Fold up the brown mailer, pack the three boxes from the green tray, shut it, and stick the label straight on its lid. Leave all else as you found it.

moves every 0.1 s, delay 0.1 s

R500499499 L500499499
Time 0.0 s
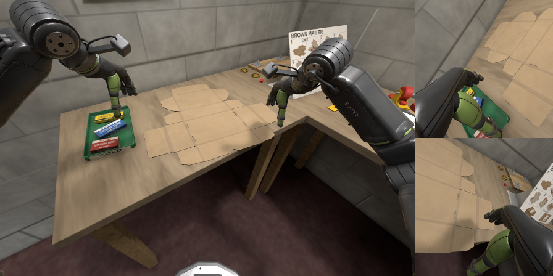C544 R556576360500600501501499600096t515488623i521606624m504606625r487607622l472604602e606568292 L441563352500600499498499400096t515512623i521394624m504394625r487393622l472396602e387553289 E501544

R500497499 L500497499
R500492499e500493500 L500492499e500493500
R500485499e500486500 L500484499e500485500
R501478499e500480500 L500477499e501480501
R501474499e499477501 L500474499e502478502
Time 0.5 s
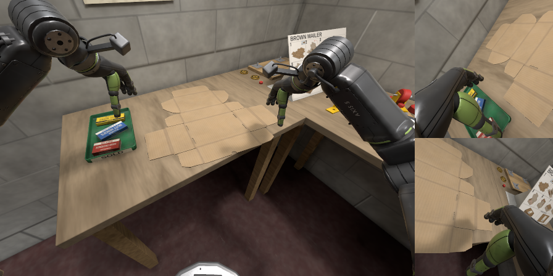C544 R556575360500600501501499600096t515488623i521606624m504606625r487607622l472604602e605568292 L441562352500600499498499400096t515512623i521394624m504394625r487393622l472396602e387552289 E501544

R500472499e499475502 L501473499e501476502
R500478499e499480501 L501478499e500480500
R500481498e500482500 L500481498e500482500
R500481499e500482500 L500481498e500482500
R500480499e499481500 L500480499e501482501
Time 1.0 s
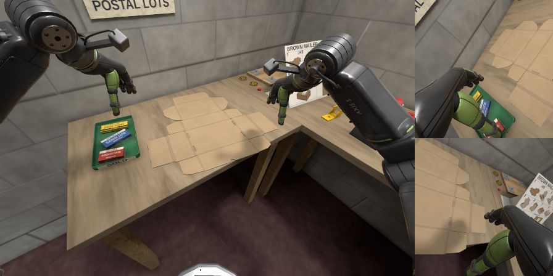C544 R556574360500600500501500600096t515488623i521606624m504606625r487607622l472604602e605567293 L441561352500600499498499400096t515512623i521394624m504394625r487393622l472396602e388552289 E501544

R500478499e499480500 L501478499e501480501
R500477499e500478500 L501477499e500478500
R500479499e500480500 L500480499e500479500
R500480498e500481500 L500480499e500481500
R500480498e500481500 L500480498e500481501
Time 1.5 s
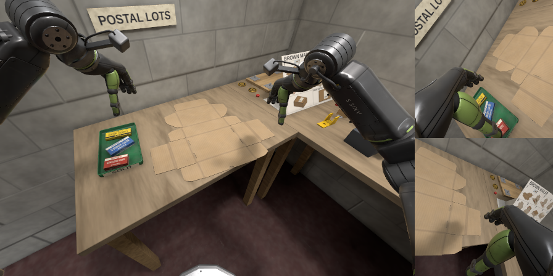C544 R556574360500600501501499600096t515488623i521606624m504606625r487607622l472604602e605567293 L441561352500600499498499400096t515512623i521394624m504394625r487393622l472396602e388552289 E501544

R501482499e500482499 L500481498e500482500
R501487499e500485499 L500487499e499485499
R500494499 L500494499
hold
hold
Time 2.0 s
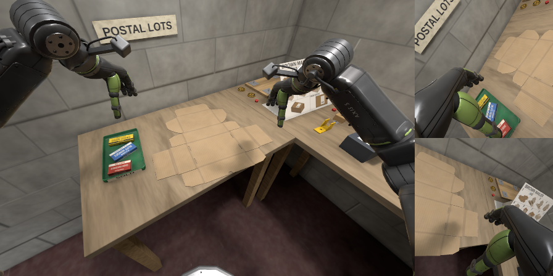C544 R556576360500600500501500600096t515488623i521606624m504606625r487607622l472604602e606568292 L441564352500600499498499400096t515512623i521394624m504394625r487393622l472396602e387553288 E501544

hold
hold
L501498499 E498500
E483502
E454504
E420508
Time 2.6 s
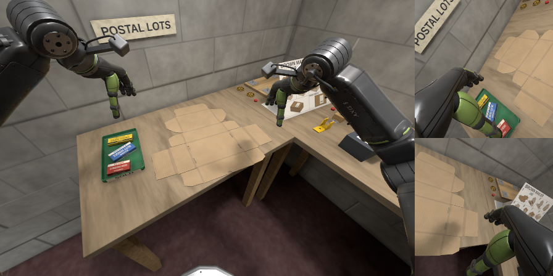C544 R552576362500600500498500600096t515488623i521606624m504606625r487607622l472604602e603568296 L437563350500600499501499400096t515512623i521394624m504394625r487393622l472396602e385553284 E499544

E390510
E373512
E371512
E385511
E414508
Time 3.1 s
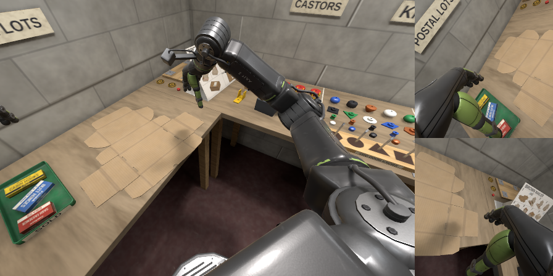C548 R461574367500600500437499578096t515488623i521606624m504606625r487607622l472604602e542567345 L377562287500600499562499421096t515512623i521394624m504394625r487393622l472396602e375551204 E461548

E449505
hold
hold
hold
hold
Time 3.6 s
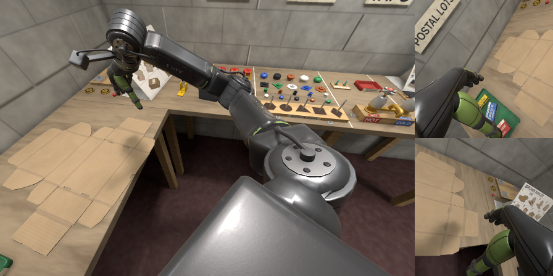C549 R437574358500600500425500566096t515488623i521606624m504606625r487607622l472604602e521566351 L369561265501600499575499433096t515512623i521394624m504394625r487393622l472396602e382551183 E451549

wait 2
B500499501
B498493507
B496483517
B494472529
B493463539
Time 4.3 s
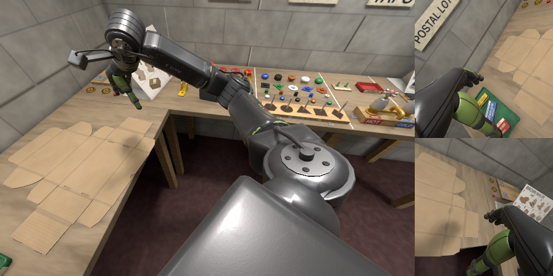C548 R438574358500600501425500566096t515488623i521606624m504606625r487607622l472604602e523566354 L369562265501600499575499434096t515512623i521394624m504394625r487393622l472396602e386551183 E451549

B492454548
B491447555
B490442561
B489439564
B489437566
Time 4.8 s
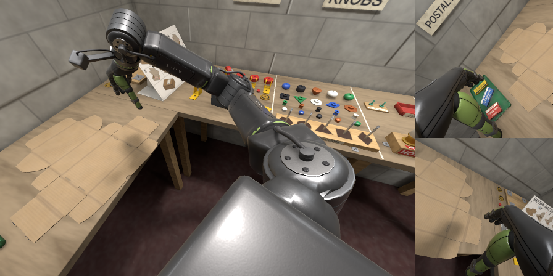C549 R437574358500600500425500566096t515488623i521606624m504606625r487607622l472604602e521566352 L369561265501600499575499433096t515512623i521394624m504394625r487393622l472396602e382551183 E451549

B489436567
B490438565
B490442560
B491447555
B492454547
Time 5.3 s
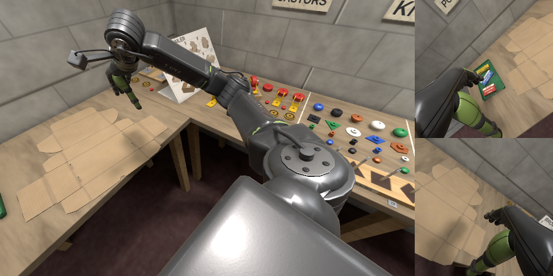C549 R437574358500600500425500566096t515488623i521606624m504606625r487607622l472604602e519566353 L368561265500600499575499433096t515512623i521394624m504394625r487393622l472396602e384551182 E451549

B493463539
B494473529
B496483519
hold
hold
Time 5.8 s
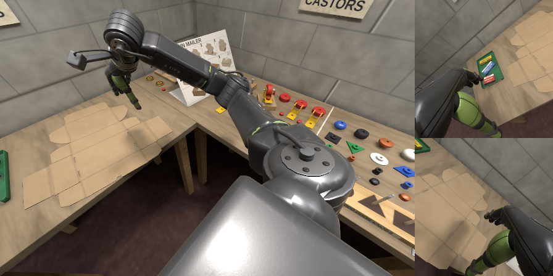C549 R436574357499600500425499566096t515488623i521606624m504606625r487607622l472604602e519566351 L368561265500600499575499433096t515512623i521394624m504394625r487393622l472396602e381551182 E451549

hold
B500499501 E509498
E532491
E565483
E596474
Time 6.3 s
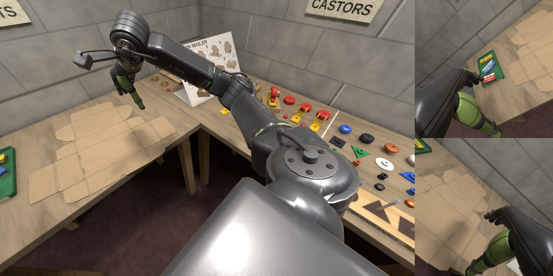C548 R446574362500600500429500571096t515488623i521606624m504606625r487607622l472604602e529567349 L372562274501600499570499428096t515512623i521394624m504394625r487393622l472396602e379551191 E455548

E614470
E614470
E594475
E561483
hold
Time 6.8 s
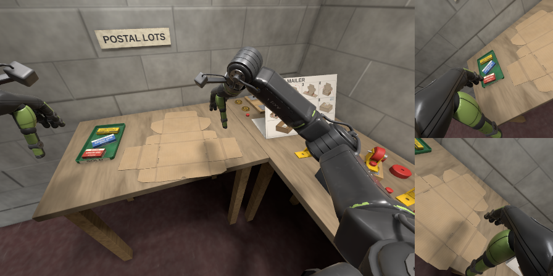C539 R523577369500600500477500597096t515488623i521606624m504606625r487607622l472604602e587570315 L413565333500600499522499403096t515512623i521394624m504394625r487393622l472396602e376554258 E487539

hold
hold
hold
hold
hold
Lt512506498i501493497m500491499r499493498l498496498
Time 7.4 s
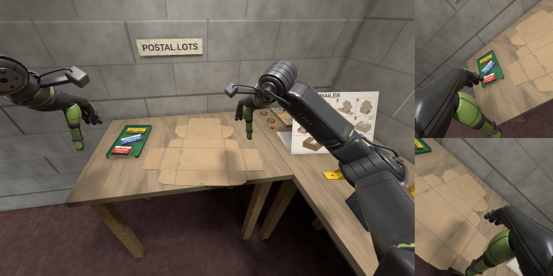C538 R532578367500600500483500599096t515488623i521606624m504606625r487607622l472604602e593570309 L420565338500600499515499401096t515512623i521394624m504394625r487393622l472396602e379555266 E491538

Lt518515493i502492497m500482495r498483493l496495496
Lt517519490i503493497m500482494r497483493l495496497
Lt517515490i502493497m501483493r497484491l496495497
Lt515508492i501493496m500483491r498485490
Lt516503494i501493496m500485491r498485489l498495496
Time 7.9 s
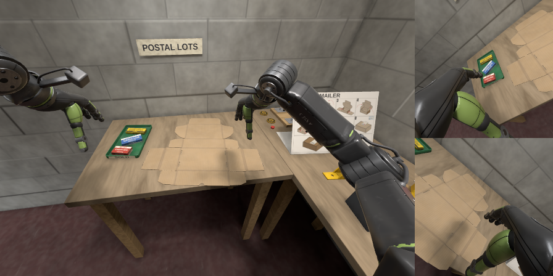C538 R532578367500600500483499599096t515488623i521606624m504606625r487607622l472604602e593570309 L420565338500600499515499401096t540531612i524384620m504369617r484371611l467391600e378555266 E491538

Lt516501494i501493496m500488492r498486488l498495496
Lt513500496i501491494m500492495r499490490l498495496
Lt513499495i501491494m500494497
Lt514499493i501493494m500495497l498495496
Lt516501491i501491493m500495497l498496496
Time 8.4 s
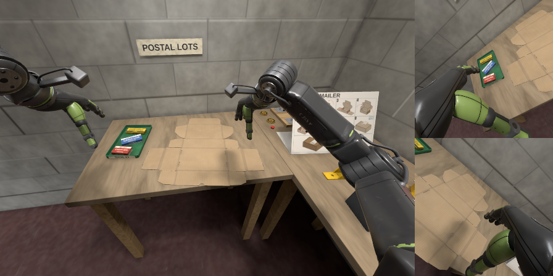C538 R532578367500600500483500599096t515488623i521606624m504606625r487607622l472604602e593570309 L420565338500600499515499401096t562530605i525372612m504354608r482355598l465386595e378555266 E491538

Lt513499493i501492493m500495496l499496496
Lt512499493i501490491m500495496l499496495
Lt514501487i501493493m500496496
L500498498t514501486i501493492l498496495
L501498497t514501485
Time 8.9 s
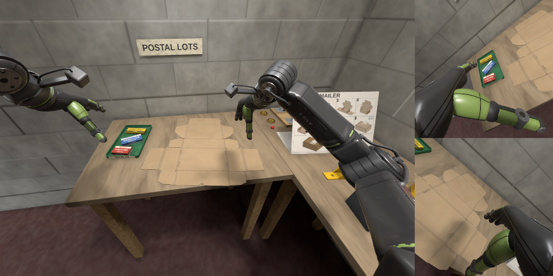C538 R532578367500600500483500599096t515488623i521606624m504606625r487607622l472604602e593570309 L420565338500600499515499401096t586525592i527359600m504347602r482355597l464383592e378555266 E491538

Lt512497487l498496495
Lt511496488l499496495
Lt510497487
L500499499t507497491l499496495
Rt518488495i501509496m500515496r498516493l497506496 Lt507496491
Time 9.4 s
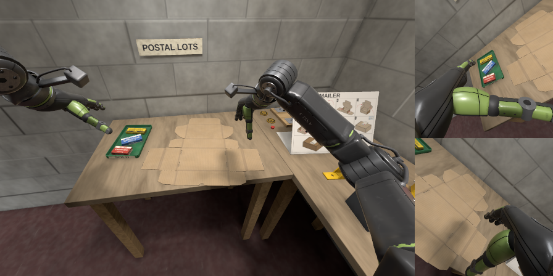C538 R532578367500600500483500599096t515488623i521606624m504606625r487607622l472604602e593570309 L421565338500600499515499401096t603520573i527357597m504347602r482355597l463381590e378555266 E491538

Rt518481491i502507497m500518495r497517493l496505497 Lt507496490l498496495
Rt518481490i503507497m501518494r497517492l495504497 Lt507496491
Rt518489491i502507497m501517492r497516490l496504497 Lt506495490l498496495
Rt518493492m500517491r498515489l497505496 Lt507495487l499496495
Rt517494491i501507496m500514491r498514488l498505496 Lt506497485l499496495
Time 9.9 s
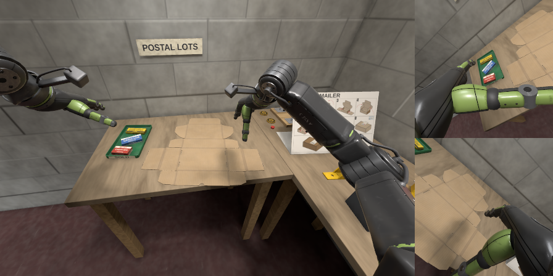C538 R532578367500600500483500599096t544473614i524615620m505634616r483633608l467609599e593570309 L420565338500600499515499401096t613510560i527357597m504347602r482355597l462377586e378555266 E491538

Rt518496490i501507496m500510493r499511490l498505496 Lt504497488l499498497
Rt517497490i501507496m500507495l498505496 Lt504498484l500500499
Rr500505496 Lt504496484l500501501
Rt511501494i500507495m500504498r500502498l499504496 Ll501501502
Rt512502493i500506495m500504498l499504496 Lt502496489
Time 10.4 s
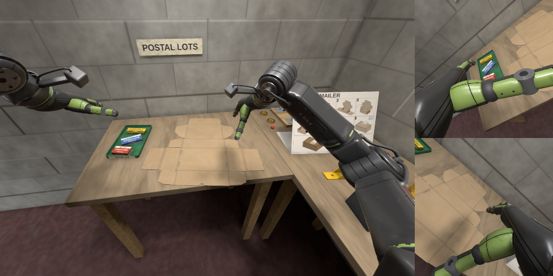C538 R532578367500600500483500599096t567469602i525623616m504646608r482645597l464615594e593570309 L420565338500600499515499401096t621500539i527357597m504347602r482355597l461376584e378555266 E491538

Rt512502493i500506495m500504498l499504495 Ll500501501
Rt511502494i501507495m500504497
Rt511503493m500505496l498504495
Rt512503489i501506495
R500498498t513501486i501506495m500502498l498504495
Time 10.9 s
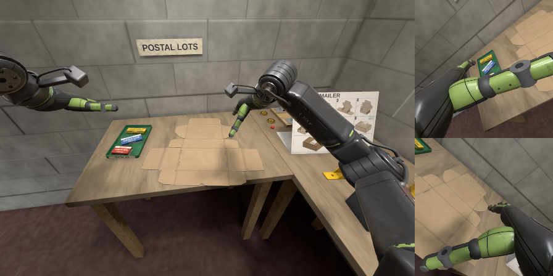C538 R532578367500600500483500599096t586475591i525628612m504653602r482645597l463618591e593570309 L420565338500600499515499401096t622499532i527357597m504347602r482355597l462377585e378555266 E491538

R500498497t512503488i501506495l499504495
Rt508503492l499504495
Rt509504491i500506495l499504495
R501499499t510505488i500506495
Rt508504489i500506494l498504495 L501501501
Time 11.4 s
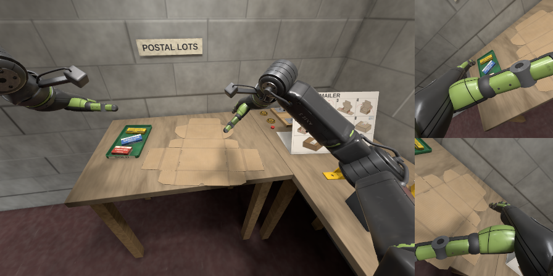C538 R532578366500600501483499599096t603483576i526635606m504653602r482645597l463620589e593570309 L420565338500600499515499401096t622499532i527357597m504347602r482355597l462377585e378555266 E491538

Rt508503485i501505494 L506515511500503499500
Rt508504485i501505494l498504495 L510530523499506499500
Ri501505494l499503495 L512538529498507499500
Rt506505489i501505494 L513538530499507499500
Rt506506485i500505494l500501498 L513537529499507499500
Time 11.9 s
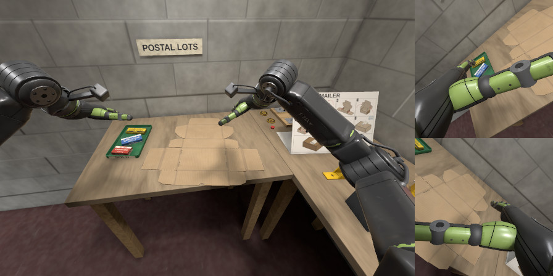C538 R532578366500600500483500599096t615491557i526638603m504653602r482645597l462624585e593570309 L425580349502600497506496400096t622499532i527357597m504347602r482355597l461377585e382562271 E491538

Rt505506483i500505494l499502497 L512537528499507498500
Rt504505482i500505494 L512537528499507498500
Rt503505484i501505494 L512538528500507499500
Ri501505494l500501498 L513538529500507499500
Ri501505494 L512538529499507498500e521512517
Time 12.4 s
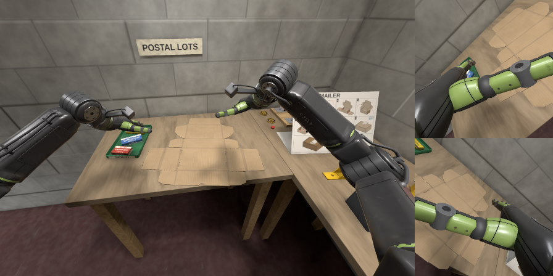C538 R532578366500600501483499599096t622500533i527643598m504653602r482645597l461624584e593570309 L432601365504600493492494400096t622499532i527357597m504347602r482355597l461377585e391571280 E491538

Ri500503497 L512537529499508498500
Rl499502497 L512537529500507499500
Ri500499501 L513537528500507499500
Ri500498502 L512536528499507499500
L511533526499506499500
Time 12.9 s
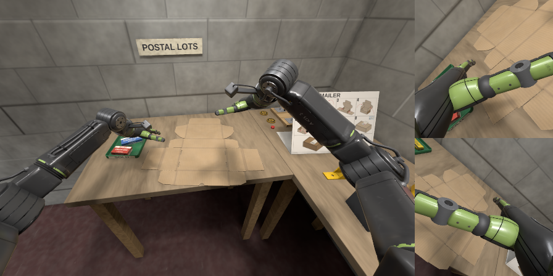C538 R532577366500600501483499599096t622501531i527645596m504653602r482645597l461624585e593570308 L438622381505599490479491403096t622499532i527357597m504347602r482355597l461377585e407576290 E491538

L510529523500506499500
L508523518501505499500
L504511508
Rl500502498
hold
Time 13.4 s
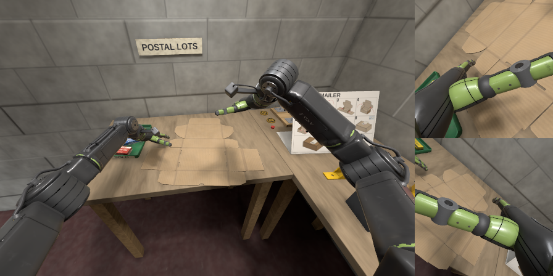C538 R532578366500600500483500599096t622501531i527643597m504653602r482645597l461624584e592570308 L442632388506599489472491404096t622499532i527357597m504347602r482355597l461377585e421576296 E491538

Rl500501499
Rl501499501
Rl501498502
hold
R499500498499499501500
R497502497498499501500
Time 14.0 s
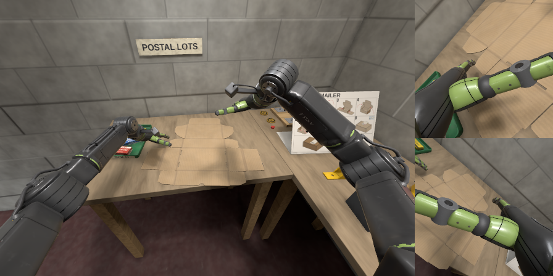C538 R532578366500600500483500599096t622501531i527643597m504653602r482645597l462623585e593570308 L442632388506599489472491404096t622499532i527357597m504347602r482355597l461377585e421576296 E491538

R496503496497498502500
R495505495495498503500e500500500
R495507494494497504500e500499500
R494508492493496505500e501501499
R492508491491496506500e501501499 L500499498
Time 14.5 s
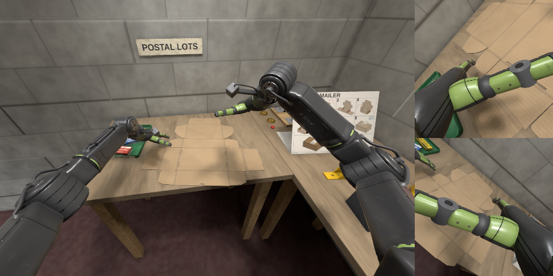C538 R530581364495600492478507597096t622501531i527643597m504653602r482645597l462623585e593571308 L442632389506599489472491404096t622499532i527357597m504347602r482355597l461377585e421576296 E491538

R491508490490496507500e501501499
R490508489489495509500e501502499
R490509487488495510500e502504498
R489507486487496511500e502503498
R488504486486496513500e502503498
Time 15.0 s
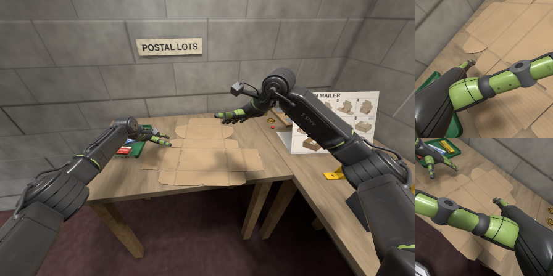C538 R524586358481594471468522592096t622501531i527643597m504653602r482645597l462623585e595572307 L442632389506599489472491404096t622499532i527357597m504347602r482355597l461377585e421576296 E491538

R488502486485496514500e502503498
R488500486485496516500e502503498
R488496486484497517500e503503497
R489492487483499519500e504502497
R490488490483500520500e503504497
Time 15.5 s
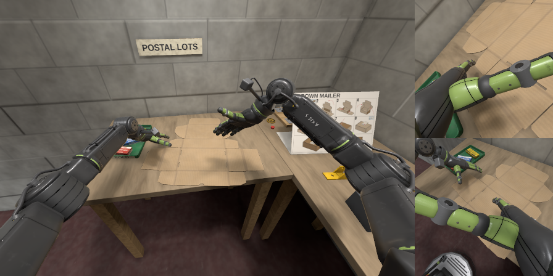C538 R517585350459573444453536581096t622501531i527643597m504653602r482645597l462623585e597573305 L442632389506599489472491404096t622499532i527357597m504347602r482355597l461377585e421577296 E491538

R490482493482501522500e502503498
R490477496481503523500e502502498
R490472500480505525500e502504497
R489466503479507527500e500506498
R489459507476509528500e499508498
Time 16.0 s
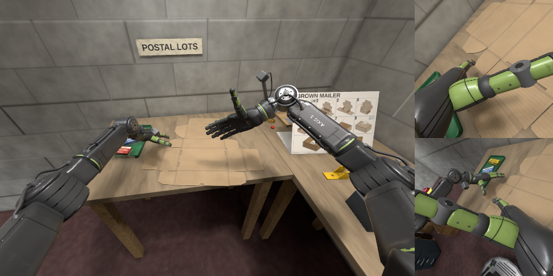C538 R511572348434526429440538570096t622501531i527643597m504653602r482645597l462623585e599575303 L442632389506599489472491404096t622499532i527357597m504347602r482355597l461377585e421576296 E491538

R491454513473511529500e499506499
R494452518470511529500e497507500
R500453525466511529500e496508500
R506457531463510529500e496508500
R513464537461509529500e496508500
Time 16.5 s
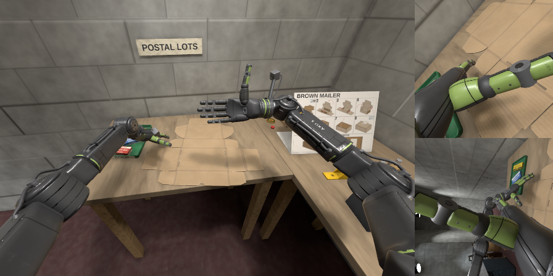C538 R509546359428453450432540561096t622501531i527643597m504653602r482645597l462623585e598579302 L442632389506599489472491404096t622499532i527357597m504347602r482355597l461377585e421577296 E491538

R519473542459508529500e496508500
R524484546458507528500e496508500
R526496548457505527500e496508499
R527508549455504527500e496509499
R526521547455502527500e496508499
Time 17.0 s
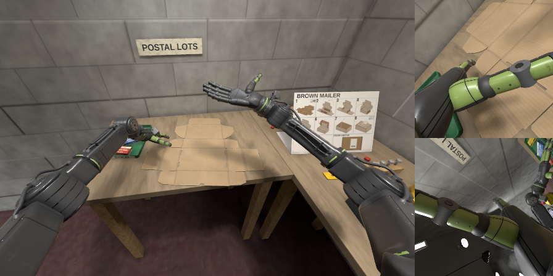C538 R522535386464408516416539538096t622501531i527643597m504653602r482645597l462623585e597583302 L442632389506599489472491404096t622499532i527357597m504347602r482355597l461377585e421577296 E491538

R524532543455501527500e496508499
R520541538455500526500e496508499
R515549532454499525500e496507500
R507555525454497525500e495506500
R499559516453496525500e494506501
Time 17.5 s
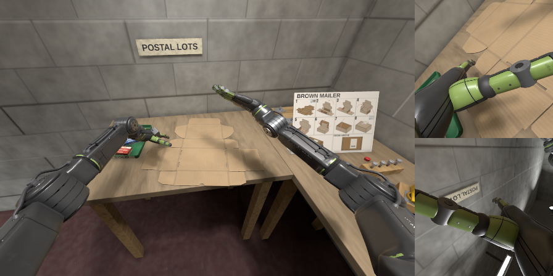C538 R535558411502445583402515513096t622501531i527643597m504653602r482645597l462623585e595587301 L442632388506599489472491404096t622499532i527357597m504347602r482355597l461377585e421576296 E491538

R491562507452495525500e493505502
R486560499452494523500e492504503
R487552493454496520500e492502504
R494543490458498517500e493500505
R506535491462502513500e495498504
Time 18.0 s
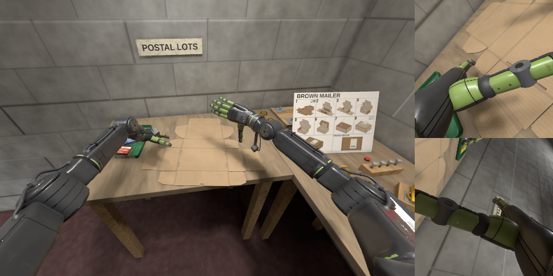C538 R530593413501529596402479507096t622501531i527643597m504653602r482645597l462623585e592589301 L442632388506599489472491404096t622499532i527357597m504347602r482355597l461377585e421577296 E491538

R516529492465506510500e495498504
R523525492468509508500e495498504
R527523491470511507500e496498504
R528520490472513506500e496497504
R527517488474513505500e496497504
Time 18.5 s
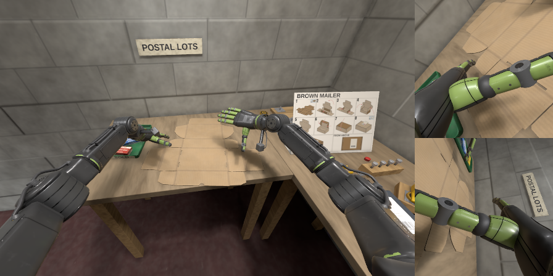C538 R541610408501579561410474535096t622501531i527643597m504653602r482645597l462623585e591588303 L442632388506599489472491404096t622499532i527357597m504347602r482355597l461377585e421576296 E491538

R525514487475513505500e495497504
R522513485477514504500e495498504
R520511484478513504500e496497504
R518509484480512504500e496497504
R516507485482512503500e496497504
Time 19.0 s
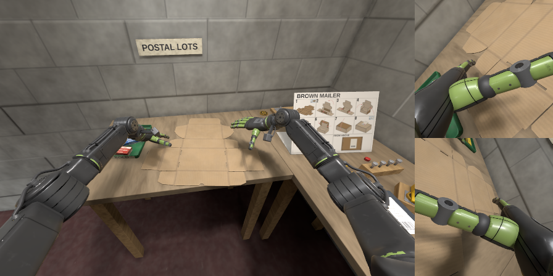C538 R554619400503598521424488564096t622501531i527643597m504653602r482645597l462623585e590587304 L442632388506599489472491404096t622499532i527357597m504347602r482355597l461377585e421577296 E491538

R513505486484511502500e495498503
R510503487487509502500e496498503
R508503488489508502500e497498503
R507502490491507501500e497498503
R505501491492505501500e496499503
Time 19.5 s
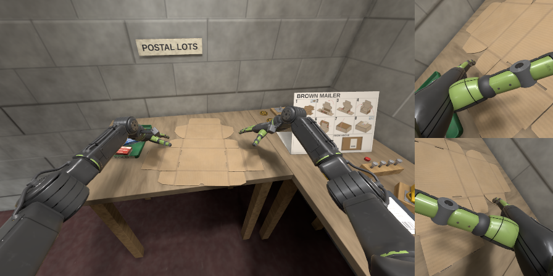C538 R560623392499600495438504578096t622501531i527643597m504653602r482645597l462623585e590587304 L442632388506599489472491404096t622499532i527357597m504347602r482355597l461377585e421577296 E491538

R503500493494503501500
R502499496497502500500
R500498498
hold
hold
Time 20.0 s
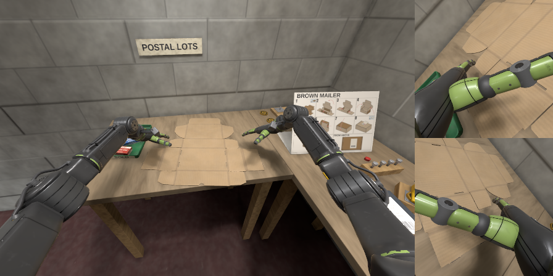C538 R562623390498599487441509580096t622501531i527643597m504653602r482645597l462623585e590586304 L442632388506599489472491404096t622499532i527357597m504347602r482355597l461377585e421576296 E491538

hold
hold
R499498498
R498498498
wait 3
R498514497 L498509497
R497530496 L496518496
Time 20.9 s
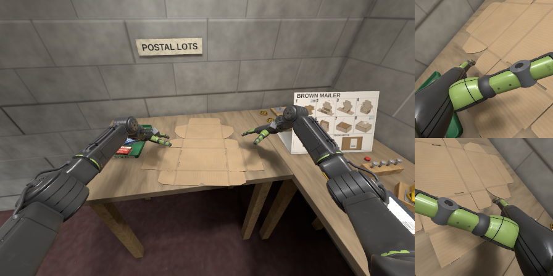C538 R561623390498599488441509580096t622501531i527643597m504653602r482645597l462623585e590587304 L442632389506599489472491404096t622499532i527357597m504347602r482355597l461377585e421577296 E491538

R496537496 L496521495
R496534497 L497516497
R497527497 L499513497
R499519497 L500511497
R500509498 L500505497500500500500
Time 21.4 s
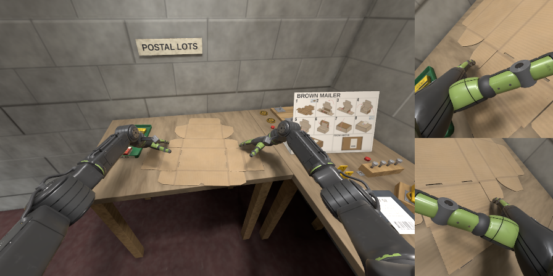C538 R560641389498599488441509580096t622501531i527643597m505654601r482645597l462623585e587593302 L440642388506599489472491404096t622499532i527357597m504347602r482355597l461377585e424580295 E491538

Rm499498502
Rm498495506r500499501
Rm497492508r500499502
Rm497490510r500498502
Rm497489511r500498502 L499499498
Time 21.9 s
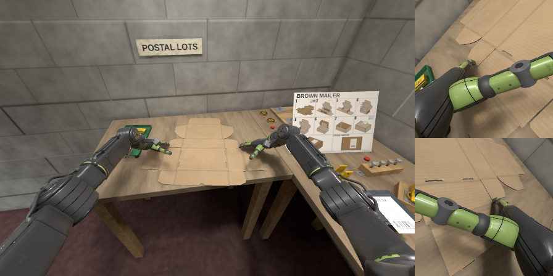C538 R560642390497599490441507580096t622501531i527643597m504654600r482645597l462623585e587594302 L440643388506599489472491404096t622499532i527357597m504347602r482355597l461377585e425580296 E491538

Rm497489511r500499500 L500501498
Rm498491509r500501499 L500503498
Rm498493508 L500504498
Rm500495507 Lm500501502
Lm500503504
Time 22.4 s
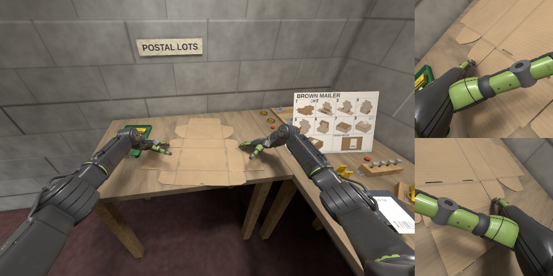C538 R560642390497599490441506580096t622501531i527643597m503653602r482645598l462623585e587594302 L440644388506599490472492404096t622499532i527357597m505345600r482355597l461377585e426581297 E491538

Rm501495506 Lm500505506
Rm501496504
R498503494m501502498 L501500494m500504504
R493500487m500504494 L504500487m500503503
R491499482m501503494 L504500479m501502502
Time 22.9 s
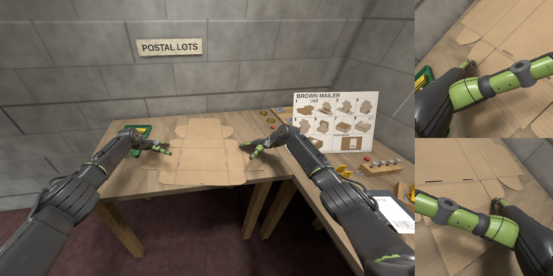C538 R559642389497599490441506581096t622501531i527643597m504656599r482645597l462623585e588595300 L441644388506599490472492404096t622499532i527357597m504346602r482355597l461377585e421583294 E491538

R494498482498498499500m501502496 L500500473498498500500m501503503e468510482
R496498483498497499500m500497503r501498501 L497500469498497500500m501504504e467507481
R495498483499496500500m500496506r501497502 L495500469499497500500m501505505
R493499484499496500500m500494509r501497503 L495501470499497500500
R493500484499497500500 L493501470499497500500m500504505
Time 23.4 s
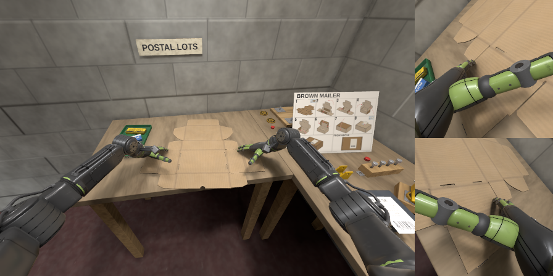C538 R556642380498599488438508578096t622501531i527644597m504657597r483644598l462623585e593598295 L441644374506599491476492403096t622499532i527357597m505347602r482355597l461377585e404588283 E491538

R491500483499497500500m502494508r500500502 L492501470498497500500m499503504
R489501482499496499500m503490511r500501499 L490501470498497500500m498502503
R488501483499496499500m505488513r499502498 L489501470499497499500m497502503
R487501482498496499500m506488512 L488501470499497499500
R486502481498496499500m506489511r499505494 L487501470498497500500m498503503
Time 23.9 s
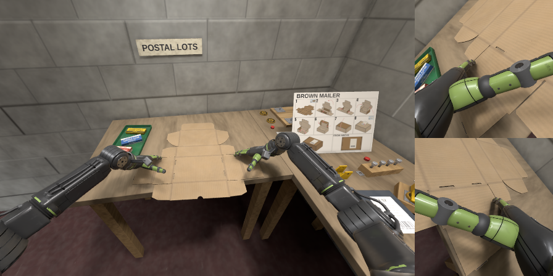C538 R551641373498599490434507575096t622501531i527644597m505653603r483643600l462623585e597600291 L436644360507599491482493402096t622499532i527357597m504346602r482355597l461377585e391590271 E491538

R485503481m504492507 L486501471498497500500m499499498
R484503481497496499500m502494505r500504495 L485501470499497500500m500495493
R483504481497496498500m499497502r500500499 L484501470499497500500m502497494
R486503485497497498500m497500500 L488500477499497500500m503500499r499501501
R492503491m495502498r500498502 Lm501503504r499502503
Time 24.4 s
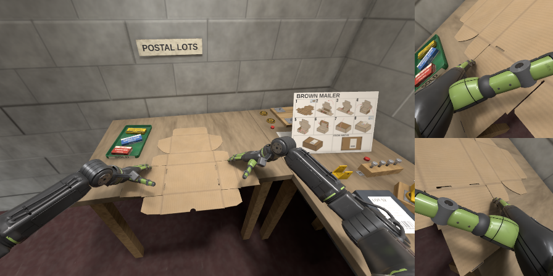C538 R543641364499599489430507571096t622501531i527644597m506652603r482647596l462623585e598602288 L429644345508599491487492401096t622499532i527357597m504343596r483354596l461377585e382589259 E491538

R498494500498498499500m495501499 L501490498m500503505r498504504e498493502
R501478509499498499500m498500501 L507473501500501500500m499503504r498504505
R504476519502494501500m501500501 L516469494502501500500r499502502
R508492527506488503500m503500501 L528484479504502501500r501499498
R511509532509484504500 L536499468505503501500r501498497
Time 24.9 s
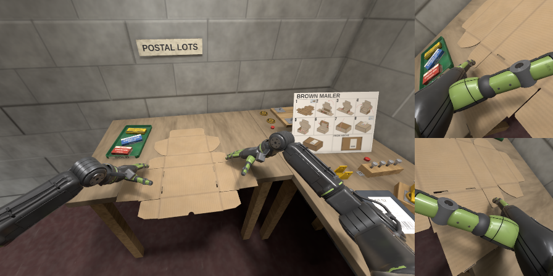C538 R543635369499600490425506566096t622501531i527644597m502654602r482645597l462623585e595599293 L433636341507599493487494401096t622499532i527357597m504347602r481358600l461377585e381586258 E491538

R511516535510482504500m502500499 L539504466506504501500
R511517533510483504500m501501498 L537505468505503500500
R510515530509485504500m501502497 L534504472505503500500
R509514526508487503500m500504494 L530504474504503501500
R506509516506491501500 L532504472504503501500
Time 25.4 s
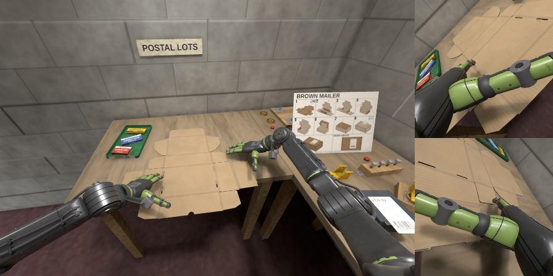C538 R548643387491599505409490540096t622501531i527644597m504652604r482645597l462623585e581594305 L452638326506600503481504402096t622499532i527357597m504347602r482356598l461377585e382593255 E491538

R503503504503496500500m500504495 L535505469505503500500e511518500
L538505466506503500500e515521501
R501499498 L539505466506503501500e519525502
Rm500501499 L539505466506503501500e524527501
L537505468505503501500
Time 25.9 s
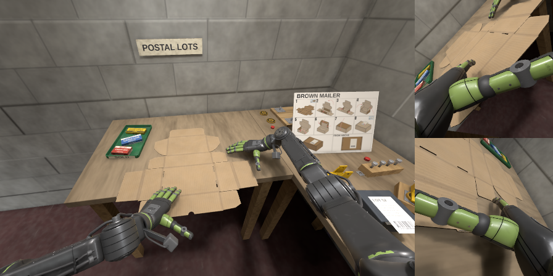C538 R549645390490599509407488534096t622501531i527644597m504656600r482645597l462623585e579593307 L471640309505599513476513404096t622499532i527357597m504347602r482356598l461377585e391605255 E491538

L525503478504503501500
Rm500499500 L510501490
L501500498500500500500
Rm500498502
hold
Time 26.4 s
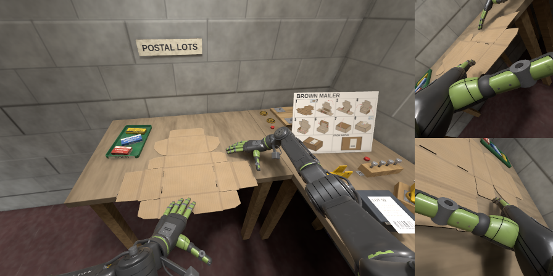C538 R549645390490599508407488535096t622501531i527644597m504654600r482645597l462623585e579593307 L480641302505598517473518405096t622499532i527357597m504347602r482356598l461377585e397611254 E491538

R497499498 L498499497 B501501498
R493499496500499500500 L497499493500499500500 B504502493
R490499495500498500500 L497500491500498500500 B507502489
R490499496500498500500 L497500492500498500500 B508502489
R494499498500498500500 L498500495 B506501492
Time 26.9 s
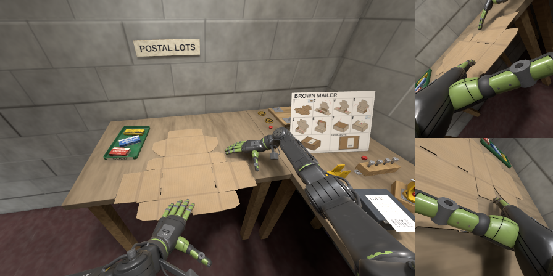C538 R546645389490599508406488533096t622501531i527644597m504653602r482645597l462623585e579594306 L479641300504598517475518405096t622499532i527357597m504347602r482356598l461377585e396611253 E491538

R498499498 L499499496500499500500
hold
hold
hold
hold
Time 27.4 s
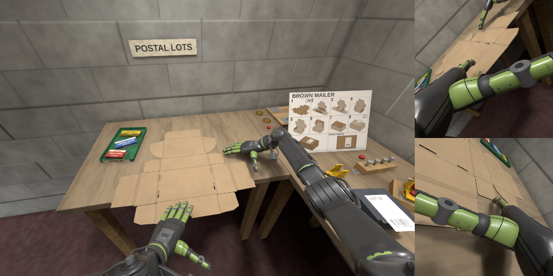C538 R546645389490599508406488532096t622501531i527644597m504653602r482645597l462623585e579594306 L479641298504598517476517404096t622499532i527357597m504347602r482356598l461377585e396612252 E491538

hold
R500500499 L500515502500501500500
R501501498 L502529504
R502501498500501500500 L501528502500501500500
R501500499 L500518501
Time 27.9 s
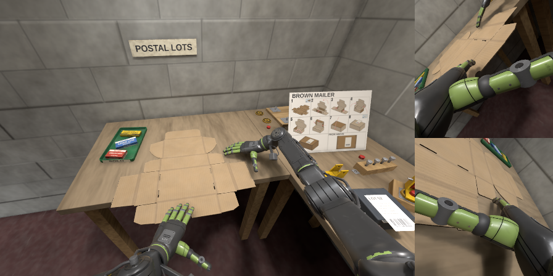C538 R546646389490599508406488532096t622501531i527644597m504653602r482645597l462623585e579594306 L480649300504599517475517405096t622499532i527357597m504347601r482356598l461377585e397613249 E491538

R501501499 L499514500m500500501
L499512501m501502504
R494500499500501500500 L499507501m501504505
R488499497 L500502500m501505506r501500500
R485499496 L500500499m500499499
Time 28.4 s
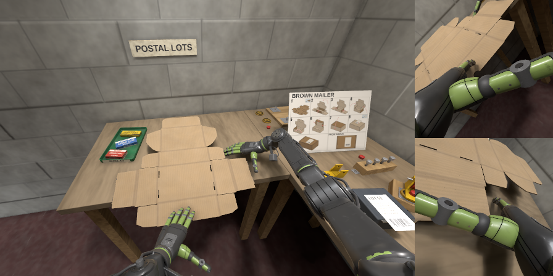C538 R545647389490599508407488533096t622501531i527644597m504654602r482645597l462623585e578595306 L479655301504598517475518405096t622499532i527357597m505348604r482356598l461377585e396614247 E491538

R485499496 Lm499494493
R485499496 Lm499495493
R486500497501500500500 Lm498495493
R490503498502500504500m501499501 L500496499m497495493
R494506499503500508500 L500493498
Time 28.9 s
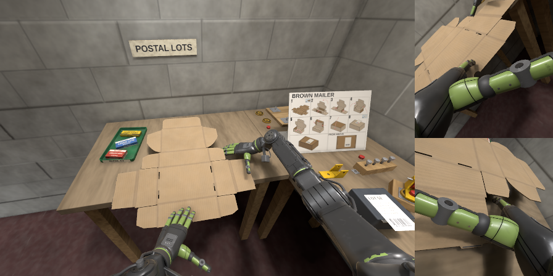C538 R537647388489599509407487533096t622501531i527644597m504654601r482645597l462623585e577598304 L480655300504598517475518405096t622499532i527357597m504345600r483356598l461377585e397614248 E491538

R497508499504500511500m501498501 L500491498m498495493e499496506
R497508500504500511500m501498502 L500490498m501500500r499500500
R498506499503500508500m501499501 L500487499m502503505
R498503499503500505500m500501500 L499484502
Rm499500501 L493481521499500499500m501503504
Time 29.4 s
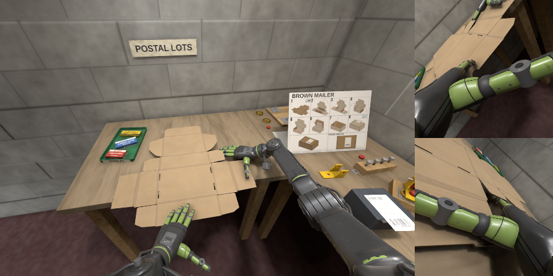C538 R535651388473595515410469532096t622501531i527643597m505653602r482645597l462623585e575602302 L480650300504598517475517405096t622499532i527357597m504342597r482355597l461377585e396612250 E491538

Ri500501499m499500500 L486482542499499499500m501503504
R499498500500500500500m499500500 L480485560499498499500m500503503e493477527
L477489570498498498500e495476529
R500499499 L476493573498498498500m500501501e500479528
L477496571499498498500e505483526
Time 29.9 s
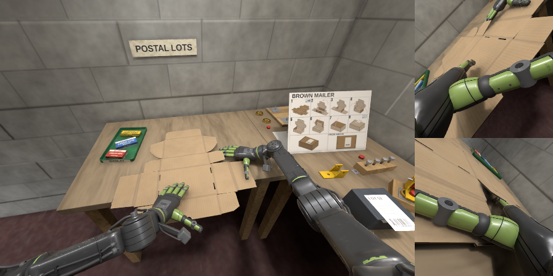C538 R535652388472595516411468532096t622501531i527644596m504653602r482645597l462623585e575602302 L471643328506599514477515404096t622499532i527357597m504347602r482355597l461377585e394602263 E491538

L479499565500498498500e509486525
Ri500499500 L482504555
R500498498 L488512535500499499500
Ri500499500 L494517516
Ri501501500 L498518503
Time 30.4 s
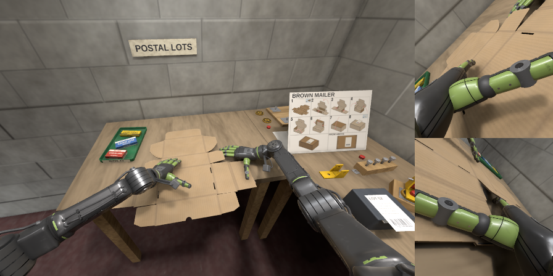C538 R535652388472595516411468532096t622501531i527642597m504654602r482645597l462623585e575602302 L462646356508599512480513403096t622499532i527357597m504346602r482355597l461377585e399598272 E491538

Ri500500501 L500516499
Ri500499502 L500511498m500502502
Ri500501500 Lr501501502
Ri501502498 Li499500500m499505505r502502504
Ri501503496 Lm499507507r502504505
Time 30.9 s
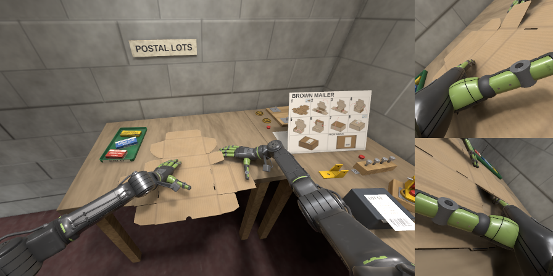C538 R535651388472595516411468532096t622501531i527643598m504653602r482645597l462623585e575602303 L462650357508599515480516403096t622499532i527356597m505344599r482354596l461377585e400600272 E491538

Ri500502497m501500499 L499505497m499510510r502506507
Rm501501498 Lm499511512r501501501
Ri500503496m502502497 Lm499507509r500495493
R500498500m502502497 Lm498505507r499495493
Lm498506507r498495493
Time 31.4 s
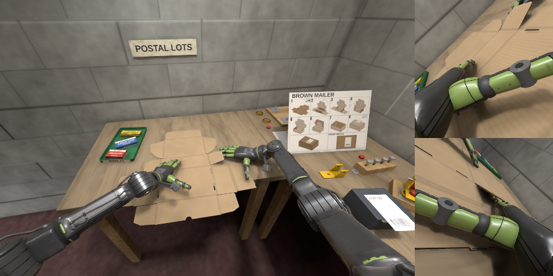C538 R535652388472595516411468532096t622501531i527644597m505653601r482645597l462623585e575601303 L462650358508598516480517403096t622499532i526356597m504346601r483355597l461377585e399600271 E491538

Li501500500m498508509r498495493
Ri500501498m499500501 Lm499504505
Rm498497505 Lm499502502r500499498
R502493498499500497500m497495507 Lm500499498r501502503
R505484497496500490500 Lm500495493r501503504
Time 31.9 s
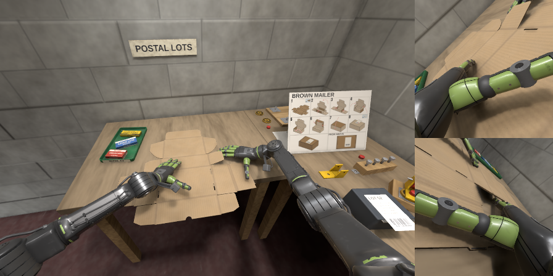C538 R535651388472595516411468532096t622501531i527643597m504653603r482645597l462623585e575601303 L462650357509598516480517403096t622499532i527356597m504344600r481351593l461377585e399600271 E491538

R506478496495501486500i501505494m500499501
R504474495496502486500m501503496 Li499501501m500495493r500500499
R497474493497502489500 Li499502503m500498497r500502502
R489475491499503493500i501504493 Li498504505m500503504r500504505
R481478491500502496500i501504493 Li498505506m500504506r501509510
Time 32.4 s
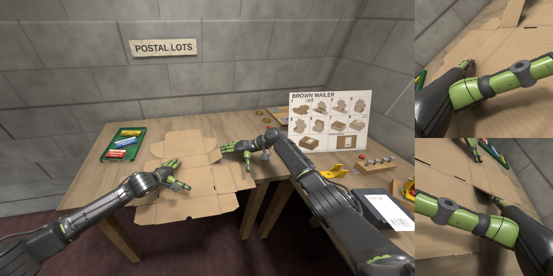C538 R537640386494599509407491536096t622501531i527646595m504653603r482645597l462623585e581598302 L462651357508599514480516403096t622499532i527355595m504339592r482352593l461377585e399600271 E491538

R477481492500501496500 Li498506507m500506508r501512513
R473485493501500495500i502504493 Lm500505506r502513513
R470491493501500494500 Li499503503r502512512
R470498494501499494500i502504493 Li500499498m501505504r502511511
R471506495502498494500i502504493 Li500496494m501506507r502510510
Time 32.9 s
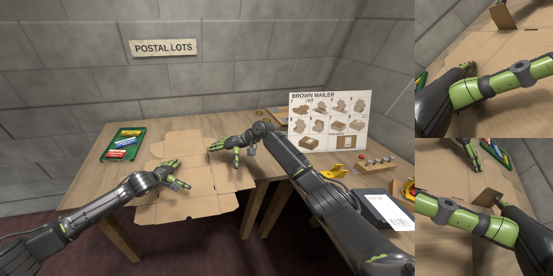C538 R524633382504599510407500538096t622501531i527647592m504653602r482645597l462623585e577597305 L462650358508598515480517403096t622499532i526358599m504345600r482356599l461377585e399600271 E491538

R475513496502498494500i502504493 Li500495493m501507507r502508509
R479519497501498494500i501504493m501500500 Li501498497m500507509r502507507
R486517498i499500500 Li500501502m500508509r501506506
R494509498500499498500i499498503m503500499 Lm499508509r501503502
Ri499497504m504500499 L500507495m498508509r500502501
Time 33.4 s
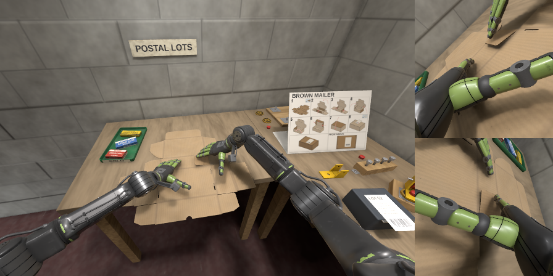C538 R514640381512598512407507536096t622501531i528648590m503654601r482645597l462623585e571599306 L462650358508598516480517404096t622499532i527355595m505346602r483356599l461377585e400600271 E491538

Ri499498502m505499500 Lm498507507r499501500
R505494499499500500500m506499502e505495502 Lm498505505r498500499
R514482500499501503500i500504495m506497504 Lm498497496r498499499
R525477502499502505500m502495507 Lm499495493r499500501
R533482503499502507500i500503496m497495506 Lm499495493r500503504
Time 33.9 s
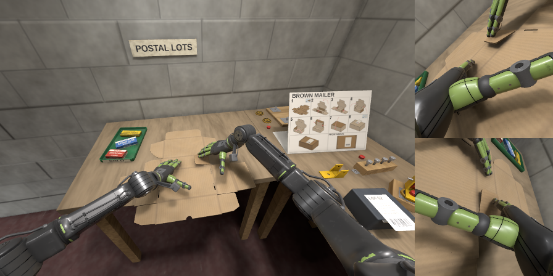C538 R518635382509599512407504536096t622501531i527645595m509653602r482645597l462623585e576597305 L462650357509598516480517404096t622499532i526356596m504344600r482355596l461377585e400600271 E491538

R536491504498501507500i500499501m495500501 Lm499495493r501505506
R537500506498500506500m496503497 Li501502501m500495492r501505507
R528504505499500505500 Li501502502m501496494r502505506
R514503502i500502497m500502496 Li501503503m501502503r502506508
R503500500m500502497 Lm501504505r502508508
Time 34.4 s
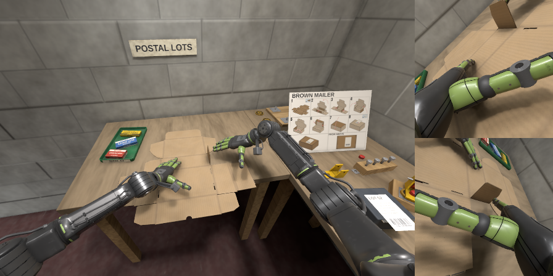C538 R534634384498600510407495538096t622501531i527643597m504653603r482645597l462623585e583596303 L462650357508599515480516403096t622499532i527357597m504339592r483354597l461377585e399600271 E491538

Rm500503496 Li500502503m500505508r501508508
Rm500504494 Li499501502m500505506r500505505
Li498501501r499505505
R504496490499499499500m500503496 L497497497497501501500i497499500m500504505r498505505
R512492474496498499500 L490483497497503501500i497499498m501506506
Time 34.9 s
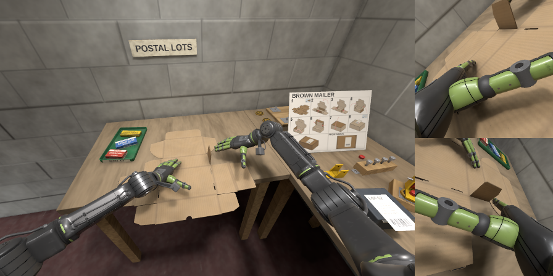C538 R534634384498600510407495537096t622501531i526644597m505653602r482645597l462623585e584597302 L462650358508598515480517403096t622499532i527358598m504345599r483355598l461377585e399600271 E491538

R517489460494496499500 L478477499497507502500i499498498m501507507r498504503
R515489454493494498500 L466482502499511502500i501499499m500502502r499499498
R509492452494492497500 L458491503500513502500i502500500m500497498r501496496
R502496452496490497500 L455495504500513502500m499496496
R497499451498489497500 L455495504500514503500r501497498e483476494
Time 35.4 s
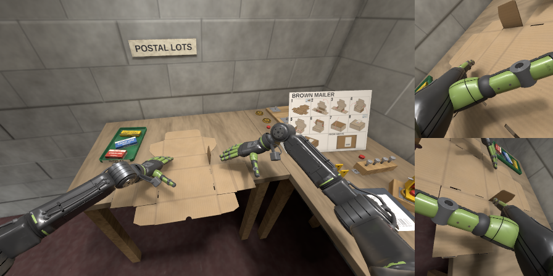C538 R541630362502600500404502528096t622501531i526644597m505654601r482645597l462623585e598598292 L446643359507599512464514408096t622499532i526356597m505348604r481357599l461377585e388588268 E491538

R494500451499488497500 L455495504501514503500m500498498
R489501453499488497500 L456495504501514502500m500495494
R480503456499489498500 L456497503501514502500
R471505462500491498500 L457499505501515503500
R464506468501492499500 L457505506500516503500m500500499
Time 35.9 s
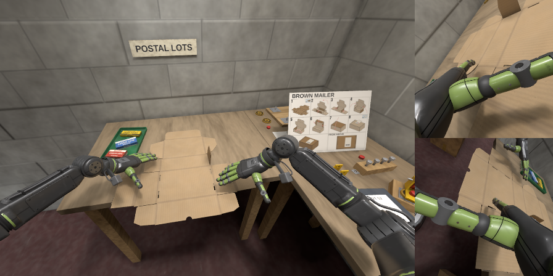C538 R535631338507600501401507507096t622501531i526644597m505654601r482645597l462623585e603600284 L422641362505599512441513420096t622499532i526357597m504344600r482355598l461377585e384583267 E491538

R464506473502493499500 L463508507500515501500m500501501
R470505479502495500500 L471511507500513500500m500502502
R475504481501496500500 L476512507501512501500m500502502
R480503484501497500500 L481510505501510501500
R489501491 L489505502
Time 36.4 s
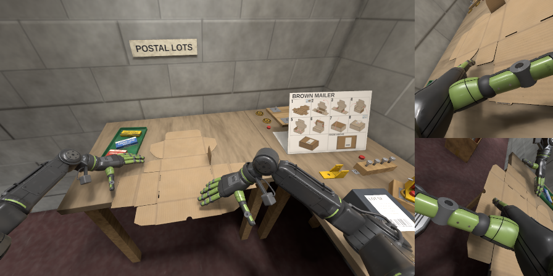C538 R518635325509600504400509497096t622501531i526644597m505655601r482645597l462623585e596606286 L405647366507599511423513438096t622499532i526357597m504346602r482355598l461377585e395585277 E491538

hold
R501499499 L499499498500500501500
L500499498r500499498
Lr500498496
Lr500498496
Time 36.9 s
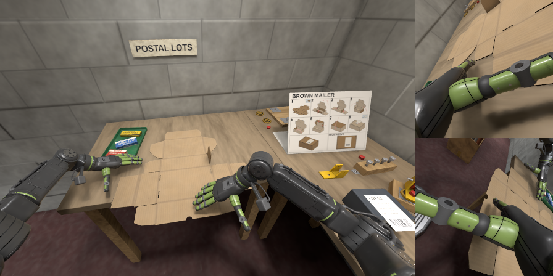C538 R516635324509599505400509497096t622501531i526644597m505655601r482645597l462623585e596606286 L403648366507599511421512440096t622499532i526357597m504347602r482355597l461377585e396585279 E491538

Lr501500500
R501500499 Lr500501502
R502500499 Lr500502503
hold
hold
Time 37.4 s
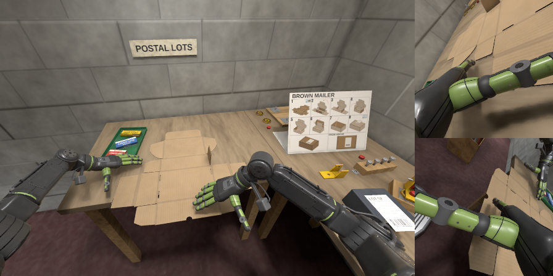C538 R517635324509599505400509497096t622501531i526644596m505655601r482645597l462623585e596606286 L403648366507599511421512440096t622499532i526357597m504347602r482355597l461377585e396585279 E491538

R501510498500499500500 L501499498
R501520497 L502500497
R501522498 L502501497
R500517499 L502501498
R500514500 L503501498r500500501
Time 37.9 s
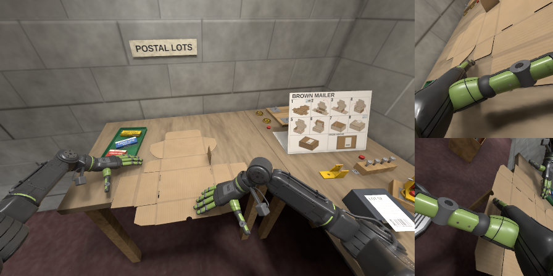C538 R517643324509600505400509496096t622501531i526644596m505655600r482645597l462623585e596608283 L403649366507599511421512440096t622499532i526357597m504347602r482355597l461377585e396585278 E491538

R500512501m500505493 L504501498
R500507501 L507500499
Rm499505492r500499501 L512500500r500502502
R500500499m499499501r500498502 L515499501r500501500
Rm500497504r500497503 L517499501500500500500l500500501
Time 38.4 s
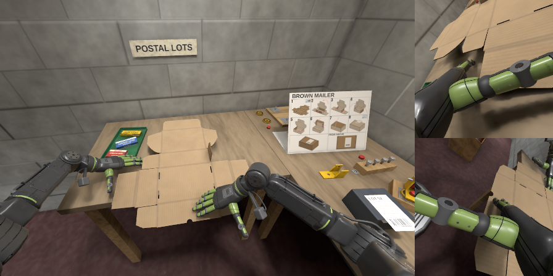C538 R517647325508600505400509496096t622501531i526644596m504660594r483645597l462623585e596609282 L407649366507599511421512440096t622499532i526357597m504347602r482356598l461377585e396587277 E491538

Rr500497503 L517499501l500501501
R501499499r500498503 L515499501l500501501
R501496498m500501498r500498503 L511502501503500497500
R502493498 L506507500506501493500
R501491498m500502497r500499501 L504509500507501491500
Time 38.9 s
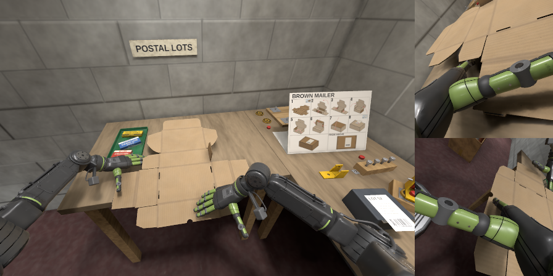C538 R517646324508600505400509496096t622501531i526644596m504654602r482644599l462623585e596609282 L414650367510598514422517439096t622499532i526357597m504347602r482355597l459377585e396590276 E491538

R501490499r500501499 L503509500507500491500l502500500
R501487499r500502498 L503507500505500494500l504501501
R500483502m500504495 L502504500503501496500i501499499l504502502
R495478520498503497500m500503496 Ll505504505
R490476539495506493500m500502497 Li502499499l504505506
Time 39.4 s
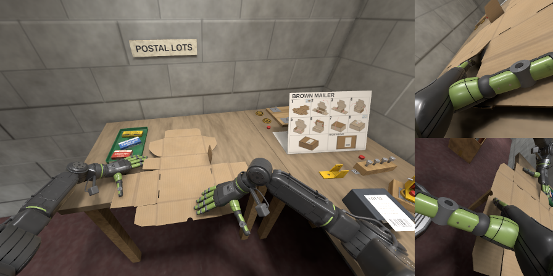C538 R517639325509599505401509496096t622501531i527645596m504655600r482645598l462623585e594607287 L415654368523594524425533442096t622499532i527357597m504347602r482355597l460376583e400594276 E491538

R485478555494508491500m500499501r500500499 L501500498500500501500l504505507
R484482562494508490500m500497503 L501501498i501500500l503504506
R485486561494508490500r500500499 Li499500500l501505506
R486490556495508490500 Li497501500l500505506
R488493548496507492500 Li496500499l497502502
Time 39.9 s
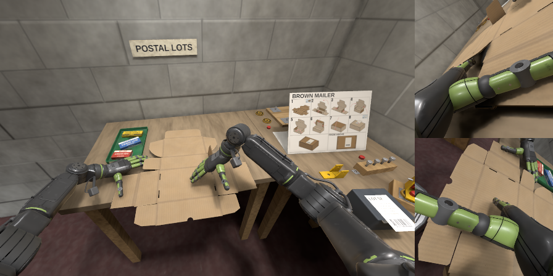C538 R510630355526596490404526508096t622501531i527645596m504653602r482645597l462623585e568593309 L415653369523594525426534442096t622499532i528356597m504347602r482355597l461378586e399594275 E491538

R491496538497505494500 Li496500498l496499498
R493498532498504495500 Li498498498l496497495
R495502527498504495500 Li501498498l498497495
R497510518 Li504501503l501496495
R499517509500501499500 Li506503505l503496494
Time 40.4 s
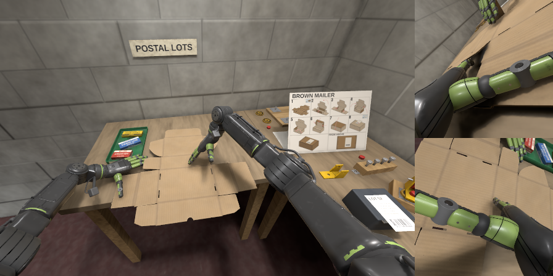C538 R505630374535592480409538515096t622501531i527645596m504653602r482645597l462623585e547579317 L416654368523594525425533443096t622499532i525356596m504347602r482355597l457374581e399594275 E491538

R501518502i500501498 Li507504505l505496494
R502514499 Li505502502l506496494
Rm496500501 Li503495494
R501508497m492497504 Li498495494l501497496
Ri501503496m489495506 Li494495494m502499500l498503504
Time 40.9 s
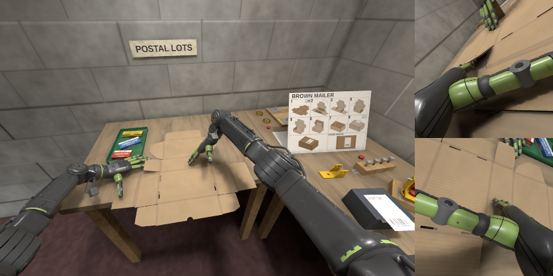C538 R505634376532593481408535515096t622501531i526643597m508655600r482645597l462623585e545579317 L415654368522594524425533442096t622499532i531358599m503347602r482355597l464370575e399594276 E491538

Rm486494507 Li490495493m503500500l498505508
R501507497499501495500m486493506 Li490495493m503500500l499507509
Ri500502498m487494505 Li494496493l498510512
Rm490502496 L500500500i500496494m499500500l497511512
Ri500500499m493505492 L501500501i508497495l497511511
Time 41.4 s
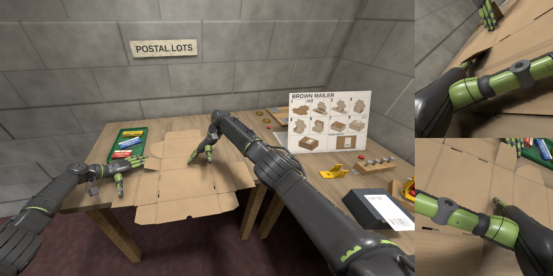C538 R504634376531593482407534515096t622501531i527646595m501653603r482645597l462623585e545579317 L415654369522594525425533442096t622499532i520353592m506347602r482355597l460376584e400594277 E491538

Ri500498502m496505493 Li513502501
Rm501505492 Li512505506m499500500l499508508
Rm504505493 L500503498498500500500i511510511l500506506
R501505497m506505492r500500501 Li506508509l501503504
Rm507504493r499499502 Li499507508l502501502
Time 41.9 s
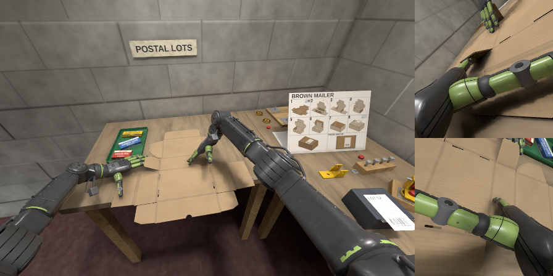C538 R505635376532593482408535516096t622501531i527644596m504661592r483646596l462623585e544579317 L415653369523594526425534443096t622499532i536361600m504347602r482355597l459379587e399594276 E491538

Rm507501498r498497504 Li492499501l503500500
Rm503498503r496495505 Li489495496m500499499l504499499
Rm497495507r495494506 L500498498496500502500i488491490m500498498l503496494
Rm495494509r494494506 L499488497493499508500i494495494e488486500
Rm493491512r494494506 L499479496491498512500i500496495m500499498
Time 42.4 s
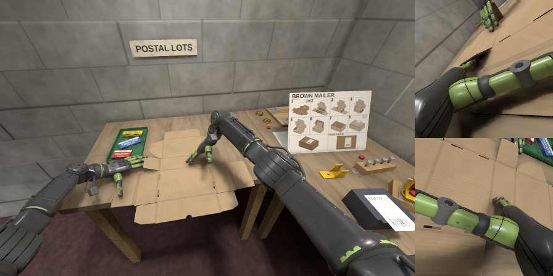C538 R504634376533593482408536516096t622501531i527644596m509659594r483644598l462623585e545579317 L415653368521595522425530441096t622499532i523356597m504346601r482355597l461376583e397592276 E491538

Rm490487515r494496504 L502473496491497512500i504500499m500499497l499500500
Rm489486514r495498502 L507473496492497510500i508497496m500501500l499502503
Rm489486514r498501499 L514474497496497507500i510496494m500501501l500502504
Rm491486514r501504495 L520477498498497504500i509498496
Rm494486513r506507491 L525480500499498504500i506497494l500501502
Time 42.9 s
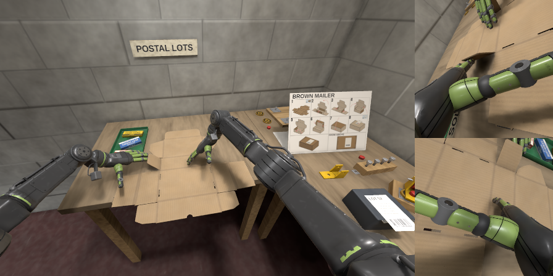C538 R504634376532593483407534515096t622501531i527644596m502655600r478642601l462623585e545579317 L417641366502599511424508435096t622499532i531353593m504346601r482355597l462375583e390582274 E491538

Rm497486513r509507490 L528484502499500505500i500496493l500501501
Rm499486514r504502497 L530490503499500506500i494495493l499500499e506490512
Rm502487512r499498503 L531497504499501506500i488495493l499499498e510492514
Rm504489511 L529504505499501506500i488495492l499497496
Rm505489511r498498504 L527511506499502506500i489497493
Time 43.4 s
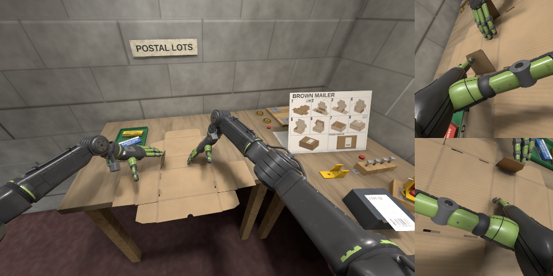C538 R504634376531593482407534515096t622501531i527644596m503654601r484647594l462623585e545579317 L431636368492599508424499435096t622499532i524350589m504347602r482355597l461378586e394577280 E491538

Rm505491510r499499502 L522519505499502506500i499502502
Rm503492509 L516519503499502505500i505506510m501500501
Rm501492509 L508511500i508507511m501502503l500499499
Rm498490511 Li506506508m502503504
Rm495489512 Lm504504505
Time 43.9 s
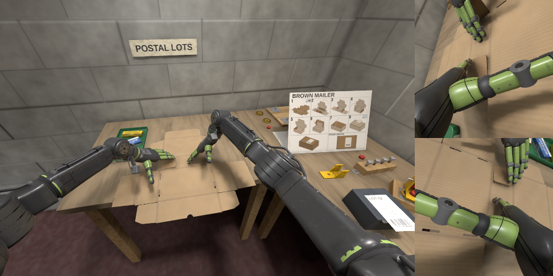C538 R504634376531593482408534517096t622501531i527644596m507656599r482645597l462623585e545579316 L439642370485599508423493436096t622499532i525354594m503346601r482355597l461375584e399579283 E491538

Rm494487513 L497496498500500500500m505505506
Rm493486513 L488485496500499498500m507505506
L478477493500499496500
Rm494486513 L470479492501498494500m502498497
Rm495487512 L466489492501498493500m497495493
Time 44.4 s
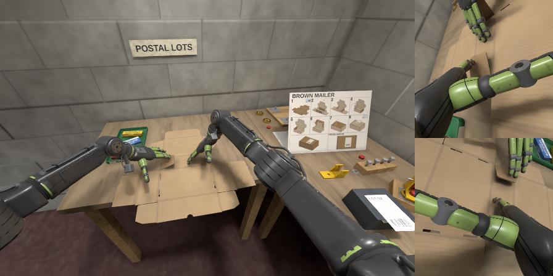C538 R504634376531593482407534516096t622501531i527644596m503654601r482645597l462623585e545579317 L433636368489599509424497435096t622499532i527357597m509350607r482355597l461375583e393578278 E491538

Rm497489511 L464499493501499493500m495494493
Rm499491510 L470504495500500494500m496494493
Rm501492509 L484503498
Rm503492509 L497501500500500500500m499499499
Rm503490510 L502499500
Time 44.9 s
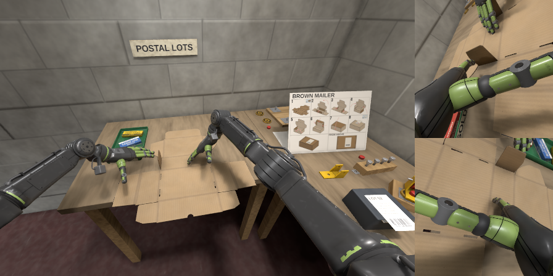C538 R504634376531593482407534516096t622501531i527644596m504655600r482645597l462623585e546579317 L419636366499600509425505434096t622499532i527357597m505344599r482355597l461375583e389580274 E491538

Rm502489512
Rm501487513
Rm499486514
R505498492t493491527i496476520m498454525r505458524l507487514 L500498491500500499500e494497494
R507479486t474484557i494456529m498447524r505457524l510478520 L498496470499499496500e479496475
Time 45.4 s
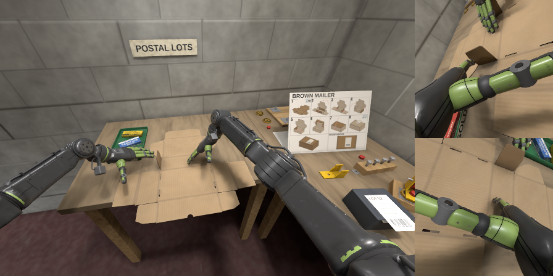C538 R504634376531593482407534516096t622501532i527643597m505653602r482645598l462623585e546580317 L419636365499600510425505434096t622499532i527357597m504344600r482355597l461375583e388579272 E491538

R504466479499497498500t446484574i495459525 L498496451499497493500
R490469474502492506500t418494566 L503498444499496492500
R477480472504488513500t415505540m500494501r500495501 L510502445501495493500
R471493474506485518500 L519509450503495495500
R470502477506484520500m500498500r500498500l501503499 L525514452504494495500
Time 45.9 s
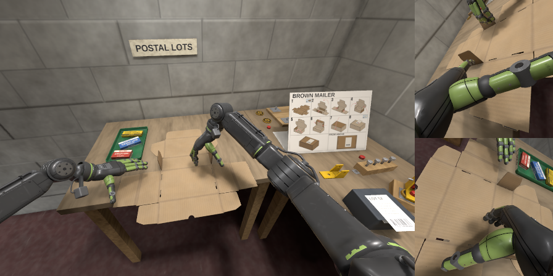C538 R498621365522597490403523505096t530488623i521600625m504601625r487601622l471601604e557588314 L421636340509599511431514429096t622499532i527357597m504345600r482355597l461375583e373578248 E491538

R473509480505485518500e504521489 L528515453505494495500
R480514485504489513500t499504501i500498501l501498501 L528514454505494496500
R491515492502495507500t500502500i500499500l500499500 L526513457505495496500
R498516497t500504501i500497500m500498500l500497502 L524512461505495496500
R501516499500500500500t500510502i500494501m500496500l500499501 L522511463504495496500
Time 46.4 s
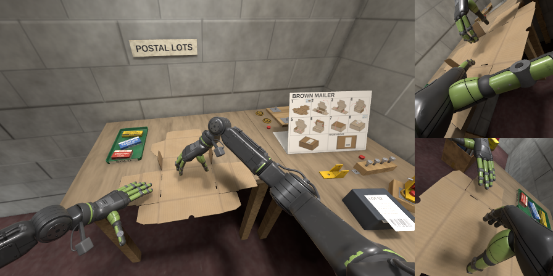C538 R486628358500600500401500487089t515495625i521598626m504599625r487600622l472601604e558596310 L435644317515597521440526424096t622499532i527357597m504345600r482355597l461375583e370578231 E491538

R501516499t500499499i500502499m500501500l501496502 L521511465504495497500
R502515499t500497499i500503500m500502500l500499501 L521511465504496497500
R502517499 L522512463504496497500e509520468
R501519499 L523513461504495497500e512520465
R501515499 L527517465504495497500e520529464
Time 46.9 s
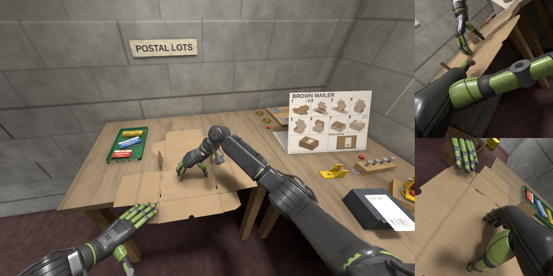C538 R486637358500600500401500487089t515495625i521599626m504599625r487600622l472600605e557599308 L446650298519593530449536422096t622499532i527357597m504345600r482355597l461375583e374588214 E491538

L533524474503496498500e529540468
R502511499 L538531487502498499500e535547480
Rt501501500m500502502 L542533499e537548495
R503511499i500501499m500503502 L545527510r500501502e535544511
Rm500504502 L547516520499500500500r501505507e533539525
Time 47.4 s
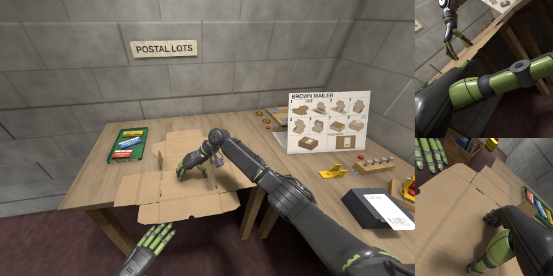C538 R485637359498600501401498487090t514493624i521599626m504597624r487600622l472600605e556600309 L465663291521591536454541421096t622499532i527357597m504345600r481352593l461375583e392611207 E491538

L548508527r502505507e533535533
Rm500505502 L548504531r500506508e534531538
Rt502502500 L536501525r497502502
Rt502502501 L516500513m500500499r495498498
Rm500505502 Lm500499498r498494493l499499499
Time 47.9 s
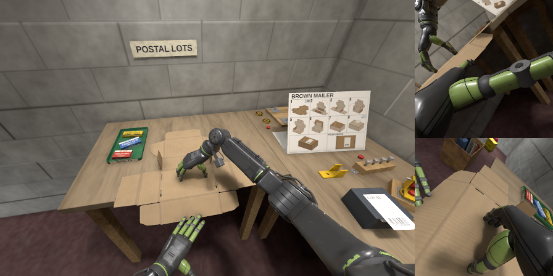C538 R485637360498600501401498487091t513493624i521600625m504598625r487600622l472600605e556600308 L487667302521591537454542421096t622499532i527357597m504343598r481363606l461375583e406625218 E491538

Rt504503501 Lr500495494l497498497
Rm500506502 Lm501505505r503495494l495498496
Lm501510511r505494494l494498495
Rt504502501m501506501 Lm501513514r507494493l495499497
Rt505502501 L502495504498499500500m500510512r508494493l498500499
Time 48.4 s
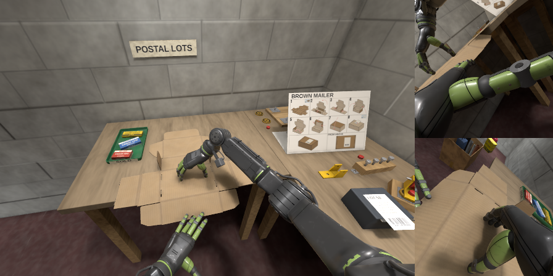C538 R486637360497600501401497487090t514494624i521600625m503599626r487600622l472600605e557600308 L487667302521591537455542421096t622499532i527357597m506343596r482361604l456372578e407625219 E491538

L507486509498498501500m498507510r509495493l502499500
Rm501506500 L510476509497499502500m495505508r508495493l505500501
L508471505m492507509r504493492l507500501
L504468505496502502500m489511511r498487487l505504506
Rt505503501m502502501 L501468508496502503500m487505504r493487487l502504506
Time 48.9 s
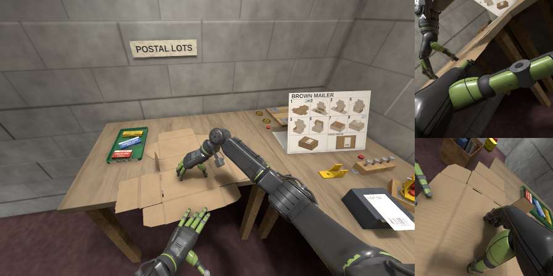C538 R486637360498600501401498487092t514494624i521600625m503602625r487600622l472600605e556600308 L491657304519592534456539419096t622499532i527357597m506345601r488368608l461373579e408626225 E491538

Rm503501501 L498468513495502504500m487501500r489487487
Rt506504501 L495470518494503504500m492503501r486487487
Rm504499501 L491473523493504504500m501504504r486488487
Rt503504501i500498501m503500501 L488478526491504505500m513504506r486488487
Rt501508502i500496502m502497501 L485482529489504507500m514511514r486488487l498499499
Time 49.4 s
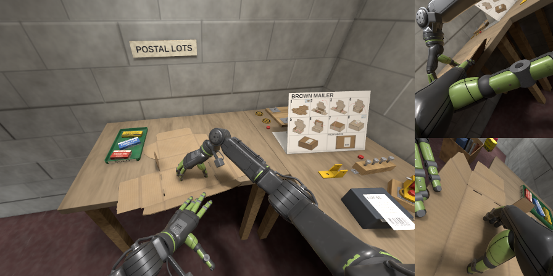C538 R486637360498600502401498487093t515493624i521600625m502603625r487600622l472600605e556600309 L489642311516595526449530420096t622499532i527357597m492342594r485366607l461376584e405622244 E491538

Rt501513502i500493502m502496501 L483486530487505508500m514511514r486488487l496499497e492475550
Rt502515502i500493501m501494501 L481490531486506509500m514512516r486488487l495498496
Rt504521502i500491501m502493501 L478495530485506511500r486488487l499498498
Rm501494501 L476502529486504511500m514512516r486487487l502498498
Rt505514502i500495501 L476510528487503509500m514512516r486487487l503500500
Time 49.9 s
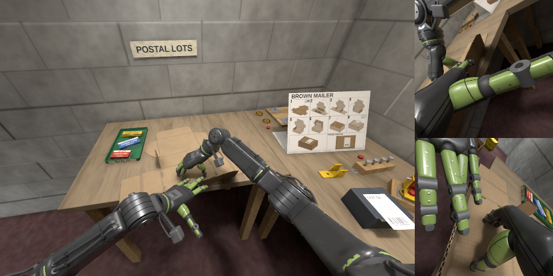C538 R486637360499600501401499487081t511501625i520594627m503600625r487600622l472600605e556599310 L480634325504600507436508424096t622499532i527357597m494337586r496366607l459374582e402610264 E491538

Rt504507501i501499500m501498500 L482515521489501507500m514511517r486487487l503502503
Rt504502501i501501500 Lm514510517r486487487
Rt504498500i501502499m501500500 L499514495495494503500m514510517r486487487
Rt504496500i501503500 L511511480500491499500m514510517r486487487
Rt503496499 L519512468504490496500m514510517r486487487
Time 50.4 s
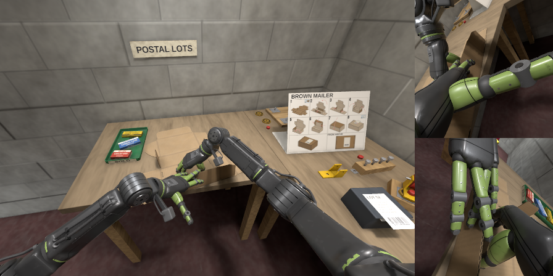C538 R485637360500600500401500486079t512502626i521593626m504599625r487600622l472600605e556599309 L479635326505600507435508424096t622499532i527357597m494334580r499364604l462376585e401611262 E491538

Rt503496499i500504499 L522515462508490493500m514510517r486487487
Rt503496499 L520519462510491493500m514510515r486488487
Rt502496500i500502499 L518522463510492493500m514509513r486488486
Rm499501501 L512516473508495495500m514510514r486488486
Rt499496500 L506505485m514509512r486489486l499501500
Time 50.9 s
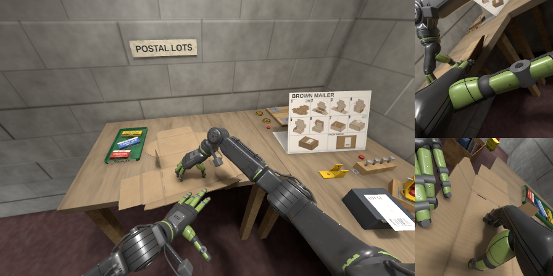C538 R485637359500600501401500486083t516500625i521598625m505598625r487600622l472600605e556599308 L490645307515596523451528418096t622499532i527357597m506340592r486359601l461375583e406623238 E491538

Lm501508510r486493489l499501501
Lm493502503r494497496l498502502
Lm491499500r504503505l501501501
Rt500496499 Lm493497497r510505508l502503503
Lr509504507l502503504
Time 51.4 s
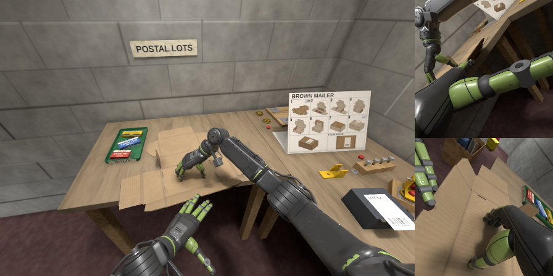C538 R485637359499600501401500486083t515499626i521598625m504597625r487600622l472600605e556599309 L490645306516595526451531419096t622499532i527357597m506347603r478354596l461377585e406624237 E491538

L500502502r504499498l501503504
Lr501497496
Ri500501500 Ll498501502
Ll496500500
Ll494499498
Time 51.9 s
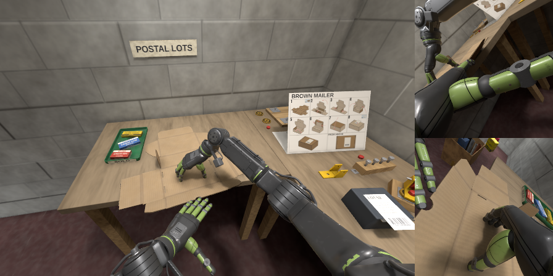C538 R485637359499600501401499486086t514497625i521599625m504598624r487600622l472600605e556599309 L490646306516595527451531419096t622499532i527357597m505347602r482355598l462378587e406624237 E491538

Ll492498496
Ll492498496
Ll494498495
Ll497497495
Ll500497495
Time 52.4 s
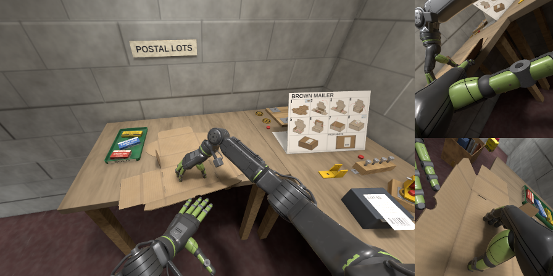C538 R485637359499600501401499486086t514497625i521599625m504598625r487600622l472600605e556599309 L490646306516595527450531419096t622499532i527357597m505347602r482355598l456374581e405624237 E491538

Ll505500501
Ll508501502
Ll509499500
L501500500
R505507505499498499500 L504504501500498500500l499499499
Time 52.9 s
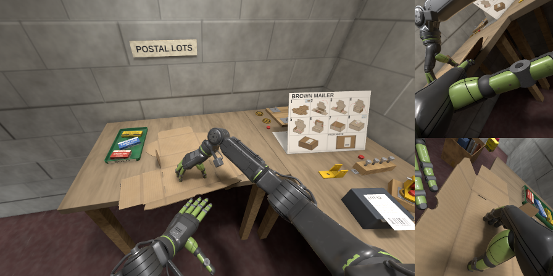C538 R485637359499600501401499486086t515497625i521599625m504598625r487600622l472600605e556599309 L490646306516595526451531419096t622499532i527357597m505347602r482355598l465374581e405623237 E491538

R507496516499493499500 L511512503502494499500l496502502
R508492525500490499500 L517518505503491498500l496503504
R505498524500490499500i500499500 L518520506504490498500l498503503
R504508515500492499500t500498500i500501500 L513515509504492499500l500502503
R502514505i500501500 L503506515
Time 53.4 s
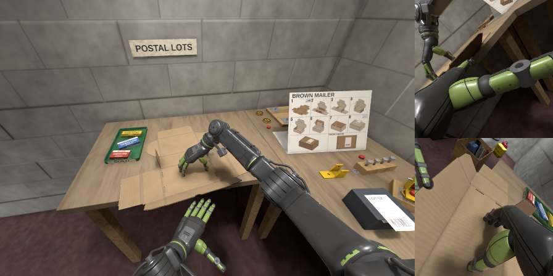C538 R487637367500600499404500473088t515496625i521599625m504599625r487600622l472600605e546588313 L497654308514594532463535414096t622499532i527357597m505347602r482355597l461376584e418630229 E491538

R502517501i500501500 L497500517501498500500
R503517500t500500499m499500501 L497498512l500501500
Ll500499499
Ll499498498
Rt499503500i500499500m498502502 Ll499497496
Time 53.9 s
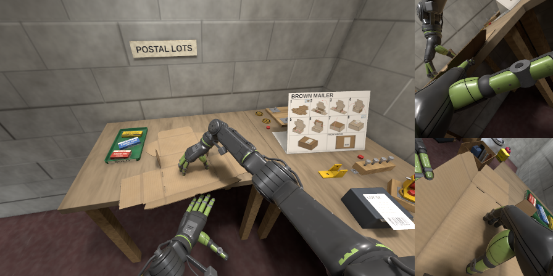C538 R487637370498600501405498470092t516492624i521600625m505598624r487600622l472600605e544587315 L496654314513593534465537414096t622499532i527357597m505347602r482355597l462377586e419630234 E491538

L500498502l499498498
Rt499504501m497502503 L500494504499500500500
L500490506e498498512
Rt499505501m497502503 L500488507499501500500l501501501e498497513
Rm497502503 L499488507498501500500e499497512
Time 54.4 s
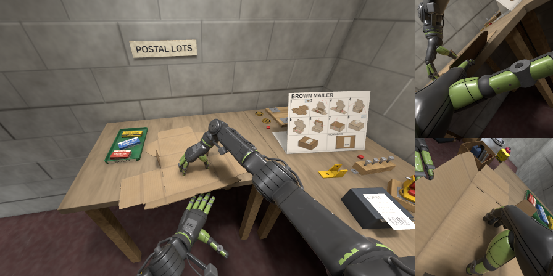C538 R487637370498600501405498470091t515493624i521599625m505599624r487600622l472600605e544587315 L496651316513593534465536414096t622499532i527357597m505347602r482355597l461375583e419630237 E491538

L498487507498501501500r500497496l500502502e499497513
Rt498505501 L497488508498501501500r500495493l500501501
Rm496502502 L496488508498501501500r500495493
L496488509497501501500
Rt498505502m496502502 L495489510497501501500r498495493
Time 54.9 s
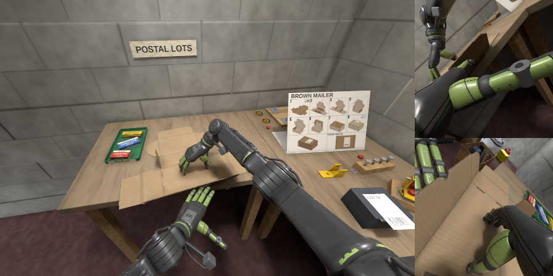C538 R487637370497600501405498470091t515494624i521599625m505599625r487600622l472600605e544587315 L495645319512595529462531413096t622499532i527357597m505347602r484355598l462377585e418628244 E491538

L494489510497502501500r497495493
L494490511497502501500r496495493
L495492510497501501500r494496493
L496496506r493496493
Rt499504500 Lr493496493
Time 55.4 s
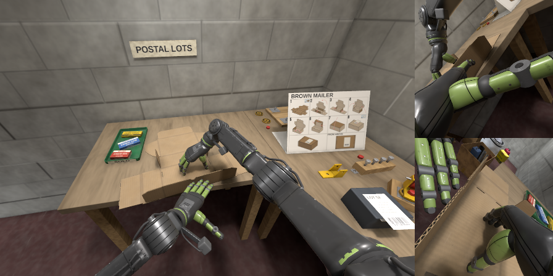C538 R487637370497600501405497470089t515495625i521599625m504599625r487600622l472600605e544587315 L493640322511597524459526413096t622499532i527357597m505347602r482353595l462377585e417625251 E491538

L498500503
hold
Rt500504500 Lr497496493
Lr499496493
L497499504499500500500r500495493
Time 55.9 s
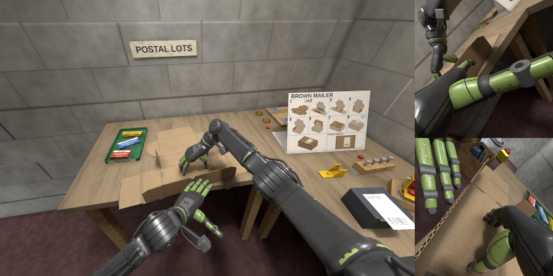C538 R487637370497600501405498470090t515494624i521599625m504600625r487600622l472600605e544587315 L493640322511597524459526413096t622499532i527357597m505347602r480353595l462377585e416625251 E491538

L494497507497500501500r502495493
L491495511496501502500r503495493
Rt500505501 L490495512495502503500r501496493
Rm497502501 L490495512494502503500r498497495
L490496513494502503500r493498495
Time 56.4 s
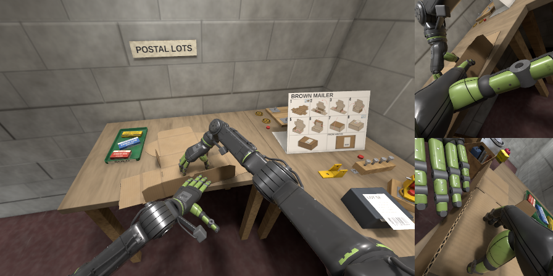C538 R487637370497600501405497470090t515494624i521599625m504600625r487600622l472600605e544587315 L490638325508598516455518413096t622499532i527357597m505347602r486350591l462377585e415622258 E491538

L490497513493502503500r489497493
L489498513493502503500r486497493
L487499512494502503500r486497493
Rt500505502m497501502 L487500512494502503500r488498493
L487501512493502503500r493498495
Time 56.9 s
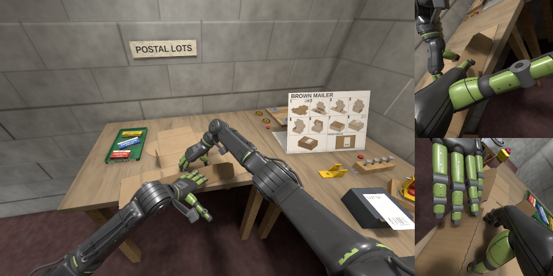C538 R487637370498600501405498470090t515494624i521599625m504600625r487600622l472600605e544587315 L485636330502600506449506414096t622499532i527357597m505347602r476348588l462377585e413617265 E491538

L488502511493502503500r500499498
L488503510494501503500r507500500
Rt500505501 L488504511496500502500r513502505
L490506509r513503505
Rt501505500 L493506506m498500500r509505506
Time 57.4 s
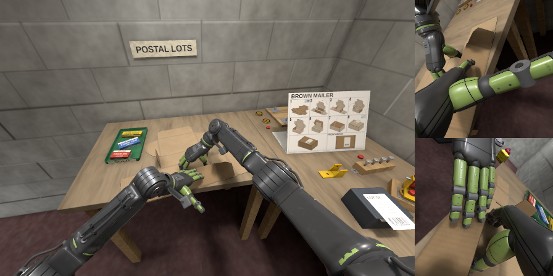C538 R487637370497600501405498470090t515494625i521599625m504599625r487600622l472600605e544587315 L480636334499600499445499416096t622499532i527357597m509347602r487349589l462377585e412613269 E491538

Lm493500500r502508510
Lm488501500r492508510
L502504499499497500500m486501500r488512513
L513503486504494497500m486500499r488513514
L523504474510491493500m489501500r488513512
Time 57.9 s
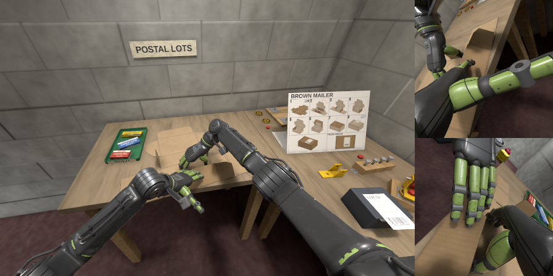C538 R487637370497600501405498470090t515494624i521599625m504600625r487600622l472600605e544587315 L482636332501600504447504415096t622499532i527357597m497347602r483359601l462377585e412615266 E491538

L528509467513490492500m502500500r489508506
L526516466513491492500m508500501r492498497
L523524467512492493500m510499500r499490489
Rt500506502 L517524473509494495500m507499500r506488488e508517458
L509514485r508493494e503507478
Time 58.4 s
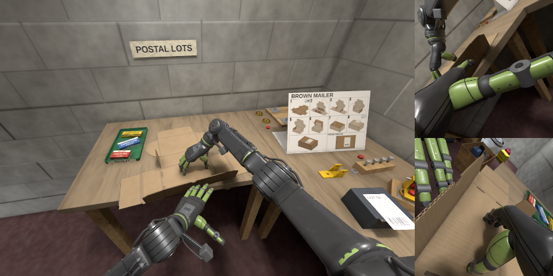C538 R487637370497600501405498470090t515494624i521599625m504600625r487600622l472600605e544587315 L496644315512595527462530412096t622499532i527357597m503346602r476357598l462377585e418628244 E491538

Lr506498499e500501494
Lr504501501
Lr502501501
hold
Rt501505501
Rm497501502 L498500502
hold
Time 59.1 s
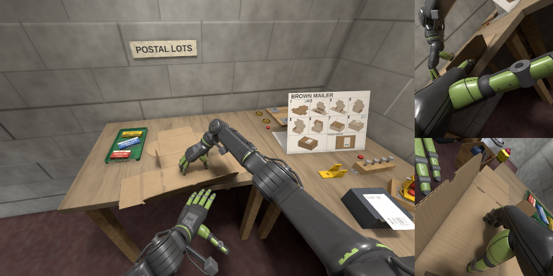C538 R487637370497600501405498470090t515494625i521599625m504600625r487600622l472600605e544587315 L496645314512595528463530412096t622499532i527357597m504346602r482355597l462377585e418628242 E491538

Rm497500501
Rt501505500
hold
L499501502
R503507498t501506501 L490503501
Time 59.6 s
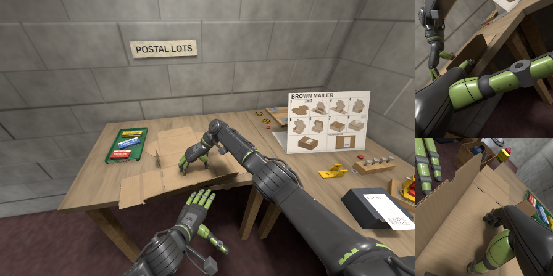C538 R487637370498600501405498470091t515494624i521599625m504600625r487600622l472600605e544587315 L496645314512595528462530412096t622499532i527357597m504346602r482355597l462377585e417628242 E491538

R504496495 L479505500
R506493486499502498500m498500502 L472506498
R508495475500502499500t500498500m500499501 L471505496
R511497469t499496500m502499500 L473505495
R512498468500502500500m503499499 L474505496
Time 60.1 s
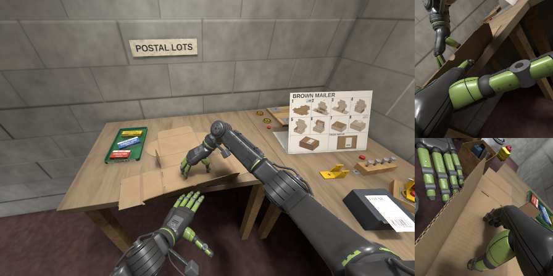C538 R491636360500600500404500472088t515497625i521599625m502600627r487600622l472600605e556596309 L483649312512595528462530412096t622499532i527357597m504346602r482355597l462377585e406624234 E491538

R510499473t500498500 L480505503500501500500
R508500479m501500499 L487505509
R504500485499501500500 L491503507500501500500
R501500488500503500500 L493501499500502501500
R499499489500504500500e508503497 L494499494500503501500r499500500
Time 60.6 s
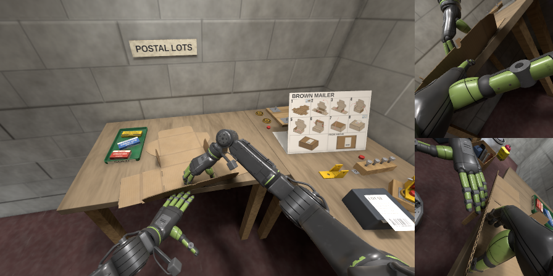C538 R494636349500600500403500475089t514495625i521599625m504599625r487600622l472600605e565603304 L475651314513595527460530413096t622499532i527357597m504346602r484355598l462377585e399619233 E491538

R498499489500503500500t501499500 L494498492500504500500r497500499
R498499490500503500500i500501500 L493499493500504500500r496499499
R498500490500504500500 L493499493500503500500r496498498
R499499490500504500500 L494499493500503500500r497497497
R499499490499503500500i501499500 L495499493500503500500r498497496
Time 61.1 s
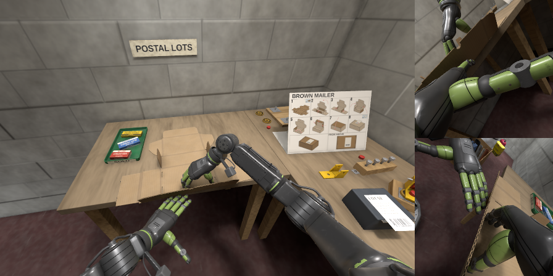C538 R493636345500600500402500482091t515494625i520600625m504599625r487600622l472600605e568605302 L472651311514595526454530416096t622499532i527357597m504346602r481355598l462377585e393615231 E491538

R499499490500503500500 L494499494500503500500r500497495
R498500490500503500500 L494499494500504499500r501496494
R498500490500503500500i502499501 L493499494501504500500r502497495
R498500490500503500500 L494499494500503500500r502497496
R499499493500502500500 L497499495500502500500r501498498
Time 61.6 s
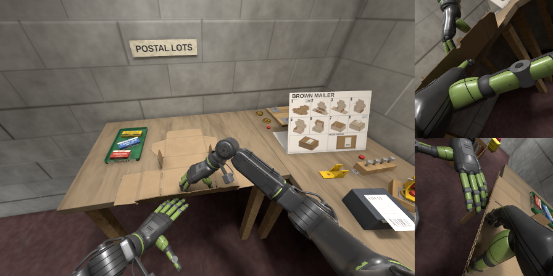C538 R492636340500600500401500488090t515494625i521599626m504599625r487600622l472600605e570608299 L468651308516595525449530419096t622499532i527357597m504346602r484354596l462377585e387609230 E491538

R500499497i502499500 L499498497r499500501
R499498511 L503494490r497503505
R496496527500499500500 L504490480r495505506
R494494536i500501500 L504491482r497503503
R494496536500498500500i499501500 L501496492r500499499
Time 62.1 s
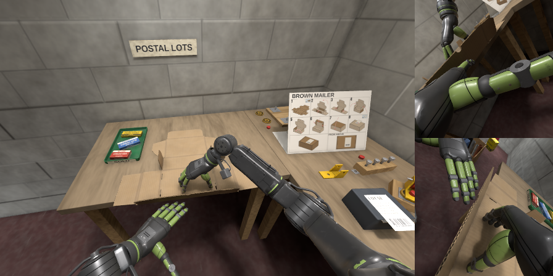C538 R490635349500600499401500488090t515494625i522599626m504599625r487600622l472600605e565604304 L469648302516595525448530420096t622499532i527357597m504346602r480358601l462377585e386608226 E491538

R496503528 Lr502497496
R498510516501499500500
R500515506 Lr501499498
R501515501 Lr500495494
R502516499
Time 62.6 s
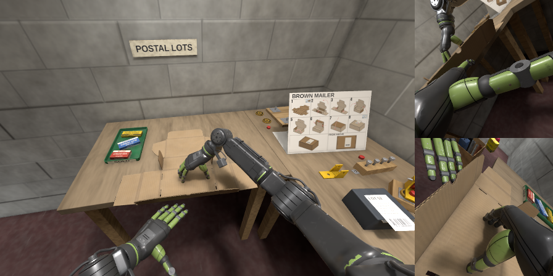C538 R488637358498600500401498486091t515493625i521599626m505598624r487600622l472600605e558600308 L469648302516595525448530420096t622499532i527357597m504346602r482357600l462377585e386608226 E491538

Rt500501500
Rt500502500m499503502 Lr500500499
Rt500503500i499500499m498503502 Lr500501501
Rt500504500m498504502 Lr500502502
Rt499505500 Lr500502502
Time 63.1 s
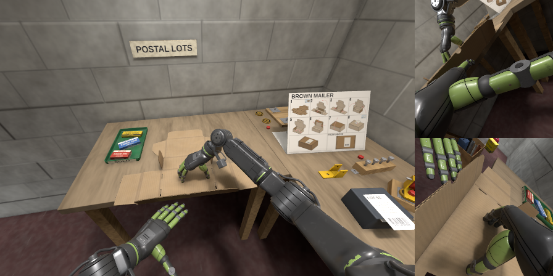C538 R487637359498600501401498486091t515491623i521599625m505597624r487600622l472600605e558601308 L469648302516595525448530420096t622499532i527357597m504346602r482354596l462377585e386608227 E491538

Rm498505502 L501500501
Rt499506501m497505502 L501499500
hold
Rt499506502m497505503 L500500501
hold
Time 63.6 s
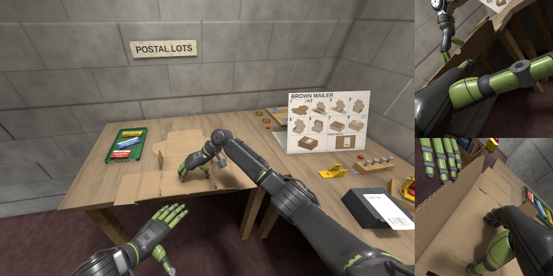C538 R487637359498600501401498486091t515492623i520599625m505598625r487600622l472600605e558601308 L469647302516595525448530420096t622499532i527357597m504346602r482356598l462377585e386608227 E491538

Rt500507502
Rm497506502 L492499499498502503500
L473498492493506509500
Rm496506501 L456497488489510515500
Rt500507501 L448497491487511517500
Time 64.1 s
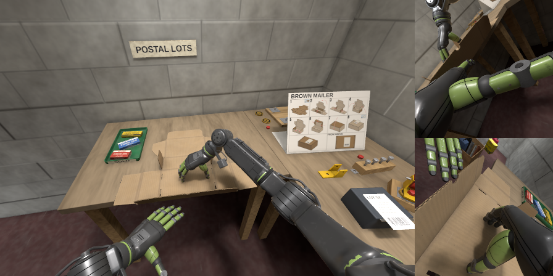C538 R487637359497600501401497486090t515494624i520599625m505598626r487600622l472600605e558601308 L458647298506598517439517422096t622499532i527357597m504346602r482356598l462377585e377598230 E491538

Rm496507500 L447497497487511517500
L447497506488510516500
L455496515490509514500
L473494525494508508500
L486493530499508504500
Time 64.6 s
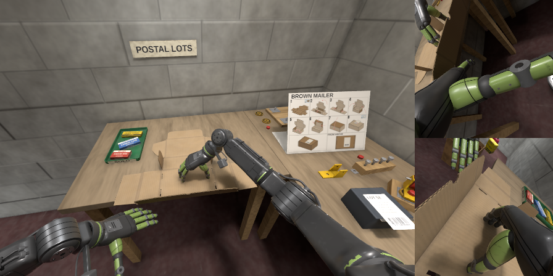C538 R488637359497600501401498486090t515494624i520599625m504599625r487600622l472600605e558601308 L434645302482598500426486435096t622499532i527357597m504346602r482356598l462377585e371583235 E491538

L487493529502510503500
Rt500508502 L485494526503512503500l499500500
Rm496507501 L484493525504513503500l497500499
L486492526504513503500l495499499
L488491527504513503500l493499498
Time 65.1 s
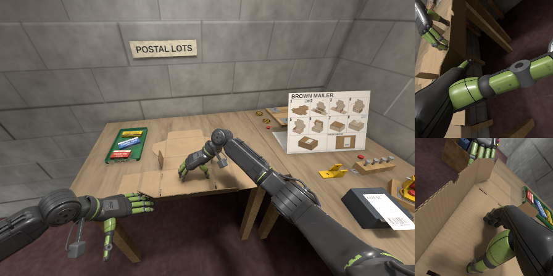C538 R488637359497600501401498485090t515494625i520599625m504599625r487600622l472600605e558601308 L426641316478597510414485452096t622499532i527357597m504346602r483356598l460377585e372582242 E491538

Rm496508500 L490491528504512503500r499499499l494499498
L491491528505512503500r497498498l501500500
L494491528505513503500r496498498l504498498e504498517
L499491528505514504500m499500499l505497497
L503492528506514504500m498499498r498499499
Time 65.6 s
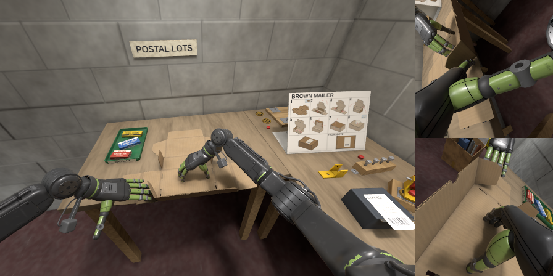C538 R488637359498600501401498486092t516493624i520599625m503602624r487600622l472600605e559600308 L423636331476594524405483473096t622499532i527357597m505347603r480355597l460377585e375582251 E491538

Rt499509501m498504501 L506493528507515504500m497499497r500499499
Rm498503502 L509494527507515504500m497497496r502500500
L514495525506515504500m497496496r502501501l500499499
Rm499502502 L519496522505515504500m499498499r502501501
Rm499501502 L523497519503514504500m500500501
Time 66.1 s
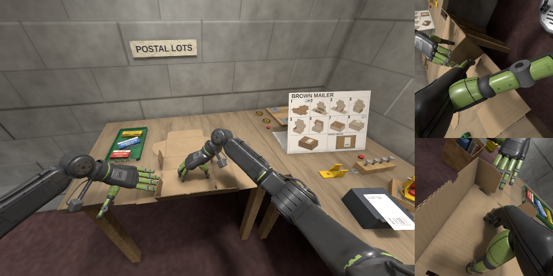C538 R488637359498600501401498486092t516493624i520599625m503603625r487600622l472600605e558600308 L429633345479589541403478498096t622499532i527357597m502345600r482355597l461375583e381584262 E491538

Rt498510502 L525499515502511503500m503501502
Rm499500502 L527500510499508503500m504502502l500500501
Rm499499502 L528502503498507503500m505502502
L528505495497506503500m502501501l501501501
Rm499498501 L522507491497505503500i500500501m499499499l501501501
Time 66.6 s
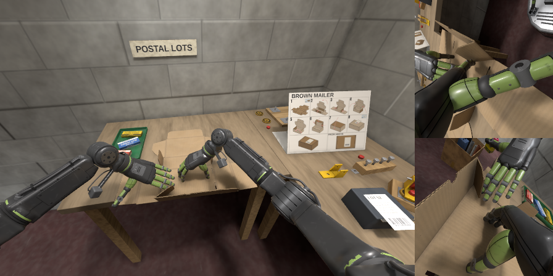C538 R487637358497600501401498486092t516494624i520599625m504602625r487600622l472600605e558600308 L443634348481588543405472514096t622499532i527357597m507348604r482355597l461376584e389586272 E491538

Rt497510501 L511504494i500501502
Rm499497501 L497500501501499499500m498499499
Rt497511501 L477494508502495497500i501500500
L462492507503492496500i501498498
Rm500496502 L456496497503490496500i502497496
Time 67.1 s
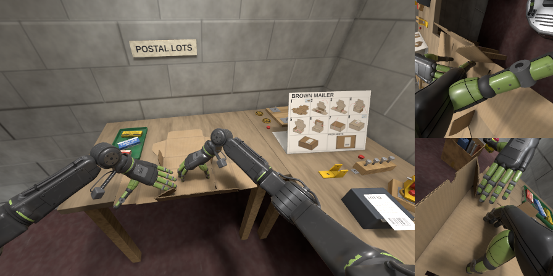C538 R487637358498600501401498486092t516493624i520599625m504602625r487600622l472600605e558600308 L438632348481588544404474510096t622499532i527358598m505346602r482355597l462377585e387585269 E491538

Rm500495502 L458501485501487496500i500498498
Rt496512502 L464504475496482495500i500499499e477492466
L474504475494482496500i500497497
Rt496512502m500495503 L487502486496490498500i500499498
Rm500494503
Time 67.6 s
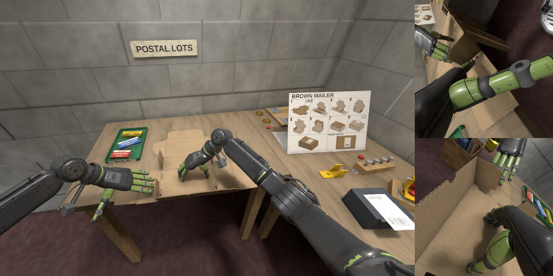C538 R488637359498600501401498487091t515494624i520599625m504601625r487600622l472600605e559600308 L421634338476591534403480486096t622499532i527356596m505346602r482355597l462377585e377583255 E491538

Rm500494502 L501500501499500500500i500499498
Li500497496
R504516498
hold
R504506498m500494502 L499494499t491510530i496522520m499542523r505543524l508515515
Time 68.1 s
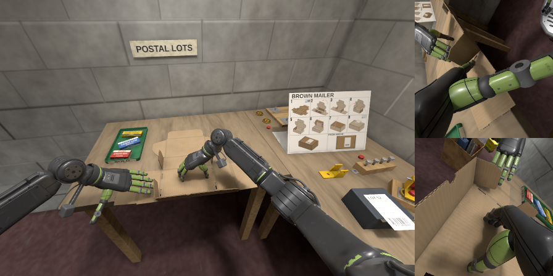C538 R487637358498600501401498486089t514496625i520599625m504600625r487600622l472600605e559600308 L421634338477591534403480486096t622499532i527356597m505347603r482356598l462377585e377583255 E491538

R504486499t498510501 L495482495t471516559i494543529m499552523l510522520
R504464499t500507501 L495472492500499500500t443515575
R503446498t502496499m500500499 L504466488498497498500t416503564i498526512r501513504l504511508
R510448494500501499500t503491499m500504498 L517465487497495496500t418493538m500506500r500505501
R524460489500504499500t502491499 L532468489495493494500m500503501
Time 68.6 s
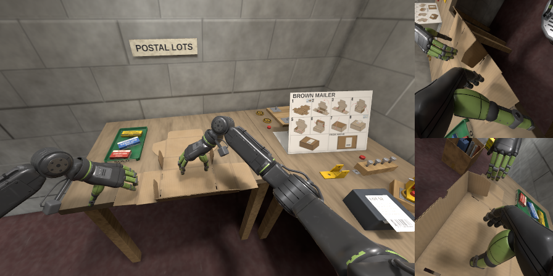C538 R491617356501600500401501488084t514499625i520599625m504597626r487600622l472600605e561594310 L425619333479593530403484481096t529512623i521400626m504399625r487399622l471400604e375577252 E491538

R537474485500507499500t501494499 L542472492493491493500m500502501r500501500l501502501
R546486482499508498500 L547474493493490493500t493497501m500501500
R549492480499508498500 L546478499493490493500t499493502i499503501m500502500
R548494479499509498500 L545486510493490492500t500498500i500501499m500500499
R548494480499509498500 L543494521493490492500t500491502i500504501m500501500e526502538
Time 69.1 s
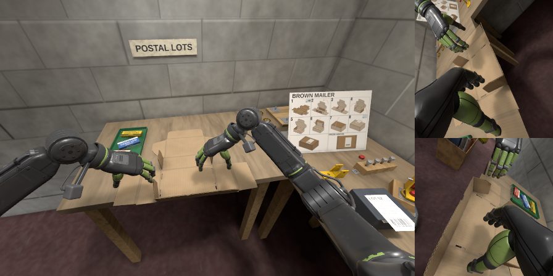C538 R512611347503600500400503502089t515495624i520599625m504599625r487600622l472600605e582597303 L446609332487598515406492467088t515504625i521402626m504401625r487400622l473404606e381578265 E491538

R548494480499509497500 L540501530493491493500t500484502i500507501m500503500e530504538
R548494480499508497500 L538505535494492493500t500502499i500498499m500499500
R548494480500508498500 L537507535495492493500t500502500i500501500m500501500
R548494480500509498500 L533512532496492494500t500511498i500495499m500498500
R548494479499509498500 L527523526497494495500
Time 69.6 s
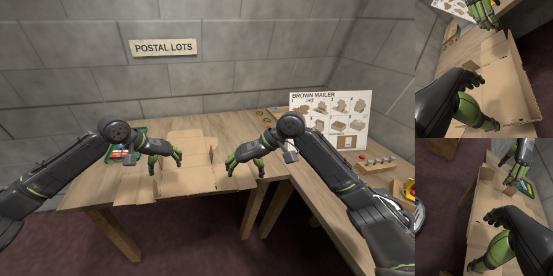C538 R538608337507600499402507518089t515495624i520599625m504599625r487600622l472600605e604595288 L466612349497600502412499453084t515502626i521403626m504402625r487400622l473404606e398581283 E491538

R548494479499509497500 L518536517498496497500t500504499
R547494480499508497500 L507546507
R537494483500507498500 L500548501
R518496490 L498542499
L498534499
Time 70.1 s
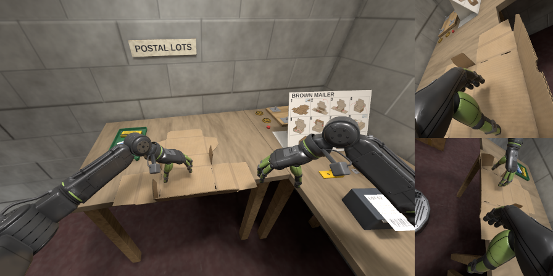C538 R559606328510599497405510531089t515495624i520599625m504599625r487600622l472600605e620586272 L471634354500600500413500450090t515506625i521401626m504401625r487400622l473404606e405591283 E491538

L498529500
L499520500
L497516498
Lt500497500m499496501
Li500499499m499495501
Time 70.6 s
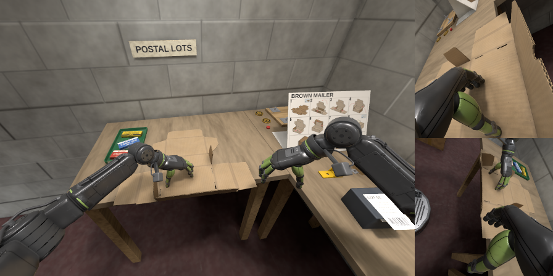C538 R559606329510599497405510531089t515495624i520599625m504599625r487600622l472600605e620586273 L472639356501600502413502450091t515508624i521401626m505404624r487400622l473404606e407593284 E491538

Lt500496500
Lt500495501m498494502
Lt500494501m498493502
R498500502 Lm498493502
R498500503 Lt500493502m498492502
L497516498
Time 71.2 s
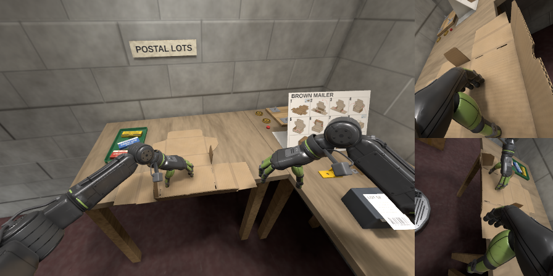C538 R559606329510599497405510531089t515495624i520599625m504599625r487600622l472600605e619586274 L472639356501600502413502450091t515508623i521401625m505403625r487400622l473403606e407593284 E491538

Lt500493502m497491502
Lm497491501
Rt509495500i500497502m500505500r500505500l500504498 Lt500493502m497490501
Rt517484495i502515495m500517497r499515496l497509495 Lt500493502
Rt517477490i503517494m501518496r498517495l497506496 Lt500493501m497490500
Rt517479488i503513495m501518495r497517493l496505497 Lt500493501m497489500
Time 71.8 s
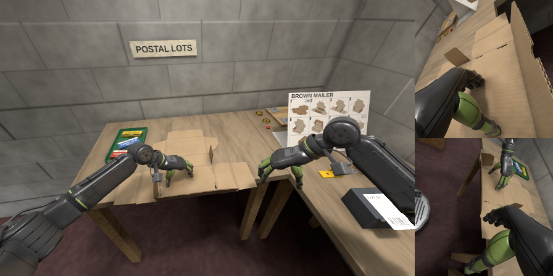C538 R559606330510599497405510531096t529481621i522609622m504613623r486612619l470606601e620586274 L472639356501600502413502450090t515507625i521401625m504403625r487400622l473403606e407594284 E491538

Rt515486490i503513493m501517493r497516492l496505497
Rt512494494i502513493m500517492r498516491l497505497 Lt500492501m498490500
Rt513498495i501513492m500516492r499515490l498505496
Rt516500494i501511492m500511494r499513490l498505496
Rt515500495i501507494m500508496r499510491l498505496 Lt500491502m499495501
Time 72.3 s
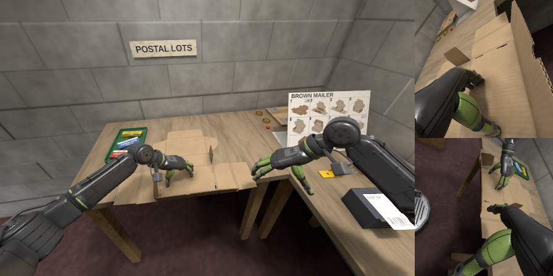C538 R559606330510599497405510531096t548468610i525626613m504635614r483634607l466611598e620586274 L472639356501600502413502450094t515507624i521401625m503397625r487400622l473403606e407593284 E491538

Rt513501496i501510492m500506497r499507493l498505495
Rt512500494i501510490m500505497r499505495l499504496 Lt500490502m500499502
Rt515497488i501509491m500505497l499504496 Lm500500502
Rt516496487i501505494m500505497 Lt500492502i500502501m501500501
R498501501t515500489i501505494l499504496 Lt500488502i500505501m501503500
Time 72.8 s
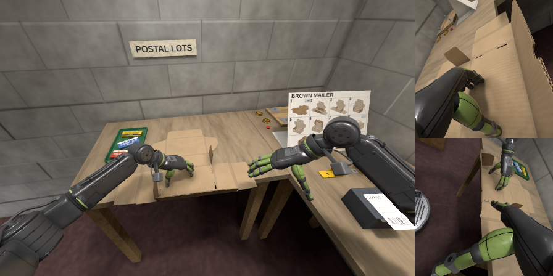C538 R559606330510599497405510531096t572472601i526639603m504645608r482644597l464616593e620586274 L472639356501600502414502450095t516507624i521401625m503394625r487400622l473403606e407593284 E491538

R492514492502501502500t511501491i501505494m500504497l499504495 Lt500481503i500509502m501506501
R484531481505501505500t513499486i500505494m500504497l498504495 Lt500473502i500511502m501508501
R479541474507501507500t512499486i500505494m500504497l498504495 Lt500475502m500507501
R478542473508501507500t511502489i500505494m500504497 L497516496498500501500i499509501
R478542473508502507500t511504488i500503496l499504495 Lt500479502m500505501
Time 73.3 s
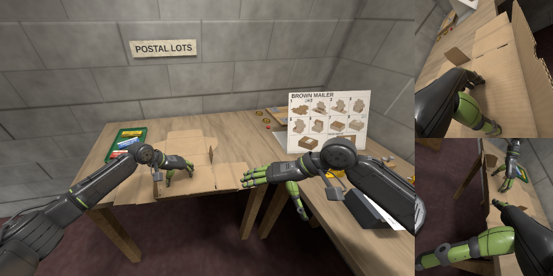C538 R552619322502600505405501533096t593476585i527644597m504652604r482645597l463620590e622591259 L472639356500600501414501450088t515504625i521405626m504397625r487400622l473402606e407593284 E491538

R478542474507502506500t512505486i500501499l499504495 Lt500484502i500506501
R478539481503504500500t511505485i500499501e487527474 Lt501489502i500503501m501502501
R479534490499506493500t510505484i500498502l498504495e480529498 Lt500493501i500501501
R481525505495507487500t509504482l498504495e474531524 Li500501500
R485517518493506484500t508505484l499503496e469529541 Lt501488500i500504500m501503500
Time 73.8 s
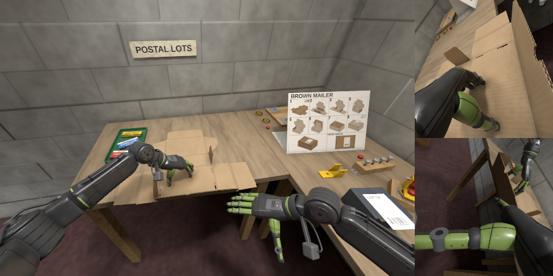C538 R541640312504599511408499540096t610486565i527644596m504654602r482645597l462623585e614606252 L472639356500600501414500449083t515500626i520406627m503398625r487400622l473402606e407593285 E491538

R492506526495501487500t507507484l500500499 Lt501484501i500506501m501505501
R500497527500495494500t506507482 Lt501485501i500505501m501504501
R506493526503490498500t505506481l500498502 Lt500489501i500503500m500503500
R509493526504488498500t504506484l499498502 Lt500492501i500502500m500502500
R508493528505487498500l498498503 Li500501500
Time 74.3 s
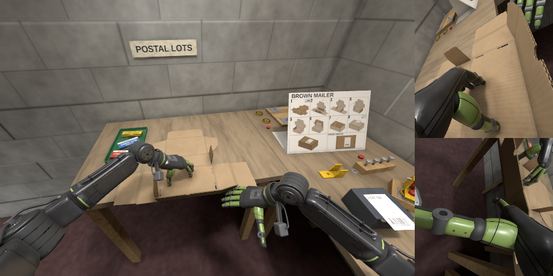C538 R541641325519598509407515534096t621499539i527644597m504654602r482645597l462623585e608608267 L472639356500600501414500449084t515501625i521406626m504398625r487400622l473402606e407593284 E491538

R505493528505487499500l496498502 Lt500495501i501500500m500501501
R502492528504488499500l495499501 Lt500497501i500499500
R501491528504489498500t499494496l495500499 Lt500499500i500498499m500500501
R499490528505488498500r498502499l500501498 Li500498500
R497491527505487499500r497501500l503502498 Lt500495500i500499500
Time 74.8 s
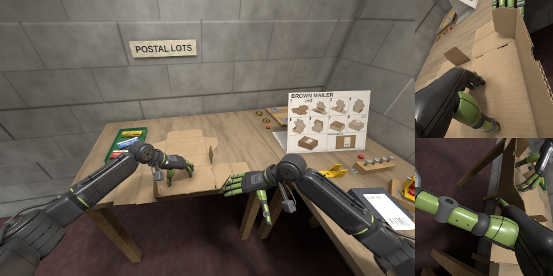C538 R543637340519596522402516513096t623505534i527644597m504654602r484643599l457621587e605604277 L472639356500600501414501449084t515501625i521405626m504399625r487400622l473402606e407593284 E491538

R494492526506487498500r496502499l504502499 Lt500496500
R489493525507486498500m499501498r496501498l503501499 Lt500498501i500499500
R486493524508485498500m498504494r499503496 Lt500499500m500499500
R485494524507485498500m497505493r501503496l500502498 Lt500501500
R481495520506486498500m497505492r502504495l499504495 Lt500499500
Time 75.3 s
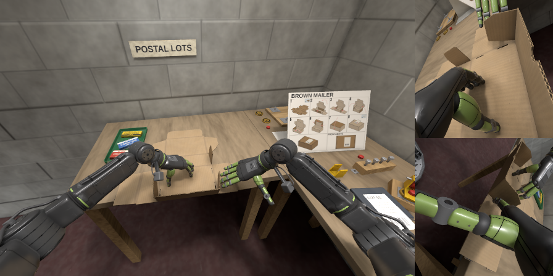C538 R539632353514591538403520488096t622502532i527644597m505654601r480645598l462621587e598603287 L472639356500600501414501449086t515502625i521403626m504399625r487400622l473402606e407593284 E491538

R476496515506486498500m497503496r502502497 L495517496
R473496511505487498500m499500500l500502498
R472497509503488498500m501497504 Lt500500501
R472499504501490497500m503495507l501499501 Lt500501500i500499500
R471501498499493497500m505495507r500503496l501498502
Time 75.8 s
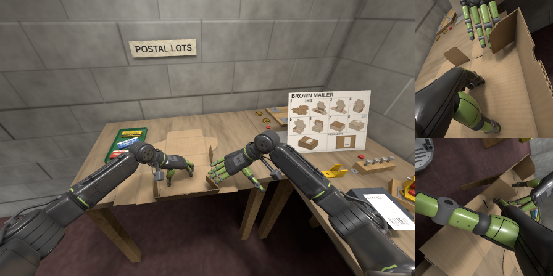C538 R526631361507588548409525467096t622502532i527644597m503654600r482645598l461625583e588602296 L472639356500600501414500450086t515502626i521403626m504399625r487400622l473402606e407593284 E491538

R473503490499494497500m503497504 Lt500498500i500501500m500499501
R477505484499494497500m500501500l500499501 Lt500491500i500504500m500501501
R486504487499496498500i501502498m498502497 Lt500483501i500509501m500504501
R495502495499499499500 Lt501478501i500510501m500505501
R511497508500503501500i502502497 Lt500482501i500507501m500504501
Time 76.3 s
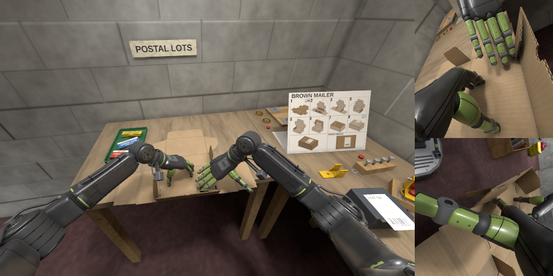C538 R515632356507588547414529458096t622502532i526643597m505652603r482646597l462623585e583603298 L472639356500600501414500450086t515502625i521404626m504399625r487400622l473402606e407593284 E491538

R527493518502507504500i503502497 Lt500488501i500504501m500503501
R539494515502510505500i503500499 Lt500493501i500501500m500501501
R544499503501511505500i501499501 Lt500496501i500499500m500501501
R543502491497515503500i499499502 Lt500498500m500500501
R538504483493519502500i498499502e527502474 Lt500499500i500497499m500499500
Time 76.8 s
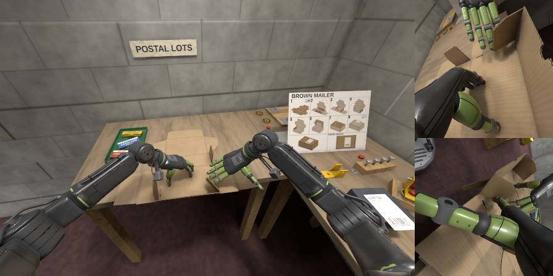C538 R533631360508588547407523473096t622502532i529644595m504653602r482646596l462623585e596602290 L472639356500600501414501450084t515502625i521406626m504399625r487400622l473402606e407593284 E491538

R523503486494515501500 Lt500499500
Lt499500500m500498500
R500500500 Li500498500
Rr500501498 Lt500501500
hold
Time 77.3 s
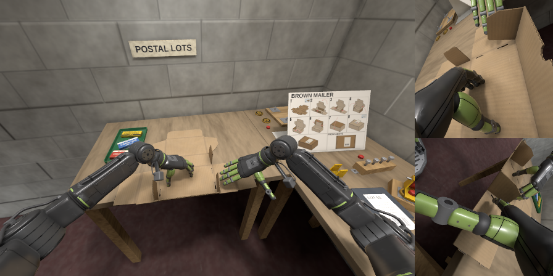C538 R541632355514591539403520487096t622502532i527644597m504653602r482646596l462623585e600603286 L472639356500600501414500449087t515503625i521402626m504400625r487400622l473402606e407593284 E491538

hold
R509507484500509509500r500503496
R519513469500517517500
R523515463500519519500 Li500499500
R521513466500518517500r499502497e532491440
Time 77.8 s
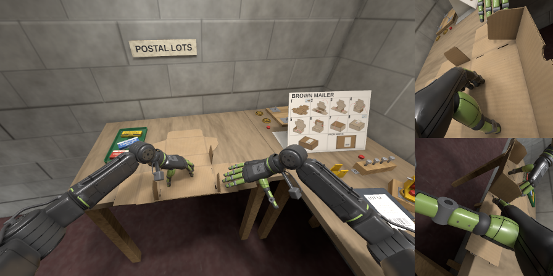C538 R546636347505592538400504503096t622502532i527644597m504653602r483646597l462623585e611604267 L472639356500600501414500450087t515504625i521402626m504401624r487400622l473402606e407593284 E491538

R518515468500518517500 Lt500501500
R515518469500518518500
R512526472499519519500
R506536478499520519500
R501544484500520519500 Lt500499500i500501500m500498501
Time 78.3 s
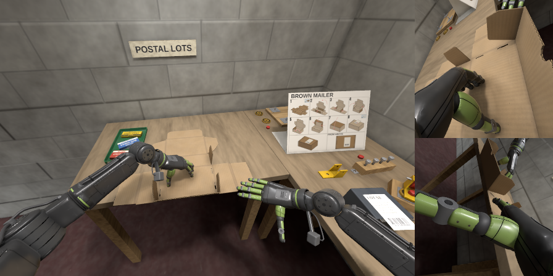C538 R554649330484590540414468540096t622502532i527644597m504653602r482645597l462623585e615604237 L472639356500600501414500449087t515503625i521401626m504400625r487400622l473402606e407593284 E491538

R499546488500521519500 Li500502500
R498538499500517515500 Lt500498500
R495521519500509508500 Lt500499500i500501500
R495503529501503501500 Lt501500500
R499488523503500496500 Lt501501500i500499500
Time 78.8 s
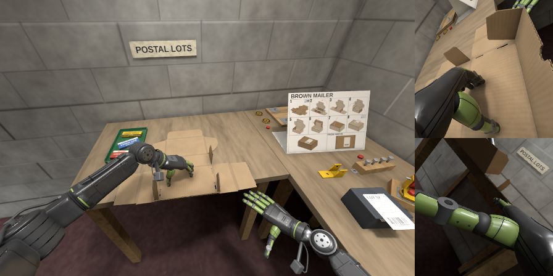C538 R553664333474585545435450558096t622502532i527644597m504653602r482645597l462623585e602617230 L472639356500600501414500449086t514502625i521403626m503399625r487400622l473402606e407593285 E491538

R502480513506499493500
R503477509508498492500 Lt500501500
R503478510507498492500m500501499
R501479514506498493500m499501499
R498476517504496495500m499501500
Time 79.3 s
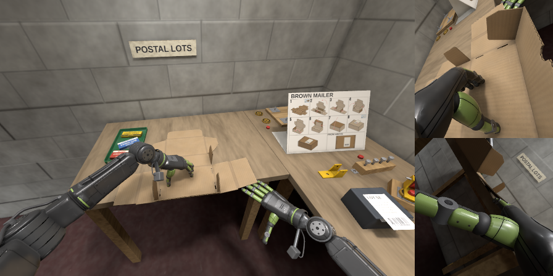C538 R555654339484583554428453551096t622502532i527644597m505653602r482645597l462623585e606614234 L472639356500600501414501449087t515503625i521402626m504400625r487400622l473402606e407593284 E491538

R495469517501493496500m498500500 Lm500497501
R490462515499490496500m498501499
R483460513496488497500m498502497
R476462511493486499500i499501498m500504495e507490540 Lt500501500i500499500
R470466511491485500500m501504495
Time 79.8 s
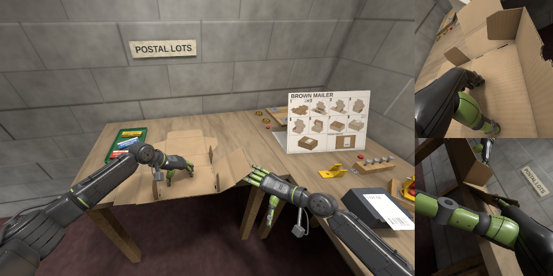C538 R550636347481584550417459538096t622502532i527642598m503653602r482645597l462623585e612608251 L472639356500600501414501449087t515503625i521402626m504400625r487400622l473402606e407593284 E491538

R465474506489486501500i499503496m503503496r500502497
R462482497486491502500i500503496m504502497 Lt501500500i500501500m500498501
R460490489484497503500m504499500 Lt500498500i500502500
R461497485483500504500i502501499m501498503r500503496 Lt500497500i500502500
R478499483489500503500i503500501m498498503
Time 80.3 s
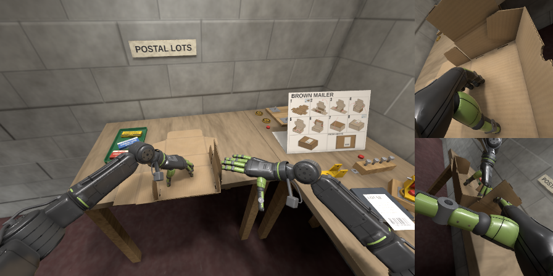C538 R531626344472593524413465534096t622502532i525645594m507655599r482645598l462623585e607608268 L472639356500600501414501450087t515503625i521402626m504401625r487400622l473402606e407593284 E491538

R513498482502499499500i504497504 Lt500499500
R539493479512496495500i505496505r500502498 Li500499500
R544486474513491492500i503494506m499499501 Lt499500500
R532485477510490492500i500498503 Lt500501500m500498500
R515492489i497501499m500499501r500498502
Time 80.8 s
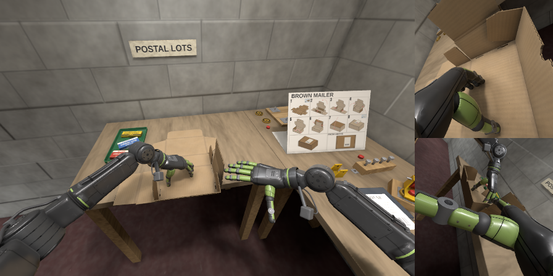C538 R542622333475592530408468524096t622502532i530640600m504653602r482647595l462623585e620596255 L472639356500600501414501450087t515503625i521402626m503400625r487400622l473402606e407593284 E491538

R503498499501498498500i497503497
Ri498503496
Ri499505493 Li500499500
Ri500505494m500501500
R497488503t490489533i495471521m500453523r505450524l508483517
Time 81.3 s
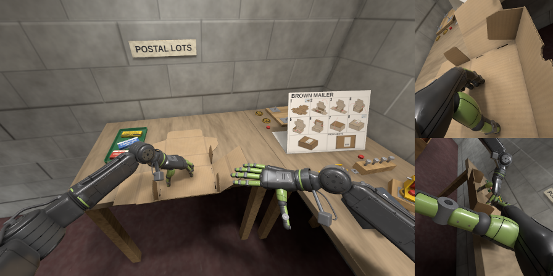C538 R545621331477592531407470520096t622502532i527642599m504653602r482645597l462623585e621595254 L472639356500600501414500449087t515503625i521402626m504400624r487400622l473402606e407593284 E491538

R494468509500499499500t469485562i494451528m500441523l511473522
R489461516500498498500t440487576i495451524l509475519e494496532
R484470524500496496500t414501561i498467508r501481503e479512542
R479481530500494495500t420512535i500483502m500488500r501486501e467521549
R474483535500493495500i500486500m500488500r500487500l501491503e462514555
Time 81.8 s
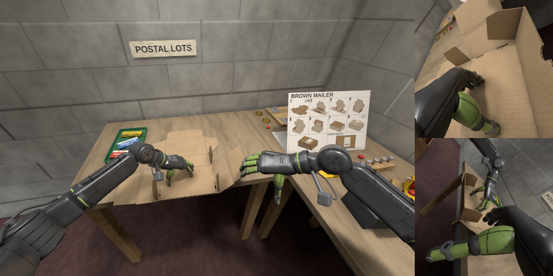C538 R540608339479593530405474516089t551488618i521590625m504595625r487593622l472595607e613598272 L472639356500600501414500449088t515503625i521401626m504400624r487400622l473402606e407593284 E491538

R470481539500492494500t477509502i500487500m500488500r500488500l501490502e460501559
R467482543500491493500t494507500i500490500m500488500r500490500l501488501 Lt500501500
R466486544501491493500t498508499i500495500m500490500r500495500l500492499
R467494544501491493500t500510500m500495500r500496500l500498499
R467501545501491493500t500511500m500497500l500497500
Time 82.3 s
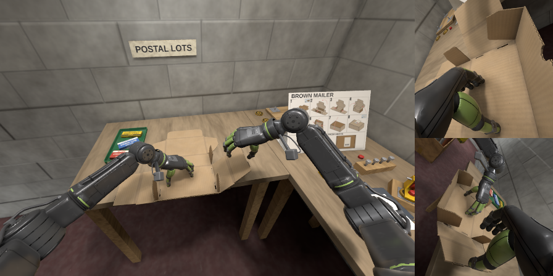C538 R525600360486595527401486500056t515505624i521575625m504577625r487577622l473580609e591593301 L472639356500600501414500450088t515504625i521401626m504400624r487400622l473402606e407593284 E491538

R467505545501491493500t500512500
R467506545501491493500t500506500i500496500m500497500
R470510542501492494500t500501500i500499500m500499500
R473515537501493494500t500507499i500496499m500498499
R479525528501495495500t501521496i500492498m500495499
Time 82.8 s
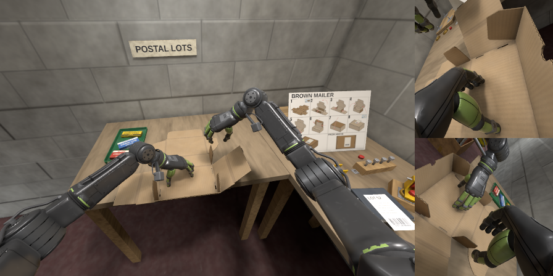C538 R509604383494597525401498484043t515516625i521573625m504574625r487575622l473577609e564579317 L472639356500600501414500450088t515504625i521401626m504401624r487400622l473402606e408593284 E491538

R489539516t500504500i499500500m500499500
R497541506501499500500t500497501i500504501m500502501
R500524501
hold
R500500500t500498500
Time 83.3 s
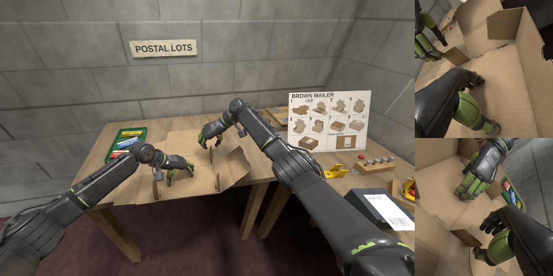C538 R504619389496597525402502479038t515520625i521573625m504574626r487575622l473577609e556580317 L472639355500600501414500450088t515504625i521401626m504401624r487400622l473402606e407593284 E491538

Ri500501500
R499503500t500506500i500495500m500494500r500495500l500496500
R498510500t500506500
R498515500r500495500l500496500
R498517501t500505500i500495500m500494500r500495500l500496500
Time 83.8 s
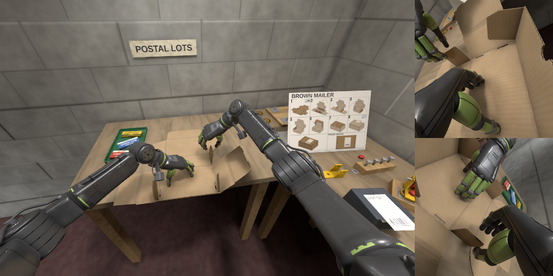C538 R504622389496597525402501480030t515524625i521570625m504569626r487571622l472574609e556582317 L472639355500600501414500450088t515504625i521401626m504400624r487400622l473402606e407593284 E491538

R498514501t500504500i500495500m500494500r500495500l500495500
Rt500504500i500495500m500494500r500495500l500495500
Rt500505500i500495500m500494500r500495500l500495500
Ri500495500m500494500r500495500l500495500
Rt500505500i500495500m500494500r500495500l500495500
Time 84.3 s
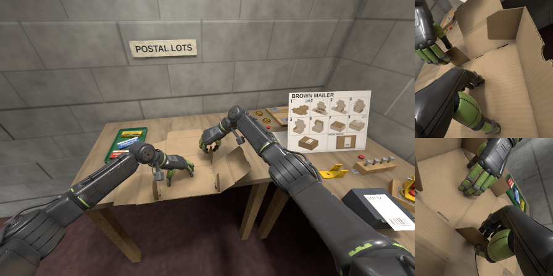C538 R504626390496597525402501480015t515531625i521562625m504560626r487563622l472566609e555583317 L472639355500600501414500450088t515504625i521401626m504400624r487400622l473402606e408593284 E491538

Rt500505500i500495500m500494500r500495500l500494500
Rt500505500i500495500m500494500r500495500l500494500
Rt500505500i500495500m500494500r500495500l500494500
Rt500505500i500495500r500494500l500494500
Rt500505500i500494500r500494500l500494500
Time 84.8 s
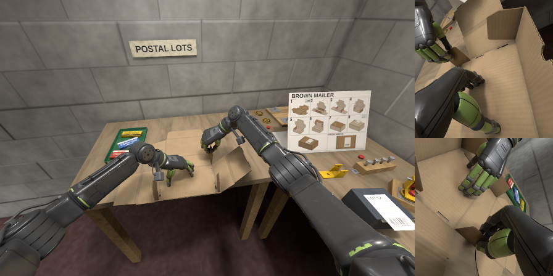C538 R504626390496597525402501480001t515537625i521555626m504552626r487555622l472557609e555583317 L472639355500600501414500450088t515504625i521401626m504400624r487400622l473402606e408593284 E491538

Rt501513495i499494497m500496497r500492500l501492500
Rt503528487i499487493m500491495
Rt505539476i498480488m501487492
Rt505537478r501493497
Rt505537478m502486492r502492496
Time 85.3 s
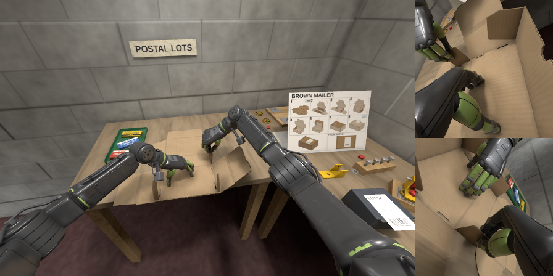C538 R504627390496597525402502480000t516541624i522553625m503552626r487550623l473550610e555583316 L472639355500600501414500450088t515504625i521401626m504401624r487400622l473402606e408593284 E491538

Ri498479490
R500499499r502494497
R500498498
hold
hold
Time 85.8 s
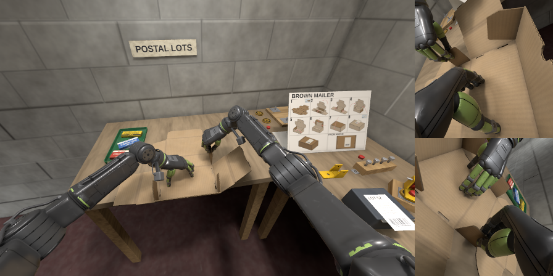C538 R504626389496597525402501479000t515540624i520552625m501551625r487548622l473549609e555583316 L472639355500600501414500450088t515504625i521401626m504401624r487400622l473402606e407593284 E491538

hold
R500497495507500500500
R501495490514500501500
R502494486517501503500
R502495485518501503500
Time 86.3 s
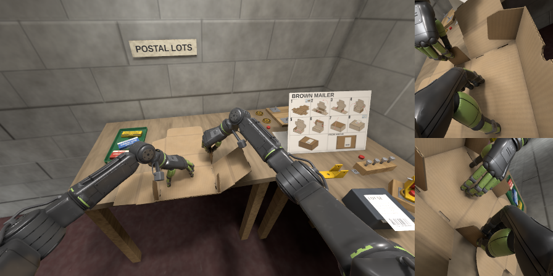C538 R505625387495592538402503479000t515540624i519552625m501551625r487548622l473549609e566593311 L472639355500600501414500450088t516504625i521401626m504401624r487400622l473402606e408593283 E491538

R501496484519500503500
R500497484519500503500t504537478m504486492
R500499483519500503500
R500501483519500503500
R501503482517500503500
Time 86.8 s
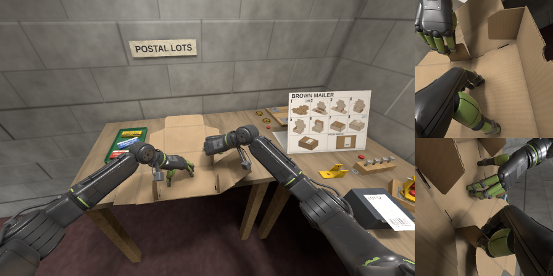C538 R506623381491573568402505481000t515540624i519552625m502551625r487548622l473549609e580605298 L472639355500600501413500450088t515504625i521401626m505401624r487400622l473402606e407593283 E491538

R501505482513500502500
R501506482507500501500
R500508483499500500500
R501510484493501499500
R501512483490501499500i500481490m502487493r501496498
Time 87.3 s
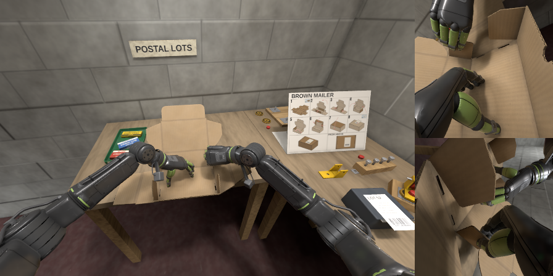C538 R506623374489561579402506482000t514539624i519551625m503550625r487548621l473549609e586609291 L472639355500600501413500450088t515504625i521401626m505401624r487400622l473402606e407593284 E491538

R501514484488500498500
R501515486486500497500m501489494r501494497
R502516488484501497500t507539478i499482491m499490495
R502517490482501497500
R501515493486500498500
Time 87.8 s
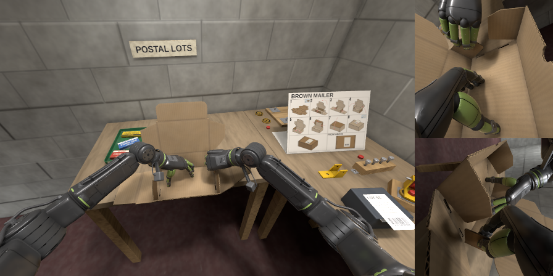C538 R507627367491575566402504481000t512539624i521551625m506550625r487549622l473549609e586608293 L472639356500600501413500450088t514504625i521401626m505401624r487400622l473402606e408593284 E491538

hold
Rt509539478m500489495
hold
hold
R501508501 L495495496t501501500m499497501e492495498
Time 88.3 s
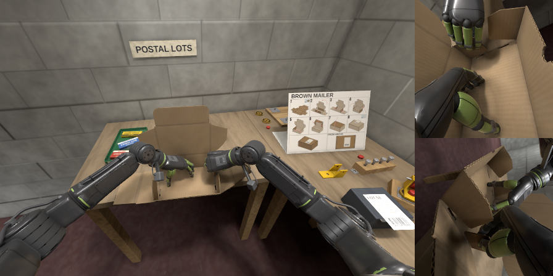C538 R507629365491579561402504480000t512539624i521552625m502550625r487549622l473549609e586608293 L472639356500600501413500450088t514504625i521401626m505400624r487400622l473402606e408593284 E491538

Rt511539478m503488494 L495473494t501503500i500498500m499496501r500498500l499497499
L498453496t500506499i500496499m500498501r500496500l499496498
L500446495500500498500t500506499i500495499m500498500r500495500l499495497
R503508500497501499500 L498451493498499495500l500497498
Ri498481490m500489495 L493459492496497490500
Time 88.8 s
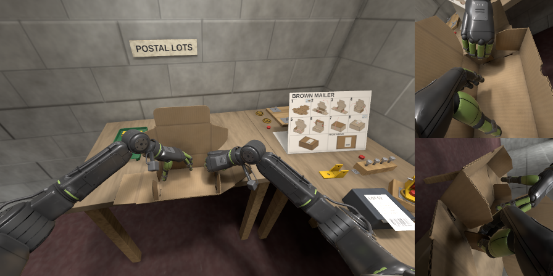C538 R507628364491579560402504480000t513539624i521552625m505550625r487549622l473549609e586607292 L471621353502600500414501450096t515510624i521396625m504396625r487396622l472398603e403585285 E491538

L488474491494495483500
L483488491492493478500l500501501
Rt511539478m504488494 L481495490491492475500
L482497490490492475500l500500501
L483497490490493475500l500499500
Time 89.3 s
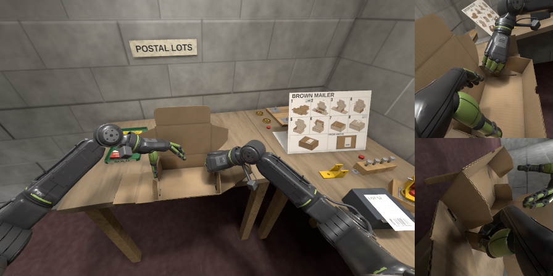C538 R508629364491580560402504480000t512539624i520552625m501550625r487549621l473549609e587607292 L465610348537592489425523438096t515511623i521395625m504395625r487395622l472397603e395591274 E491538

L483497490491493475500
L483497489491492475500e491518473
L483498489491492476500
L484498489491493476500
Rt512539477r501495498 L485498489491493477500
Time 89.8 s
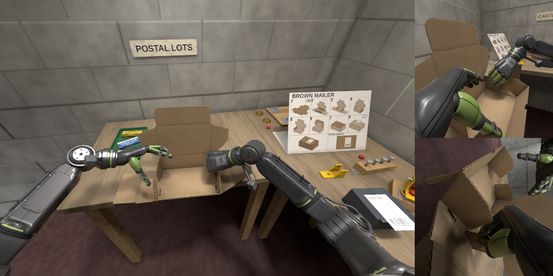C538 R508629364491580560402504480000t512539624i520552625m502550625r487549621l473549609e587607293 L457608342576563484450541424096t515511623i521395625m504395625r487395622l472397603e391601260 E491538

L492498493494496485500
hold
L502499500
hold
hold
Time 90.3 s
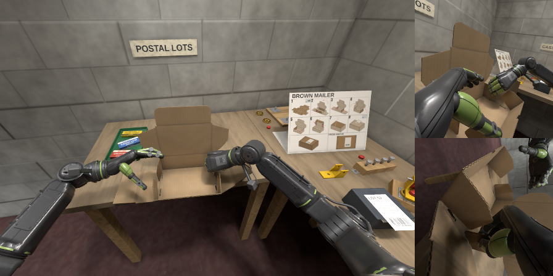C538 R508629364491580560402504480000t513540624i520552625m502550625r486549622l473549609e587607293 L454607340587547484462543418096t515511623i521395625m504395625r487395622l472397603e391604256 E491538

hold
L502499499
L503499498
hold
hold
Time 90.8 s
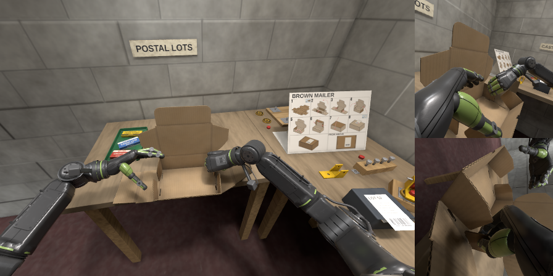C538 R508629364491580560402504480000t513540624i520552625m502550625r486549622l473549609e587607293 L455607339586548484461543418096t515511623i521395625m504395625r487395622l472397603e391604256 E491538

hold
Lt518509496i501490496m500486497r499485495l497492495
Rt513539477i499480489m503488493 Lt517518492i502493497m500482495r498483493l496493495
Lt516520490i503493497m500482495r497483493l495495496
Lt513514490i502493496m500483492r497484491l496496496
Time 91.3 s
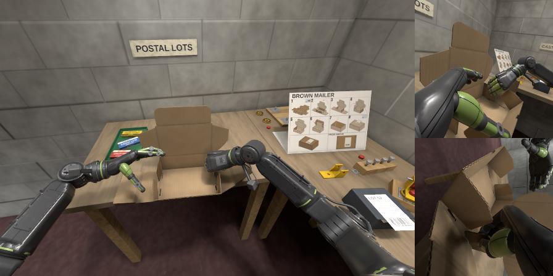C538 R508629364491580560402504480000t515540624i521552625m507550625r486549622l473549609e587607293 L455607339586548484461543418096t532525617i523388622m504379621r485379616l468390598e391604256 E491538

Rm498491496 Lt516507492i502491495m500483491r498485490l496492493
Lt515504494i501491495m500485492r499485489l497491492
Lt511501496i501489493m500490494r499487488l497491491
Rt510538478m499489495 Lt512500496i501490493m500493496r499491491l497493492
Lt514500494i501491493m501494496
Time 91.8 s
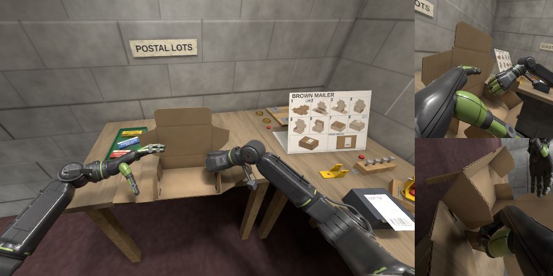C538 R508629364491580559402504480000t515540624i521553625m504551625r486548622l473549609e587607293 L455607339586548484461543418096t552531609i525374613m504359611r483357600l463379587e391604256 E491538

Ri498479489m501488494 Lt513500495i501490492m501495497
Rm503487493 Lt515499492i501490491m500495497
Lt515499491i501490491m500496497
L501501500501500500500t514502489i501493492m500496497
Rm500489494 L503509502505499503500t512499491i501495494m500496497
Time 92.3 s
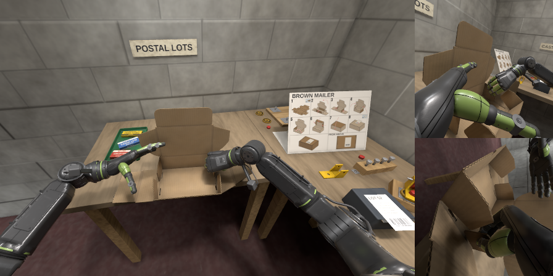C538 R508629364491580559402504480000t516540624i521552625m506550626r487548622l473549609e587607292 L455607339586548484461543419096t575528598i527359600m504351606r482355598l461377585e391604256 E491538

L506518504509498506500t513497490i500496495m500496497
L508522505511497507500t513497489i500495494m500497498
L508523506511497507500t511497491i500495494
L508523506511498507500t510497491i500498497
L507524505511498508500t510496490
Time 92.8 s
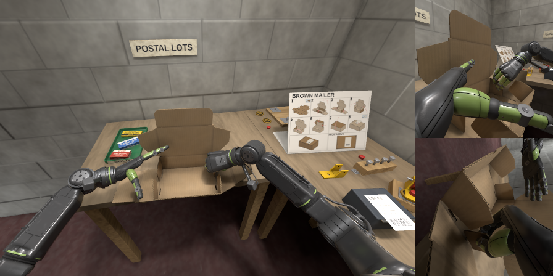C538 R508629364491580559402504480000t517540624i521552625m507551626r487548621l473549609e587607292 L458619343581559498459553426096t594522585i527354595m504346602r482355598l461377585e396609255 E491538

L507523505512498508500t511496486i500501501m500500499
Rt508537478m498490494r502494497 L506521504512497508500t511496485i500502502m500499499e507507497
L505518504511497508500t510495485m500500499e505506496
L503516503511498508500t508495487e505506495
L503514502512498508500t508495485e505507495
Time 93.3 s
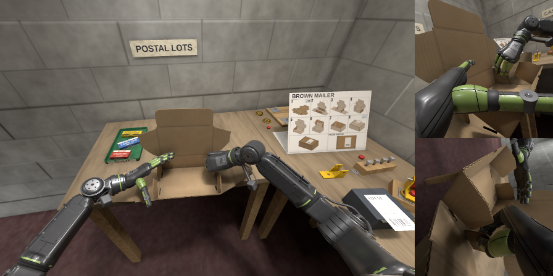C538 R508629364491580559402504480000t517540624i521553625m507551625r487548621l473549609e586607292 L460631346571569515453562437096t610514564i527357597m504347602r482355598l461377585e399614253 E491538

R502505501 L502512502511498507500t507494485
L502508501506499505500t506494485
L501502500502499502500t505494483
Lt504493484
Lt503494487
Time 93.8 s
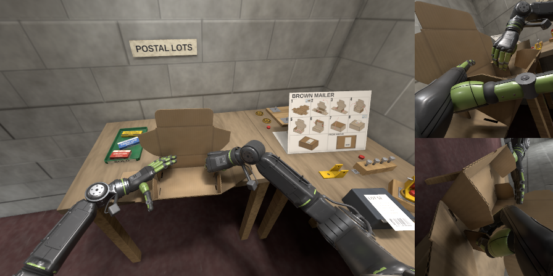C538 R508629364491580559402504480000t517540624i521553625m507551625r487548621l473549609e586607292 L460635347565572524450565442096t620504541i527357597m504347602r482355598l461376584e400615251 E491538

Lt502496491
Rt507537479m498489494
Lt493508526
Lt495497528
Lt495487529
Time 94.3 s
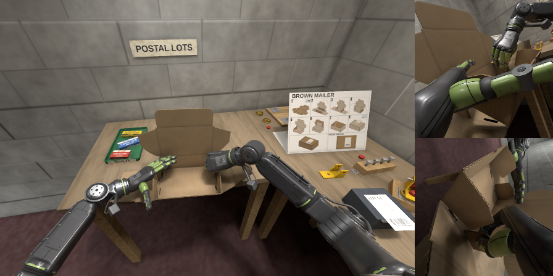C538 R508629364491580559402504480000t517540624i522552625m509551625r487548621l473549609e586607292 L460635347565572524450564442096t618504553i527357597m504347602r482355598l461376584e400615251 E491538

Lt490484527
Lt485479529
Lt482475525
Rm497488493 Lt483467513
Lt485467502
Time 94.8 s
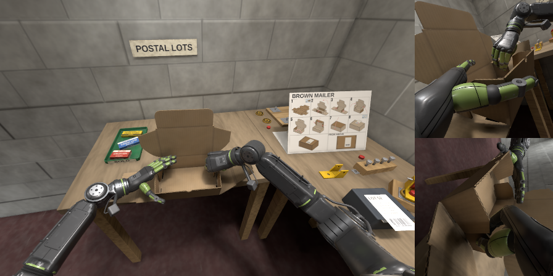C538 R508629364491580559402504481000t517540624i521553625m507551625r487547621l473549609e586607292 L460634347566572523450565442096t600472588i527357597m504347602r482355598l461376584e400615251 E491538

Lt489474495
Rm503491495
hold
Lt498497500
Lt497499502
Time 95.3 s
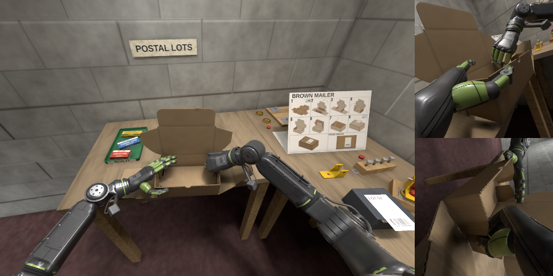C538 R508629364492580559402504481000t517541624i521553625m503550625r487546621l473549609e586607292 L460635347566572524450565442080t590447583i527357597m504347602r482355598l461376584e400615251 E491538

Lt497500503
Lt497500503
L500499500t497500503
hold
L500499500t498500502
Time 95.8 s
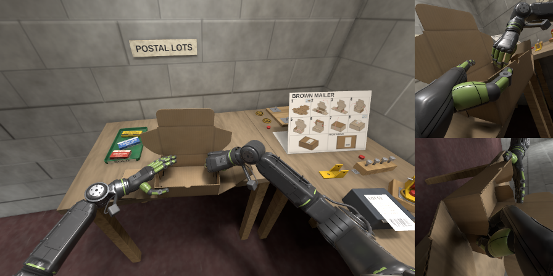C538 R508629364492580559402504481000t517541624i521553625m503550625r487547621l473549609e586607292 L460635347566572524450565442081t587448587i527357597m504347602r482355598l461376584e400615251 E491538

Rt506536479i498478488m501490494 Lt498500502
Lt498500502
L501500500t498500502
L501505501500501500500t498500502
L502511503500502500500t498500502
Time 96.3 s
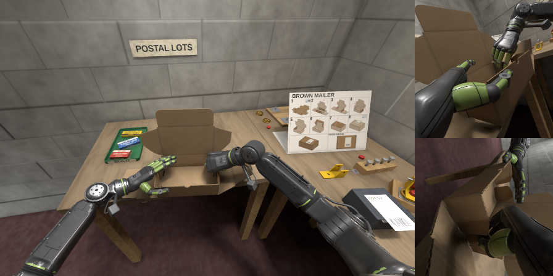C538 R508630364492580559402504481000t516541623i521553625m502550625r487547621l473549609e586607292 L460636347566572523450565442082t585449590i527357597m504347602r482355598l461376584e401616251 E491538

L502514505500502500500
L502513505500502500500t498500501
L501509503t498500501l499501502
Rt506536480i498477488m503489494 L501507501499501500500l497504505
Lt498500502l495508509
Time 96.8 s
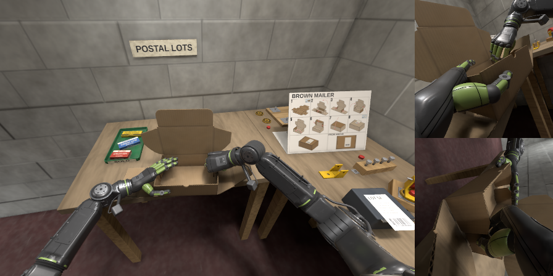C538 R508630365492580559402504481000t516541623i521554625m502550625r487547621l473549609e586607293 L460639350567571523448566446083t584449591i527357597m504347602r482355598l463374581e405617255 E491538

Ll493508508
Rt504528487i498482492m502491496r501497498 Ll493507507
Rt501510497i499494498m500497499r500499500 L501507499l493507506
Rt500499500i499501500m499501500r500501500l500501500
Rt500497500i499503500m499503500r500503500l500504500
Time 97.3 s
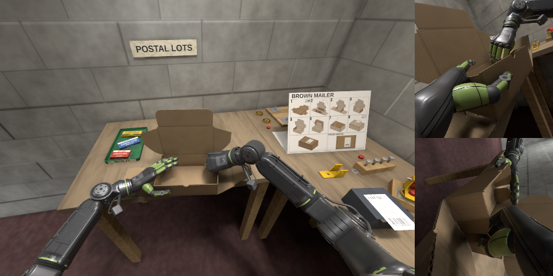C538 R508630365492580559402504481000t516539624i522554626m503550626r487548621l473550609e586607293 L460639350566571524448567447083t583450593i527357597m504347602r482355598l458378586e405617255 E491538

Rt500496499i500505499m499506499r500505500l500505500
Rt500484500i500514499m499523501r498524501l500524500
Rt499475500i499522500m500524500r499530500l500527500
Rt499480501i499520501m501517500r500525500l500523500
Rt499489500m502510499r502511500l501511499
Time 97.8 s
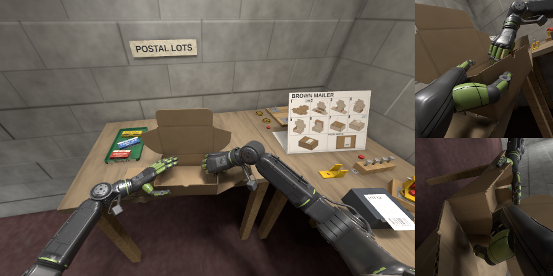C538 R508631365492581558402504481045t515516624i521577626m502575625r486578621l473578610e586608293 L460639350566571524448567447083t583450593i527357597m504347602r482355598l458378586e405617255 E491538

Ri500504500r501503500l500505499
hold
Rm501501500
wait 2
R500498500
R500488500
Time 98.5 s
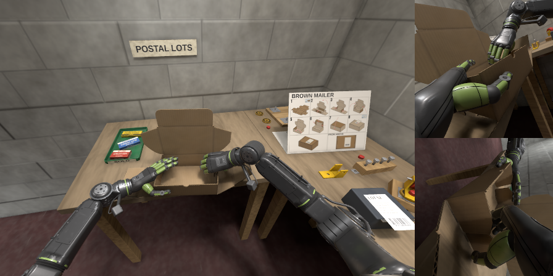C538 R508630365492581558402504481050t515514624i521579625m504579625r487579621l473582609e586608293 L460639350566571524448567447083t583450593i527357597m504347602r482355598l458378586e405617255 E491538

R501476500
R503463500499500500500
R508455499498501501500
R522460495494502504500
R538471491489503506500
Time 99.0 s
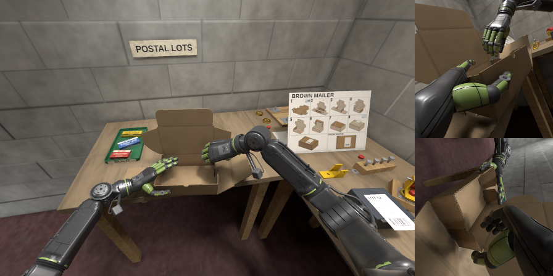C538 R512612363490583555402501482050t515514624i521579625m504579625r487579621l472582609e589601297 L460639350566571524448567447083t583450593i527357597m504347602r482355598l458378586e405617255 E491538

R547480489486504507500
R550485489485504508500
R552492492483505510500
R553498495480506511500
R553505498479506511500
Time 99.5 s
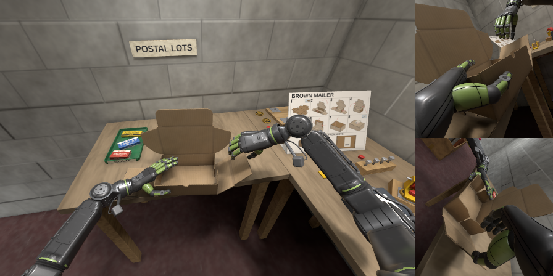C538 R538606357479593530402480493050t515514624i521579625m504579625r487579621l473582609e604596288 L460639350566571524448567447083t583450593i527357597m504347602r482355598l457378586e404617255 E491538

R550511499479506511500
R539523498482506509500
R525536498486504507500
R508546499491502504500
R496547499496501502500
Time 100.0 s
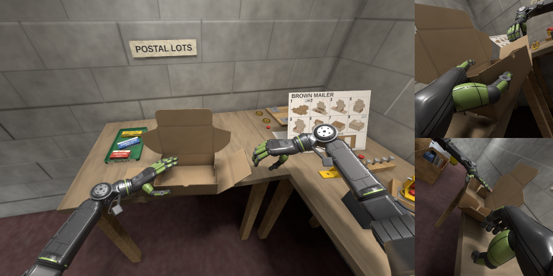C538 R555621356465593505407464509050t515514624i521579625m504579625r487579621l472582609e606598283 L460639350566571524448567447083t583450593i527357597m504347602r482355598l457378586e404617255 E491538

R494530499499501500500
R497510500
hold
hold
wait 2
R499499501
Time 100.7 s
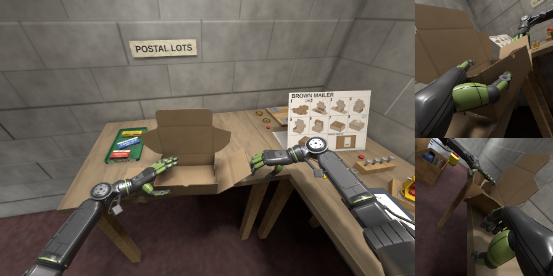C538 R554629355465593504407464510050t515514624i521579625m504579625r487579621l473582609e605601282 L460639350566571524448567447083t583450593i527357597m504347602r482355598l457378586e404617255 E491538

hold
hold
hold
L500502499
R499499500 L500498499
R494493501 Lt498500501l505498499
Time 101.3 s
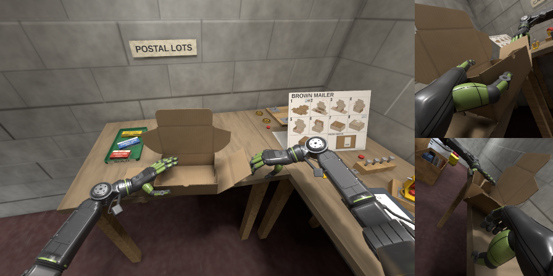C538 R554629356465593504407464510050t515514624i521579625m504579625r487579621l472582609e605601282 L460638349566571523448566446083t583450593i527357597m504347602r482355598l456380587e404617254 E491538

R489487502 Lt496500503l509495496
R486484501 L499501499l510495494
R486484501500499500500 Lt496500503l507498497
R486484501 Ll503497495
R485484500 Ll496497495
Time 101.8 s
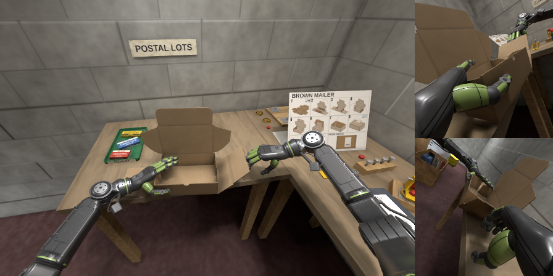C538 R548622357465593504407464509050t515514624i521579625m504579625r487579621l472582609e603600285 L460638349567571522448565445085t580451596i527357597m504347602r482355598l467374582e404616254 E491538

R485486499
R484487499
R483487499
R483488499e497497506
R483488498
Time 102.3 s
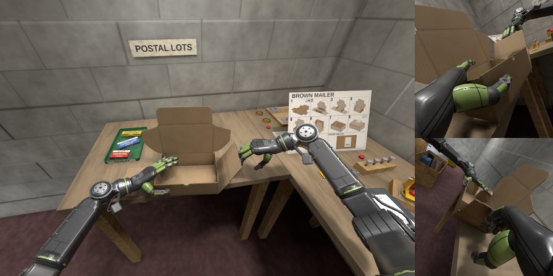C538 R539615357465593504407464509050t515514624i521579625m504579625r487579621l472582609e601599288 L460638349567571521448565445085t579451596i527357597m504347602r482355598l463372579e404616254 E491538

R483487498
R483487498
R483489499500500501500
R482492499500499503500
R481496499501498505500
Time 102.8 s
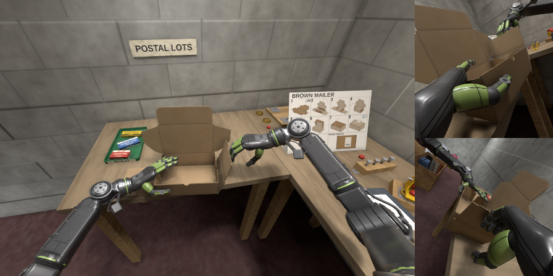C538 R530610356463593503408463509049t515514624i521579625m504579625r487579621l472582609e598599291 L460638349567571521448565445085t579451596i527357597m504347602r482355598l462372579e404616254 E491538

R481499499501498506500
R481500499500498507500
R481500499500498508500
R482500498501498507500 L500501499
R489500499501499504500m499501501 L499505499
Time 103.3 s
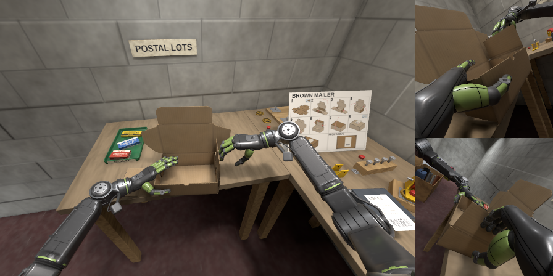C538 R519610356451587503413451505049t515514624i521579625m504578625r487579621l473582609e592603292 L460638349567571522448565445085t579451596i527357597m504347602r482355598l462372578e404616254 E491538

R496499499 L499509499
L500513499l496504505
Rm500501500 L500514499l492506507
L500513498l491508509
L500513498496500500500l491508509
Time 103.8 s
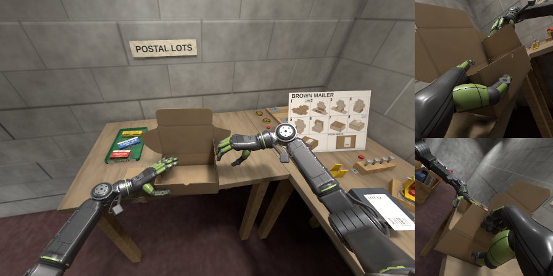C538 R519609357450587503413450505050t515514624i521579625m503579626r487579621l472582609e591604293 L460640350566571524448567447084t579451596i527357597m504347602r482355598l461372579e405617255 E491538

Ll491507507
Ll490506505
Rm501500499
hold
R499501501
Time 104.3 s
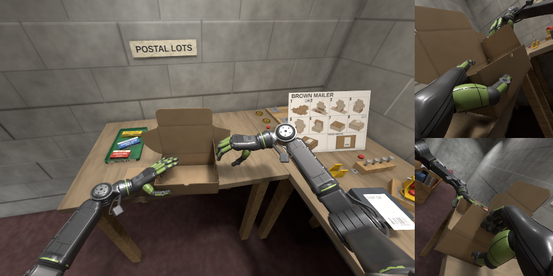C538 R519609357450587503413450505050t515514624i521579625m504579625r487579621l472582609e591604293 L460639350565571526447567448084t579451596i527357597m504347602r482355598l456374580e405617255 E491538

hold
R499501502
Rm500500501
hold
hold
R493505502500496506500
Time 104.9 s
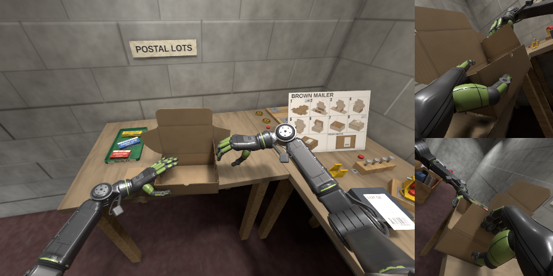C538 R519610357450587503413450505049t515514624i521579625m504579626r487579621l473582609e591604293 L460639350565571526447567448084t579451596i527357597m504347602r482355598l456374580e405617255 E491538

R487509504500492510500
R481511503500493508500m499501500
R478511502500497503500
R477513500500499500500
R478513500500499498500
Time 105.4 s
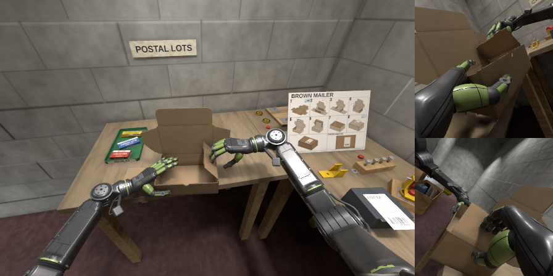C538 R510614357441581498419441497048t515514624i521577625m504578625r487579621l472582609e582608295 L460639350565571526447567448084t579451596i527357597m504347602r482355598l455374580e405617255 E491538

R481513501500499493500i500503500m501501500
R484513501500499487500
R489511501501499483500i500501500m501503501
R491510500501500482500t500502500i500499500
R492509500500500481500i500499500m500501501r500497500l500496500
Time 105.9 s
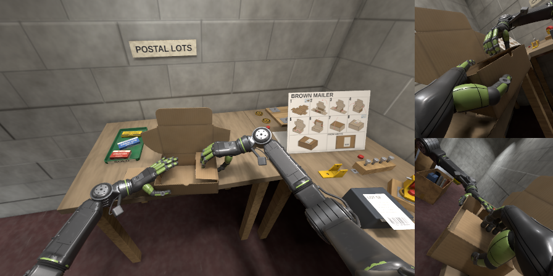C538 R504620358460592499408460495052t515512624i521580625m505579625r487579621l472582609e579604300 L460639350565571526447567448084t579451596i527357597m504347602r482355598l455374580e405617255 E491538

R493509500500500483500t501509500i500496500m500498500r500495500l500494500
R495506500500500489500
Rt501510500
Rt501511499i500498500
Rt501512499m500498500
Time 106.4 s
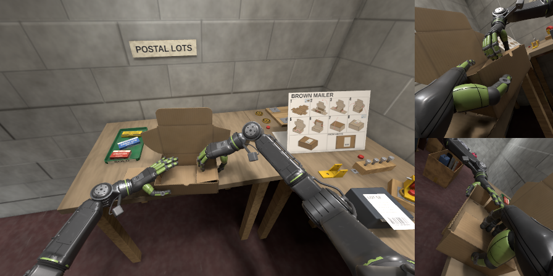C538 R503622357476597499403476495050t514512624i521576625m505578625r487574622l472576609e578601303 L460639350565571526447567448084t579451596i527357597m504347602r482355598l455374580e405617255 E491538

R497504501500500499500t501513499i500498500
R496507502500501493500t501514499i500497500m500497500
R496511503500502487500t501508500i500500499m499498500
R496515503500501485500
R498516503500501486500i500501500
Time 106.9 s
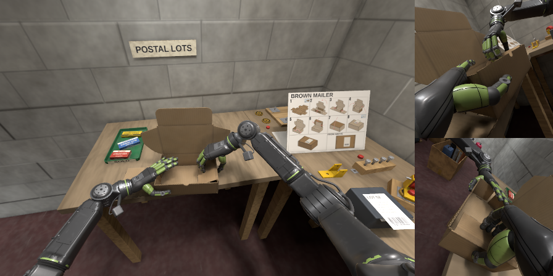C538 R504625358491600500400491497046t515515625i521575625m504577625r487574622l472576609e576598306 L460639350565571526447567448085t579451596i527357597m504347602r482355598l455374580e405617255 E491538

R499515502500500488500t500507499m500499500
R501512501500500490500t500510499i500497501m500496500r500497500l500497500
R502510500500499493500t500511499i500495500m501495500
R503508500500498495500t500511498i500494499m500495499r500496500l500497500
R503507501500498497500t500512498i500493499m500495499r500496500l500497500
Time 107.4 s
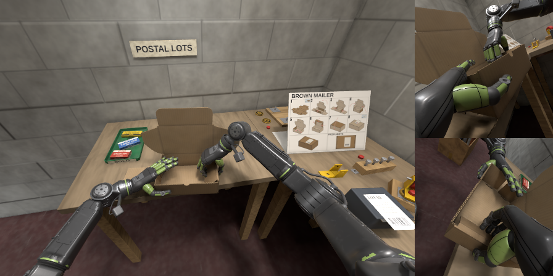C538 R505630358507600500400507495036t515521624i521572625m504573625r487571621l472573609e573597308 L460639350565571526447567448085t579451596i527357597m504347602r482355598l455374580e405617255 E491538

R503506501500498498500t500512498i500493499m500495499l500497500
R503505501500498500500t500511498i500493499m500495499l500497500
R503504501500498502500t500512498i500493499m500496500r500497500l500497500
R504503501499497504500t500512498i500493499m500497500r500497500l500497500
R504501501499496506500t500512497i500492498m500497500r500497500l500497500
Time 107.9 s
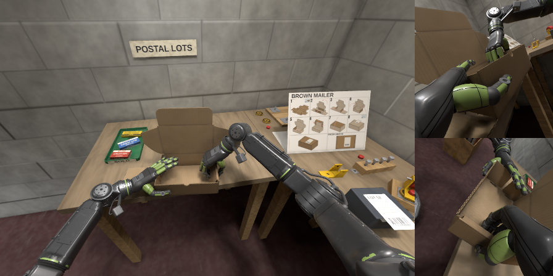C538 R508632358504600500401504490021t515530623i521566624m504566624r487566621l472568609e574597307 L460639350565571526447567448085t579451596i527357597m504347602r482355598l455374580e405617255 E491538

R504500501499496508500t500512497i500491498m500496500r500497500l500497500
R504500501499497509500t501513497i499491498m500495500r500497500l500496500
R503499501499498509500t501513497i499492498r500497500
R502499501499498509500t501513496i499491497m500496499r500497500l500497500
R500499501499498506500t501514496i500491497m500496499r500496500l500497500
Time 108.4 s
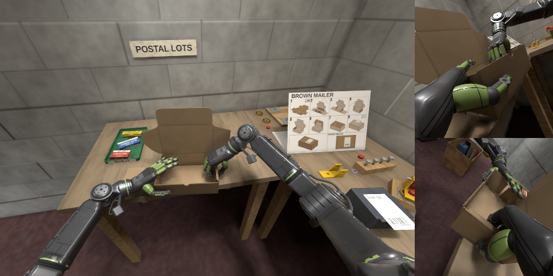C538 R509632358490599499402490486009t515537622i520559623m504561624r487562621l472564609e577599304 L460639350565571526447567448085t579451596i527357597m504347602r482355598l455374580e405617255 E491538

R498499501499499502500t501514495i500491497m500496499l500497500
R497499501t501514495i500491497m500496499r500497500 L500514499
Rt501516494i500489497m500497499r500498500l501497500
R497499500500500501500t501518493i500488496m500496499r500498500
R498499501499500505500t502520493i499488496m500496499r500498500
R499499501498500508500t502522491i499487495m501495499r500498500l500498500
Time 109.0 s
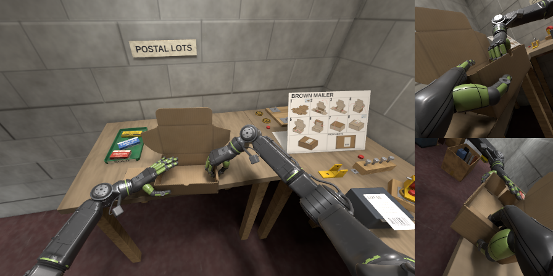C538 R509632358487599498402487485004t515538622i521557624m504557623r487558622l473559609e577600304 L460640350565571526447567448085t579451596i527357597m504347602r482355598l455374580e405617255 E491538

R499499500499500506500t502523490i499485494m501494498r500498500l500498500
R498499500500500503500t502524489i500484493m501493497r500498500l500498500
Rt502525489i499483493m500492497r500497500l500498500
Rt502526488i499482492m500492496r501495498
Rt502527487i498482492m500492496r501494498
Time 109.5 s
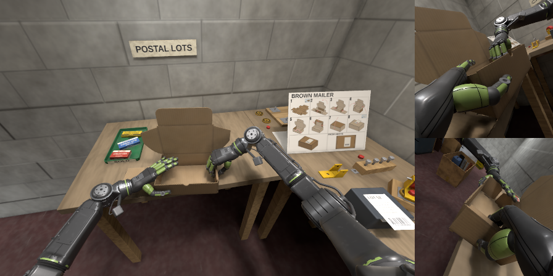C538 R509632358480598497403479485003t515538623i521557624m504556624r487556622l473557609e578601303 L460640350565571526447567448085t579451596i527357597m504347602r482355598l455374580e405617255 E491538

Rt503529486m500492496
hold
Rt503531485i499481491m500491496 Lt508506494l507501503
Lt519517487l511501503
Rt504532483i501480490m501491495 Lt523522488l511501503
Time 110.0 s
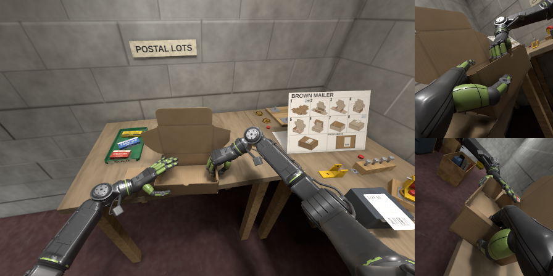C538 R509632358480598497403479485003t514538623i517557624m503556624r487555622l472556609e577601303 L460640350565571525447567448087t582454594i527357597m504347602r482355598l459372579e405617255 E491538

Lt520521487l505504506
Lt516519485l498507510
Lt513517483i501499499l491510513
Lt511516483l491511513
Lt508515485l491511513
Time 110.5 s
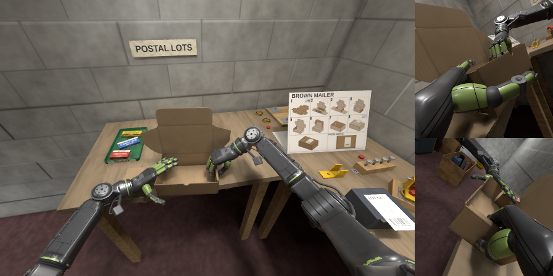C538 R509632358480598497403479485003t516538623i523556624m504555624r488554622l473556609e578601302 L460640350566571525448567447096t612484571i527356596m504347602r482355598l465372579e405617255 E491538

Lt505509487l492512512
Lt504502489i499501501l492512512
Rt501532484i496481491m501490495 Lt503497490l492512512
Ll492513511
Lt502496492l494512511
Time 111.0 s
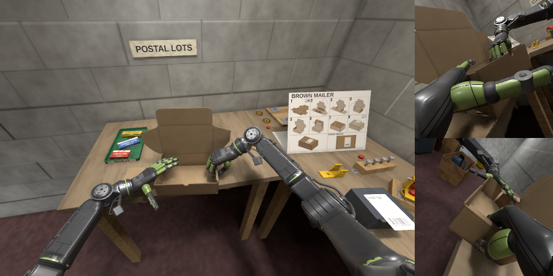C538 R509631358480598497403479485003t518538623i527556624m504555624r488554622l473556609e577601303 L460640350565571526447567448096t620493552i527357597m504347602r482355598l459376583e405617255 E491538

Rt497533483 Lt501498495l496511510
R501500500 Ll499510509
L501512498t501498496l501509509
L501499496t501498496l503508508
Rt496533483i491480490 L502484493492500499500l503505506
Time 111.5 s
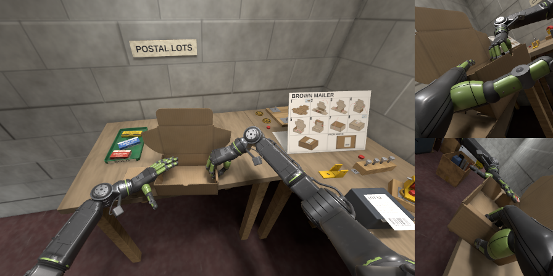C538 R509631358480598497403479486003t519537623i529556624m505554623r488553621l473556609e578601303 L460639350565571526447567448096t622489545i527357597m504347602r482355598l460379586e404617254 E491538

L508476487492498501500l503502503e479487493
L516473481493496504500t500501500l502497498
L522478475493494508500t500506496l499494494
L526484472493492509500t500508493
R500500500500498500500t499531484m500489494r501495498 L527486471492492509500t500508491l498497496
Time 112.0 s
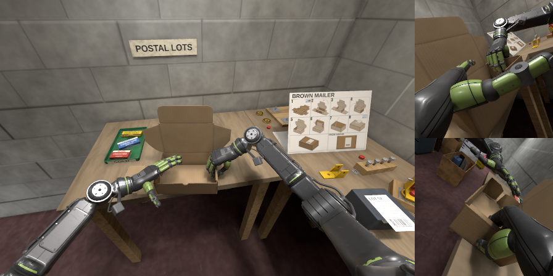C538 R509632358480598497403479485003t516538623i520557625m504555624r487554622l473556609e578601302 L467630340557580521446555437096t622491541i526357597m504347602r482355598l462379588e392608249 E491538

R500500501500497500500 L528486471492492509500t500506493e496495502
R499500502500496500500 L529487475492491510500
R499500502500496501500 L530489478492490512500
R499500502500496501500 L529490484491489513500t499504497
R500500502500496500500 L530491490490488513500t499504497
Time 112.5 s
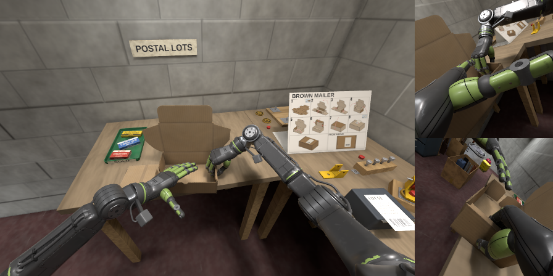C538 R509632359480598495404479479003t516538623i520557625m503555624r488553621l473556609e575599304 L482624327536592516448534421096t623495534i526357597m504347602r482355598l460377585e398611255 E491538

R499500502500496500500m502489493r500497499 L531492492490488514500
R499500502500496500500 L531492492490489514500
R499500502500496500500t498530484r500498499 L530492492490489514500
R499500502500496500500 L530493492491489514500e548486542
L524499500492491512500e534480536
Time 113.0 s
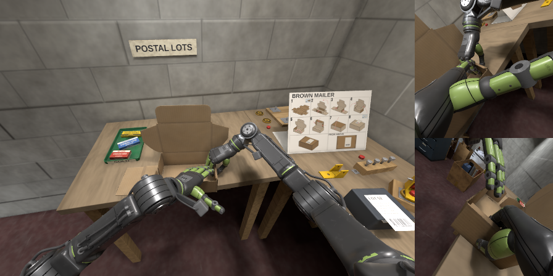C538 R508632360480598494406479473003t516538623i520557625m503555623r487552621l473556609e571597307 L497620322510599503462507408096t622499531i526357597m504347602r482355598l460377585e423610277 E491538

L514506509494494509500e519479527
R499499499501499500500 L506506508497497505500e508487514
Rt497529485i500478489
L499499500
hold
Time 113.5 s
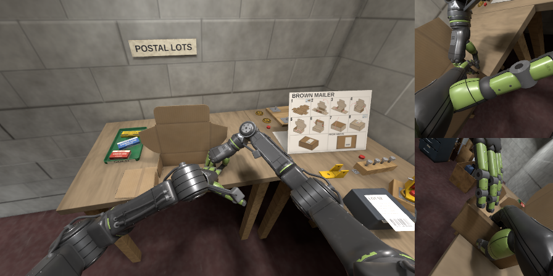C538 R508632360480598494407479470002t515538623i519557624m503555623r487553621l473556609e571597307 L502621324499600497469497405096t622499531i526357597m504347602r482355598l460377585e428605284 E491538

R499500498500500499500 L499500499
R498501498502500493500 L497504500500502500500
R497502498505500485500 L495510501500505500500
R496504498506500482500 L494513502500506500500
R497506498506500483500e496491506 L495514501500504500500
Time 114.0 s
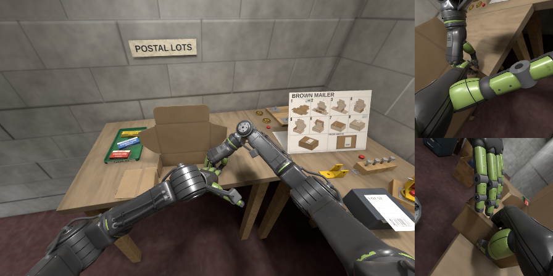C538 R508632360494600498405494470002t515538623i519557624m503554623r488552621l473556609e570595309 L501624325499600497465497407096t622499531i526357597m504346601r482355598l460377585e425606282 E491538

R498508499504500488500 L496516500499502500500m501502503
R499510499502500493500 L497517500m503505507
R500510499501500496500t498532484i501481491m501491496 L498514500497501501500m505506508
R501510500 Li499502503m506509511
Li498505506m508513515
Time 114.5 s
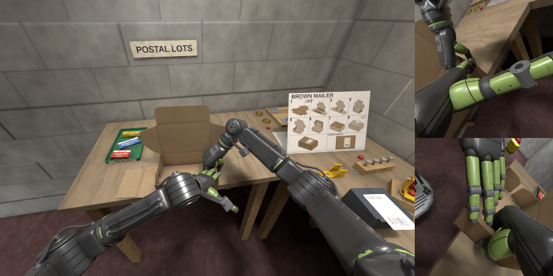C538 R508632361509599504405510471003t515536623i520555623m504553622r488551621l473556609e569592312 L500629326501600501462502407096t622499531i528354594m503341595r483356599l460377585e422608280 E491538

Rt505537480i499484493m501496499 Li496507509m509513515
Rt503530486i498487495 Li495509510m510513515
Rt500512496i499495498m500499499 Li494510511m511514515
Rt498499500i499500500m499500500r500501500l500501500 Li493506506m512514515
Rt498497500i501503500m499502500r500503500l500503500 Li492503502m512513513
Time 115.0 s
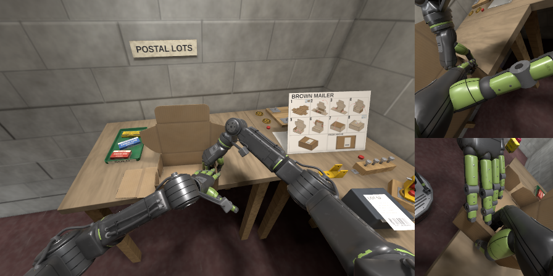C538 R508632361509599504405510471004t517536623i521556624m504553622r488551620l473556609e569592311 L500628327502600503462503407096t622499531i528357597m504343598r483358600l460377585e422608280 E491538

Rt499495500i501504500m500504500r500506500l500506500 Li491500499m513513513
Rt499488500i500514501m500512501r500517501l500514500 L499510498i490501499m512513513
Rt499488500i500516501m500515502l500513500 Li488503502m511514514
Rt499492501i499517501m500512503r500513501 Li488505505m510514514
Rt500498501i498512500l500505500 Li492507508m506514514
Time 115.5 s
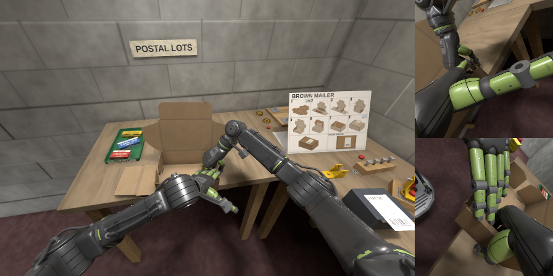C538 R508635361510599503405510470030t515523624i522571625m504566624r488567621l473570609e569593310 L500628326502600503462503407096t622499531i524354592m507342597r484358601l460377585e422608279 E491538

Rl500502500 Li495505507m504514515
Rt500501500i499503500 Li499505507m503514515
Ri500500501m500501500 Li503505507m502514514
R500497499500500500500i500498501 Li506509511m501514515
R499484500500504499500i500496501 Li508510511
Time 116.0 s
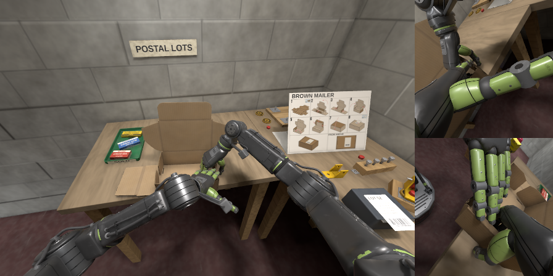C538 R508635360510599503405511470037t515523624i520580625m504570625r488570622l473573609e569593310 L500628326502600503462503408096t622499531i525354594m506343597r484357600l460377585e422608279 E491538

R499469501501509499500i500495500 Li509506506m499514514
R499460501501511499500i501496500 Li508502502m497514514
R500459501501511498500i501494500 Li502498497m496514514
R507467502500509498500 Li493495493m497514514
R517478503500507499500 Lm499514514
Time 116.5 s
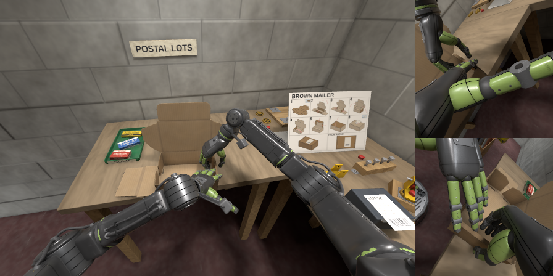C538 R508618361513599502402513486033t515523624i521573626m504571625r488570622l473573609e572587313 L500628326502600503462503408096t622499531i534357597m503343597r482355598l460377585e422608279 E491538

R515488502 Li494497496m501513514
R506495500 Li494495493m503512514
Li493495493m506511513
Li492495493m508512513
Li495496493m509513515
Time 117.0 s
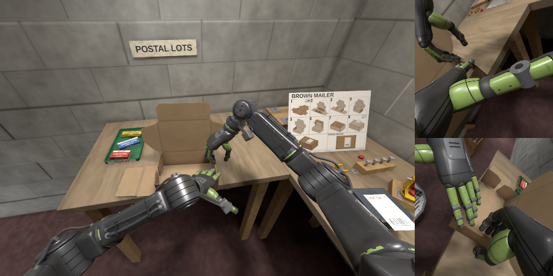C538 R513614362514599501401514491032t515523624i521570626m504571625r488570622l473573609e574586312 L500629326501600502462503408096t622499531i525352591m504341595r482355598l460377585e422608279 E491538

Li500497495m507513515
R501499499 Li506500500m503513515
R502499498 Li507506508m498513515
Li503507510m492513515
Li501509512m487513515
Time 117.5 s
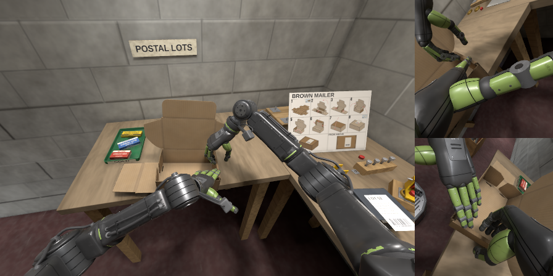C538 R513614361514599501401514491032t515523624i521570626m504571625r488570622l473573609e575586312 L500629326501600502462502408096t622499531i528351589m509341594r482355598l460377585e422608279 E491538

R499499499 Li499511513m486514515
Li499512513m489514514
Li497512512m496514515
Li496510509m503513515
Li494505505m511513515
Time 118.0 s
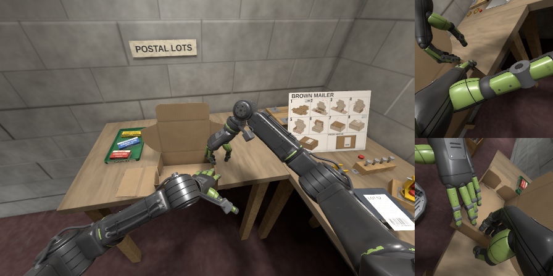C538 R513614361514599501401514491032t515523624i521570626m504571625r488570622l473573609e574586312 L500628326501600502461503408096t622499531i528361601m496343596r482355598l460377585e422608280 E491538

R499500500 Li493500500m514513514
R499504499 Li492496496m514513515
R500509499 Li489493492m514513515
R500512499 Li488492489m514513514
R500512499 Li488495491m514513515
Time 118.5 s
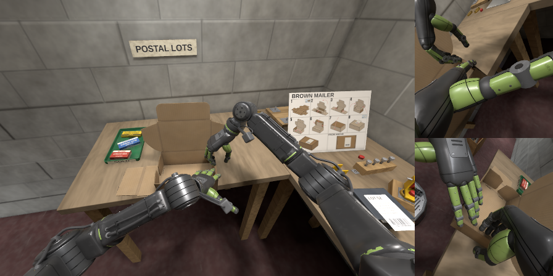C538 R513616361514599501401514490032t515523624i521570626m504570625r488570622l473573609e575588311 L500629326501600502462502408096t622499531i527354594m501342596r482355598l460377585e422608279 E491538

R500514499i500501500 Li492497494m514513514
R502517500i500503500 Li502503504m512514515
R503517500i500505501m500505502 Li508508510m510510511
Ri500507502m500507503 Li508507510m507506507
Ri500509503m500509505 Li507507509m503502502
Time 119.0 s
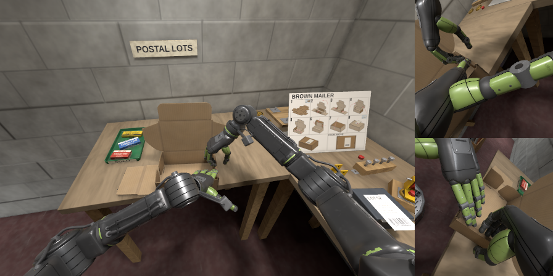C538 R512618362512599502401512490026t515523624i521564623m504564622r488570622l473573609e575589312 L500629327501600502463502407096t622499531i523353591m509344598r482355598l460377585e422608280 E491538

Ri499511503m500511505 Li510506508m498498498
Ri499512503m500512505 Li512507508m493495493
Ri499513503m500513505 Li512508509m489495492
Ri499514503m500514506 Li511511513m492498496
Ri499515503m500515506 L500501498i508513514m499503505
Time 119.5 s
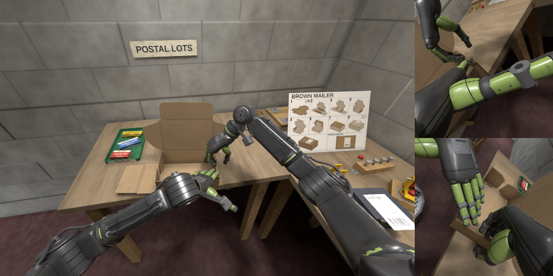C538 R512618362511599502401511490030t515523624i521569625m504567623r488570622l473573609e575589312 L500630326501600500463500407096t622499531i534354593m501339592r482355598l460377585e423608280 E491538

Ri500501500m500515507 L494480501496502503500i495512513m504504506
Ri501494499m499516507 L487466501495502503500i486508509m505502503
Ri501492499m499517508 L471467504493503505500i487504505m503503504
R504513499m499518508 L458478505490504507500i488496496m501503504
R504507499m499518508 L451485506489505507500i497493492
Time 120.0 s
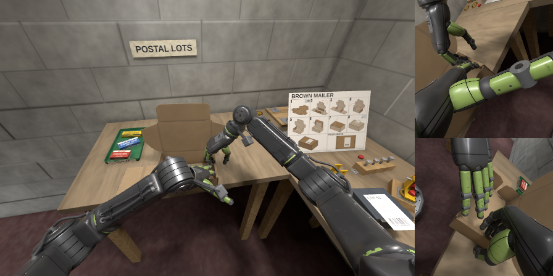C538 R512618362511599503401511490031t515523624i521572626m505567622r488570622l473573609e575589311 L490619327494599491459489409096t622499531i526365606m504344600r482355598l460377585e418600285 E491538

R504503499i500499500m499519508 L451487507489506507500i501493492
R503504499 L452487507489506507500i504495495e471471502
Rm498516505 L455489505490505507500e471469501
Rm498515504 L463501503492503506500
R500507499 L475515501494502504500
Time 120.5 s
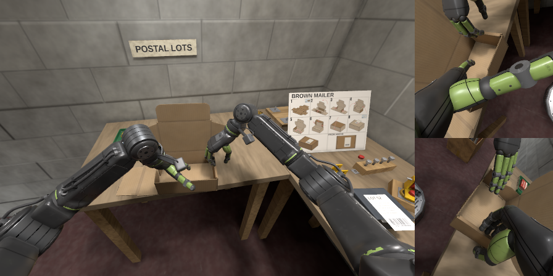C538 R513616361512599502401512490033t515523624i521571626m504571627r488570622l473573609e575588311 L465613329480594473453467418096t622499531i526356597m504346602r482355598l460377585e404588284 E491538

R500507499 L487523499
Rm498514503 L496523498
L501515494
L502505490
Rm498514503 L504500489500497500500
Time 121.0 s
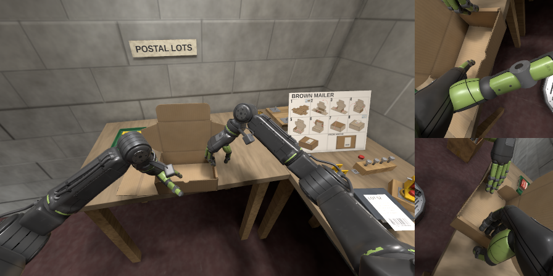C538 R513616361512599502401513490033t515523624i521571626m504571626r488570622l473573609e575588311 L460622327477593470453463420096t622499531i527356597m504346602r482355598l460377585e402592280 E491538

Rm498514502 L507499490500495500500
L509499490500494500500
L509499490500493500500
Rm499513503 L509500490500493500500e503500502
L509500490500494500500i502501501e501497503
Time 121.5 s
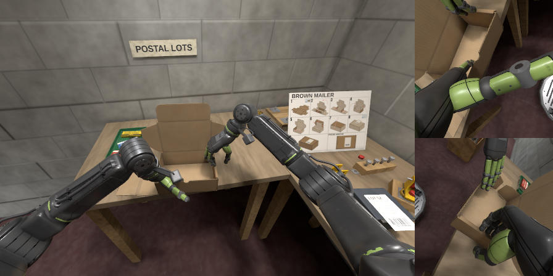C538 R513617361513599502401513490033t515523624i521571626m504572625r488570622l473573609e575588311 L464622322480593468462463415096t622499531i525356596m504346602r482355598l460377585e403593280 E491538

L506500493i504502502
R500503499m500506502 L502495497i505503503
R501495499m501491498 L496479501i504503503e494479508
R501489498m501488497 L490466502501501499500i502502502e488472507
R500484498i500501500m501490497 L479473497506506497500i498499499
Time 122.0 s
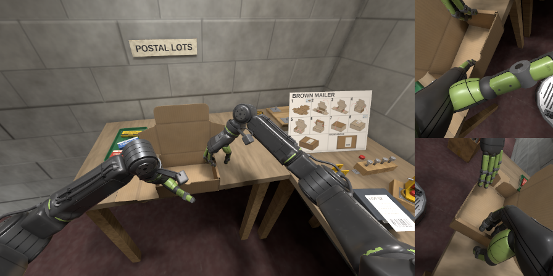C538 R513616361514599501401514490036t515523624i521570626m504578627r488570622l473573609e575587311 L465616320482593467465463414096t622499531i530359599m504346602r482355598l460377585e401586282 E491538

R500484498m500495499 L469490491512511494500i497498498
R499490498 L461505488516514492500i497498498
L458513489517515492500
L458517490518515492500
L460517491518516491500
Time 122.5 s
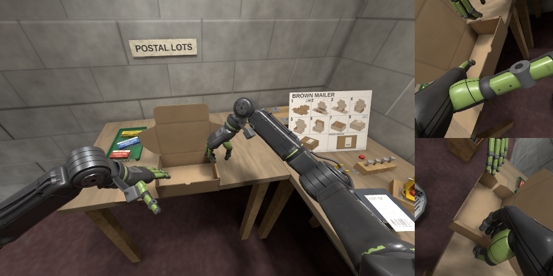C538 R513611360514599501401514490033t515523624i521571625m504570625r488570622l473573609e575585312 L448616317489599495443490418096t622499531i527357597m504346602r482355598l460377585e378586253 E491538

L461516491517516491500
L464514492516514493500
L478508496511508496500
L493502499
hold
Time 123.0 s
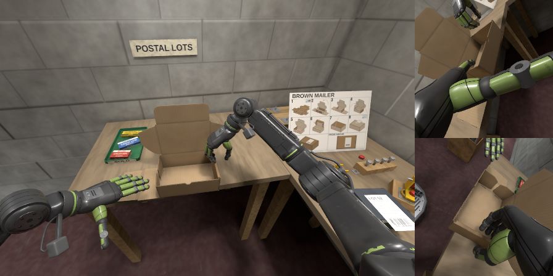C538 R513611361514599501401514491033t515523624i521571625m504570625r488570622l473573609e575585312 L432623315504598521427517434096t622499531i527357597m504346602r482355598l460377585e369575229 E491538

hold
hold
hold
R501498498
L501498499
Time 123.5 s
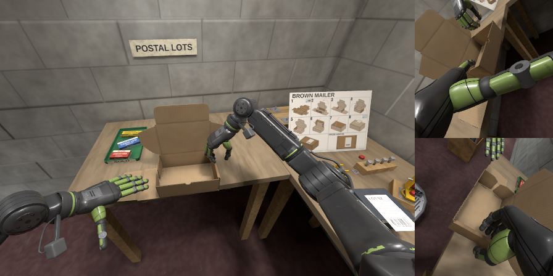C538 R513611361514599501401514490033t515523624i521571625m504570625r488570622l473573609e575585312 L432623315504598521427517434096t622499531i527357597m504346602r482355598l460377585e369575228 E491538

hold
hold
hold
hold
Le503511499
Le506520498
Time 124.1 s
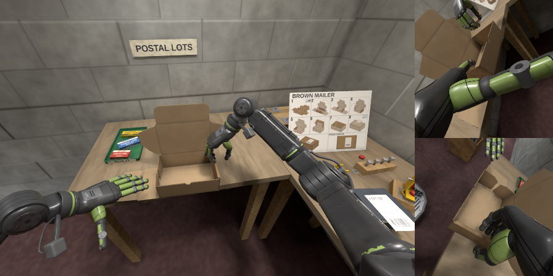C538 R513611361514599501401514491033t515523624i521571625m504570625r488570622l473573609e575585312 L432623315504598521427517434096t622499531i527357597m504346602r482355598l460377585e369577228 E491538

L501500498e508524497
Le509526497
Le512529498
Le514531499
Le517533500
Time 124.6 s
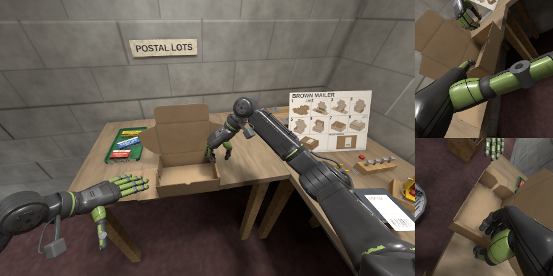C538 R513611361514599501401514491033t515523624i521571625m504570625r488570622l473573609e575585312 L432623315504598521427517434096t622499531i527357597m504346602r482355598l460377585e374591226 E491538

Le520535501
Le523535502
Le521529503
hold
R501499499
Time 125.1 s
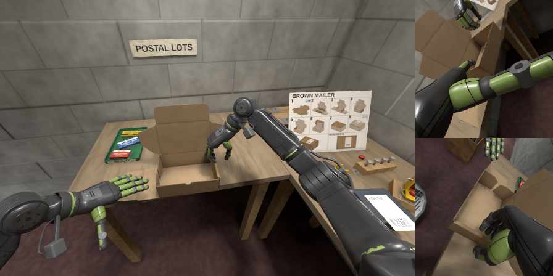C538 R513611361514599501401514491033t515523624i521571625m504570625r488570622l473573609e575585312 L432623315504598521427517434096t622499531i527357597m504346602r482355598l460377585e384606226 E491538

hold
hold
R486495492500499502500t500488500i500512500m500512500r500513500l500512500
R471492486499499505500t500476500i500524500m500523500r500523500l499523498
R461496482499498506500t500473500i500527500m500523501r500522501l499525496
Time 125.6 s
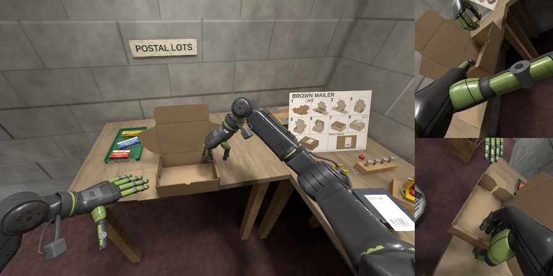C538 R507610358510599501401511490053t515513625i521581626m504581626r488581622l472584610e572586312 L432623315503598521427517434096t622499531i527357597m504346602r482355598l460377585e384605226 E491538

R458502481499498506500m500519500r500518500e483508500 L499501498501500500500
R459508481500498506500 L493511493504498500500
R465512482500498506500m500505499 L486523486508496499500
R479520486500498504500r500502499 L483528482510496499500e511506450
R493526490500499502500 L483528482511496500500e516506452
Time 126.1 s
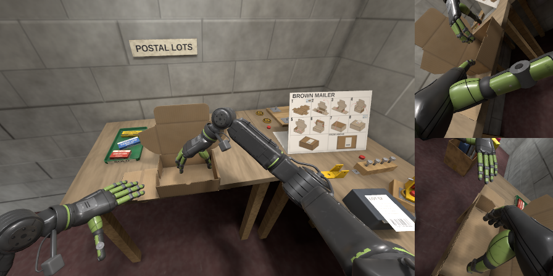C538 R488616349501600500401501486090t515494624i521600626m504599626r488599622l472600605e565592311 L427631311504595531430524433096t622499531i527357597m504346602r482355598l460377585e386607212 E491538

R501530494 L484529484511495500500e518504456
R503529494 L485527485510495501500
R504522489 L490517490506497501500
R504514483 L496505496
R503506480
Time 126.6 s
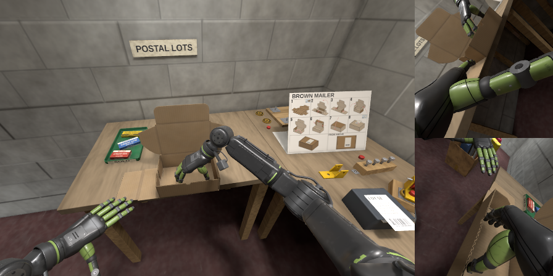C538 R488629344500600500401500486090t515494624i521600626m504600625r488600621l472600605e568600306 L420642306501590544434534433096t622499531i527357597m504346602r482355598l460377585e392607196 E491538

R503502481
R503499487
R502499497500501500500
R503500514500506500500
R505502528500513500500
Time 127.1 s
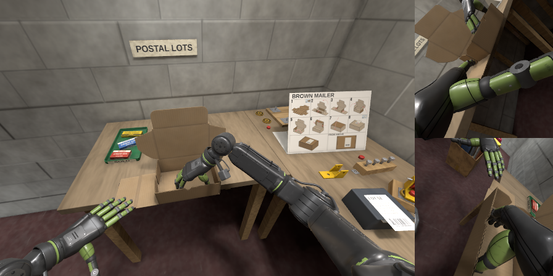C538 R489630342501600500401501489090t515494624i521600626m504600625r488600621l472600605e570602305 L420642306501590543434533432096t622499531i527357597m504346602r482355598l460377585e392607196 E491538

R508503532500519500500
R511505529500521500500
R510511520500517500500
R506517511501511500500
R503520504501505500500
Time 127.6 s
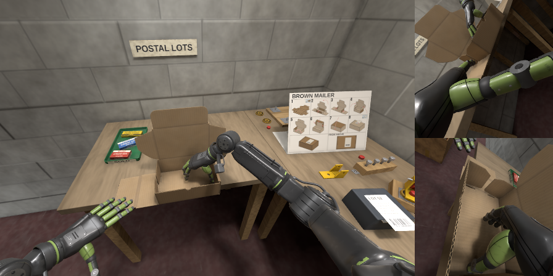C538 R492635355501600499402501520090t515494624i521600626m504600625r488600621l472600605e571603303 L420642306501590543434533432096t622499531i527357597m504346602r482355598l460377585e392607196 E491538

R502519500
R502513499
hold
R503512499
Rm500502502
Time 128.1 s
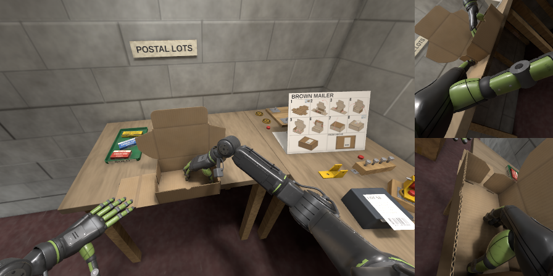C538 R492637356499600501402498521090t515494624i521600626m504598624r488600621l472600605e571604303 L420642306501590544434533433096t622499531i527357597m504346602r482355598l460377585e392608197 E491538

Rm500503502
hold
Rm499504502 L501500502
L500500503
hold
Rt500501501m499505502
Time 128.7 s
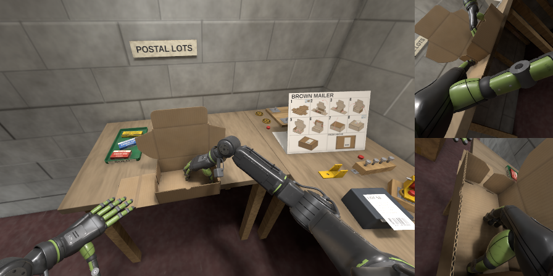C538 R492637356498600502402498521090t515494624i521600626m504598625r488600621l472600605e571604303 L420642307501590544434533433096t622499531i527357597m504346602r482355598l460377585e392608198 E491538

L501500501
Rm499506501
Rt500501500 L500508500500498498500
R502513499498500497500t500501500i500499500m499502500 L497529495502494492500
Rt500508501i500495501m500499500 L495548491504490488500
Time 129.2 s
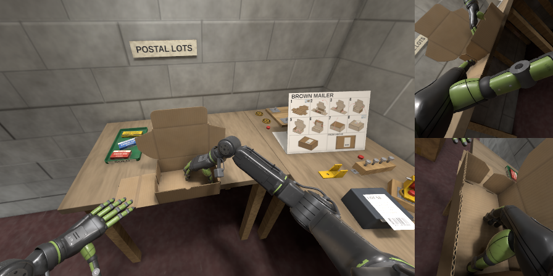C538 R492637356498600502402498521089t515494625i521599626m505598625r488600621l472600605e571604303 L419647306504589545438537431096t622499531i527357597m504346602r482355598l460377585e394609195 E491538

Rt500515502i500492501m500497500 L493554491504489487500e536521484
Rt500513502i500494501m500498501 L494546500504491489500e534525498
Rt500509501i500498500m500499501 L494527519502494494500e518521517
Rt500506501i500499500 L493507529501498499500e500512525
Rt500504501i500501500m500500501 L493490523502500504500
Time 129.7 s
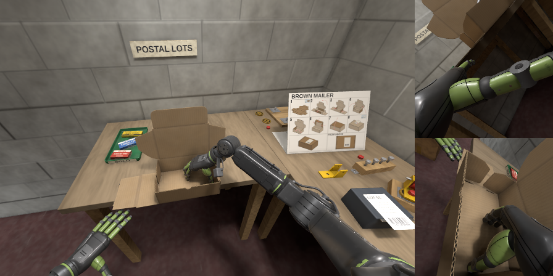C538 R492637356499600501402499521087t515495625i521596626m505598624r488600621l472600605e571604304 L416666310511585551455550426096t622499531i527357597m504346602r482355598l460377585e406619198 E491538

Rt500503501 L494481511504501507500
Rm499501501 L494477507505501510500
Rt500502500i500502500 L493477509505502511500
Rt500501500 L494478513504502509500r500499499
L496477516502503507500
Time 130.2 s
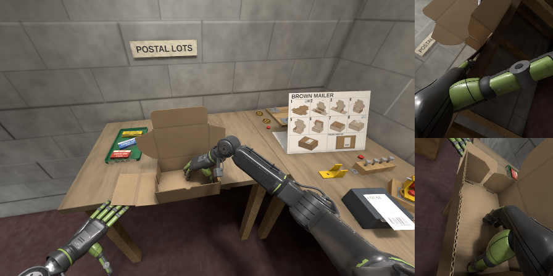C538 R492637356499600501402498521088t515495625i521597626m504598624r488600621l472600605e571604304 L412655316499582557445547431096t622499531i527357597m504347602r482355598l460377585e401616200 E491538

Ri500502499 L499470517500507505500m500499498
Rt500501500 L504463517498510503500m500495493
L510459517496512501500m500495493
L518461517494513500500m499495493
L525465518492515498500m499498496r500501501
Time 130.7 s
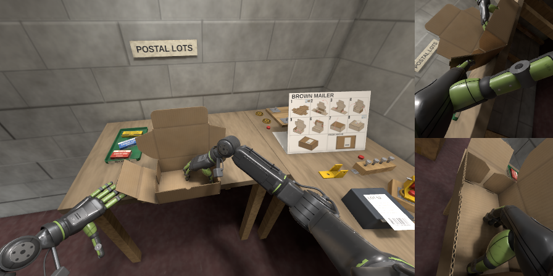C538 R492637356499600501402498521089t515493624i521598625m504597624r488600621l472600605e571604303 L416636324505585553431541440096t622499531i527357597m505345599r482354597l460377585e389610213 E491538

L525473516492514497500m498500499
L514485510495508498500m499502502
L505495503m500503506
Lm501505507
Lm502505507
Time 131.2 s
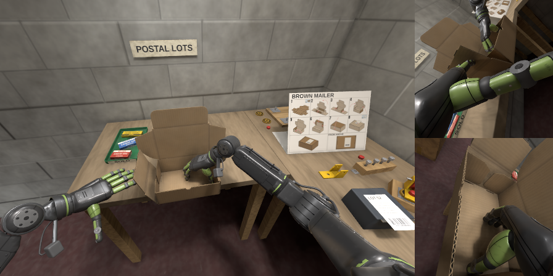C538 R492637356499600501402498521089t515493624i521599625m505597624r488600621l472600605e571604303 L422629328514588545425539446096t622499531i527357597m503347603r482356598l460377585e385607223 E491538

Li500499499m502502502
Li500498498m501494493
L502500501i501497497m500494493
Lm499494493
L502500501i502498497m499498497
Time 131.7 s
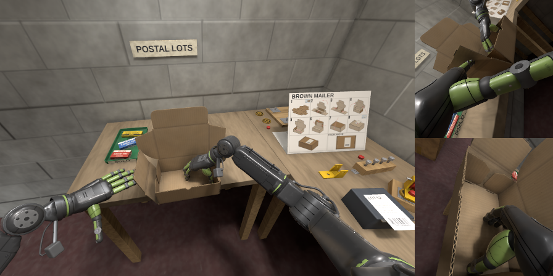C538 R492637356499600501402498521089t515493624i521599625m505597624r488600621l472600605e571604303 L422630328514588545425539446096t622499531i526355596m505345601r482356598l460377585e385607223 E491538

R504512498 Li502498496
Li503496494m500501501
L501499501t498504510i501501502m500514512r502513512l502504505
L503494505497504499500t485512543i495541527m500560525r505550524l511524520
L506487510495509498500t461514568i493551530m500558522l512526521
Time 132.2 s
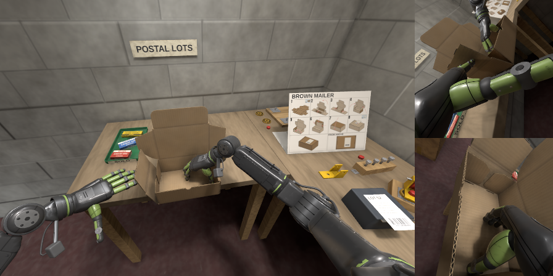C538 R492637356499600501402498521089t515494624i521599625m504597624r488600621l472600605e571604303 L423629328515589543424539448096t619503545i527362603m504363615r484371611l463383592e385607225 E491538

L506483514494511498500t432507574i494545522l509522515
L507482514493511498500t409492554i498528506r501515501
L507482514493511498500t428487527i500516501m500512500r500512500l501504502
L507482514493511497500i500512500m500512500r500512500l501506503
L507482513493511497500t486488501i500504500m500512500r500511500l501510502
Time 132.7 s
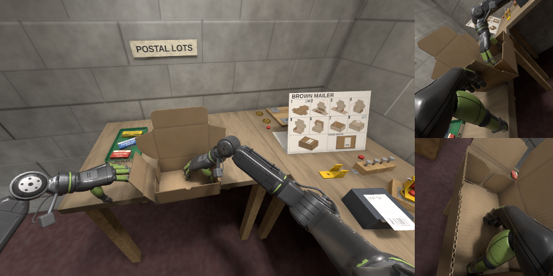C538 R492637356499600501402498521089t515494624i521599625m505597624r488600621l472600605e571604303 L427619335528592526416537461070t517501624i521417625m504415625r487416622l472407608e385603244 E491538

L508482513493511498500t496489500i500505500m500505500r500505500l501510502
L507483514493511498500t499488500m500504500r500504500
L508483514493511498500t500490500l500504500
L516489511497509495500t500495500i500504500m500504500r500501500
L526496508501506491500t501481498i500512499m500506499
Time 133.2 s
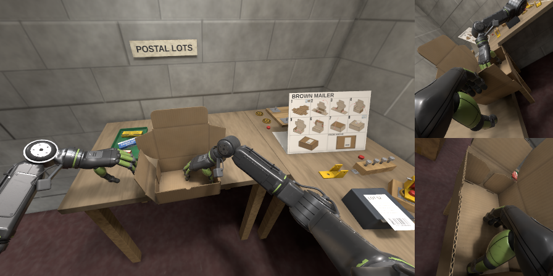C538 R492637356499600501402498521089t515494624i521599625m505597624r488600621l472600605e571604303 L433612341538592511412540474049t515487625i521422625m504423625r487421622l473418609e390598262 E491538

L531502506503504490500t502468493i499518497m500509498
L531504506503504490500t500501500i500497500m500497500
L531507507502505490500m500493501
L530511508502505490500m500490502
L529513507502505493500m500493501
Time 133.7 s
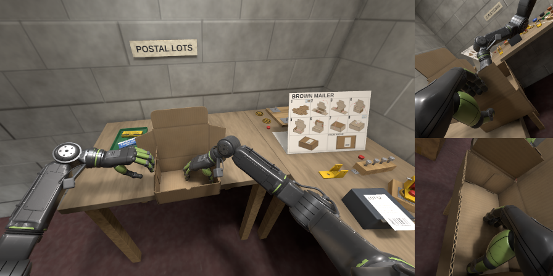C538 R492637356499600501402498521089t515494624i521599625m505597624r488600621l472600605e571604303 L448615344554583511419556482045t515483624i521424625m504422625r487420622l473418609e400605267 E491538

L529515506501504497500t500502500i500497500m500496500
L524514505499503505500i500496500
L516513503498501512500m499498500
L510510502498500516500i500498500
L508509501497500517500m500498500r500501500l500501500
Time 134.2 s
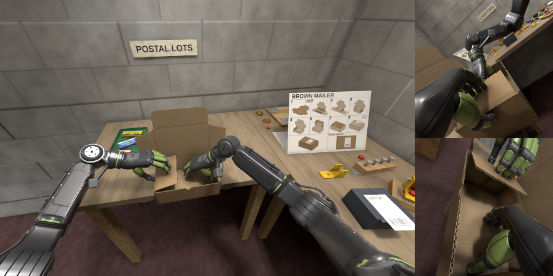C538 R492637356499600501402498521089t515493624i521599625m505597624r488600621l472600605e571604303 L458621346545589508412546486054t515488624i521420625m504419625r487420622l473418609e405605271 E491538

L507507501497500517500t500490499i500504500m500501500r500504500l500504500
L507507501497499517500
L505505501498499512500
hold
Lt500490500i499503500m500501500
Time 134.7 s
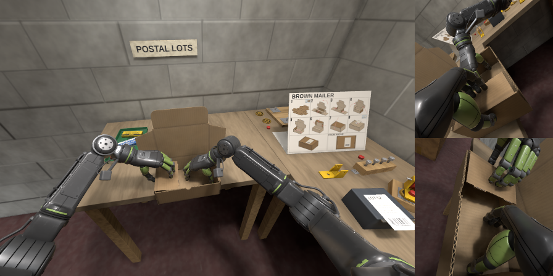C538 R492637356499600501402498521089t515493624i521599625m505597624r488600621l472600605e571604303 L458624347524597504404524484051t515487624i521422625m504419625r487424622l472422609e404601275 E491538

Lt501489499i499504500m500502500
Lt501488499
L503506503499500505500t501486499i500504500
L503511507497500512500t501485498i500505499
L503513506497499515500t500485498m500501500
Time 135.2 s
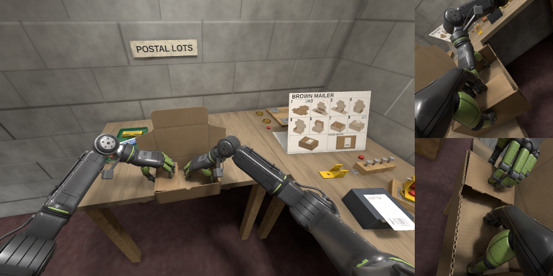C538 R492637356499600501402498521089t515493624i521599625m504597624r488600621l472600605e571604303 L458626348516599503403516483047t517485624i521425625m504421625r487424622l472422609e406599278 E491538

L502514504498499514500i500504499
L501514502498500512500t498486498
L500513501498500510500t499483497i500506499m500504499r500504500l500504500
L500511500499500507500t500483497i500506499m500505499
L499509500499502505500t500483497i500506500r500504500l500504500
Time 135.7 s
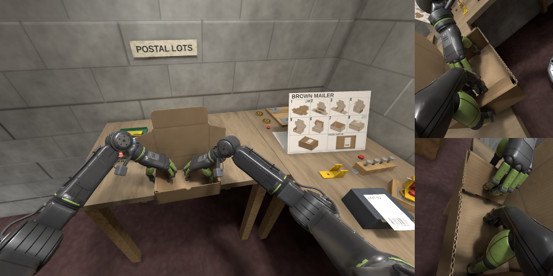C538 R492637356499600501402498521089t515494624i521599625m504597624r488600621l472600605e571604303 L456631348495600499402495483035t516478623i521431624m504425624r487427622l472425609e407597281 E491538

L499508500t501482497i500505500m500504500r500503500l500503500
L499508499500502502500t501482496i500506500m500504500r500503500l500503500
L499507499500502501500t501481496i500507499m500505500r500503500l500503500
L499505499500503499500t501481495i499507498m500505499r500504500l500504500
L498504499500504496500t501481494i499508498m500505499r500504500l500504500
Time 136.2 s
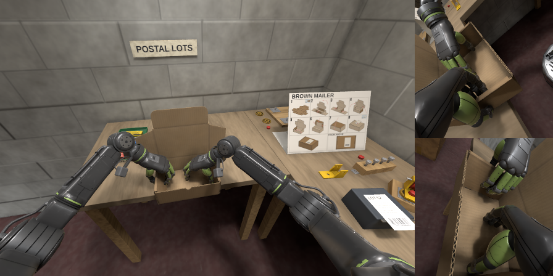C538 R492637356499600501402498521089t515494624i521599625m504597624r488600621l472600605e571604303 L455633348493600500401493487023t516471623i521435624m504431624r487432622l472430609e407596281 E491538

L497504499500504494500t501480494i499510497m500504499
L496504499500504493500i500512497r500502500l500502500
L496504499500503492500t501480494i500515496m500503500
L496503499501502491500t501480493i500517495m501505499r500502500l500502500
L496503499501502491500t501479492i500519494m501506498
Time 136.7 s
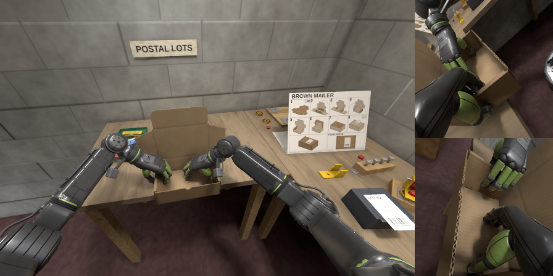C538 R492637356499600501402498521089t515494624i521599625m505597624r488600621l472600605e571604303 L453633348507600501400507493018t517466622i520433625m504434624r488435622l472433609e406598279 E491538

L498503499500502494500t501479492i500520494m501507498r500502500l500502500
Lt501479492i500521493m500508497r500505498
Lt501478492i499522492r500506498
hold
Lt501476490i499521492r501503499
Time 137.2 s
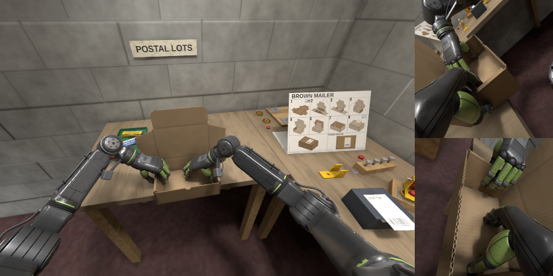C538 R492637356499600501402499521089t515494624i521599625m505597624r488600621l472600605e571604303 L453633348512599501401512495013t517464622i520436625m504437623r487439621l472435609e406598279 E491538

hold
L501502500500500499500t502474489i500520493m500506498r500502500l500503500
L501501500500500495500i500519493
L501500500500500491500t502475489m500505499r500502500
L502501500500500492500t503474488i499520492m500506499r500503499l501503500
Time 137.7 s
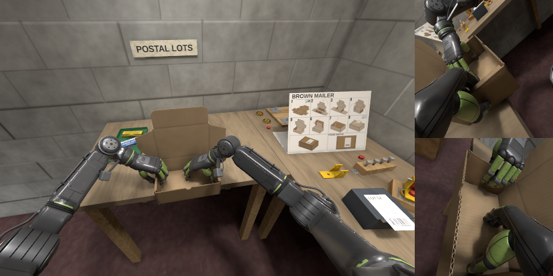C538 R492637356499600501402498521089t515493624i521599625m505597624r488600621l472600605e571604303 L452633348518598501402518495004t516460621i521441624m504441622r488442620l472438609e406599278 E491538

Lt503473487i499521491m500507498
Li499522490
Lt503473486m501507497l500501500
hold
L503501499
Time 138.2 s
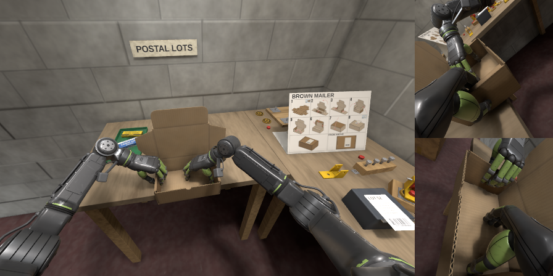C538 R492637356499600501402498521089t515493624i521599625m505597624r488600621l472600605e571604303 L452633348521598501402521495003t517460622i520441625m504442623r487443620l473440609e406600278 E491538

hold
L503501500500500496500
L502500500501500492500
L502500500501500492500
hold
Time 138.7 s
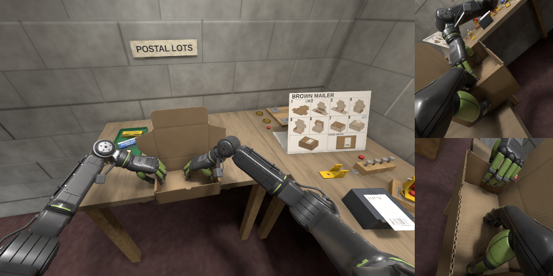C538 R492637356499600501402498521090t515493624i521599625m505597624r488600621l472600605e571604303 L452633347528596502404528495003t516460621i519441625m504442623r487443620l472441609e406601277 E491538

hold
R504493498
R504473498 Lt502473487m500507496r501503499
R501456497
R501452493500501500500t500499500m500501500 Lt502475488i500523489m500508496
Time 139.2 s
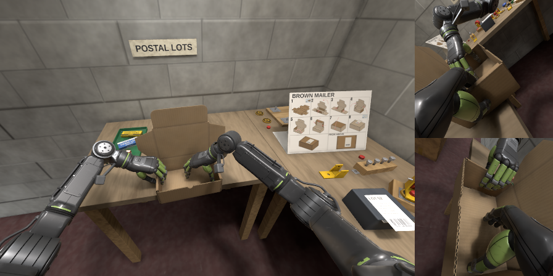C538 R493628354500600500402500521089t515495624i521599625m504599625r488600621l472600605e571600304 L453633347529596502404529495003t516458621i519440625m504442623r488443620l472441609e406601275 E491538

R504458484501504501500
R507467475502509502500
R512481465504515502500
R515492458505519503500 Lt500474487r500504498l500502499
R516497454505520504500
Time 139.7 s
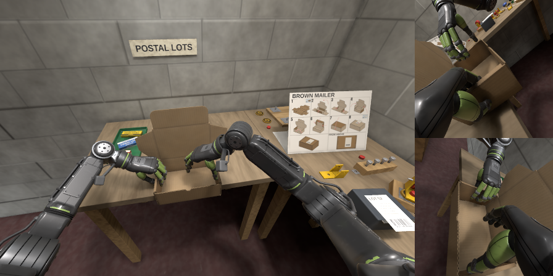C538 R497614340497600506409495541090t515494624i521599625m504599625r488600621l472600605e582601300 L452633347529596502405529495003t518459622i526441625m504442623r488442620l473440609e406601275 E491538

R514496457504519504500
R508497472502512502500
Lt500475487m501508495l501502500
hold
R499499500500500500500
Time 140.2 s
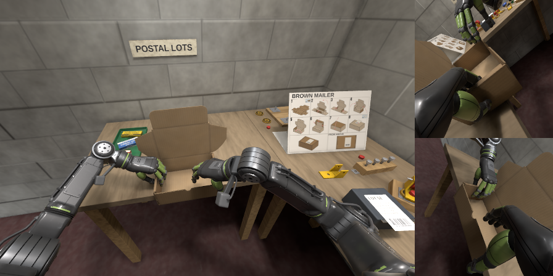C538 R501613329495599511418490556090t515494624i521599625m504599625r488600621l472600605e588605294 L452633347529596502405529495003t518459622i526441625m504442623r488442620l473441609e406601276 E491538

hold
Lt499475488i494523488l501501499
hold
hold
R500500499 Li499523489l499500500
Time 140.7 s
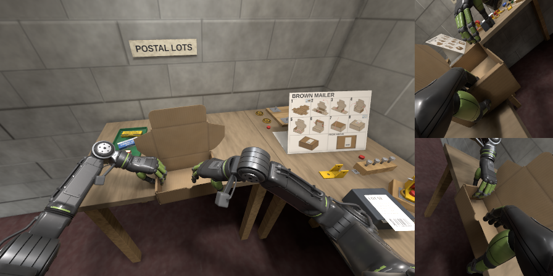C538 R501613329495599511418489557090t515494624i521599625m504599625r488600621l472600605e587605294 L452633347529596502404529495003t517459621i520440625m504442623r488443620l474442608e406601275 E491538

R499500500
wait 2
Lt501477489
hold
Rt517486495i501512496m500514498r499511498l498510494
Rt516477490i502517494m500518496r498517495l497508495
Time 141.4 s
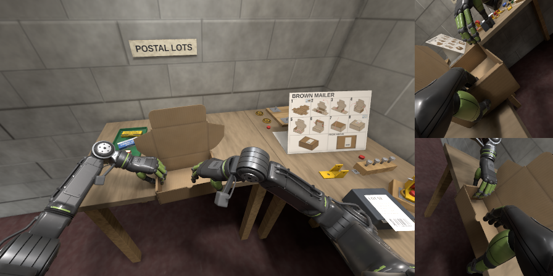C538 R500613329495599511418489557091t515494624i521599625m504600625r488600621l472600605e587605294 L452633347529596502404529495003t516459621i519440625m504442623r488443620l473442608e406601275 E491538

Rt516476489i503516494m501518496r497517494l496505497
Rt512485491i503515493m501517494r497516493l496505496
Rt511493495i502513493m500517493r498516491l496507494
Rt516497494i501512493m500517492r499516490l497507494
Rt518497493i501508494m500513493r499514490l497508493
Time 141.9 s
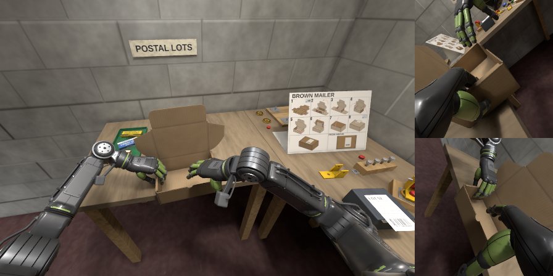C538 R500613329495599511418489557096t540472615i525624615m504629617r484627611l466612597e587605294 L452633347529596502404529495003t516459621i519440625m504442623r488443620l473442608e406601275 E491538

Rt517496491i501506495m500510494r499510493l497509491 Lt500478490m500509496
Rt514498493i501506495m500507496r499507495l497508491
Rt514498492m500506497r499505496
Rt512500493i500506495m500505497r499505495l499503497
Rt515500490i500506494m500505497r500504496
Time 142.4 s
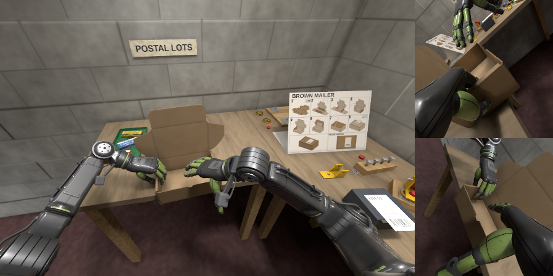C538 R500613329495599511418489557096t565472605i526632609m504644609r483641601l462622586e587605294 L452633347529596502404529495003t516459622i519440625m503442623r488443620l473442608e406601275 E491538

Rt515500488i500506494m500505496
Rt513501491i501506494m500505497 B503500500
Rt512503491m500504497 B513500500
R500500500t510502491i501506494m500504496 B527500500
Rt511500488i501505494 B538501500
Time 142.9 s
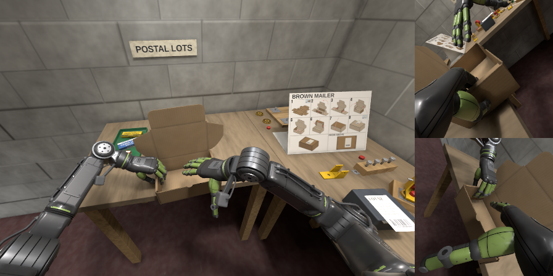C538 R500613330495599512418489556096t586476592i526638604m504651604r483645597l462624585e587605298 L452633348529596502404529495003t516459622i519441625m503442623r488444620l473442608e405601280 E491538

Rt510502490i500505494m500502498l500500499 B543501500
Rt509503491i500505494 B543501500
Rt510503487l500499500 B535500500
Rt511503484i501505494l500500501 Li501524488m501509495r500503499 B523500500
Rt510504484i501502498
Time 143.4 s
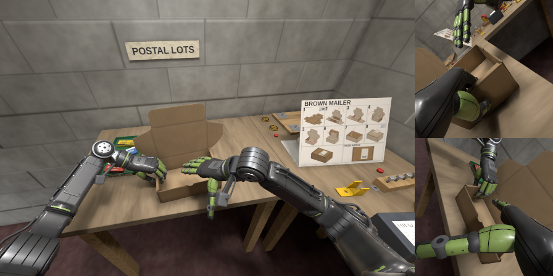C538 R501614328495599511418490557096t602482576i526644596m504654602r483645597l462623585e588605292 L453633346530596501405530495003t516459622i519440625m503442623r488444619l473442608e406601274 E491538

Rt509505483
Rt508505482
Rt507506485i500498501l500501498
Rt505505488
Rt504506488i500499501l499502497
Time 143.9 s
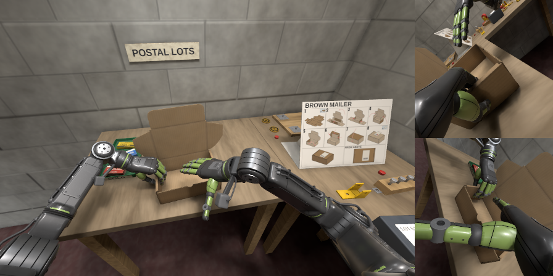C538 R501613329495599512418489557096t616491551i527644596m504654602r483645597l462623586e587605294 L452633347529596502404529495003t516459622i519441625m504442623r488444620l473442608e406601276 E491538

Rt504507485
Rt503506487
Rt502505490
L500500498
R497500496499501500500 L500499499
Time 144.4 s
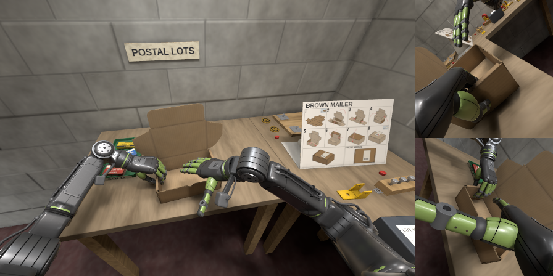C538 R501614329495599511418489557096t621500533i527644597m504654602r483645597l461624584e587605293 L452633347529596502405529495003t516459622i519441625m504442623r488444620l473442608e406601275 E491538

R483503482497504499500
R467506470495508497500
R457506467494510497500
R454505474494511497500
R456507488494510497500
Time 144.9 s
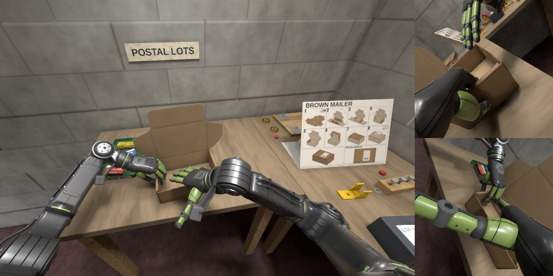C538 R486616318499600504425497567096t621501532i527644597m504654602r483645597l461624584e566610297 L452633347529596502404529495003t516459622i519441625m504442623r488444620l473442608e406601276 E491538

R462508500495507497500e462491514
R479505504497504499500e483488512
R494501502e497494505
hold
hold
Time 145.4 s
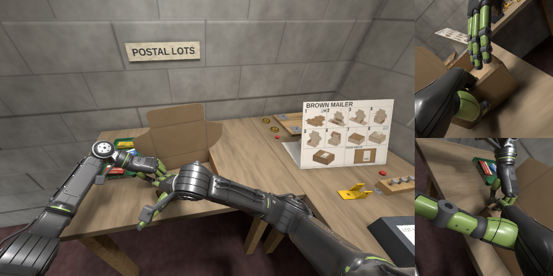C538 R473619317502600497432504573096t621501532i527644597m504654602r483645597l461624584e556608301 L452633347529596502405529495003t516459622i519441625m504442623r488444620l473442608e406601275 E491538

hold
hold
R502499499
hold
Lt500477489i501525488m501509495r501504498
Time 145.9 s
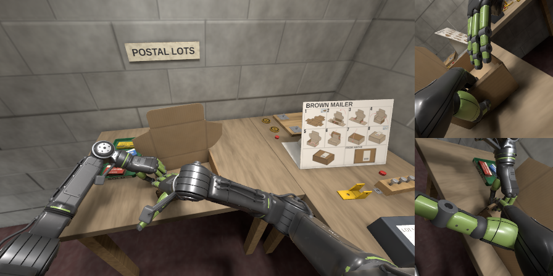C538 R474619317502600497432503573096t621501532i527644597m504654602r483645597l461624584e557608301 L452633347529596502405529495003t516459622i519441625m504442623r488444620l473442608e406601275 E491538

hold
hold
R500505500 L503500499499500514500
R499511500 L506502499498500526500
R499513499500501500500 L505505499499500526500
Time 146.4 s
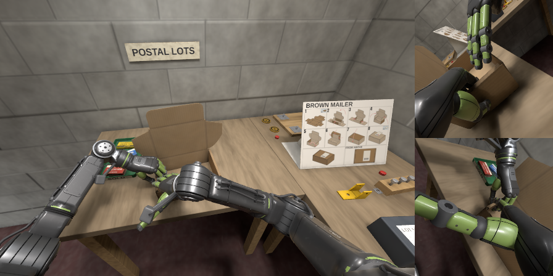C538 R473622317502600497432503573096t621501532i527644597m504654602r483645597l461624584e557609300 L453633347511599501401511495003t516460622i519441625m504443622r488445619l473442608e406598278 E491538

R500513499 L503508499499500520500t500476489r500502499
R501514500m500499501 L501510499499500513500
R502515500m502497503 L500511499499500508500
R502512500i499499501m503493508 L499511499t500473487i500522489m501506497
Rm504489512 Lt504467482i501517493m500502500r500498502
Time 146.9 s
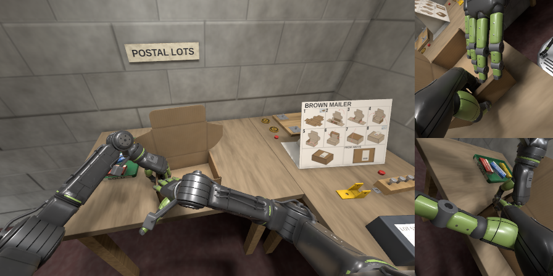C538 R473626318500600500433500574096t621501532i528645595m503658596r483645597l461624584e559611299 L453633348490600501401490495003t516462623i519442624m504445621r488447618l473442608e407595283 E491538

Ri497495506m505487515 L498511499
Ri496493507m505487514
Ri495492508m506486514 Lr500501500
Ri494492508m506486514 Lt501476488i498514494m500502499
Ri493493507 Lt500492497i499505499m500501500r500501500
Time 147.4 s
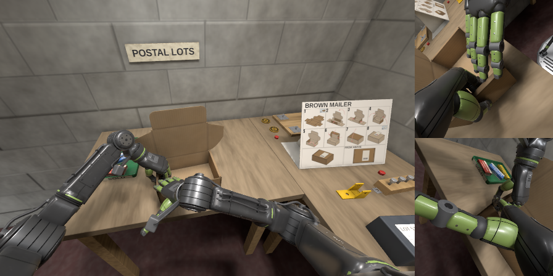C538 R473626319498600502433497574096t621501532i527642597m504655599r483645597l461624584e560612298 L453633348490600501401490494003t518460622i522441624m504443622r488445620l473442608e408595283 E491538

Ri493495506m507488512 Lt500501500i500499500m500499500r500498500l500499500
Ri493496505m508489512 Lt500504500i501497500m500497500r500496500l500496500
Ri493497504m508490511 Lt500505500i501496500m500495500r500494500l500494500
Ri493497503 Lt499514501i500490500m500487501r500487501l499488501
Ri492497502m508488512 Lt498513502i499488501m500490503l500489501
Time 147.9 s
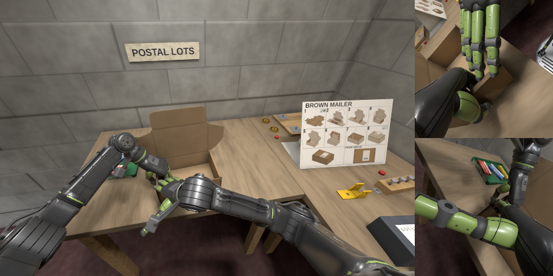C538 R473626318498600502433497574096t621501532i527643598m504655600r483645597l461624584e560612298 L453636347490599500401490495012t518465622i522437625m504439622r488441620l473437609e408596281 E491538

Ri493502496m508487513 Li499493501r500491501
Ri493502496 Lt498504501i499499500
Ri495501498
Ri501498503m504486514
Ri506495507m500487514 Li500501500
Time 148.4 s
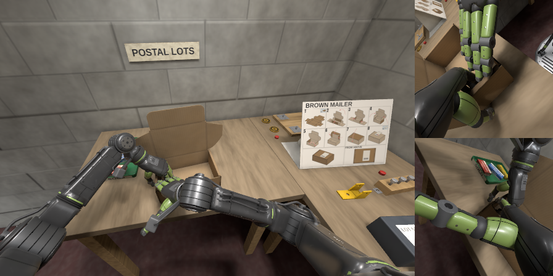C538 R473626318498600502433497574096t621501532i522646593m508656599r483645597l461624584e560612298 L453636347490599500401490495032t515476624i521429625m504430625r488430621l473428609e408596281 E491538

Ri511493509m497487514 L500496499500499500500m500499500
Ri512491510m494487514 L501483499500495501500
Ri511489511m491488513 L502467500500492502500
Ri505493507m491489512 L503460501500490502500
Ri495501499m494490510 L501460500499490501500
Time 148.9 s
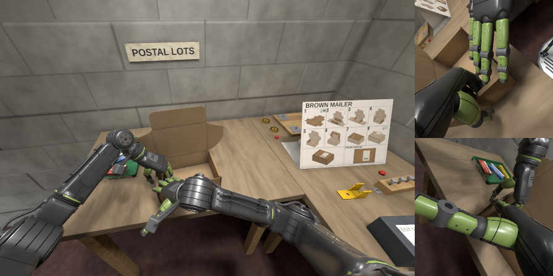C538 R473626318498600501433498574096t621501532i536638603m502656599r483645597l461624584e560612298 L453627347488599499402488487032t515477624i521430625m504429625r488430621l473428609e406593283 E491538

Ri488506493m498494507 L492468497499491501500
Rm504499501 L484478495500494501500
Ri488506493m509506493 L488489496500497501500
Ri488506493m514506493
Ri488505493m514506493
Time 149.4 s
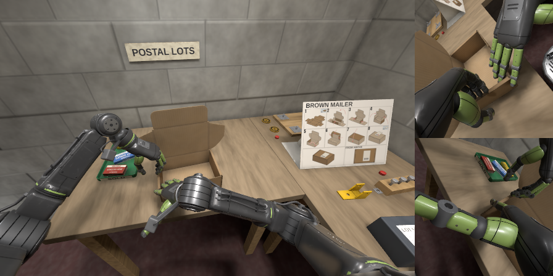C538 R474628317501600499433502574096t621501532i529641600m497651605r483645597l461624584e560611298 L449615346486599497404486476032t515476624i521430625m504429625r488430621l473428609e403589282 E491538

Ri488505493m514506493
Ri488505493m514505493 L501499499
Ri488505493m514505493
Ri488504493m514505493 L500498498
Ri488504493m514505493 L499498497
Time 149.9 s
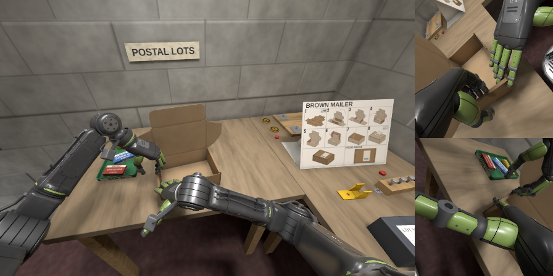C538 R474628317502600497433504574096t621501532i527646594m497656598r483645597l461624584e559611298 L449615346486599496404486476032t515476624i521430625m504429625r488430621l473428609e403589281 E491538

Ri488504492m514505492
Ri489504492 L501499498
Ri490504492m514503495
Ri491504492m514503495r500499502 L501499499
Rm514503495r499499502
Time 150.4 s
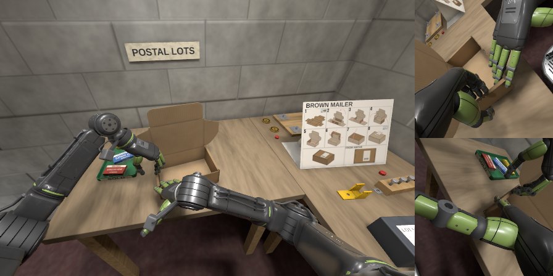C538 R474628317503600497433504574096t621501532i527648591m498659594r482645597l461624584e559611298 L448615345486599496404486476032t515476624i521430625m504429625r488430621l473428609e402589281 E491538

Ri492504493m514502496r499498503
Rr500496505
Ri493504493m514502497r500496504 L501502500500499500500
Ri493503494m514502496r500499501 L500507500500498500500
Ri493502496r500502497 L500511500500497500500
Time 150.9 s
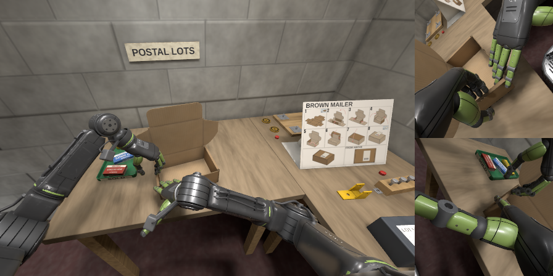C538 R474628317503600498433504574096t621501532i528649589m499660593r482646597l461624584e559611298 L448617346487599496404486474032t515476624i521430625m504429625r488430621l473428609e402590281 E491538

Rm514501499r501500499 L500511500500497500500
Ri493503495m514502497r501500499 L500512500500497500500
Ri492504493r501498502 L499515501500497501500
Rm514499500r500499502l498502496 L498516501i499496501
Ri492504492m514498502l497503495 L497515501499498502500i499494502m500496502
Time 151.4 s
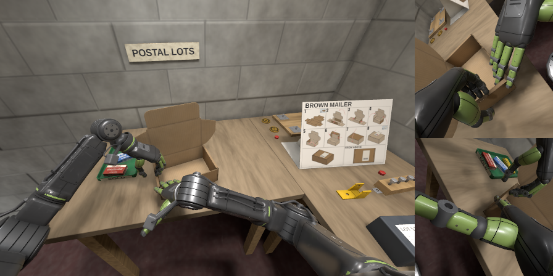C538 R474629318503600496433505574096t621501532i527648591m500659594r483646596l461625583e558611299 L449619347489599497405488470027t515476624i522435623m504433623r488430621l473428609e402592281 E491538

R499498501m514498503r499498503l496503495 Li499492503
Rm514500500r499497504l499502497 Li498491504m500494503
Rm514501498r499497504l502499501 Li498490504m500493503
Rm514500499r500496504l503498504 Li498488503m500493503
Rm514501498r500498502l503497505 Li498487503m500497501
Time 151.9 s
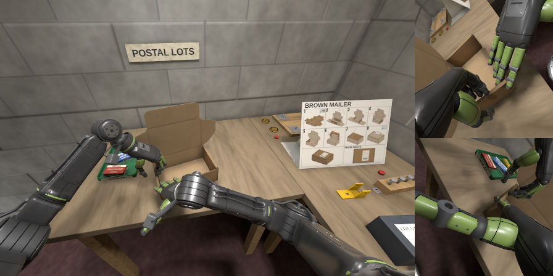C538 R474628318503600497433504574096t621501532i527648591m500658597r482645597l460626581e558611299 L449619347489599496405489469030t515476624i521436624m504427626r488430621l473428609e402592281 E491538

R500499500m514502496r501501498 L496513500t500503500i498482503m500499499r500496500l500496500
R500490500i492504493m514504493r501502497 L496498500t500515500i497467501m500488499r500486501l500485500
R500478500i494502496m514504492r502502497l500499500 L496479499t500515500i497462500r500486501l500486500
R508468502501498500500i497500500m514504492r501500500l500501499 L490475496501492501500i499476498r500489500
R521465504501497500500i503494509m499500500r500499501 L481483492502483500500i502503499l500497499
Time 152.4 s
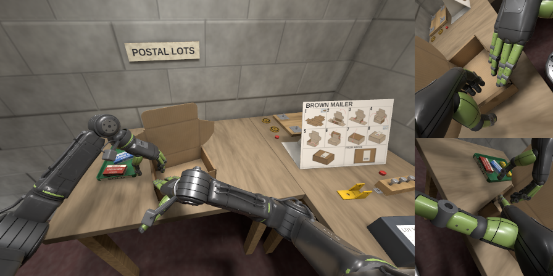C538 R475621318502600497433504574096t621501532i523652584m512659594r483646596l462623586e558608300 L447613346488599495407487465067t515490624i518401625m504415626r488416622l473413610e401589279 E491538

R535472506500496501500i503492512m494498503l499502497 L473495491503477499500i503512501
R546483510500496501500i502492511m492498504r499499501 L469501494503475499500i502511501
R552490514500495500500i502496506 L468504497502475499500
R553491515500495500500m498500500l500502498 L468505498502475498500
R552491514500495500500m499498502 L468505497503474498500i500501500
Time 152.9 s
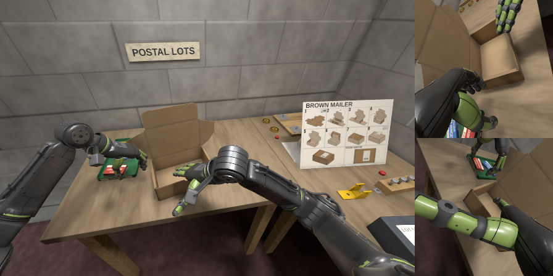C538 R498611324502600498427502568096t621501532i527644596m505656599r482645597l461623585e579603300 L430614344492600495432491428063t515492624i521414626m504415626r488415622l472412609e390592267 E491538

R551491513501495500500i500499500m499497503 L467504496503474499500
R551491513501495501500i500501499l500499501 L467504496503474499500
R552491514500495501500i500502498m500499501 L468504497503474498500e487499479
R552491514500495500500i500503495 L468504497502475498500
R551491514500495500500i500502498 L468505497502475499500
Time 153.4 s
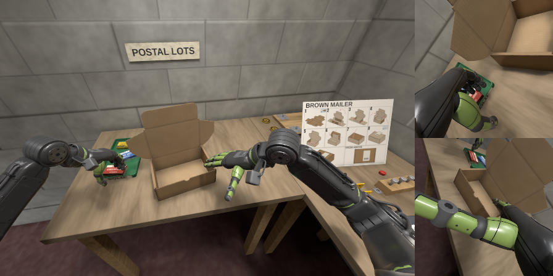C538 R525606332501600499420501560096t621501532i527644596m504653602r482645597l461624584e604595289 L413616343498600497473497404062t515492624i521414626m504415626r488415622l472412609e382593254 E491538

R550491514500495500500 L467505496502474499500
R550491514500495500500 L468504496503475498500
R551491513501495500500i500499500 L478502497502483499500
R550491512501495500500i500498502 L492501498
R534494508
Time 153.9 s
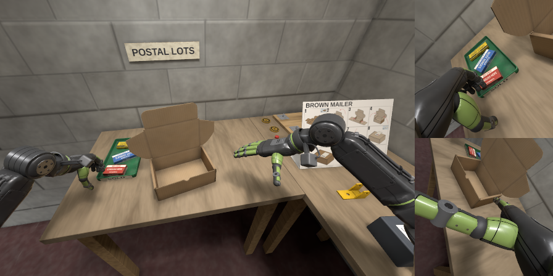C538 R555601340500600501415499552096t621501532i527644596m504653602r482645597l461624584e619584277 L400619342500600500507500400062t515492624i521414626m504415626r488415622l472412609e380593248 E491538

R514497504500499500500 L501499500500500500500
hold
hold
hold
L500499498
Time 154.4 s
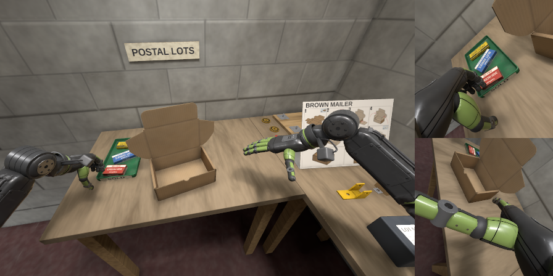C538 R556601340500600500414499551096t621501532i527643597m504653602r482645597l461624584e620583275 L400619342500600500508500400062t515492624i521414626m504415626r488415622l472412609e380593248 E491538

R500500498
R499500498
hold
hold
hold
B501502498
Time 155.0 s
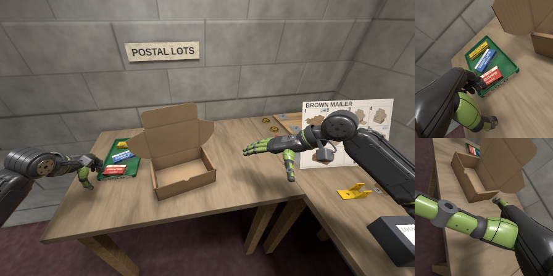C538 R556601340500600500414500552096t621501532i527643597m504653602r482645597l461624584e620583275 L400619342500600500507500400062t515492624i521414626m504415626r488415622l472412609e380593248 E491538

B507512489
B516525477
B524536467
B526540464
B523536468
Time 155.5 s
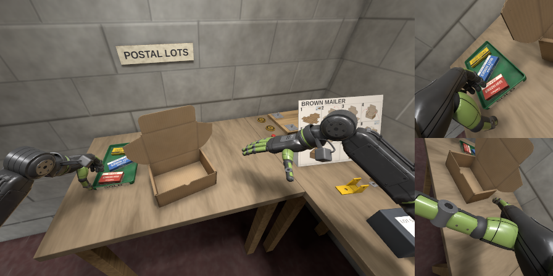C538 R555601340500600501414500552096t621501532i527643597m504653602r482645597l461624584e619584276 L399619342500600500508500400062t515492624i521414626m504415626r488415622l472412609e379593248 E491538

R502500499 B517526476
hold
hold
hold
hold
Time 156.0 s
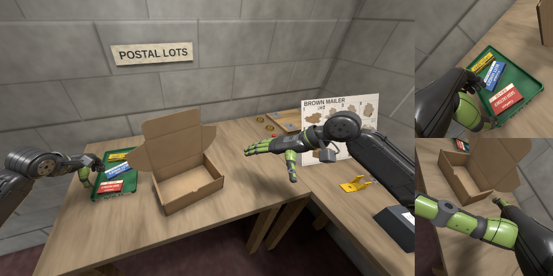C538 R556601340500600501414499552096t621501532i527643597m504653602r482645597l461624584e620583275 L401618341500600500507500400062t515492624i521414626m504415626r488415622l472412609e379593248 E491538

hold
hold
hold
hold
hold
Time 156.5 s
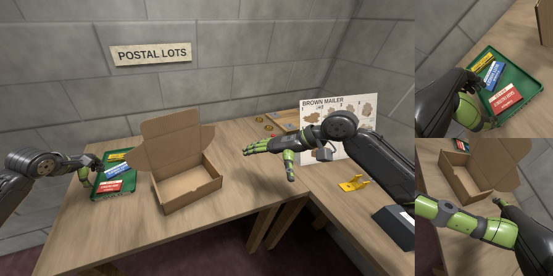C538 R556601340500600500414500552096t621501532i527643597m504653602r482645597l461624584e620583275 L400619342500600500507500400062t515492624i521414626m504415626r488415622l472412609e380593248 E491538

hold
E502501
E519509
E548521
E577533
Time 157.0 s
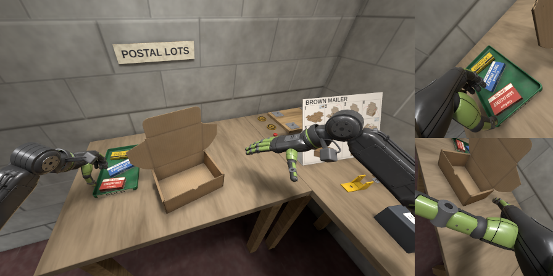C540 R563601336500600500418500557096t621501532i527643597m504653602r482645597l461624584e623583267 L408618349500600500501500400062t515492624i521414626m504415626r488415622l472412609e381593257 E494540

E591539
E582536
E555524
hold
hold
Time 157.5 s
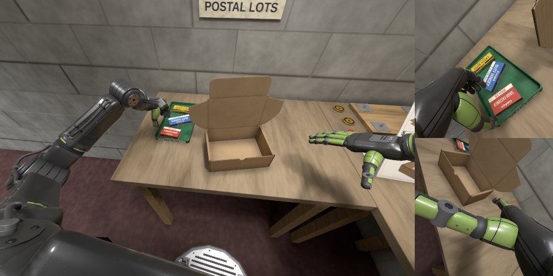C549 R598597308500600500444500583096t621501532i527643597m504653602r482645597l461624584e628580222 L458615376500600500464500407062t515492624i521414626m504415626r488415622l472412609e400589300 E516549

hold
hold
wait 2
L505503509500492500500t500501500i500499500m500499500r500498500
L511507518500484500500
L515509522500482500500
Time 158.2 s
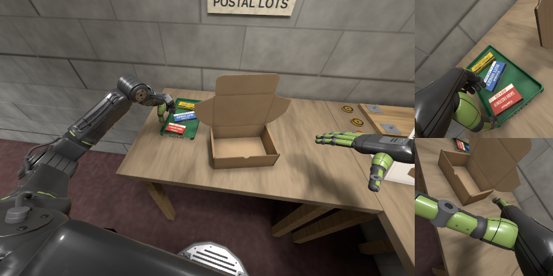C549 R599597307500600501445500584096t621501532i527643597m504653602r482645597l461624584e629579221 L461616379500600500471500404063t515492624i521414626m504414626r488414622l472412609e406591304 E516549

L514509522500481500500
L514509522501481500500
L513509521501481500500
L513508521500481500500
L513509521500482500500
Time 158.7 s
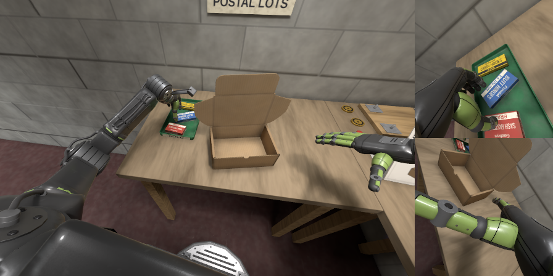C549 R599597307500600500445500584096t621501532i527643597m504653602r482645597l461624584e628579221 L468621391500600500505500400064t515493624i521413626m504414626r488413622l472412609e422594312 E516549

L510515517501486500500
L507521511501490500500
L503523505
L500521501
L498514499
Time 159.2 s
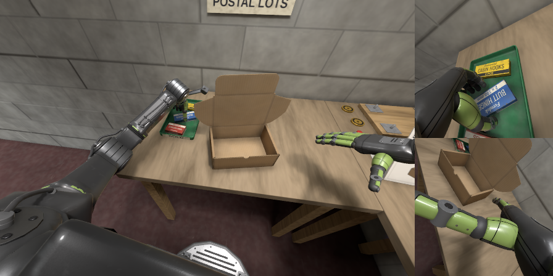C549 R598597307500600500445500584096t621501532i527643597m504653602r482645597l461624584e628579220 L472631398500600500524500403064t515493624i521413626m504414626r488413622l472412609e432597313 E516549

hold
hold
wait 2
L499499499500499500500
L498499500
L499499500500500500500
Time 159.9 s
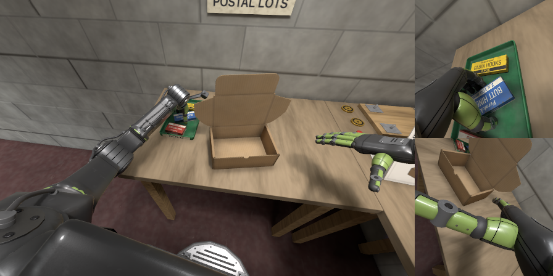C549 R599597307500600500445500584096t621501532i527643597m504653602r482645597l461624584e628579221 L472634398500600500525500403064t515493624i521413626m504414626r488413622l472412609e432597313 E516549

hold
L499499499
hold
Lt500494500i500504500m500505500r500505500l500506500
hold
Li500504500m500505500r500505500l500506500
Lt500495500i500504500m500505500r500505500l500506500
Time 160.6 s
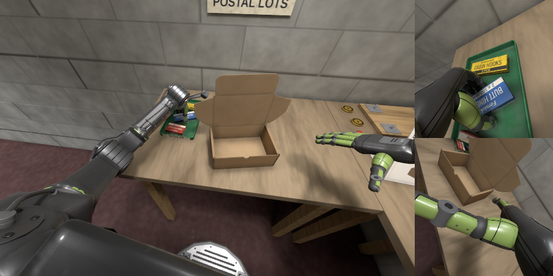C549 R599597307500600500445500584096t621501532i527643597m504653602r482645597l461624584e628579221 L472634398500600500525500403056t515488624i521417626m504418626r488417622l472418609e432597313 E516549

Lt500496500i500505500m500505500r500505500l500506500
Lt500496500m500501500r500505500l500506500
Lt500501500i500505500r500505500l500506500
Lt500496500i500502500m500502500r499500500l500501500
Lt500489499i500505499m500504499r500501500l500499500
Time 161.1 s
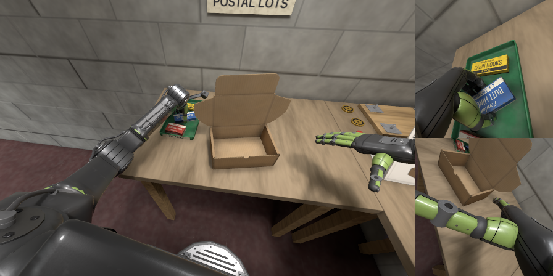C549 R599597307500600500445500584096t621501532i527643597m504653602r482645597l461624584e628579220 L472634398500600500525500403050t515486624i521421626m504420626r488422622l472426609e432597313 E516549

Lt501481498i500507499m500506499r500502500
Lt501482497i500508499
Lt501482497i500510499m500507499l500501500
Lr500503499
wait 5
L499496499
L499485499
L499471499
L497457495
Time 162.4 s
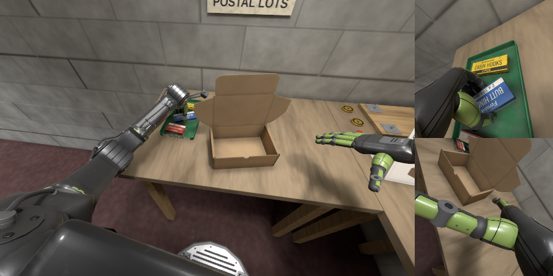C549 R599597307500600500445500584096t621501532i527643597m504653602r482645597l461624584e628579220 L472631398500600500525500403047t516484625i521422626m504422626r488422621l472426609e431596314 E516549

L493451487500501500500e488486506
L486459473500502500500e476491498
L481471461500503500500
L482481453500503500500t499482497
L487485450500503500500
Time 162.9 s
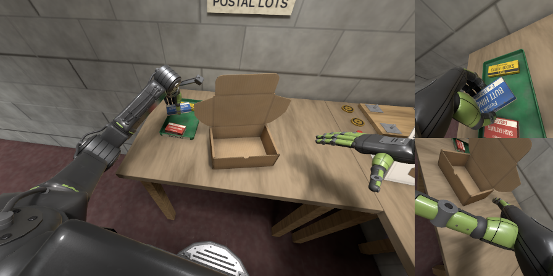C549 R599597307500600500445500584096t621501532i527643597m504653602r482645597l461624584e628579220 L466611385500600501522501402047t516484625i521422626m504422626r488422621l472426609e418593311 E516549

L497489448499503500500
L506491448
L511493448499502500500
L515494449499502500500e495501496
L523495453499502500500e498491506
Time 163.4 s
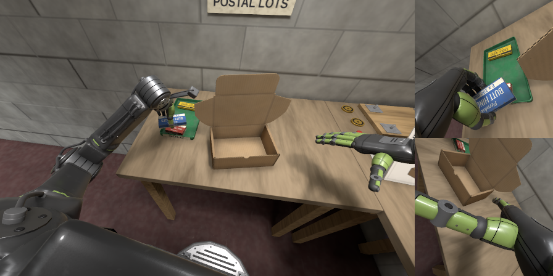C549 R599597307500600500445500584096t621501532i527643597m504653602r482645597l461624584e628579221 L467606358500600501517501402047t515484625i521422626m504422626r487422621l472426609e411596305 E516549

L532495460499503500500e504479518
L542497475499503500500e515472529
L549498490499502500500e529473533
L553498499499502499500e538475531
L554498502499503499500e541475527
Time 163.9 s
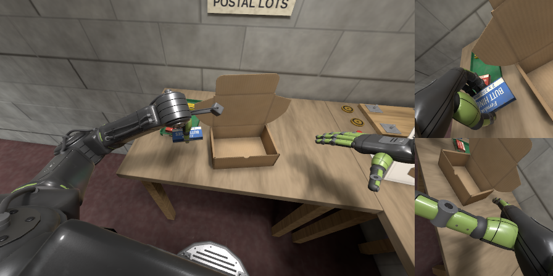C549 R599597307500600500445500584096t621501532i527643597m504653602r482645597l461624584e628579221 L488605345499600500513500401047t515484625i521422626m504422626r487422621l472426609e422584318 E516549

L553498503500503499500e542472524
L552498503e542472520
L552498503500502499500e545470516
L551499504500503500500e544475511
L548507504500503500500e544490504
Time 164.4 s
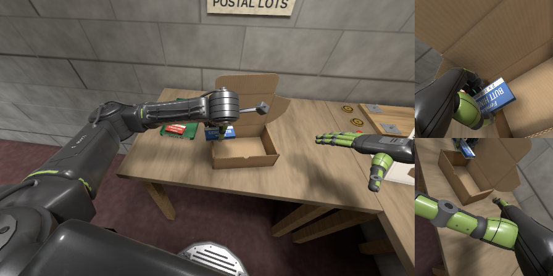C549 R598598307500600500445500584096t621501532i527643597m504653602r482645597l461624584e628579221 L516606347500600500509500400047t515484625i521422626m504422626r487422621l472426609e445569328 E516549

L543518503500502499500e538502499
L528533502
L512543501501501499500
L502546500
L498541500
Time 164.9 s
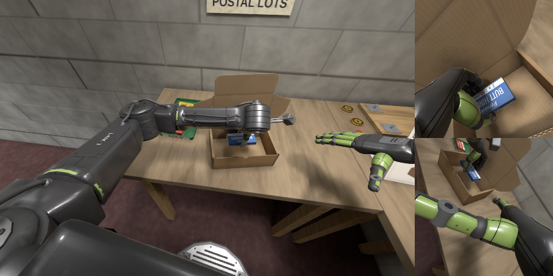C549 R598597307500600500445500584096t621501532i527643597m504653602r482645597l461624584e628579221 L533624348499600500506500400047t515484625i521422626m504422626r487422621l472426609e456576325 E516549

L498531499
L499521499
L499510499
hold
hold
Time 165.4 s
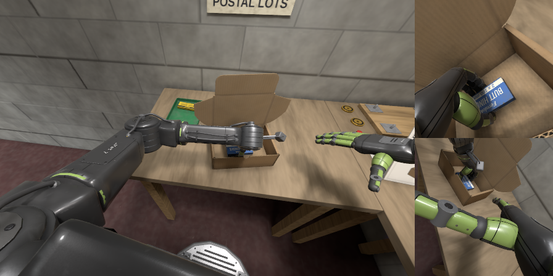C549 R598597307500600501445499584096t621501532i527643597m504653602r482645597l461624584e628579221 L533634349500600501506501400047t515484625i521422626m504422626r487422621l472426609e456582324 E516549

hold
L499502499t500491498i500505499m500503499r500501500
Lt500499500i500499500m500500501r500499500
Lt500502500i500498500m500498500r500498500l500498500
Lt500504500i500495500m500495500r500495500l500495500
Lt500509500i500491500m500490499r500491500l500487500
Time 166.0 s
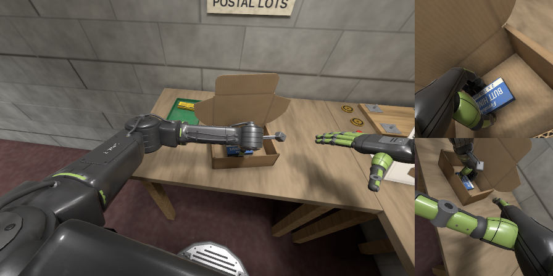C549 R598597307500600500445500584096t621501532i527643597m504653602r482645597l461624584e628579221 L533634349500600501506501400051t514486624i521420626m504421626r487420621l472424609e457582324 E516549

Lt501510500m500490500r500493500l501490501
Lt501509500i500496500m500491499
Lt501506500m500499500l500497500
Li500501500
Lt500495500i500502500
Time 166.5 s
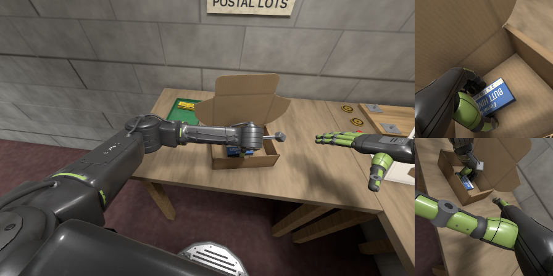C549 R598597307500600500445500584096t621501532i527643597m504653602r482645597l461624584e628579221 L533634349500600500506500400069t515496624i521413626m504411625r487413621l472412610e457582323 E516549

L498489498t500485500i500505500m500503500e501492503
L498468498t501475498i500510500m500506500e501482507
L497451499t500502500i500499500m500501500
L495447499
L485452498500501500500
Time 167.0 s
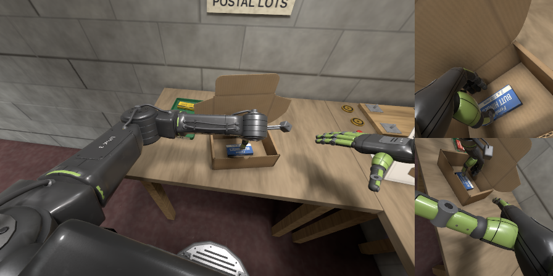C549 R598597307500600500445500584096t621501532i527643597m504653602r482645597l461624584e628579221 L532617348500600501506500400056t515487625i521416626m504414625r487413621l472411609e456573326 E516549

L472460497500502500500
L459474496499503500500e463487503
L451486495500504500500e453492499
L448495495500505500500e448497494
L447499494499505501500e445498490
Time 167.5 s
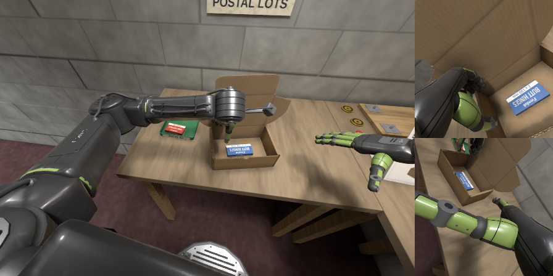C549 R598598307500600500445500584096t621501532i527643597m504653602r482645597l461624584e628579221 L511606346500600501499501400064t515493625i521414626m504413625r487413621l472411609e434568327 E516549

L447499495499504501500e445498485
L448499495500504500500e444496480
L448499496500505500500e444492475
L447500497500505500500
L449500505500505500500
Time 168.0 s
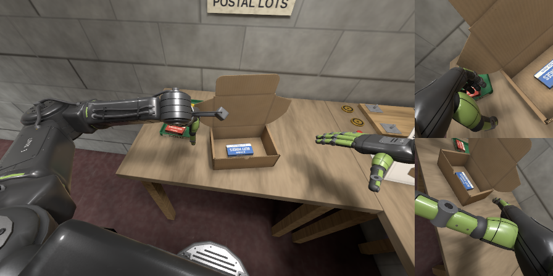C549 R599597307500600501445499584096t621501532i527643597m504653602r482645597l461624584e628579221 L483605345500600500491500400064t515493625i521414626m504413625r487413621l472411609e404565315 E516549

L455501518500505500500
L463502531500504500500
L474503542500504500500
L481504547500504500500
L485504549500504500500
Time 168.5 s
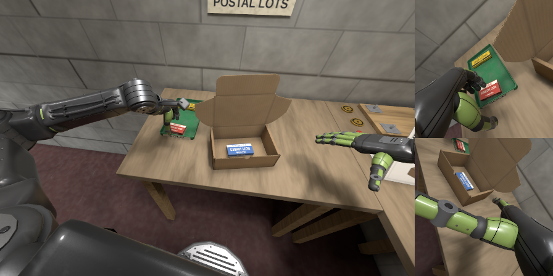C549 R599597307500600500445500584096t621501532i527643597m504653602r482645597l461624584e628580221 L466607362500600500482500402064t515493625i521414626m504413625r487413621l472411609e392562305 E516549

L491510543500506500500e508501508
L501521532501510500500
L505522519501509500500
L505512507501505500500
hold
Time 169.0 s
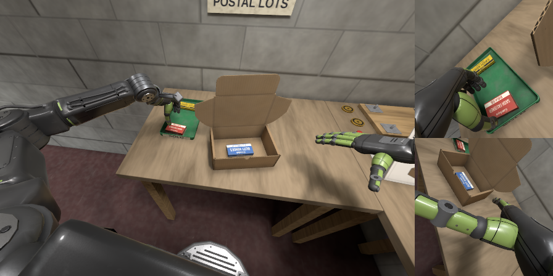C549 R599597307500600500445500584096t621501532i527643597m504653602r482645597l461624584e628579221 L465615377500600500470500405064t515493625i521414626m504413625r487413621l472411609e396565308 E516549

hold
L500499499
L500508501
L502523503500501500500
L502530503
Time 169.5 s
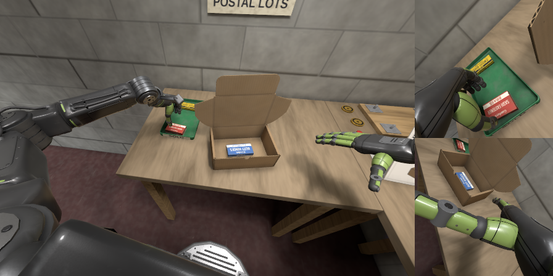C549 R599597307500600500445500584096t621501532i527643597m504653602r482645597l461624584e628579221 L466620378500600500469500405064t515493625i521414626m504413625r487413621l472411609e397567308 E516549

L501526501
L500519500
L500516499
L501512500
L501505504
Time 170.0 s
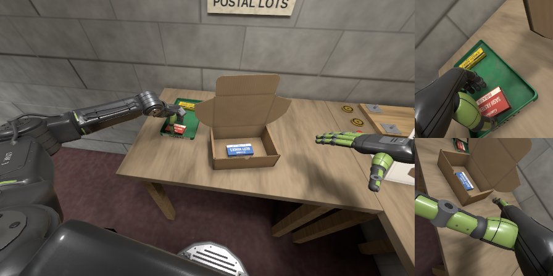C549 R599597307500600501445500584096t621501532i527643597m504653602r482645597l461624584e628579221 L466630379501600500469500405065t514494624i521414626m504413625r487413621l472411609e398571309 E516549

L501505505
L501505506t501497500
L501505507t501494500
L501504507t501490501
L501502505
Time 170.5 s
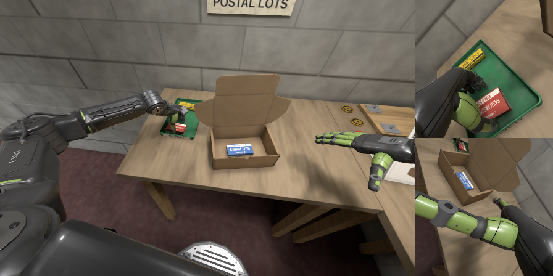C549 R599597307500600500445500584096t621501532i527643597m504653602r482645597l461624584e628580221 L467632383500600499469499405065t515494624i521414626m504413625r487413621l472411609e401572311 E516549

L500504499t500496500
L499505496
Lt500500499
Lt500502500
L500499500t500503500
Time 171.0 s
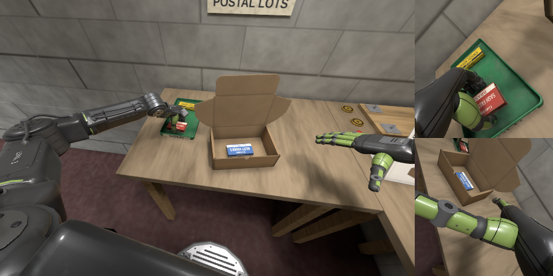C549 R599597307500600500445500584096t621501532i527643597m504653602r482645597l461624584e628579221 L467634382500600500469500405062t515491624i521414626m504413625r487413621l472411609e401573310 E516549

hold
L500499499t500494500i500504500m500505500r500505500l500503500
L499499498t500494500
L499499497i500505500m500505500r500505500l500503500
Lt500496500i500505500m500505500r500505500l500503499
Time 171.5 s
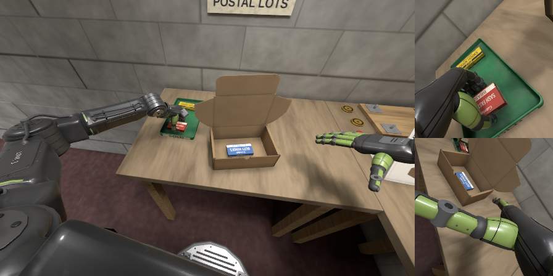C549 R599597307500600500445500584096t621501532i527643597m504653602r482645597l461624584e628579221 L467634382500600500469500405054t515487624i521418626m504418625r487418621l472415610e401573310 E516549

Lt500496500i500505500m500505500r500505500l500504500
Lt500496500i500505500m500505500r500505500l500504500
Lt500501500i500505500m500505500r500505500l500505500
Li500500499m500505500r500505500
Lt500496500i500502500m500501500r500504500l500506500
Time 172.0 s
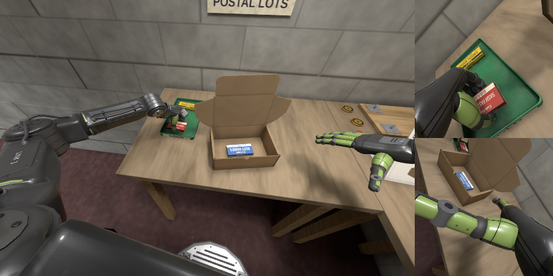C549 R599597307500600500445500584096t621501532i527643597m504653602r482645597l461624584e628579221 L467634382500600500469500405048t515487624i521423625m504425626r487425621l472422609e401573310 E516549

Lt501487498i500504499m500500499
L499492499t501480497i500508499m500501499
L499479499i500509499m500503499r500502500e498489502
L499464499t500482497i500511498m500505499l500502500
L497452497500498500500r500504499
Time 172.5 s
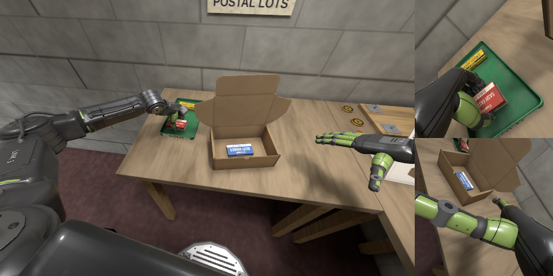C549 R599597307500600500445500584096t621501532i527643597m504653602r482645597l461624584e628579220 L467626382500600500469500405045t516483624i521423625m504424625r487425622l472426609e400569310 E516549

L493451489500496500500
L488457478500492500500
L491470466500491500500i499510499
L501483456500493500500
L511492450499495500500
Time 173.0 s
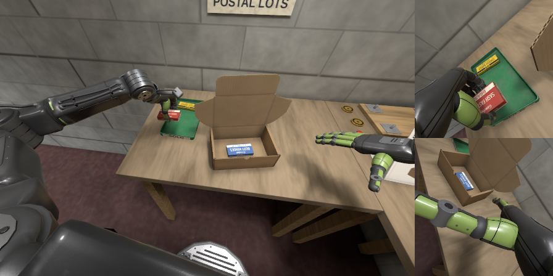C549 R599597307500600500445500584096t621501532i527643597m504653602r482645597l461624584e628579221 L464608369500600501481501402045t516484624i521423625m504424625r487426621l472427609e392562305 E516549

L515495449499496500500
L520496451500496501500e503499504
L527496456500496500500
L537496467499496500500
L546498483499495500500
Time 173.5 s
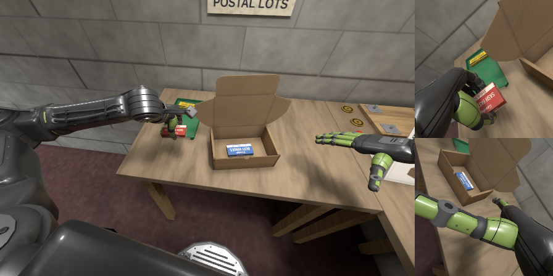C549 R599597307500600500445500584096t621501532i527643597m504653602r482645597l461624584e628580221 L477605346500600501488501401045t516484624i520423625m503424625r487426621l472427609e397564310 E516549

L551499495499495500500
L553499501500495500500e558506533
L552499503500496500500t499483497m501504499
L552499503500496500500
L552499503500496500500
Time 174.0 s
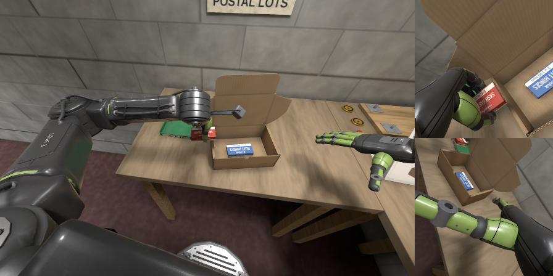C549 R599597307500600500445500584096t621501532i527643597m504653602r482645597l461624584e628579221 L504605346500600500497500400045t515484624i520424625m504424625r487426621l472427609e427567325 E516549

L552499504500496500500
L551501504500496499500e555498506
L550504504501495499500
L541515503501496499500
L527532502500498500500
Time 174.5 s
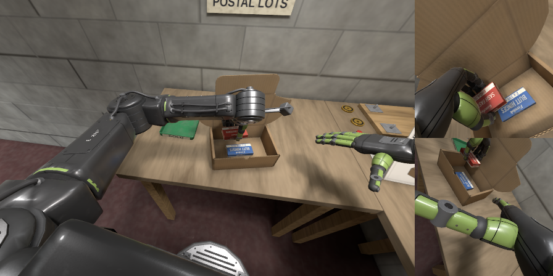C549 R598597307500600500445500584096t621501532i527643597m504653602r482645597l461624584e628579221 L531609348500600500505500400045t515484624i521424625m504424625r487426621l472427609e455569328 E516549

L512542501
L502542500
L498536500e499516495
L498527500e499511496
L498516499e500508497
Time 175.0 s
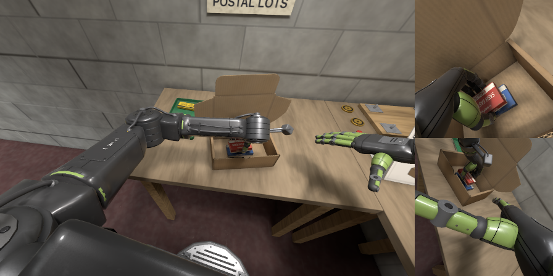C549 R598597307500600500445500584096t621501532i527643597m504653602r482645597l461624584e628579221 L535629348499600500506500400045t515484624i521424625m504424625r487426621l472427609e459578324 E516549

Le500503499
L498503499
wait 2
Lt499491499i500505499m500502500r501501500
Lt500499500i500500501m500500501r500500501
Lt500502500i500498500m500498500r500498500l500498500
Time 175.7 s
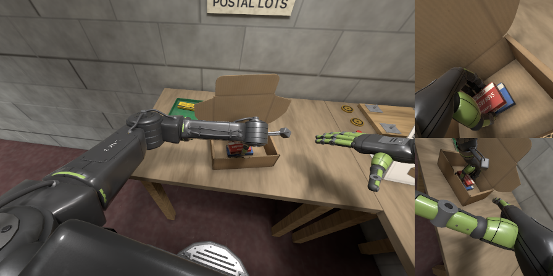C549 R598597307500600500445500584096t621501532i527643597m504653602r482645597l461624584e628580221 L535630349500600500506500400045t515484624i520424625m504424625r487426621l472427609e459579325 E516549

Lt500504500i500496500m500496500r500496500l500495500
Lt500509500i500491499m500490499r500488499l500486500
Lt500509500i500491500l500486500
Lt500505500i500494500r500492500
Lt500501500m500498500
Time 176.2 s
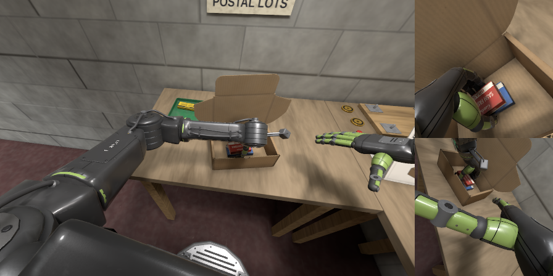C549 R598597307500600500445500584096t621501532i527643597m504653602r482645597l461624584e628579221 L535631348500600500506500400064t515493624i521414625m504415625r487415621l472412610e458579324 E516549

hold
Lt500499500
hold
L499499499
L499487499
L499466499
L496451499
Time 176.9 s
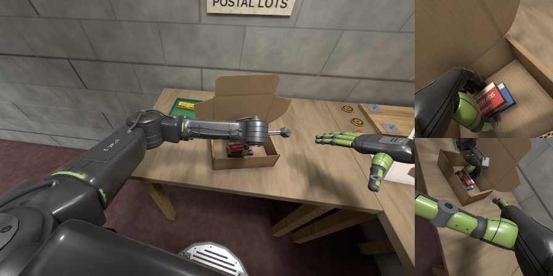C549 R598597307500600500445500584096t621501532i527643597m504653602r482645597l461624584e628579221 L535624348500600500506500400065t515493624i521413625m504414625r487413622l472411609e459577325 E516549

L490448498e493475508
L477457497500501500500e480477508
L462472496500503500500
L451485495500504500500
L446493494500504500500
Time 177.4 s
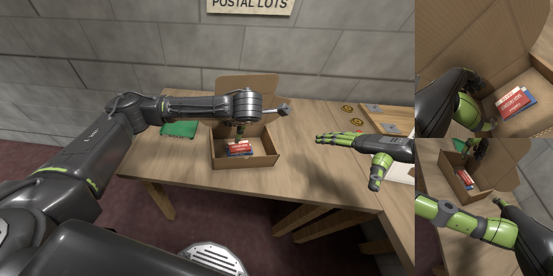C549 R598597307500600500445499584096t621501532i527643597m504653602r482645597l461624584e628579221 L517605347500600501501501400065t515493624i521413625m504414625r487413622l472411609e444568328 E516549

L446498494500504500500
L447500495500504500500
L447499495500503500500e444494483
L447499494499504501500
L447499496499504501500
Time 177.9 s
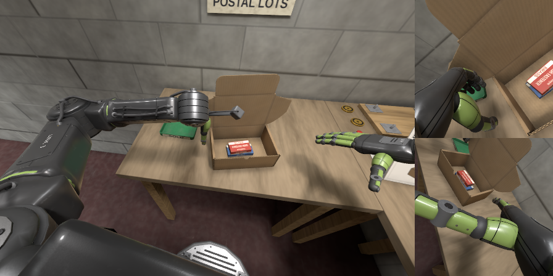C549 R599598307500600500445499584096t621501532i527643597m504653602r482645597l461624584e628579221 L492605345500600500495500400065t515493624i521413625m504414625r487413622l472411609e414567320 E516549

L447500501500504500500
L451500511500504500500
L458502525500504500500
L468502538500504500500
L477504546500504500500
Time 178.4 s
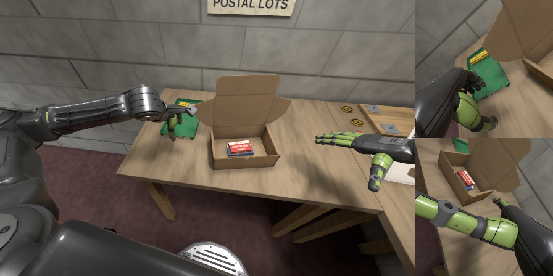C549 R599597307500600501445500584096t621501532i527643597m504653602r482645597l461624584e629580221 L469606355500600500487500401065t515493624i521413625m504414625r487413622l472411609e393563305 E516549

L485504549500503500500
L490504550500503500500e511499511
L496504551501503500500
L502504551501503500500
L509505550501503500500
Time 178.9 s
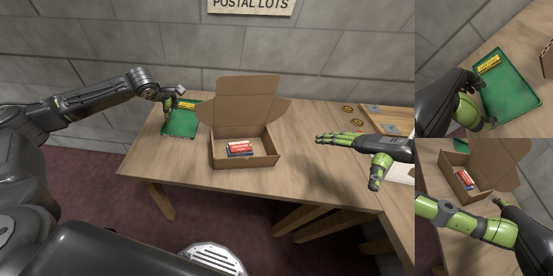C549 R599597307500600500445500584096t621501532i527643597m504653602r482645597l461624584e628579221 L464610382500600499481499402065t515493624i521413625m504414625r487413622l472411609e398564311 E516549

L515506549501503500500
L519507548501503500500
L522507548501503500500
L521506546501503500500e550499523
L520505542501503500500
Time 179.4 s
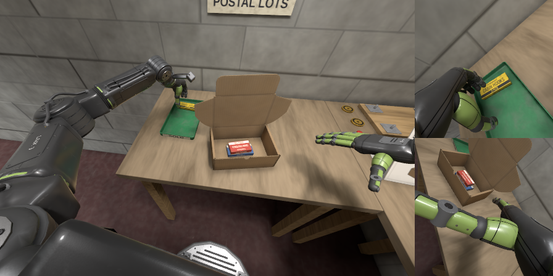C549 R599597307500600500445500584096t621501532i527643597m504653602r482645597l461624584e628579220 L473614408500600499475499403065t515493624i521413625m504414625r487413622l472411609e421566323 E516549

L517504536501502500500
L511502520
L505499505
hold
hold
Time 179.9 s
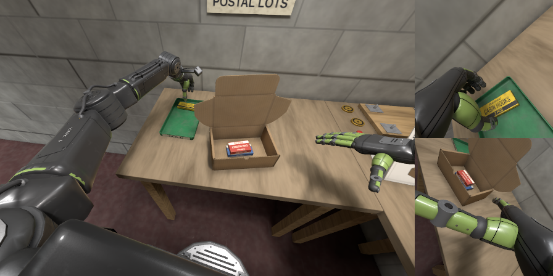C549 R598597307500600500445500584096t621501532i527643597m504653602r482645597l461624584e628579220 L478615418500600500474500404065t515493624i521413625m504414625r487413622l472411609e434565327 E516549

hold
hold
L501500499
L501500498
hold
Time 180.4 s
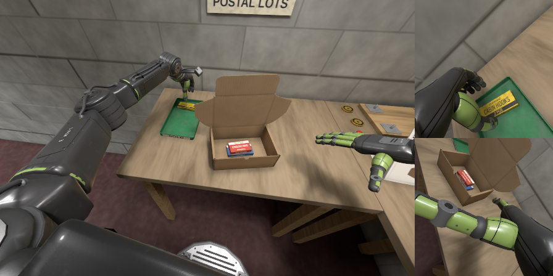C549 R599598307500600500445500584096t621501532i527643597m504653602r482645597l461624584e628579220 L478616418500600500474500404065t515493624i521413625m504414625r487413622l472411609e434565327 E516549

hold
hold
L499502499t500498500i500501500m500501500r500501500l500499500
L499516500t500495500i500502500r500504500l500504500
L500530501t501481499i500509500m500505500l500504500
L499532500t500493500i500503500m500502500l500503499
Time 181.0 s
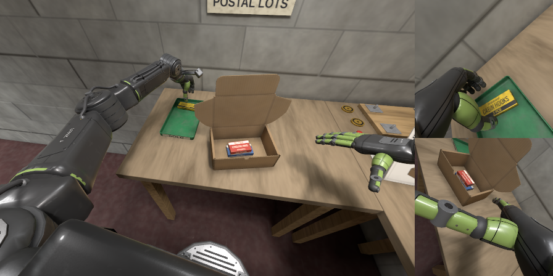C549 R599597307500600500445500584096t621501532i527643597m504653602r482645597l461624584e628579220 L478621418500600500474500404061t515490624i521414625m504414625r487415622l473414610e436568327 E516549

L500526500t501481497i500511499m500507499
L499521499t500509500i500498500m500501500l501502499
L500518498l500498499
L499511499m500498501
L499503499
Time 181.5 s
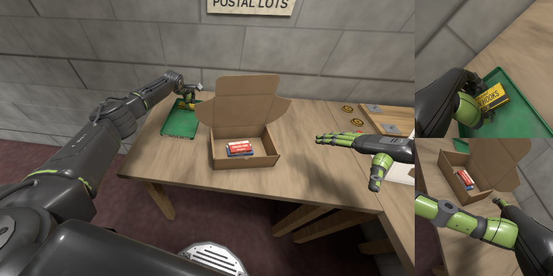C549 R598597307500600500445500584096t621501532i527643597m504653602r482645597l461624584e628579220 L478634418500600500474500404053t515486624i521418625m504418625r487417622l473417609e440573326 E516549

hold
Lm500499500
hold
hold
L498498499
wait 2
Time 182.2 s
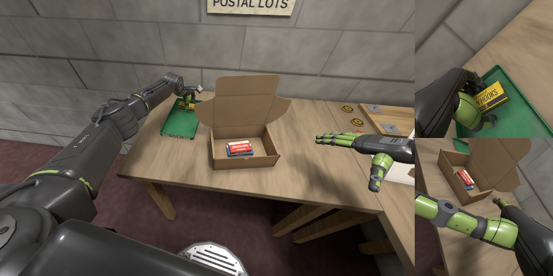C549 R599597307500600500445500584096t621501532i527643597m504653602r482645597l461624584e628579220 L478634418500600500474500404057t515489624i521417625m504417625r487417622l473415609e440573326 E516549

L499498498
hold
hold
Lt500494500i500505500m500505500r500505500l500506500
hold
Lm500505500r500505500l500506500
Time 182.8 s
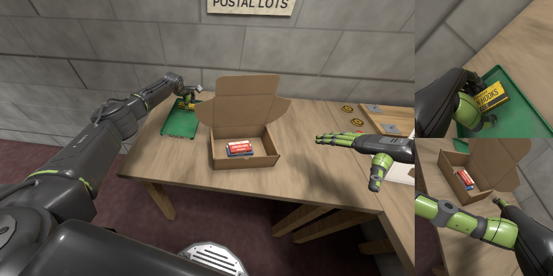C549 R599597307500600500445500584096t621501532i527643597m504653602r482645597l461624584e628579220 L478634418500600500474500404053t515487624i521419626m504419625r487419622l473418609e440573326 E516549

Lt500496500i500505500m500505500r500505500l500506500
Lt500496500i500505500m500505500r500505500l500506500
Li500505500m500505500r500505500l500506500
Lt500497500i500505500m500505500r500505500l500505500
Lt499501500i501506500m500505500r500505500l500505500
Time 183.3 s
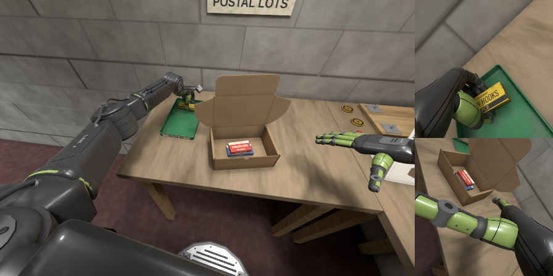C549 R598597307500600500445500584096t621501532i527643597m504653602r482645597l461624584e628579220 L478634418500600500474500404040t516482624i520426626m504426625r487426622l472427609e440573326 E516549

Lt500498500i500502500m500501500r500505500l500503500
Lt500490499i500503499m500501499r500501500l500501500
Lt501481497i500505499m500501499r500501500
Lt501480496i500507498m500503498r500502499
Li500510498m500506499l500502500
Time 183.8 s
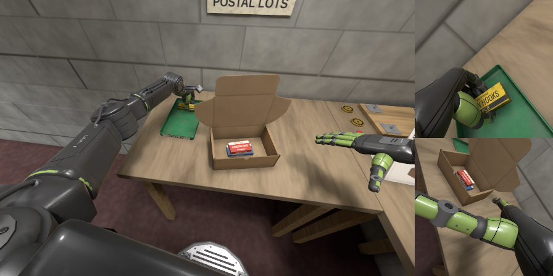C549 R599597307500600500445500584096t621501532i527643597m504653602r482645597l461624584e628579220 L478634418500600500474500404037t516480624i521428626m504428625r487428622l472430609e440573326 E516549

Li500511498m500507499
Lr501503499
hold
Lt499482496
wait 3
L499491499
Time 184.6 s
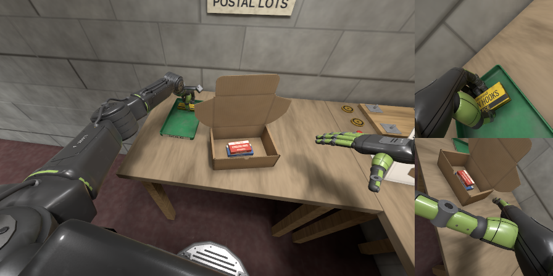C549 R599597307500600500445500584096t621501532i527643597m504653602r482645597l461624584e628579220 L478634418500600500474500404037t516480624i521429626m504429626r488429621l472432609e440573326 E516549

L499478499
L498464495
L494455487e472482499
L490458476500499500500e461482495
L484473463500498500500
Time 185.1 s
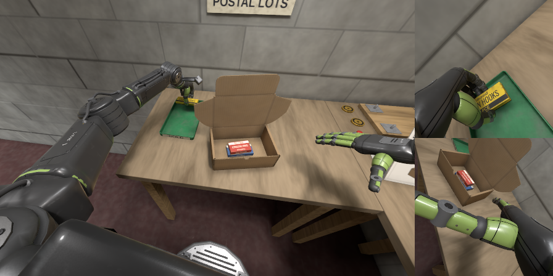C549 R598597307500600500445500584096t621501532i527643597m504653602r482645597l461624584e628579220 L476618415500600501474501403037t516480624i521429626m504429626r488429621l472432609e427566325 E516549

L480486453499497500500
L479490449499497500500
L480490449499497500500
L482490448499497500500
L486491447499497500500
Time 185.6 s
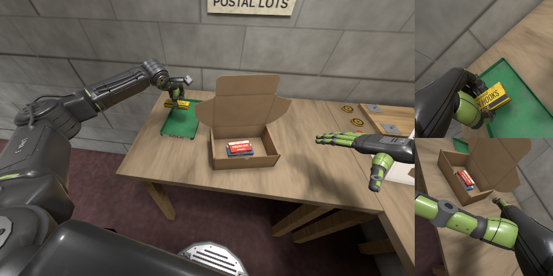C549 R599597307500600500445500584096t621501532i527643597m504653602r482645597l461624584e628579220 L467611391500600501479501402037t516480624i521429626m504429626r488429621l472432609e402564313 E516549

L492492446499497500500e472493478
L500493445499497500500e480492483
L508494445499497500500e487496488
L514495446499496500500e493498494
L517495448499496500500
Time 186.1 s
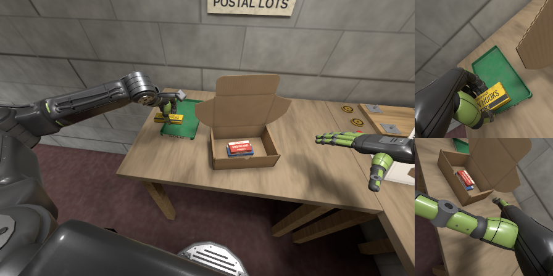C549 R599597307500600500445500584096t621501532i527643597m504653602r482645597l461624584e628579221 L466607363500600501485501401037t516480624i521429626m504429626r488429621l472432609e392562305 E516549

L524495454499496500500
L536497465499496500500
L547498478500496500500
L553498492499496500500
L555499501499496500500e558508533
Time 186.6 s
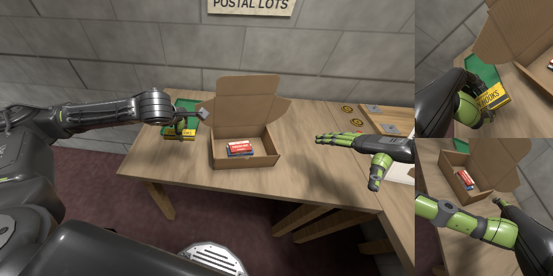C549 R599598307500600500445500584096t621501532i527643597m504653602r482645597l461624584e628580221 L484605345500600501493501400037t516480624i521429626m504429626r488429621l472432609e409567317 E516549

L555499503500496500500e560503528
L554499503500496500500e560501522
L553499503500496499500i499510498r500502500
L553498504500496499500
L553499504500496500500
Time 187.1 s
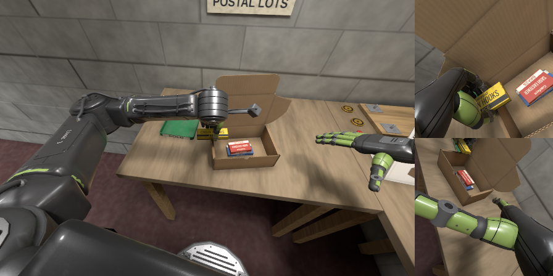C549 R599597307500600500445500584096t621501532i527643597m504653602r482645597l461624584e628579221 L513605346500600500501500400037t516480624i521429626m504429626r488429622l472432609e440568328 E516549

L549506504501496500500
L541519503501497499500
L528531502500498499500e527511495
L511538501
L500537501
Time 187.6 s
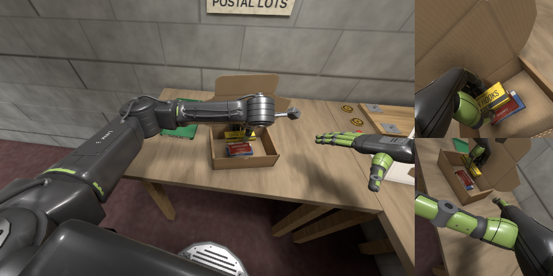C549 R598597307500600500445500584096t621501532i527643597m504653602r482645597l461624584e627579221 L535615348499600499506500400037t516480624i520429626m504429626r487428622l472432609e459572326 E516549

L497530500
L498518499
L499508499
hold
hold
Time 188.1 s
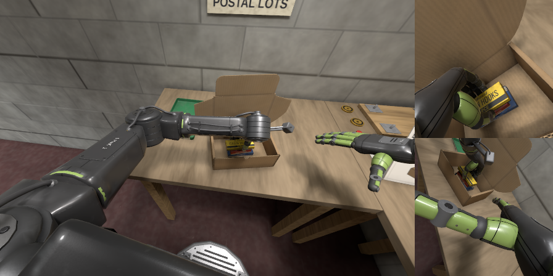C549 R598597307500600501445499584096t621501532i527643597m504653602r482645597l461624584e628580222 L535625349500600501506501400036t515480624i520429626m504429626r487429622l472432609e459577326 E516549

hold
hold
L498504498t500490498i500505499m501503499r500501500
L498501498t500499500i500501500m500501500r500501500
Lt500502500i500498500m500498500r500498500l500498500
L498498498500500500500t500504500i500496500m500496500r500496500l500495500
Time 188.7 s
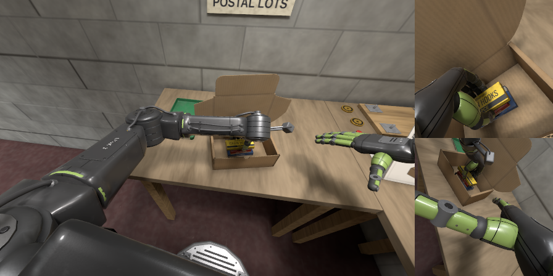C549 R598597307500600500445500584096t621501532i527643597m504653602r482645597l461624584e628580221 L535625349500600500506500400038t515482624i520428626m504428626r487428622l472432609e459577325 E516549

L497478498t500508500i500489500m500489500r500492500l500486500
L495456498t500519500i500479499m500479499r500481500l500478499e498477507
L487448496501501499500t500515500i500483499m500483499r500484500
L476453494503502499500t500509500i501490500m500490500r500487499
L463465492504503498500m500498500
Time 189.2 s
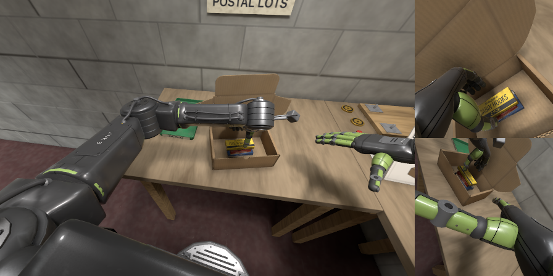C549 R598597307500600500445499584096t621501532i527643597m504653602r482645597l461624584e628579221 L531608348501600501505501400075t515498624i520408625m504408625r487410622l472410608e454568328 E516549

L453475491505504498500l501499500e452488502
L448480490505504498500i500501500e446482499
L448482489505504498500l500499500e445483494
L448483488505504497500l500498499e442487488
L452484489505504497500
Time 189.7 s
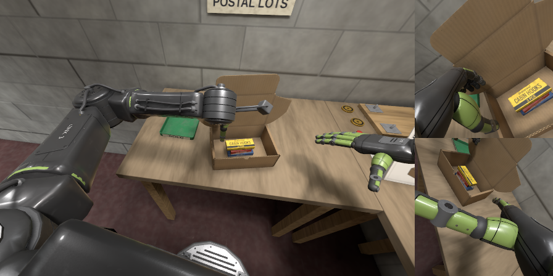C549 R598598307500600500445500584096t621501532i527643597m504653602r482645597l461624584e628579221 L507596343506599511499511401076t515499624i521408626m504408625r487407621l473408608e426561326 E516549

L469489493503502499500
hold
Ll499497499
L501500500
L500500499500500500500 B500499501
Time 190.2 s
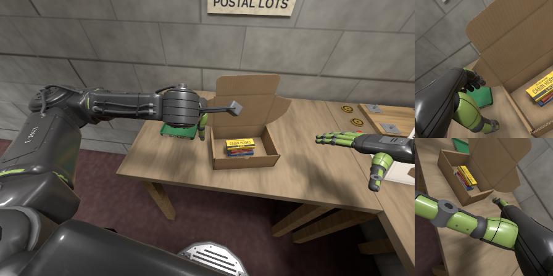C549 R599597307500600500445500584096t621501532i527643597m504653602r482645597l461624584e628579221 L497592342508599515496515401076t515499624i521408626m504408625r487407621l473408608e417559323 E516549

B501494509
B503483524
B505470542
L504499499 B507460555
B509453564
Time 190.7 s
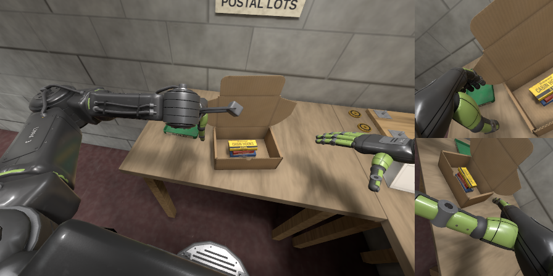C549 R599597307500600500445500584096t621501532i527643597m504653602r482645597l461624584e633579223 L498593341508599514497515401076t515499624i521408626m504408625r487407621l473407608e420559321 E516549

B510451567
B509452566
B508457559
B506466548
B504477533
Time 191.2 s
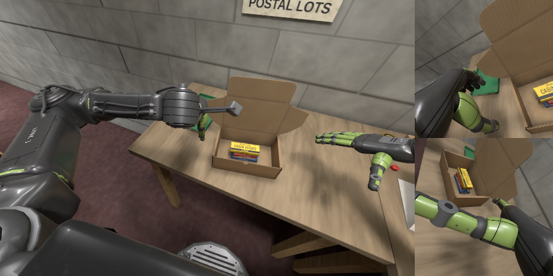C549 R598598307500600500445499584096t621501532i527643597m504653602r482645597l461624584e628580223 L496592342508599515496515401076t515499624i521408626m504408625r487407621l473407608e415559322 E516549

B502490515
hold
hold
hold
hold
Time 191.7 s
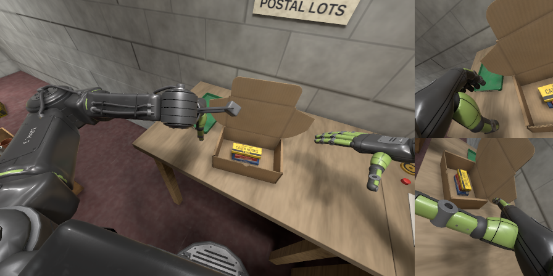C549 R598597307500600500445500584096t621501532i527643597m504653602r482645597l461624584e629579221 L496592341508599514497515401076t515499624i521408626m504408625r487407621l473407608e417559323 E516549

hold
hold
hold
L498499499
hold
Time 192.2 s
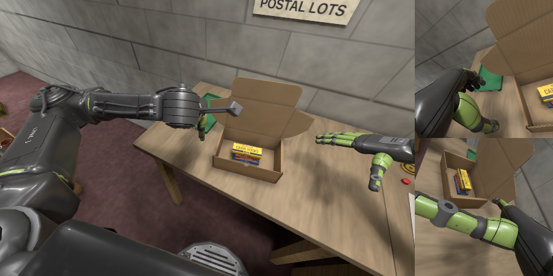C549 R599597307500600500445500584096t621501532i527643597m504653602r482645597l461624584e628579221 L497592341508599515496515401076t515499624i521408626m504408625r487407621l473407608e417559323 E516549

E499500
E486501
E461501
E435502
E424503
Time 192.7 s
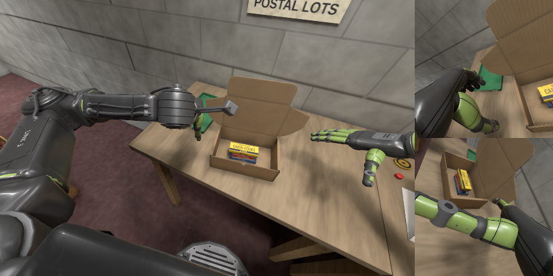C550 R588597319500600500435500576096t621501532i527643597m504653602r482645597l461624584e628579237 L483592340506599515509515402076t515499624i521408626m504408625r487407621l473407608e406559312 E509550

E436502
hold
hold
hold
hold
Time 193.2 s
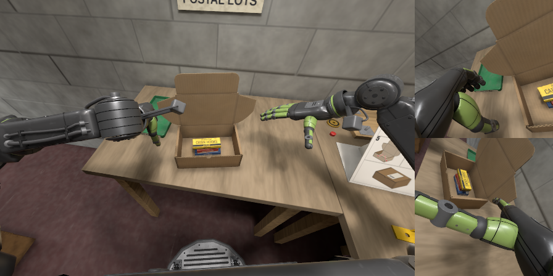C550 R567597336500600500420500560096t621501532i527643597m504653602r482645597l461624584e624579265 L459592334502599516530515406076t515499624i521408626m504408625r487407621l473407608e390559289 E497550

hold
hold
hold
R496494512507506507500t492491530i496469523m500458523r505455524l508484516 L493497511509506499500
R492489524514513515500t472486559i494450528m500441523r505450524l511472522 L486495524518511498500
R489487529517515518500t444489576r504457518 L482493528521513498500
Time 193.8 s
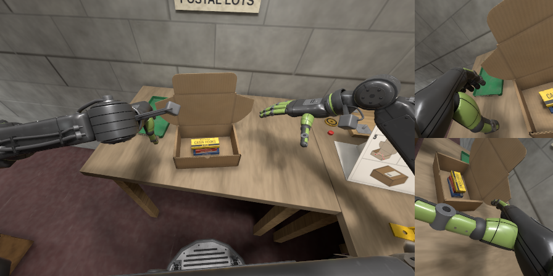C550 R564595342490599510426485566096t615492559i523619617m504619623r486611618l468611597e623581263 L457591339505596528524526406076t515499624i521408626m504408625r487407621l473407608e385560283 E496550

R488486529518515518500t417502565i498474509r501486503 L482492528522514498500
R489487529518515518500t418513538m500494500r500494501l501493503 L482493529523514498500
R489488529517515518500m500497500l501498501 L482494529522514498500
R489488530517516519500t474506503i500499500 L482494529522514498500
R488488530518516518500t493502500l501500500e465544503 L483494530522514497500e491508478
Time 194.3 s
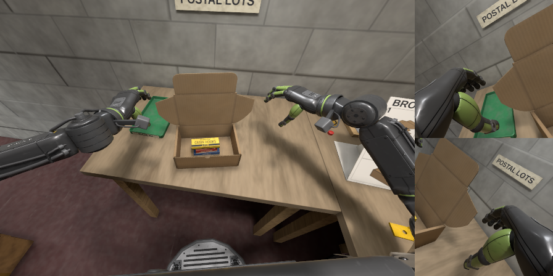C550 R557587362465579550463439570079t516498625i521592626m504593625r487593622l472595607e617596261 L448587358522575562501563423076t515499624i521408626m504408625r487407621l473407608e375565266 E496550

R486489532517515517500t498502500e455547509 L486495533521513498500e498512490
R484491536515513515500e448542517 L491496536517511499500
R480494542510508510500t500501500i500499500m500499500 L502498540510507499500
R478497543505504504500t500510500i500493500m500496500 L511499540
R485498527t500502500i500498500m500498500 L511498525502500500500
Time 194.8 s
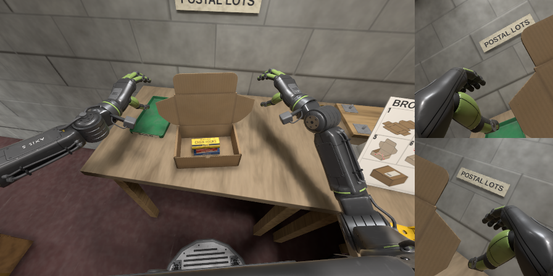C550 R549583382461561569487422561074t515502625i521591626m504592625r487593622l472594607e594612272 L448586377533562572493577437076t515499624i521408626m504408625r487407621l473407608e379572271 E496550

R495499508t500511500i500495500m500497500 L505497508
Rt500495500i500504500m500502501l500499501
hold
Rt500493499l500499500
Rl500501500
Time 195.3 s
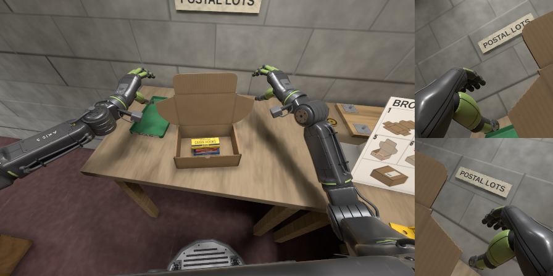C550 R548583384462561569487422561075t515502625i521591626m504592626r487593622l472593608e592612274 L449585379532561573493578438076t515499624i521408626m504408625r487407621l473407608e380573273 E496550

R500500502 L501500501
R501500501l500501500 L501500501
R501499500m500500499
L500499499
hold
hold
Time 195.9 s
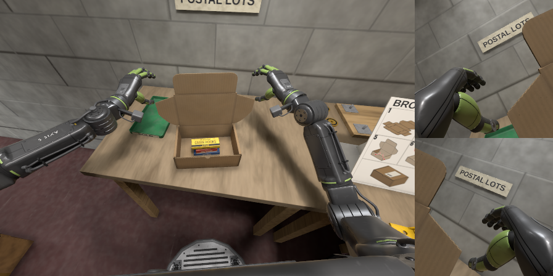C550 R548583384461561569487422561076t515501624i521592626m504592625r487593622l472594608e592611274 L449586380532561573493578438076t515499624i521408626m504408625r487407621l473407608e381573273 E496550

R491499501 L509499496
R483499502 L517499491
R486499493 L516499484
R493499481 L510499478e496498495
R496499474 L508499475
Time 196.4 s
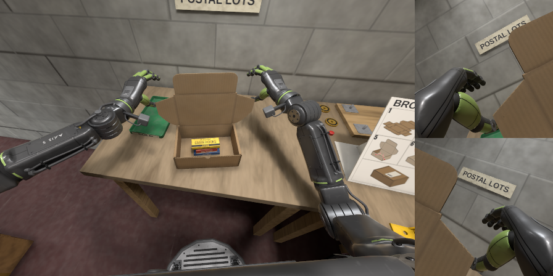C550 R543584381462561569487422561076t515501624i521592626m504592625r487593622l472594608e588614273 L455586374532561573493578438076t515499624i521408626m504408625r487407621l473407608e381573272 E496550

R495498473 L508499475
R493499475 L510499476t501500500
R491500476 L512500477t503500500
R487500477t505501501 L515500479t506500500
R484500479498500501500t507501501 L518500481499501499500t508499501
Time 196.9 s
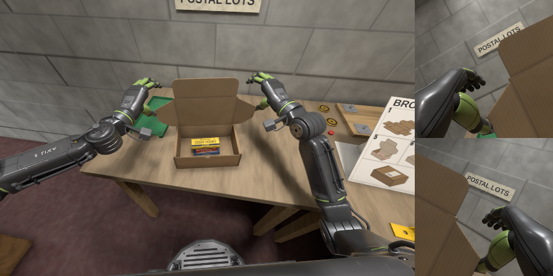C550 R539584369462561569486422561077t510500624i521592626m504592625r487593622l472594608e587619265 L459586362532561573493578438077t510500624i521408626m504408625r487407621l473407608e379574268 E496550

R484502485492501501500t508502501 L518502487492500498500t508499501
R485504492485501502500t507502501 L516505494484499497500t507499501e505487516
R489505498478501502500 L512506500477499496500e506479519
R492506502474501502500 L509506503474499495500t504499500e506476519
R493506503473499502500 L508507503473502495500
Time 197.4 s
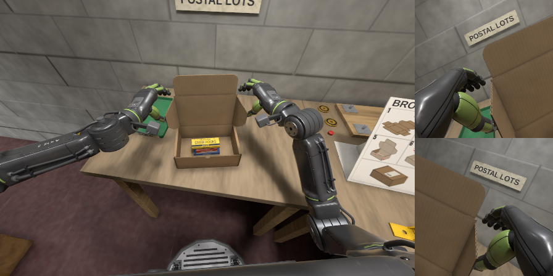C550 R532587365460578549489443582075t516502625i521592626m504592625r487593622l472594608e580618274 L466590359535578552497556417076t516498625i521408626m504408625r487407621l473407608e381567276 E496550

R492506502473495503500 L509507502474506495500
R490506502475490503500 L511505502476511495500
R489505501479486504500 L512505501479514494500
R490503500484483507500 L511503500484517491500t502501500
R491502499489481510500e492491514 L510501500489519489500t502502500e505506506
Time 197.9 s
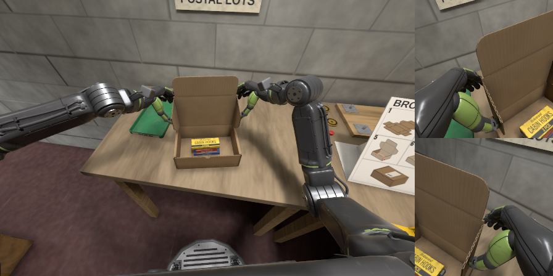C550 R527591364450586504473480594075t516502625i521592626m504592625r487593622l472594608e579608288 L472594359549587508481520404075t516498624i521408626m504408625r487407621l473407608e384556281 E496550

R491501499491480512500 L510500500492520487500e509524507
R489501499491478513500t503499500 L511502499492522486500e514534509
R489500498493477514500 L511501498494524485500
R488500496496477515500t503499499 L513499496498524484500t502500500
R491499495498482513500 L511498495501519487500
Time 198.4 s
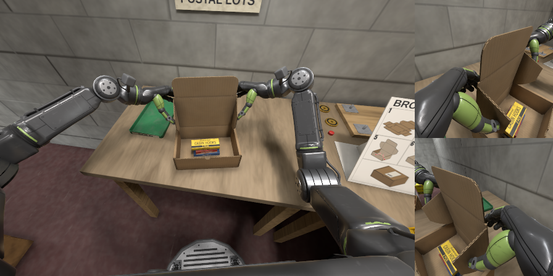C550 R520592362436569466438480576077t515500624i521592626m504592625r487593622l472594608e573603295 L478594357567569472446520419077t516500624i521408626m504408625r487407621l473407608e392571286 E496550

R495498496 L506498495501509493500
Rt502502500 Lt502498501
L501498497500500500500
R500499498500500500500 Lt501497501
Rt502502501
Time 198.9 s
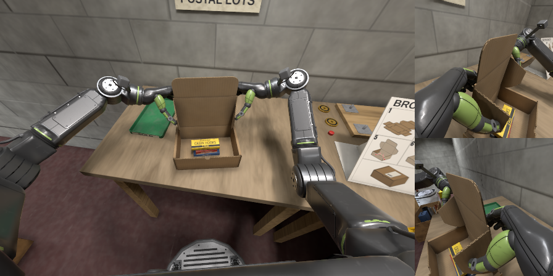C550 R519591362435567463435478573076t516501624i521592626m504592625r487593622l472594608e572602297 L479594357568567469442523421077t516500625i521408626m504408625r487407621l473407608e395574288 E496550

hold
Lt501497500
R499501493504498501500 L501501493504502500500
R497504482512493502500 L502504482512507499500
R496508474517491504500t501502500 L502508474517509498500
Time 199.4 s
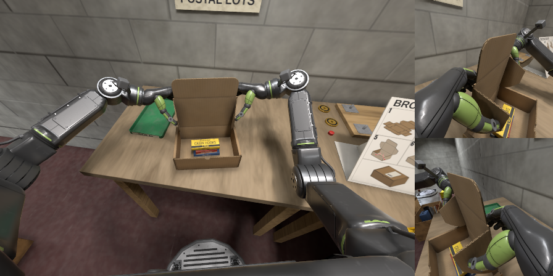C550 R519592359436569465432472568076t516501624i521592626m504592625r487593622l472594608e572604295 L479595354567569471439529426075t516498625i521408625m504408625r487407621l473407608e394576286 E496550

R497511473518491505500 L501511473518508497500t500498500
R498515475516492505500t500503500 L501515475516507497500
R500518479512494505500 L502519478513507497500
R501522484508495504500 L503523483509506497500t500499500e501517489
R501525488504496503500 L503526488504504498500t501499500i500504500
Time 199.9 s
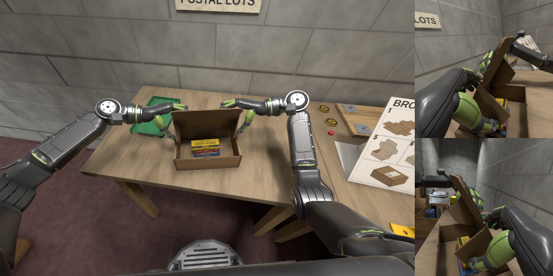C550 R518601348435571475428451548075t516502624i521592626m504592625r487593622l472594608e572614284 L480603343568571482433550445077t515498624i521405625m504408625r487407621l473407608e391586277 E496550

R500520493 L502522493501502499500
R500510497t500501501 L501511496
Li500504501
hold
Rt499502500 Lt502499500i500505501
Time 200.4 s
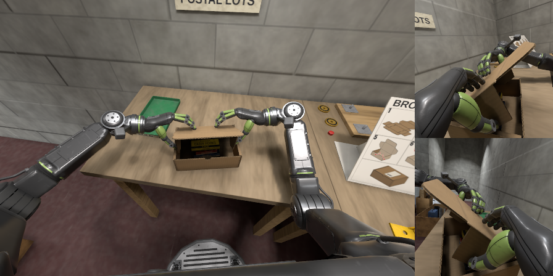C550 R518607346434571475428449546076t515501625i521592626m504592625r487593622l472594608e572616281 L480609341569570481433552447077t515498624i522406625m504408625r487407621l473407608e391590276 E496550

R502498500505499498500 L497500500504501503500
R506497501513497495500 L492499500512502508500i499505501
R509498501519496492500 L488499500518503511500
R511500500520495491500 L485501498519503511500t498501500i499507501
R510506497516496493500 L486507494515502509500
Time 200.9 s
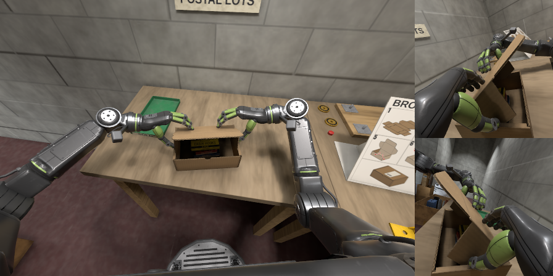C550 R522607348443582489420448530073t515503625i521592626m504592625r487593622l472594608e575615282 L475609342559581496425553461076t517497624i521405625m504408625r487407621l473407608e388587274 E496550

R508513491t499499500 L490515490i500509501
R507520488t500498500 L494522487502501502500t499501500e495504489
R504523488 L497525488i500510500
R501518492 L498520492
R500508496 L499511496i501507500
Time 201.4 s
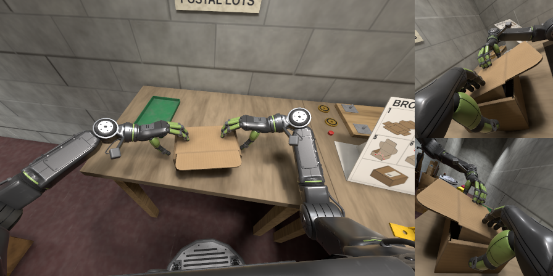C550 R525617343445583494418448525075t515502625i521592626m504592625r487593622l472594608e577619275 L473619338556583501422553466075t515499624i520411625m504406625r487407621l473407608e386589269 E496550

hold
Li501502500
Lm501503500
Li500500501
Lm500504501
R500498498 L500500498i500499501
Li500499500m500505501
Li500498499
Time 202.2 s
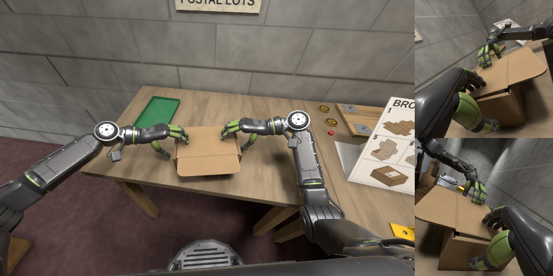C550 R525617343445583494418448525075t515502625i521592626m504592625r487593622l472594608e577619274 L473620337556583501422553466075t515499624i521411626m504406626r487407621l473407608e386590268 E496550

hold
Li500498500m501506500
L500498497500500500500t500506500i500492500m501499500r500494500l500494498
R501501500 L499484488501500498500t500514499i500488500m501489500r500489500l500492496
R501503501501499500500 L500468479502501495500m500486500l500491496
L505461472505502491500i500492498r500494500l499493496
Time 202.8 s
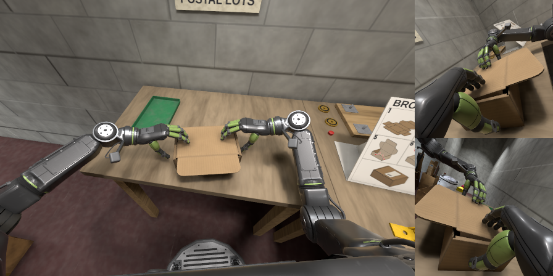C550 R525618343445583494418448525076t515502625i521592626m505593625r487593622l472594608e577619274 L472615334558582502423555466093t515508624i521399626m505401626r487399621l473401605e383588265 E496550

R500502500m499499501 L514466469506503488500m499496499r500496500
L527478471505503488500e500508489
Rm499498501e496501501 L538488475504503490500i500497499e507513498
L544495478504502491500e513518504
Rm498497501 L544500481503501493500
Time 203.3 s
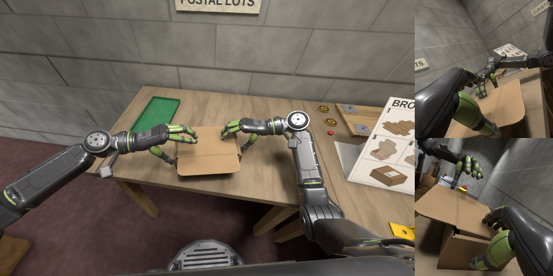C550 R525618344445583494418447524076t515502625i521592626m505594625r487593622l472594608e576619275 L486603320572569505434571475096t515513623i521397625m504394625r487393621l472399604e384593261 E496550

L535507486502501495500
Rt502502500m500499500r500497500l500497501 L525515492502501496500t499491503
Rt505510501i500497500r500495500l500496501 L514524497t499486505
Rt509513502 L508530502t498483506
Rt511512502 L506534504t499481506
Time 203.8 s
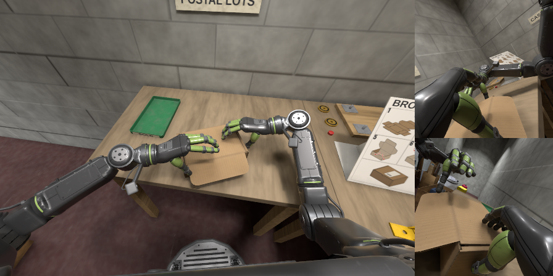C550 R526618345446584495418449524080t507496623i521591626m504592626r487590622l472590609e577618276 L497608316575565507437575478096t514522619i521396625m504393625r487393621l472399604e389599262 E496550

R498498499t512511502r500499500 L507534502t498480506
R505483507 L508516488501500495500t492479506
R512465517t508511502m500499500 L509492475501500494500t489480506e496503485
R510458527500499498500t504504501i500503500m500501500r500504500l501502500 L507468477495500495500t488483504e488486498
R503463535501497494500t501501500 L503457486489500496500t491490502e487476512
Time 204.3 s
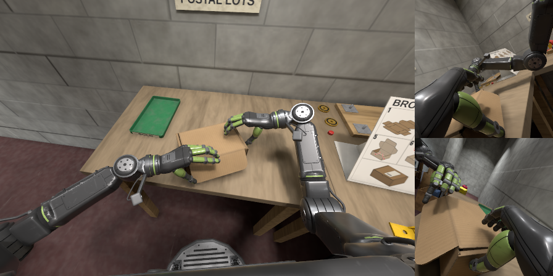C550 R529609349446584494418449524072t515504625i521589626m504592626r487589622l472590609e578612285 L499612308576565505438574476096t517506625i521396625m504393625r487393621l472399604e387599258 E496550

R494472542503496490500t500497500m500501500l500502500 L500454497485500497500t493495500
R485480546504495488500l500503499 L499456505484500498500t498504499
R477486545504493486500t500499500 L499457511483500498500t503511497
R469491540505492484500 L499461513484500498500t505512497
R459500525506492483500e469456528 L499476508490500499500
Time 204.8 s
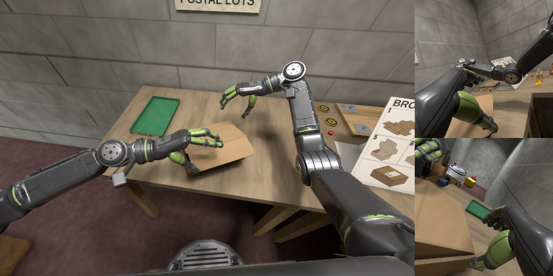C550 R523598372465593493407466512076t515502625i521592626m504593626r487593622l473594607e568585309 L499588310578561487441567455095t512505625i521396625m504393625r487393621l472399604e383583269 E496550

R451510511506492483500e467469517 L500491501t502505499
R453522502506494485500
R458531498505495488500
R467541496503496492500
R475542495502497495500
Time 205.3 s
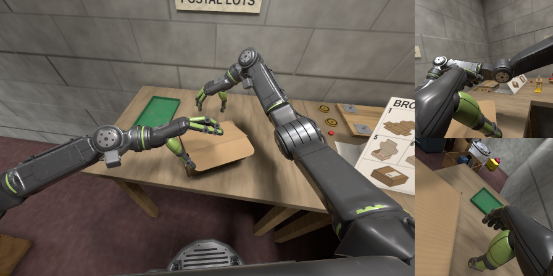C550 R501609377492600499400492498076t515502625i521592626m504593626r487593622l473594607e552578313 L499584311579559483441564451096t515512623i521396625m504393625r487393621l472398604e383582270 E496550

R487527495
R497509497
hold
hold
hold
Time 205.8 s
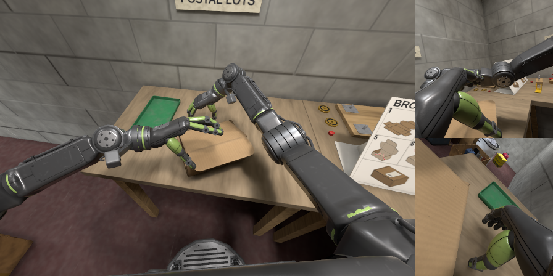C550 R496619376495600500400495497076t515502625i521592626m504593626r487593622l473594607e550580312 L499584311579559483441564451096t515512623i521396625m504393625r487393621l472398604e383582270 E496550

hold
L501499499
hold
R501499498 L502499498
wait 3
R501499498500503500500 L518504494504503500500e510504512
R502499497500505500500 L534509490508506500500e521510522
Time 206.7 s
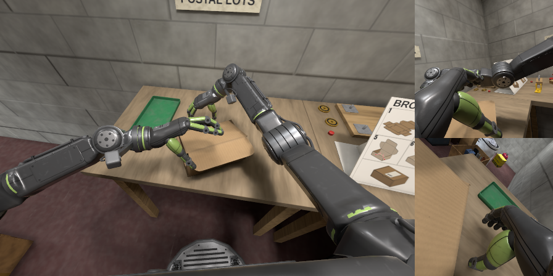C550 R496619376495600500400495498076t515502625i521592626m504593626r487593622l473594607e550581312 L502585310579560483440565453096t515512623i521396625m504393625r487393621l472398604e385582272 E496550

R504499496500506500500 L540514489510507500500e526514524
R504499496501506500500 L535516492509506500500e525516518
R503499494500504500500 L520520498506503500500
R502498492500502500500 L505522505
R502499492 L497516508
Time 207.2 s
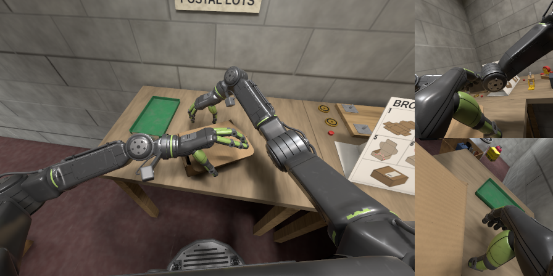C550 R496619374495600500400495506076t515502625i521592626m504593626r487593622l473594607e554587309 L515594308577562484437570467096t515512623i521396625m504393625r487393621l472398604e395592278 E496550

R502499494 L496506507500500500500
R504499497 L496501505
R506499498 L494500503
R506499499 L492499502
R506499499 L492499502
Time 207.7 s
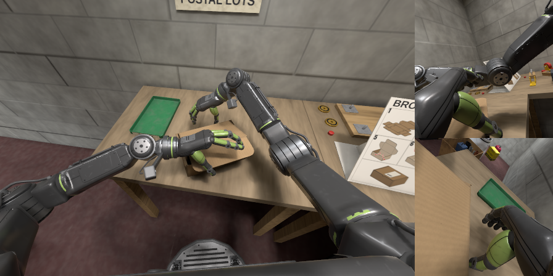C550 R499619373495600501400495507076t515502625i521592626m504593626r487593622l473594607e556589308 L512597311577561484437570467096t516511623i521396625m504393625r487393621l472398604e395594276 E496550

R506498498 L492499502t498502499
R506499498 L492500503
R506499498 L492499502
R506499499 L493499502t497502499
R506499498 L493499502
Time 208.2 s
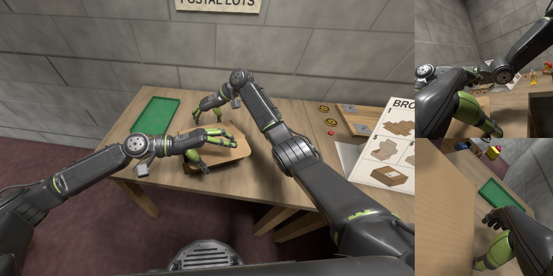C550 R502619373495600501400495507075t515502625i521592626m504593626r487593622l473594607e558589308 L508597312577561484437570466096t517512623i521396625m504393625r487393621l472398604e393594273 E496550

R506499498 L493499502t496502499
R506499498t500499500 L493499503
R506499498 L493499503t496502499
R506499498 L492500503t496502499
R506499498t501498499 L492500503
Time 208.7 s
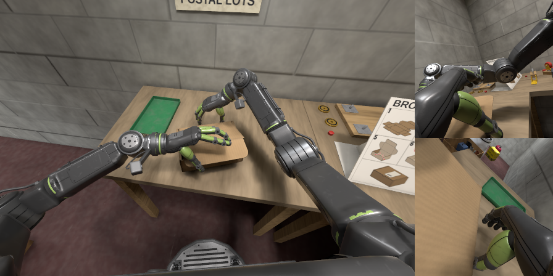C550 R504619372495600500400495507075t514502625i521592626m504593626r487593622l473594607e560590307 L504597314577561484437570466096t516512623i521396625m504393625r487393621l472398604e392595272 E496550

R506499497t502498499 L493499503t496501499
R505499497t502498499 L494499503
R504499498
hold
Rt502498500
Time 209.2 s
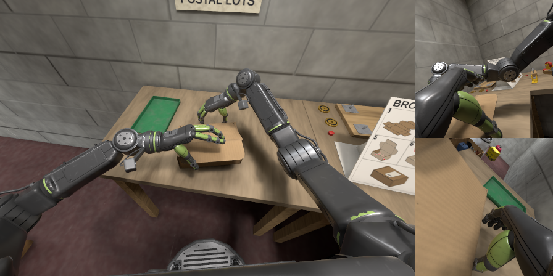C550 R507619372495600500400495507076t514502624i521592626m504593626r487593622l473594607e562591307 L501597316577561484437570466096t515514622i521396625m504393625r487393621l472398604e391595271 E496550

hold
Lt497501499
Rt503498501 Lt497502498
R499499499
R492499499500497501500 L502499498501495500500t497501499
R485499500500494501500 L502500498501489500500
R480499500500493500500 L501504503
R481498500500493500500t499501500 L500507508501497500500e503502502
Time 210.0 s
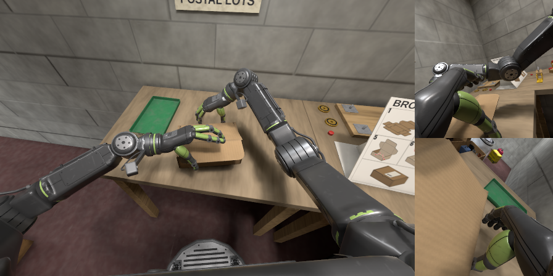C550 R502619372495600500400495501078t517499625i521592626m504593626r487593622l473594607e557588309 L502598316578562492441570461096t513516620i521396625m504393625r487393621l472398603e389594269 E496550

R489499500t498502500 L500510512
R497499500 L500510512502500500500
L500508512504501500500
L500504514507500501500
L500500515509500501500
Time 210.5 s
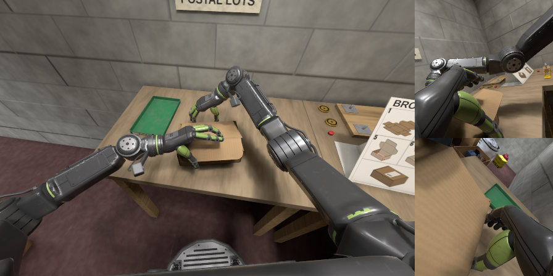C550 R498619373495600500400495496076t515501625i520592625m504593626r487593622l473594607e554586310 L501603322578562495441572463096t517517620i521396625m504393625r487393621l472397603e393597270 E496550

Ri502500500 L499496515510500501500
R501499498500499500500 L500497510507501501500t493498500
L500498504504501500500
Ri502500500 L500498501t492498499
Ri502500500 Lt493498500
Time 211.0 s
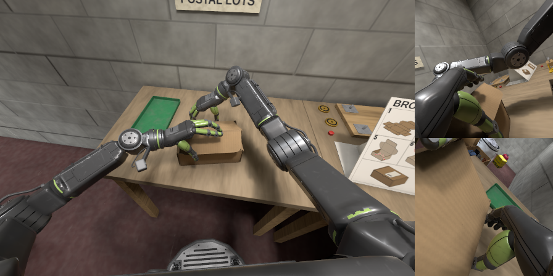C550 R498619373495600500400495496076t515501625i520592625m504593626r487593622l473594607e554585310 L501603327578563502440575470096t516517620i521396625m504393625r487393621l472397603e395598270 E496550

hold
Ri503500500
hold
hold
L500500505503500501500
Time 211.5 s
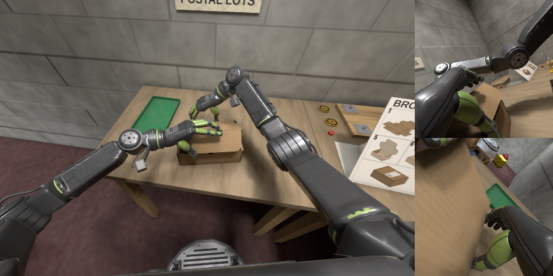C550 R498619373495600500400495496076t515501625i521592625m504593626r487593622l473594607e554585310 L501602327578563502440575471096t514517620i521396625m504393625r487393621l472397603e395598270 E496550

L499501511507499501500
Ri502501500 L499501516509498501500
L498502517509497502500
L497502512507498506500
L497503507504498512500t496499499e490477514
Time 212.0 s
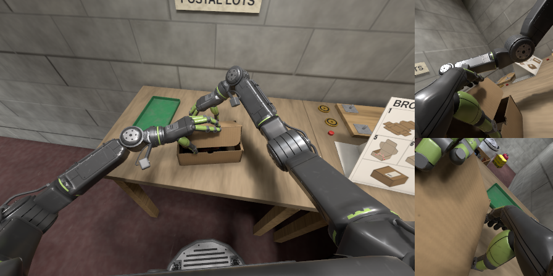C550 R498619373495600500400495496076t515501625i521593625m504593626r487593622l473594607e554585310 L500604334574566513438575478096t514516620i521396625m505392625r487393621l472397603e396599272 E496550

L496503503501497516500
L495504502500497518500m499505502
Ri502500500 L496504499502497518500t497500500m500506502
L497505498504496518500m500507502
L498506497505496518500i497499500m501508502
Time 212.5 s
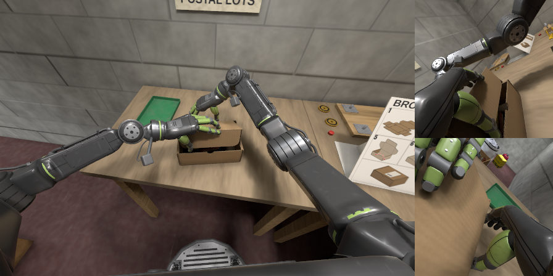C550 R498618373495600500400495496076t515501625i521593625m504593626r487593622l473594607e554585310 L497607335552583519420555476096t514515620i525394624m503390625r487393621l472397603e390581280 E496550

L498507498505496518500m501508502
L498506500503496514500m501509502
R501499497500499500500 Li494501500m501510501
Ri503499500 Lm501511501
Li493501500
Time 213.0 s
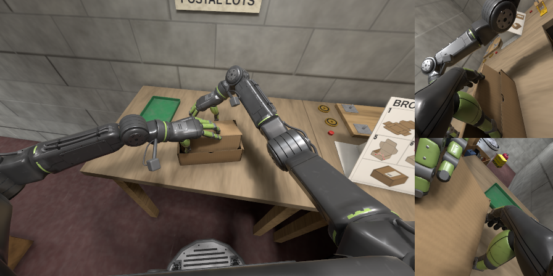C550 R498618373495600500400495496076t514502625i521593625m504593626r487593622l473594607e554585310 L497608333538589525413543477096t514516620i526393624m503391625r487393621l472397603e390575283 E496550

R501499497t502499499 Lm501511502
R500486503i503498501 L499502501496494502500i492501500m502512502
R499468511 L500503498491489502500t498499500i491502500
R500453510500500501500 L501503495488486501500i491501500m502512502e504504502
R504450502501502500500i499500500 L501503493487485501500t503498502i490500499m503511501
R516457493501505500500t500500501 L501510494489488501500t503497503
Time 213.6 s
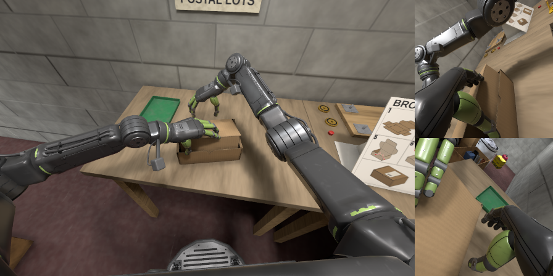C550 R498605376495600499400495496076t516501624i523591626m504593626r487593622l473594607e552575314 L497609332534592519417539460096t512515620i519394624m504399626r487393621l472397603e391577283 E496550

R531467487500510501500i498501500e537506498 L502519496494493500500i499500500m501503500
R542478483500513501500e548513492 L502524497497496499500i502499500m501500500
R546486481500514501500e547518486 L502523498498498500500i503499500m501499500
R546490481500515501500 L501519498499499500500m500497500
R546491481499516501500 L501515499i502499500m500496500
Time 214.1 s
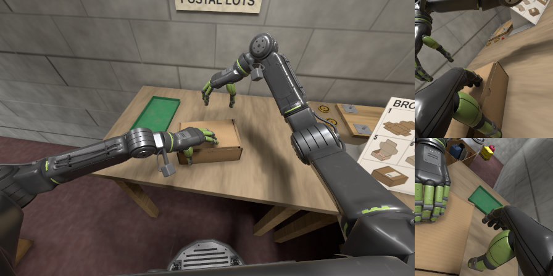C550 R516591369494600502402494517077t516501625i521592626m504593626r487593622l473594607e575583308 L497619330533593514422536448096t515512623i518395624m505400626r487393621l472397603e392584281 E496550

R546490481499516501500 L500509499i502499500m499496500
R546491482500515501500 Li502500500m499497501
R547492483500515501500 L500505500
R547492483500515501500 L501504500498500502500m499499501
R533493487500510500500 L501504500
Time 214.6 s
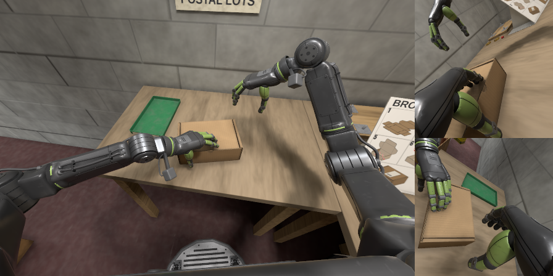C550 R541587360493600504411491545077t516501625i521592626m504593626r487593622l473594607e595589296 L497621331535593516423538449096t515512623i521395624m505392625r487393621l472397603e392585281 E496550

R514496494500504500500 Lm499502501
Lm499503502
R498500500499500500500
Lm499504502
Lm499505501 E499500
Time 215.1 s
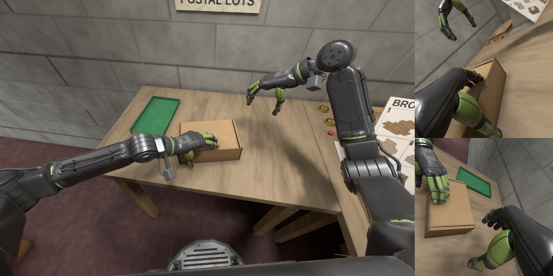C550 R547586358493600504414491551077t516501625i521592626m504593626r487593622l473594607e597589295 L497622331535593515423537449096t515512623i521394624m505391625r487393621l472397603e392585281 E496550

Lm498506501 E490500
E470498
Lm499506501 E440496
Lm499507502 E408493
E380491
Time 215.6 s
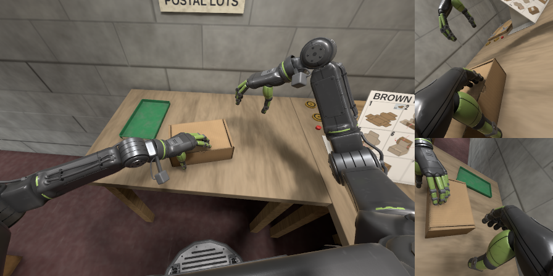C549 R527586363492600503408491537077t516501625i521592626m504593626r487593622l473594607e586589308 L482622329532593520431537438096t515512623i521394624m504391625r487393621l472397603e386585264 E488549

E359490
Lm499508502 E346489
E342489
E348489
Lm499509501 E364490
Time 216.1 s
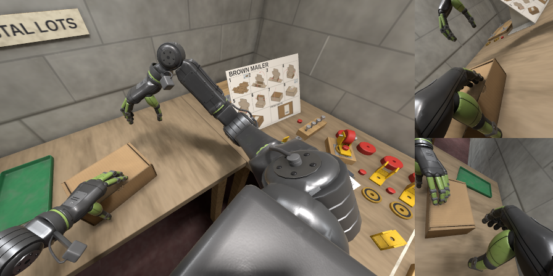C546 R427587344492600497408491463077t516501625i521592626m504593626r487593622l473594607e508590346 L419623288509593537494537407096t515512623i521394624m504392625r487393621l472397603e395586174 E444546

E388492
E420494
Lm499509502 E453496
Lm499510502
hold
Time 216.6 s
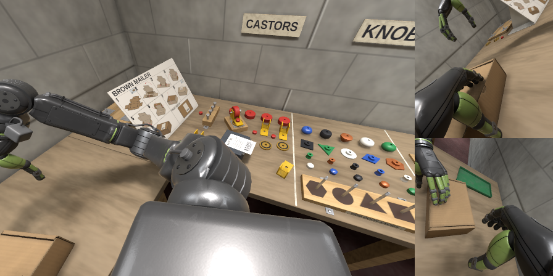C544 R382588294495600493437491423077t516501625i521592626m504593626r487593622l473594607e452591335 L401623242490593536539537416096t515512623i521394624m504392625r487393621l472397603e434587130 E415544

hold
hold
Lm499511502
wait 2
Re504490511
Re508481520 Lm499512502
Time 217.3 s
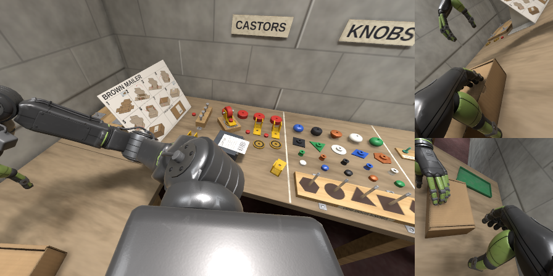C544 R381588292495600493438491422077t516501625i521592626m504593626r487593622l473594607e451589336 L401623240489593536540537416096t515512623i521394624m504392625r487393621l472397603e436587129 E414544

Re509477522
Re509477520
Re509477518
Re508477516
Re507477514 Lm500512502
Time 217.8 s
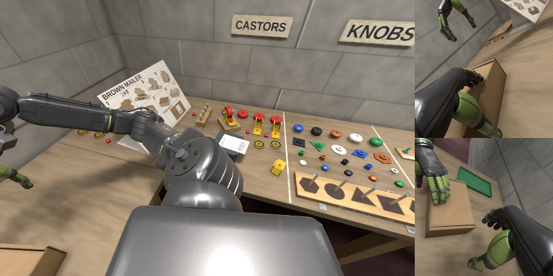C544 R381588292495600493438492422077t516501625i521592626m504593626r487593622l473594607e455577346 L401623240489593536540538416096t515512623i521394624m504393625r487393621l472397603e436587129 E414544

Re507477512
Re506481509
hold
R501499499 Lm499512502
hold
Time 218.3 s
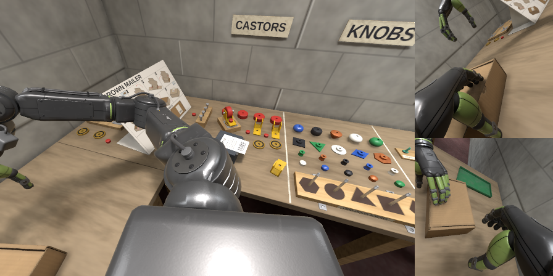C544 R381588293495600493438491422077t516501625i521592626m504593626r487593622l473594607e458569350 L401624240489593536540538416096t515512623i521394624m504393625r487393621l472397603e436587129 E414544

Lm499513502
hold
R507500502497501503500t499510500i500491500m500488500r500488500l500489502 L502494497
R518500506491504508500 L504477496
R527500509487505512500t500510500i500491500m500488500r500488500l500488501 L505463491
R531500510486505513500t500509499i500490499m500488499r500489500l500489500 L505459483m501495499
R531501509485505513500t500509500i500490500m500495500r500495500l500496500 L503462475m501490498
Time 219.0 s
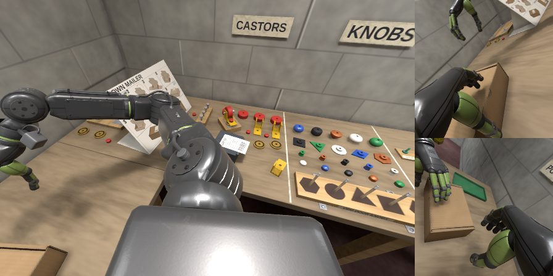C544 R388588295481596480436473428056t515511625i521583626m504580626r487580622l473582609e478570359 L402613237490593535541535416096t515512623i521394624m503406627r487393621l472397603e436580125 E414544

R530501508485506513500t500509500i500495500m500495500r500495500l500495500 L501465470m501489498
R521500506489505510500t500503500i500495500m500497500r500497500 L500475475
R509500503494503505500t500503500 L499488487m500497500
Rt500507499i500493499
Rt500502500i500499500
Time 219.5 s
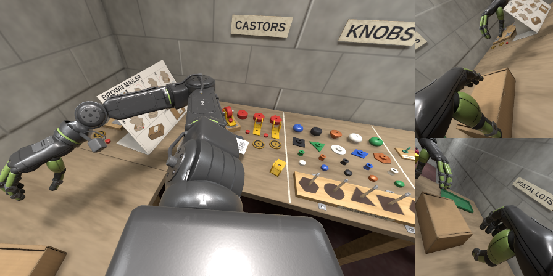C544 R397589298464586465438450440038t515520625i521573626m504573625r487573622l473575609e496560363 L401601227490593535541535416096t515512623i521394624m504394625r487393621l472397603e439572118 E414544

hold
R502499499
L503498499
R503499498 L503498498
R503499498 L502499497
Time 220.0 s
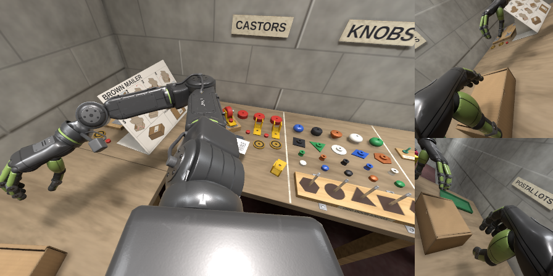C544 R398589298464586465438450440035t515522625i521572626m504572625r487573622l473575609e496560363 L402601227491593534541535416096t515512623i521394624m504394625r487393621l472397603e439572118 E414544

hold
hold
hold
B500500498
B499500493
B499500485
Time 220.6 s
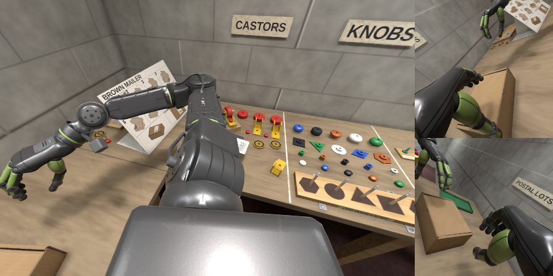C544 R398589298464587465438450440036t515522625i521572626m504572625r487573622l473575609e497560363 L402601227491593534541535416096t515512623i521394624m504394625r487393621l472397603e439572118 E414544

B498500477
B497500469
L501499500 B496500461
B496501453
B496501447
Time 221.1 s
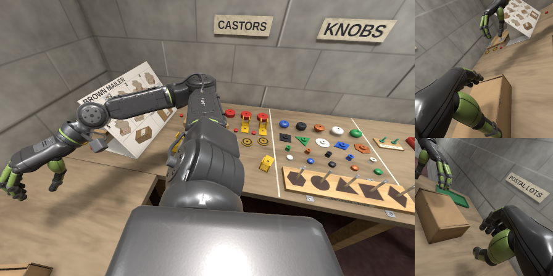C544 R398589298464586465438450440036t515522625i521572626m504572625r487573622l473575609e497560363 L402601227491593534541535416096t515512623i521394624m504394625r487393621l472397603e440572118 E414544

B495501441
B494501435
B494501429
B493501425
B493501422
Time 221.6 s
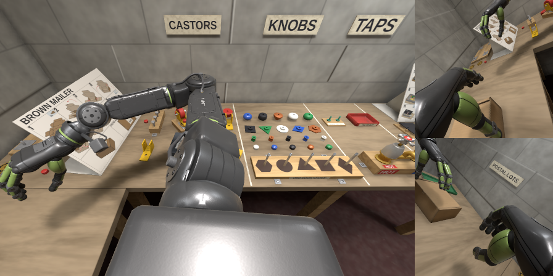C544 R398589298464586465438450440036t515522625i521572626m504572625r487573622l473575609e501560363 L402601227491593534541535416096t515512623i521394624m504394625r487393621l472397603e437572120 E414544

B493501420
B493501417
B493501417
B493501416
B493501417
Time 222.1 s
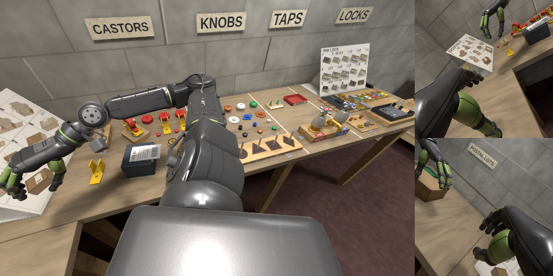C544 R398589298464586465438450440036t515522625i521572626m504572625r487573622l473575609e497560363 L402601227491593534541535416096t515512623i521394624m504394625r487393621l472397603e440572118 E414544

B493501418
B493501421
B493501424
B493501427
B494500433
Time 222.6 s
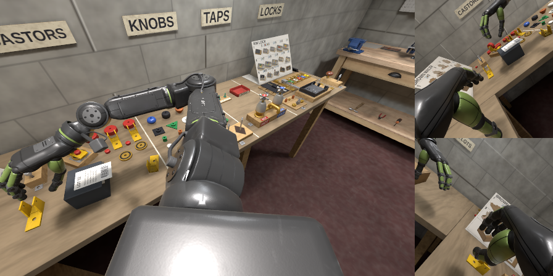C544 R398589298464586465438450440036t515522625i521572626m504572625r487573622l473575609e501560363 L402601227491593534541535416096t515512623i521394624m504394625r487393621l472397603e437572119 E414544

B495500438
B495501444
B495501450
B496500458
B497500465
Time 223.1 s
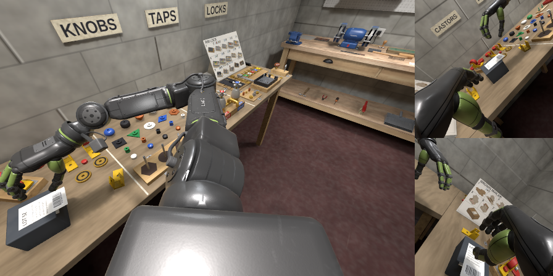C544 R398589298464586465438450440036t515522625i521572626m504572625r487573622l473575609e499560363 L402601227491593534541535416096t515512623i521394624m504394625r487393621l472397603e438572119 E414544

B498500474
B499500482
B499500490
hold
hold
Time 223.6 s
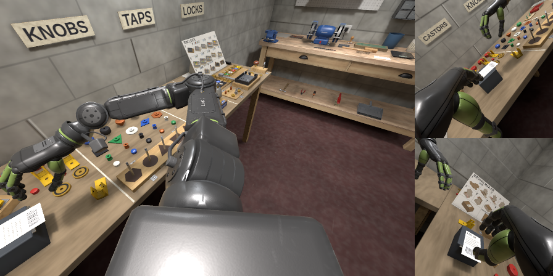C544 R398589298464586465438450440036t515522625i521572626m504572625r487573622l473575609e497560363 L402601227491593534541535416096t515512623i521394624m504394625r487393621l472397603e440572118 E414544

hold
hold
hold
E505501
E523502
E551503
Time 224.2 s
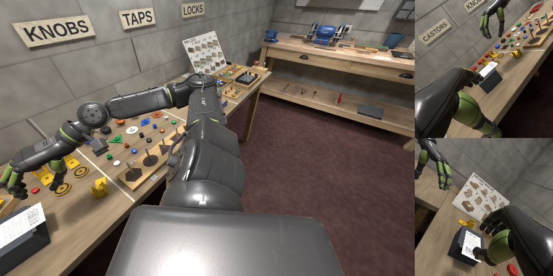C544 R400589300463586466436450442036t515522625i521572626m504572625r487573622l473575609e500560363 L402601229491593535539535415096t515512623i521394624m504394625r487393621l472397603e437572119 E415544

E583505
E613506
E637508
E653509
E659509
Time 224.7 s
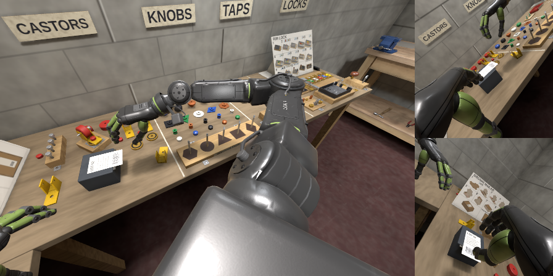C546 R456588345450587492414450487036t515522625i521572626m504572625r487573622l473575609e575559341 L418600284512593533485535408096t515512623i521394624m504394625r487393621l472397603e386571174 E449546

E655509
E642508
E620507
E591505
E557503
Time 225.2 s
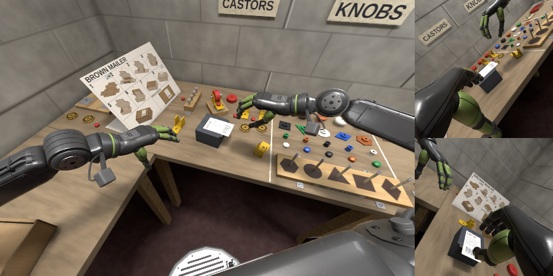C549 R548587344459586529429450550036t515522625i521572626m504572625r487573622l473575609e631558259 L479599326532593516425535444096t515512623i521394624m504394625r487393621l472397603e379571269 E493549

hold
hold
hold
hold
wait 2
R497513512
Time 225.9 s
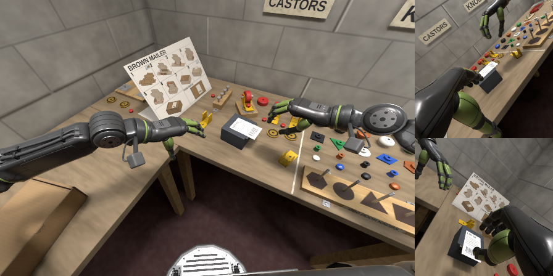C549 R555587340461587531433450554036t515522625i521572626m504572625r487573622l473575609e632558251 L485599328533593514422535449096t515512623i521394624m504394625r487393621l472397603e382571276 E497549

R496527526500499500500
R495534532500498500500
R495533532
R494533531500499499500
R495530528501499499500
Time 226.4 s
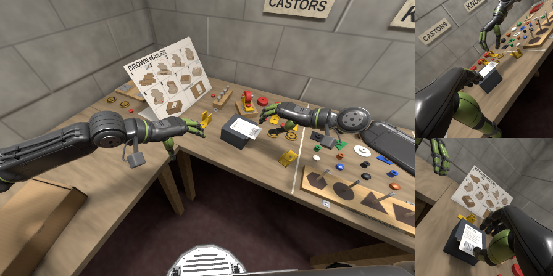C549 R553603355460587530432450553036t515522625i521572626m504572625r487573622l473575609e625577264 L485599328533593514422535449096t515512623i521394624m504394625r487393621l472397603e382571276 E497549

R497518516501499500500
R499506504
hold
hold
hold
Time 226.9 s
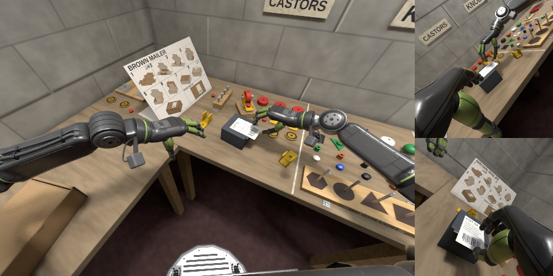C549 R552609361460586530431450552036t515522625i521572626m504572625r487573622l473575609e621582268 L485599327533593514422535449096t515512623i521394624m504394625r487393621l472397603e382571276 E497549

R499499500
R500498501
R500498501
hold
hold
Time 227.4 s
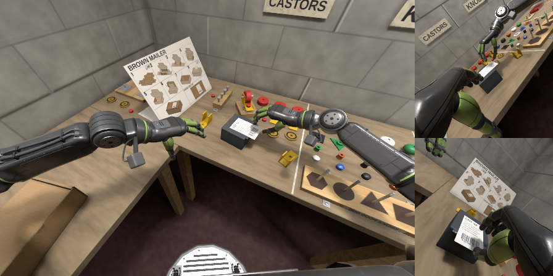C549 R552609361460586530431450552036t515522625i521572626m504572625r487573622l473575609e621582268 L485599327533593514422535449096t515512623i521394624m504394625r487393621l472397603e382571276 E497549

R498510498
R496520498500500499500
R492520500e495507504
R490512503
R489504506
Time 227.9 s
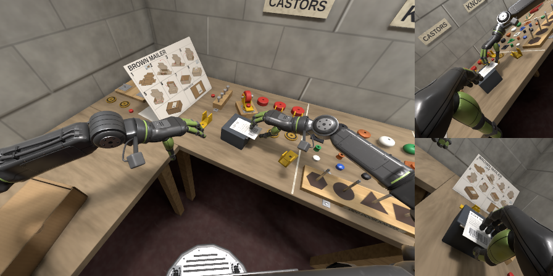C549 R550617362460587530430450552036t515522625i521572626m504572625r487573622l473575609e619585269 L485599327533593514422535449096t515512623i521394624m504394625r487393621l472397603e382570276 E497549

R489500507
R493499504
hold
hold
hold
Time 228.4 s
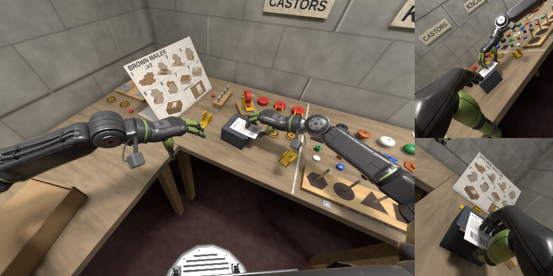C549 R547617364460587530430450552036t515522625i521572626m504572625r487573622l473575609e617586272 L485599327533593514422535449096t515512623i521394624m504394625r487393621l472397603e382570276 E497549

R500497499499500499500t500505500i500494500m500495500r500494500l500495500
R500497499498501498500
R500496499498501497500t500505500i500494500m500495500r500494500l500495500
R500496498498500497500t500505500i500494500m500495500r500494500l500495500
R500496498498499497500t500505500i500494500m500495500r500494500l500495500
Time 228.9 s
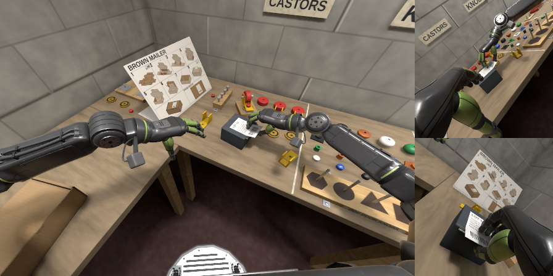C549 R547616364464589527429455554024t515527625i521565626m504566625r487566622l473569609e618584273 L485599327533593514422535449096t515512623i521394624m504394625r487393621l472397603e382570276 E497549

R500497499498500497500t500505500i500494500m500495500r500494500l500495500
R500497499498500497500t500505500i500494500m500495500r500494500l500495500
R500497498498500497500t500505500i500494500m500495500r500494500l500495500
R501496499498500496500t500505500i500494500m500495500r500494500l500495500
R501497499498500497500t500505500i500493500m500495500r501494500l500495500
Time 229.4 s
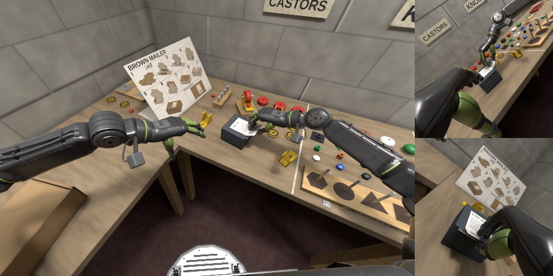C549 R548615364469592524426461555008t515534625i521557626m504559625r487556622l472561609e618582275 L485599327533593514422535449096t515512623i521394624m504394625r487393621l472397603e382570276 E497549

R500498499t500505500i500498499m500495500r501495500l500495500
R500499498499500499500t500505500m500495500l500495500
Rt500502499i499498498m500499499r500498499l500494500
R499498499t500506498i499491498m500498499r500497498l500493500
R495486502t501511496i499488498m500496498r500496498
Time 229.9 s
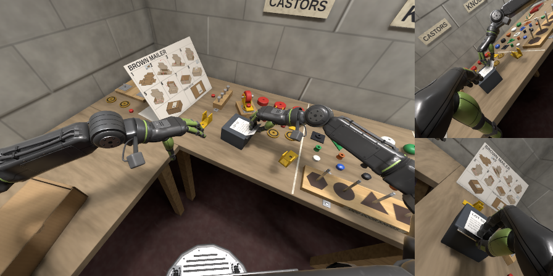C549 R548614364471593522426463556002t515538624i521555626m504556626r487553622l472553609e618581275 L485599327533593514422535449096t515512623i521394624m504394625r487393621l472397603e382570276 E497549

R491472506t501514495i499487497m501495498
R488463508m500497498
R488463508t501513495i499490496l501499500
R489463507502500502500m500497499
R491463505503500504500
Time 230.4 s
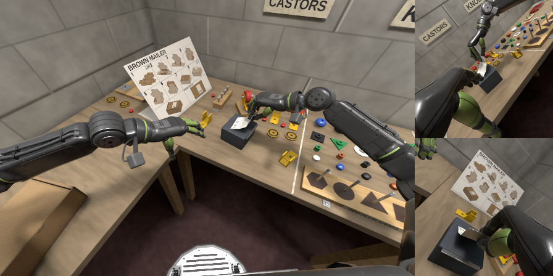C549 R542598368470592523426462556000t515541624i521551626m504554625r488550621l473549609e615577282 L485599327533593514422535449096t515512623i521394624m504394625r487393621l472397603e382570276 E497549

R494463499505500506500t501512496m501496499e502492501
R495465491506500508500m501495498e507492494
R493473478505500506500
R489484466502500504500
R487490459501500502500
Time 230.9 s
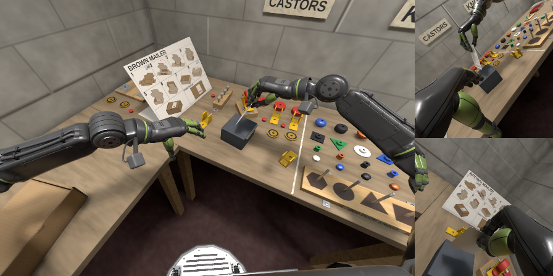C549 R538583360461587530431451552000t515541624i521551626m505554625r488550621l473549609e620573278 L485600327533593514422535449096t515512623i521394624m504394625r487393621l472397603e382571276 E497549

R486494458
R485495458
R486495461
R491496475
R497499490
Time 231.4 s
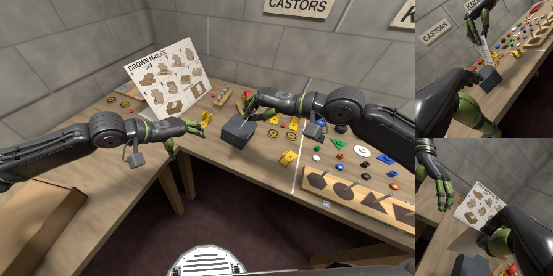C549 R532581341460587531431450552000t515541624i521551626m505554625r488550621l473549609e625569269 L485600328533593514422535449096t515512623i521394624m504394625r487393621l472397603e382571276 E497549

hold
hold
hold
hold
B500500502
Rt502511496i499491497m500495497 B500500508
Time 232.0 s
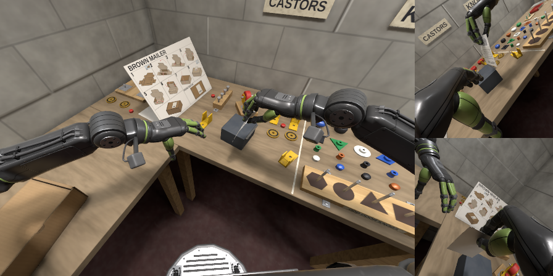C549 R531581341460587530431450552000t515541624i521551626m505554625r488550621l473549609e625569269 L485599327533593514422535449096t515512623i521394624m504394625r487393621l472397603e382571276 E497549

B500500517
B500500527
B500499536
B499499544
B499499551
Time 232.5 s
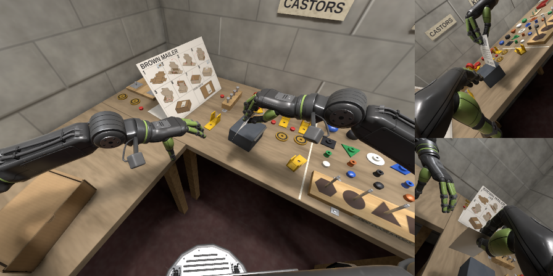C549 R532581341460587530431450552000t515541624i521551626m504553625r488550621l473549609e625569271 L485600328533593514422535449096t515512623i521394624m504394625r487393621l472397603e381571274 E497549

B500500558
B500499565
B499499570
B499499574
B500499578
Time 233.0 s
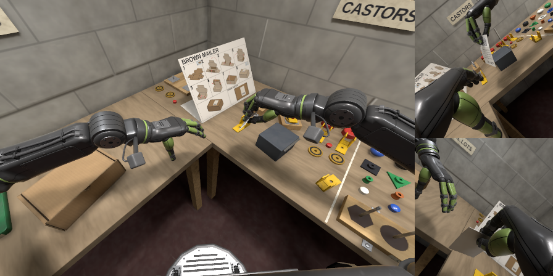C549 R531581341460587530431450552000t515541624i521551626m504553625r488550621l473549609e624569272 L485600327533593514422535449096t515512623i521394624m504394625r487393621l472397603e380571273 E497549

B500499581
B499499583
B499499583
B499499582
B500499580
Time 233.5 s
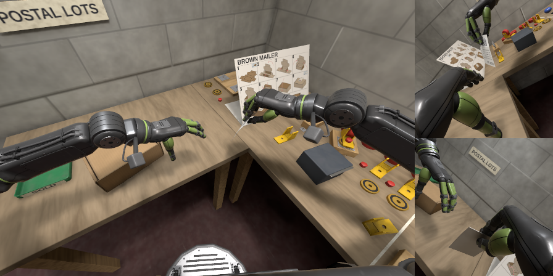C549 R531581341460587530431450552000t515541624i521551626m504553625r488550621l473549609e624569273 L485600327533593514422535449096t515512623i521394624m504394625r487393621l472397603e380571272 E497549

B500499577
B500499574
B499500569
B499500564
B500499557
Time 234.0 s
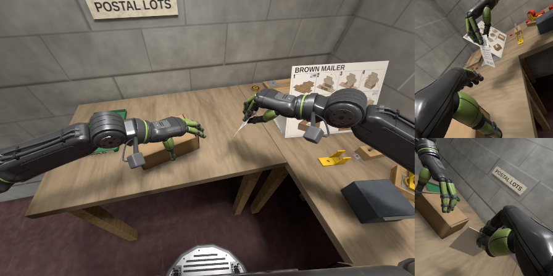C549 R531581341460587530431450552000t515541624i521551626m504553625r488550621l473549609e624569271 L485600327533593514422535449096t515512623i521394624m504394625r487393621l472397603e381571273 E497549

Ri500492497m500495497 B500499550
B500499542
B499500534
Rt501513495i499494498 B500500525
B500500516
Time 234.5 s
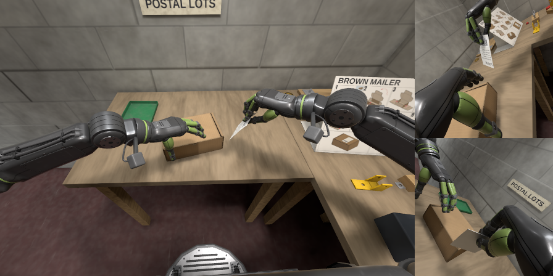C549 R531581341460587530431450552000t515540624i522550625m504553624r488550621l473549609e625569270 L485600327533593514422535449096t515512623i521394624m504394625r487393621l472397603e381571275 E497549

B500500507
hold
hold
E501500
E509499
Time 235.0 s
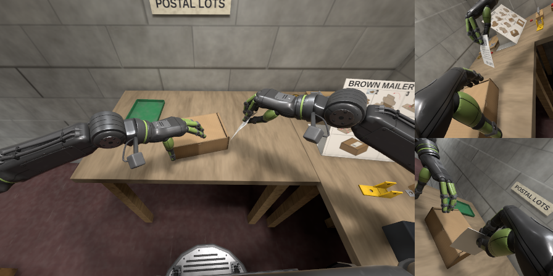C549 R531581341460587530431450552000t515541624i522551626m504553624r488550621l473549609e625569269 L485600328533593514422535449096t515512623i521394624m504394625r487393621l472397603e382571276 E497549

E520498
E525497
hold
hold
hold
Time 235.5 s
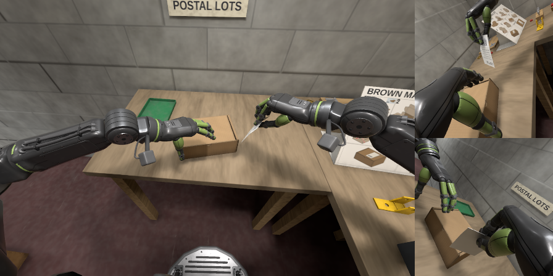C548 R541581338463587534436450558000t515541624i522551626m504553624r488550621l473549609e628569258 L494600328534593511417535456096t515512623i521394624m504394625r487393621l472397603e386571286 E502548

hold
hold
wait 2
R488503507502506501500 L489499515499502505500t500492501i500510501m500508500r500506500l500504502
R476507516504512502500 L479499530497503511500t500495501i500507502m500501500r500509500l500505503
R469508520505515502500 L475498537496504513500t500480504i500515502m500507500r500509500l500505503
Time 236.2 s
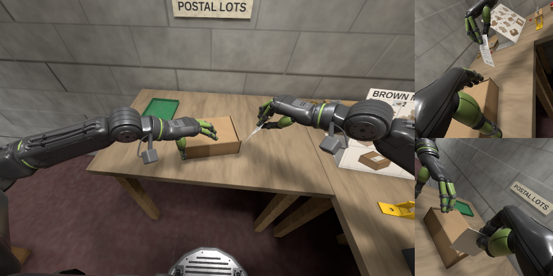C548 R539582340465586537440449561000t515541624i521551626m504553624r488550621l473549609e625574262 L491600333529595509415530457095t515508624i521400625m504397625r487396621l472400604e388568290 E502548

R469507521506516503500 L476498537496505513500t500496500i500503500m500505500
R470506520506516503500 L476498536497505513500m500504500
R471506519506516503500 L476498535497504513500t500504499i500498500
R471506519507516503500 L476498535497504513500t500485501i500508501m500505500
R471507520507516502500 L476499536497504513500t500501500i500499500m500502500
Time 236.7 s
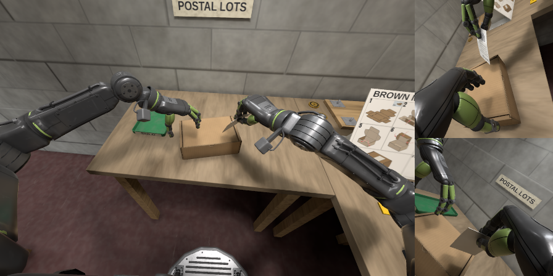C548 R524586352473580554462439570000t515541624i522551626m504553624r488550621l473549609e606595276 L478600352506600500407506464083t515502625i521405626m504402625r487403621l472404607e396562298 E502548

R471508520506516502500 L476499536497504513500
R471508520506516502500 L478499533497504512500
R471507520506515503500 L487499520498502508500t500504499
R473507518505514502500 L496499506
R483503510504509501500 L499499499501500501500
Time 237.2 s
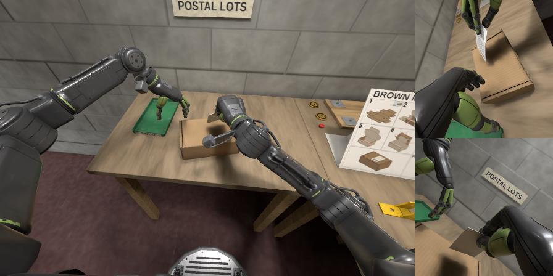C548 R508591364487572568486431571000t515541624i522551626m504553624r488550621l473549609e577609283 L467600367487599495406486470083t515502625i521404625m504404625r487403621l472404607e406558305 E502548

L500498498
hold
hold
hold
hold
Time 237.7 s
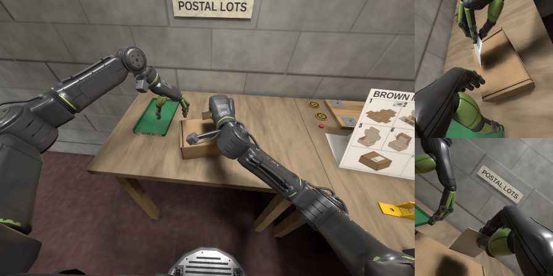C548 R506591366490571570490429570000t515541624i522551626m504553624r488550621l473549609e575610283 L467600368487599496406486470083t515502624i521404625m504404625r487403621l472404607e406558305 E502548

hold
R501499499 L501499500
hold
hold
hold
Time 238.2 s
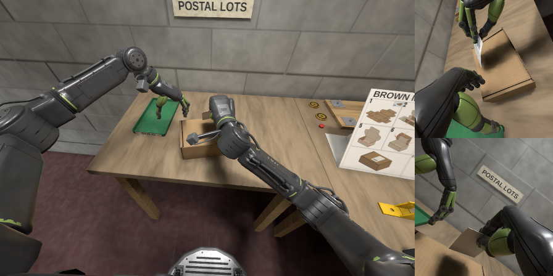C548 R506591366490571570490429570000t515541624i522551626m504553624r488550621l473549609e575610283 L467600368487599496406486470083t515502624i521404625m504404625r487403621l472404607e407558305 E502548

hold
R502501502500502503500e500499501
R503503505499503506500e498501500
R504503506499503507500
R503502505499503506500
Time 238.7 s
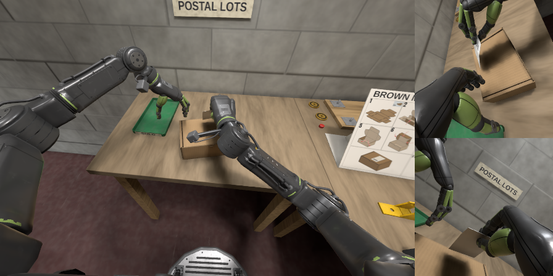C548 R507593368488571570497430571000t515541624i522551626m504553624r488550621l473549609e574610283 L467600368487599496406486470083t515502624i521404625m504404625r487403621l472404607e407558305 E502548

R502501503500502504500
hold
hold
hold
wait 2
R501497498
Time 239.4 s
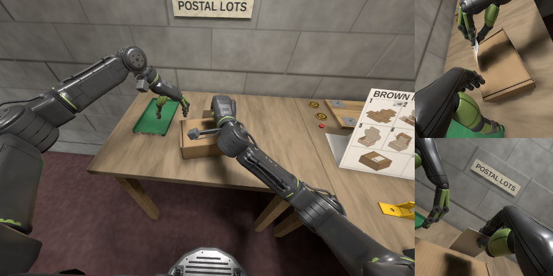C548 R507593369487570570501430571000t515541624i522551626m504553624r488550621l473549609e574611282 L467600368487599496406486470083t515502624i521404625m504404625r487403621l472404607e406558305 E502548

hold
hold
hold
R500507500 L507502499
R500515499 L514506500
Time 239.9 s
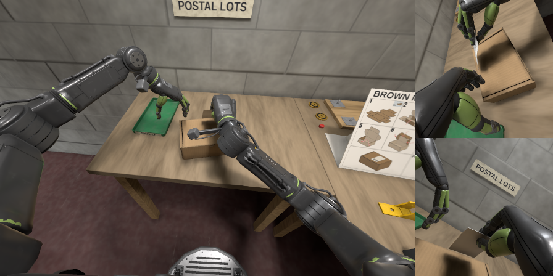C548 R507594369487570570501430571000t515541624i522551626m504553624r488550621l473549609e574611282 L468600368487599496406487470083t515502624i521404625m504404625r487403621l472404607e407559306 E502548

R501517494501500500500 L518507500e511499506
R502515490503500501500 L518506500e511498506
R503515487505500501500 L518505499e512503506
R503515486505500501500 L517506499e512506505
R502515487506500501500 L517506500501500501500e512502505
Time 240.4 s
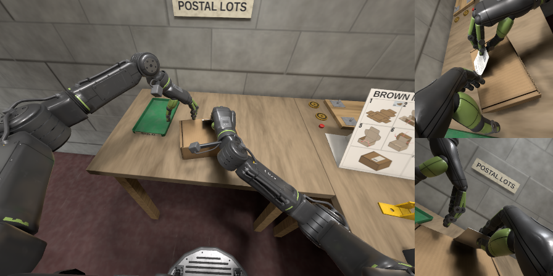C548 R508603364486566574502426567000t515541624i522551626m504553624r488550621l473549609e575617273 L477605368487599495406486470083t515502624i521404625m504404625r487403621l472404607e412560308 E502548

R502516488507500501500 L519507500
R502517489508500501500 L527508501
R502515490508500501500 L536509502
R501510493505500501500 L534511502
L525513502
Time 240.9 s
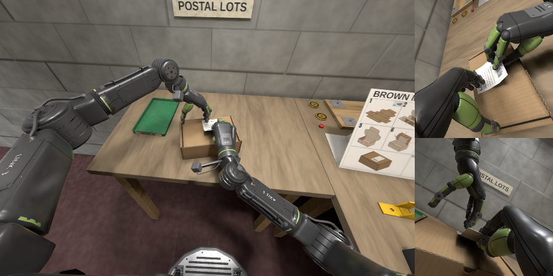C548 R508611360485556581503418557000t515541624i522551626m504553624r488550621l473549609e576622263 L492610370486599496406485470083t515502624i521404625m504404625r487403621l472404607e423562312 E502548

R500499499501500500500 L512513501
L503511499
L500506498
hold
hold
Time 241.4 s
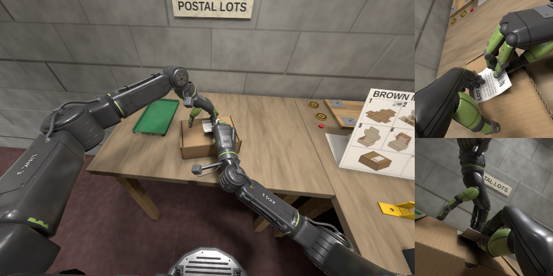C548 R508611360485556582503418557000t515541624i521551626m504553624r488550621l473549609e576622263 L495614370487599497406487469083t515502624i521404625m504405625r487403621l472404607e426564313 E502548

Rt501506498i500497499m500498499 L499503499
Rt500499500i500501500m500499500 L499504499
Rt500498500i500502500m500502500r500502500l500502500
Rt500496500i500505500m500504500r500505500l500505500
Rt500493500i501513500m500508500r500508500l500511500 Lm499498501
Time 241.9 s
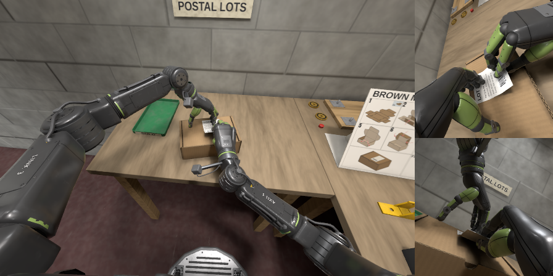C548 R508611360485556582503418557000t515538624i521550625m504554624r488551621l473551609e576622263 L495614371487599497406487469082t515502624i521404625m504405625r487403621l472404607e426564313 E502548

Rt501492500i500516501m500506501r500509501l500511500 Lm499497501
Rt501492500m500504501r500508501l500506500
R500498499i499503499l500506500
Rt501497500 Lm499496501
Ri500497499
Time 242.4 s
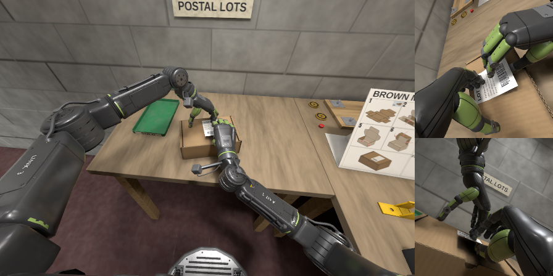C548 R508611360485556582503418557018t514529624i521563626m504561625r488562622l473563609e576622263 L495614371488599497406487470082t515502624i521404625m504406625r487403621l472404607e426564313 E502548

R501498494t502499500i500498500e503499500
R501498489t502500500e505500497 Lm499495501
R501498486t501501500
R502499486t500502500
R502498486
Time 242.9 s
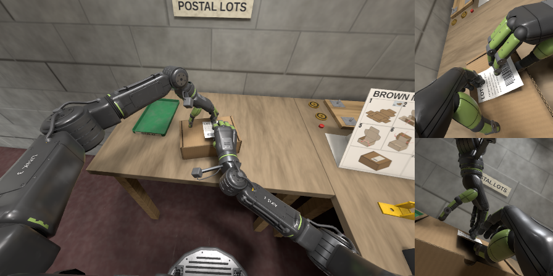C548 R509610355485556582503418557016t516529624i521561626m504561625r488562622l473564609e578623261 L496614371488599497406487470084t515502624i521404625m504403625r487403621l472404607e426564313 E502548

R504498487t500502500 L498504497
R513492484498500500500 L499504489
R525486482496501499500 L501504480
R537483488494500499500t499501500e536485498 L503504474m501501501
R545485498493500499500e543477502 L503505472m502502500e488500496
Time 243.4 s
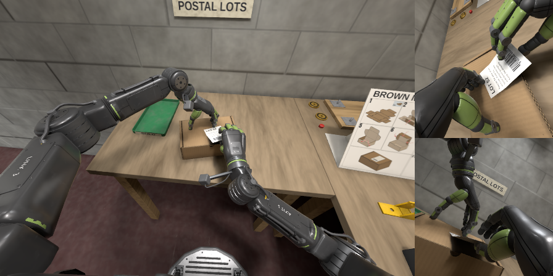C548 R521605348486561578502422562015t516531624i521561626m504561625r488562622l473564609e588620257 L496614363488599498406487469085t515502624i521404625m502400625r487403621l472404607e422565312 E502548

R549485507493500499500e543473503 L502505473m502503500e489499496
R548485511494500499500e541471501 L502505473m503503500e490500496
R547486512496500499500e539468500 L502504473m503503501
R546485513496500500500e537466498 L501502474
R546485513496500500500e534465496 L499483481m502502501
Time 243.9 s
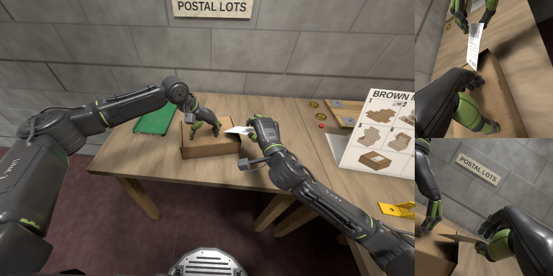C548 R544599354486568572501427569014t515531624i521561626m504561625r488562622l473564609e610604257 L498615352487599497406487469083t515502624i521404625m504404625r487403621l472404607e416564309 E502548

R543486513496500499500e529466495 L493463491499499500500m502502501
R528490508e518478496 L476460498501494498500m500501500
R511495502e506492499 L457473500501490496500m499499500
Re500500501 L445484501502487495500
L442488501502487494500
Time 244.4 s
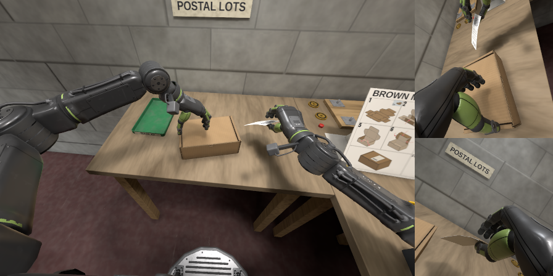C548 R556595357487571569501430571014t515531624i521561626m504561625r488562622l473564609e618594255 L482600351492600498410492457083t515502624i521404625m504404626r487403621l472404607e400558302 E502548

L443490500502487494500
L447491500502487495500
L466493500502491497500
Rt500499500
L500499500
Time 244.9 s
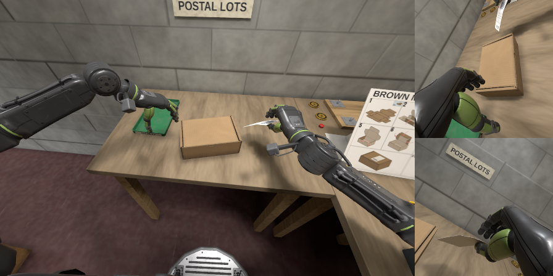C548 R557595357487571570500430571014t515531624i521561626m504561625r488562622l473564609e619594255 L462596352500600501419501441083t515502624i521404625m504404626r487403621l472404607e386559289 E502548

hold
hold
L500499498
R499499498
R498499499 L499499498
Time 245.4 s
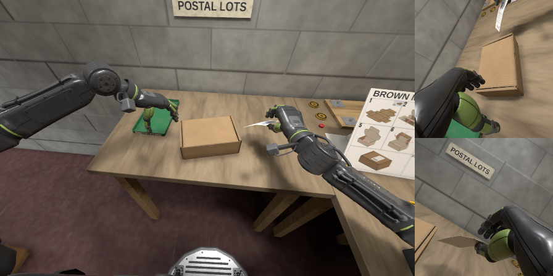C548 R556595357487571570501430571015t515530624i521561626m504561625r488562622l473564609e619594255 L462596352500600500419500442083t515502624i521404625m504404626r487403621l472404607e386558289 E502548

Rt500501500
L500499498
hold
hold
hold
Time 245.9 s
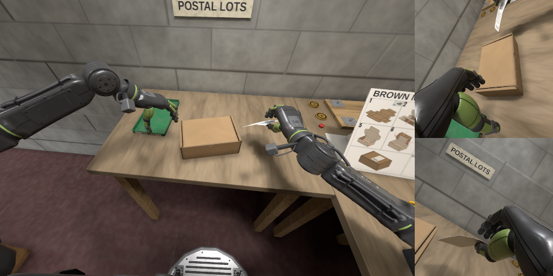C548 R556595357487571570501430571014t515531624i521561626m504561625r488562622l473564609e618594255 L462596351500600500419500442083t515502624i521404625m504404626r487403621l472404607e386558289 E502548

Rt500505500i500494500m500495500r500495500l500495500
hold
Rt500505500i500494500m500495500r500495500l500495500
Rt500505500i500494500m500495500r500495500l500495500
Rt500504500i500495500m500495500r500495500l500495500
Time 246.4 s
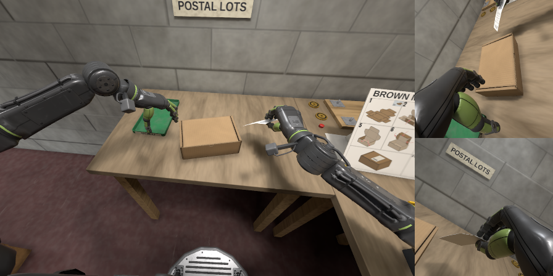C548 R556595357487571570501430571003t515537624i521555626m504555625r488556622l473558609e618594255 L462596351500600500419500442083t515502624i521404625m504404626r487403621l472404607e386558289 E502548

Rt500504500m500495500r500495500l500495500
Rt500501500i500497499m500499500r500493500l500494500
Rt500505498i500495498m500500499l500494500
Rt501509497i499494498m500499499
Rm500498498
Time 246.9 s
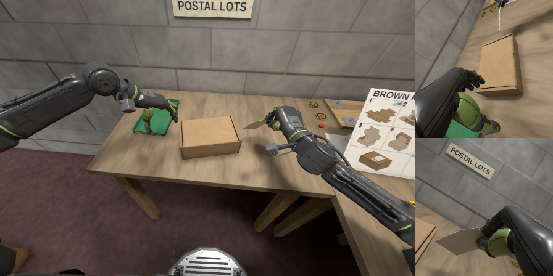C548 R556595357487571570501430571000t515539624i521551626m504553625r487548622l472550610e618594255 L462596351500600500419500442083t515502624i521404625m504404626r487403621l472404607e386558289 E502548

Rt501509497m500496498
Ri500494498
hold
Rm501497499
hold
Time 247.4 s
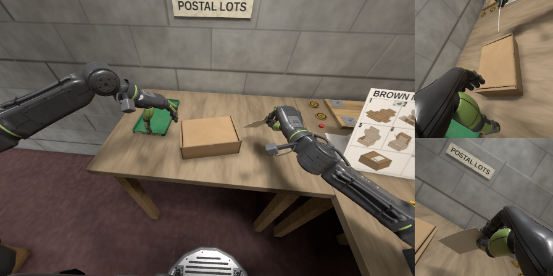C548 R556595357487571570501430571000t515539624i521550626m504552625r487547622l472549609e618594255 L462596351500600500419500442083t515502624i521404625m504404626r487403621l472404607e386558289 E502548

hold
hold
hold
R501499499
hold
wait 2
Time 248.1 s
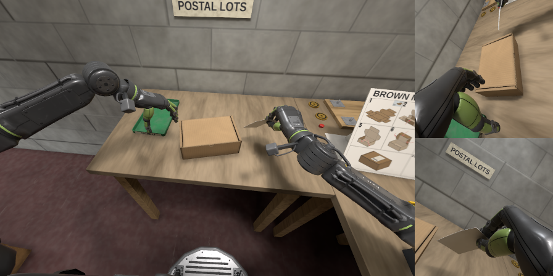C548 R556595358487571570501430571000t515539624i521550626m504552625r487547622l472549609e618594255 L462596351500600500419500442083t515502624i521404625m504404626r487403621l472404607e386558289 E502548

R485490502500502497500 L506502514498509504500
R471481506501504495500 L513506530496517507500e535498535
R463480509501505493500 L518508537496521508500e546495541
R462485509500505492500 L516507534497520508500
R460492507501505492500e458511539 L510503518498512505500
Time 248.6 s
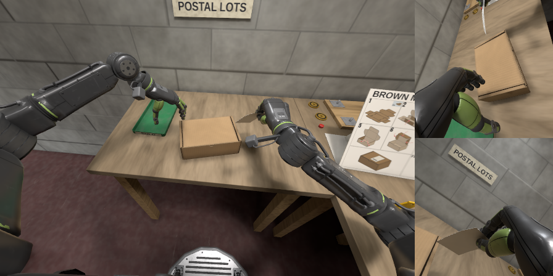C548 R542589361498571570499430571000t515539624i521550626m504552625r487547622l472549609e605600270 L468600365488599496407487466083t515502624i521404625m504404626r487403621l472404607e403557303 E502548

R459497506501505492500e456509534 L503499504500504502500
R458501506501505492500e454508530
R457502507501506492500e453506527
R458504508501506492500
R459504509501505492500
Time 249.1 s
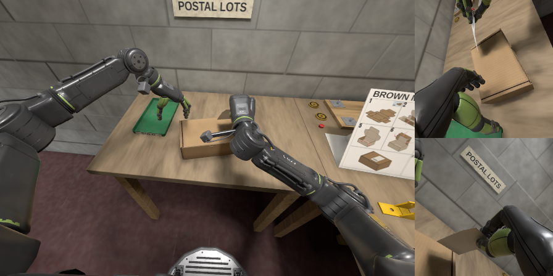C548 R521590366516569571496429570000t515539624i521550626m504552625r487547622l472549609e581604287 L468600366486599496406486470083t515502624i521404625m504404626r487403621l472404607e406557305 E502548

R460505509501505492500
R463504507501505493500e458495515
R476501503500503495500
hold
hold
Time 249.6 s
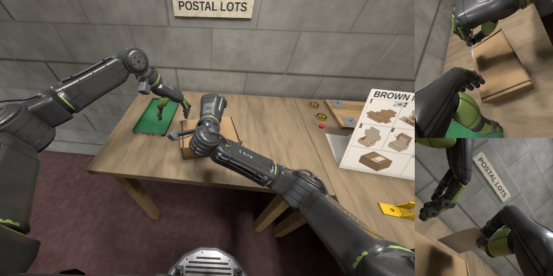C548 R507591369528566569493429570000t515539624i521550626m504552625r487547622l472549609e564603293 L469600366486599496406486470083t515502624i521404625m504404626r487403621l472404607e406557305 E502548

hold
hold
hold
hold
hold
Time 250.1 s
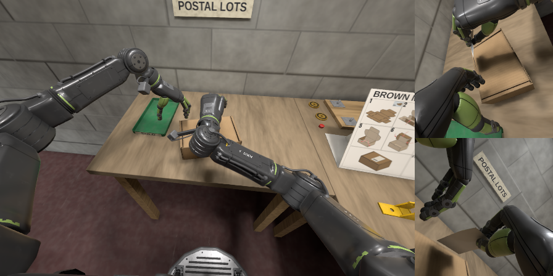C548 R507591369528566569493429571000t515539624i521550626m504552625r487547622l472549609e564603293 L469600366486599496406486470083t515502624i521404625m504404626r487403621l472404607e406557305 E502548

R501499499
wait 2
R501507497 L507501500
R501515494501500500500 L514504501
R502518490502500500500 L517507501
R503517488503500501500 L517506501500500500500
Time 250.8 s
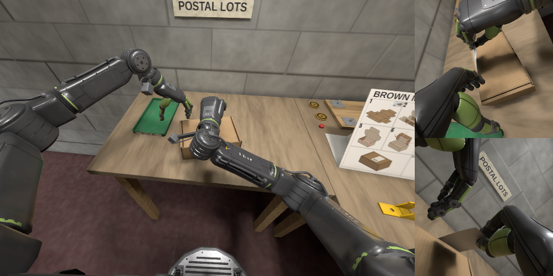C548 R507596367528566570493429570000t515539624i521550626m504552625r487547622l472549609e565606290 L472602367486599496406486470083t515502624i521404625m504404626r487403621l472404607e409558306 E502548

R503516487504500501500t502510497i499495498 L517506501
R503516486505500501500 L516506501
R502516486507500501500 L516506501
R502517487508500501500e508508489 L518506501
R502518489508499501500 L530508501
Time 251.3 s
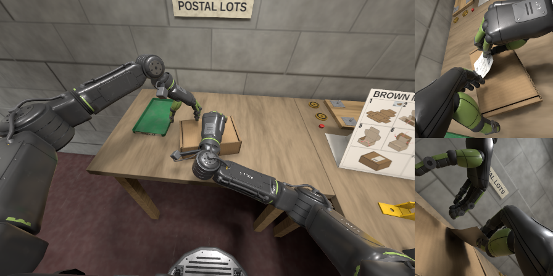C548 R507605361527559576494422563000t515540624i521551626m504552625r487547622l472549609e568611283 L480606368487599496406486470083t515502624i521404625m504404626r487403621l472404607e415560309 E502548

R502518490508500501500 L541511501500500500500
R502511494 L536513500
L522514500
R500499499 L509513500
R500499499500500500500 L502512499
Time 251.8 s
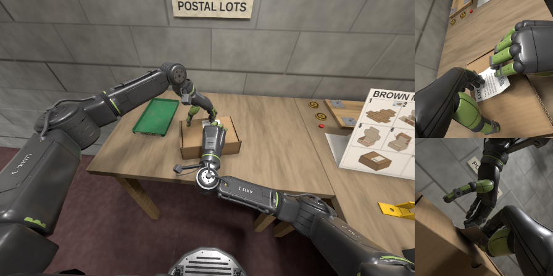C548 R508611358526553581495417556000t516540624i521551626m504552625r487547622l472549609e569614280 L495613369486599496406486470083t515502624i521404625m504404626r487403621l472404607e426564313 E502548

L499506499
L499505498
hold
hold
hold
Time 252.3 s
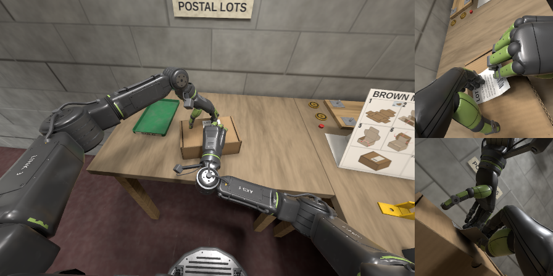C548 R508611359526553581494417556000t516540624i521551626m504552625r487547622l472549609e570614280 L496614369488599497405488470082t515502624i521404625m504405625r487403621l472404607e426564313 E502548

Lm499498500
hold
R501499500
hold
Lm500498500
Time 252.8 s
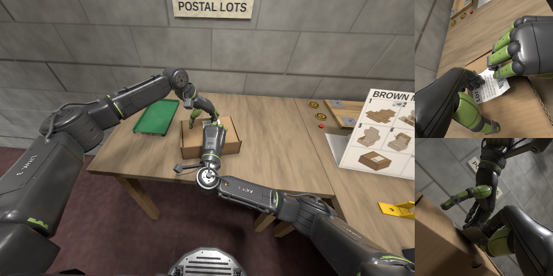C548 R508611359526553581494417556000t516540624i521551626m504552625r487547622l472549609e570614281 L496614369488599497405488470083t515502624i521404625m504405625r487403621l472404607e426565313 E502548

hold
Lm500497500
Rt501506498i500496499m500498499
Rt500502500i500499500m500499500
Rt500499500i500501500m500501500r500501500l500501500 Li501501500
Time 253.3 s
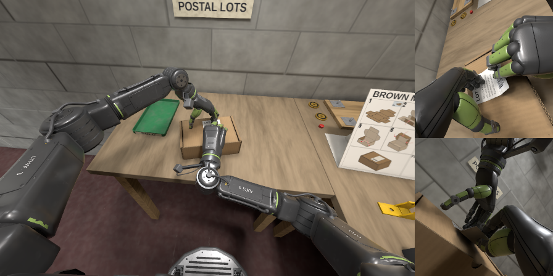C548 R508611359526553581494417556000t516540624i521551626m504552625r487547622l472549609e570614281 L496614369488599497405488470083t515502624i521404625m504405625r487403621l472404607e426565313 E502548

Rt500497500i500506501m500503500r500504500l500504500
Rt500495500i500508501m500505500r500506500l500505500
Rt500491500i500514500m500509500r500513500l499516501
R501499499t499491500i500511500l500513500
Rt499492499r500509500l500509500
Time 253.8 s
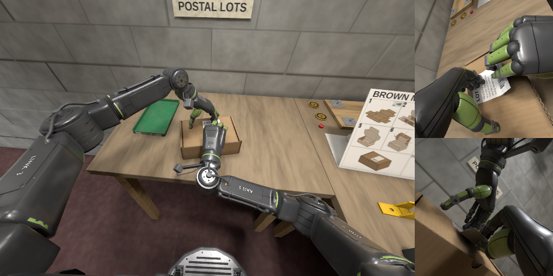C548 R508611359526553581495417556011t516532625i521558627m504559625r487556622l472559610e570614280 L496614369488599497405488470082t515502624i521404625m504405625r487403621l472404607e426565313 E502548

Rt498495499i500502499 Lm499496501
hold
hold
Rt498500500 Li500500501
Rt498501500
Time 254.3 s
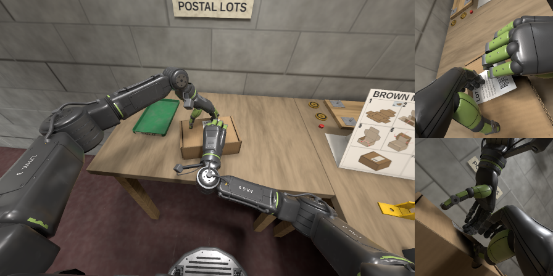C548 R508611359526553581495417556020t516526624i521562625m504562625r487563622l472564610e570614280 L496614369488599497405488470083t515502624i521404625m504405625r487403621l472404607e426565313 E502548

Rt498502500
Rt498502500
R501499498t498502500 Li500500499m499496500
R501498496t498502500
R502498493t498502500
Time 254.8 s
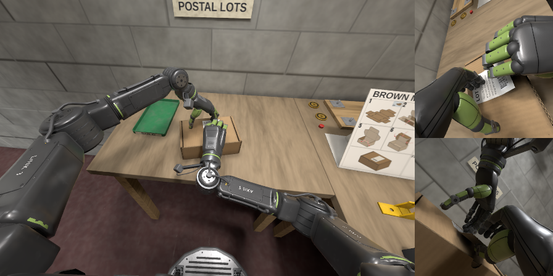C548 R508611359526553581495417556018t515529624i521562625m504562625r487563622l472564610e570614280 L496614369488599497405488470083t515502624i521404625m504404625r487403621l472404607e426565313 E502548

R502498490t498502500 Li500501500
R502497488
R502498490t500502500
R502499492t501501500 Lm500496501
R501499492 Li500499500
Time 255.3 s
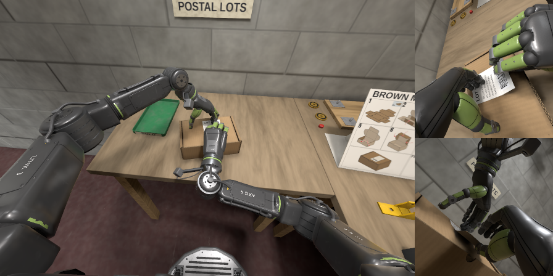C548 R509610354526553581495417556016t514531624i521562625m504562625r487563622l472564610e571615278 L496614369488599497405488470083t515502624i521405625m503404625r487403621l472404607e426565313 E502548

R501498492t501500500
Lm500496501
hold
hold
R513489491498498501500e517496500
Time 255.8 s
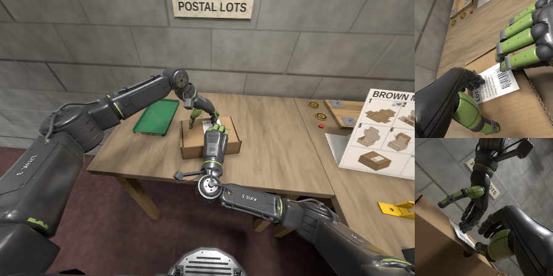C548 R509610352526553581495417556015t515532624i521562625m504562625r487563622l472564610e572615278 L496614369488599497405488470083t515502624i521404625m504404625r487403621l472404607e426565313 E502548

R527479484496496503500e533492496 L499503498m500496501e502497501
R539476488494494505500e546487492 L499498497
R546479496492492506500e554480490 L500492495
R549481502491492506500e558473488 L502490489
R549483504491492505500e558466485 L502492484m500502500
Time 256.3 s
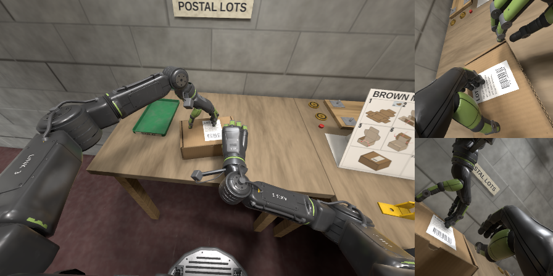C548 R526601348514562577494423564015t515532624i521562625m504562625r487563622l472564610e596607273 L496613368487599496406486470085t515502624i521404625m504400626r487403621l472404607e424562312 E502548

R548485507491491505500e557460481 L501498480m500503499
R548486510491491506500e553456477 L501503480m500504499
R548487512491492506500e547452475 L501507486
R545488512492493506500 L500509494
R528492507495495504500 L499507499
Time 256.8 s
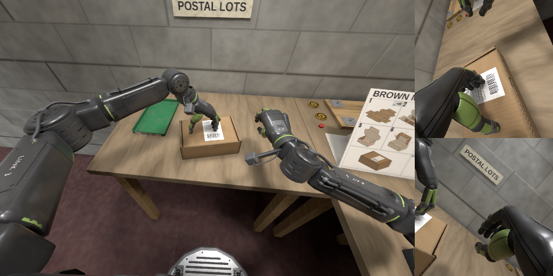C548 R551594353496575566491434574015t515532624i521562625m504562625r487563622l472564610e622583261 L497614360486599496406486470083t515502624i521404625m504404625r487403621l472404607e420563311 E502548

R510496502498498502500 L499504500
Lm500498501
hold
L498497498
L498491495m500497501
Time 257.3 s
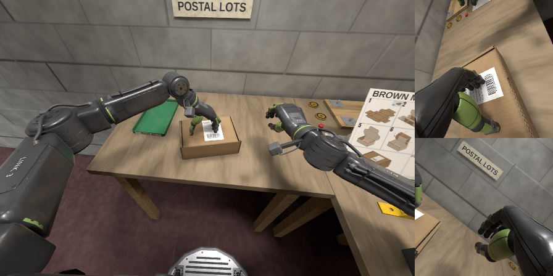C548 R556593354491577564490436576015t515532624i521562625m504562625r487563622l472564610e624581259 L497615360487599496406487470082t515502624i521404625m504405625r487403621l472404607e420564311 E502548

L500489490
L501491484m501500500
L502498480m500501500
L501504480
L500508487
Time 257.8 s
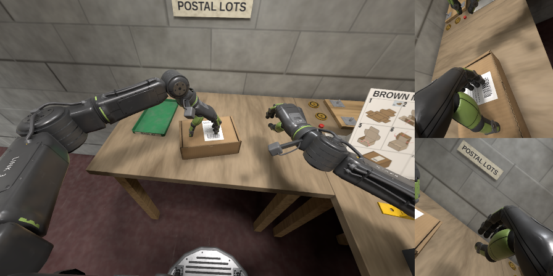C548 R556593354491577564490436576015t515532624i521562625m504562625r487563622l472564610e624581259 L497612353486599496406486470083t515502624i521404625m504404626r487403621l472404607e416563310 E502548

L500508495
L500506499
L500504500
L498504499m500499500
hold
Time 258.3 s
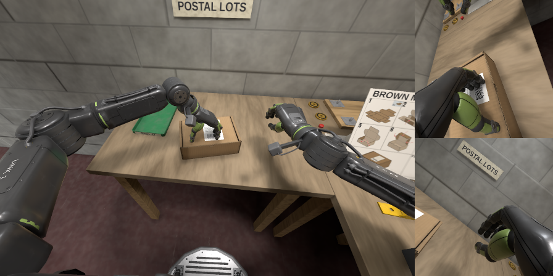C548 R556593354491577564490436576015t515532624i521562625m504562625r487563622l472564610e624581259 L498615351487599496406487470082t515502624i521404625m504406625r487403621l472404607e416565310 E502548

L498503499m500498500
hold
Lm500498501
Lm500497501
hold
hold
R499499499 Lm499496501
R498499499
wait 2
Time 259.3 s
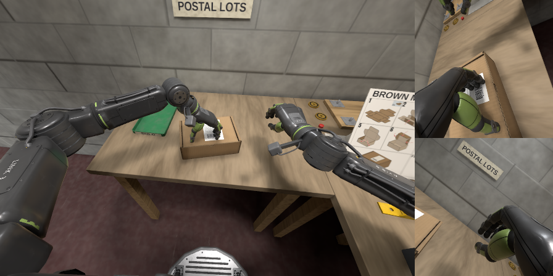C548 R555593354491577564490436576015t515532624i521562625m504562625r487563622l472564610e624581259 L498615351488599497406487470082t515502624i521404625m504405625r487403621l472404607e416565310 E502548

Lm500495501
hold
L497491499
L495469499499499501500e498481502
R499499499 L484459499500496499500m500499500
L465467498502491497500m500503499
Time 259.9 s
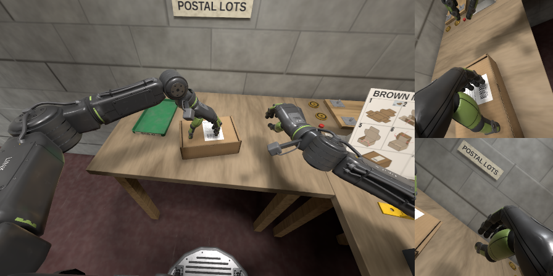C548 R555593354491577564490436576015t515532624i521562625m504562625r487563622l472564610e624581259 L495605351488599496406487468085t515502624i521404625m504401626r487403621l472404607e413559309 E502548

L449480498502488495500
L443486498503487494500
L443490498503487494500m500501500
L445491499502486495500e460498464
L457492499501489496500e472496472
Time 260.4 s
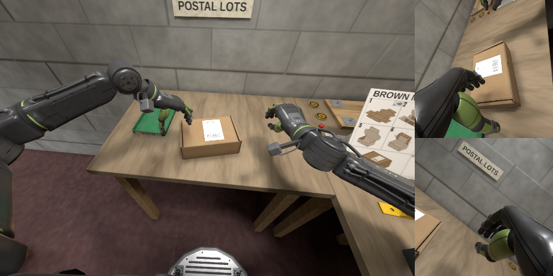C548 R555593354491577564490436576015t515532624i521562625m504562625r487563622l472564610e624581259 L467598351498600499416498445083t515502624i521404625m504404625r487403621l472404607e389559292 E502548

L480495499501495498500e487498486
Le498500498
hold
hold
hold
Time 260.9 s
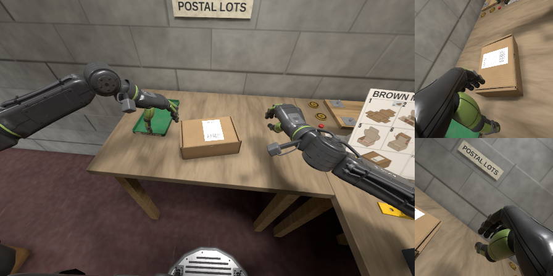C548 R555593354491577564490436576015t515532624i521562625m504562625r487563622l472564610e624581259 L462597351500600500419500442083t515502624i521404625m504404625r487403621l472404607e386558289 E502548

hold
hold
hold
hold
hold
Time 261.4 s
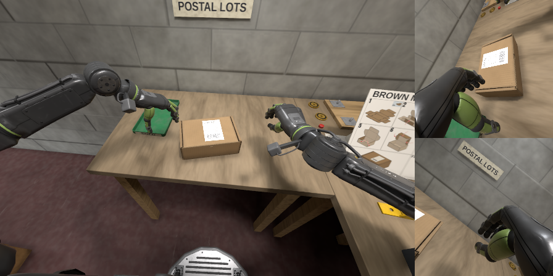C548 R555593354491577564490436576015t515532624i521562625m504562625r487563622l472564610e624581259 L462597351500600500419500442083t515502624i521404625m504404625r487403621l472404607e386558289 E502548

hold
hold
hold
hold
hold
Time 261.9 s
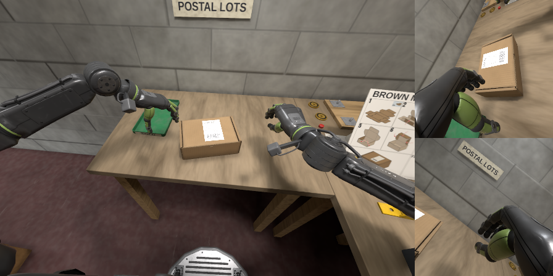C548 R555593354491577564490436576015t515532624i521562625m504562625r487563622l472564610e624581259 L462597351500600500419500442083t515502624i521404625m504404625r487403621l472404607e386558289 E502548

done
